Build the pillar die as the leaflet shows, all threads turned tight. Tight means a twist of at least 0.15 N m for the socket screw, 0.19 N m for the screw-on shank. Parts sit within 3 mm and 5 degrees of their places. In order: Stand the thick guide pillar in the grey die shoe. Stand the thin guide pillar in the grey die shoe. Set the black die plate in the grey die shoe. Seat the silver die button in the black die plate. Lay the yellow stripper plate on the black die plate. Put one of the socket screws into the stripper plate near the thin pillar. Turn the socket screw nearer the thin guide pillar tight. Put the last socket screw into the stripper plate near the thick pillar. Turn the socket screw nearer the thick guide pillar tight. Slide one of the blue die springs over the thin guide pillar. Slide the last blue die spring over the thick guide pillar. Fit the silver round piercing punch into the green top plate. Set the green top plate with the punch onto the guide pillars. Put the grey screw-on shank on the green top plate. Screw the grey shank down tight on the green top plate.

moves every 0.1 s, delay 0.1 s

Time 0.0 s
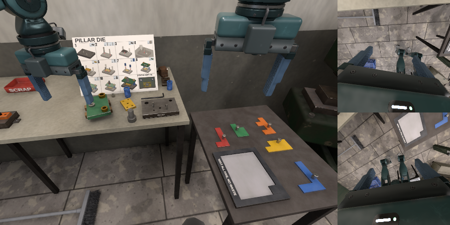C539 R533542322500600500599500487110e596501283 L434561339500600500599500487110e392496278 E508539

hold
E509498
E533494
E566488
E598483
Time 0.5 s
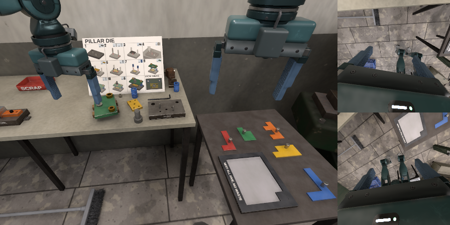C537 R544543318500600501597501476110e602501271 L448561346500600500597500475110e398497290 E514538

E620479
E629477
E622478
E600482
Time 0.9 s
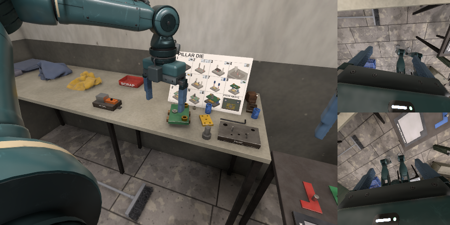C532 R582544283500600501571501430110e609503214 L514563356500600500571500430110e443499333 E545532

E566488
hold
hold
hold
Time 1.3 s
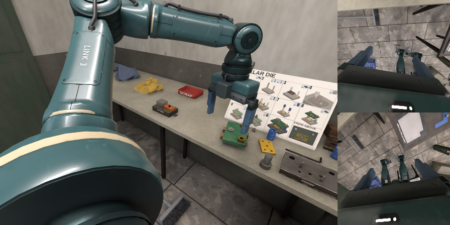C530 R592545263500600501554501416110e602504190 L542564350500600500553500415110e468499343 E558530

hold
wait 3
R500497500 L500497500
R500491500e500491500 L500491500e500491500
R500484500e500483500 L500484500e500482500
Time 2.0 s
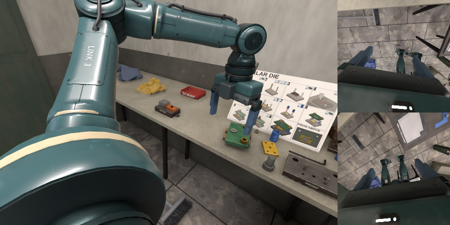C530 R592545263500600501553500415110e602503189 L543563349500600500553500415110e468498343 E558530

R500478500e500479500 L500478500e500479500
R500475500e499479500 L500475500e500479499
R500477500e499479500 L500477500e500480499
R500481500e500481500 L500481500e500481500
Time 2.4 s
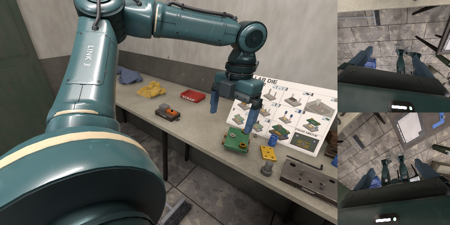C530 R592543263500600501553501415110e602502189 L543562349500600500553500415110e468498343 E558530

R500481500e500481500 L500481500e500481500
R500481500e500481500 L500482500e500481500
R500481500e500481500 L500481500e500481500
R500482500e501481500 L500482500e500481501
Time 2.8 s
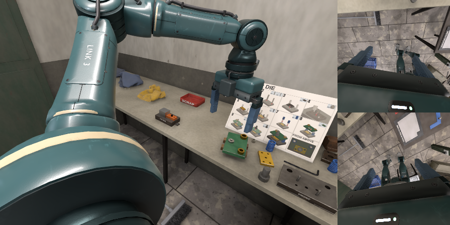C530 R592543263500600501553501415110e602502189 L543562349500600500553500415110e468498343 E558530

R500483500e501480499 L500482500e500480501
R500487500e501482499 L500486500e501481501
R500494500 L500494500e501490501
hold
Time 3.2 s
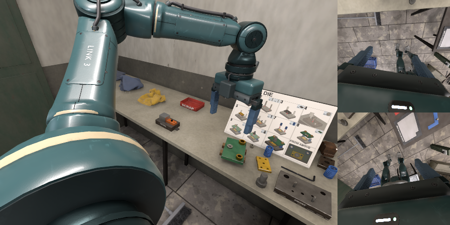C530 R592545263500600501553500415110e602504189 L543564350500600500553500415110e468499343 E558530

R500500500
hold
hold
hold
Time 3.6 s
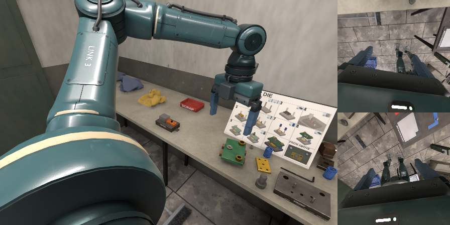C530 R592546263500600501553500415110e602504189 L543564349500600500553500415110e468500343 E558530

hold
L499501502501501500500
L498501503504502500500
L497502505506502501500
L496503507507503501500
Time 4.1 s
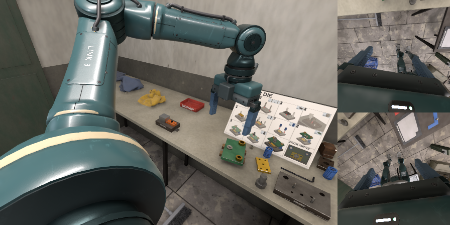C530 R592545263500600501553500415110e602504189 L542565350500600504551503414110e468499343 E558530

L496504509509504501500e498494495
L494504511511506501500e498492493
L494503512513507501500e497492493
L493502513514508502500e497491493
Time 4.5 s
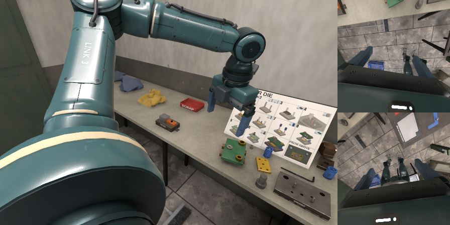C530 R592545263500600501553500415110e602504189 L540566355499598518545517412110e467496341 E558530

L492501515515509502500e496491492
L492500515516511502500e495491492
L493499515517513502500e494490490
L493497515518514502500e493489489
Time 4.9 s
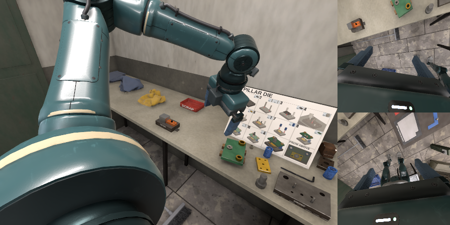C530 R592545263500600501553500415110e602504189 L536567361501591541530539413110e465492337 E558530

L493494514517515501500e490490488
L495492512517516501500e488490487
L496490511517518500500e486491487
L499487510517519499500e482492486
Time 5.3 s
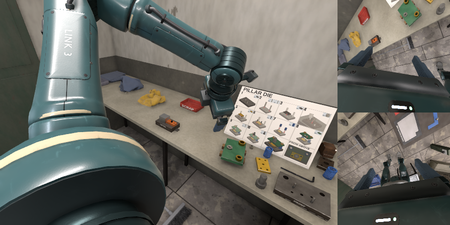C530 R592545263500600501553500415110e602504189 L534564367512577562510562422110e459488331 E558530

L501484508516520497500e478495486
L505480507514521495500e472499487
L508475506513522492500e466504488
L509471506512522489500e463510490
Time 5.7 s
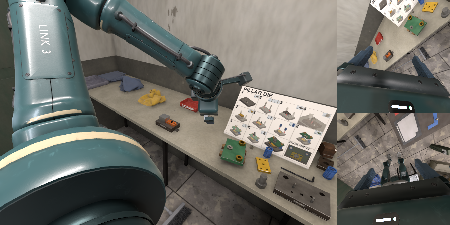C530 R592545263500600501553501415110e602504189 L535556371537560571492578438110e447487326 E558530

L510468506511521488500e462516493
L510467504510521488500e463522497
L508469500511522488500e465526499
L506472496512522489500e467529500
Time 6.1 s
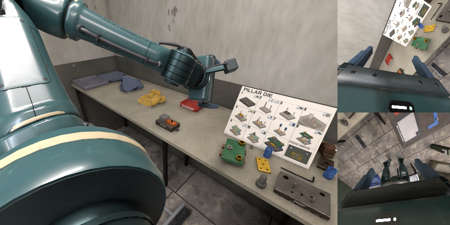C530 R592545263500600501553501415110e602504189 L539542373568539562489589456110e431496323 E558530

L504476491512522491500
L503481486513523493500
L503487481514524495500
L503493477515525497500
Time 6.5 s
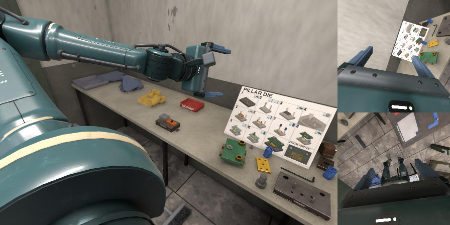C530 R592545263500600501553501415110e602504189 L541533368590519539489597478110e420511324 E558530

L502500474516525498500
L502507471516525500500e491537510
L502513468517525502500e497536512
L501519468518526504500e500533513
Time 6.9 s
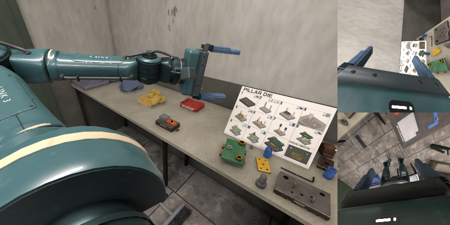C530 R592545263500600501553501415110e602504189 L542534356599512506488599507110e416526328 E558530

L500524468518526505500e505529514
L499529469519525506500e510526515
L498532472519525508500e512523516
L496534475520524509500e514520516
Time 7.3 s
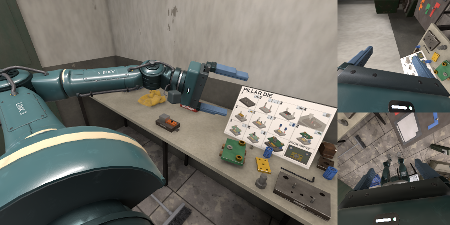C530 R592545263500600501553501415110e602504189 L542545342594523473489591540110e420538335 E558530

L494536480520523510500e516515516
L492537486520522512500e517512516
Re500501500 L491536492520521513500e518509515
L489533497520519513500e518505514
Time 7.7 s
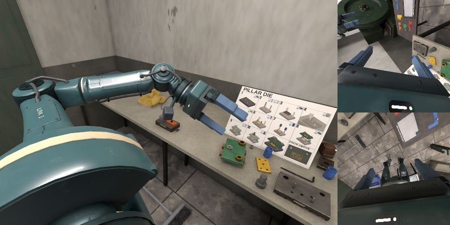C530 R592545263500600501553500415110e602504189 L539560334575549455494573568110e427543342 E558530

L487530502521517514500e517502512
L486528508520516515500
L486524513519514514500
L485520516518512514500
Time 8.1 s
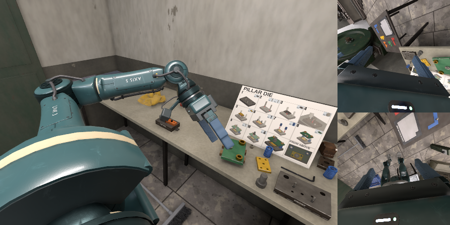C530 R592544263500600501553501415110e602504189 L533573336549576458502548588110e434543347 E558530

L485515518517510514500e514495508
L485511520516509514500e513493507
L486507521516508513500e513495506
Re499500500 L486504521514506512500e510492505
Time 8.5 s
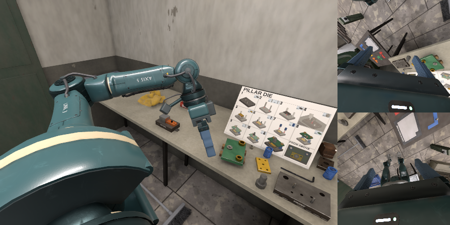C530 R592546263500600501553501415110e602504189 L527581344526593474508525596110e440543350 E558530

L487501520513504511500e508491502
L486498522513504512500e508489503
L486497521513504512500e508489503
L490497515509502508500e505492501
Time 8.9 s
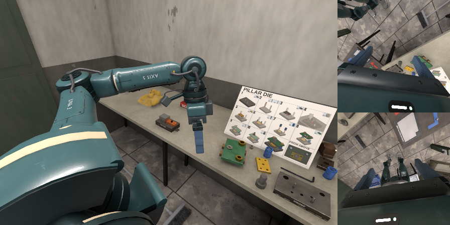C530 R592545263500600501553500415110e602504189 L521581353509599490512509599110e443539351 E558530

L493497511506501506500
R500500500 L494497509505501504500
L496498506504501503500
hold
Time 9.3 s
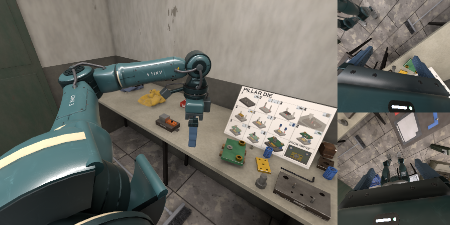C530 R592545263500600501553500415110e602504189 L518580357501600499513501599110e444537351 E558530

hold
hold
hold
B503503497
B506507493
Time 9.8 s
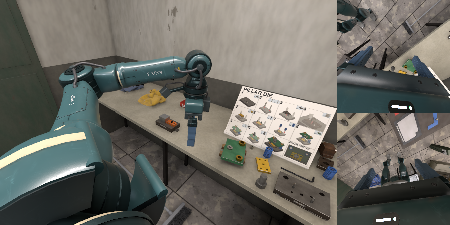C530 R592545263500600501553501415110e602504189 L518579358500600500514500599110e445537352 E558530

B510511489
B514514486
B517517482
B520520479
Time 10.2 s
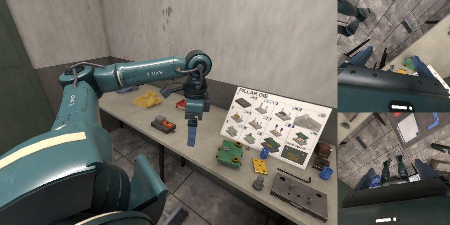C530 R592545263500600501553501415110e602504190 L518579358500600500514500599110e446537353 E558530

B524524475
B527527473
B529529470
B531531468
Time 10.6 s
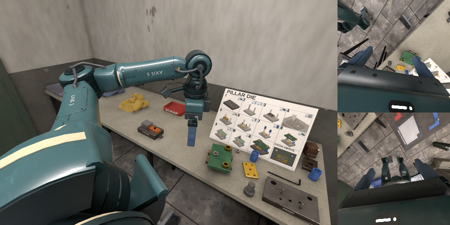C530 R592545263500600501553501415110e602504190 L518579358500600500514500599110e446537354 E558530

B533532465
B535534464
B536535463
B536536462
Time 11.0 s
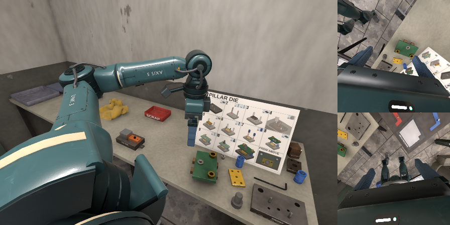C530 R592545263500600501553501415110e602504190 L518579358500600500514500599110e447537355 E558530

B537536462
B537537461
B537537461
B536536462
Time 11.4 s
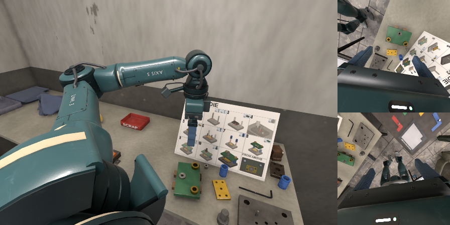C530 R592545263500600501553501415110e602504190 L518579358500600500514500599110e447537355 E558530

B536535464
B534533465
B532531467
B529529469
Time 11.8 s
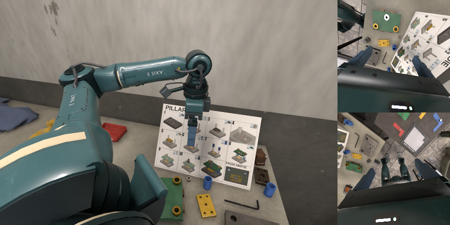C530 R592545263500600501553500415110e602504190 L518579358500600500514500599110e446537354 E558530

B527527472
B524525475
B521522477
B518518481
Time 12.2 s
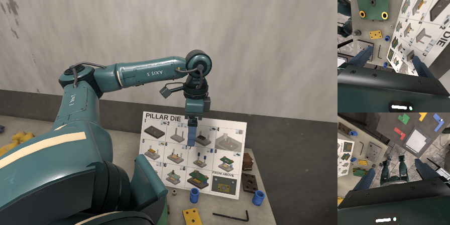C530 R592545263500600501553500415110e602504189 L518579358500600500514500599110e446537353 E558530

B515515484
B512512488
B508508492
B504504496
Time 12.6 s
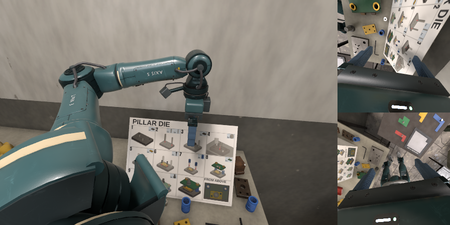C530 R592545263500600501553500415110e602504189 L518579358500600500514500599110e445537352 E558530

hold
hold
hold
hold
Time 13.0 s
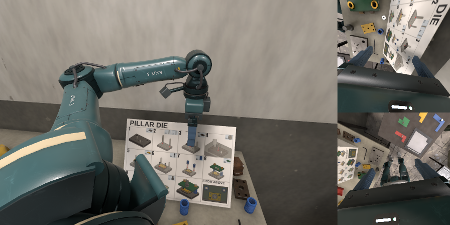C530 R592545263500600501553501415110e602504189 L518579358500600500514500599110e444537351 E558530

E498502
E481517
E453543
E426568
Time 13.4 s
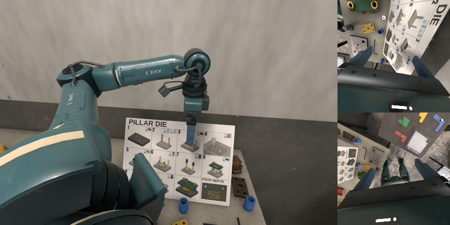C532 R591545267500600501557501418110e604503194 L513579358500600500509500600110e439536349 E556532

E415578
E426568
hold
hold
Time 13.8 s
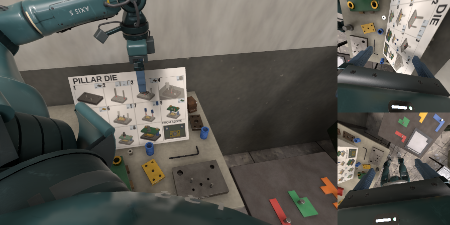C549 R573539297500600501581500441110e610497232 L470573358500600500476500597110e403530325 E537550

hold
hold
hold
hold
hold
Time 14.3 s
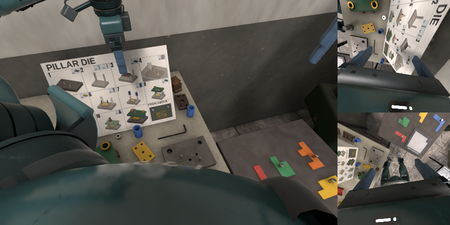C552 R571538301500600501583501444110e609496238 L464572357500600500472500596110e399530321 E534552

L492500515500510500460
L485499530500520500460
L480499539500525500460
L478499543500528500460
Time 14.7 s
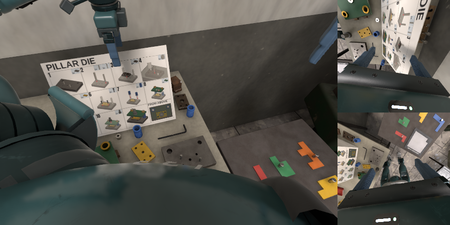C552 R570538301500600501583501444110e609496238 L458572368500600500496500600088e400529322 E534552

L477499544500530500460
L477499544500530501460
L478501543500529501464
L480504540500527500500e516491512
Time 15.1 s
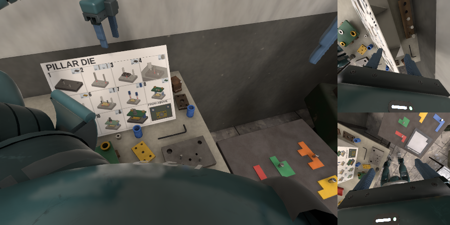C552 R570538301500600501583501444110e609496238 L448571387500600499540501592052e405527327 E534552

L484511531501521500500
L488518523501516500500
L493525514500510500500
L497529508500505500500
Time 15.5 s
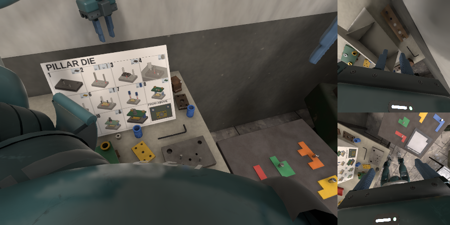C552 R571538301500600501583501444110e609496238 L443579398500600499561500579034e410526331 E534552

L499530503
L499531500
L500530499501500500500
L500530500
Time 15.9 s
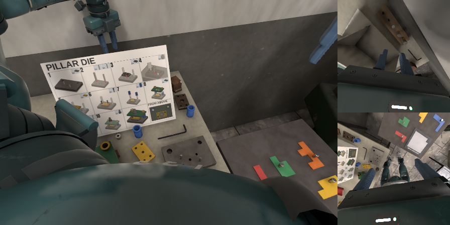C552 R571538301500600501583501444110e609496238 L442592399500600500563500578034e410530331 E534552

L500527500
L500522500
L500513500
hold
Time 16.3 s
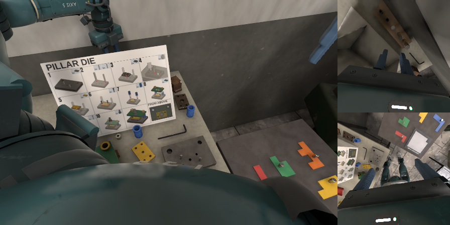C552 R570538301500600501583500444110e609496238 L442602399500600500563500578034e411532332 E534552

hold
hold
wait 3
L506509508502501503500e511498507
L513519516504502505500e522499514
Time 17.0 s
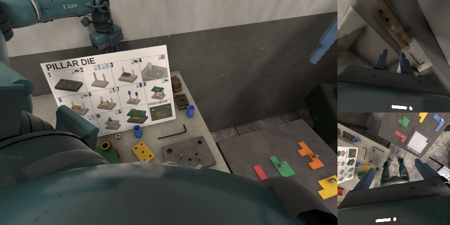C552 R570538301500600501583500444110e609496238 L442602399500600501563500578034e413532333 E534552

L516523519505502506500
L514522519506502506500
L511521515505502505500
L508522510503501503500
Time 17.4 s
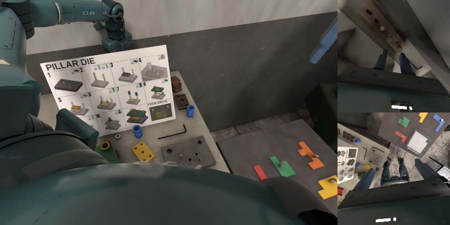C552 R570538301500600501583500444110e609496238 L449612407491599508565500576034e423534339 E534552

L504524505
L501525501501500501500
L500525500
L499522500
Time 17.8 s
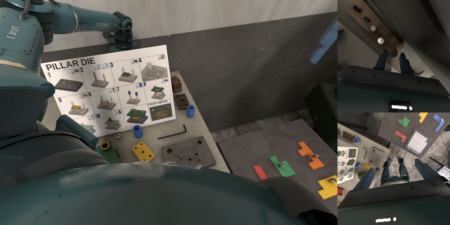C552 R570538301500600501583500444110e609496238 L450623409488599510565500576034e428539341 E534552

L500513500
hold
hold
L500499500500500499475
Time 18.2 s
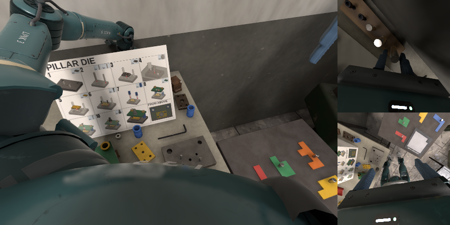C552 R570538301500600501583500444110e609496238 L450627409488599510565500576034e429540342 E534552

hold
L500500500500500500500
hold
hold
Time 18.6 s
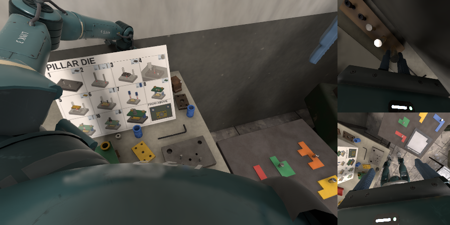C552 R570538301500600501583500444110e609496238 L450627409489599510565499576020e429540342 E534552

hold
L500497499
L500481500
L500463501
L500449501
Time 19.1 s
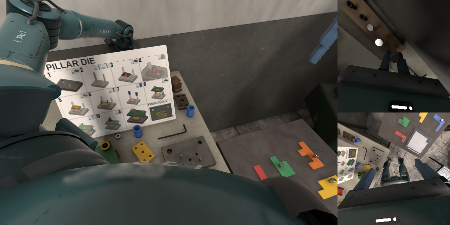C552 R571538301500600501583500444110e609496237 L450622409489599510565500576020e426537340 E534552

L500445499e488476494
L502445496500498500500
L504447493500495501500
L506447490500493501500
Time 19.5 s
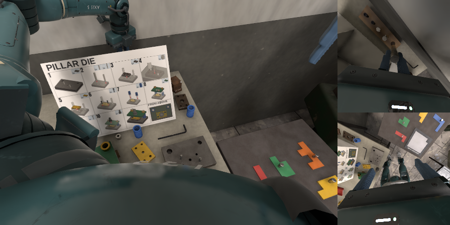C552 R570538301500600501583500445110e609496238 L451599408489599510564499577020e421528338 E534552

L507447489500493500500
L507447488500493500500
L506447488500492500500e499481495
L507447487500492500500
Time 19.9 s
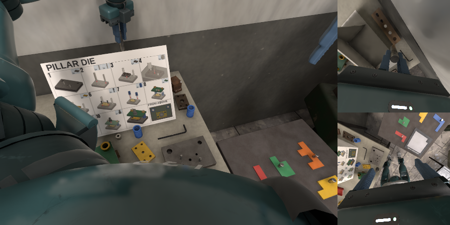C552 R571538301500600501583500444110e609497238 L453576403487599509555500584020e419520335 E534552

L508449486500492500500
L511458482500492501500
L514468476500491500500
L518482467500489500500
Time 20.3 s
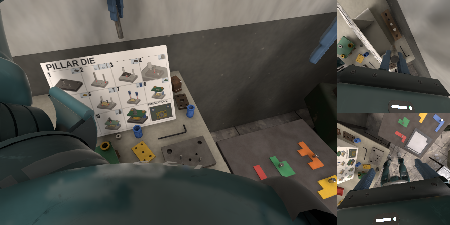C552 R571538301500600501583500444110e609496238 L458555395486599507544500590020e419514333 E534552

L522493460499488500500
L525503456499488500500e494498496
L526510455500488500500e495499497
L525517455500488500500e496501498
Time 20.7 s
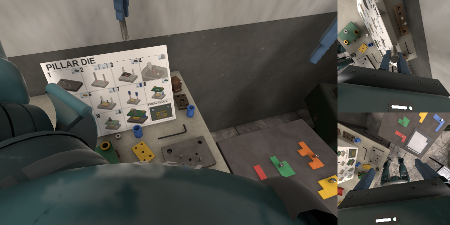C552 R570538301500600501583500445110e609496238 L467554378485599504528500596020e417514332 E534552

L524523456500488499500e499503500
L523527457499489499500e502503502
L522530459499489500500
L521533461499490500500
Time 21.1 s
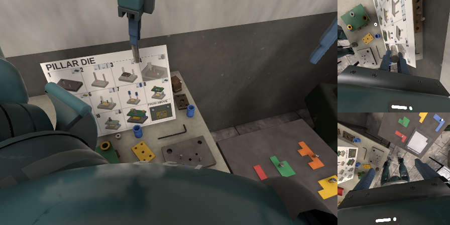C552 R571538301500600501583500444110e609496238 L478564359484599502511500599020e417515332 E534552

L521535462500490499500
L520535462500490499500
L520535462499490500500e517499509
L520535461499490500500
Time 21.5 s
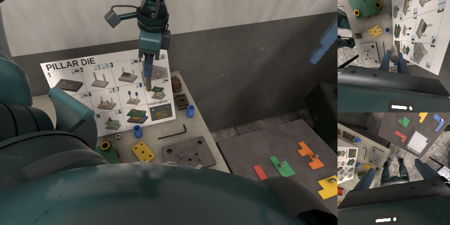C552 R571538301500600501583500444110e609496238 L487579342484599499495500600020e423516336 E534552

L520534462500490499500
L520534462500490499500
L519534463499491500500
L517535467499492500500
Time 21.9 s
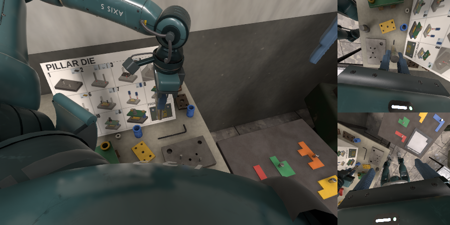C552 R571538301500600501583500444110e609496238 L496594326484599497480500598020e436517341 E534552

L514535473500493499500e533510509
L510534481500495499500
L506531488500497500500
L503528494500498500500
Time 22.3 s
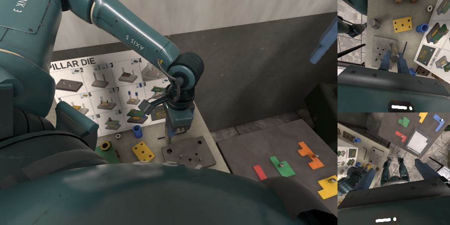C552 R570538301500600501583500444110e609496238 L501610316485599495471500596020e449524345 E534552

L502524497
L501514499
hold
hold
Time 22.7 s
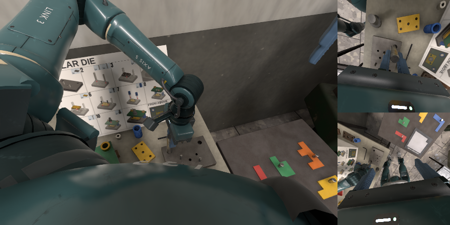C552 R570538301500600501583500444110e609496238 L502619314485599495470500595020e451528346 E534552

hold
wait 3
L499500501
L499502502
L499504502
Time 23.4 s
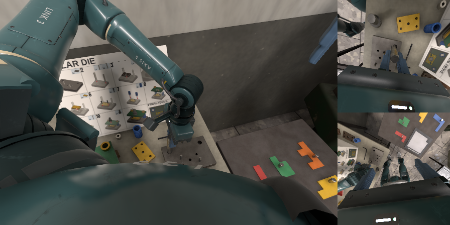C552 R571538301500600501583501444110e609496238 L502619315485599495470500595020e451528346 E534552

L500505503
L500504503501500499500
L499504502e496508500
L499504501e496511500
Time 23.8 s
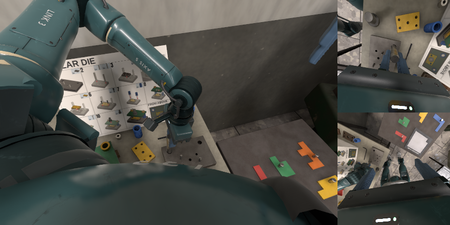C552 R570538301500600501583501444110e609496238 L501621316486599496470500595020e450530346 E534552

L500503500500504500500e499509500
L501502500500511500500e504503500
L500501499500516500500
L500500500500517500500
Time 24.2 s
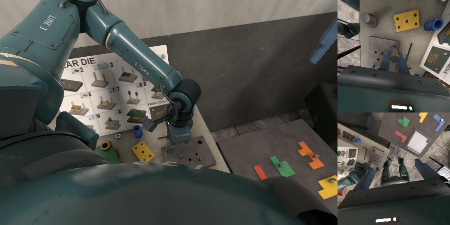C552 R570538301500600501583500445110e609496238 L501623316486599498481499598020e451532346 E534552

L500500500500517500500
L500500500500517500500
L500501500500517500500
L501502499500517500500
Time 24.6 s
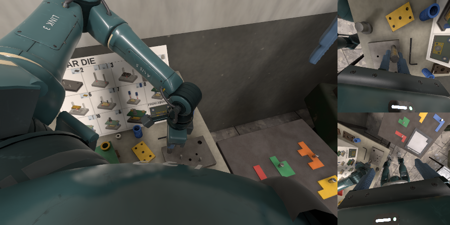C552 R570538301500600501583500444110e609496238 L501623316486599501507500600020e452532346 E534552

L501504499500514500500
L500505500500511500500
L500505500500506500500e497507501
L500504500500502500500e496512500
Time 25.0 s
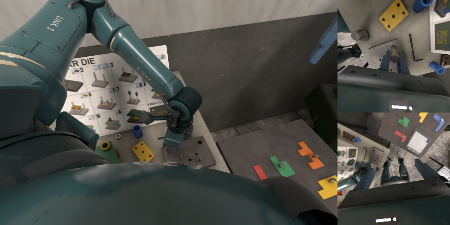C552 R570538301500600501583500444110e609496238 L501625316486599504527500596020e453533346 E534552

L500504500
L500504500
L500503500
hold
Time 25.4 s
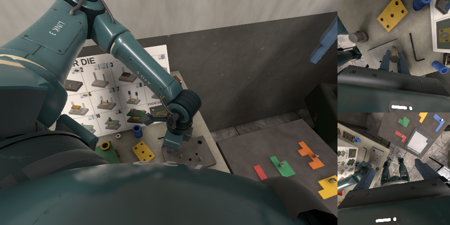C552 R571538301500600501583501444110e609496238 L501627316486599504527500596020e453536346 E534552

hold
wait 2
L500500500500500500510
hold
hold
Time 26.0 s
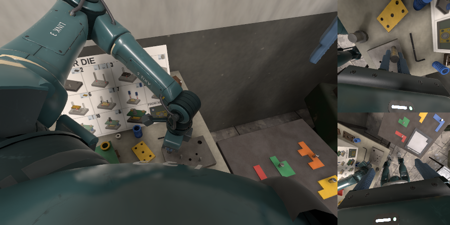C552 R570538301500600501583500444110e609496238 L501627316486599504527500596027e453536346 E534552

hold
L500497500
L500481500
L500464501
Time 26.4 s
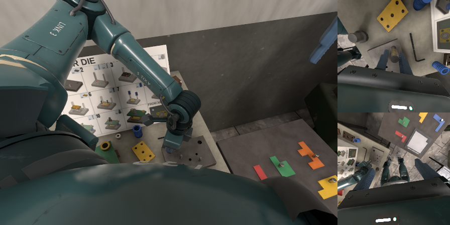C552 R570538301500600501583500445110e609496238 L501626316486599504527500596030e452534346 E534552

L497453505500501500500
L493451510
L487456520500502500500e466475491
L481463529500504500500
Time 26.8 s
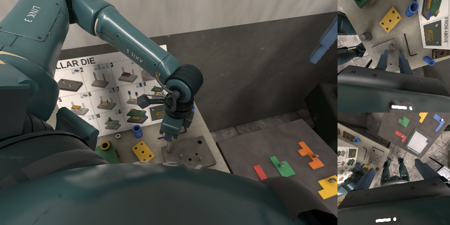C552 R570538301500600501583501444110e609496238 L499606319487599505528499596030e440523344 E534552

L477469536500504501500
L474473539500504501500
L474473541500505501500
L474474540500505501500
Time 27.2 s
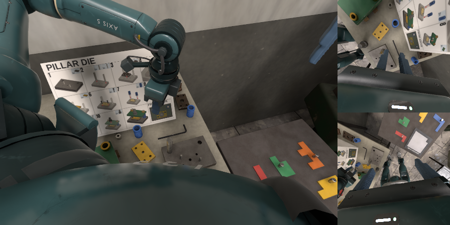C552 R571538301500600501583501444110e609496238 L489592335487599505535500594030e421522337 E534552

L474474540500505501500
L474474541500505501500
L474475541501505501500e483501489
L473477541501505501500e488499491
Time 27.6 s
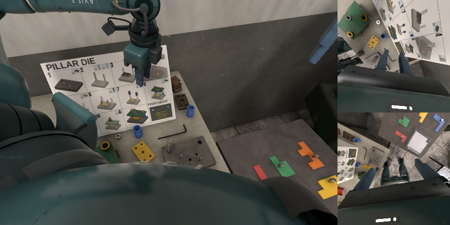C552 R571538301500600501583501444110e609496238 L477580353487599506542500591030e411523331 E534552

L472478541500505501500
L472481542500505500500
L471484543501505500500
L469488543501505501500
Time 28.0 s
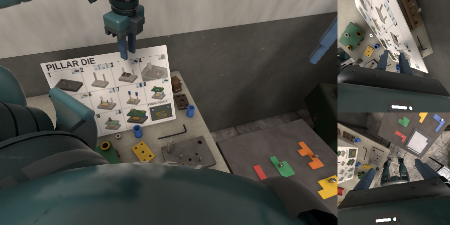C552 R571538301500600501583501444110e609496238 L464571371488599507548500588030e407524328 E534552

L469493543500506501500
L470499543500506501500
L473509539501505501500e505497503
L477521533501505500500
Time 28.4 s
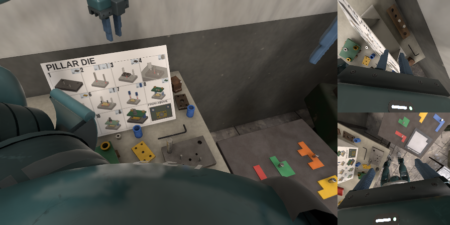C552 R571538301500600501583501444110e609496238 L451569389488599508555500583030e409524329 E534552

L483533527501506500500
L487544522501506501500
L489550519501505501500
L490551516500504500500
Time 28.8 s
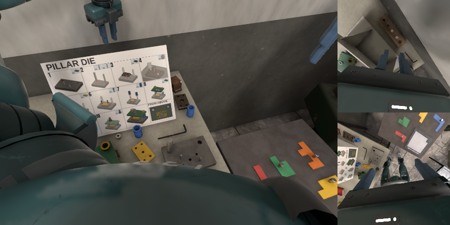C552 R571538301500600501583501444110e609496238 L443585400488599509562500579030e411527332 E534552

L492549513500504500500
L495546511501504500500
L497538506
L499529502
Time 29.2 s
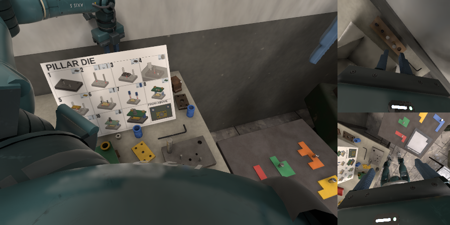C552 R570538301500600501583500444110e609496238 L439605406488599510566500575030e416533335 E534552

L500515500
hold
hold
hold
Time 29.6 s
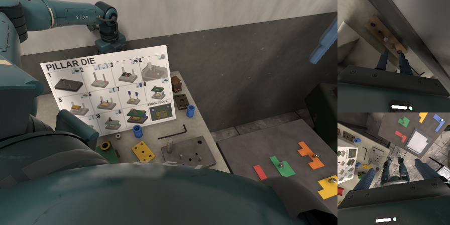C552 R570538301500600501583501444110e609496238 L439611406488599510566500575030e416534335 E534552

hold
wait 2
L500512500
L500523500500500499500e507504504
L500527500
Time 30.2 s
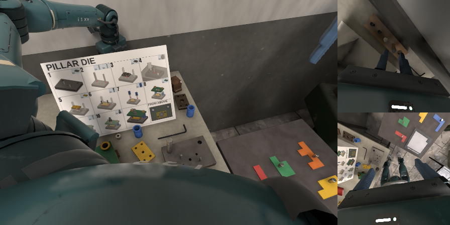C552 R570538301500600501583500445110e609496238 L439616406489599510566500575030e418535336 E534552

L500525500
L500524499
L500520500
L500512500
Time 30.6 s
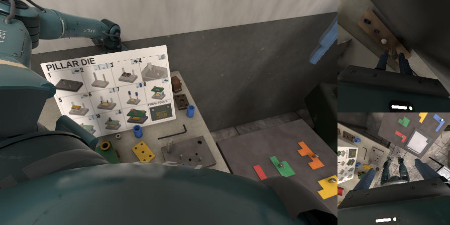C552 R570538301500600501583500444110e609496238 L439626406489599510566500575030e421539338 E534552

L500504500
hold
L500500500500500500478
hold
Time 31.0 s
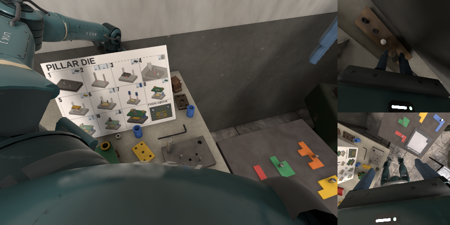C552 R571538301500600501583501444110e609496238 L439627406489599510566499575028e421539338 E534552

L500500500
hold
hold
hold
L500497500
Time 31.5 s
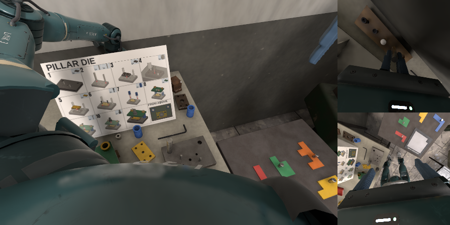C552 R571538301500600501583501444110e609496238 L439627406489599510566499575016e421539338 E534552

L500481500
L500462500
L500450500
L501446500
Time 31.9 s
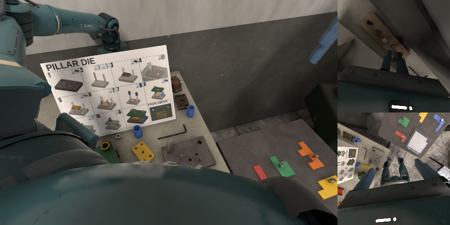C552 R571538301500600501583500444110e609496238 L439614406489599511566499575015e416534336 E534552

L504446497500502500500
L507447494500504500500
L509447491500505501500e493484494
L511447490500506501500
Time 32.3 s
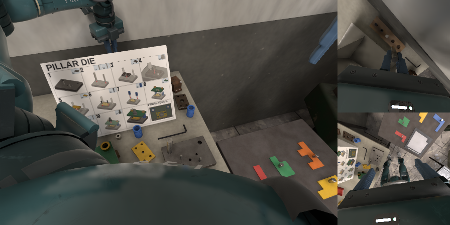C552 R571538301500600501583500444110e610496238 L442590403490599511570499572015e412528332 E534552

L511448490499507500500
L511449489499507500500
L512448489500507500500
L514450488500507500500
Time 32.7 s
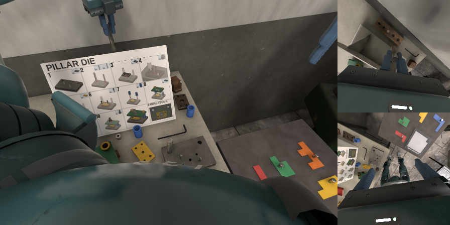C552 R570538301500600501583500444110e609496238 L447567399491599512577499564015e411523330 E534552

L518458485500507500500
L523468481500508501500e504486499
L529481476500509501500
L535492471499509500500
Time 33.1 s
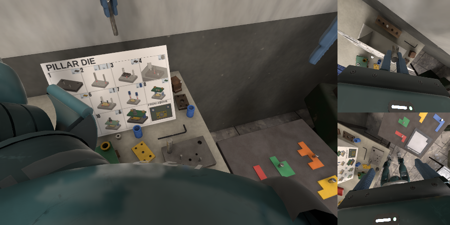C552 R570538301500600501583500444110e609496238 L457553390491599513584500554015e412518330 E534552

L540501467499509499500
L541506466500510499500
L540512466500510500500e508494503
L539517466499509500500
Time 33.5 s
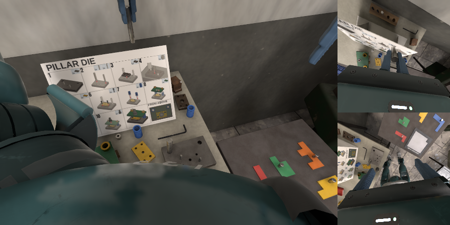C552 R571538301500600501583500444110e610496238 L474555376493599514591500541015e415516331 E534552

L538521467499509500500
L536525468500509499500
L534529468500509499500
L532531468500509499500
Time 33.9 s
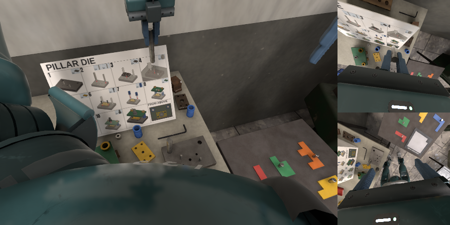C552 R570538301500600501583500444110e609496238 L490566361495599515596500528015e421516335 E534552

L532532469499509500500e522498510
L532532470499508500500
L531533470500508500500
L531533469500509499500
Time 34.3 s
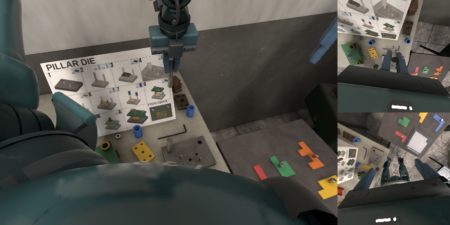C552 R570538301500600501583500444110e609496238 L504580348497599515599501516015e432516340 E534552

L531532470500509499500
L531531470500508499500e539505509
L531532469500508500500e542506508
L530532470500508500500e545509505
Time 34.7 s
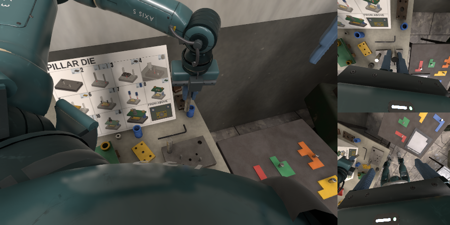C552 R570538301500600501583500445110e609496238 L518595335499599516600500503015e449518344 E534552

L527533474499507500500
L521533479499506499500
L515532485500504499500
L509531490500503500500
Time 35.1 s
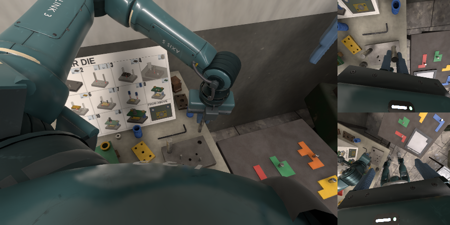C552 R570538301500600501583500444110e609496238 L528610326501599515600500494015e465525345 E534552

L505528495
L502524498
L500514500
hold
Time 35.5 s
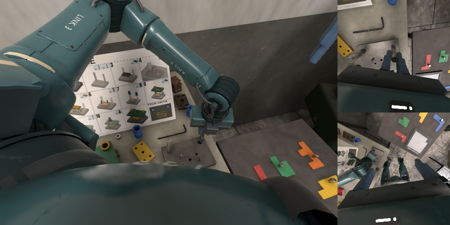C552 R570538301500600501583500445110e609496238 L529620324501599515600500492015e469532345 E534552

hold
hold
hold
L500500500
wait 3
L499500500
L499503500
L499504501500500499500
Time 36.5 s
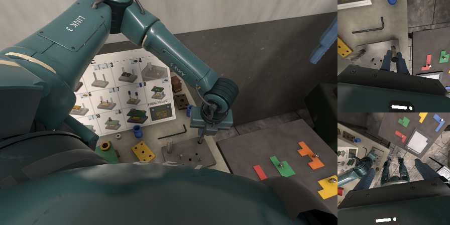C552 R571538301500600501583501444110e609496238 L529620324501599515600500492015e469532345 E534552

L499504501
L499504500500497500500
L500503500500490500500
L501501500500485500500
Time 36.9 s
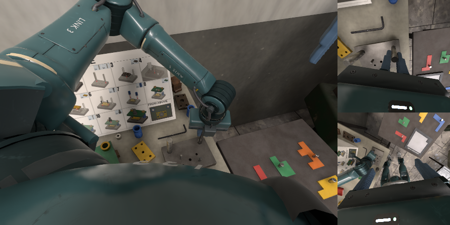C552 R571538301500600501583500444110e609496238 L529623325501599515600500496015e469534345 E534552

L501500500500483500500e505501499
L501500500500483500500
L500501500500483500500
L500502500500483500500
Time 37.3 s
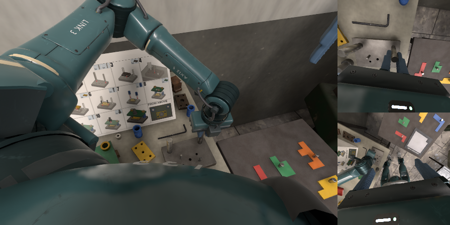C552 R571538301500600501583500444110e609496238 L529623325497599514598500522015e471535345 E534552

L501503500500483500500
L501503500500485500500
L500504500501489500500
L500505500500493500500
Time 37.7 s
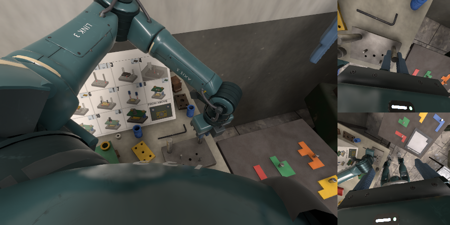C552 R570538301500600501583500444110e609496238 L529624325493599513590500544015e472537345 E534552

L500505500500497500500
L500505500
L500504500
L500503500
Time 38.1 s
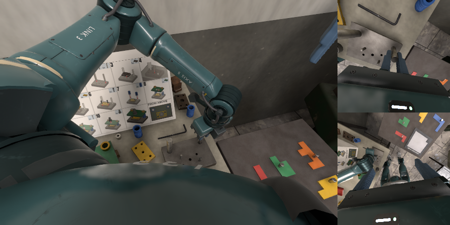C552 R570538301500600501583500444110e609496238 L529627325493599513588500548015e473538345 E534552

hold
hold
L500500500
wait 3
L500500500500499500510
hold
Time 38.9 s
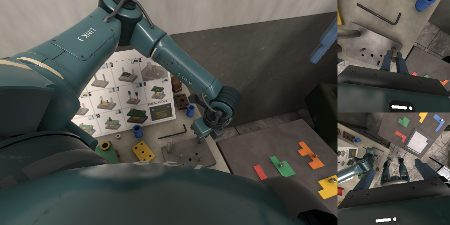C552 R570538301500600501583500444110e609496238 L529627325493599513588500548015e473539345 E534552

hold
hold
L500497500
L500483500
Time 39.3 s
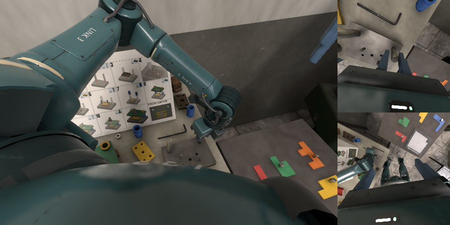C552 R570538301500600501583500444110e609496238 L529627325493599513587500549025e473538345 E534552

L500469501e494480501
L500465502500501500500e492477501
L500470504499502500540e493481500
L500480511498503499540
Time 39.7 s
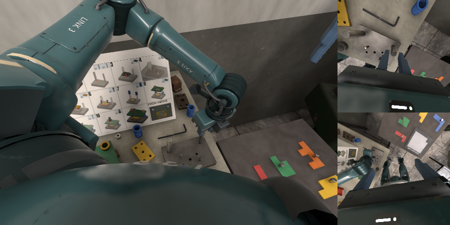C552 R571537301500600501583501444110e609496238 L529614325493599513588500548025e469530345 E534552

L499491521497506499540
L499499534495510498540
L499503543494512498540
L497507547494512498536
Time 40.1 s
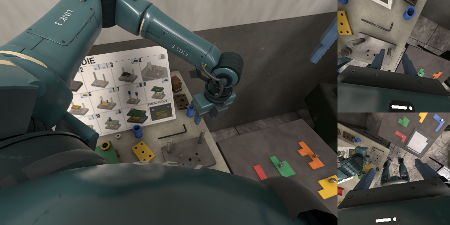C552 R570538301500600501583501444110e609496238 L529611337497600508593500538057e461530346 E534552

L495511548495511498500
L493514544496508499500
L492516540498505500500
L492517537499503500500
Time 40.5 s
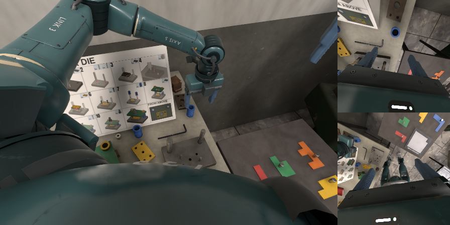C552 R571538301500600501583501444110e609496238 L526616357500600501597500525088e457536346 E534552

L491518537
L490520535500501499500
L490520533
L491517528
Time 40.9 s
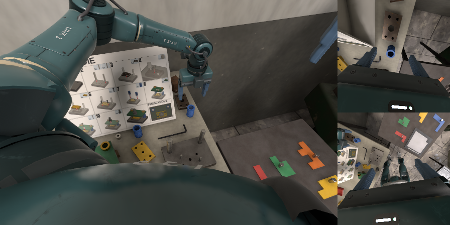C552 R571538301500600501583501444110e609496238 L522625373500600499598500522088e458542346 E534552

L494512521
L497506512
hold
L500500500
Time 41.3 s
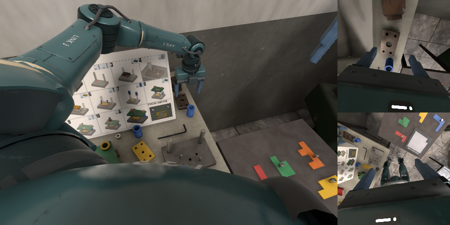C552 R571538301500600501583500444110e609496238 L520629380501600500598500522088e460545346 E534552

hold
hold
hold
hold
L497511501500500501500
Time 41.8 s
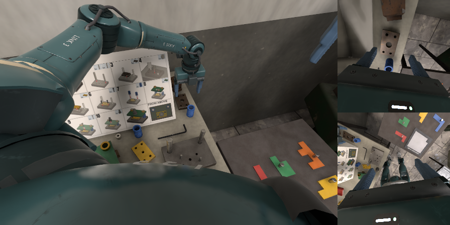C552 R570538301500600501583500444110e609496238 L520629380501600500598499522088e460545346 E534552

L494521503
L494525503
L496523502500499500500
L498521500
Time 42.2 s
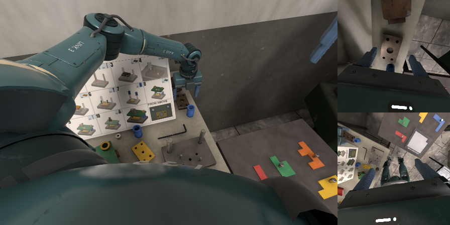C552 R570538301500600501583500444110e609496238 L517639381500600500597501523088e461550345 E534552

L499518500500500500460
L500511500500500500460
L500504500500500500460
L500500500500500500463
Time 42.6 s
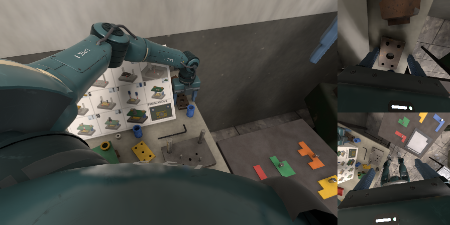C552 R570538301500600501583500444110e609496238 L517644381499600500597501523071e463554344 E534552

hold
hold
hold
hold
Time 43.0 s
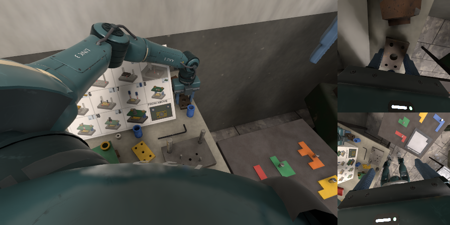C552 R570538301500600501583500444110e609496238 L517644381499600500597501523054e463554344 E534552

L501497500
L502482500
L502465501e493476505
L502453501
L502448498500502500500
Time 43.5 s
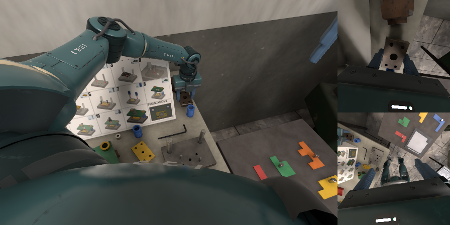C552 R570538301500600501583500445110e609496238 L518635381499600500597501523054e460546346 E534552

L503450492500506500500
L503456484500510500500
L501467473500515500500
L501476464500521500500
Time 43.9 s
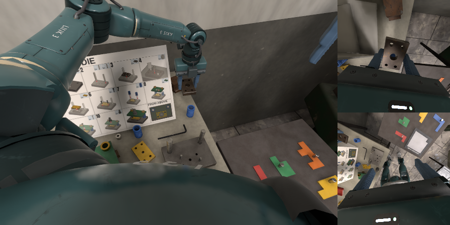C552 R570538301500600501583500444110e609496238 L519615376500600500599500512054e453535346 E534552

L500487456500526500500
L500494452500528500500
L499497449499529500500
L499498448499530500500e497493499
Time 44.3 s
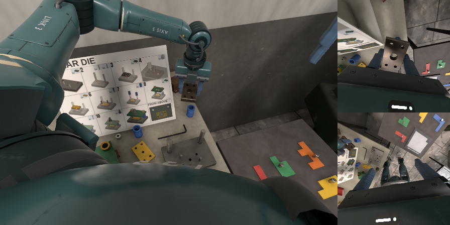C552 R571538301500600501583500444110e609496238 L519610357500600501596500472054e448533346 E534552

L499499449500530500500
L500499449500530500500
L500498448499530500500
L499499449499529500500
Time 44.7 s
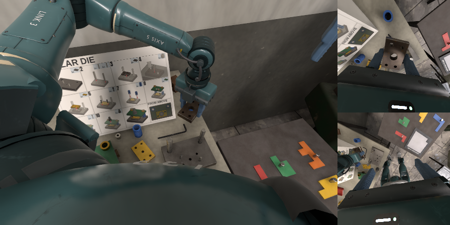C552 R571537301500600501583501444110e609496238 L519609334500600501573501432054e450530346 E534552

L499503453500527500500
L499508457500525500500
L500514467499519501500
L500519476499513501500
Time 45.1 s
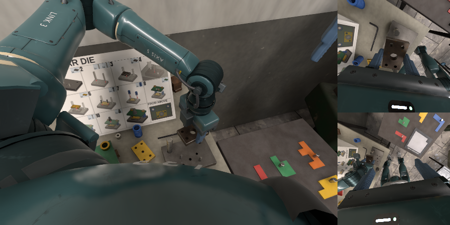C552 R570537301500600501583500444110e609496238 L519612314500600501541501409054e457532346 E534552

L500524485499508500500
Re501500500 L499527492500504499500e511514499
L500526496500502500500
L500521499
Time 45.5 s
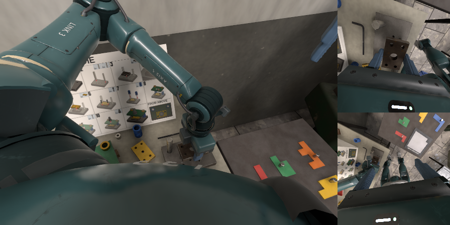C552 R570537301500600501583500445110e609496238 L519624308500600501531500405054e463539346 E534552

L500512500
hold
hold
hold
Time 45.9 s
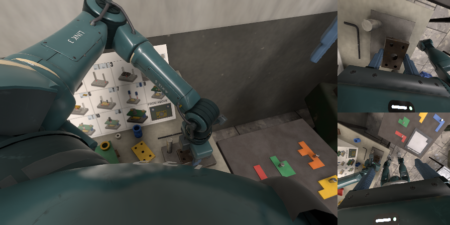C552 R570537301500600501583500444110e609496238 L519629308500600500531500405054e463541346 E534552

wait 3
L500500500
L500502500
L501503499
L501503499
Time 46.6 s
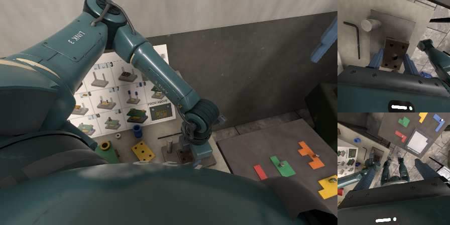C552 R571537301500600501583500444110e609496238 L519630308500600500531500405054e464542346 E534552

L500504500
L500504500
L500503500
L500503500
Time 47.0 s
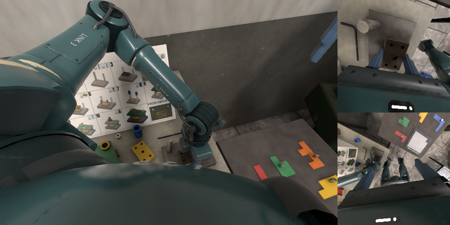C552 R570537301500600501583500444110e609496238 L519632308500600500531500405054e464543346 E534552

L500504500
L500504500
L500504500
L500504500
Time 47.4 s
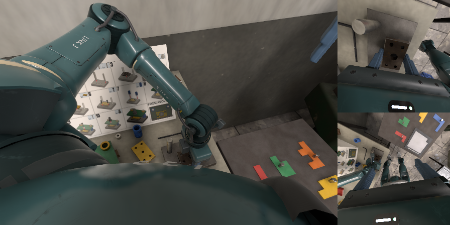C552 R570537301500600501583500444110e609496238 L519635308500600500531500405054e464545345 E534552

L500504500
L500503500
L500503500
L500504500
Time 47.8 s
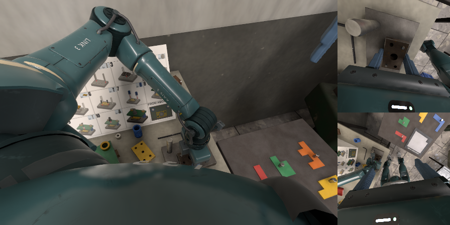C552 R570537301500600501583500444110e609496238 L519637308500600500531500405054e465546345 E534552

L500503500
hold
hold
hold
L500501500500500499510
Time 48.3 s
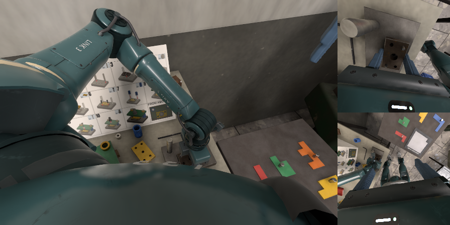C552 R570537301500600501583500444110e609496238 L519638309499600501531501405054e465547345 E534552

L500500500500500499509
L499500500499500500500
L500500500
L500498500
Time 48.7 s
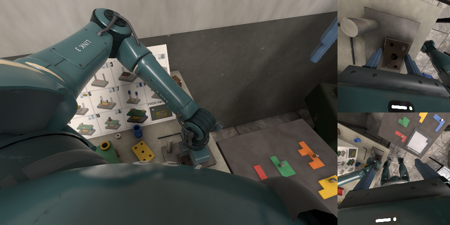C552 R570537301500600501583500444110e609496238 L519638309500600500531500405063e465547345 E534552

L500485500
L499473502500500500483
L497475509
L494483517
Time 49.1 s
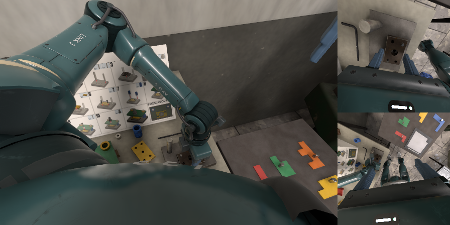C551 R570537301500600501583501444110e609496238 L518629310500600500531500405046e461541346 E534552

L490491530
L486497541
L481499546500497500500
L477499544501493500500e467493497
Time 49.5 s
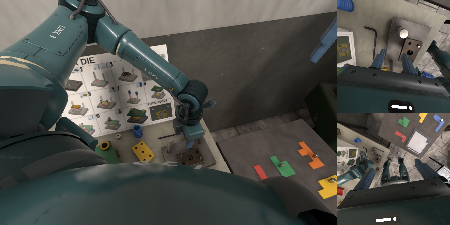C552 R571537301500600501583501444110e609496238 L512627326500600500533500405046e448538346 E534552

L468498536501485500500e462494495
L459498527500476500500e455497491
L452499516500468500500e449500486
L449498507500463500500e446501480
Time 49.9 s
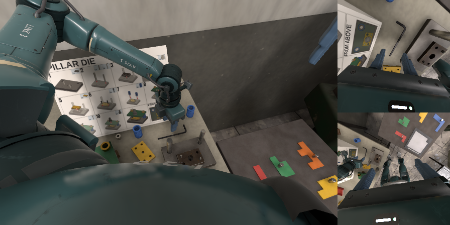C552 R571538301500600501583501444110e610497238 L495627338501600500563500422046e429537341 E534552

L448498500500460500500e444504473
L448498496500459500500e445508466
L447499493500458501500
L448499492500459501500
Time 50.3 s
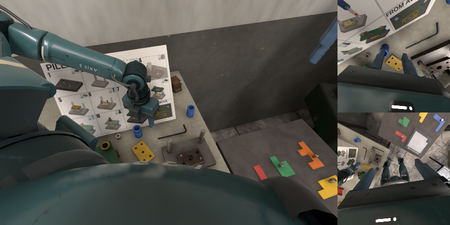C552 R571538301500600501583501444110e610497238 L472626337501600500596499474046e404539327 E534552

L452500493500462500500
L457502494500466500500
L468507495500474501500
L479513496500482501500
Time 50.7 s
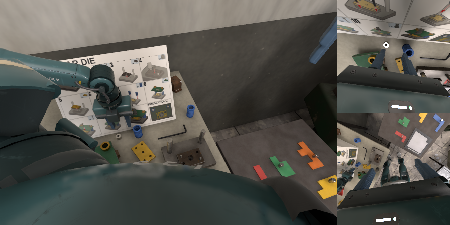C551 R571538301500600501583501444110e610497238 L454627334501600500597499524046e390539310 E534552

L487520498500490500500
L493522499500495500500
L497514499
hold
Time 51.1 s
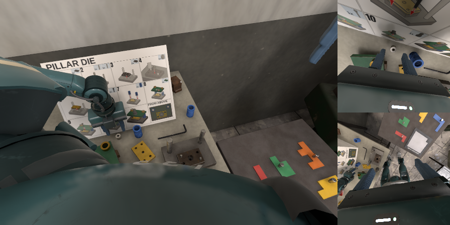C552 R571538301500600501583500444110e610497238 L450635333500600501594499534046e390539310 E534552

L500500500500500500500
hold
hold
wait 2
L500509499
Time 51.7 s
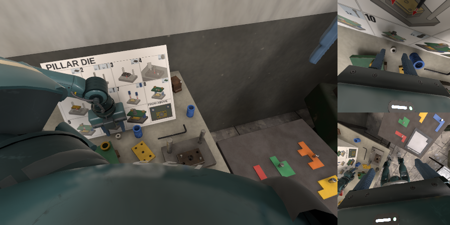C552 R570538301500600501583500444110e609497238 L450635333500600501594499534046e390539310 E534552

L500517498
L500519499
L500516500
L500509500
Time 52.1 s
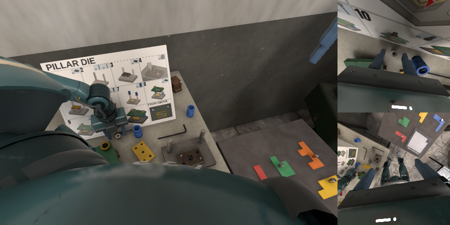C552 R570538301500600501583500444110e609497238 L450642333500600500594500534046e393540315 E534552

hold
hold
L500500500499500500463
hold
hold
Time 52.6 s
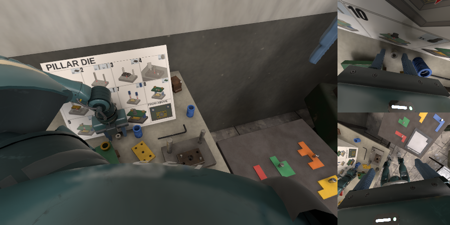C552 R570538301500600501583500444110e609497238 L450643333500600500594500534038e394541315 E534552

hold
hold
hold
L501497500
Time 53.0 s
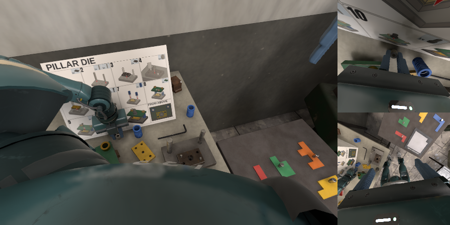C552 R570538301500600501583500444110e609497238 L450643333500600500594500534019e394541315 E534552

L502482500
L504466501501499500500
L511461502500497501500
L520465503500495501500
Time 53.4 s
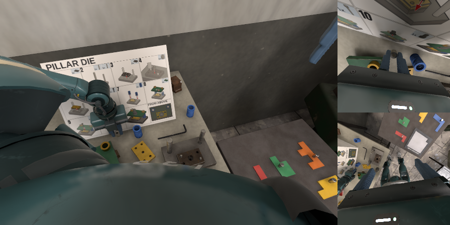C552 R571538301500600501583500444110e610497238 L451633333500600500594500535019e391539311 E534552

L531474506500493500500
L540484507500491500500
L547492508500490500500
L551498508500490500500
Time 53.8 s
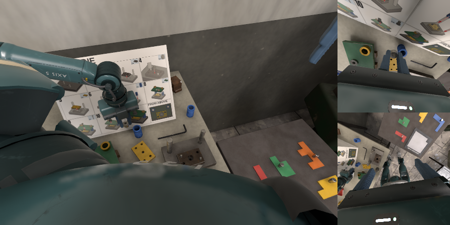C552 R571538301500600501583500444110e610497238 L466623336499600500589500546019e401539323 E534552

L552501508500489499500
L552501506500489499500
L551500501500489499500
L552500496500489499500
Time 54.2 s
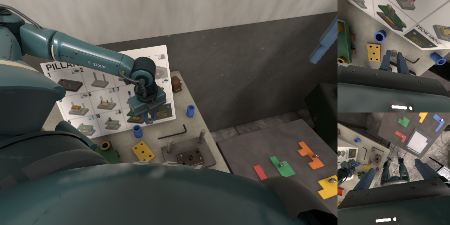C552 R570538301500600501583500444110e609496238 L489623339500600500580500560019e422541338 E534552

L548500487500491500500
L543500478500493500500
L535500468500495499500
L526500460500497499500
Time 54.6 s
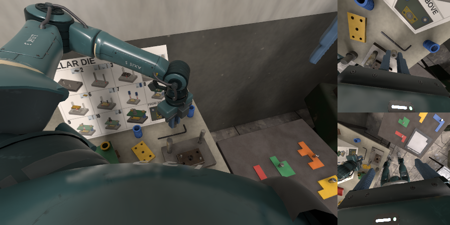C552 R570538301500600501583500444110e609496238 L509623332500600500572500570019e441545344 E534552

L519500457
L515501459
L511504466
L507509476
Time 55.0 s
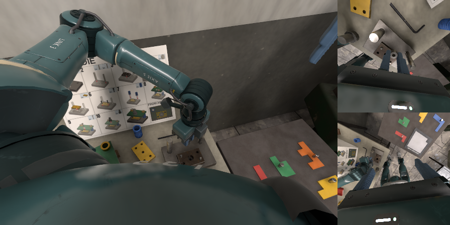C552 R570538301500600501583500444110e609497238 L517623314500600500571500571019e453549345 E534552

L504515487e514508498
L502519493
L501513498
hold
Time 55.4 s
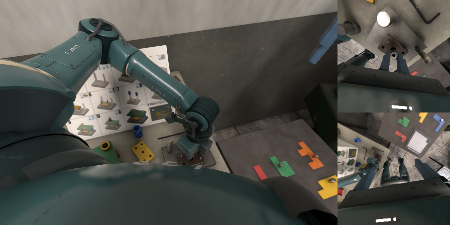C552 R570538301500600501583500444110e609497238 L519630308500600500570500571019e457553345 E534552

L500500500
hold
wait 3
L500501500
L500503499
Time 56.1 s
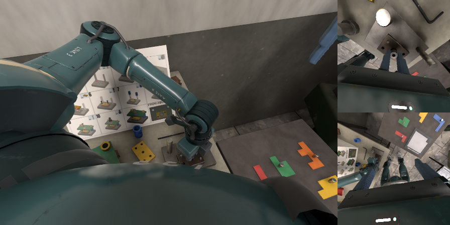C552 R571538301500600501583500444110e610497238 L519631309500600500571500571019e458553345 E534552

L500504499
L500504500
L500504500500496500500
L500503500500488500500
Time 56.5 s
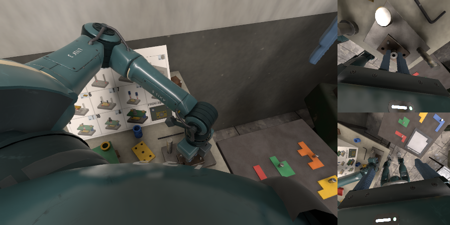C552 R571538301500600501583500444110e610497238 L519632308500600500569500572019e458554344 E534552

L500502500500483500500
L500501500500482500500
L499501500500482501500
L499501500500481501500
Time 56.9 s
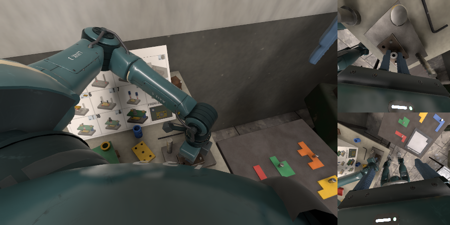C552 R571538301500600501583501444110e610497238 L519633308500600500547501588019e457556344 E534552

L500502501500481500500
L500502501501482500500
L499503501501482500500
L499503500500482500500
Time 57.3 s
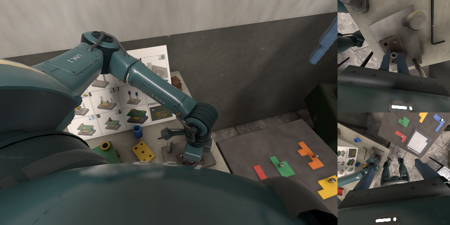C551 R571538301500600501583501444110e610497238 L519633308500600500521500598019e456558343 E534552

L499505500500481500500e500503499
L500506500500482500500
L500505500500486501500
L499505500
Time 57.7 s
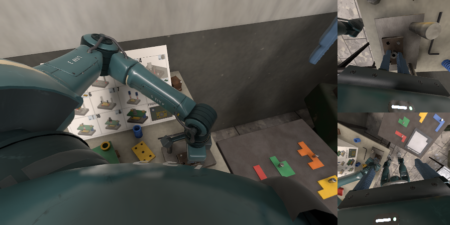C551 R571538301500600501583501444110e610497238 L519633309500600500496500600019e456560343 E534552

L499505500500498500500
hold
hold
L500505500499508500500
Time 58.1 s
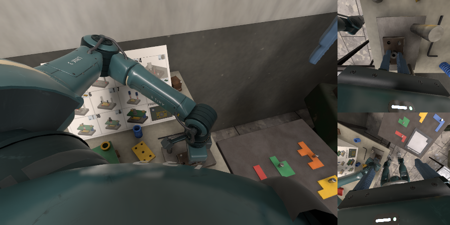C551 R571538301500600501583501444110e610497238 L519633309500600500494500600019e455560343 E534552

L500506500500515500500
L500507499500519501500
L500507499500520501500
L500506499499520500500
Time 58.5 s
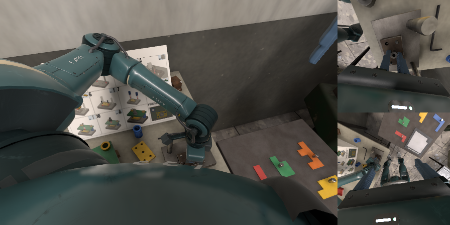C551 R571538301500600501583500444110e610497238 L519634309499600501519500598019e457559344 E534552

L499506499499519500500
L499506499500519500500
L499506500500519500500
L499506499499519500500
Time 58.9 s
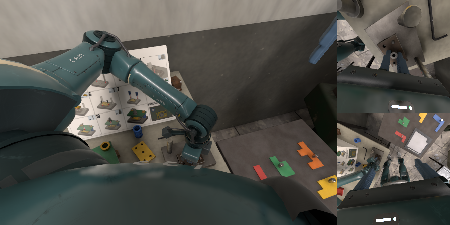C551 R571538301500600501583501444110e610497238 L519634309500600501545499589018e457557344 E534552

L499506499499519500500
L499506499500520501500
L499506499500519501500
L499505500499512500500
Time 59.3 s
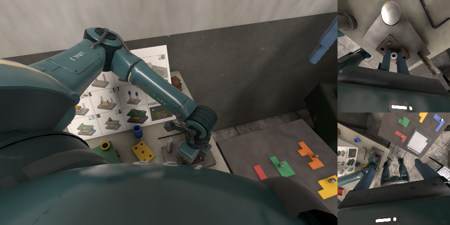C551 R571538301500600501583501444110e610497238 L519635308500600501567500574018e458556344 E534552

L499505500499505500500
hold
hold
L500503500
L500501500500501501511
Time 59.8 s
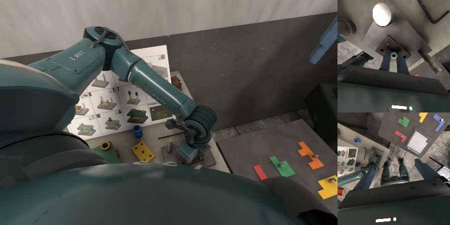C551 R571538301500600501583501444110e610497238 L519635308500600500570500572018e458555344 E534552

hold
L500500500
hold
hold
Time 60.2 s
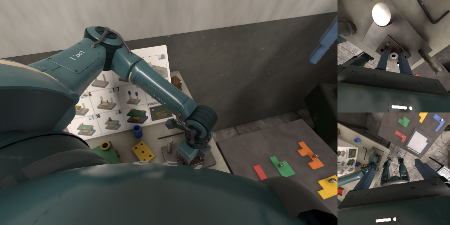C552 R571538301500600501583501444110e609497238 L519635308499600500570500571029e458555344 E534552

L500498500
L499495499
L499493499
L499494500
L500497500
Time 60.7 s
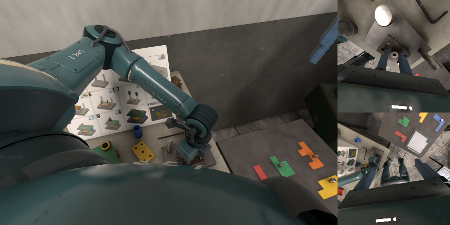C552 R570538301500600501583500444110e609497238 L519633308499600500570500571029e458554344 E534552

L500499500
hold
L500500500500500500472
hold
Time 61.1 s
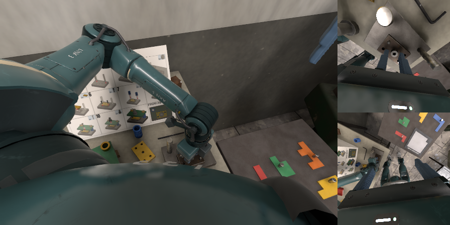C552 R570538301500600501583500444110e609497238 L519632308499600500570500571026e458554344 E534552

hold
hold
hold
hold
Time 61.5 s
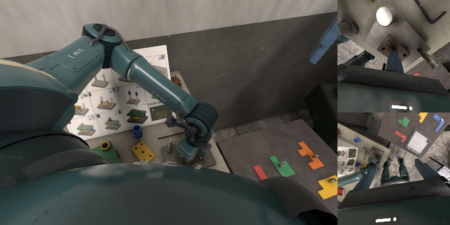C552 R570538301500600501583500444110e610497238 L519632308499600500570500571000e458554344 E534552

L500501500
L500504500
L500507500
L500510500
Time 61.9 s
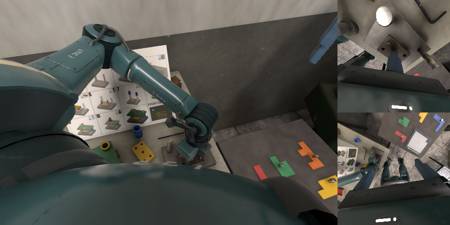C551 R571538301500600501583500444110e610497238 L519632308500600500570500571000e458554345 E534552

L500513500
L500517500e504505499
L500520500
hold
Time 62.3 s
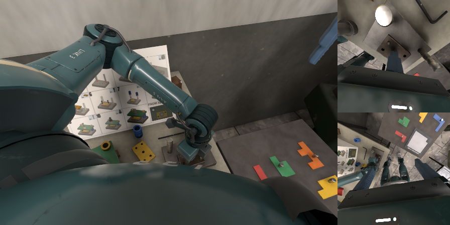C551 R571538301500600501583500444110e610497238 L519634308499600500570500571000e459554345 E534552

hold
L500512500
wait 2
L500513500
L500515500
L500516500499499500500
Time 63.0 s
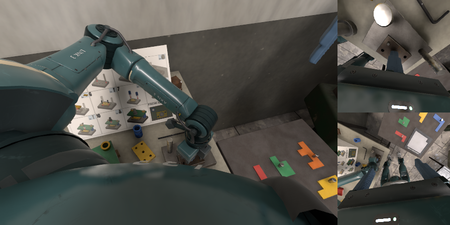C551 R571538301500600501583500444110e610497238 L519635309499600500570500571000e459555345 E534552

L500516500
hold
hold
L500500500
L500482500
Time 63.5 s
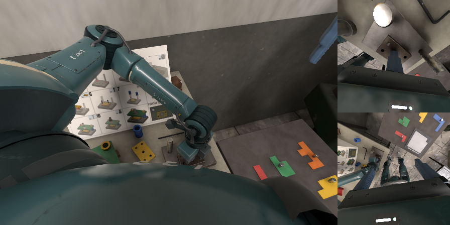C551 R571538301500600501583500444110e610497238 L519634308499600500570501571000e459554345 E534552

L499463501
L494455502500500500540
L487461505500500500540
L480471509500501500540
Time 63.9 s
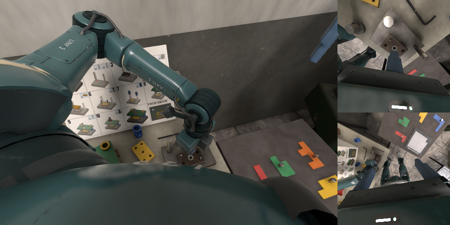C551 R570538301500600501583501445110e609496238 L516618309500600500570501571008e453546346 E534552

L470481513500502500540
L462489516500502500540
L456495518500503500540e443489488
L455498519500503501540
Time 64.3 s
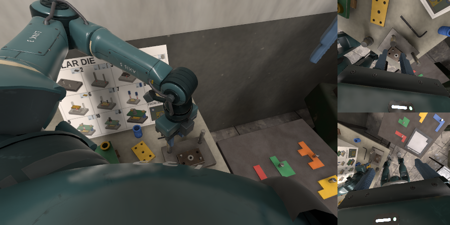C552 R571537301500600501583501444110e609496238 L500611316500600500572500569044e432540343 E534552

L456502517500502501536
L458507514500502501500
L465514507500503500500
L473521501
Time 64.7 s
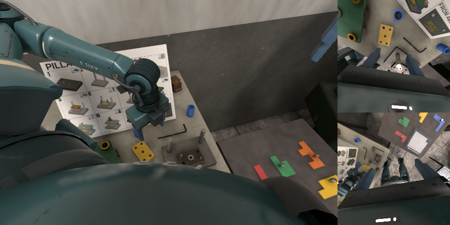C552 R571537301500600501583501444110e609496238 L483614321500600499575500566079e411540332 E534552

L482528495500501501500
L488532490500501501500
L493529489500501500500e504506502
L496522490
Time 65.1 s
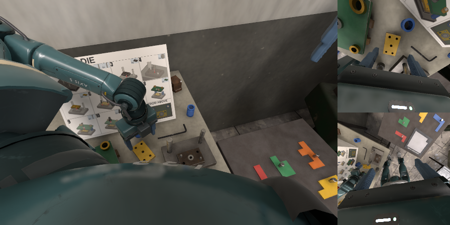C552 R570538301500600501583500445110e609496238 L476627317500600499576501565080e408543330 E534552

L498512494
L500504498
hold
hold
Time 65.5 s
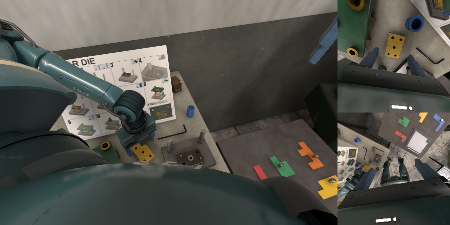C552 R571538301500600501583500444110e610497238 L476631316500600499576501565080e410545331 E534552

hold
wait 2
L499510500500501500500
L499521500
L500524500
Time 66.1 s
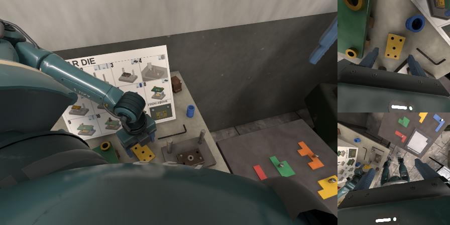C552 R571538301500600501583501444110e610497238 L476635316500600499577501564080e411546331 E534552

L500521500
L500519500501500499500
L500516500501500499462
L500509500
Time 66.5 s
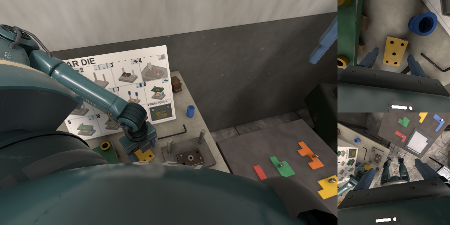C552 R571538301500600501583500444110e610497238 L476644316500600500577500564077e414550333 E534552

L500503500
hold
L500500500
hold
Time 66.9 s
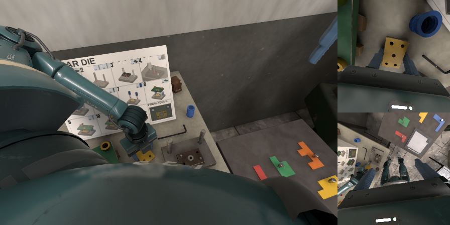C552 R570538301500600501583500444110e610497238 L476645316500600500577499564054e414550333 E534552

L500497500
L500481501
L501462503500498500500
L503450507500495500500
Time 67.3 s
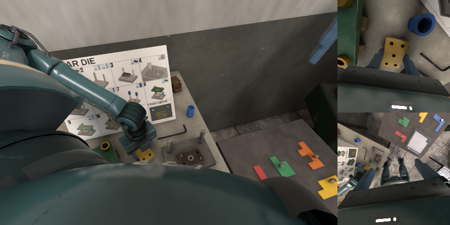C552 R571538301500600501583500444110e610497238 L476636317500600500576500565054e411547331 E534552

L506448511500491500500
L511453511500488501500
L516461507500484501500e509488508
L526471500500478500500e524490517
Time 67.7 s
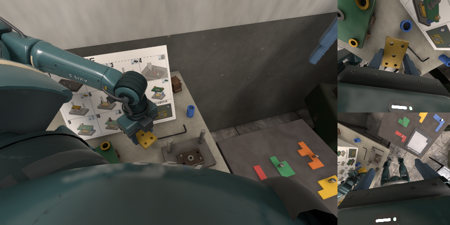C552 R571538301500600501583500444110e610497238 L481616321500600500563500578054e409541331 E534552

L535480493500472500500
L544489487500467500500
L549497483500465500500
L551501480500464499500
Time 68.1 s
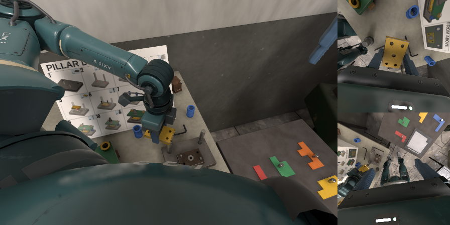C552 R570538301500600501583500444110e610497238 L499611316499600500520500598054e430541342 E534552

L548504480500465499500
L539511484500471499500e550511506
L529519489500478500500
L518525493500486500500
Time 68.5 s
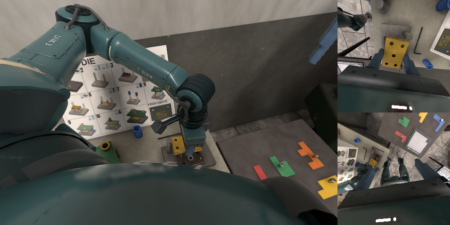C552 R570538301500600501583500444110e609497238 L516616309499600500477500597054e452547346 E534552

L510529496500492499500
L503529499
L500524500
L500513500
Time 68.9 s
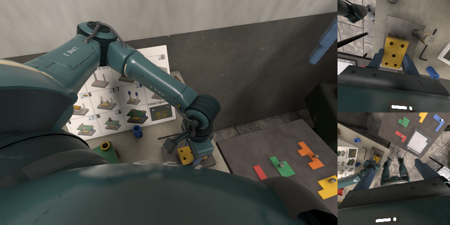C552 R570538301500600501583500445110e610497238 L519628308500600500470500595054e456554344 E534552

L500504500
hold
hold
L500498500
hold
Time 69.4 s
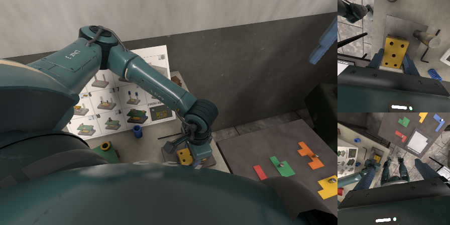C552 R571538301500600501583500444110e610497238 L519630308500600500470501595054e456555344 E534552

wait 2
L500500500
L501502500500499501500
L501503500
L500503500500499500500
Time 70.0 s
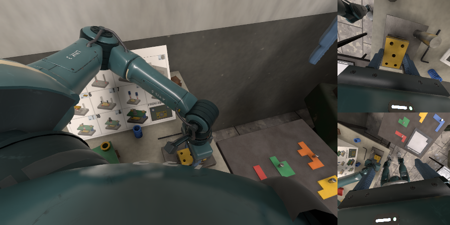C552 R571538301500600501583500444110e610497238 L519631308499600500469500595054e457556344 E534552

L500504500
L499504500
L500504500
L500504500
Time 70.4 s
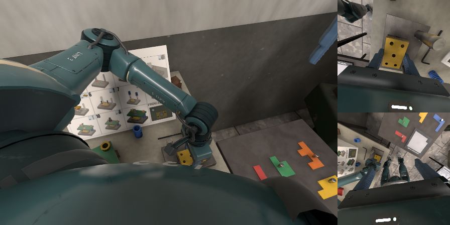C552 R571538301500600501583500444110e610497238 L519633308500600500469500595054e457557344 E534552

L500503499
L500503499
L500502499
hold
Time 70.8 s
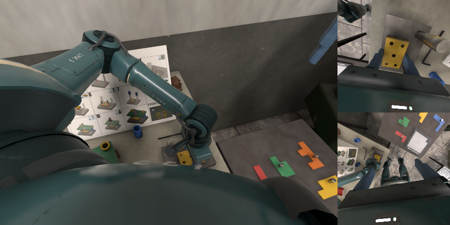C552 R570538301500600501583500444110e610497238 L519634308500600500469500595054e457558344 E534552

hold
L500501500500500500510
L500501500500500500509
L500501500
hold
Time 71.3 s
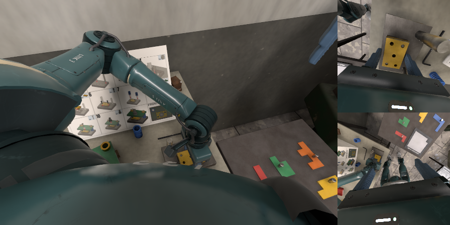C552 R570538301500600501583501444110e610497238 L519635308500600500469500595063e457558344 E534552

L500490500
L500472500
L499457502e496475506
L496451505500501500500e491470506
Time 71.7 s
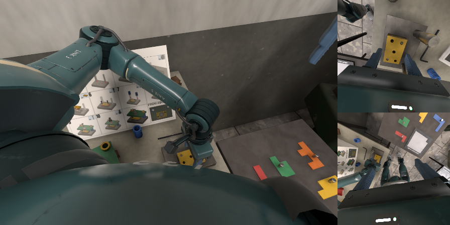C552 R571538301500600501583500444110e610497238 L519624309500600500469500595063e456552345 E534552

L489453511500504501460
L480459519500507501500
L473466526500509501500
L467472531500511501500
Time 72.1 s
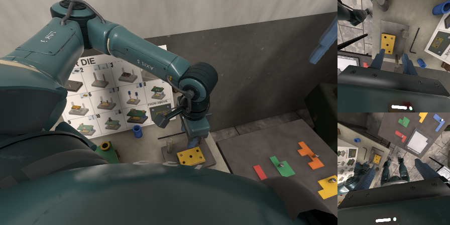C552 R570538301500600501583501444110e609497238 L511605316499600500478499598039e443540345 E534552

L465477533499513501500
L464477534499513501500
L464477535500513501500
L464477535501513501500
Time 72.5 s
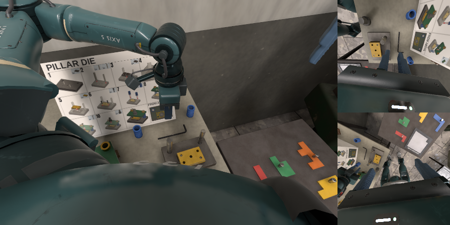C552 R571538301500600501583501444110e610497238 L495594331499600500497500600023e421536338 E534552

L464477535500513501500
L465477535500513501500
L465477534500513501500
L465477534500513501500
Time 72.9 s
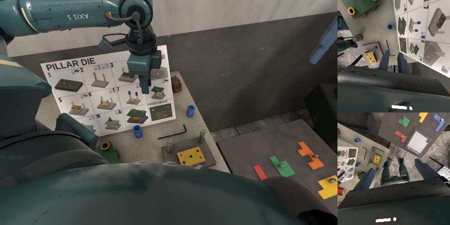C552 R571538301500600501583501444110e610497238 L479584346498600500516500599023e407534329 E534552

L464477535500513501500
L463478535501513501500
L462481534501513501500
L460484534501514502500
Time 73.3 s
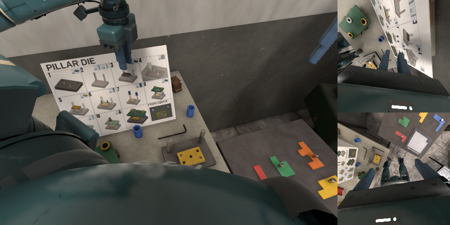C552 R571538301500600501583501444110e610497238 L463574361498600501535500594023e400534323 E534552

L459486533500514502500
L459488532500514501500
L457492533501515501500
L456495532501515501500
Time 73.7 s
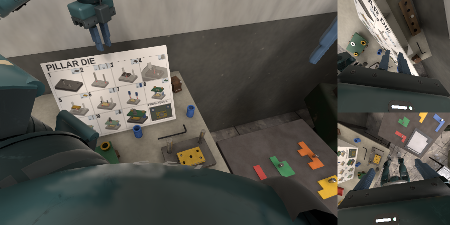C552 R571538301500600501583501444110e610497238 L444569375497600502555500584023e398535320 E534552

L456500530500516501500
L459508529501516501500
L465519526501516501500
L472531523501516501500
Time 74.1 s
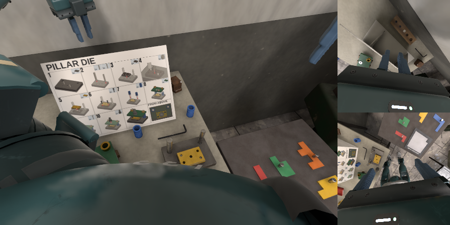C552 R570538301500600501583501444110e610497238 L426573387497600503573500569023e397535319 E534552

L477541520501516501500
L480547517501516501500
L483550516501515501500
Re500500500 L485550515501514500500e506502507
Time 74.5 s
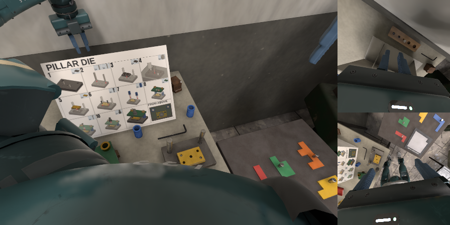C552 R571538301500600501583501444110e610497238 L416592395497600505587500550023e398537320 E534552

L488549511501512500500
L493546506501507500500
L497546502
L500544501
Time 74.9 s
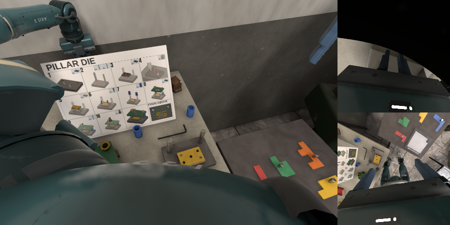C552 R571538301500600501583501444110e610497238 L412613398497600506592500540023e401539324 E534552

L501540500
L500533499
L500521499
L500508500
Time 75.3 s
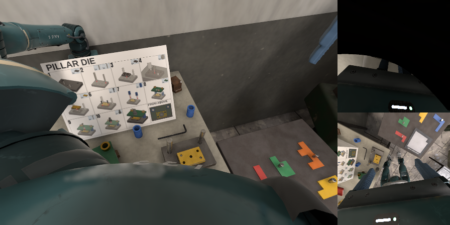C552 R571538301500600501583500444110e610497238 L412627398497600506592500540023e405543327 E534552

L500501500
L500500500500501500500
hold
hold
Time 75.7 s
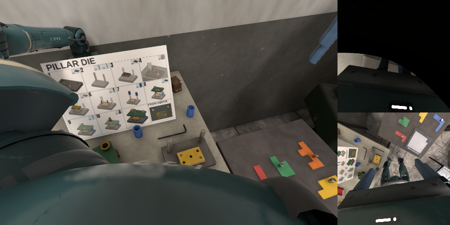C552 R571538301500600501583500444110e610497238 L412628398497600506592500539023e405543327 E534552

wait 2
L501508500
L500515501
L500517501
L500515500499499500477
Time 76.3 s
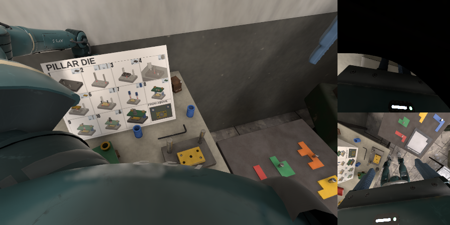C552 R570538301500600501583500444110e609497238 L412632399497600506592500539023e407545329 E534552

L500508500
L499502500500500500500
hold
L500497500
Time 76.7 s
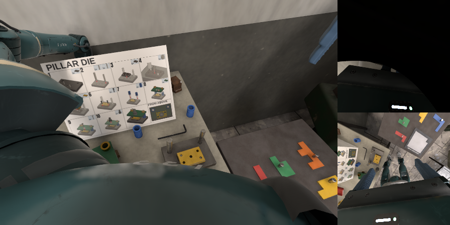C552 R570538301500600501583501444110e609497238 L412635399498600505592500540012e408546329 E534552

L500482500
L500464500
L500451500
L500447500
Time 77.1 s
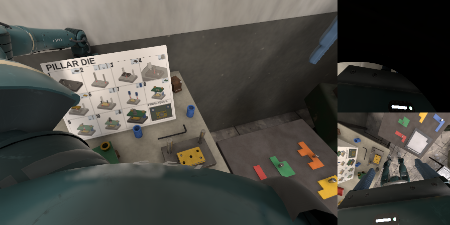C552 R571538301500600501583500444110e610497238 L412624399497600505592500540012e403541326 E534552

L501446500500499500500
L503446498500497500500
L508447494500493500500
L513449490500489500500
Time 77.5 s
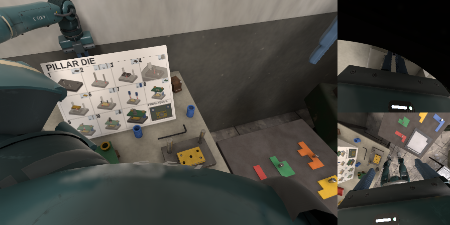C552 R571538301500600501583500444110e610497238 L413600398498600506590500543012e399537321 E534552

L515450488500486500500
L516450488499485500500
L516450488499485500500
L518451487500485500500
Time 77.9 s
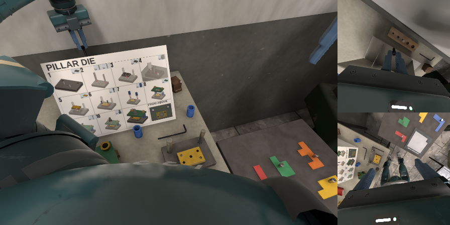C552 R571538301500600501583500444110e610497238 L420578393496600505579500561012e398535320 E534552

L521459484500482500500
L526467481500478500500
L534480478500473500500e505493504
L541491475500469500500e505493503
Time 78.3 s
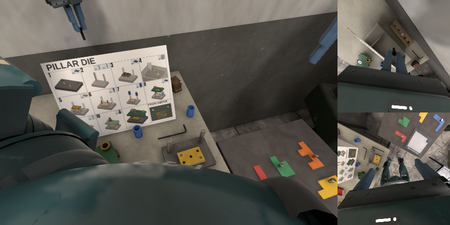C552 R570538301500600501583500445110e610496238 L430561385495600504558500582012e399533322 E534552

L544499472500466500500
L545504471500465499500
L546508471500466499500
L545511470500467499500
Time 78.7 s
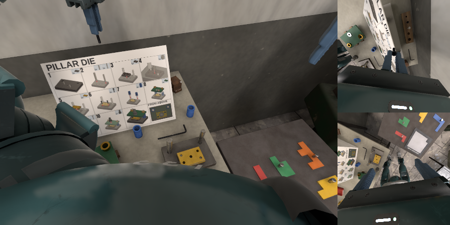C552 R571538301500600501583500444110e610497238 L450561373493600501511499599012e402531325 E534552

L544515469499469499500
L542519469499470499500
L541522469500472499500
L540523469500474499500e515498511
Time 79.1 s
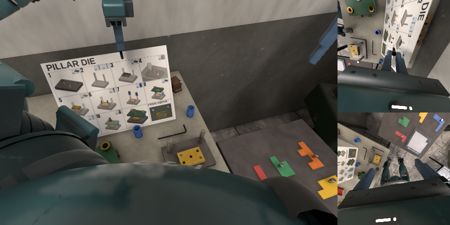C552 R570538301500600501583500444110e610497238 L469568360494600498465500594012e408531329 E534552

L538525469500475499500e518497512
L537526469500476499500
L537527469500477499500
L537526470500477500500
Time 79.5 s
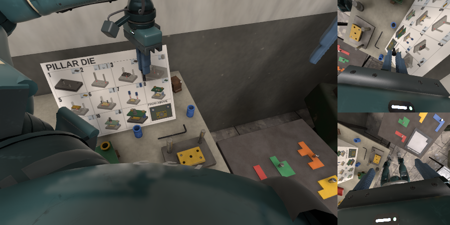C552 R570538301500600501583500444110e609497238 L486579346495600496434500575012e416531335 E534552

L537526469500476500500
L537526469500476499500
L536526470500477499500e534506514
L537526470499477499500e539505512
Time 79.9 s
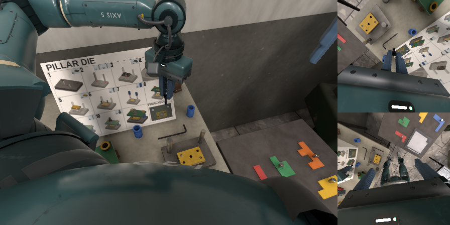C552 R570538301500600501583500445110e610496238 L502591333497600495412500548012e431534342 E534552

L537527469500477499500
L536526471500478500500
L531526474500480499500
L525529479500484499500
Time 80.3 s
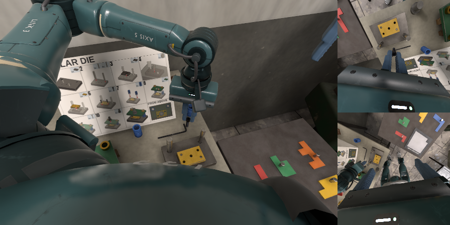C552 R570537301500600501583501444110e609496238 L518601320499600494401500516012e450537346 E534552

L517529485500489499500
L511529490500492500500
L506528495
L503525498500498500500
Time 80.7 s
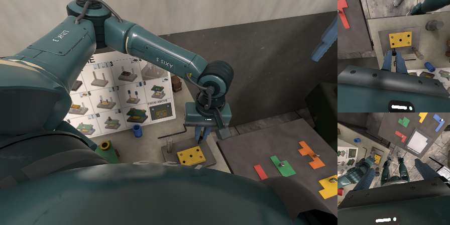C552 R570537301500600501583500444110e609496238 L525614314500600494400500500012e458545346 E534552

L500515499
hold
hold
hold
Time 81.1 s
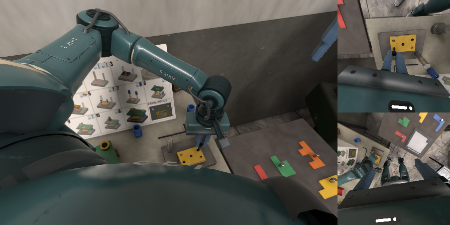C552 R570537301500600501583500445110e609496238 L525620314500600494400500499012e458547346 E534552

hold
L500500501
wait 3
L500501500
L500503501501500500500
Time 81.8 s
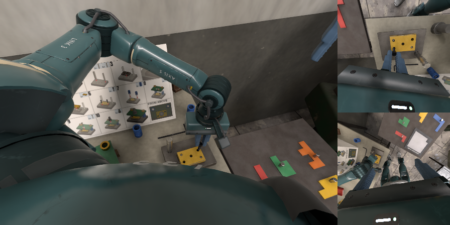C552 R571537301500600501583501444110e609496238 L525620314500600494400500499012e458547346 E534552

L500505501
L500506501501500500500
L500506500
L500506500
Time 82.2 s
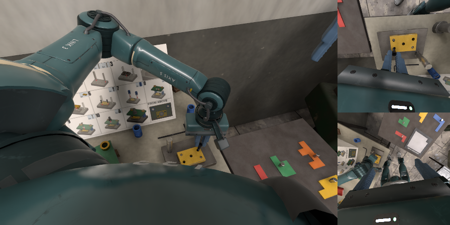C552 R571537301500600501583501444110e609496238 L525622314500600495400500499012e459548346 E534552

L500506500
L500505500
L500505500
L500506500
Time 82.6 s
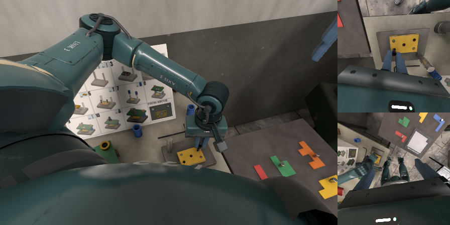C552 R570537301500600501583501444110e609496238 L525624314500600495400500499012e459549345 E534552

L500506500
L500505500
L500505500
L500506500
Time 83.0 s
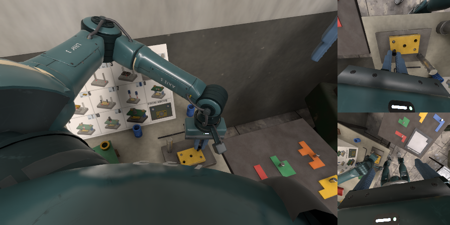C552 R570537301500600501583500444110e609496238 L525627314500600495400500499012e459551345 E534552

L500506500
L500505500
L501503499
L500500500
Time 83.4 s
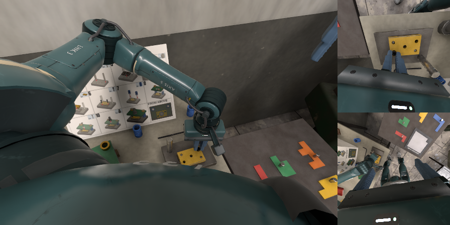C551 R571537301500600501583500444110e609496238 L525629314500600496400500500011e460552345 E534552

hold
hold
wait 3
L501501499
L501503499501499500500
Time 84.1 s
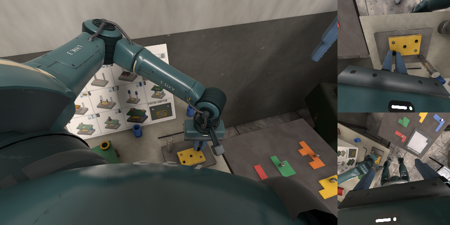C552 R571537301500600501583501444110e609496238 L525629314500600496400500500011e459552345 E534552

L501504499
L500500500
hold
hold
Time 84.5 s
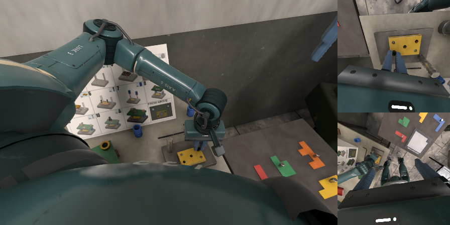C552 R570537301500600501583500444110e609496238 L525628314500600496400500499011e459552345 E534552

L501500500
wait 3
L501501499499500500500
L501503499
L501504499
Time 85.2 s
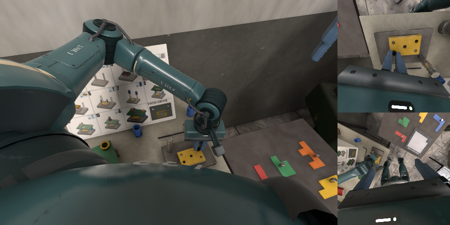C552 R571537301500600501583500444110e609496238 L525629314500600496400500499011e460552345 E534552

hold
hold
L500498499
L500493499
L501487499
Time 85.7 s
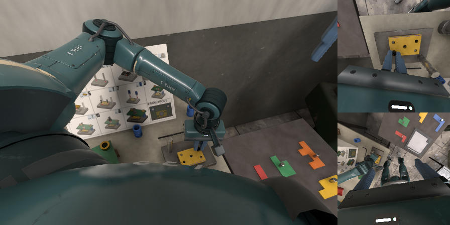C552 R570537301500600500583500444110e609496237 L525628314500600496400500499011e459552345 E534552

L501481499
L501478500
L499487500
L500494501
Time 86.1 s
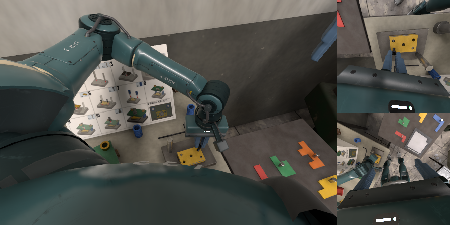C551 R570537301500600501583501445110e609496238 L525621314500600496400500499011e459549346 E534552

L500498501
hold
hold
hold
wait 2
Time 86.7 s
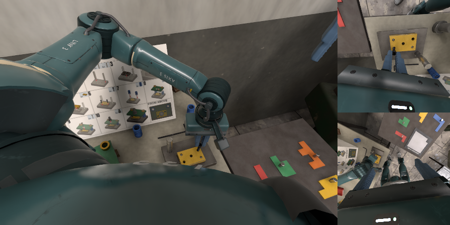C552 R570537301500600501583501444110e609496238 L525621314500600496400500499011e459548346 E534552

L500501499
L500502498502500500500
L500503498
L500504499
L500505500
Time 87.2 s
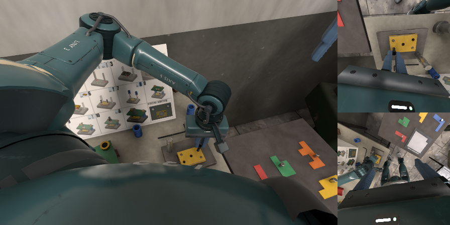C552 R570537301500600501583501444110e609496238 L525622314500600497400500499011e459549345 E534552

L500505500
L500505500
L500505500
L500505500
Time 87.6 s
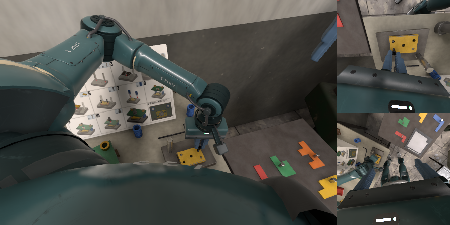C552 R570537301500600501583501444110e609496238 L525624314500600497400500499011e460550345 E534552

L499505500
L499505500
L500505500
L501505500
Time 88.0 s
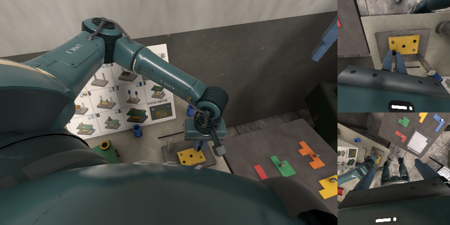C552 R570537301500600501583500444110e609496238 L525627314500600497400500499011e460551345 E534552

L501505500
L500505500
L500505498
L500500499500500500500
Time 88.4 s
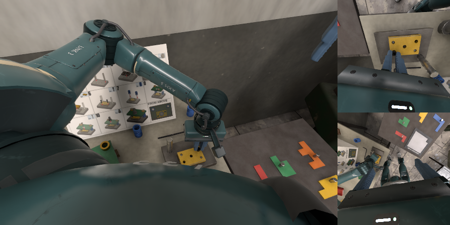C552 R571537301500600501583500444110e609496238 L525628314500600498400500499011e460552345 E534552

hold
hold
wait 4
L500501498
L500502498499500499500
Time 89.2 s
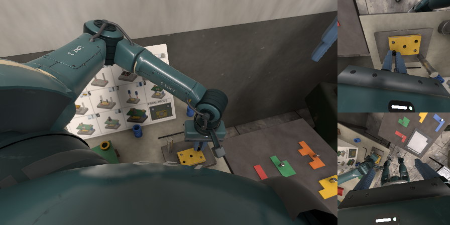C552 R571537301500600501583500444110e609496238 L525628314500600498400500499011e460552345 E534552

L500504498
L500505498
L500500500500500500500
L500500499
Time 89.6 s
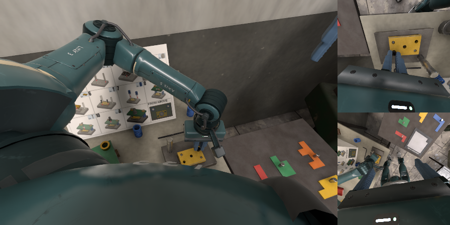C552 R570537301500600501583500445110e609496238 L525628314501600498400501499011e459552345 E534552

hold
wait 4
L500501498
L500502498499500501500
L500503498
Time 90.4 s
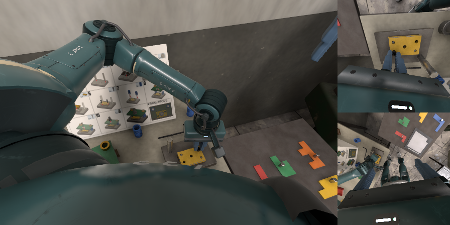C552 R571537301500600501583500444110e609496238 L525628314500600498400500499011e460552345 E534552

L500504498
L500505498
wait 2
L500499498
L500494498
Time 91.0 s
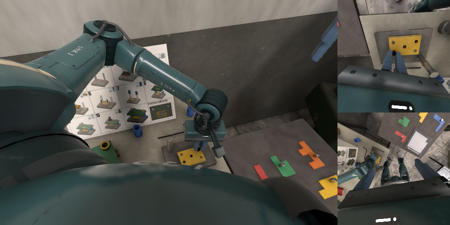C552 R570537301500600501583500445110e609496238 L525628314500600498400500499011e460552345 E534552

L500488498
L500483498
L500480499
L500488500
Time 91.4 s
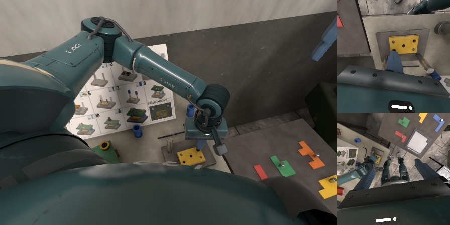C551 R570537301500600501583501445110e609496238 L525623314500600498400500499000e459550346 E534552

L501494501
hold
hold
L500500500500500500525
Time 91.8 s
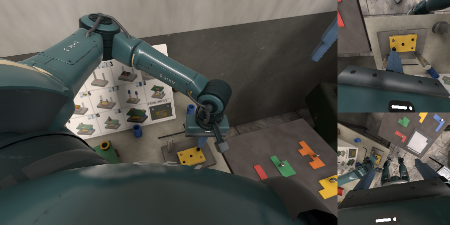C552 R570537301500600501583500445110e609496238 L525621314500600497400500499000e459549345 E534552

hold
hold
hold
hold
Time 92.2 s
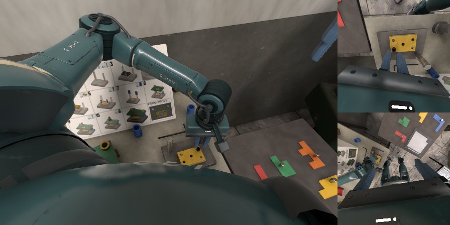C552 R570537301500600501583501444110e609496238 L525621314500600497400500499025e459549345 E534552

hold
hold
L501505500501500500500
L502511499502500500500
L501512499502500500500
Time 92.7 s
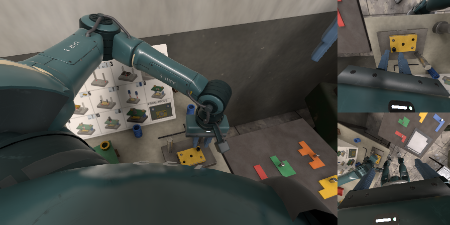C552 R571537301500600501583500444110e609496238 L526622314500600498400500499025e460550345 E534552

L500511500
L501510500
L500509500
L500506500
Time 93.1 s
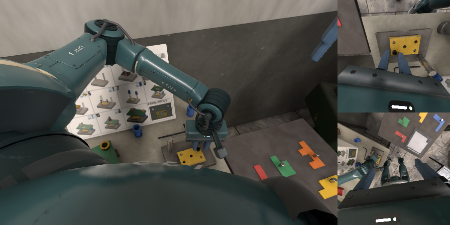C552 R571537301500600501583500444110e609496238 L526627313500600500400500499025e461553345 E534552

hold
hold
L500500500500500500484
hold
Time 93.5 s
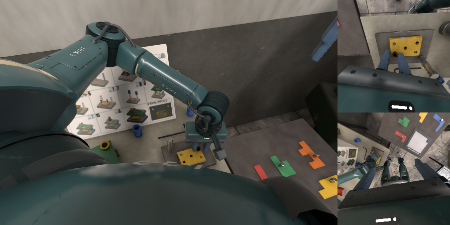C552 R570537301500600501583501444110e609496238 L526628313500600500400500499024e461553345 E534552

hold
hold
hold
L503500500500500499497
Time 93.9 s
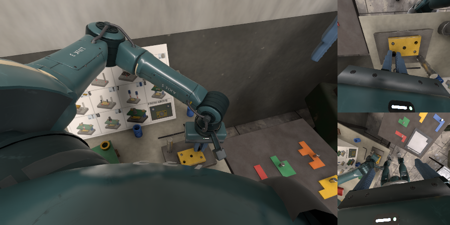C552 R571537301500600501583500444110e609496238 L525628313499600500400499499011e461553345 E534552

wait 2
L503499501500525499500
L503499501500550499500
L503499501500558499500e505488502
L504499502499559499500
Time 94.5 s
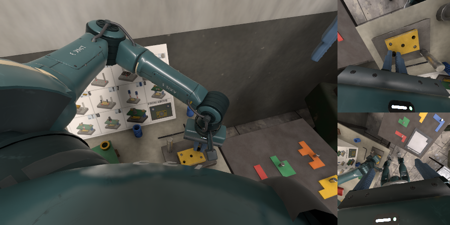C552 R571537301500600501583500444110e609496238 L525628314499600500410499544011e462550345 E534552

L504499502499559499500
L505499502500560498500e505489501
L505499502500559498500e505489501
L506499503500559498500e505488501
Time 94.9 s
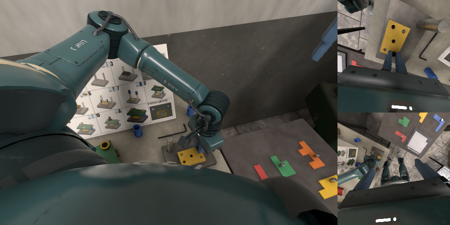C551 R571537301500600501583500445110e609496238 L526629314498600499478500598011e465546346 E534552

L506499502500559498500e508488500
L506499502500560498500
L507499502500559498500
L507499502500559498500
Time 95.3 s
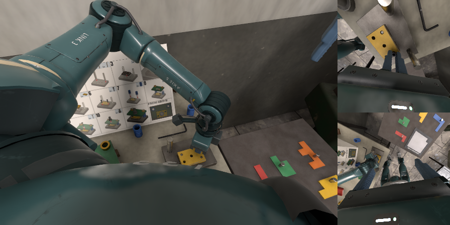C551 R571537301500600501583500444110e610496238 L526628313498600499561502579011e467542346 E534552

L507499501500560498500
L507499501499560498500
L507499500499559497500e506490499
L507499500499559497500
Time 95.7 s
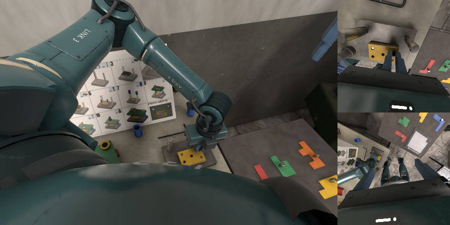C552 R571537301500600501583500445110e610496238 L526629313497600499600503502011e469538345 E534552

L507499500499560497500
L507499499499560498500
L507499499499559498500
L506499498499560497500
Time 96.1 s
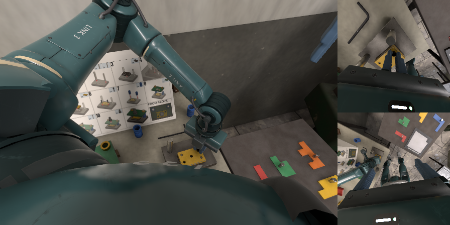C552 R571537301500600501583500445110e610496238 L526629313497600500565502424011e471536345 E534552

L506499498499560497500e504491499
L505499498499556498500e507490498
L505499498499535498500
L505499498499513498500
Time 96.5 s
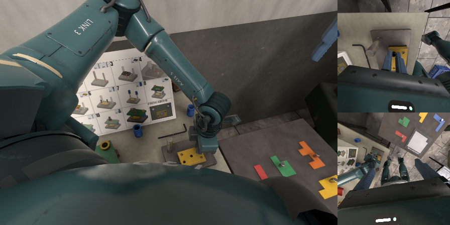C552 R570537301500600501583500445110e609496238 L525629313498600500489500401011e473533344 E534552

hold
hold
L505499499500477498509
L504499500501453499500
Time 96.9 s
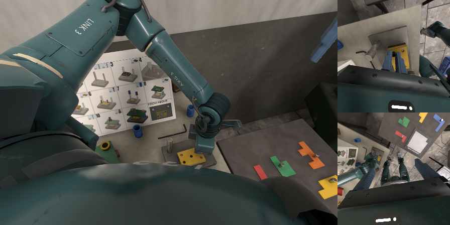C552 R571537301500600501583500444110e610496238 L526629313498600500489500401012e473533344 E534552

L501500501501445500500
L500500501500445499500e495505501
L499500500500444500500
L500499500500444500500
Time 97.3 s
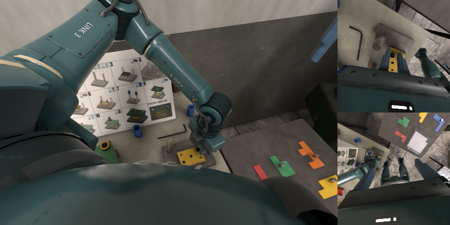C552 R571537301500600501583501444110e609496238 L526628314499600500565501424020e471535345 E534552

L500500500500444500500
L500501500500444500500
L500500499500444500500e497507500
L501500499501444500500
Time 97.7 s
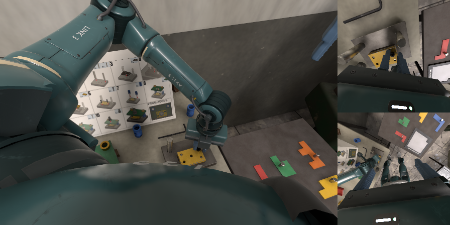C552 R570537301500600501583500445110e609496238 L526628314499600499600501499020e468539345 E534552

L501500499501444500500
L501500500500444500500
L500500500500445500500e496507500
L500500500501444500500
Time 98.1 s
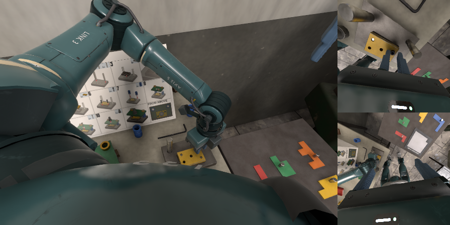C552 R570537301500600501583500444110e609496238 L526628314499600499567502574020e466543346 E534552

L500500500501444500500
L500500500500444500500e495507500
L500500500500445500500
L500500500500444500500
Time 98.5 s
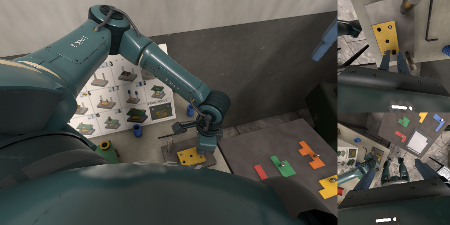C552 R570537301500600501583501444110e609496238 L526628313500600499489501599020e464546345 E534552

L500500500500444500500
L500501500501445500500e497508499
L500501500501444500500
L500500500500444500500
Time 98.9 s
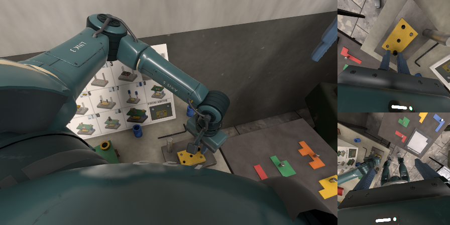C552 R570537301500600501583500445110e609496238 L526629314501600500419501558020e462551345 E534552

L500500500500445500500e496508499
L501500500500445500500
L501500499500444500500
L501500499500448500489
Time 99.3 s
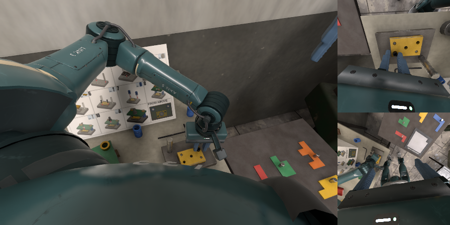C552 R571537301500600501583500444110e609496238 L526629314500600500402500478020e460555344 E534552

L502500500500469500500e500504499
L503499501500495499500
L504499502500523499495
L504499502500543499500
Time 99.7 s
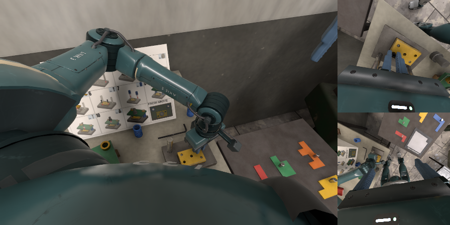C551 R571537301500600501583500444110e610496238 L526629313499600500414499449012e460556344 E534552

L504499502500554499500
L505499502500557498500e504487503
L505499502500557498500e505485503
L505499502500558498500
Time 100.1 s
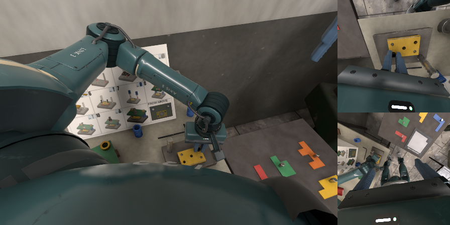C551 R571537301500600501583500444110e610496238 L525629313499600499403499525012e462551345 E534552

L505499502500558498500
L505499501500558498500
L504499500499558498505
L504499500499558499500e506489501
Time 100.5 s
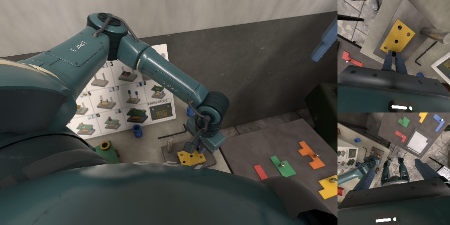C552 R571537301500600501583500444110e609496238 L526629313499600499456500590011e464548345 E534552

L504499500499558499500e507487501
L504499500499559498500e506490500
L504499500499558498500e505491500
L504499501500558498500e506489500
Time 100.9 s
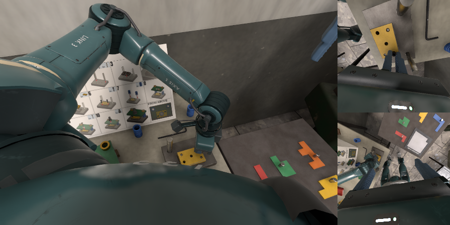C552 R570537301500600501583500445110e609496238 L526629313498600499539502592011e466543346 E534552

L504499501500558498500
L504499501499559499500
L504499501499558499500
L504499501500558498500
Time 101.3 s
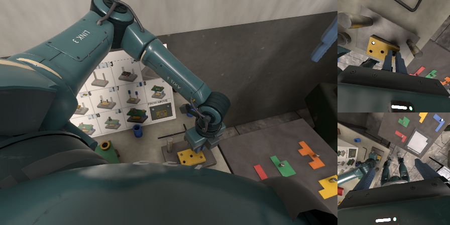C552 R571537301500600501583500444110e610496238 L526629313497600499595503530011e469540345 E534552

L504499501500558498500
L504499501499558499500e507491500
L505499501499558499500e506490499
L505499501500558498500e505491499
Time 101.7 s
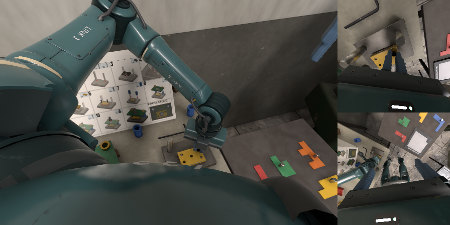C552 R571537301500600501583500444110e609496238 L525629313497600500585502448011e471536345 E534552

L505499501500558498500e505490499
L505499501499558498500e504491499
L505499501499558498500e503493499
L505499501500555498500e506493498
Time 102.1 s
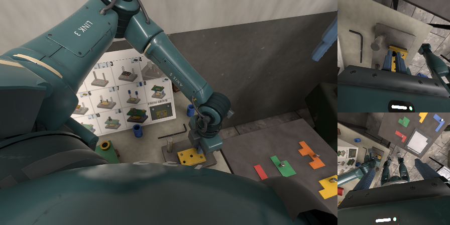C552 R571537301500600501583500445110e609496238 L525629313498600500516500401011e472533345 E534552

L505499501500534498500
L505499501500513498500
hold
hold
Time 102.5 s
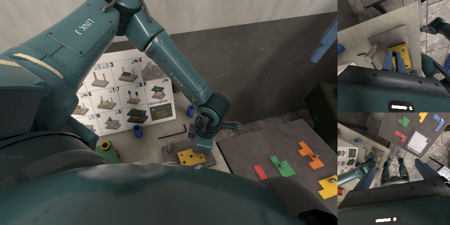C552 R571537301500600501583500445110e610496238 L525630314498600500476500403011e473532345 E534552

L501500500500500500500
hold
hold
hold
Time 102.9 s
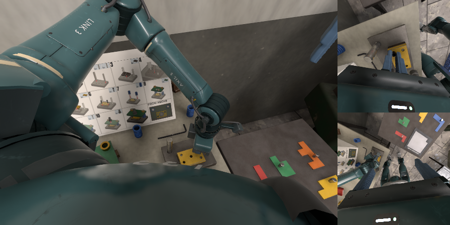C552 R571537301500600501583500444110e609496238 L525630313498600500476500403011e473532344 E534552

L500500500500500500500
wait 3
L500500500500497499510
L502499500500477499509
L504499500500456499500
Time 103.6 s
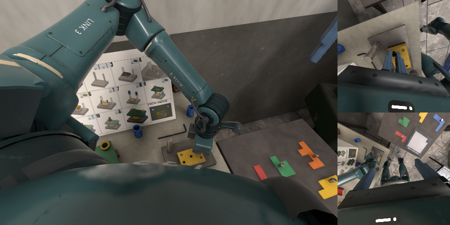C552 R570537301500600501583501444110e609496238 L525629313499600500482500402019e472533345 E534552

L503500501501446500500
L501500501501443500500
L499500500500443500500e495506501
L500500500500444500500
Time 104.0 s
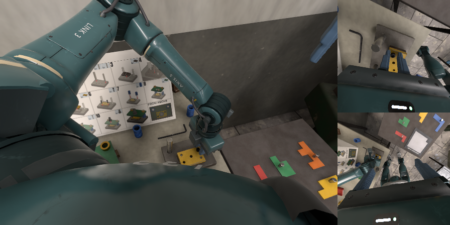C552 R570537301500600501583501444110e609496238 L526629314499600500560501420020e470536345 E534552

L500500500500443500500
L500500500500443500500
L500500499500443500500e497507500
L500500499500444500500
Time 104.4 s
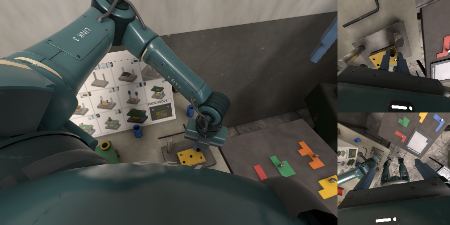C552 R570537301500600501583500445110e609496238 L526629314499600499600501492020e468540345 E534552

L500500500501444500500
L500500500500444501500
L500500500500443500500e495508500
L500500500501443500500
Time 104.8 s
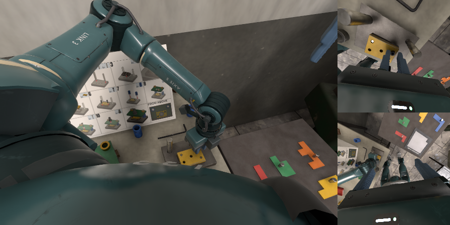C552 R571537301500600501583501444110e609496238 L526629314499600499571502570020e466544345 E534552

L500500500500444500500
L500500500500444500500e495506500
L500500500500443500500
L501500499500444500500
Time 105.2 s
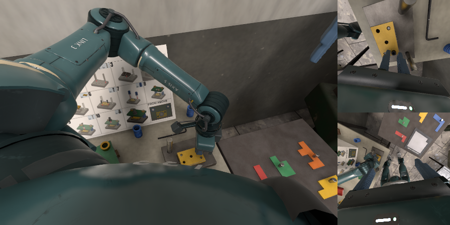C552 R570538301500600501583500445110e609496238 L526629314500600499493501600020e464547345 E534552

L500501500500444501500
L500500501501443501500e497509499
L500500500501443500500
L500500500500443500500
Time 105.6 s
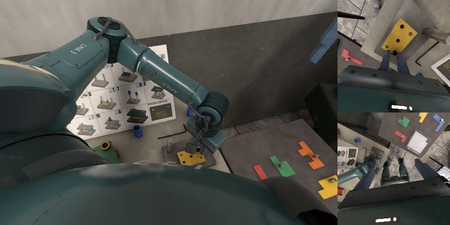C552 R571538301500600501583500444110e609496238 L526629314500600500420500560020e462552345 E534552

L500500500500444500500e497509498
L500500499500443500500
L501500499500443500500
L501500500500448500489e498508498
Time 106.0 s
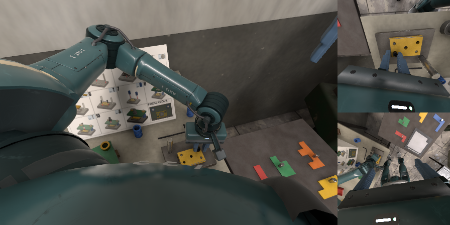C552 R571537301500600501583501444110e609496238 L526629313501600500402500478020e460557344 E534552

L500500500500470500500
L501500501501495500500
L503500502500522500500
L503500502500543499500
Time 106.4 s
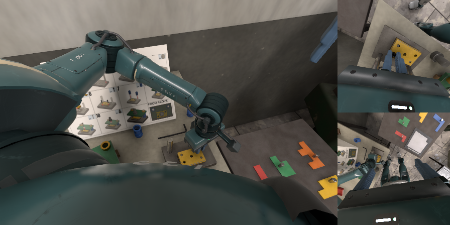C551 R571537301500600501583500444110e610496238 L526629313499600500413499450011e460557344 E534552

L503500502500554498497
L503500502500557499500
L504500502500558499500e507488502
L504500502500558498500e506487502
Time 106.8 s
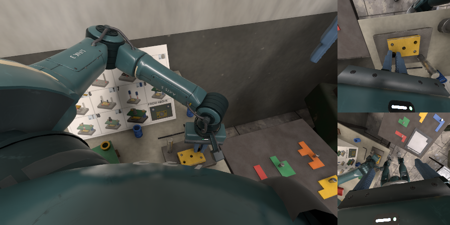C551 R571537301500600501583500444110e610496238 L525629313499600499403499525011e462553345 E534552

L505500502500559498500e506487502
L505500502500558498500e506490501
L505500502500558498500e505490501
L505500501500559498500e506489501
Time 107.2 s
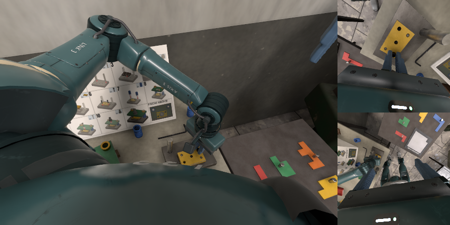C552 R571537301500600501583500445110e610496238 L525629313498600499456500590011e464548345 E534552

L505500501499558498500e505490501
L505500500499558498500e507491500
L505500500499558498500e507490500
L505500500499558498500
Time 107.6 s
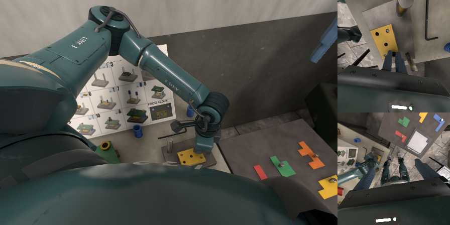C552 R571537301500600501583500444110e610496238 L525629313498600499540502592011e466544345 E534552

L504500500499558498500
L504500500499558498500
L504500500499558498500
L504500500499558499500
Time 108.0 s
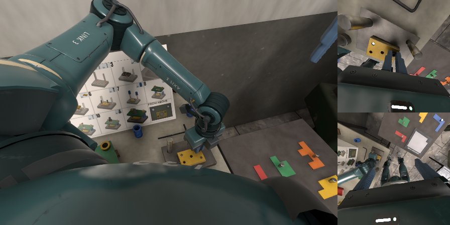C552 R571537301500600501583500444110e610496238 L525630314498600499595502530011e468541345 E534552

L504500500500558499500e509488499
L504500500499558498500
L503500500499558499500
L503500500499558499500
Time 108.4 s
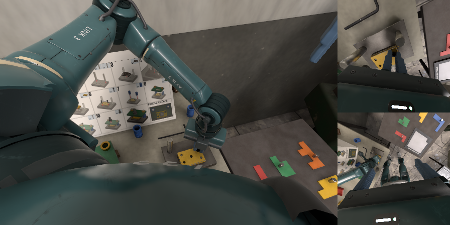C552 R571538301500600501583500444110e610496238 L525630314498600500585502447011e470537345 E534552

L503500500499558499500
L503500500500558498500
L503500500500558498500e507489498
L503500500500555499500
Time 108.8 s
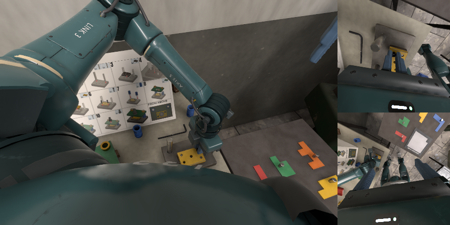C552 R571538301500600501583500444110e610496238 L526630314499600501516501401011e472534345 E534552

L503500501500535500500
hold
L503499501500503499500
hold
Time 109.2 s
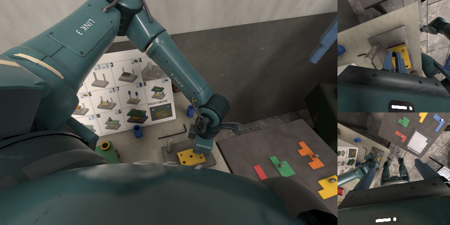C552 R571538301500600501583500444110e610496238 L526630313499600501475500403011e474532344 E534552

hold
L500500500500500500500
hold
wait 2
L502500500500477499509
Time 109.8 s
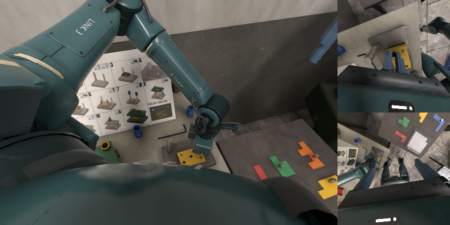C552 R571538301500600501583500444110e609496238 L525630313498600501475500403011e473532344 E534552

L503499501501453499500
L501500501501444500500
L500500500500443500500
L500500500500444500500e495506501
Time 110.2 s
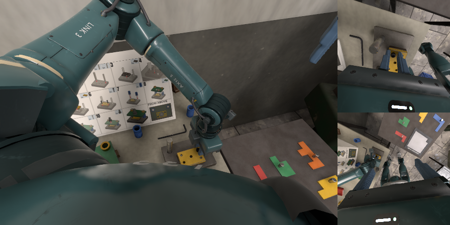C552 R570538301500600501583501444110e609497238 L526630313499600500550501413020e471536345 E534552

L500500500501443500500
L500500500501443500500
L499500500500443500500
L500500500500444500500e495505501
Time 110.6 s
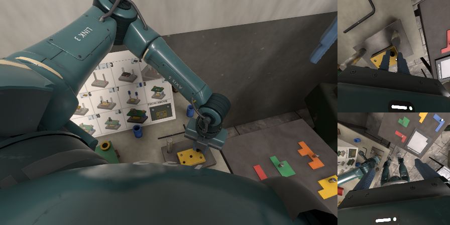C552 R571538301500600501583501444110e609496238 L526630314499600500598501481020e469540345 E534552

L500501500500443500500
L501500500500443500500
L500500500501444500500
L500500500501444500500
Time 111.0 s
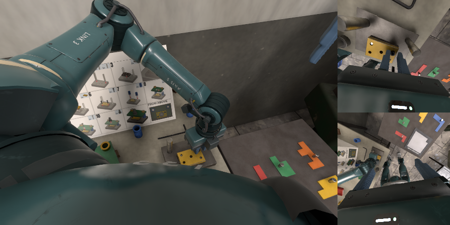C552 R570538301500600501583500444110e609497238 L526630314499600499578501562020e467543345 E534552

L500500499500444500500e495508500
L500500500500443500500
L500500500500443500500
L500500500500443500500e497507499
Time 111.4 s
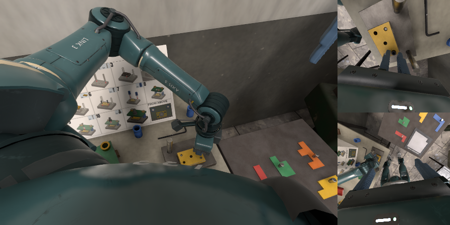C552 R571538301500600501583501444110e609497238 L526630314500600499505501600020e464547345 E534552

L500500500500443500500
L500500500501443500500
L500500500501443501500
L500500500500443501500e496509499
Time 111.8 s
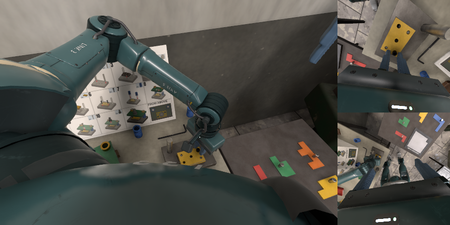C552 R571538301500600501583501444110e609497238 L526630313500600500427500569020e462551345 E534552

L500500500500443500500
L500500500500444500500
L500501500500444500500e497509498
L501500500501443500500
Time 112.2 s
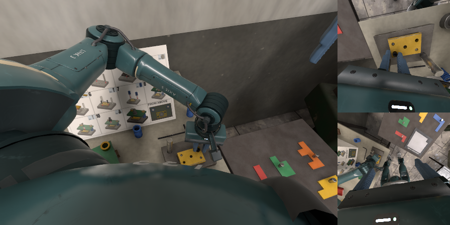C552 R571538301500600501583500444110e610496238 L526630314500600500401500490020e460555344 E534552

L501500500501448500489
L500500499500470500500
L502500501500495499500
L503499502500522499500
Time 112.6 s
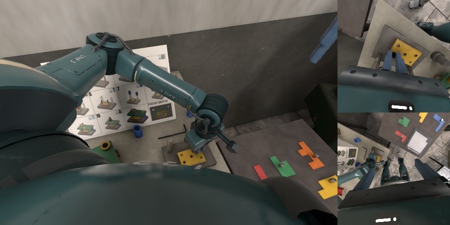C551 R571538301500600501583500444110e610496238 L526630313500600500416500446011e459559343 E534552

L503500502500543499500
L503500502500554499497e506487503
L503499502500557499500
L504499502500558499500
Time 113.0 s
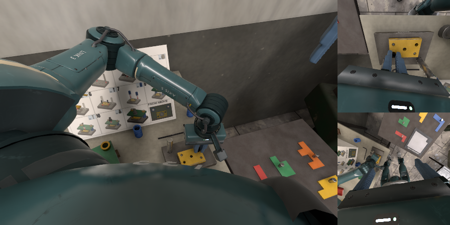C551 R571538301500600501583500444110e610496238 L525630313499600499401500516011e461554344 E534552

L504500502500558499500
L504500502500558498500e506486502
L505500501500558498500
L505500501500559498500
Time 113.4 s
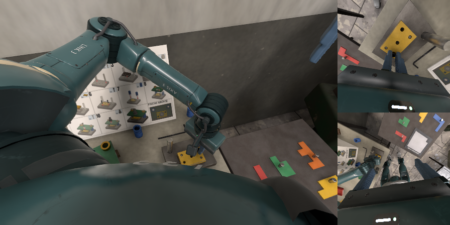C551 R570538301500600501583500445110e610496238 L525630313499600499447500585011e463549345 E534552

L505500501499558498500
L505500501499558498500
L505499500500559498500
L504499500500558498500e508488500
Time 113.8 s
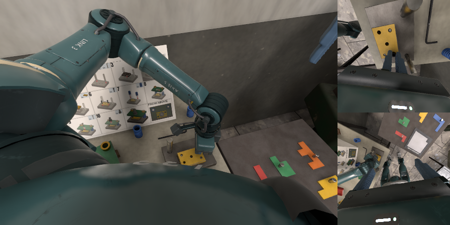C552 R571538301500600501583500444110e610497238 L525630314498600499530501595011e465546345 E534552

L504499500499558498500
L504499500499558499500
L504499500499558499500
L504499500499558499500
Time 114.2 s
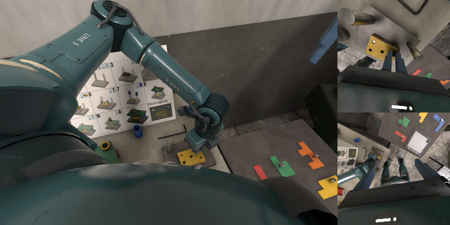C552 R571538301500600501583500444110e610497238 L525630314498600500592502540011e468542345 E534552

L504499500499558498500e507490499
L504499500499558498500e507489499
L503499500499558499500e507489499
L503499500499558499500
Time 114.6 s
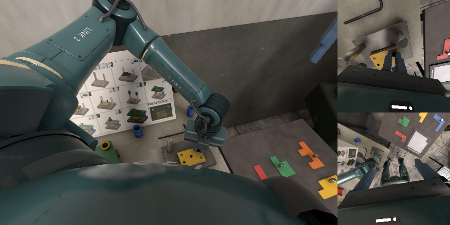C552 R571538301500600501583500444110e610496238 L525630314498600500590502456011e470538345 E534552

L503499500499558499500
L503499500500559499500
L503499500500559499500
L503499500499558499500
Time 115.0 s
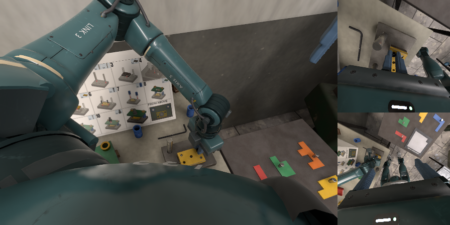C552 R571538301500600501583500444110e610496238 L526630314498600501525501403011e472535345 E534552

L503499500499554499500e504490499
L503499500500534499500
L503499501500513499500
hold
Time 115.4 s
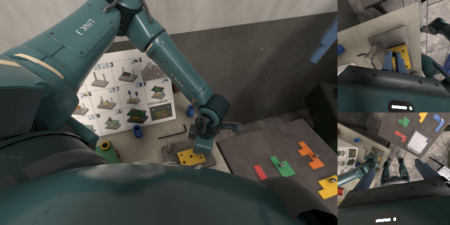C552 R571538301500600501583500444110e610496238 L526630313499600500475500403011e473533344 E534552

hold
L500500500500500500500
hold
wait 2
L500500500500500500509
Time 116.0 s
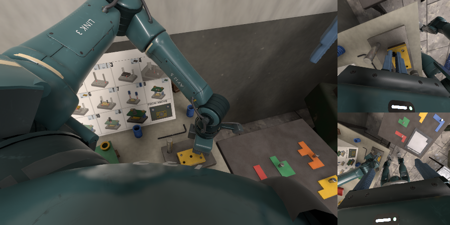C552 R570538301500600501583500444110e609496238 L525630313498600500475500403011e473533344 E534552

hold
hold
hold
L500500500500499500500
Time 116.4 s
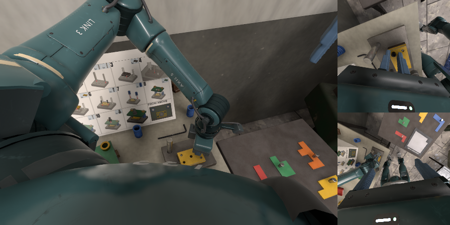C552 R570538301500600501583500444110e609496238 L525630313498600500475500403020e473533344 E534552

L501500500500482499500
L502500501501459499500
L501500501501447500500
L500499500500443500500
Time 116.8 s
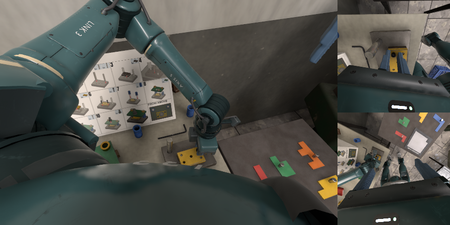C552 R570538301500600501583500444110e609496238 L526630314499600501525501403020e472535345 E534552

L500500500500443500500e496506501
L500500500501443500500
L501500500501444500500
L500500500500443500500
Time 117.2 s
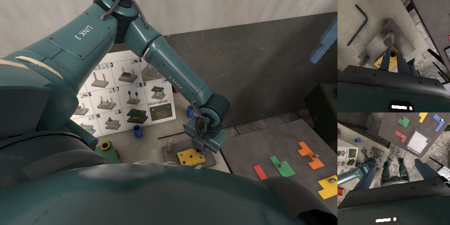C552 R570538301500600501583501444110e609497238 L526630314499600500590501456020e470538345 E534552

L500500500500443500500e494508501
L500500500500444500500
L500500500500443500500
L500500500500443500500e495508500
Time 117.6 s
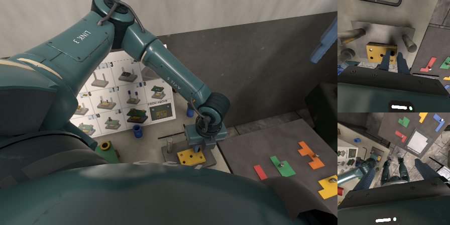C552 R571538301500600501583501444110e609496238 L526630314499600499592501540020e467542345 E534552

L500500500501444500500
L500500499501443500500
L500500500500443500500e495507500
L500500500500444500500
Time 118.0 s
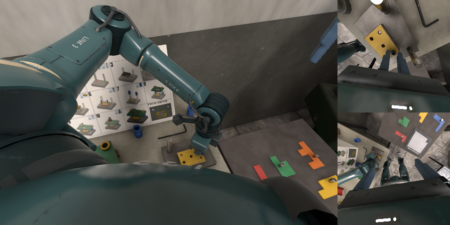C552 R570538301500600501583501444110e609496238 L526630313500600499530501595020e465546345 E534552

L500500500500443500500
L500501500500443500500
L500500500500443500500e496508499
L500500500500444501500
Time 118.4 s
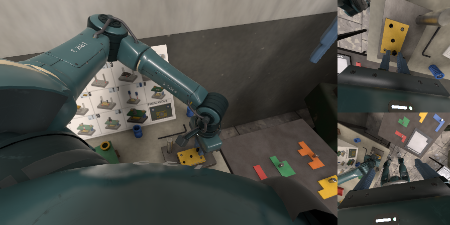C552 R571538301500600501583500444110e609496238 L526630314500600499447501585020e462550345 E534552

L500500500500444501500
L500500500501443500500
L500500500501443500500e497509498
L500500500500444500500
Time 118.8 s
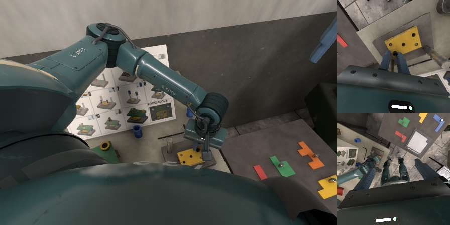C552 R571538301500600501583500444110e609496238 L526630313500600500401500515020e461554344 E534552

L501500500500444500500
L500500500500445500480
L500500500500462500500e499504499
L501500501500486500500
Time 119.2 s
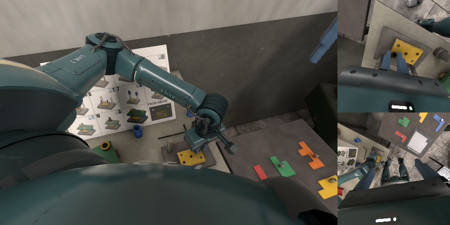C552 R571538301500600501583500444110e610496238 L526630313500600500417500444012e459559343 E534552

hold
L502500502501502500500
L502500502501520499500
L502500502500542499500
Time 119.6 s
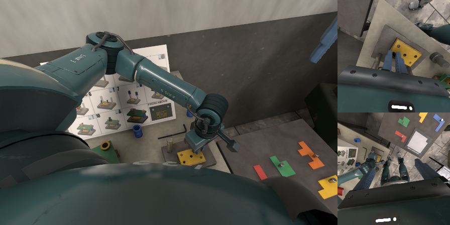C551 R571538301500600501583500444110e610496238 L526630313500600500412500452011e460558344 E534552

L503500502500554499500
L503500502500558499500
L503500502500558499500e505487503
L504500502500558498500
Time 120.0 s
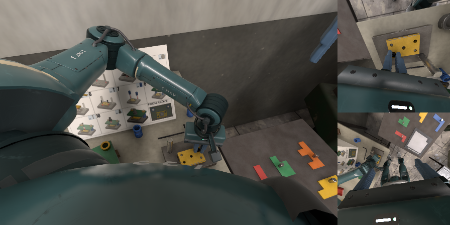C551 R571537301500600501583500444110e610496238 L525630313499600499405499532011e461554345 E534552

L504500502500558498500
L504500502500558498500
L505500502500559498500e508487501
L505500501499558498500
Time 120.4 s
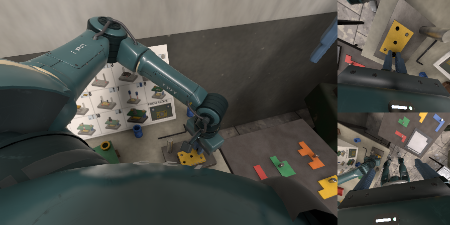C552 R571537301500600501583500445110e610496238 L525630313499600499463500593011e464549345 E534552

L505500501499558498500
L505500501499559498500
L505500500499558498500
L505500500499558498500e507490500
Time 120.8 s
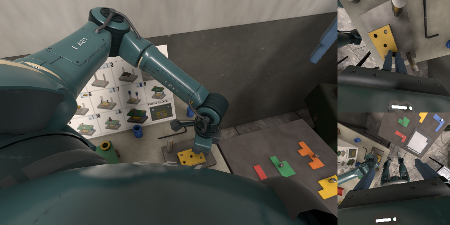C552 R571538301500600501583500444110e610496238 L525630314498600499546502589011e465545345 E534552

L505500499499558498500e508488500
L505500499499558499500
L504500499499558499500
L504500499498558499500
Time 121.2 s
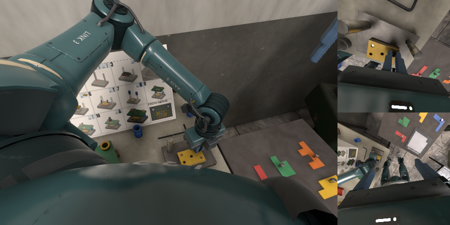C552 R571537301500600501583500444110e610496238 L525630314498600500597502524011e468541345 E534552

L503500499498558499500
L503500499499558499500e507490499
L503500499499558499500
L502500499499558499500
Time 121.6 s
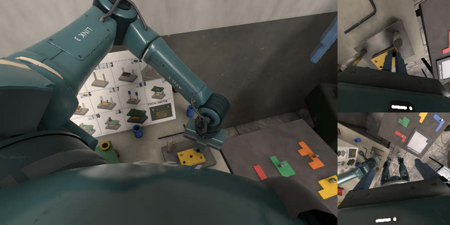C552 R570538301500600501583500445110e610497238 L526631314498600500581502442011e470538345 E534552

L502500499499558499500
L502500499499558499500
L502499499499558499500e507489498
L500500500500493500500
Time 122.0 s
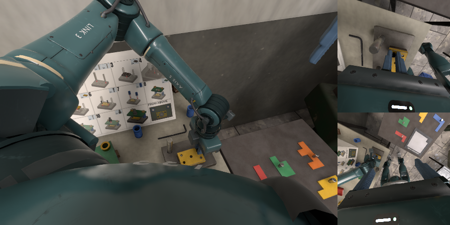C552 R571538301500600501583500444110e610497238 L526631313500600500509500400012e472534345 E534552

hold
hold
hold
hold
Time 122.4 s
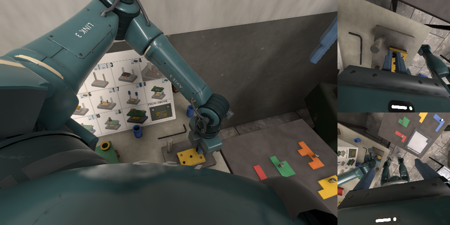C552 R570538301500600501583501444110e609496238 L526630314499600500536500407011e472535345 E534552

L499500500500500500512
hold
hold
hold
L501498500
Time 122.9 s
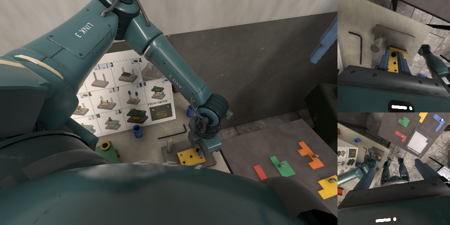C552 R571538301500600501583500444110e609496238 L526631314499600500536500407023e471535345 E534552

L500483500
L499466501
L496456504500498501500
L491454509500496501500
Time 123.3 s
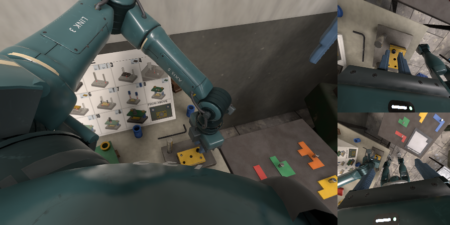C552 R570538301500600501583501444110e609497238 L525620314499600500537500407023e467527345 E534552

L482460517500494500500
L473466525500491499500
L468472530500489500500
L466475532500487500500
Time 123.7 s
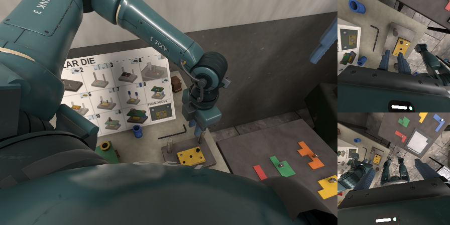C552 R571538301500600501583501444110e609497238 L516603322500600500547500412023e448520344 E534552

L466477532500487500500
L465477533501488500500
L465477533501488500500e456498484
L465477533500487500500
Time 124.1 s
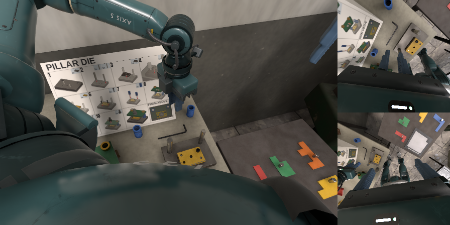C552 R571538301500600501583501444110e610497238 L501593336501600501563500422023e426519338 E534552

L465477533500487501500
L465477533501488501500
L465477533501488500500
L465477532501487500500
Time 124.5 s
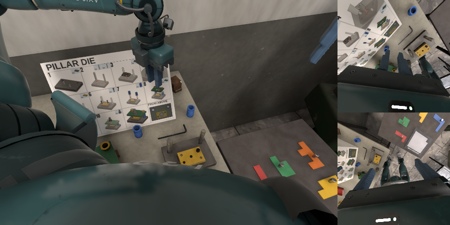C552 R571538301500600501583501444110e609497238 L485583351501600501576500435023e411523330 E534552

L464479533501487500500
L463481533501487501500
L462483532500487501500e488502490
L461485533501486500500
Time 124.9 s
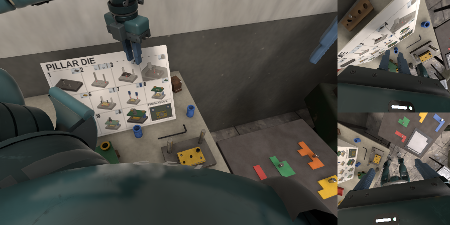C552 R571538301500600501583501444110e610496238 L469573365501600502588500452023e403526325 E534552

L459489532501486500500
L457492531501486501500
L457494531501486501500
L457497531501486500500
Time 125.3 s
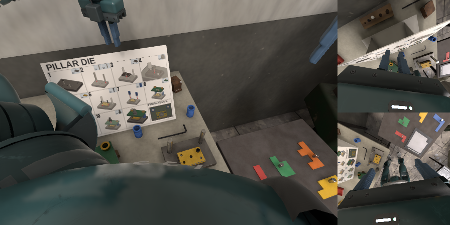C552 R571538301500600501583501444110e610497238 L450569378501600503596500471023e400528322 E534552

L460506529501486500500
L464515526501485501500
L470527523502485501500
L476538520502485501500
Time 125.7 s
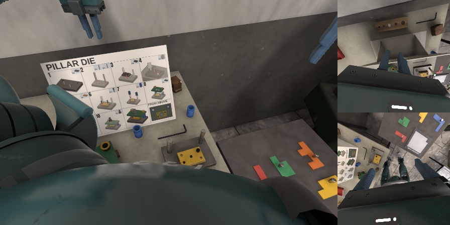C552 R571538301500600501583501444110e610497238 L433573390501600503600500494023e400530322 E534552

L480545517501485501500
L482547516501486500500
L484547515501487500500
L486547513501488500500
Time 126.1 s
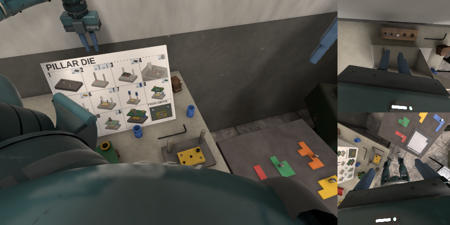C552 R571538301500600501583501444110e609497238 L424592398499600504599500516023e402532325 E534552

L491546509501492500500
L495545504501496500500
L498543501
L500542500
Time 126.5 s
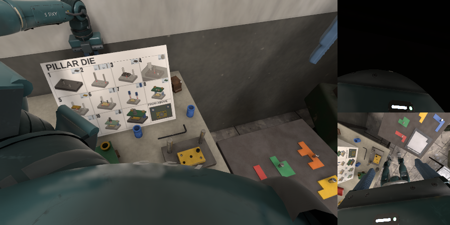C552 R570538301500600501583501444110e609497238 L420613401498600505596500526023e407536329 E534552

L501536499
L500528499
L500515500
L500505500
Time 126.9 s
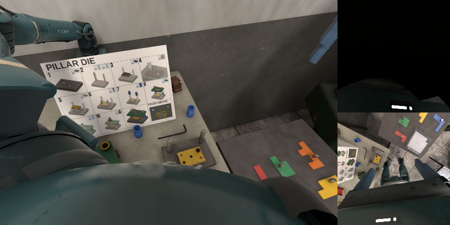C552 R570538301500600501583500444110e609497238 L420627401498600505596500526023e410539332 E534552

hold
hold
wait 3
L500508500
L500516500
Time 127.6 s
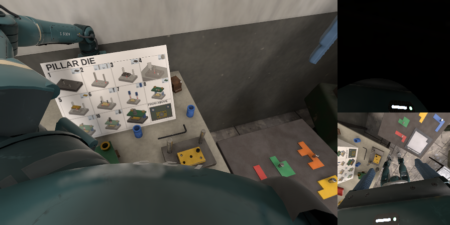C552 R570538301500600501583501444110e609497238 L420628401499600506596500526023e411540332 E534552

L501519500501501500500
L500516500
L500509500500500500500
L500503500500500500478
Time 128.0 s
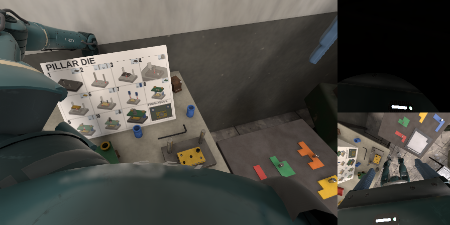C552 R570538301500600501583500444110e609497238 L420635401498600506597500526023e413543333 E534552

hold
hold
hold
L500497500
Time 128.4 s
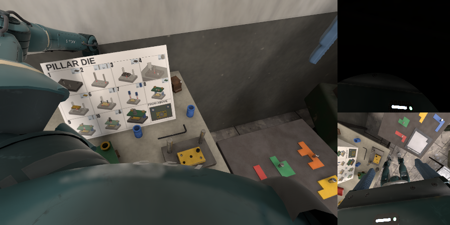C552 R570538301500600501583500444110e610497238 L420635401498600506597500526012e413543333 E534552

L500481501
L500464501
L500453500
L500449499
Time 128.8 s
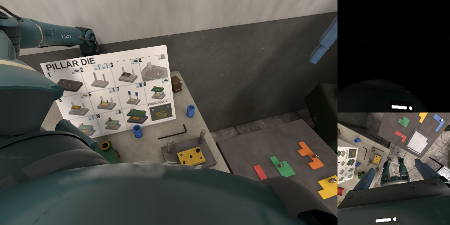C552 R571538301500600501583500444110e609497238 L420625401499600506597500525012e408538330 E534552

L501448499499499500500
L502448499499497500500
L506448495500493501500
L510449490500489501500
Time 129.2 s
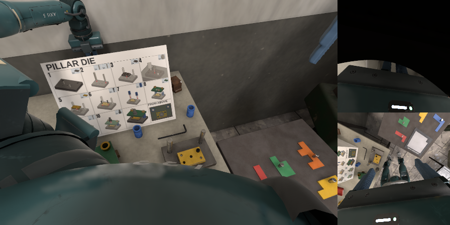C552 R571538301500600501583500444110e609497238 L421601400498600506596500529012e402534325 E534552

L512449487500487500500
L512450487500486500500
L512451487500485500500
L514453486499485500500
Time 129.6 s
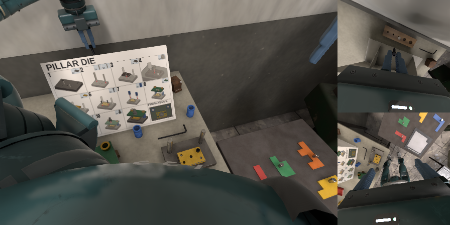C552 R570538301500600501583500444110e610497238 L426579395497600506588500547012e400532322 E534552

L517457484499483500500
L521465481500479500500
L528477475500474500500
L533489471500469500500
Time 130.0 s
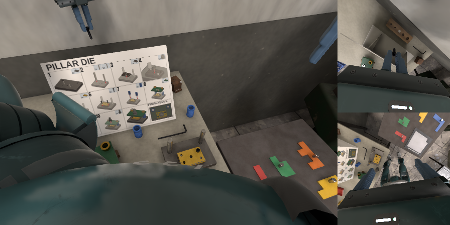C552 R570538301500600501583500444110e609497238 L434562387495600505571500571012e401529323 E534552

L537498468500466500500
L540504466500465499500e502496501
L539509464500466499500e502494501
L538513464500467499500e503498503
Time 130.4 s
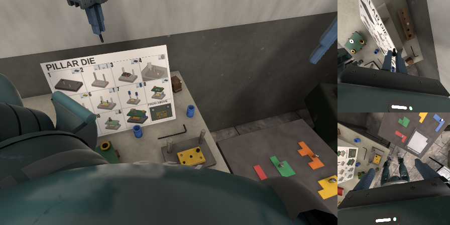C552 R570538301500600501583500444110e609496238 L451561373493600502527500596012e402528323 E534552

L536517464500470499500e506498505
L535520464499472499500
L534522463499474499500
L533525463500475499500
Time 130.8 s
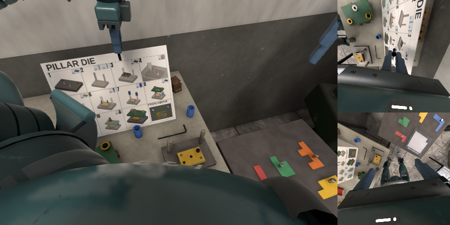C552 R570538301500600501583500444110e610497238 L467568357493600499483500599012e404527326 E534552

L532526464500477499500
L531526464499478499500
L531527464499478499500
L531527464500478499500e524495515
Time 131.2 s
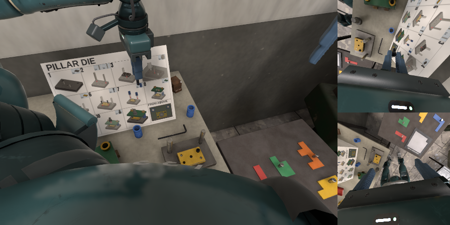C552 R571538301500600501583500444110e610497238 L480580341494600497451500587012e411526331 E534552

L531526464500478499500e528493516
L531526464500478499500
L530526464500478499500
L530526464499478499500
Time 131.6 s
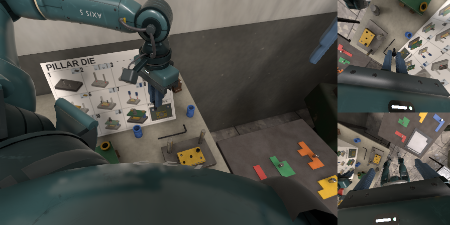C552 R570538301500600501583500444110e609497238 L494591325496600496425500566012e425524339 E534552

L531526465499479499500
L530527466500479499500e551504513
L525527470500482499500
L520528476500485500500
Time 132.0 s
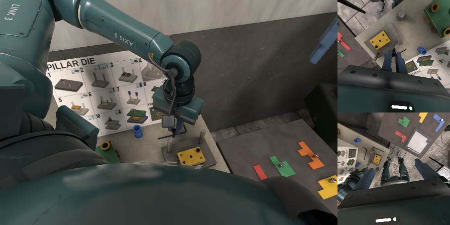C552 R570538301500600501583500445110e609497238 L507603310498600494408500540012e446527345 E534552

L514529484499489500500
L509528490500493499500
L505527495500496499500
L502524498
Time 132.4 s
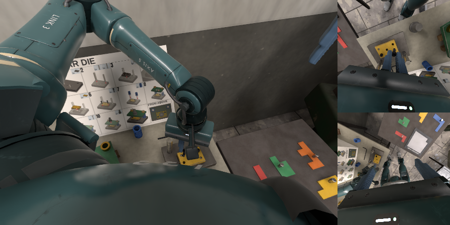C552 R570538301500600501583500444110e609497238 L513616304499600494404501526012e456535346 E534552

L500514499
hold
L500500500
hold
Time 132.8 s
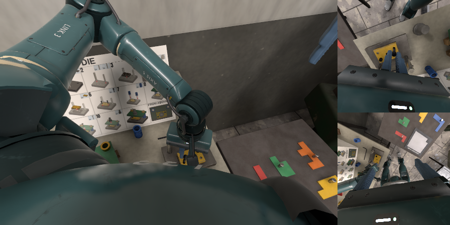C552 R571538301500600501583500444110e610497238 L513621303499600493403501526012e457538346 E534552

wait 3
L500501500
L500503500501500499500
L500505500501500498500
L500505500
L500505500500500499500e501500500
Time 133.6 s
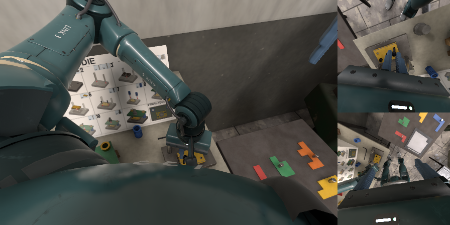C552 R571538301500600501583501444110e610497238 L513623303501600494403503526012e456539346 E534552

L500506500
L500506500
L500506500
L500505500
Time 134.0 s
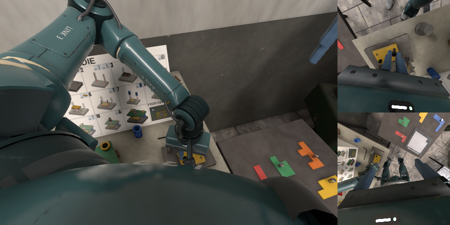C552 R571538301500600501583501444110e609497238 L513625304502600495403503526012e457540346 E534552

L500505500
L500505500
L500506500
L499506500
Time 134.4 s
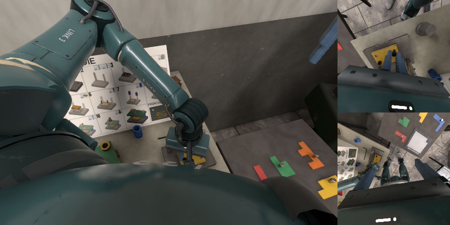C552 R570538301500600501583500444110e610497238 L513627304502600495403503526012e457541346 E534552

L499505500
L500505501
L500506500
L500504500
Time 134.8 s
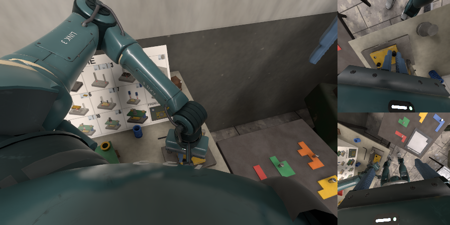C552 R570538301500600501583500444110e609497238 L513630304502600495403503526012e458543346 E534552

hold
L500500500
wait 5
L501500500500524500504
L502499499500548500500
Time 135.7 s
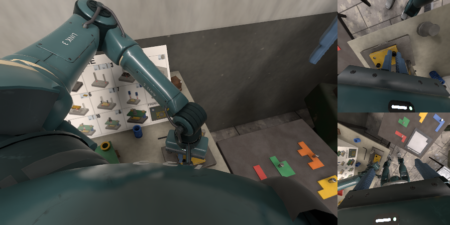C552 R571538301500600501583500444110e610497238 L513630304502600494405503530012e458542346 E534552

L502499499500556500500e517485500
L502499499500557499500
L502499499500558499500
L502499499500558499500e516486498
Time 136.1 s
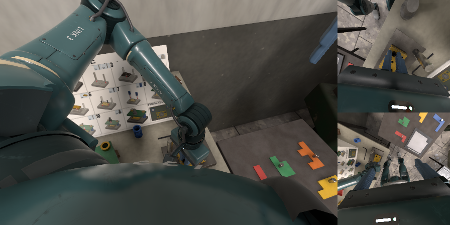C552 R571538301500600501583500444110e609497238 L513630303497600495459503591012e466537346 E534552

L502499499499557499500e511494498
L502499499499557500500e506501499
L502499499500557499500
L502499498500557499500e506499499
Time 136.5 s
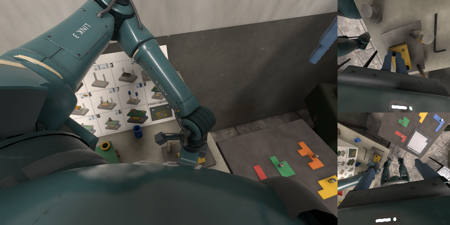C552 R571538301500600501583500444110e610497238 L513630303494600499544504590012e470535345 E534552

L502499498500558499500
L502499498499558499500e503500499
L502499498499558499500e499502500
L502499498499557499500e496503501
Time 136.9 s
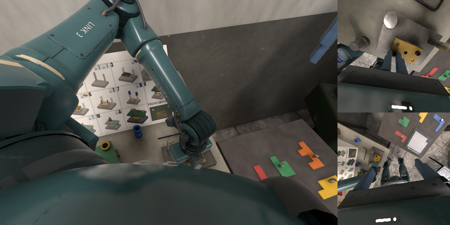C552 R570538301500600501583500445110e610497238 L513631302495600504597504524012e472535345 E534552

L502499498499557499500e494505501
L502499498499555499500e494503501
L502499498499541499500
L502499498499527499500e498499500
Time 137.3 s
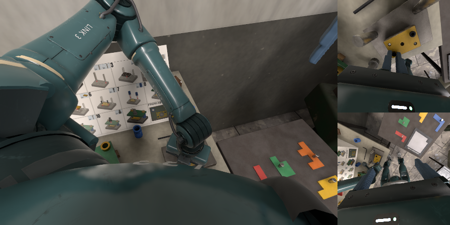C552 R571538301500600501583500444110e610497238 L513631302499600506584504446012e470535345 E534552

L502499498500521499500e495506501
L502499498500520499500e494506501
L502499498499519500500
L502499498499521500500e496502501
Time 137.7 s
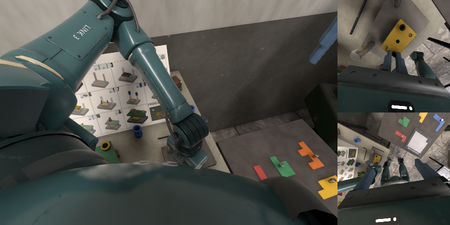C552 R571538301500600501583500444110e610497238 L512630303501600506562504422013e468536345 E534552

L502499498499535499500e494502501
L501499498499549499500
L501499499499556499500
L501499499499554499500
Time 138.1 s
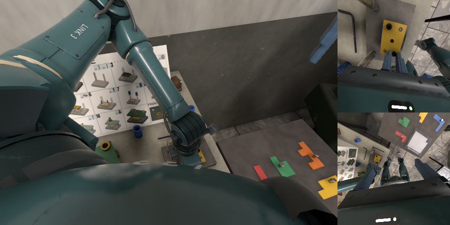C552 R570538301500600501583500445110e610497238 L512631303504600504509504400012e467533345 E534552

L501499498499534499500
L501499498500512500500
hold
hold
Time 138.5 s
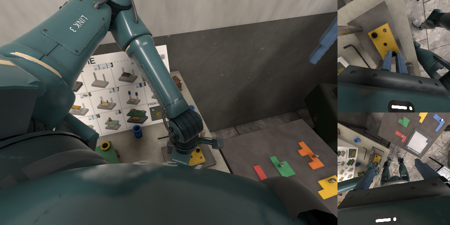C552 R571538301500600501583500444110e610497238 L512631303505600502468504405012e469530345 E534552

L500500500500500500500
hold
hold
hold
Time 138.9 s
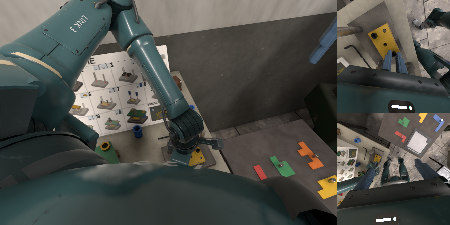C552 R571538301500600501583501444110e610497238 L512631303505600502467504406012e469530345 E534552

L500500499500500500510
L500500499500500500508
hold
hold
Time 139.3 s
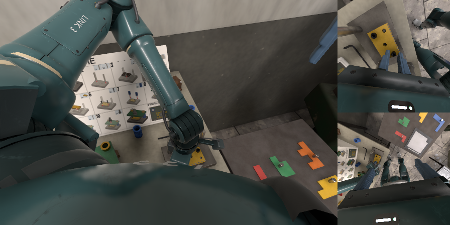C552 R570538301500600501583501444110e610497238 L512631303505600502467503406020e469530345 E534552

L500500501500498500500
L502500500498481502500e489516503
L503500499497459504500
L502500499498449504500
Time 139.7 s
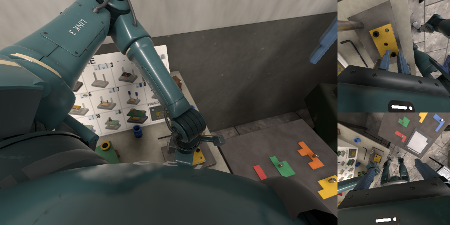C552 R571538301500600501583500444110e610497238 L513630303501600500498500400020e466535346 E534552

L501499500499447502500
L500500500500446500500
L500500500500446500500
L500500500500446500500
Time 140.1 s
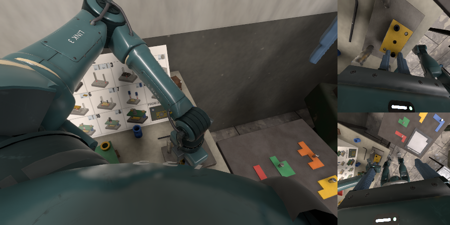C552 R571538301500600501583500444110e610497238 L513630303500600500571500429020e462542346 E534552

L500500500500445500500e492512499
L500500500500446500500
L500500500500446500500
L500500500500446500500
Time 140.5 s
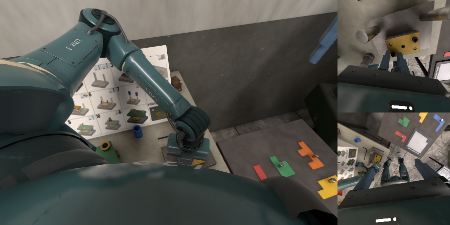C552 R570538301500600501583501444110e610497238 L513630303500600499600500504020e458549346 E534552

L500500500500446500500
L500500500500446500500e494512497
L500500500501446500500
L500500500501446500500
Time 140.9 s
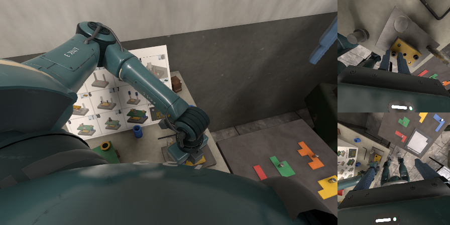C552 R571538301500600501583501444110e610497238 L513630303500600500565500576020e454554344 E534552

L500501500500446500500
L500500500500446500500e493512497
L500500500500446500500
L500500500500446500500
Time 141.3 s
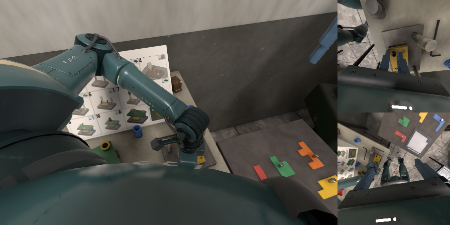C552 R571538301500600501583501444110e610497238 L513630303500600500489500599020e451560343 E534552

L500500500500445500500e495512495
L500500500500446500500
L501500500500446500500
L500501500500446500500
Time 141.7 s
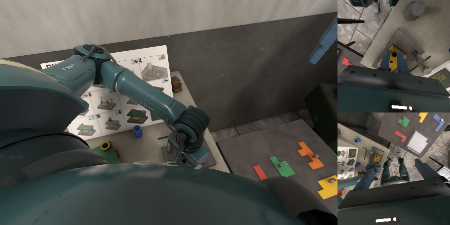C552 R570538301500600501583501444110e610497238 L513630303500600500419500559020e449567340 E534552

L500500500500446500500e496511495
L500500500500446500500
L500500500500447500489
L500500500500466500500
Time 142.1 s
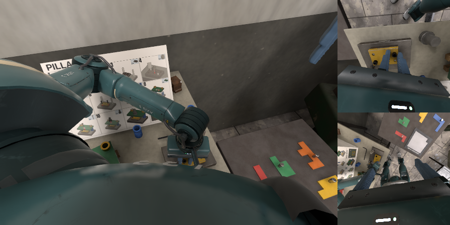C552 R571538301500600501583501444110e609497238 L513630303500600500402500482020e446572337 E534552

L500500500500491500500
L501500500500518500495
L501500500500540500500
L501500500500552500500e506485508
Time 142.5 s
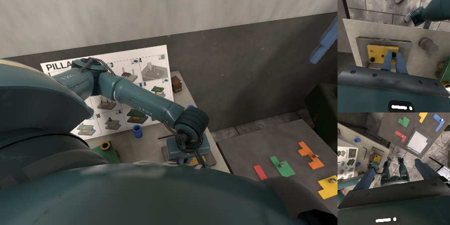C552 R571538301500600501583500444110e610497238 L513630303500600500400500501012e447571338 E534552

L502500500500556499500
L502500500500556499500
L502500500500557499500
L502500500500558499500e507484507
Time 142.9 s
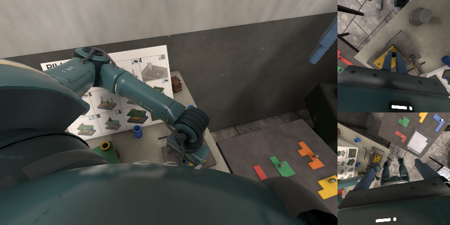C552 R571538301500600501583500445110e610497238 L513631303500600500434500575012e449565341 E534552

L502500500500558499500
L502500500500558499500
L502500499499557499500
L502500499499557500500
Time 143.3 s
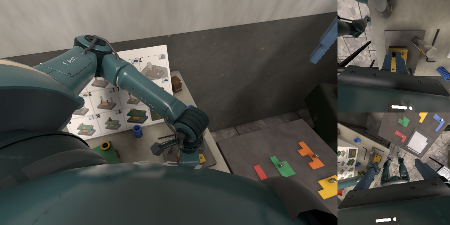C552 R571538301500600501583500444110e610497238 L513630303500600500515500599012e452559343 E534552

L502500499500557500500e509484505
L502500499500558499500
L502500499499558499500
L502500499499557499500
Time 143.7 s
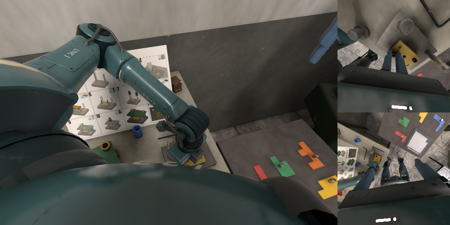C552 R570538301500600501583500445110e610497238 L513631303499600500585500553012e455553345 E534552

L502500498499557499500e509484503
L502500498499558500500
L502500498500558500500
L501500498499557499500
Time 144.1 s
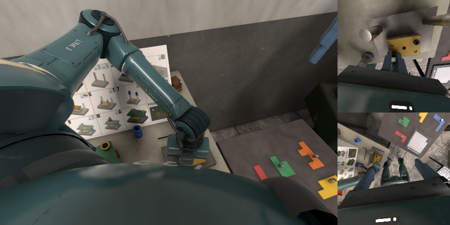C552 R571538301500600501583500444110e610497238 L513631303499600500596501471012e460546346 E534552

L501500498499558499500e509484501
L501500498499558500500
L501500499500558500500
L501500499500557499500
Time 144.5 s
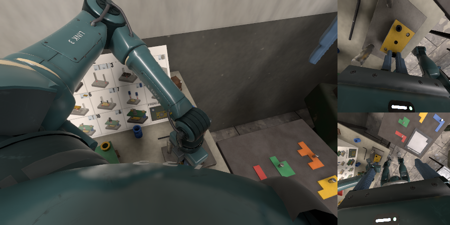C552 R570538301500600501583500444110e610497238 L513631303499600500540500408012e464540346 E534552

L501500499499557500500e513483498
L501500499499557500500
L501500499500555499500
L501500499500537499500
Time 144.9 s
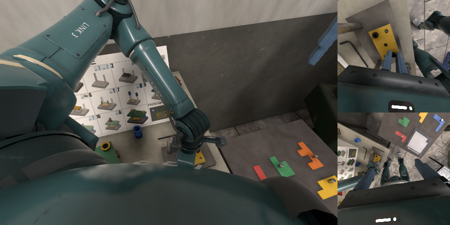C552 R571539301500600501583500444110e610497238 L513631303500600500458500409012e469533345 E534552

L501500499500515500500
hold
hold
L501500500500476500510
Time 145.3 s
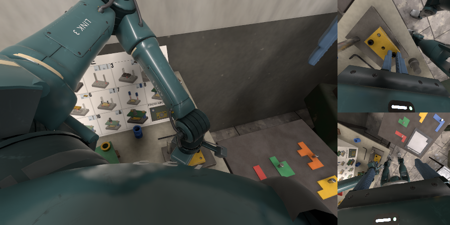C552 R571539301500600501583500444110e610497238 L513631303499600500446500416012e470532345 E534552

L501500500500451500508
L501500500500442499500e488514502
L501500499500442499500
L501500499500442500500
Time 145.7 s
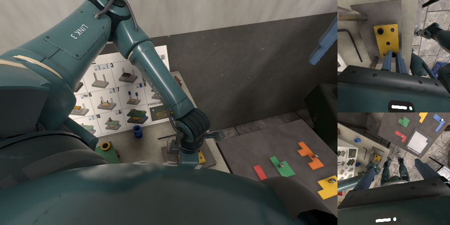C552 R571538301500600501583500444110e610497238 L513631303500600500522500402012e465538346 E534552

L501500499500442500500
L499501500500442500500
L499500500500443500500e489514500
L500500500500443500500
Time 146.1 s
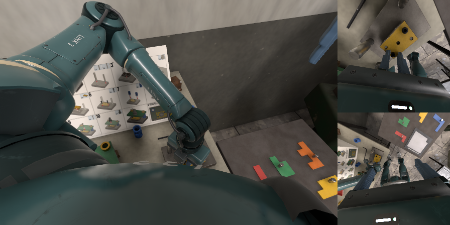C552 R571538301500600501583500444110e610497238 L513631303499600500589501454020e460545346 E534552

L500500500500442500500
L500500500500443500500e490512499
L500500500500443500500
L500500500500442500500
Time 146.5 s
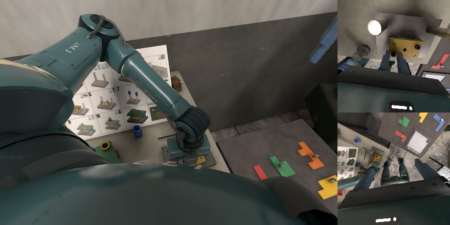C552 R570538301500600501583501445110e610497238 L513631303500600499592501538020e456551345 E534552

L500501500500443500500
L500500500501443500500
L500500500501443500500e494512497
L500500500500443500500
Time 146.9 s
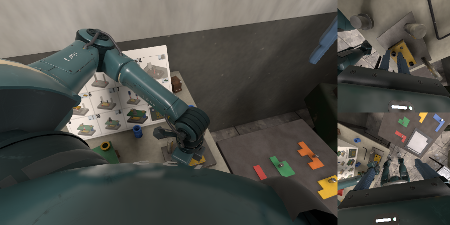C552 R571538301500600501583500444110e610497238 L513631303500600500531500595020e453558343 E534552

L500500500500442500500
L500500500500442500500
L500500500500443500500e493512496
L500501500500443500500
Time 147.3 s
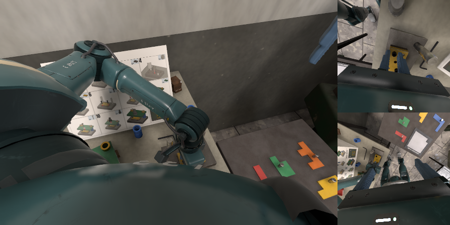C552 R571538301500600501583501444110e610497238 L513631303500600500447500585020e450564341 E534552

L500500500500443500500
L500500500500442500500
L500500500500442500500e496512494
L500500500500443500500
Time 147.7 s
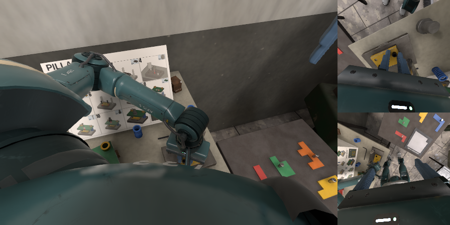C552 R571538301500600501583501444110e610497238 L513631303500600500401500513020e447570338 E534552

L500500500500447500489
L500500500500469501500
L500500500500495501500
L501500500500523500496
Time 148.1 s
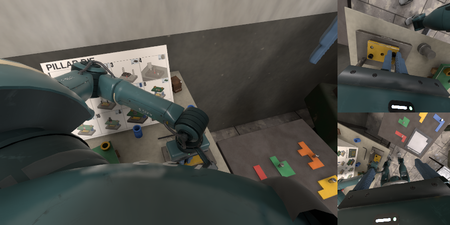C552 R571538301500600501583500444110e610497238 L513631303500600500406500467012e446573336 E534552

L501500500500543499500
L501500500500554499496e506484508
L502500500500557499500
L502500500500557500500
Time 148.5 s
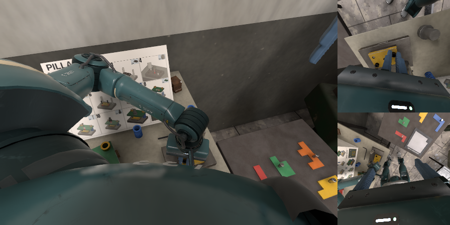C552 R571538301500600501583500444110e610497238 L513631303500600500408500539012e448568340 E534552

L502500500500557499500
L502500500500557499500e506485506
L502500500500557499500
L502500500499557499500
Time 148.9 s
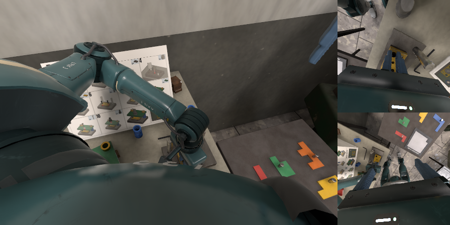C552 R570538301500600501583500445110e610497238 L513631303500600500469500595012e451562342 E534552

L502500499499557499500
L502500499500557499500e509484505
L502500499500557499500
L502500499500558499500
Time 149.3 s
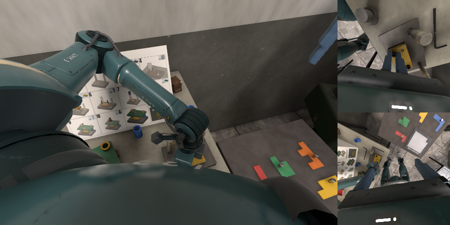C552 R571538301500600501583500444110e610497238 L513631303500600500552500586012e454556344 E534552

L502500499500558499500
L502500499499557500500
L502500499499557500500e511484503
L502500499499557499500
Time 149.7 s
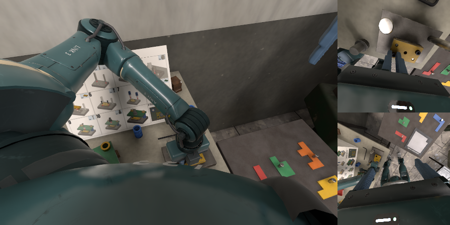C552 R571538301500600501583500444110e610497238 L513631303499600500599501516012e457549345 E534552

L501500499500557499500
L501500499500557499500
L501500499499557500500e512482501
L501500499499558500500
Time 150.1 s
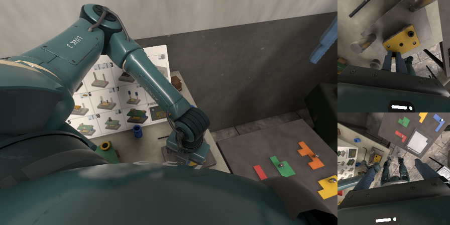C552 R571538301500600501583500444110e610496238 L513631303499600500577500436012e462543346 E534552

L501500499500558500500
L501500499500556499500
L501500499500557499500
L501500499500557500500
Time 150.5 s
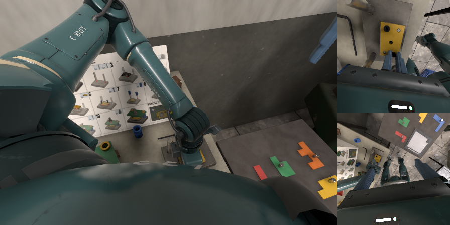C552 R570538301500600501583500444110e610497238 L513631303500600500502500400012e466536346 E534552

L501500499500553500500e515482497
L501500499500533500500
hold
hold
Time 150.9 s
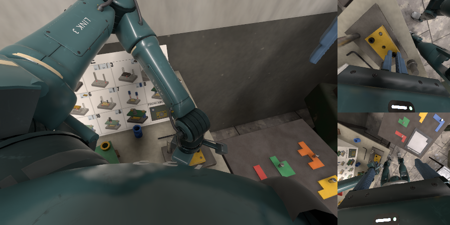C552 R570538301500600501583500444110e609496238 L513631303499600501453500412012e470531345 E534552

hold
L501500499499476499510
L501500499499452499508
L501500500500444500500
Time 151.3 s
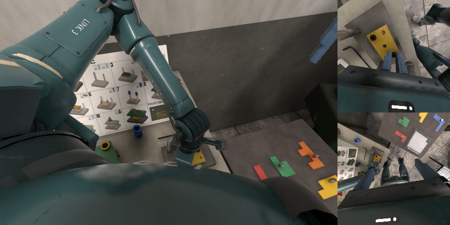C552 R570538301500600501583501444110e609496238 L513631303500600500485500401021e467535346 E534552

L500501501500443500500
L500500500500444500500
L499500500500443500500e490514500
L500500500500443500500
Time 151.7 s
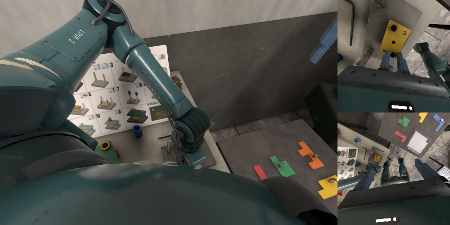C552 R570538301500600501583501445110e609497238 L513631303500600500565500424020e462542346 E534552

L500500500500444500500
L500500500500443500500
L500500500500443500500e490514499
L500500500500443500500
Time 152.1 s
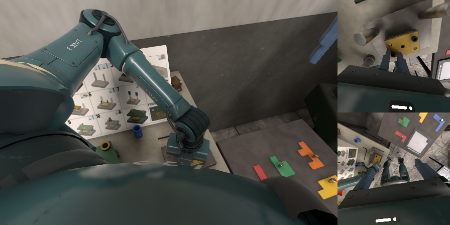C552 R571538301500600501583500444110e610497238 L513631303500600500600500500020e458549345 E534552

L500500500500444500500
L500500500500444500500e492514497
L500500500500444500500
L500501500500443500500
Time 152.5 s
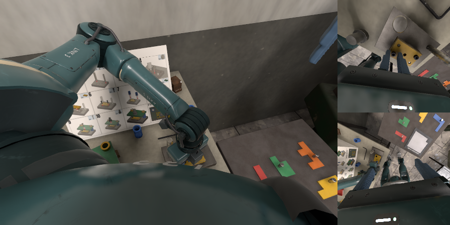C552 R571538301500600501583501444110e610497238 L513631303500600500565500576020e454555344 E534552

L500501500500444500500e493512497
L500500500500444500500
L500500500500443500500
L500500499500443500500
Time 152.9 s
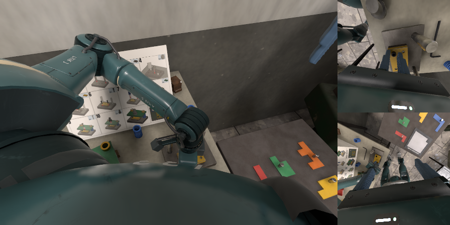C552 R570538301500600501583501444110e609497238 L513631303500600499485501599020e451561342 E534552

L500500500500444500500e495512495
L500500500500444500500
L500500500500443501500
L500500500500443501500
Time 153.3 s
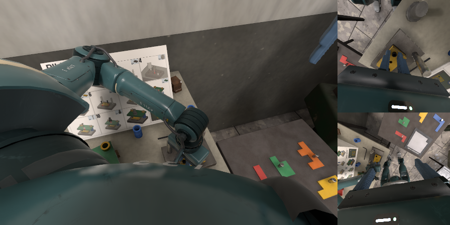C552 R570538301500600501583501444110e610497238 L513631303500600500416500554020e448567340 E534552

L500500500500443500500e496512494
L500500500500443500500
L500500500500448500489
L500501500500469500500
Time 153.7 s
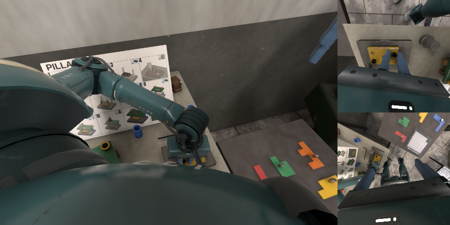C552 R571538301500600501583501444110e609497238 L513631303500600500404500473016e446573337 E534552

L500500500500496500500
L501500500500523500500
L501500500500543500500
L501500500500553500496e507485508
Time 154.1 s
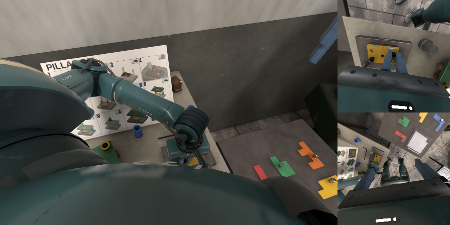C552 R571538301500600501583500444110e610497238 L513631303500600500400500498012e446572338 E534552

L501500500500557499500
L502500500500558499500
L502500500500557499500e507485507
L502500500500557499500
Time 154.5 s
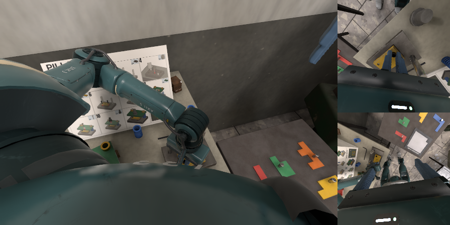C552 R571538301500600501583500444110e610497238 L513631303500600500433500574012e449565341 E534552

L502500500500557499500
L502500500500557499500
L502500499500557499500e508484505
L502500499500557499500
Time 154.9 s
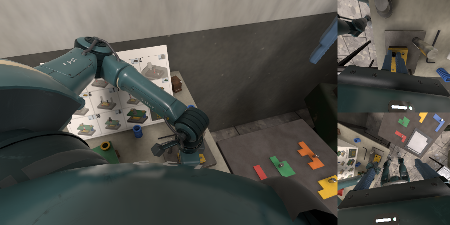C552 R570538301500600501583500445110e610497238 L513631303500600500512500599012e452559343 E534552

L502500499499557500500
L502500499499558500500
L502500499499557499500
L501500499499557499500e508483504
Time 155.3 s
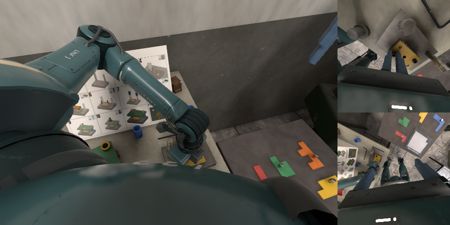C552 R571538301500600501583500444110e610497238 L513631303499600500583501556012e455553345 E534552

L501500499500557499500
L501500499500557499500
L501500499499557500500
L501500499499557500500
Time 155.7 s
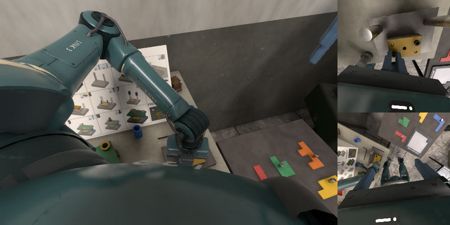C552 R571538301500600501583500444110e610497238 L513631303499600500596500474012e459547346 E534552

L501500499500558499500e511483501
L501500499500558499500
L501500499500557500500
L501500499500557500500
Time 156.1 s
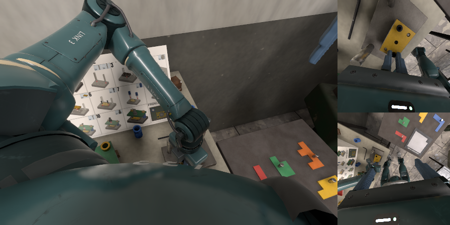C552 R570538301500600501583500444110e610497238 L513631303500600500542500409012e464540346 E534552

L501500499500557500500
L501500499499557500500
L501500499499553500500e512483498
L501500499500533500500
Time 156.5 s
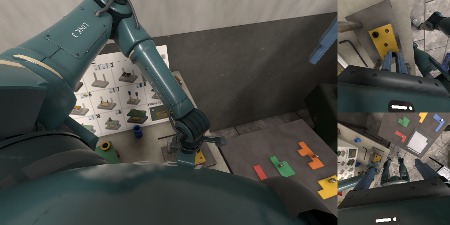C552 R571538301500600501583500444110e610497238 L513631303499600500461500408012e469533345 E534552

hold
hold
hold
L501500499500500499510
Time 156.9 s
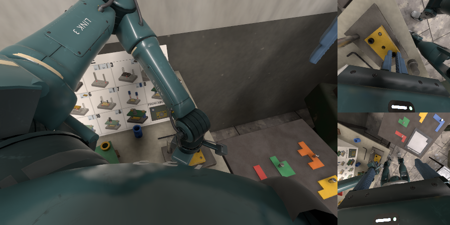C552 R571538301500600501583500444110e610497238 L513631303499600500452500412012e470532345 E534552

L501500499500500499508
L500500500
hold
L500500500499487500500
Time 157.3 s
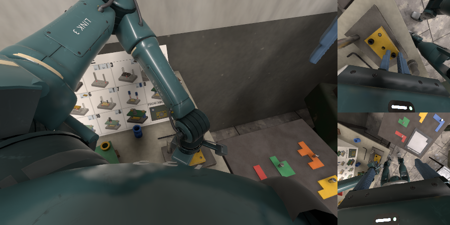C552 R570538301500600501583500444110e609497238 L513631303500600500452500412020e470532345 E534552

L500500500500464500500
L500500501500448500500
L500500500500444500500e488515502
L500501500500444500500
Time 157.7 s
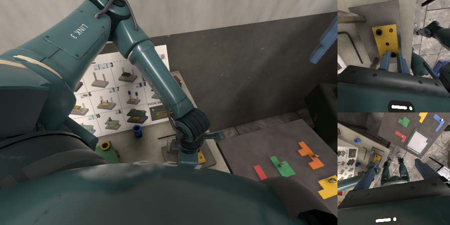C552 R570538301500600501583500445110e610497238 L513631303500600500517500401020e465538346 E534552

L500501500500443500500
L499500500500443500500e489515500
L500500500500444500500
L500500500500444500500
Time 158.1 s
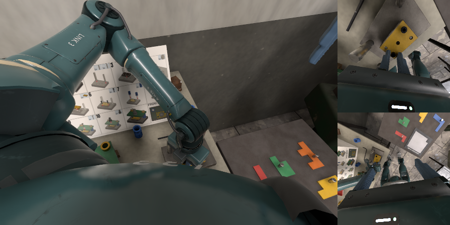C552 R571538301500600501583501444110e610497238 L513631303500600500586500448020e461545346 E534552

L500500500500443500500e491513499
L500500500500443500500
L500500500500443500500
L500500500500444500500
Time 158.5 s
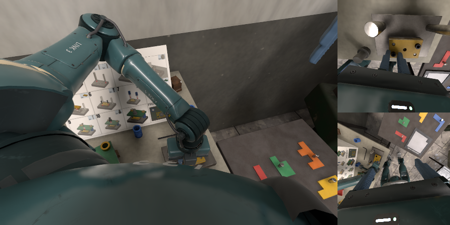C552 R570538301500600501583501444110e609497238 L513631303500600500595500532020e456551345 E534552

L500500500500444500500e493513497
L500500500500443500500
L500500500500443500500
L500500500500443500500
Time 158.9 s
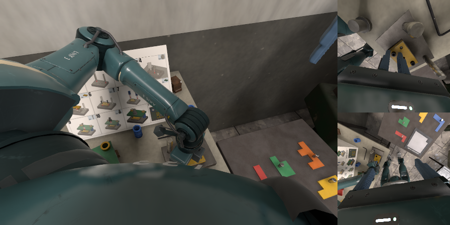C552 R570538301500600501583501444110e609497238 L513631303500600499538501593020e453557344 E534552

L501500500500444500500e494512496
L500500500500443500500
L500500500501443500500
L500501500500443500500e495513495
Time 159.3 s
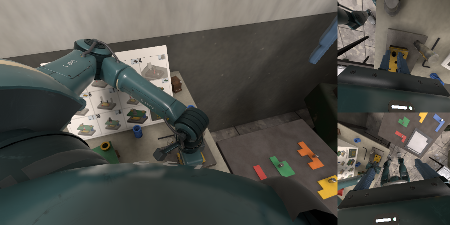C552 R570538301500600501583501444110e609497238 L513631303500600500454500589020e450564341 E534552

L500500500500444500500
L500500500500444500500
L500500499500443500500
L500500500500443500500e496513493
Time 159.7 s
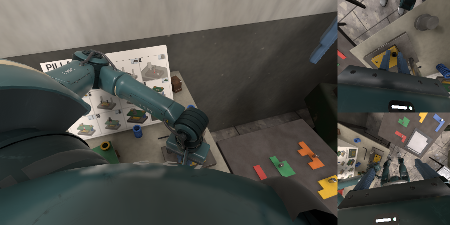C552 R571538301500600501583501444110e609497238 L513631303500600500403500524020e447570339 E534552

L500500500500443500500
L500500500500457500480
L500500500500479500500
hold
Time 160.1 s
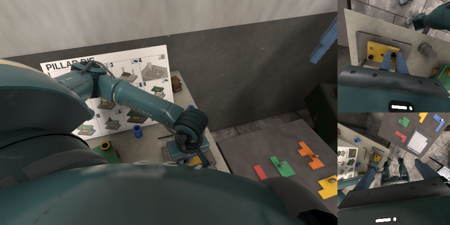C552 R570538301500600501583500444110e610496238 L513631303500600500407500463013e446574336 E534552

hold
L501500500500513500500
L501500500500536500500
L501500500500552500500e506485508
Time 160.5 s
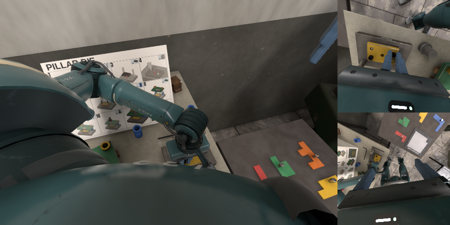C552 R571538301500600501583500444110e610497238 L513631303500600500401500487012e446572337 E534552

L501500500500557500500
L501500500500557500500
L501500500500557500500
L502500500500558500500e509485507
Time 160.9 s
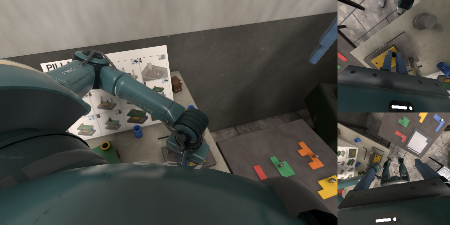C552 R571538301500600501583500444110e610497238 L513631303500600500424500565012e449567340 E534552

L502500500500558499500
L502500500500558499500
L502500500500557499500e508483506
L502500500499558499500
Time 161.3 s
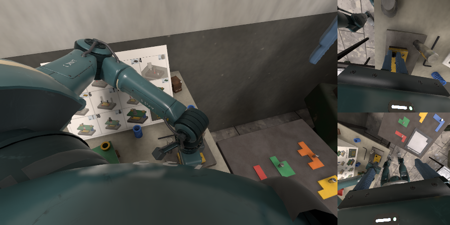C552 R571538301500600501583500444110e610497238 L513631303500600500500500600012e452560343 E534552

L502500499499558499500
L502500499500558499500
L502500499500557499500
L502500499500558500500
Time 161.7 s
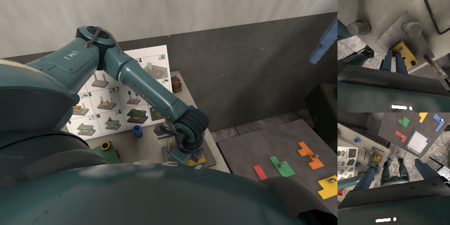C552 R571538301500600501583500444110e610497238 L513631303500600500576500565012e455554344 E534552

L502500499500558500500e511485503
L502500499499558499500
L501500499499557500500
L501500499499558500500e513483501
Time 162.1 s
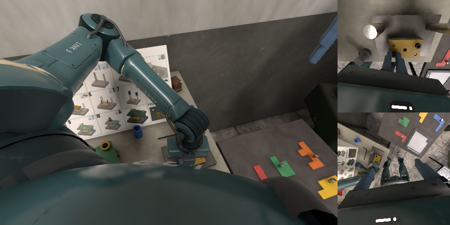C552 R571538301500600501583500444110e610497238 L513631303500600500599500485012e459548346 E534552

L501500499499558500500
L501500499500558500500
L501500499500557499500
L501500499499558500500
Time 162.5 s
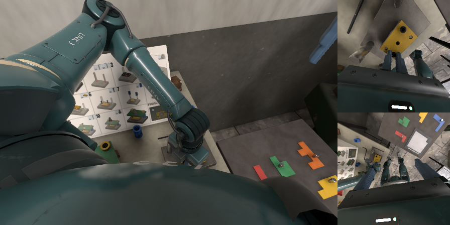C552 R571538301500600501583500444110e610497238 L513631303500600500553500415012e463541346 E534552

L500500499499558500500e513483499
L500500499500557500500
L500500499500556500500
L500500500500545500500
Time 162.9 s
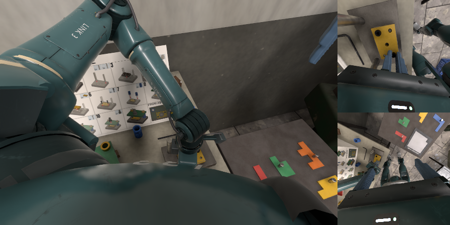C552 R570538301500600501583500444110e609497238 L513632303500600500470500405012e469534345 E534552

L500500500500522500500
hold
L500500500500498500500
hold
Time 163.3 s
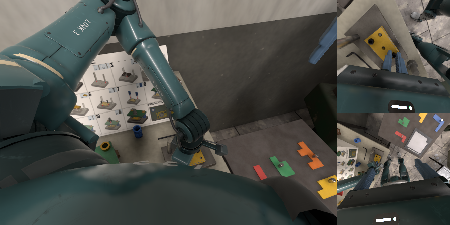C552 R570538301500600501583500444110e610497238 L513632303500600500453500412012e470533345 E534552

hold
hold
hold
L500500500500504500500
L500500500500509500500
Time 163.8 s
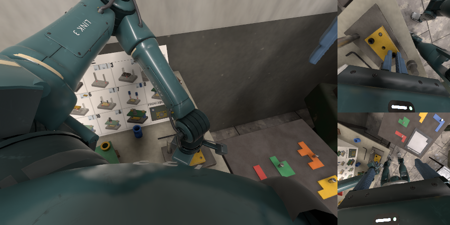C552 R571538301500600501583500444110e610497238 L513632303500600500452500412012e470533345 E534552

L500500500500512500500
L500500500500512500500
hold
L500500500500503500500
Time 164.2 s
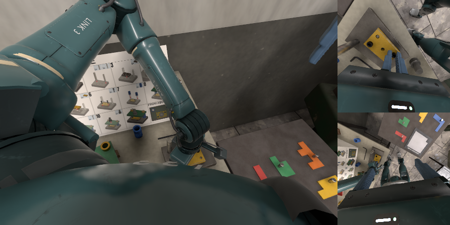C552 R571538301500600501583501444110e610497238 L513632303500600500441500419012e471532345 E534552

hold
hold
hold
L500500500500500500513
hold
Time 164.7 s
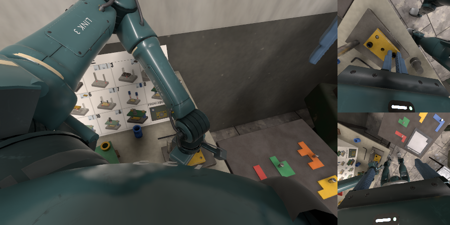C552 R571538301500600501583500444110e610497238 L513632303500600500440500420015e471532345 E534552

hold
hold
L500499500
L501492501500496500500
L504487503500489500500
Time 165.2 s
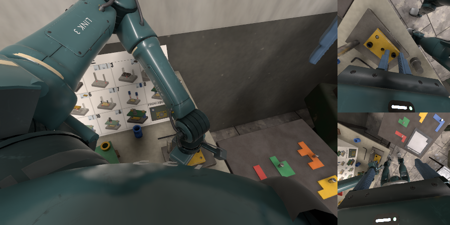C552 R570538301500600501583500444110e610497238 L513631303500600500441500420025e470531345 E534552

L509490507500476500500
L513496511500465500500
L514500512500459500500
L514501512500457500500e501506500
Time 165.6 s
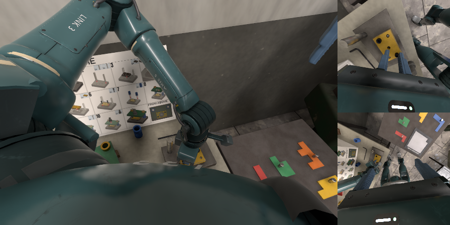C552 R570538301500600501583500444110e610497238 L517627307500600500477500403025e468532345 E534552

L514500512500458500500
L515500511500461500500
L512501509500466500500
L509503507500473500500
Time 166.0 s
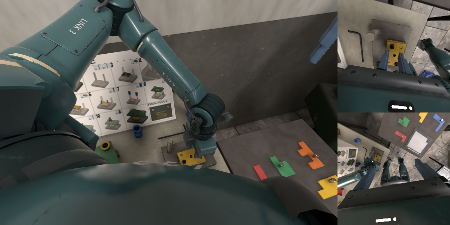C552 R571538301500600501583501444110e609497238 L524627312500600500538500408025e469534345 E534552

L505508504500484500500
L503512502500493500500
L501509501501497500500
L500503500501499500475
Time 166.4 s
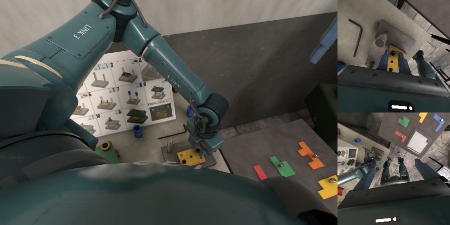C552 R570538301500600501583500444110e609497238 L526631313499600500557500418025e470538345 E534552

hold
hold
hold
L501500499499502499500
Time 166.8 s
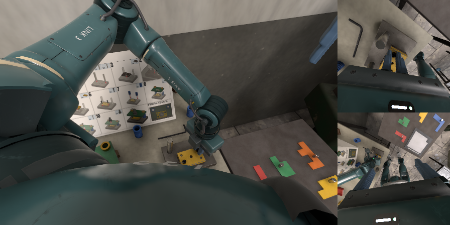C552 R571538301500600501583500444110e610497238 L525631313499600501558501418012e471538345 E534552

L501500499499512499500
L501500499500524500500
L501500499500533500500
L501500499499537500500
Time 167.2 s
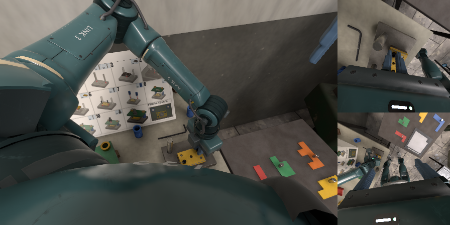C552 R571538301500600501583500444110e610497238 L526631314500600500537501407012e471537345 E534552

L500500499499535500500e504493499
L500500499500530500500
L500500499500524500500
L500500499500518500500
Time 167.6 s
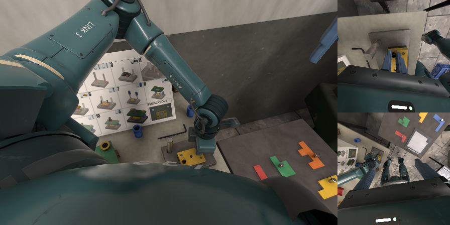C552 R571538301500600501583500444110e609496238 L526631313500600500490500401012e473534345 E534552

L500500499500510500500
hold
hold
hold
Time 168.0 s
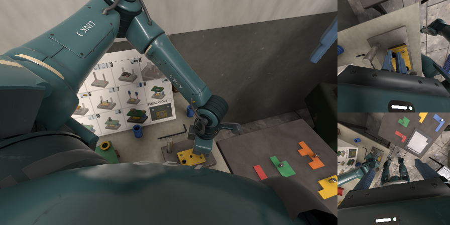C552 R570538301500600501583500444110e609496238 L526631313500600500477500403012e473534344 E534552

L500500500500500500510
hold
hold
hold
L500497500
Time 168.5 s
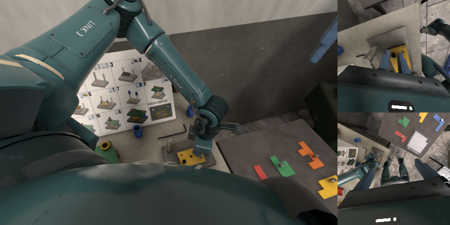C552 R570538301500600501583500444110e609496238 L526631313500600500477500403022e473534345 E534552

L500482500
L500466501
L500456503
L500455506500499500536e484470499
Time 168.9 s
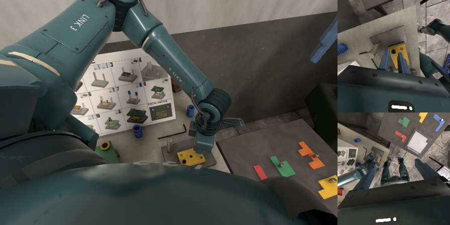C552 R570538301500600501583501444110e609496238 L526621314500600500477500403022e469526345 E534552

L500462510e484476499
L500473514e486485499
L499488520499499500500e487495500
L499501526500495500500
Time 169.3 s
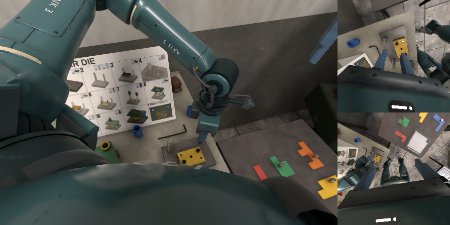C552 R571538301500600501583501444110e610497238 L525607319500600500478500402045e462519344 E534552

L499510535500484500500
L499515541500472500500
L498516542500464500500
L498515539500460500500e495509502
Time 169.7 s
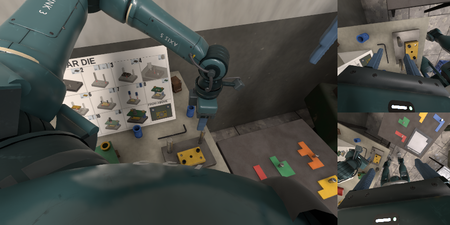C552 R571538301500600501583501444110e610497238 L525611334500600500509500400058e458524345 E534552

L499513536501460500500e500506501
L499512534501460500500e501507501
L499512533500460500500e502508501
L499512532500462500500
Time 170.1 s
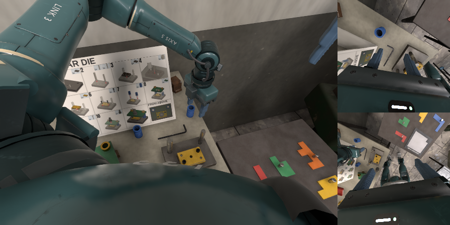C552 R570538301500600501583501444110e609497238 L524617350500600500565500424058e458527346 E534552

L499512527501467500500
L500512521501474500500
L500515514501482500500
L500516508501490500500
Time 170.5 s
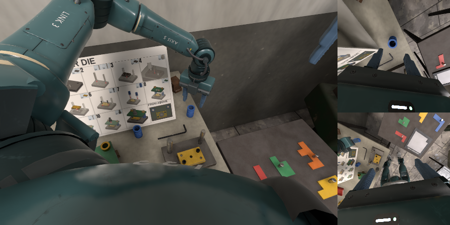C552 R571538301500600501583500444110e610497238 L524622361500600500592500461058e460531346 E534552

L500511503500496500500
L500504501
hold
hold
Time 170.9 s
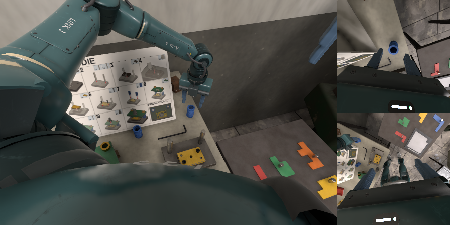C552 R571538301500600501583500444110e610497238 L523626363500600500594500467058e461533346 E534552

hold
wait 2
L499508501
L499517502
L499521501
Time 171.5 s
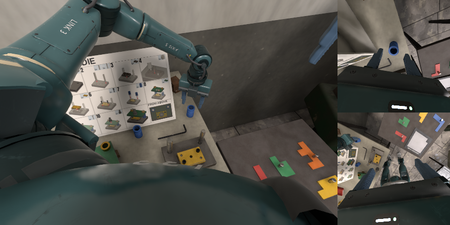C552 R570538301500600501583500444110e610497238 L523630363500600500594500466058e462536346 E534552

L500520500
L500518500e499516499
L500515500
L499509500
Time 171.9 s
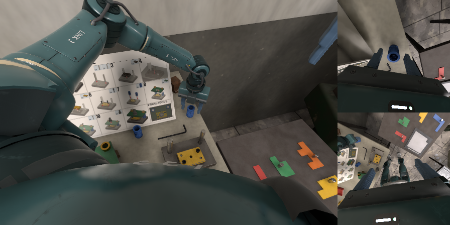C552 R570538301500600501583501445110e610497238 L523638363500600500594500466058e463542346 E534552

hold
hold
L500500500500500499462
hold
hold
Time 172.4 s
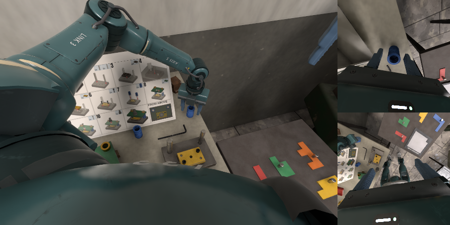C552 R571539301500600501583500444110e610497238 L523639363501600500594499466058e463543346 E534552

hold
hold
hold
hold
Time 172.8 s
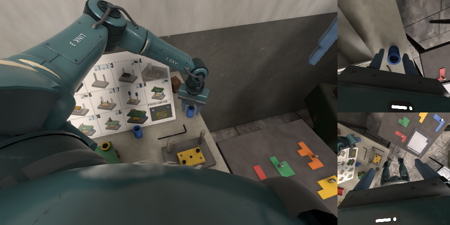C552 R571539301500600501583500444110e610497238 L523639363501600500594499466042e463543346 E534552

hold
hold
hold
L500497500
L500483499
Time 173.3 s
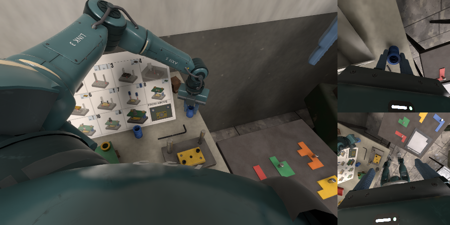C552 R571538301500600501583501444110e610497238 L523639363501600500594499466031e463543346 E534552

L501466496
L503458488
L504459478500499501500
L505465468500497501500
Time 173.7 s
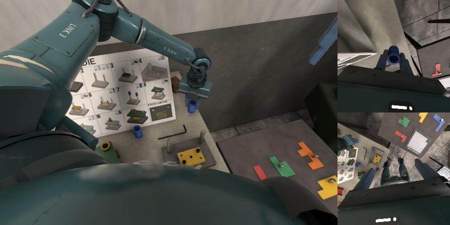C552 R571538301500600501583500444110e610497238 L524625359501600500594499467031e458533346 E534552

L506471461499497500500
L507473458499497500500e504479497
L507475457500497500500
L507477458500498500500
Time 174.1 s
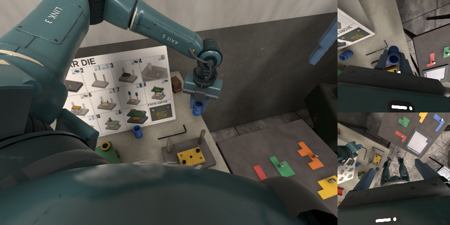C552 R571538301500600501583500444110e610497238 L527611342501600500596500471031e459523345 E534552

L506480463499498500500
L505488471499498500500
L504498479
L502508488500499500500
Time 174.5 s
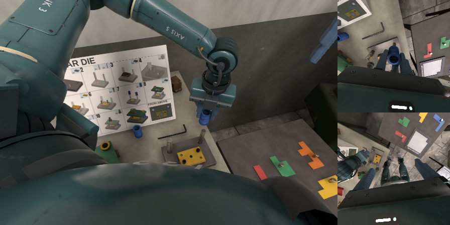C552 R570538301500600501583500444110e609496238 L529604327501600500596499474031e463520344 E534552

L501515494
L500512497
hold
L500500500
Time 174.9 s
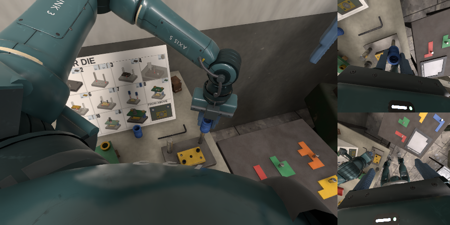C552 R570538301500600501583500445110e609496238 L530609325500600500597500475031e465522344 E534552

hold
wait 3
L500501500
L499503501
L499504501
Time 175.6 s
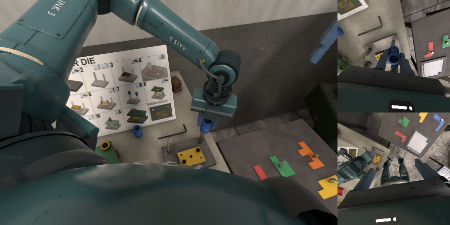C552 R570538301500600501583501444110e609496238 L530610325501600500597500475031e465522345 E534552

L500505501
L500505500
L500505500500500501500
L500505500
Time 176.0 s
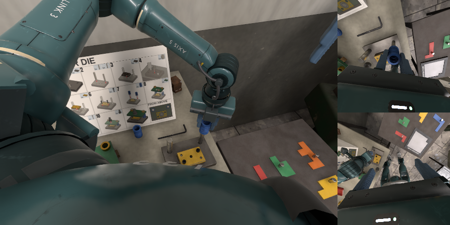C552 R571538301500600501583500444110e609496238 L530612325500600500597500475031e465524345 E534552

L500505500
L500504499
hold
hold
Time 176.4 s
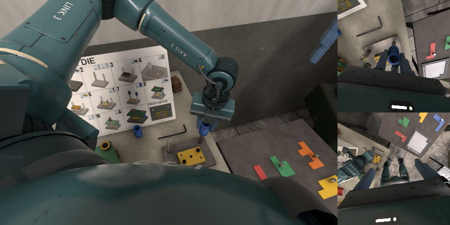C552 R571538301500600501583500444110e609496238 L529614325500600500597500475031e466525345 E534552

hold
L500512500
L500525500
L500530500501500499500e507514501
L500528501e508513500
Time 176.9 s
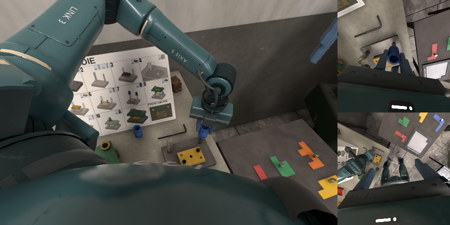C552 R570538301500600501583500445110e609496238 L530621325500600500597500475031e468529345 E534552

L500523500e506513500
L500518500e503512500
L500512500e502506500
L500508500500500500510
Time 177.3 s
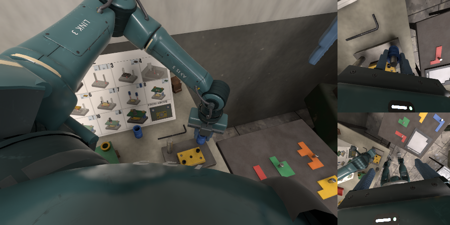C552 R571538301500600501583500444110e609496238 L529630325500600501597500475031e471534345 E534552

L500504500
hold
hold
L500497499
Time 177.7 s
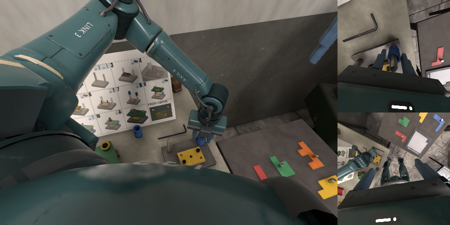C552 R570538301500600501583500444110e610497238 L530632325500600501597500475041e471535345 E534552

L500483500
L500467500
L500460500
L499461501500500500517
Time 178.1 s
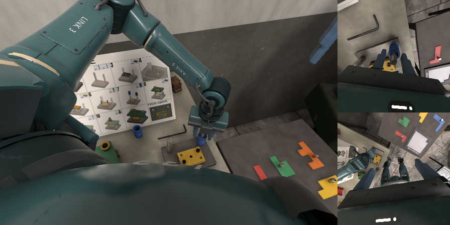C552 R571538301500600501583500444110e610497238 L530623325501600501597500475041e468528345 E534552

L495470502500498500500
L488481503500495500500
L478493504499490500500e479491500
L468502506499485500500e472496500
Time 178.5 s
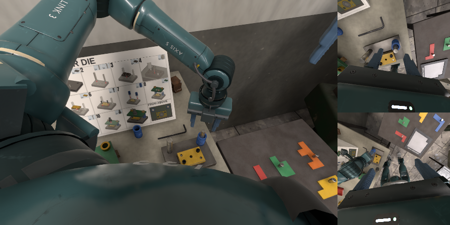C552 R571538301500600501583501444110e609497238 L526611326501600501598499480058e460522345 E534552

L459506509500481500500e460503500
L454508510500479501500e449515499
L452509510500478501500e443523495
L451510510500478500500e441522489
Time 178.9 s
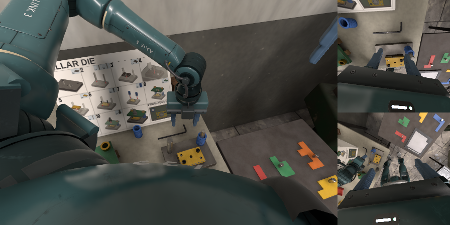C552 R571538301500600501583501444110e610497238 L507614329500600501600500509058e438528344 E534552

L451509510500478500500e443516483
L451509509500478500500e445516477
L452509509500478501500e447517473
L454509509500479501500e455511471
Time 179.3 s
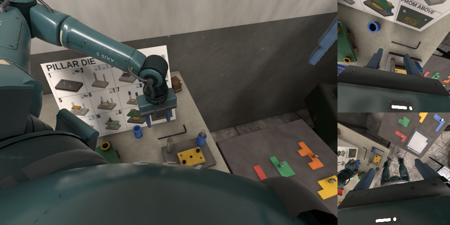C552 R571538301500600501583501444110e609497238 L486618333501600500591499542058e413535334 E534552

L462509508500483501500e466506476
L472510506500487500500e476508480
L483514504500492500500
L491516502500496501500
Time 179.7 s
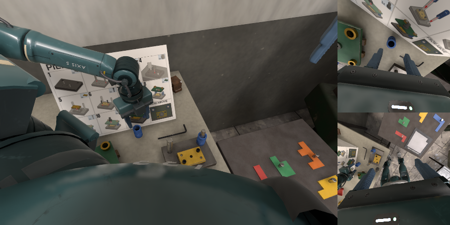C552 R571537301500600501583501444110e609496238 L471622336500600500578500562058e402537325 E534552

L496511501500498501500
hold
hold
hold
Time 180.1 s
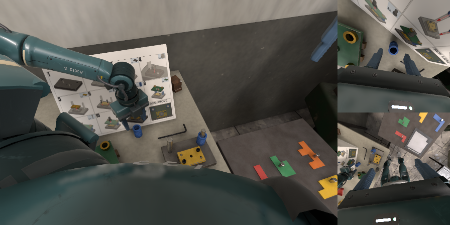C552 R570537301500600501583500445110e609496238 L469625337500600500576500564058e403538325 E534552

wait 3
L500509499500500499500
L500518498
L500520498
L500519499
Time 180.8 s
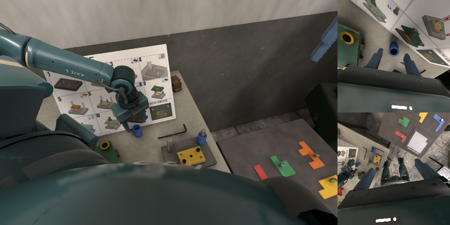C552 R570537301500600501583500445110e609496238 L469630336500600500577500564058e405539327 E534552

L500518500e505508503
L500516500
L499510500
hold
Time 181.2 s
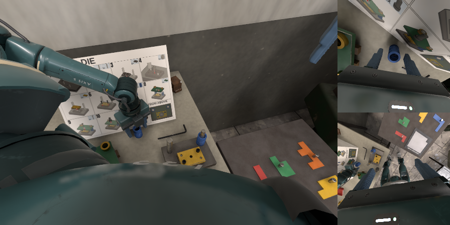C552 R570538301500600501583500445110e610497238 L469639336500600500576500564058e407543329 E534552

hold
L500499500500500500462
hold
L500500500
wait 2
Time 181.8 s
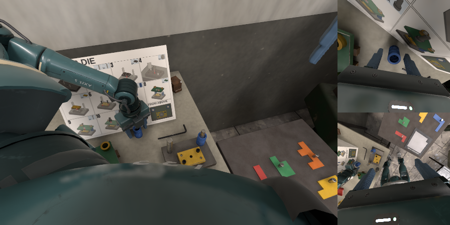C552 R571538301500600501583501444110e610497238 L469639336500600500576500564058e407543329 E534552

hold
hold
hold
hold
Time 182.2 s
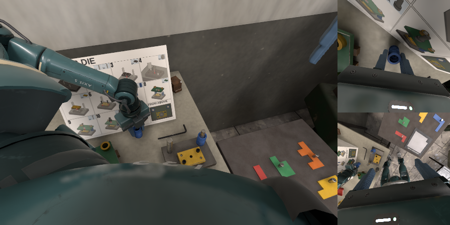C552 R571538301500600501583500444110e610497238 L469639336500600500576500564032e407543329 E534552

hold
L500497500
L501483499
L504467498
L510459494500499500500
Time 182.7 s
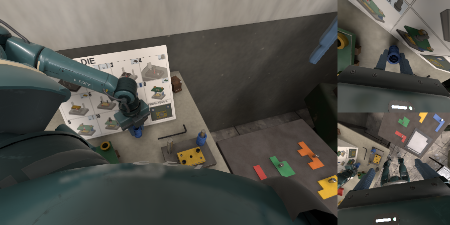C552 R570538301500600501583500444110e610497238 L469634336500600500576499564031e404541326 E534552

L518459489500498500500
L527464483500498500500
L533470479500498500500
L536473477500497500500
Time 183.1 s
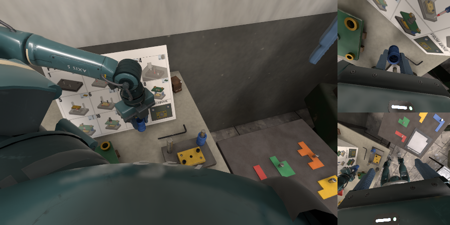C552 R570538301500600501583500444110e610497238 L479617330501600501575499566031e409539330 E534552

L537475476499497500500e537491525
L534478478499497500500e539489521
L530481481500497500500e535490518
L523488485
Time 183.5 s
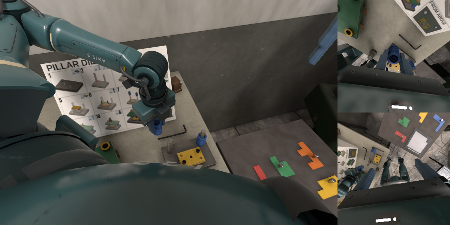C552 R571538301500600501583500444110e609497238 L494606320500600500572500570031e425535340 E534552

L517497489500499499500
L510509493
L505515497
L502511499
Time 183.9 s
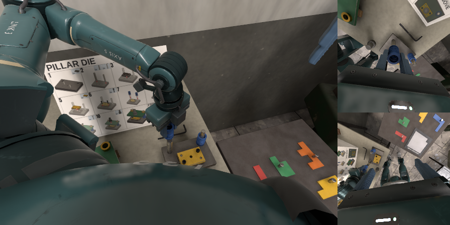C552 R570538301500600501583500444110e610497238 L500607316500600500571499571031e432536343 E534552

hold
L500500500
L500500500
hold
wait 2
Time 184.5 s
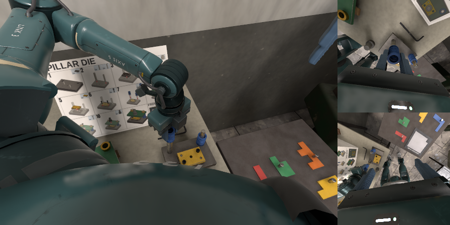C552 R571538301500600501583500444110e610497238 L501609316501600500571499571031e433537343 E534552

L500501499
L500503499500500501500
L500505499
L501505499
L500505499
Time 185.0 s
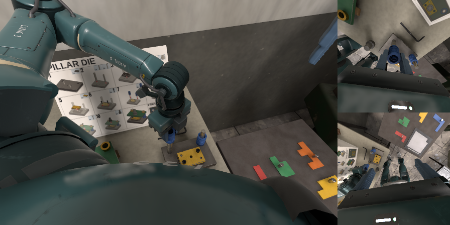C552 R571538301500600501583501444110e610497238 L501611316500600500571500571031e434538343 E534552

L500505500
L500506500
L500506500
L500504500
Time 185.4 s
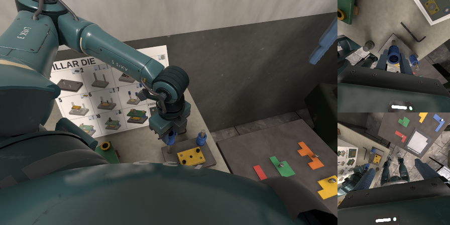C552 R571538301500600501583500444110e610497238 L501613316500600500571500571031e434539343 E534552

hold
hold
hold
L500512500
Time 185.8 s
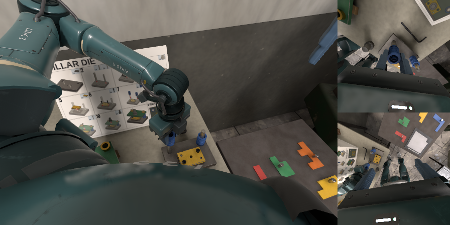C552 R571538301500600501583500444110e610497238 L501614316500600500571500571031e434539343 E534552

L500525500
L500530500e505513501
L500528500e505511501
L500523500e505510500
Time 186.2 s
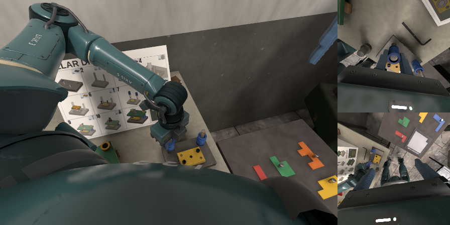C552 R571538301500600501583500444110e610497238 L501626316500600500571500571031e437545344 E534552

L500518500e504508500
L500513500
L500508499500500500510
L500504500
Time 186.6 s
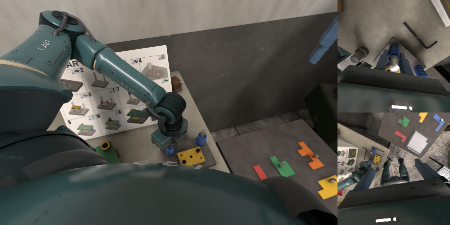C552 R570538301500600501583500444110e610497238 L501632316500600500571500571031e438548344 E534552

hold
hold
L500497500
L500481500
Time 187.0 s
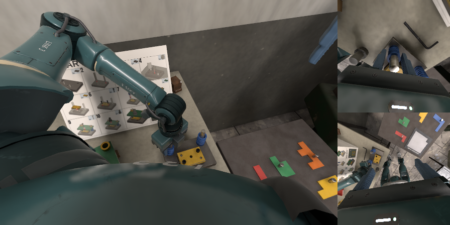C552 R570538301500600501583500444110e610497238 L501632316500600500571500571041e438548344 E534552

L500464501
L499453501
L497450504500500500491
L491452511500502500500
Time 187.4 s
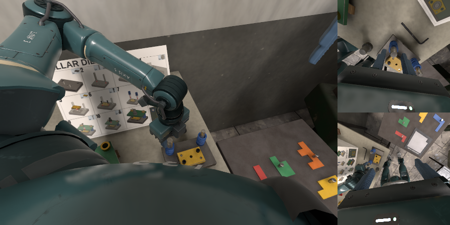C552 R570538301500600501583501444110e610497238 L500613317500600501571499571037e433539343 E534552

L485457519500503501500e470476490
L478464528500504501500
L474470535500505501500
L472474537500505501500
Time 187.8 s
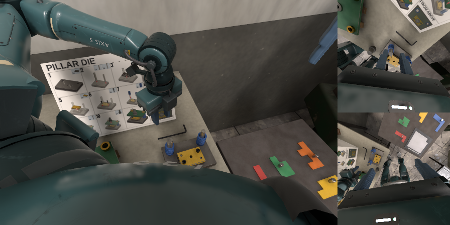C552 R571538301500600501583501444110e610497238 L491597328500600501575500566032e418532336 E534552

L471475538500505501500
L471475538501506501500
L471475537501506501500
L471475537501505501500
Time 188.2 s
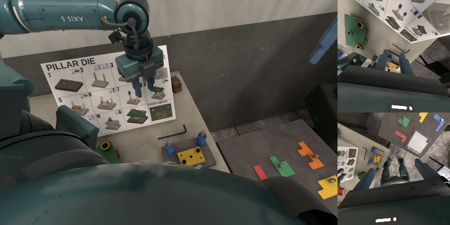C552 R571538301500600501583501444110e610497238 L478585344499600501580500560032e406532328 E534552

L471476538501505501500
L471477538501506501500
L470478538501506501500
L469481539501506501500
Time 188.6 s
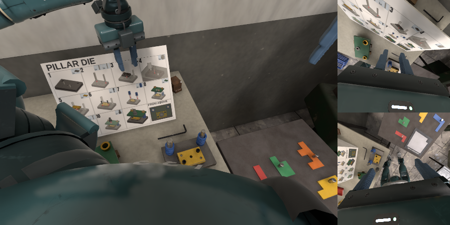C552 R571538301500600501583501444110e610497238 L465575361499600502585500553032e401532324 E534552

L468484539501506501500
L467487539501505501500
L466491540501506501500
L466497540501506501500e504495502
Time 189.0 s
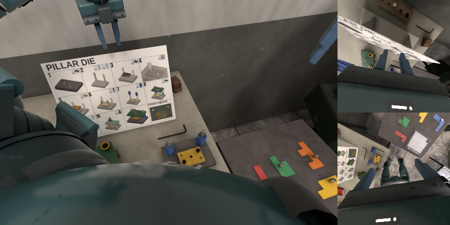C552 R571538301500600501583501444110e610497238 L450569378499600503589500545032e401532323 E534552

L467503539501506501500
L471513534501506501500
L476526528501506501500
L481537524501506501500
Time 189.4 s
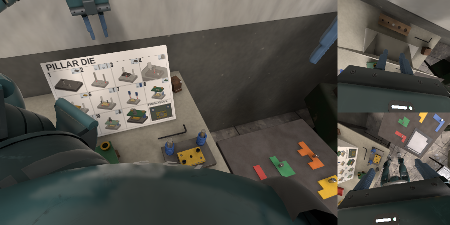C552 R570538301500600501583501444110e609497238 L437574392499600504593500537032e403531325 E534552

L486545521501506501500
L488550518501506501500
L489550516502505500500
L491548513501504500500
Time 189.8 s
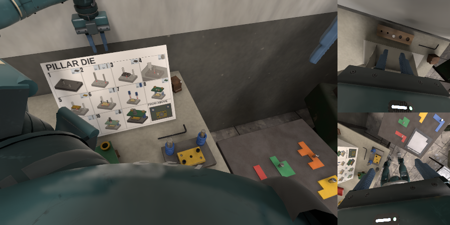C552 R570538301500600501583501444110e609497238 L431595401498600505596500529032e406534328 E534552

L493547510501503500500
L497546505501502500500
L500543501
L500535500
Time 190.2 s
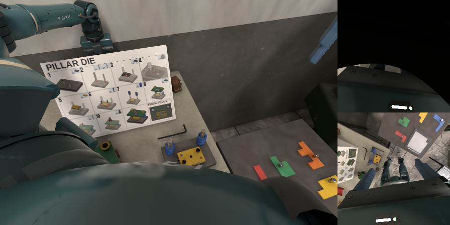C552 R570538301500600501583501444110e609497238 L429615404498600506596500527032e410539331 E534552

L500527499e507506506
L500515500e505502504
hold
hold
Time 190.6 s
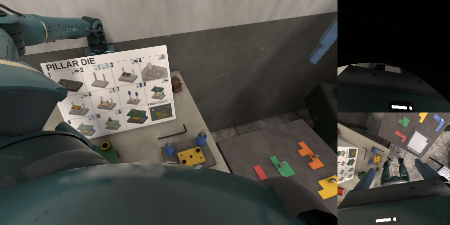C552 R570538301500600501583501444110e609497238 L429622404498600506596500527032e412541333 E534552

hold
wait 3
L500508499
L500517499
L500519500
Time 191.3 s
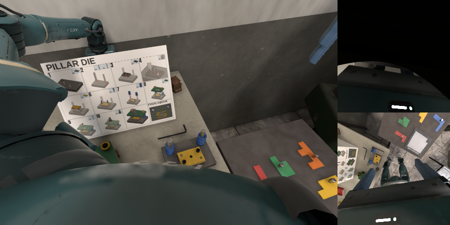C551 R571538301500600501583501444110e610497238 L429625403498600506596500527032e413542333 E534552

L500515500
L500508500
L500503500
hold
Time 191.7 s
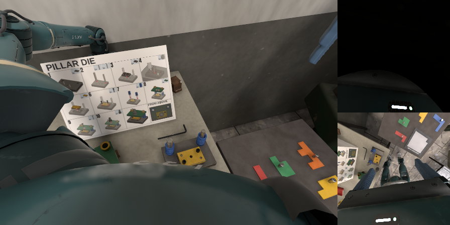C552 R571538301500600501583501444110e610497238 L429630403498600506596500527032e414544334 E534552

hold
L500500500500500500475
hold
hold
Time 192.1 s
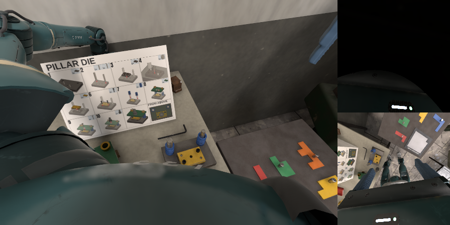C552 R571538301500600501583501444110e610497238 L429630403498600506596500527021e414544334 E534552

hold
hold
hold
L500489500
L500471500
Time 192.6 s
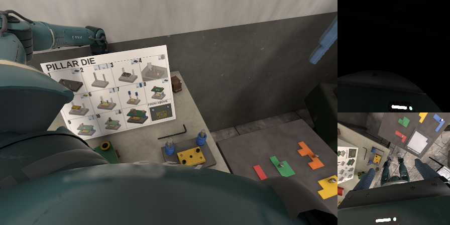C552 R570538301500600501583500444110e610497238 L429630403498600506596500527014e413543333 E534552

L500456500
L500448500
L501446499500499500500
L503447496500496500500
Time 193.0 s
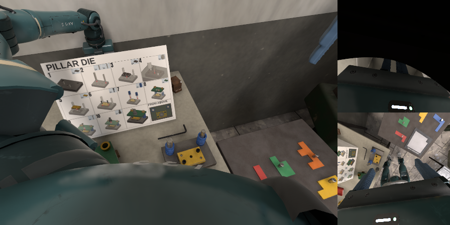C552 R571538301500600501583500444110e610497238 L429610403498600506596500527014e408537330 E534552

L504447492500493500500
L505447488499491500500
L507447486499489500500
L507448486500489500500
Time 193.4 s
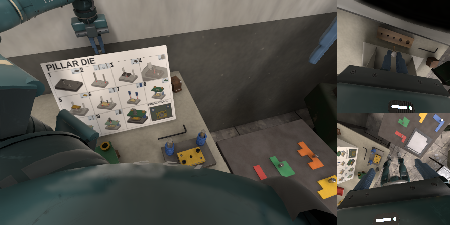C552 R571538301500600501583500444110e610497238 L431586399498600506593500537014e404533326 E534552

L508449486500489500500e498488496
L508449485500489500500
L510455482500488500500
L514467478499487500500
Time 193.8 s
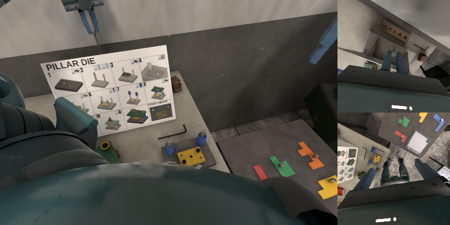C552 R570538301500600501583500444110e609497238 L434564392497600506585499553014e403529325 E534552

L519480471499486500500
L524491464500485500500
L526503459500483500500
L526514457500483499500
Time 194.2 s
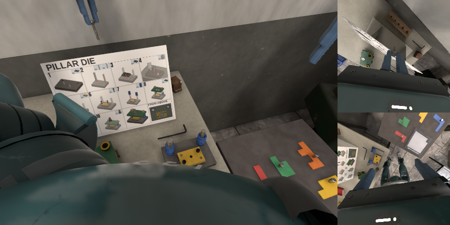C552 R570538301500600501583500444110e609497238 L444556378495600505571500570014e400530323 E534552

L524524458499484499500
L521533460499486499500
L518538465499488499500
L514540469499489499500
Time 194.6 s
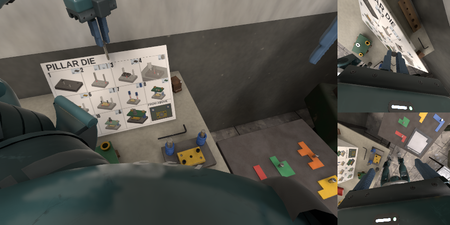C552 R570538301500600501583500444110e609497238 L453567361495600504553499585014e396534318 E534552

L511537474499491500500
L508528480500493500500
L505518488500496499500
L502508495
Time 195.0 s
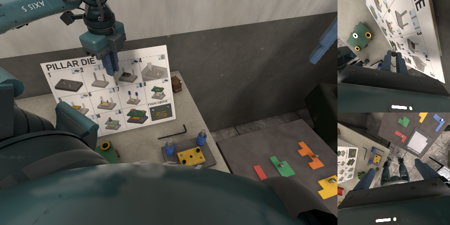C552 R570538301500600501583500444110e609497238 L458581351494600503542500591014e394536316 E534552

hold
hold
B500500503
B499499510
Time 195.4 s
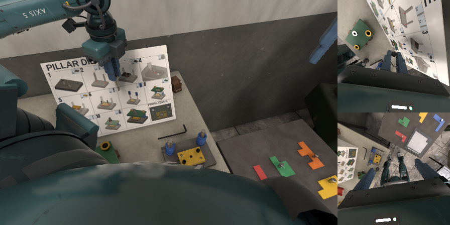C552 R570538301500600501583501444110e609497238 L458582350495600502542500591014e394536316 E534552

B498499521
B497498533
B496497544
B496497553
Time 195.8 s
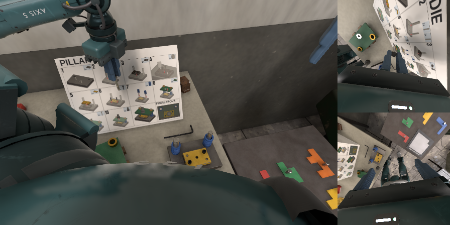C552 R570538301500600501583500444110e610497238 L458582350495600502542500591014e394536316 E534552

B495496561
B494496567
L500500499 B494496572
B494495575
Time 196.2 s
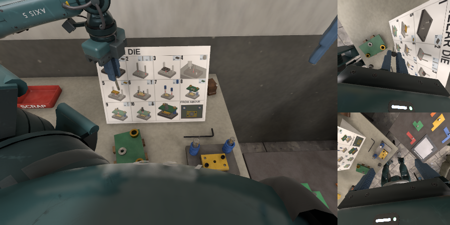C552 R571538301500600501583500444110e610497238 L458582350495600503542500591014e394536316 E534552

B494495577
B494495577
B494495575
B494496571
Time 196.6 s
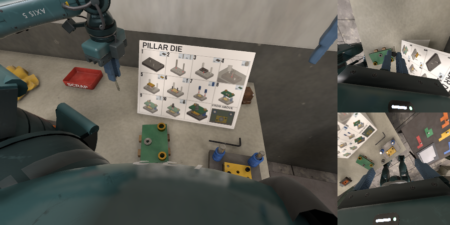C552 R571538301500600500583500444110e610497238 L458582350495600503542500591014e394536316 E534552

B494496566
B495496558
B496497550
B497498541
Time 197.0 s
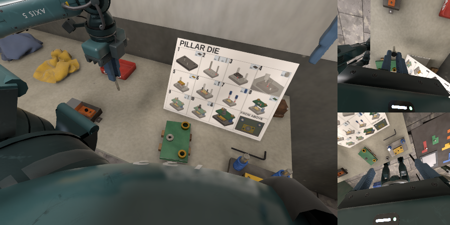C551 R570538301500600501583500444110e610497238 L458582350495600503542500591014e394536316 E534552

B497498531
B498499519
B499500508
hold
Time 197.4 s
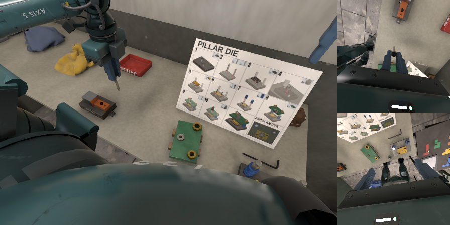C551 R571538301500600501583500444110e610497238 L458582350495600503542500591014e394536316 E534552

hold
hold
hold
E498500
E483501
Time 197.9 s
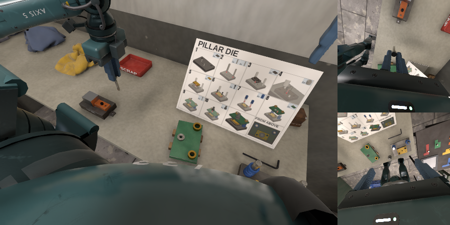C552 R570538301500600501583500445110e610497238 L458582350495600503542500591014e394536316 E534552

E455503
E421505
E395506
E386506
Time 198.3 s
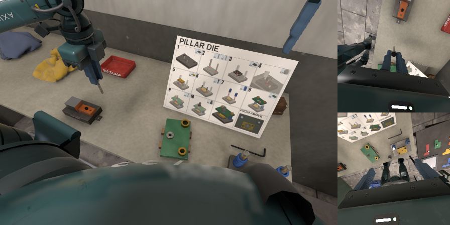C552 R554538315500600501593500464110e606496261 L434582338494600501522500598014e379536291 E522553

E397505
E426504
hold
hold
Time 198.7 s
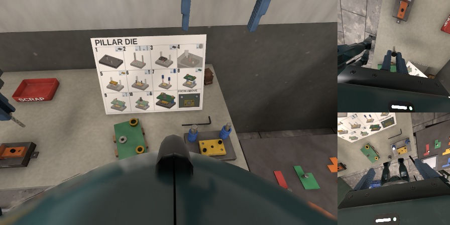C554 R517537330499600500600501504110e586496302 L397582303494600499480500598014e366535237 E498554

hold
hold
hold
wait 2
R491513498500513500500
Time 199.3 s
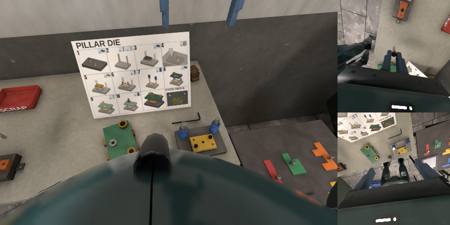C554 R513537330499600500600500508110e583496305 L395582299494600499477500597014e366535233 E496554

R481527496500526500500
R476534495500533500500
R475535495500535500500e480499506
R475536494500536500500e477499506
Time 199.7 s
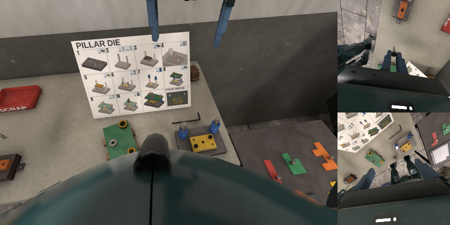C554 R505549328500600500595500469110e576496307 L395582299494600499477500597014e366535233 E496554

R474536494500536500500e475501507
R474537495500536500500e473503507
R475537495500536500500e472503506
R475536495500536500500
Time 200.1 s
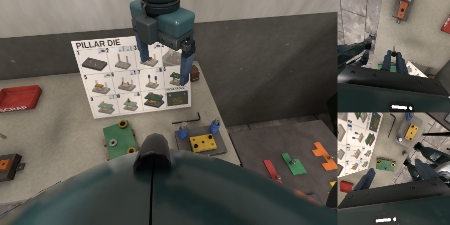C554 R494565326500600500565500424110e564497310 L395582299494600499477500597014e366535233 E496554

R474536495500537500500
R474536495500536500500
R475536495501536500500
R475536495501536500500
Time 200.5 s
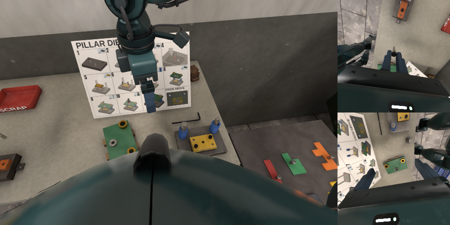C554 R482582324501600500515499401110e549501312 L395582299494600499477500597014e366535233 E496554

R474535495500536501500e465510499
R474536494500536500500
R474536494501536500500e467521500
R474536495501536500500e475532504
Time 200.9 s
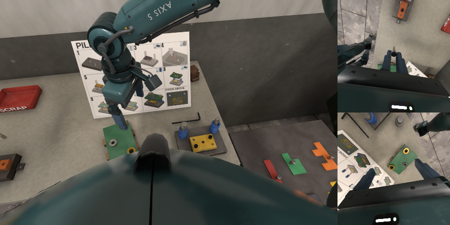C554 R471598321501600500461500408110e534508312 L395582299494600499477500597014e366535233 E496554

R475536496500536500500e479541506
R475534495500535500500e482543504
R476531495501532500500e484541501
R482525496501525500500e490535500
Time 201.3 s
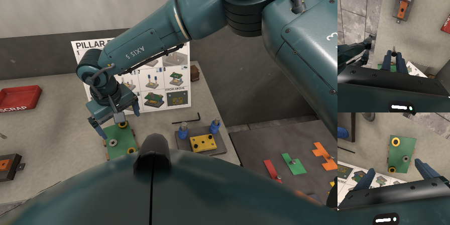C554 R460613319501600499420500440110e525526313 L395582299494600499477500597014e366535233 E496554

R487517498501518501500e493524499
R494509499500509501500e497514500
hold
R500500500500500500500
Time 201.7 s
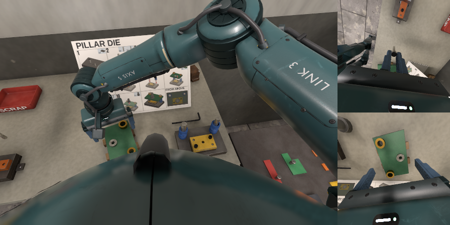C554 R455621318500600499409500460110e523535313 L395583299494600499477500597014e366535233 E496554

hold
hold
hold
hold
R500511500e501509501
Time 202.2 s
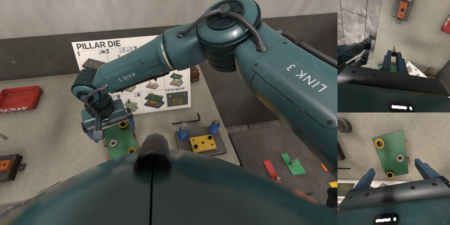C554 R455621318500600500409500459110e523535313 L395583299494600499477500597014e366535233 E496554

R500521500501500500500e501522500
R500524500e503528500
R500522501e503526499
R500522500
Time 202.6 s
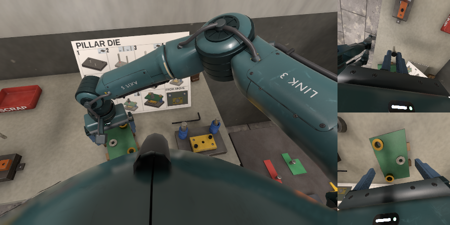C554 R455628318500600500409500460110e524544313 L395582299494600499477500597014e366535233 E496554

R500520500e501518497
R499519499e501520496
R500517500500500501477e500517497
R500510500
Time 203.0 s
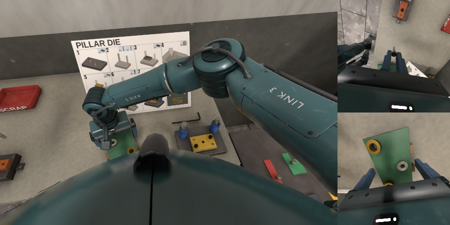C554 R455637318500600500409500460110e524552311 L395582299494600499477500597014e366535233 E496554

hold
hold
R498497499500500500500
R499482499
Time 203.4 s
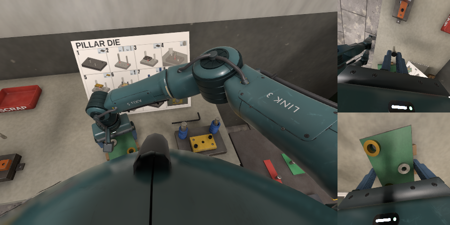C554 R456639319500600501409500460099e524553311 L395582299494600499477500597014e366535233 E496554

R500463499500499500500
R504447501501497501500
R512437501501493501500
R523444502500488500500
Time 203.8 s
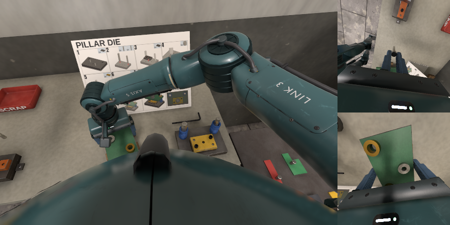C554 R458625318500600501410500456099e530541315 L395582299495600499477500597014e366535233 E496554

R532457502500483500500
R543472501500479500500
R549479501500475500500
R553486502500473500500
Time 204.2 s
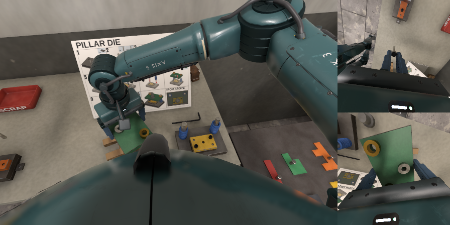C554 R473610319500600501426500432099e548532320 L395582299495600499477500597014e366535232 E496554

R552490501500473500500
R552492501500473500500
R552492501500473500500
R553492502500473500500e552488489
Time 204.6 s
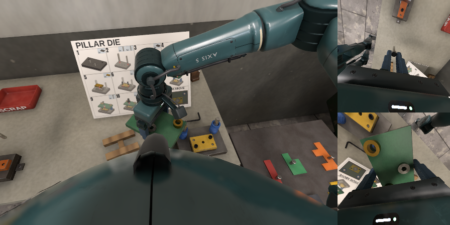C554 R496608319500600500461500408099e571529319 L395582299495600499477500597014e366535232 E496554

R551491502500474500500
R549491501500475500500
R546493501500476500500
R536497501500482500500
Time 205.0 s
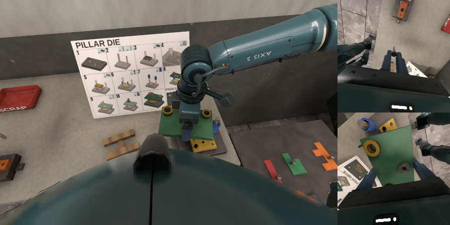C554 R518607320499600500500500400099e591527312 L395582299494600499477500597014e366535232 E496554

R526502501500487500500
R514509500500492500500e511501494
R506512500
R502506499500499499500
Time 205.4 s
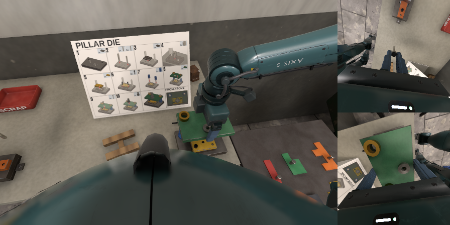C554 R529613321499600500518500402099e597530309 L395582299494600499477500597014e365535232 E496554

hold
hold
R499493499
hold
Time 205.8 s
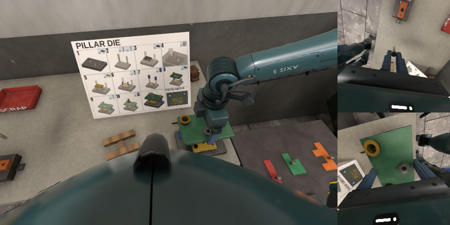C554 R529615321500600500519500402099e597530309 L395582299494600499477500597014e366535232 E496554

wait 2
R500495500
R500497502
R500498503
R500498502
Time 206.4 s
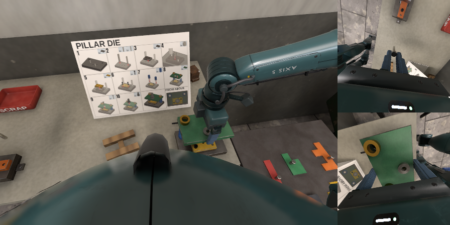C554 R529616322500600500519500402099e597531310 L395582299494600499477500597014e366535232 E496554

R499498500
R499498500
R500498500
R500499499
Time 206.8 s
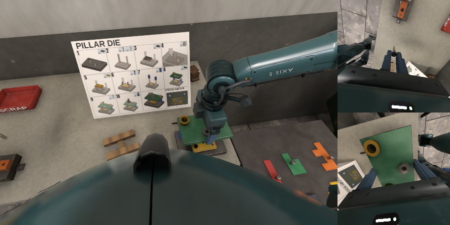C554 R529618322500600500519500402099e596532310 L395582299494600499477500597014e366535232 E496554

R499499499
R499499499
R500498499
R500498499
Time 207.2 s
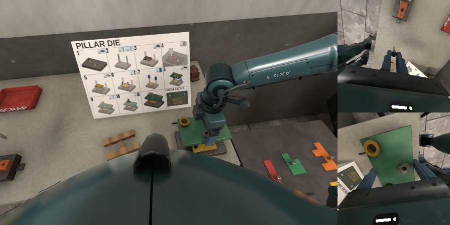C554 R529620322500600500519500402099e596533310 L395582299494600499477500597014e366535232 E496554

R499499499
R499499499
R500499499
R500499500
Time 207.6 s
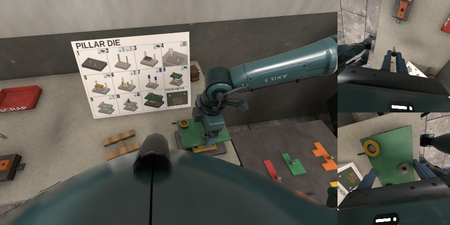C554 R529623322500600500519500402099e595535311 L395582299494600499477500597014e366535232 E496554

R500499500
R499498500
R499498499
R499498499
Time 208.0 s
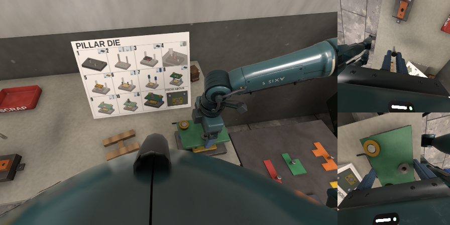C554 R529625322500600500519500402099e595536311 L395582299494600499477500597014e366535232 E496554

R500498499
R500493499
hold
hold
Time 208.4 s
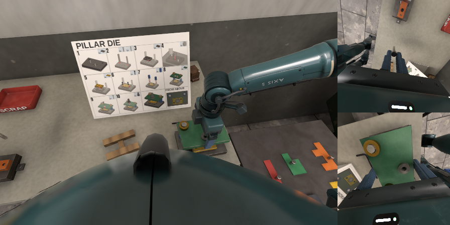C554 R529625322500600500519500402099e595536311 L395582299494600499477500597014e366535232 E496554

hold
hold
hold
R500500499500500500511
hold
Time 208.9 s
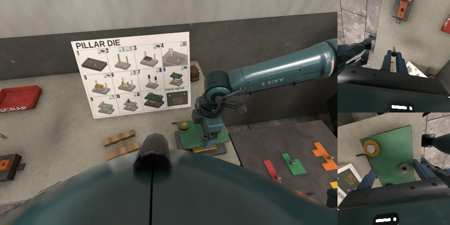C554 R529625323500600501519501402101e595536311 L395582299494600499477500597014e366535233 E496554

hold
R501501499
R501495499 L506500502
R501480499 L521502507
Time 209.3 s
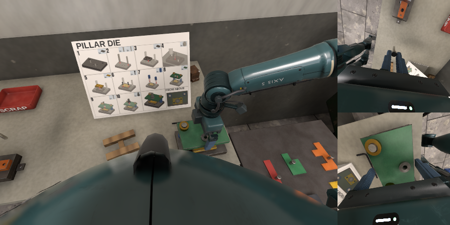C554 R529624322500600500519500402110e595536311 L396582299494600499477500597014e366535233 E496554

R502468500 L536503512501501500500
R504468500 L545504514
R510473498 L549505514501501500500
R519481497500501500500 L550505513
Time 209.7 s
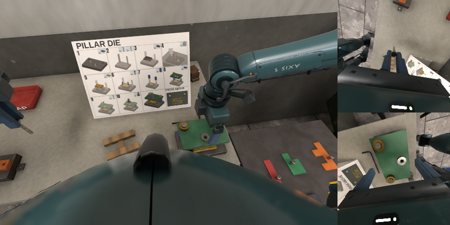C554 R531611322500600500519500402110e600529308 L414584305494600500478499598014e368532250 E496554

R529489496 L550505512501501499500e515490546
R540493494500501500500 L551505510e520488547
R547493493500501500500 L551504509501501500500
R550493492500502500500e538499456 L551505508
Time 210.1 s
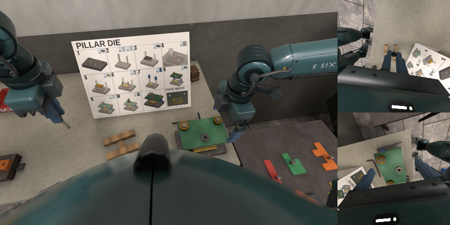C554 R548606320499600500517500401110e615528295 L436586310494600501479498598014e376527271 E496554

R550494493 L551505507500501500500
R549494493500501499500 L551505506501502499500
R549494493499501499500 L551505505
R549494493499502500500 L551505504
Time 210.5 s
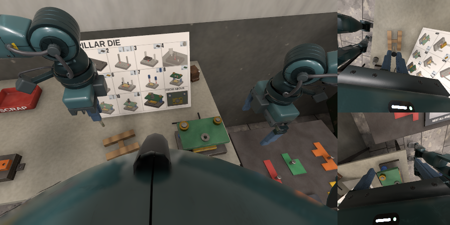C554 R570604316500600500515500401110e629531274 L459589313494600501481497598014e391526290 E496554

R549493493500502500500 L551505503501501500500
R549493493 L551505501e546498529
R548494493500501499500 L551505500501501500500
R544495494 L550505500
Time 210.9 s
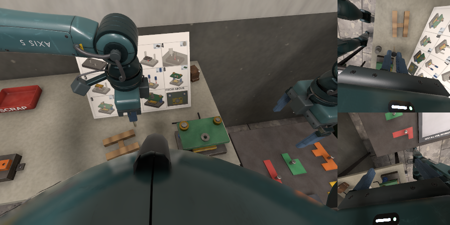C554 R591601313499600500513500401110e634538252 L481591314493600502482496598014e411526304 E496554

R538495495500501499500 L551505500
R529496496 L551505499501501499500
R520497497 L551505499501502500500
R509499499500501500500 L551505500
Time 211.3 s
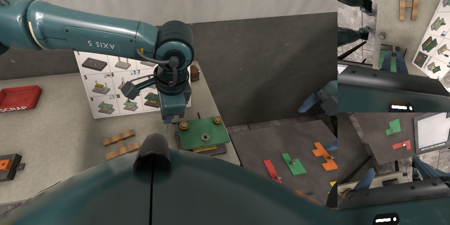C554 R605599311500600500512500401110e635541243 L504594314493600503484496599014e434528311 E496554

R502500500 L550505499
L548505499501501499500
L542506500
L532509500
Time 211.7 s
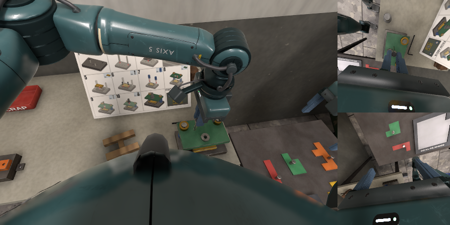C554 R605599311500600500511500401110e635541242 L525596314493600504485495599014e455531311 E496554

L520513500
L511518500
L505518500
L501510500500501500500
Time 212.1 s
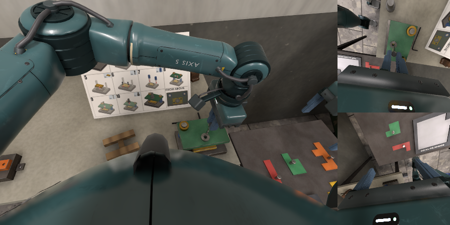C554 R605599311500600500511500401110e635541242 L531603314493600504485495599014e461536309 E496554

hold
hold
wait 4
L500501500
L499503499
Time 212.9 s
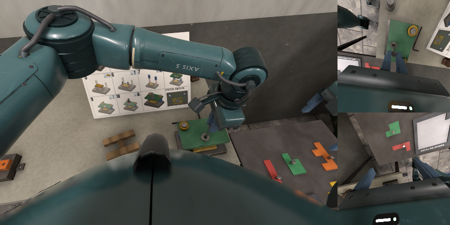C554 R605599311500600500511500401110e635541242 L531604314493600504486495599014e461536309 E496554

L499504499500500499500
L499505500
L499505500
L499505500
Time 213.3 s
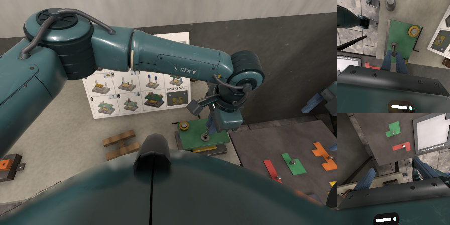C554 R605599311500600500511500401110e635541242 L531606314494600504486495599014e460537310 E496554

L499505500
L500505500
L500505500
L500505500
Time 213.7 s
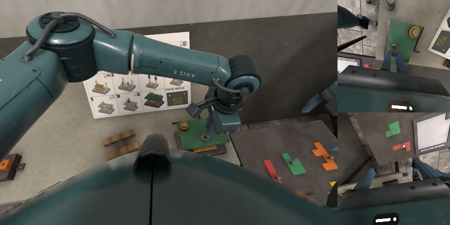C554 R605599311500600500511500401110e635541242 L530608314494600504486495599014e460538310 E496554

L500505500
L500505500
L500506500
L500506501
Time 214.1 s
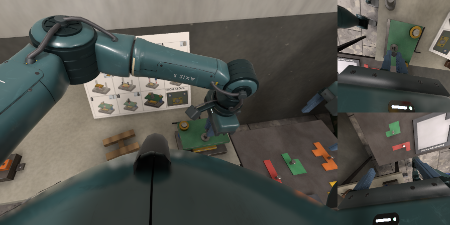C554 R605599311500600500511500401110e635541242 L530611314494600504486495599014e461539309 E496554

L500505500
L500504500
L500505500
L500505500
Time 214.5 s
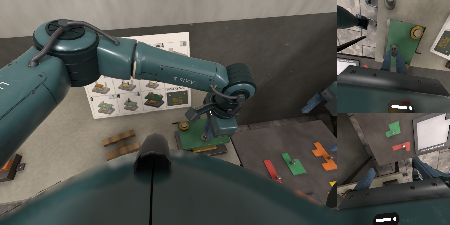C554 R605599311500600500511500401110e635541242 L530613314494600504486495599014e461541309 E496554

L500505500
L500505500
L500506500
L500506500
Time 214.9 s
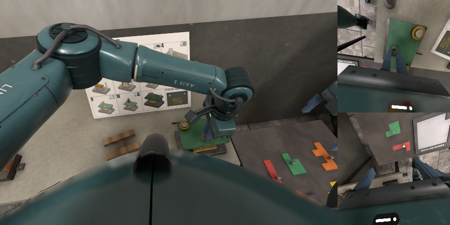C554 R605599311500600500511500401110e635541242 L530615314494600504486495599014e461542309 E496554

L500505500
L500505500
L500505500
L500505500
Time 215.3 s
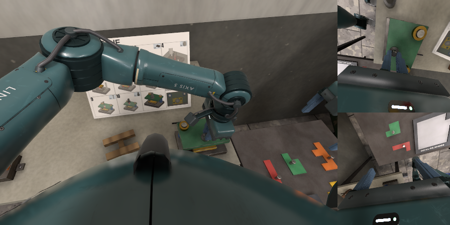C554 R605599311500600500511500401110e635541242 L530618315494600504486495599014e462543309 E496554

L500505500
L500505500
L500505500
hold
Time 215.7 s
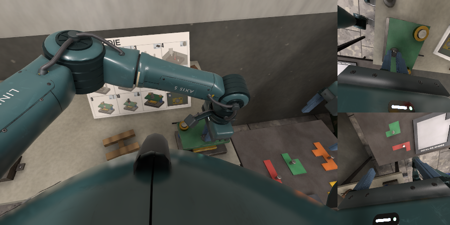C554 R605599311500600500511500401110e635541242 L530620315494600504486495599014e462544309 E496554

hold
hold
L500500500500500500511
hold
hold
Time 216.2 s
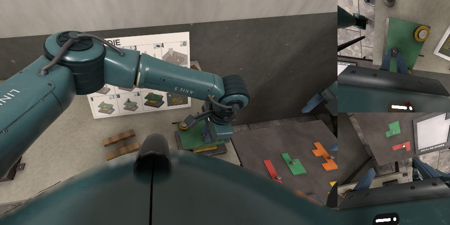C554 R605599311500600500511500401110e635541242 L530620315494600504486495599025e462544309 E496554

hold
L500498500
L498488499500499499500
L496478499500497499526
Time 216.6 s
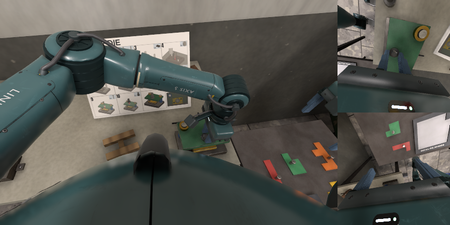C554 R605599311500600500511500401110e635541242 L530618314494600504485495599025e461543309 E496554

L490481496500491499500
L482491492499483499500
L470502486499474498500
L460508482499465497500
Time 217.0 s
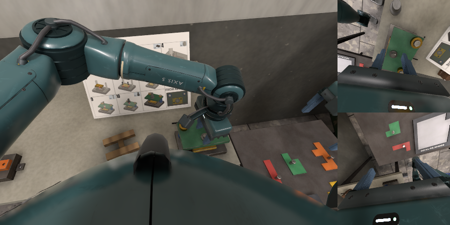C554 R605599311500600500511500401110e635541242 L522613311496600503461496592051e451540311 E496554

L455511480499461497500
L457511481499462497500
L464511483499468498500e464503497
L473512487499476499500
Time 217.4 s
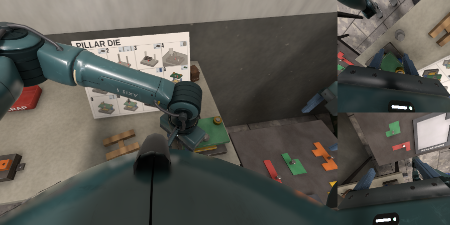C554 R605599311500600500511500401110e635541242 L504618302500600500419500558051e433542311 E496554

L483514493500484500500
L491517496500492500500
L496511498500497500500
hold
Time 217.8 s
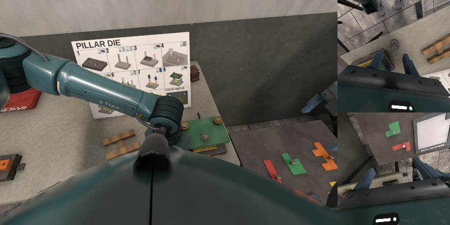C554 R605599311500600500511500401110e635541242 L499624300500600500411500545051e428546309 E496554

hold
hold
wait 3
L501509501
L501518501499500500500
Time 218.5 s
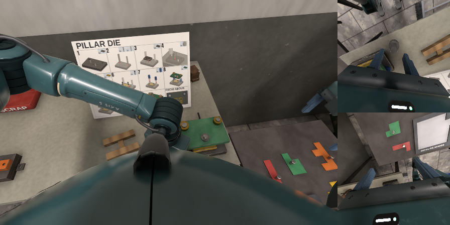C554 R605599311500600500511500401110e635541242 L499625300500600500411500545051e428547309 E496554

L501521500
L500520500
L500519500
L500516500500500500462
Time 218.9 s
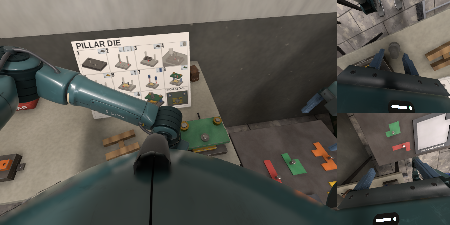C554 R605599311500600500511500401110e635541242 L499634300500600499411500545051e430552309 E496554

L500510499
hold
L500500500
hold
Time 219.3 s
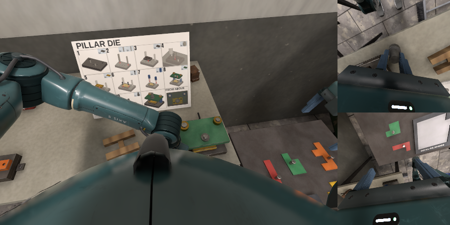C554 R605599311500600500511500401110e635541242 L499637300500600499411500545025e430554308 E496554

hold
L500497500
L501482500500499500500
L502465501500498500500
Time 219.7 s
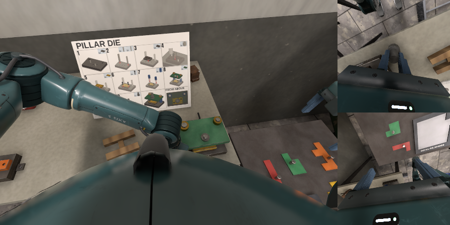C554 R605599311500600500511500401110e635541242 L499634300500600499410500544024e430552309 E496554

L506454503501494500500e500474504
Re500504500 L511451505501488500500e505472504
L520455509501480500500e513476505
Re500502500 L528462512501472499500
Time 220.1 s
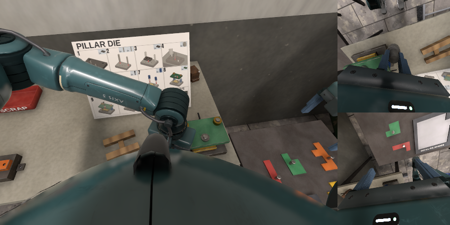C554 R605599311500600500511500401110e635542242 L504613303500600501404500527024e432541311 E496554

L535470515502464499500
L538479516502461499500
L537487515502461499500
L535490515502463499500
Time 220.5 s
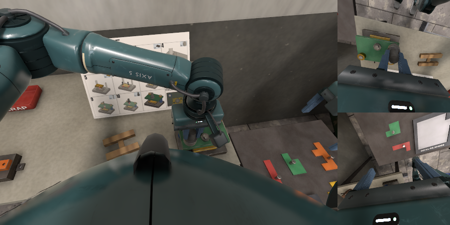C554 R605599311500600500511500401110e635542242 L520604309500600504404501471024e446538311 E496554

L528496512502470500500
L521502509501478500500
L512511505501486499500
L506516502500493499500
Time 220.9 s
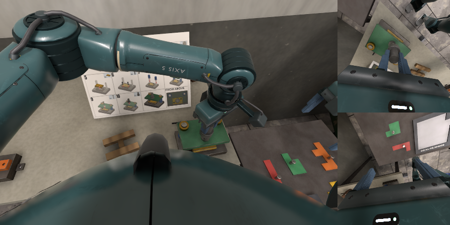C554 R605599311500600500511500401110e635542242 L529605314499600505420502440024e456539310 E496554

L502512501
hold
L500499500501500500500
hold
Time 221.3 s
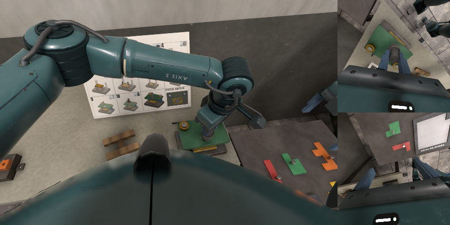C554 R605599311500600500511500401110e635542242 L530608314499600505422503438024e457541310 E496554

L500499499500500500500
hold
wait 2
L500501500
L499503501499500500500
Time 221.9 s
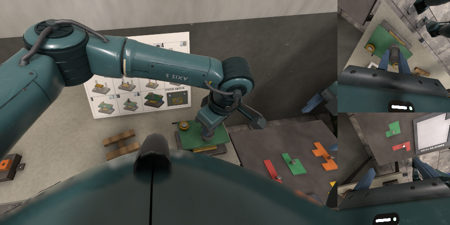C554 R605599311500600500511500401110e635542242 L530608314499600505422503438024e457541310 E496554

L499504501
L499504501499500500500
L500504500
L500505500
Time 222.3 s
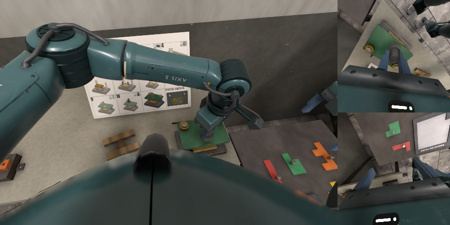C554 R605599311500600500511500401110e635542242 L530610314499600504422502438024e457542310 E496554

L500505500
L500504500
L500504500
L500505500
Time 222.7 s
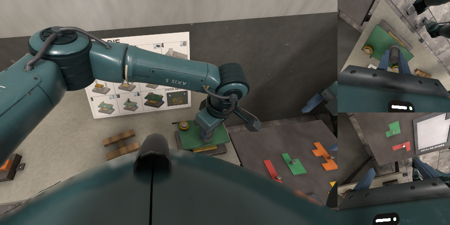C554 R605599311500600500511500401110e635542242 L530613314499600505422502438024e457544310 E496554

hold
L500499500
hold
hold
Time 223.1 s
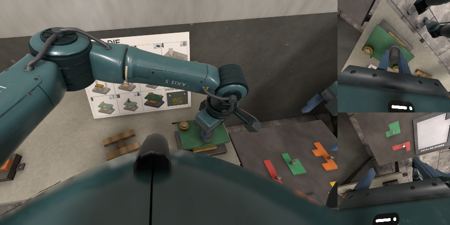C554 R605599311500600500511500401110e635542242 L530613314500600504422502438024e457544310 E496554

hold
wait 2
L500499499499523502504
L500499500499547503500
L500499500499555504500
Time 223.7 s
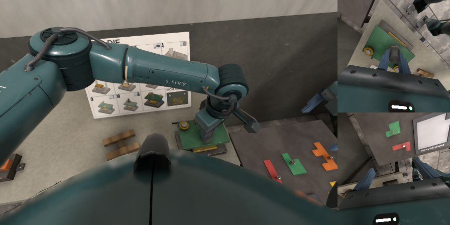C554 R605599311500600500511500401110e635542242 L530613314499600504409501458024e457543310 E496554

L500499500499556504500
L501499500499556504500
L501499500499555503500
L501499500499556503500
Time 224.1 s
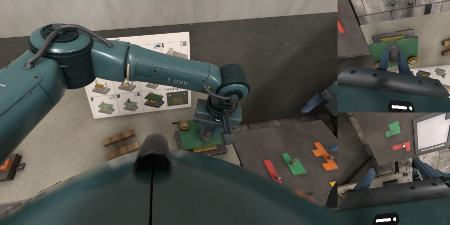C554 R605599311500600500511500401110e635542242 L530613314498600504408496540024e458542310 E496554

L502499500499556503500
L502499500499556503500
L502499500499556503500
L502499500499556502500
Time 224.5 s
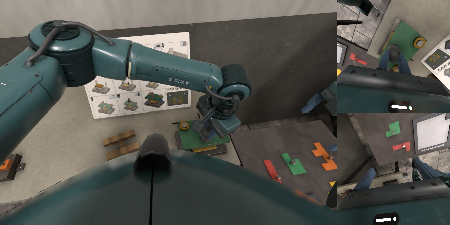C554 R605599311500600500511500401110e635542242 L530613314497600505470494595024e459540310 E496554

L503499499499556502500
L503499499499556502500
L503499499499556502500
L503499498499556502500
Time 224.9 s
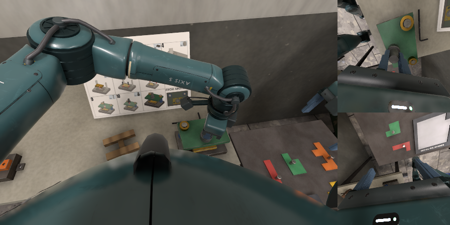C554 R605599311500600500511500401110e635542242 L530613315497600506551496586024e459539310 E496554

L502499498498556502500
L502499498498556502500
L502499498498556502500
L502499498498556503500
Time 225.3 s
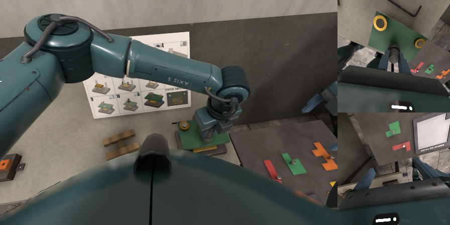C554 R605599311500600500511500401110e635542242 L530613314499600507598500519024e459538310 E496554

L502499497498556503500
L501499497498556502500
L501499497498556502500
L501499498498556503500
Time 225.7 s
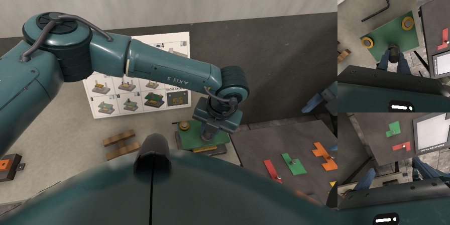C554 R605599311500600500511500401110e635542242 L530613314499600506579504438024e458538310 E496554

L500499498498552502500
L500499498499532501500
L500499498499511500500
L501499498499502500500
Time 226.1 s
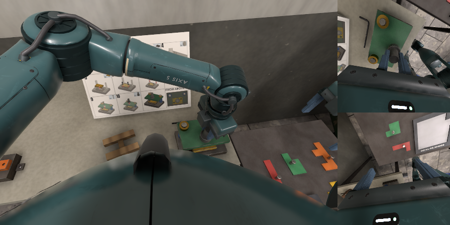C554 R605599311500600500511500401110e635542242 L530613314499600506530505405024e458538310 E496554

hold
hold
L501499498499476499510
L501500499499452498508
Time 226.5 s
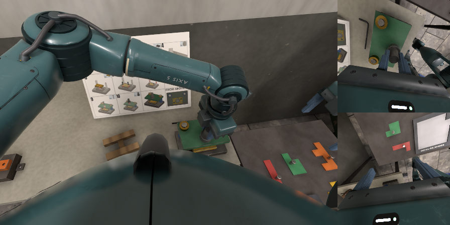C554 R605599311500600500511500401110e635542242 L530613314499600505542505410025e458538310 E496554

L501500499499444497500
L500500500500444497500
L499500500500444497500
L500500500500444497500
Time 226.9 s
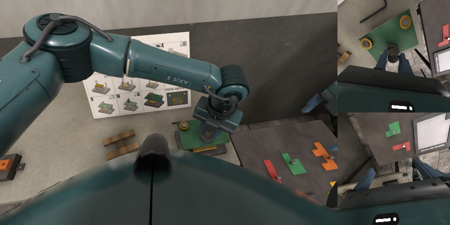C554 R605599311500600500511500401110e635542242 L530613314500600505596502471032e458539310 E496554

L500500500501444497500
L500500500501444498500
L500500500500444497500
L500500500500444497500
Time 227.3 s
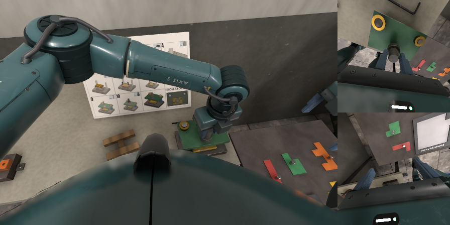C554 R605599311500600500511500401110e635542242 L530613314500600505585498553032e458539310 E496554

L499500500501444497500
L500500500501444497500
L500500500501444497500
L500500501500443497500
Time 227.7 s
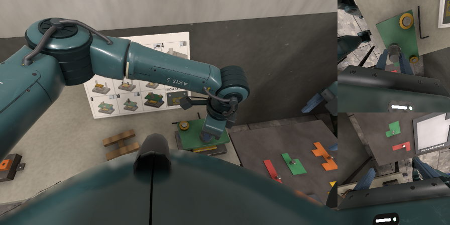C554 R605599311500600500511500401110e635542242 L530613314499600506516494599032e458540310 E496554

L500500500500444497500e501498500
L500500500501444498500
L500500500501445498500
L500500500501444497500
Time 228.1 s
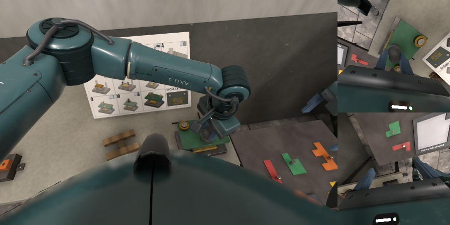C554 R605599311500600500511500401110e635542242 L530613314498600506437494577032e459540310 E496554

L499500500501444497500
L500500500500444497500
L500500500500444497500
L500500500501444497500
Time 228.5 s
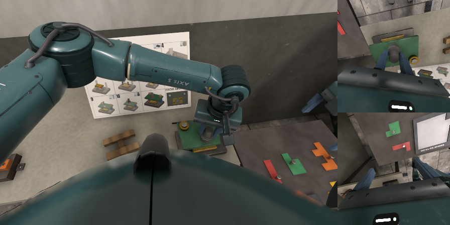C554 R605599311500600500511500401110e635542242 L530613314498600505400498503032e458542310 E496554

L500500499501444497500
L500500500500444497500
L500500500500445498500
L500500500501449498488
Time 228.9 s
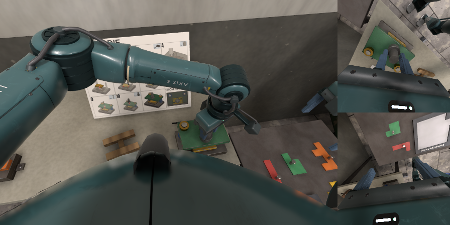C554 R605599311500600500511500401110e635542242 L530613314498600504432502427032e458544310 E496554

L500500500501470498500
L500500500500495500500
L500500500499522501500
L500500500499543502493
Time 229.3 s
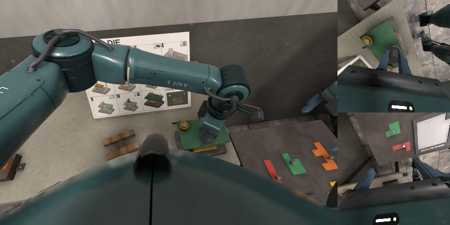C554 R605599311500600500511500401110e635542242 L530613314499600505441503419025e458544310 E496554

L500500500499552503500
L500500500499555503500
L500500500499556503500
L501500500500556503500
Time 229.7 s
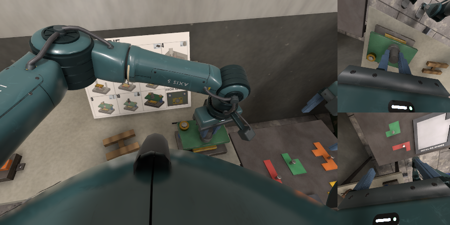C554 R605599311500600500511500401110e635542242 L530613314498600505401499488025e458542310 E496554

L501500500500556503500
L501500501499557503500
L501500501499556503500
L502500500499556503500
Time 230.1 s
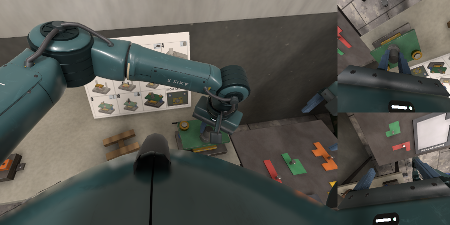C554 R605599311500600500511500401110e635542242 L530613314498600505425495566025e458541310 E496554

L502500500499556503500
L502500500499556502500
L502500500499557502500
L502500499499556502500
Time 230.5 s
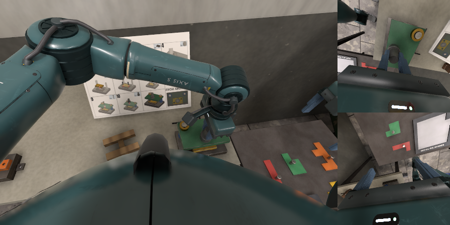C554 R605599311500600500511500401110e635542242 L530613315498600506501494600025e458540310 E496554

L502500499499557502500
L502500499499557502500
L502500499499557502500
L502500498499556502500
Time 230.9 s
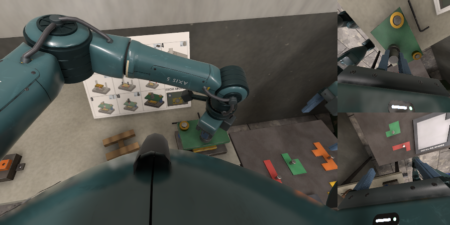C554 R605599311500600500511500401110e635542242 L530613315499600506576497565025e458539310 E496554

L502500498498556502500
L502500498498556503500
L501500498498556503500
L501500498499556502500
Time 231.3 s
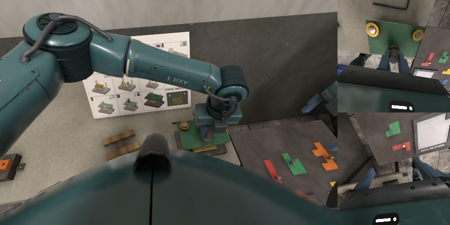C554 R605599311500600500511500401110e635542242 L530613315499600506599502486025e458538310 E496554

L501500498499557503500
L501500498498557503500
L500500498498556503500
L500500498498552502500
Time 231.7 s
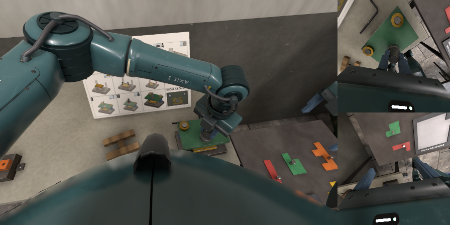C554 R605599311500600500511500401110e635542242 L530613315499600505555505417025e459538310 E496554

L500500498499533501500
L500500498499512500500
hold
hold
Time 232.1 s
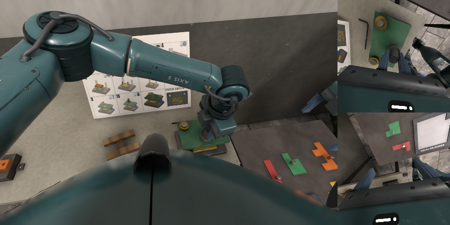C554 R605599311500600500511500401110e635542242 L530613314499600505528505404025e459538310 E496554

L500500499499476498510
L500500499500452497508
L500500499500444497500
L500500500500443497500
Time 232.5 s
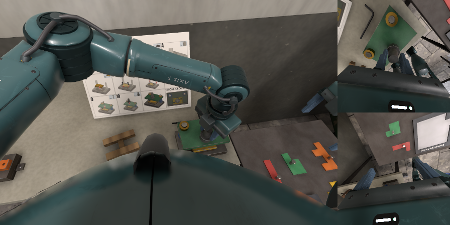C554 R605599311500600500511500401110e635542242 L530613314499600505575504434033e459538310 E496554

L500500501500443497500
L500500500501444497500
L500500500501444497500
L500500500501444497500
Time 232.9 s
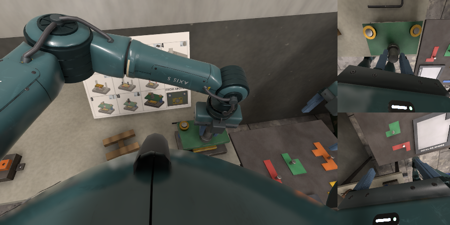C554 R605599311500600500511500401110e635542242 L530613314499600505599500514033e458539310 E496554

L500500500500443497500
L500500500500443497500
L500500500501443497500
L500500500501444497500
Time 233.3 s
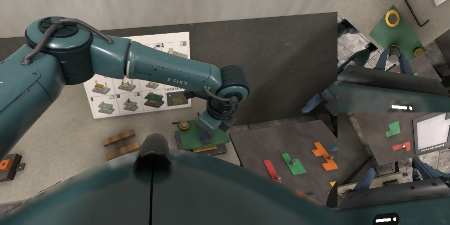C554 R605599311500600500511500401110e635542242 L530613314499600506554496584033e458540310 E496554

L500500500501443497500
L500500501501444497500
L500500500501443497500
L500500500500443497500
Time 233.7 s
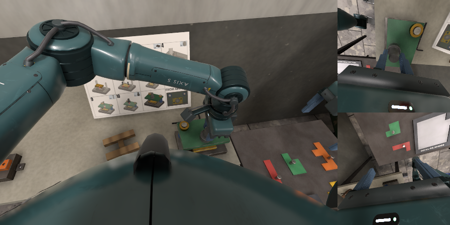C554 R605599311500600500511500401110e635542242 L530613314499600506472494596033e458541310 E496554

L500500500500443497500e500499500
L500500500501444497500
L500500499501444498500
L500500499500443497500
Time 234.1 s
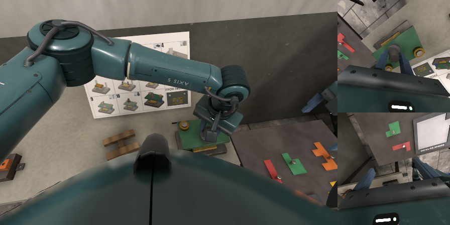C554 R605599311500600500511500401110e635542242 L530613314498600505409496541033e458541310 E496554

L500500500501444497500
L500500500501443497500
L500500500500443497500
L499500500500444497500
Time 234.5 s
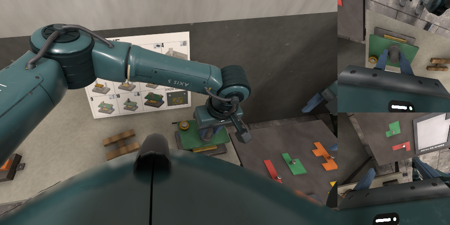C554 R605599311500600500511500401110e635542242 L530613314498600505409501458033e458543310 E496554

L499500500501444498500
L500500500501447498488
L501500500500469498500
L500500500500495500500
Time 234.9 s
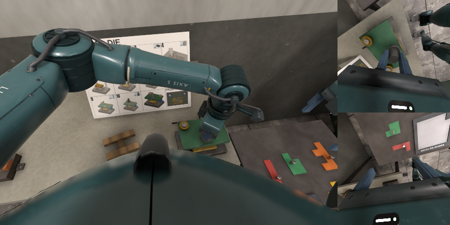C554 R605599311500600500511500401110e635542242 L530613314499600505458504410025e457544310 E496554

L500501500499523501493
L500501500499543502500
L500501500499552503500
L500501500499556503500
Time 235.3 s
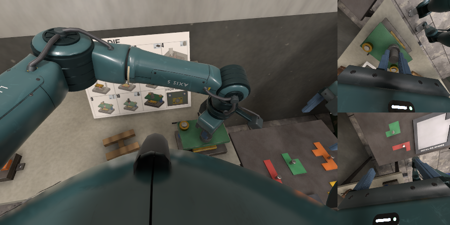C554 R605599311500600500511500401110e635542242 L530613314498600505417501444025e458543310 E496554

L500501500499557503500
L500501500499557503500
L501501501499557503500
L501501501499557503500
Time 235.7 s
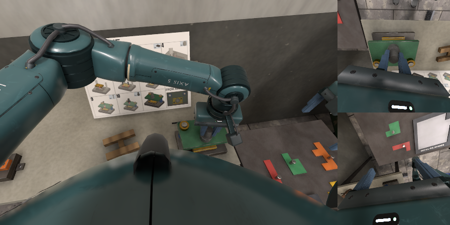C554 R605599311500600500511500401110e635542242 L530613314498600505404497526025e458542310 E496554

L501501500499557503500
L501501500499557503500
L502501500499556503500
L502501500499557503500
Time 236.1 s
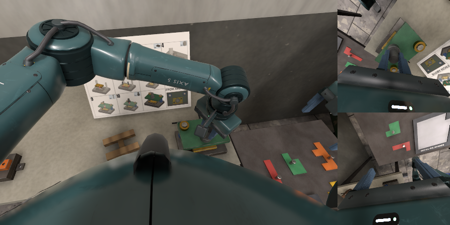C554 R605599311500600500511500401110e635542242 L530613314498600506457494590025e458540310 E496554

L502501500499557502500
L502501500499557502500
L502501499499557502500
L502501499499556502500
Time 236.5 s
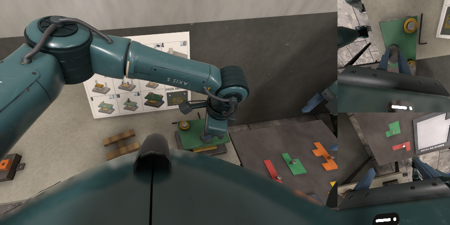C554 R605599311500600500511500401110e635542242 L530613315499600506540495591025e458539310 E496554

L502501499499557502500
L502501499498557503500
L502501498498557503500
L502501498499557502500
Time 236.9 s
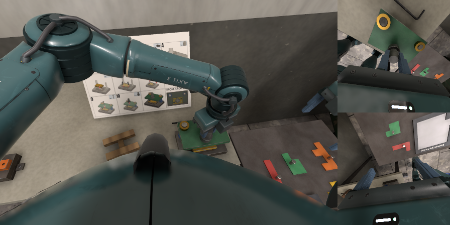C554 R605599311500600500511500401110e635542242 L530613315499600506596499530025e459538310 E496554

L501501498498557502500
L501501498498557502500
L501501498499556502500
L501501498499556502500
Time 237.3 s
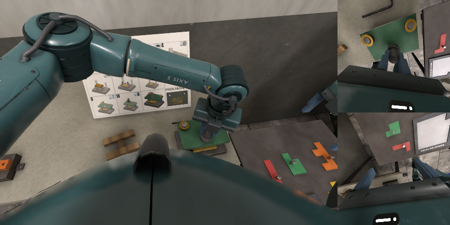C554 R605599311500600500511500401110e635542242 L530613315499600505585504448025e459538310 E496554

L500501498499557502500
L500501498499554502500
L500500499499533501500
L500500499499512500500
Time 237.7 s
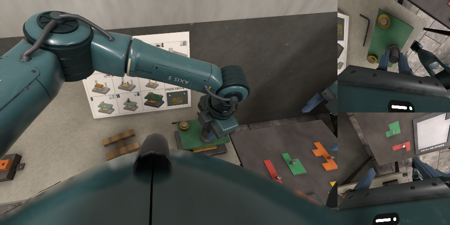C554 R605599311500600500511500401110e635542242 L530613314499600505530505405025e459538310 E496554

hold
hold
L500500499499476498510
L500500499500452497508
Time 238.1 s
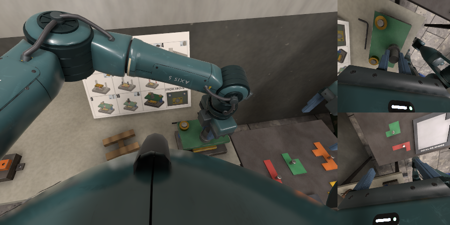C554 R605599311500600500511500401110e635542242 L530613314499600505542505409030e459538310 E496554

L500500500500444497500
L500500500500444497500
L500500500501443497500
L500500500501443497500
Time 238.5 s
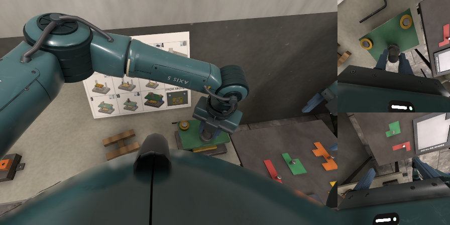C554 R605599311500600500511500401110e635542242 L530613314499600505596502472033e458538310 E496554

L500500500501444497500
L500500501501443497500
L500500500500444497500
L500500500500444497500
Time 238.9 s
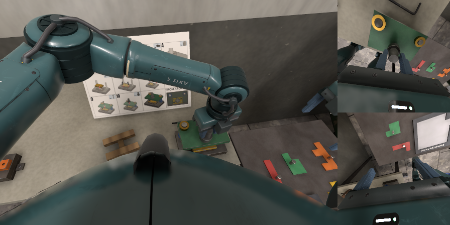C554 R605599311500600500511500401110e635542242 L530613314499600505584498554033e458539310 E496554

L500500500501443497500
L500500500501443497500
L500500500501444497500
L500500501501444497500
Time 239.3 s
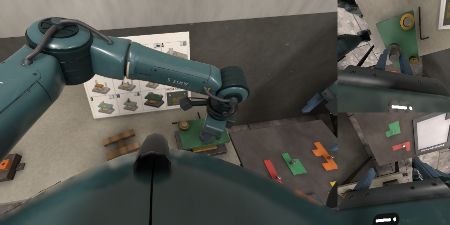C554 R605599311500600500511500401110e635542242 L530613314499600506514494599033e458540310 E496554

L500500500500444497500
L500500500500443497500
L500500500501443498500e501500499
Re500499500 L500500500501444498500
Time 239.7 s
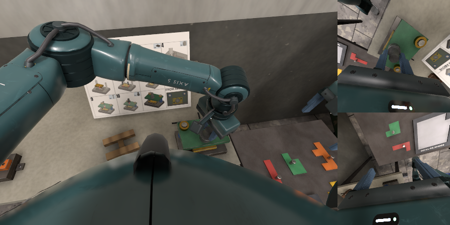C554 R605600311500600500511500401110e635542242 L530614314498600506434495575033e458542310 E496554

L500501499501443497500e501502500
L500501500501443497500
L500499501501444497500
L500500500500444497500
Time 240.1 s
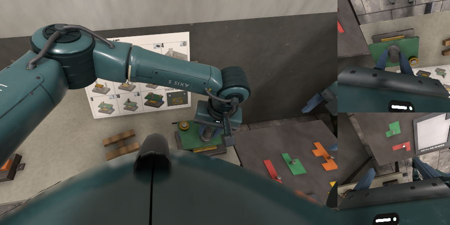C554 R605599311500600500511500401110e635542242 L530614314498600505400498499033e458543310 E496554

L500500500500443497500
L500500500501443497500
L500500500501443497500
L500500499500448498488
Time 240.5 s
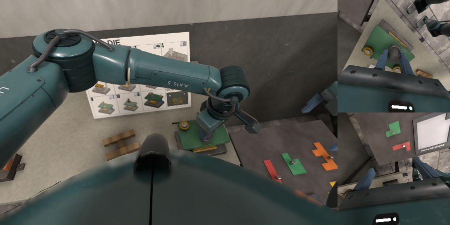C554 R605599311500600500511500401110e635542242 L530614314499600505436503423033e458545310 E496554

L500500500500470499500
L500500500500495500500
L499500500500522501493
L499500500500543502500
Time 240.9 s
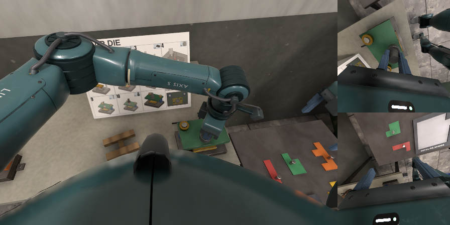C554 R605599311500600500511500401110e635542242 L530614314498600505446503416025e458545310 E496554

L499500500499553503500
L500500500499556503500
L500501500499557503500
L500501500499557503500
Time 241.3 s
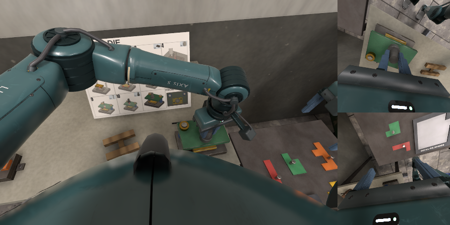C554 R605599311500600500511500401110e635542242 L530614314498600505401499483024e458543310 E496554

L501501501499557503500
L501501501499557503500
L501501501499557503500
L501501500499557503500
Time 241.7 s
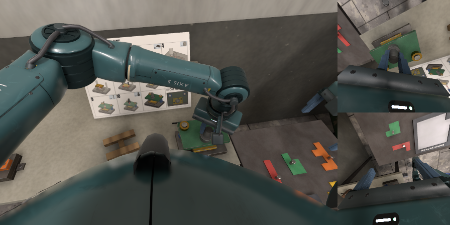C554 R605599311500600500511500401110e635542242 L530614314498600505423495564024e458542310 E496554

L502501500499556503500
L502501500499556502500
L502501500499557502500
L502501500499557502500
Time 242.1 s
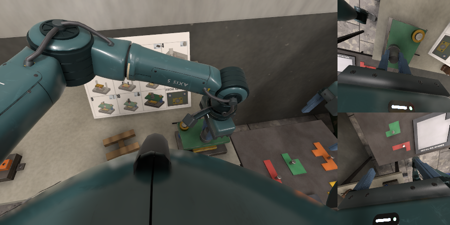C554 R605599311500600500511500401110e635542242 L530614315498600506498494600024e458540310 E496554

L503501499499557502500
L503501499499557502500
L502500499499557502500
L502500498499557502500
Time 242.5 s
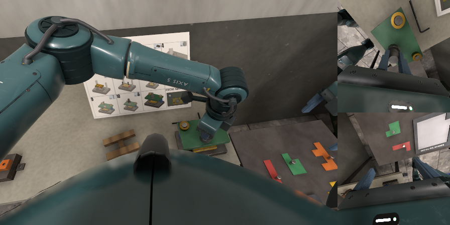C554 R605599311500600500511500401110e635542242 L530614315499600506574497567024e458539310 E496554

L502501498499557502500
L502500498498557503500
L502500498498557503500
L501500498498558502500
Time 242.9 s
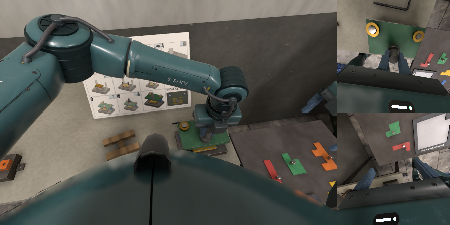C554 R605599311500600500511500401110e635542242 L530614315499600506599502487024e459539310 E496554

L501500498499557502500
L500500498499556503500
L500500498499557503500
L500500498499553502500
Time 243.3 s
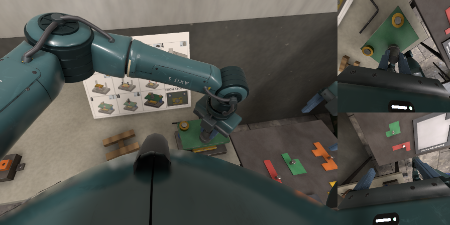C554 R605599311500600500511500401110e635542242 L530614315499600505555505417024e459538310 E496554

L500500498499533501500
L500500499499512500500
hold
hold
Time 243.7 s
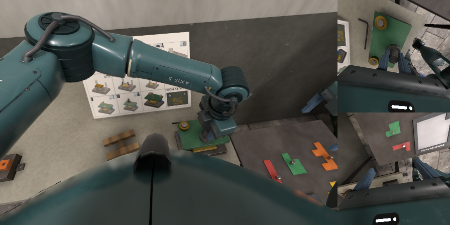C554 R605599311500600500511500401110e635542242 L530614315499600505528505404024e459538310 E496554

L499500499499500500510
L499500499499500500508
hold
hold
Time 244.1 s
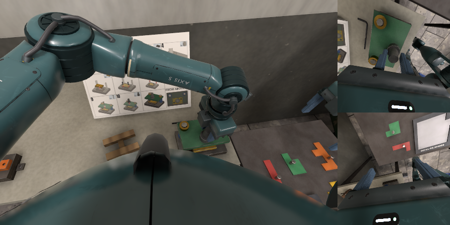C554 R605599311500600500511500401110e635542242 L530614314499600504528505404032e459538310 E496554

L501500500500496499500
L501500500500476498500
L500500500501455498500
L500500500501445498500
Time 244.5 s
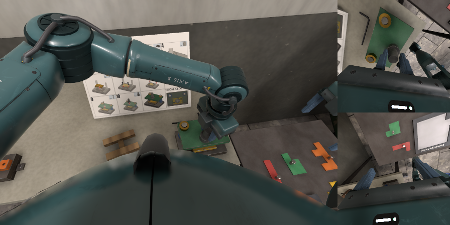C554 R605599311500600500511500401110e635542242 L530614314499600505560504420032e459538310 E496554

L500500500501443497500
L500500500500443497500
L500500500500444497500
L500500500501444497500
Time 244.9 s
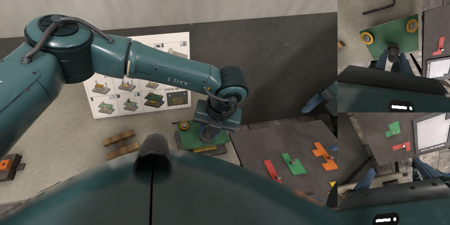C554 R605599311500600500511500401110e635542242 L530614314499600505600501493032e459539310 E496554

L500500500501443497500
L500500500501443497500
L500500500501443497500
L500500500500443497500
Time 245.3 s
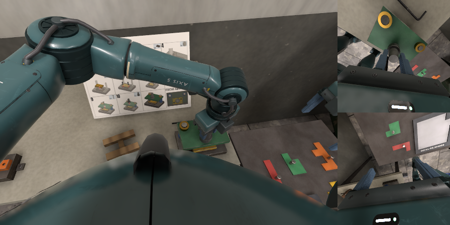C554 R605599311500600500511500401110e635542242 L530614314499600506570496571032e458540310 E496554

L500500500500444497500
L500500500501444497500
L500500500501443497500
L500500500501443497500e501499500
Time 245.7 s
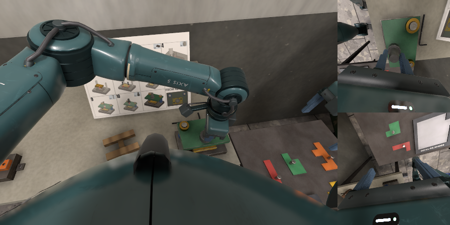C554 R605599311500600500511500401110e635542242 L530614314499600506493494600032e458541310 E496554

L500501500501443497500
L500500500500443497500
L500500500500444497500
L499500500500443498500
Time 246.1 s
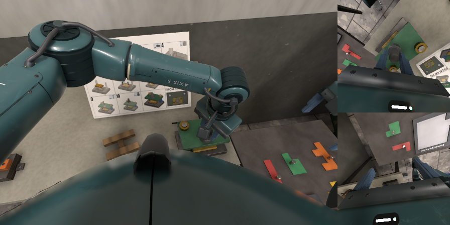C554 R605599311500600500511500401110e635542242 L530614314499600505419496559032e458541310 E496554

L500500500501443498500
L500500500501443497500
L500500500501444497500
L500500500501444497500
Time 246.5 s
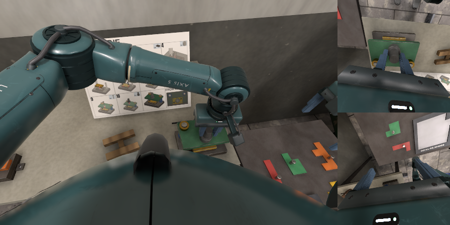C554 R605599311500600500511500401110e635542242 L530614314498600505403499477032e458543310 E496554

L500500500501444497500
L500500500500443497500
L500500500500447497468
L500500500500468499500
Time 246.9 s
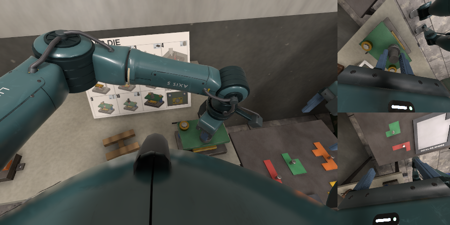C554 R605599311500600500511500401110e635542242 L530614314499600504452503413032e457545310 E496554

L500500500500489500500
hold
L500500500500504500500
L500500500500524501500
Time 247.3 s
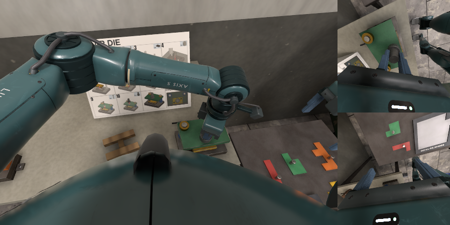C554 R605599311500600500511500401110e635542242 L530614314498600505458504409024e457545310 E496554

L500500500499545502500
L500500500499555503500
L500500500499557503500
L500500500499557503500
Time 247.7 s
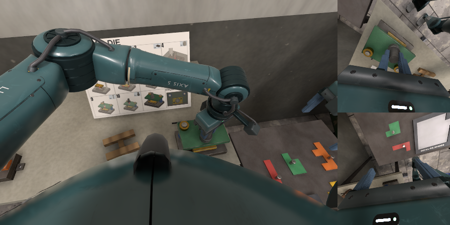C554 R605599311500600500511500401110e635542242 L530614314498600505407500463024e458543310 E496554

L500500500499556503500
L501500500499556503500
L501500500499557503500
L501500500499557503500
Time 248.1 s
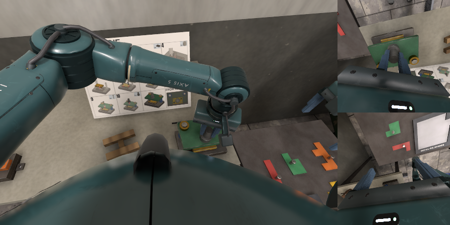C554 R605599311500600500511500401110e635542242 L530614314498600506411496545024e458542310 E496554

L501500500499557503500
L501500500499557503500
L501501500499557503500
L502501499499556503500
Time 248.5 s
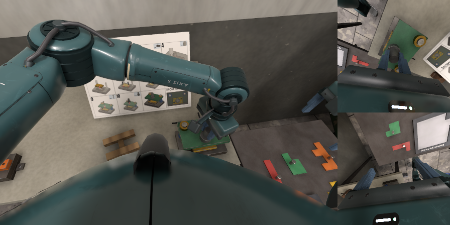C554 R605599311500600500511500401110e635542242 L530614315498600506476494597024e458541310 E496554

L502500499499557503500
L502500499499558503500
L502500499499557503500
L502500499499556503500
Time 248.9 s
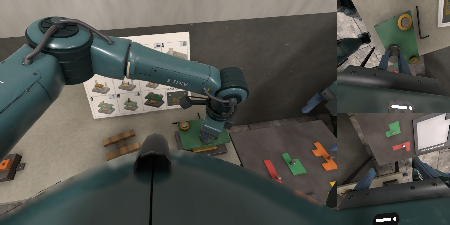C554 R605599311500600500511500401110e635542242 L530614315499600506558495581024e458539310 E496554

L502500499498557503500
L501500499498558503500
L501500499499555502500
L501500499500541501500
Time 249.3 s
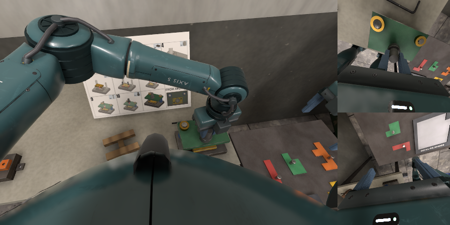C554 R605599311500600500511500401110e635542242 L530614314499600505599500512025e458539310 E496554

L500500500501483499500
L500500501
hold
hold
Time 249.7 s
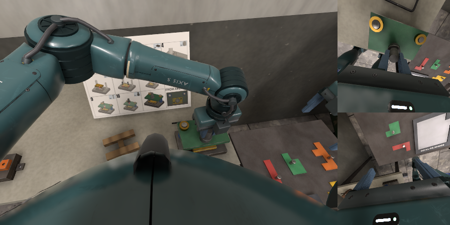C554 R605599311500600500511500401110e635542242 L530614314499600505596499526024e458539310 E496554

hold
L500500501500499500510
hold
hold
hold
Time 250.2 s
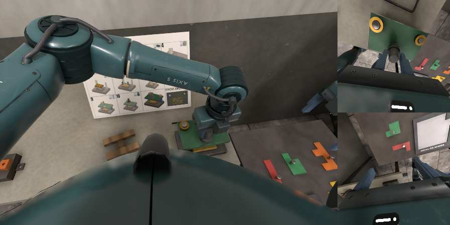C554 R605599311500600500511500401110e635542242 L530614314499600505596499527034e458539310 E496554

L500493500
L500477500
L497468500500500500540
L492471500500498500540
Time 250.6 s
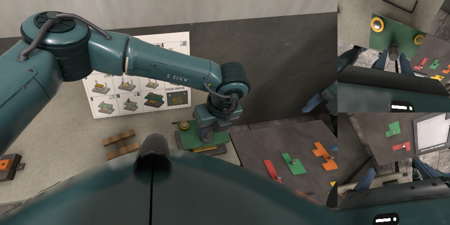C554 R605599311500600500511500401110e635542242 L530607314499600505596499527034e457535310 E496554

L484481500500495500540
L473491499499491500540
L461498499499487500540
L452501499499484500540
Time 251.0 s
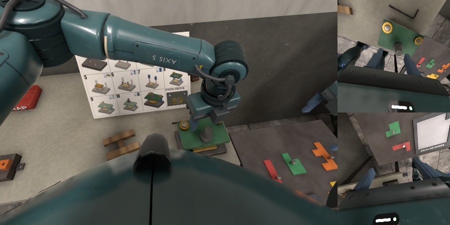C554 R605599311500600500511500401110e635542242 L521600314499600504593499537068e445531311 E496554

L448502499499483500537
L447502498499483500500
L447502498499483501500
L447502498499483501500
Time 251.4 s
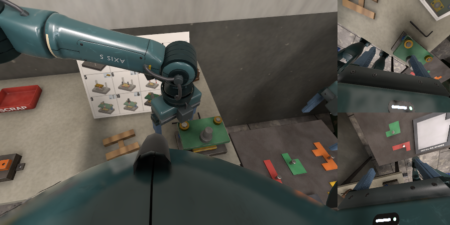C554 R605599311500600500511500401110e635542242 L498601313499600503581499559104e423530309 E496554

L447502498499482500500e451496482
L448502498499482500500
L447502499499483500500
L447502499500483500500
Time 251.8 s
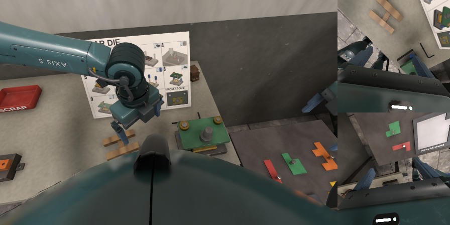C554 R605599311499600500511500401110e635542242 L475602312499600502562500579110e401529298 E496554

L447502498500483500500
L447502498499483500500
L448502498499483501500e463500461
L447502499500483501500e467500458
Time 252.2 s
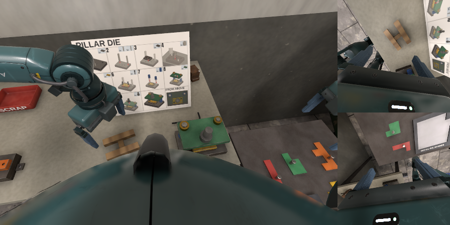C554 R605599311499600500511500401110e635541242 L451603311499600501539500592110e382530282 E496554

L447502499500482500500e470503455
L448502498499482500500e474505455
L449502498499483500500
L454502499500485500500
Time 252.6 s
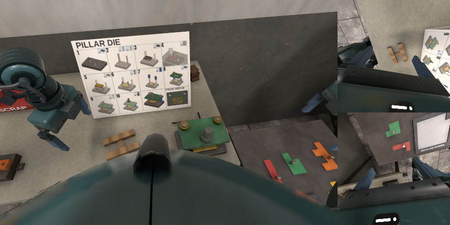C554 R605599311500600500511500401110e635542242 L428603310500600500513500599110e371532262 E496554

L461501499500488500500
L471501499500491501500
L482501500500494501500
L493500501
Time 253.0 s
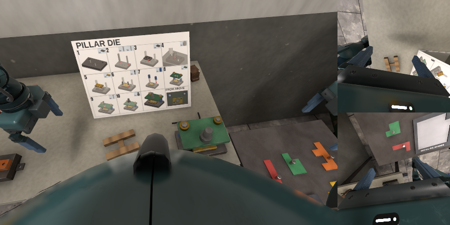C554 R605599311500600500511500401110e635542242 L413604309500600500496500600110e368534251 E496554

hold
L500500500
L500500500
hold
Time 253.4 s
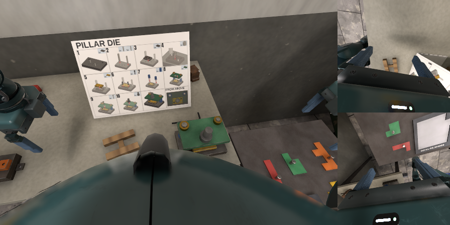C554 R605599311500600500511500401110e635542242 L412604309500600500495500600110e368534251 E496554

hold
hold
hold
hold
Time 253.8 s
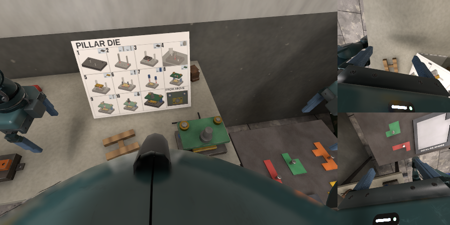C554 R605599311500600500511500401110e635542242 L412604309500600500495500600110e368534251 E496554

hold
hold
hold
hold
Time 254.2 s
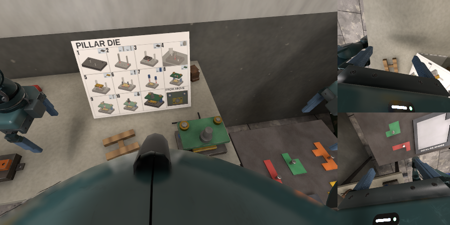C554 R605599311500600500511500401110e635542242 L412604309500600500495500600110e368534251 E496554

done
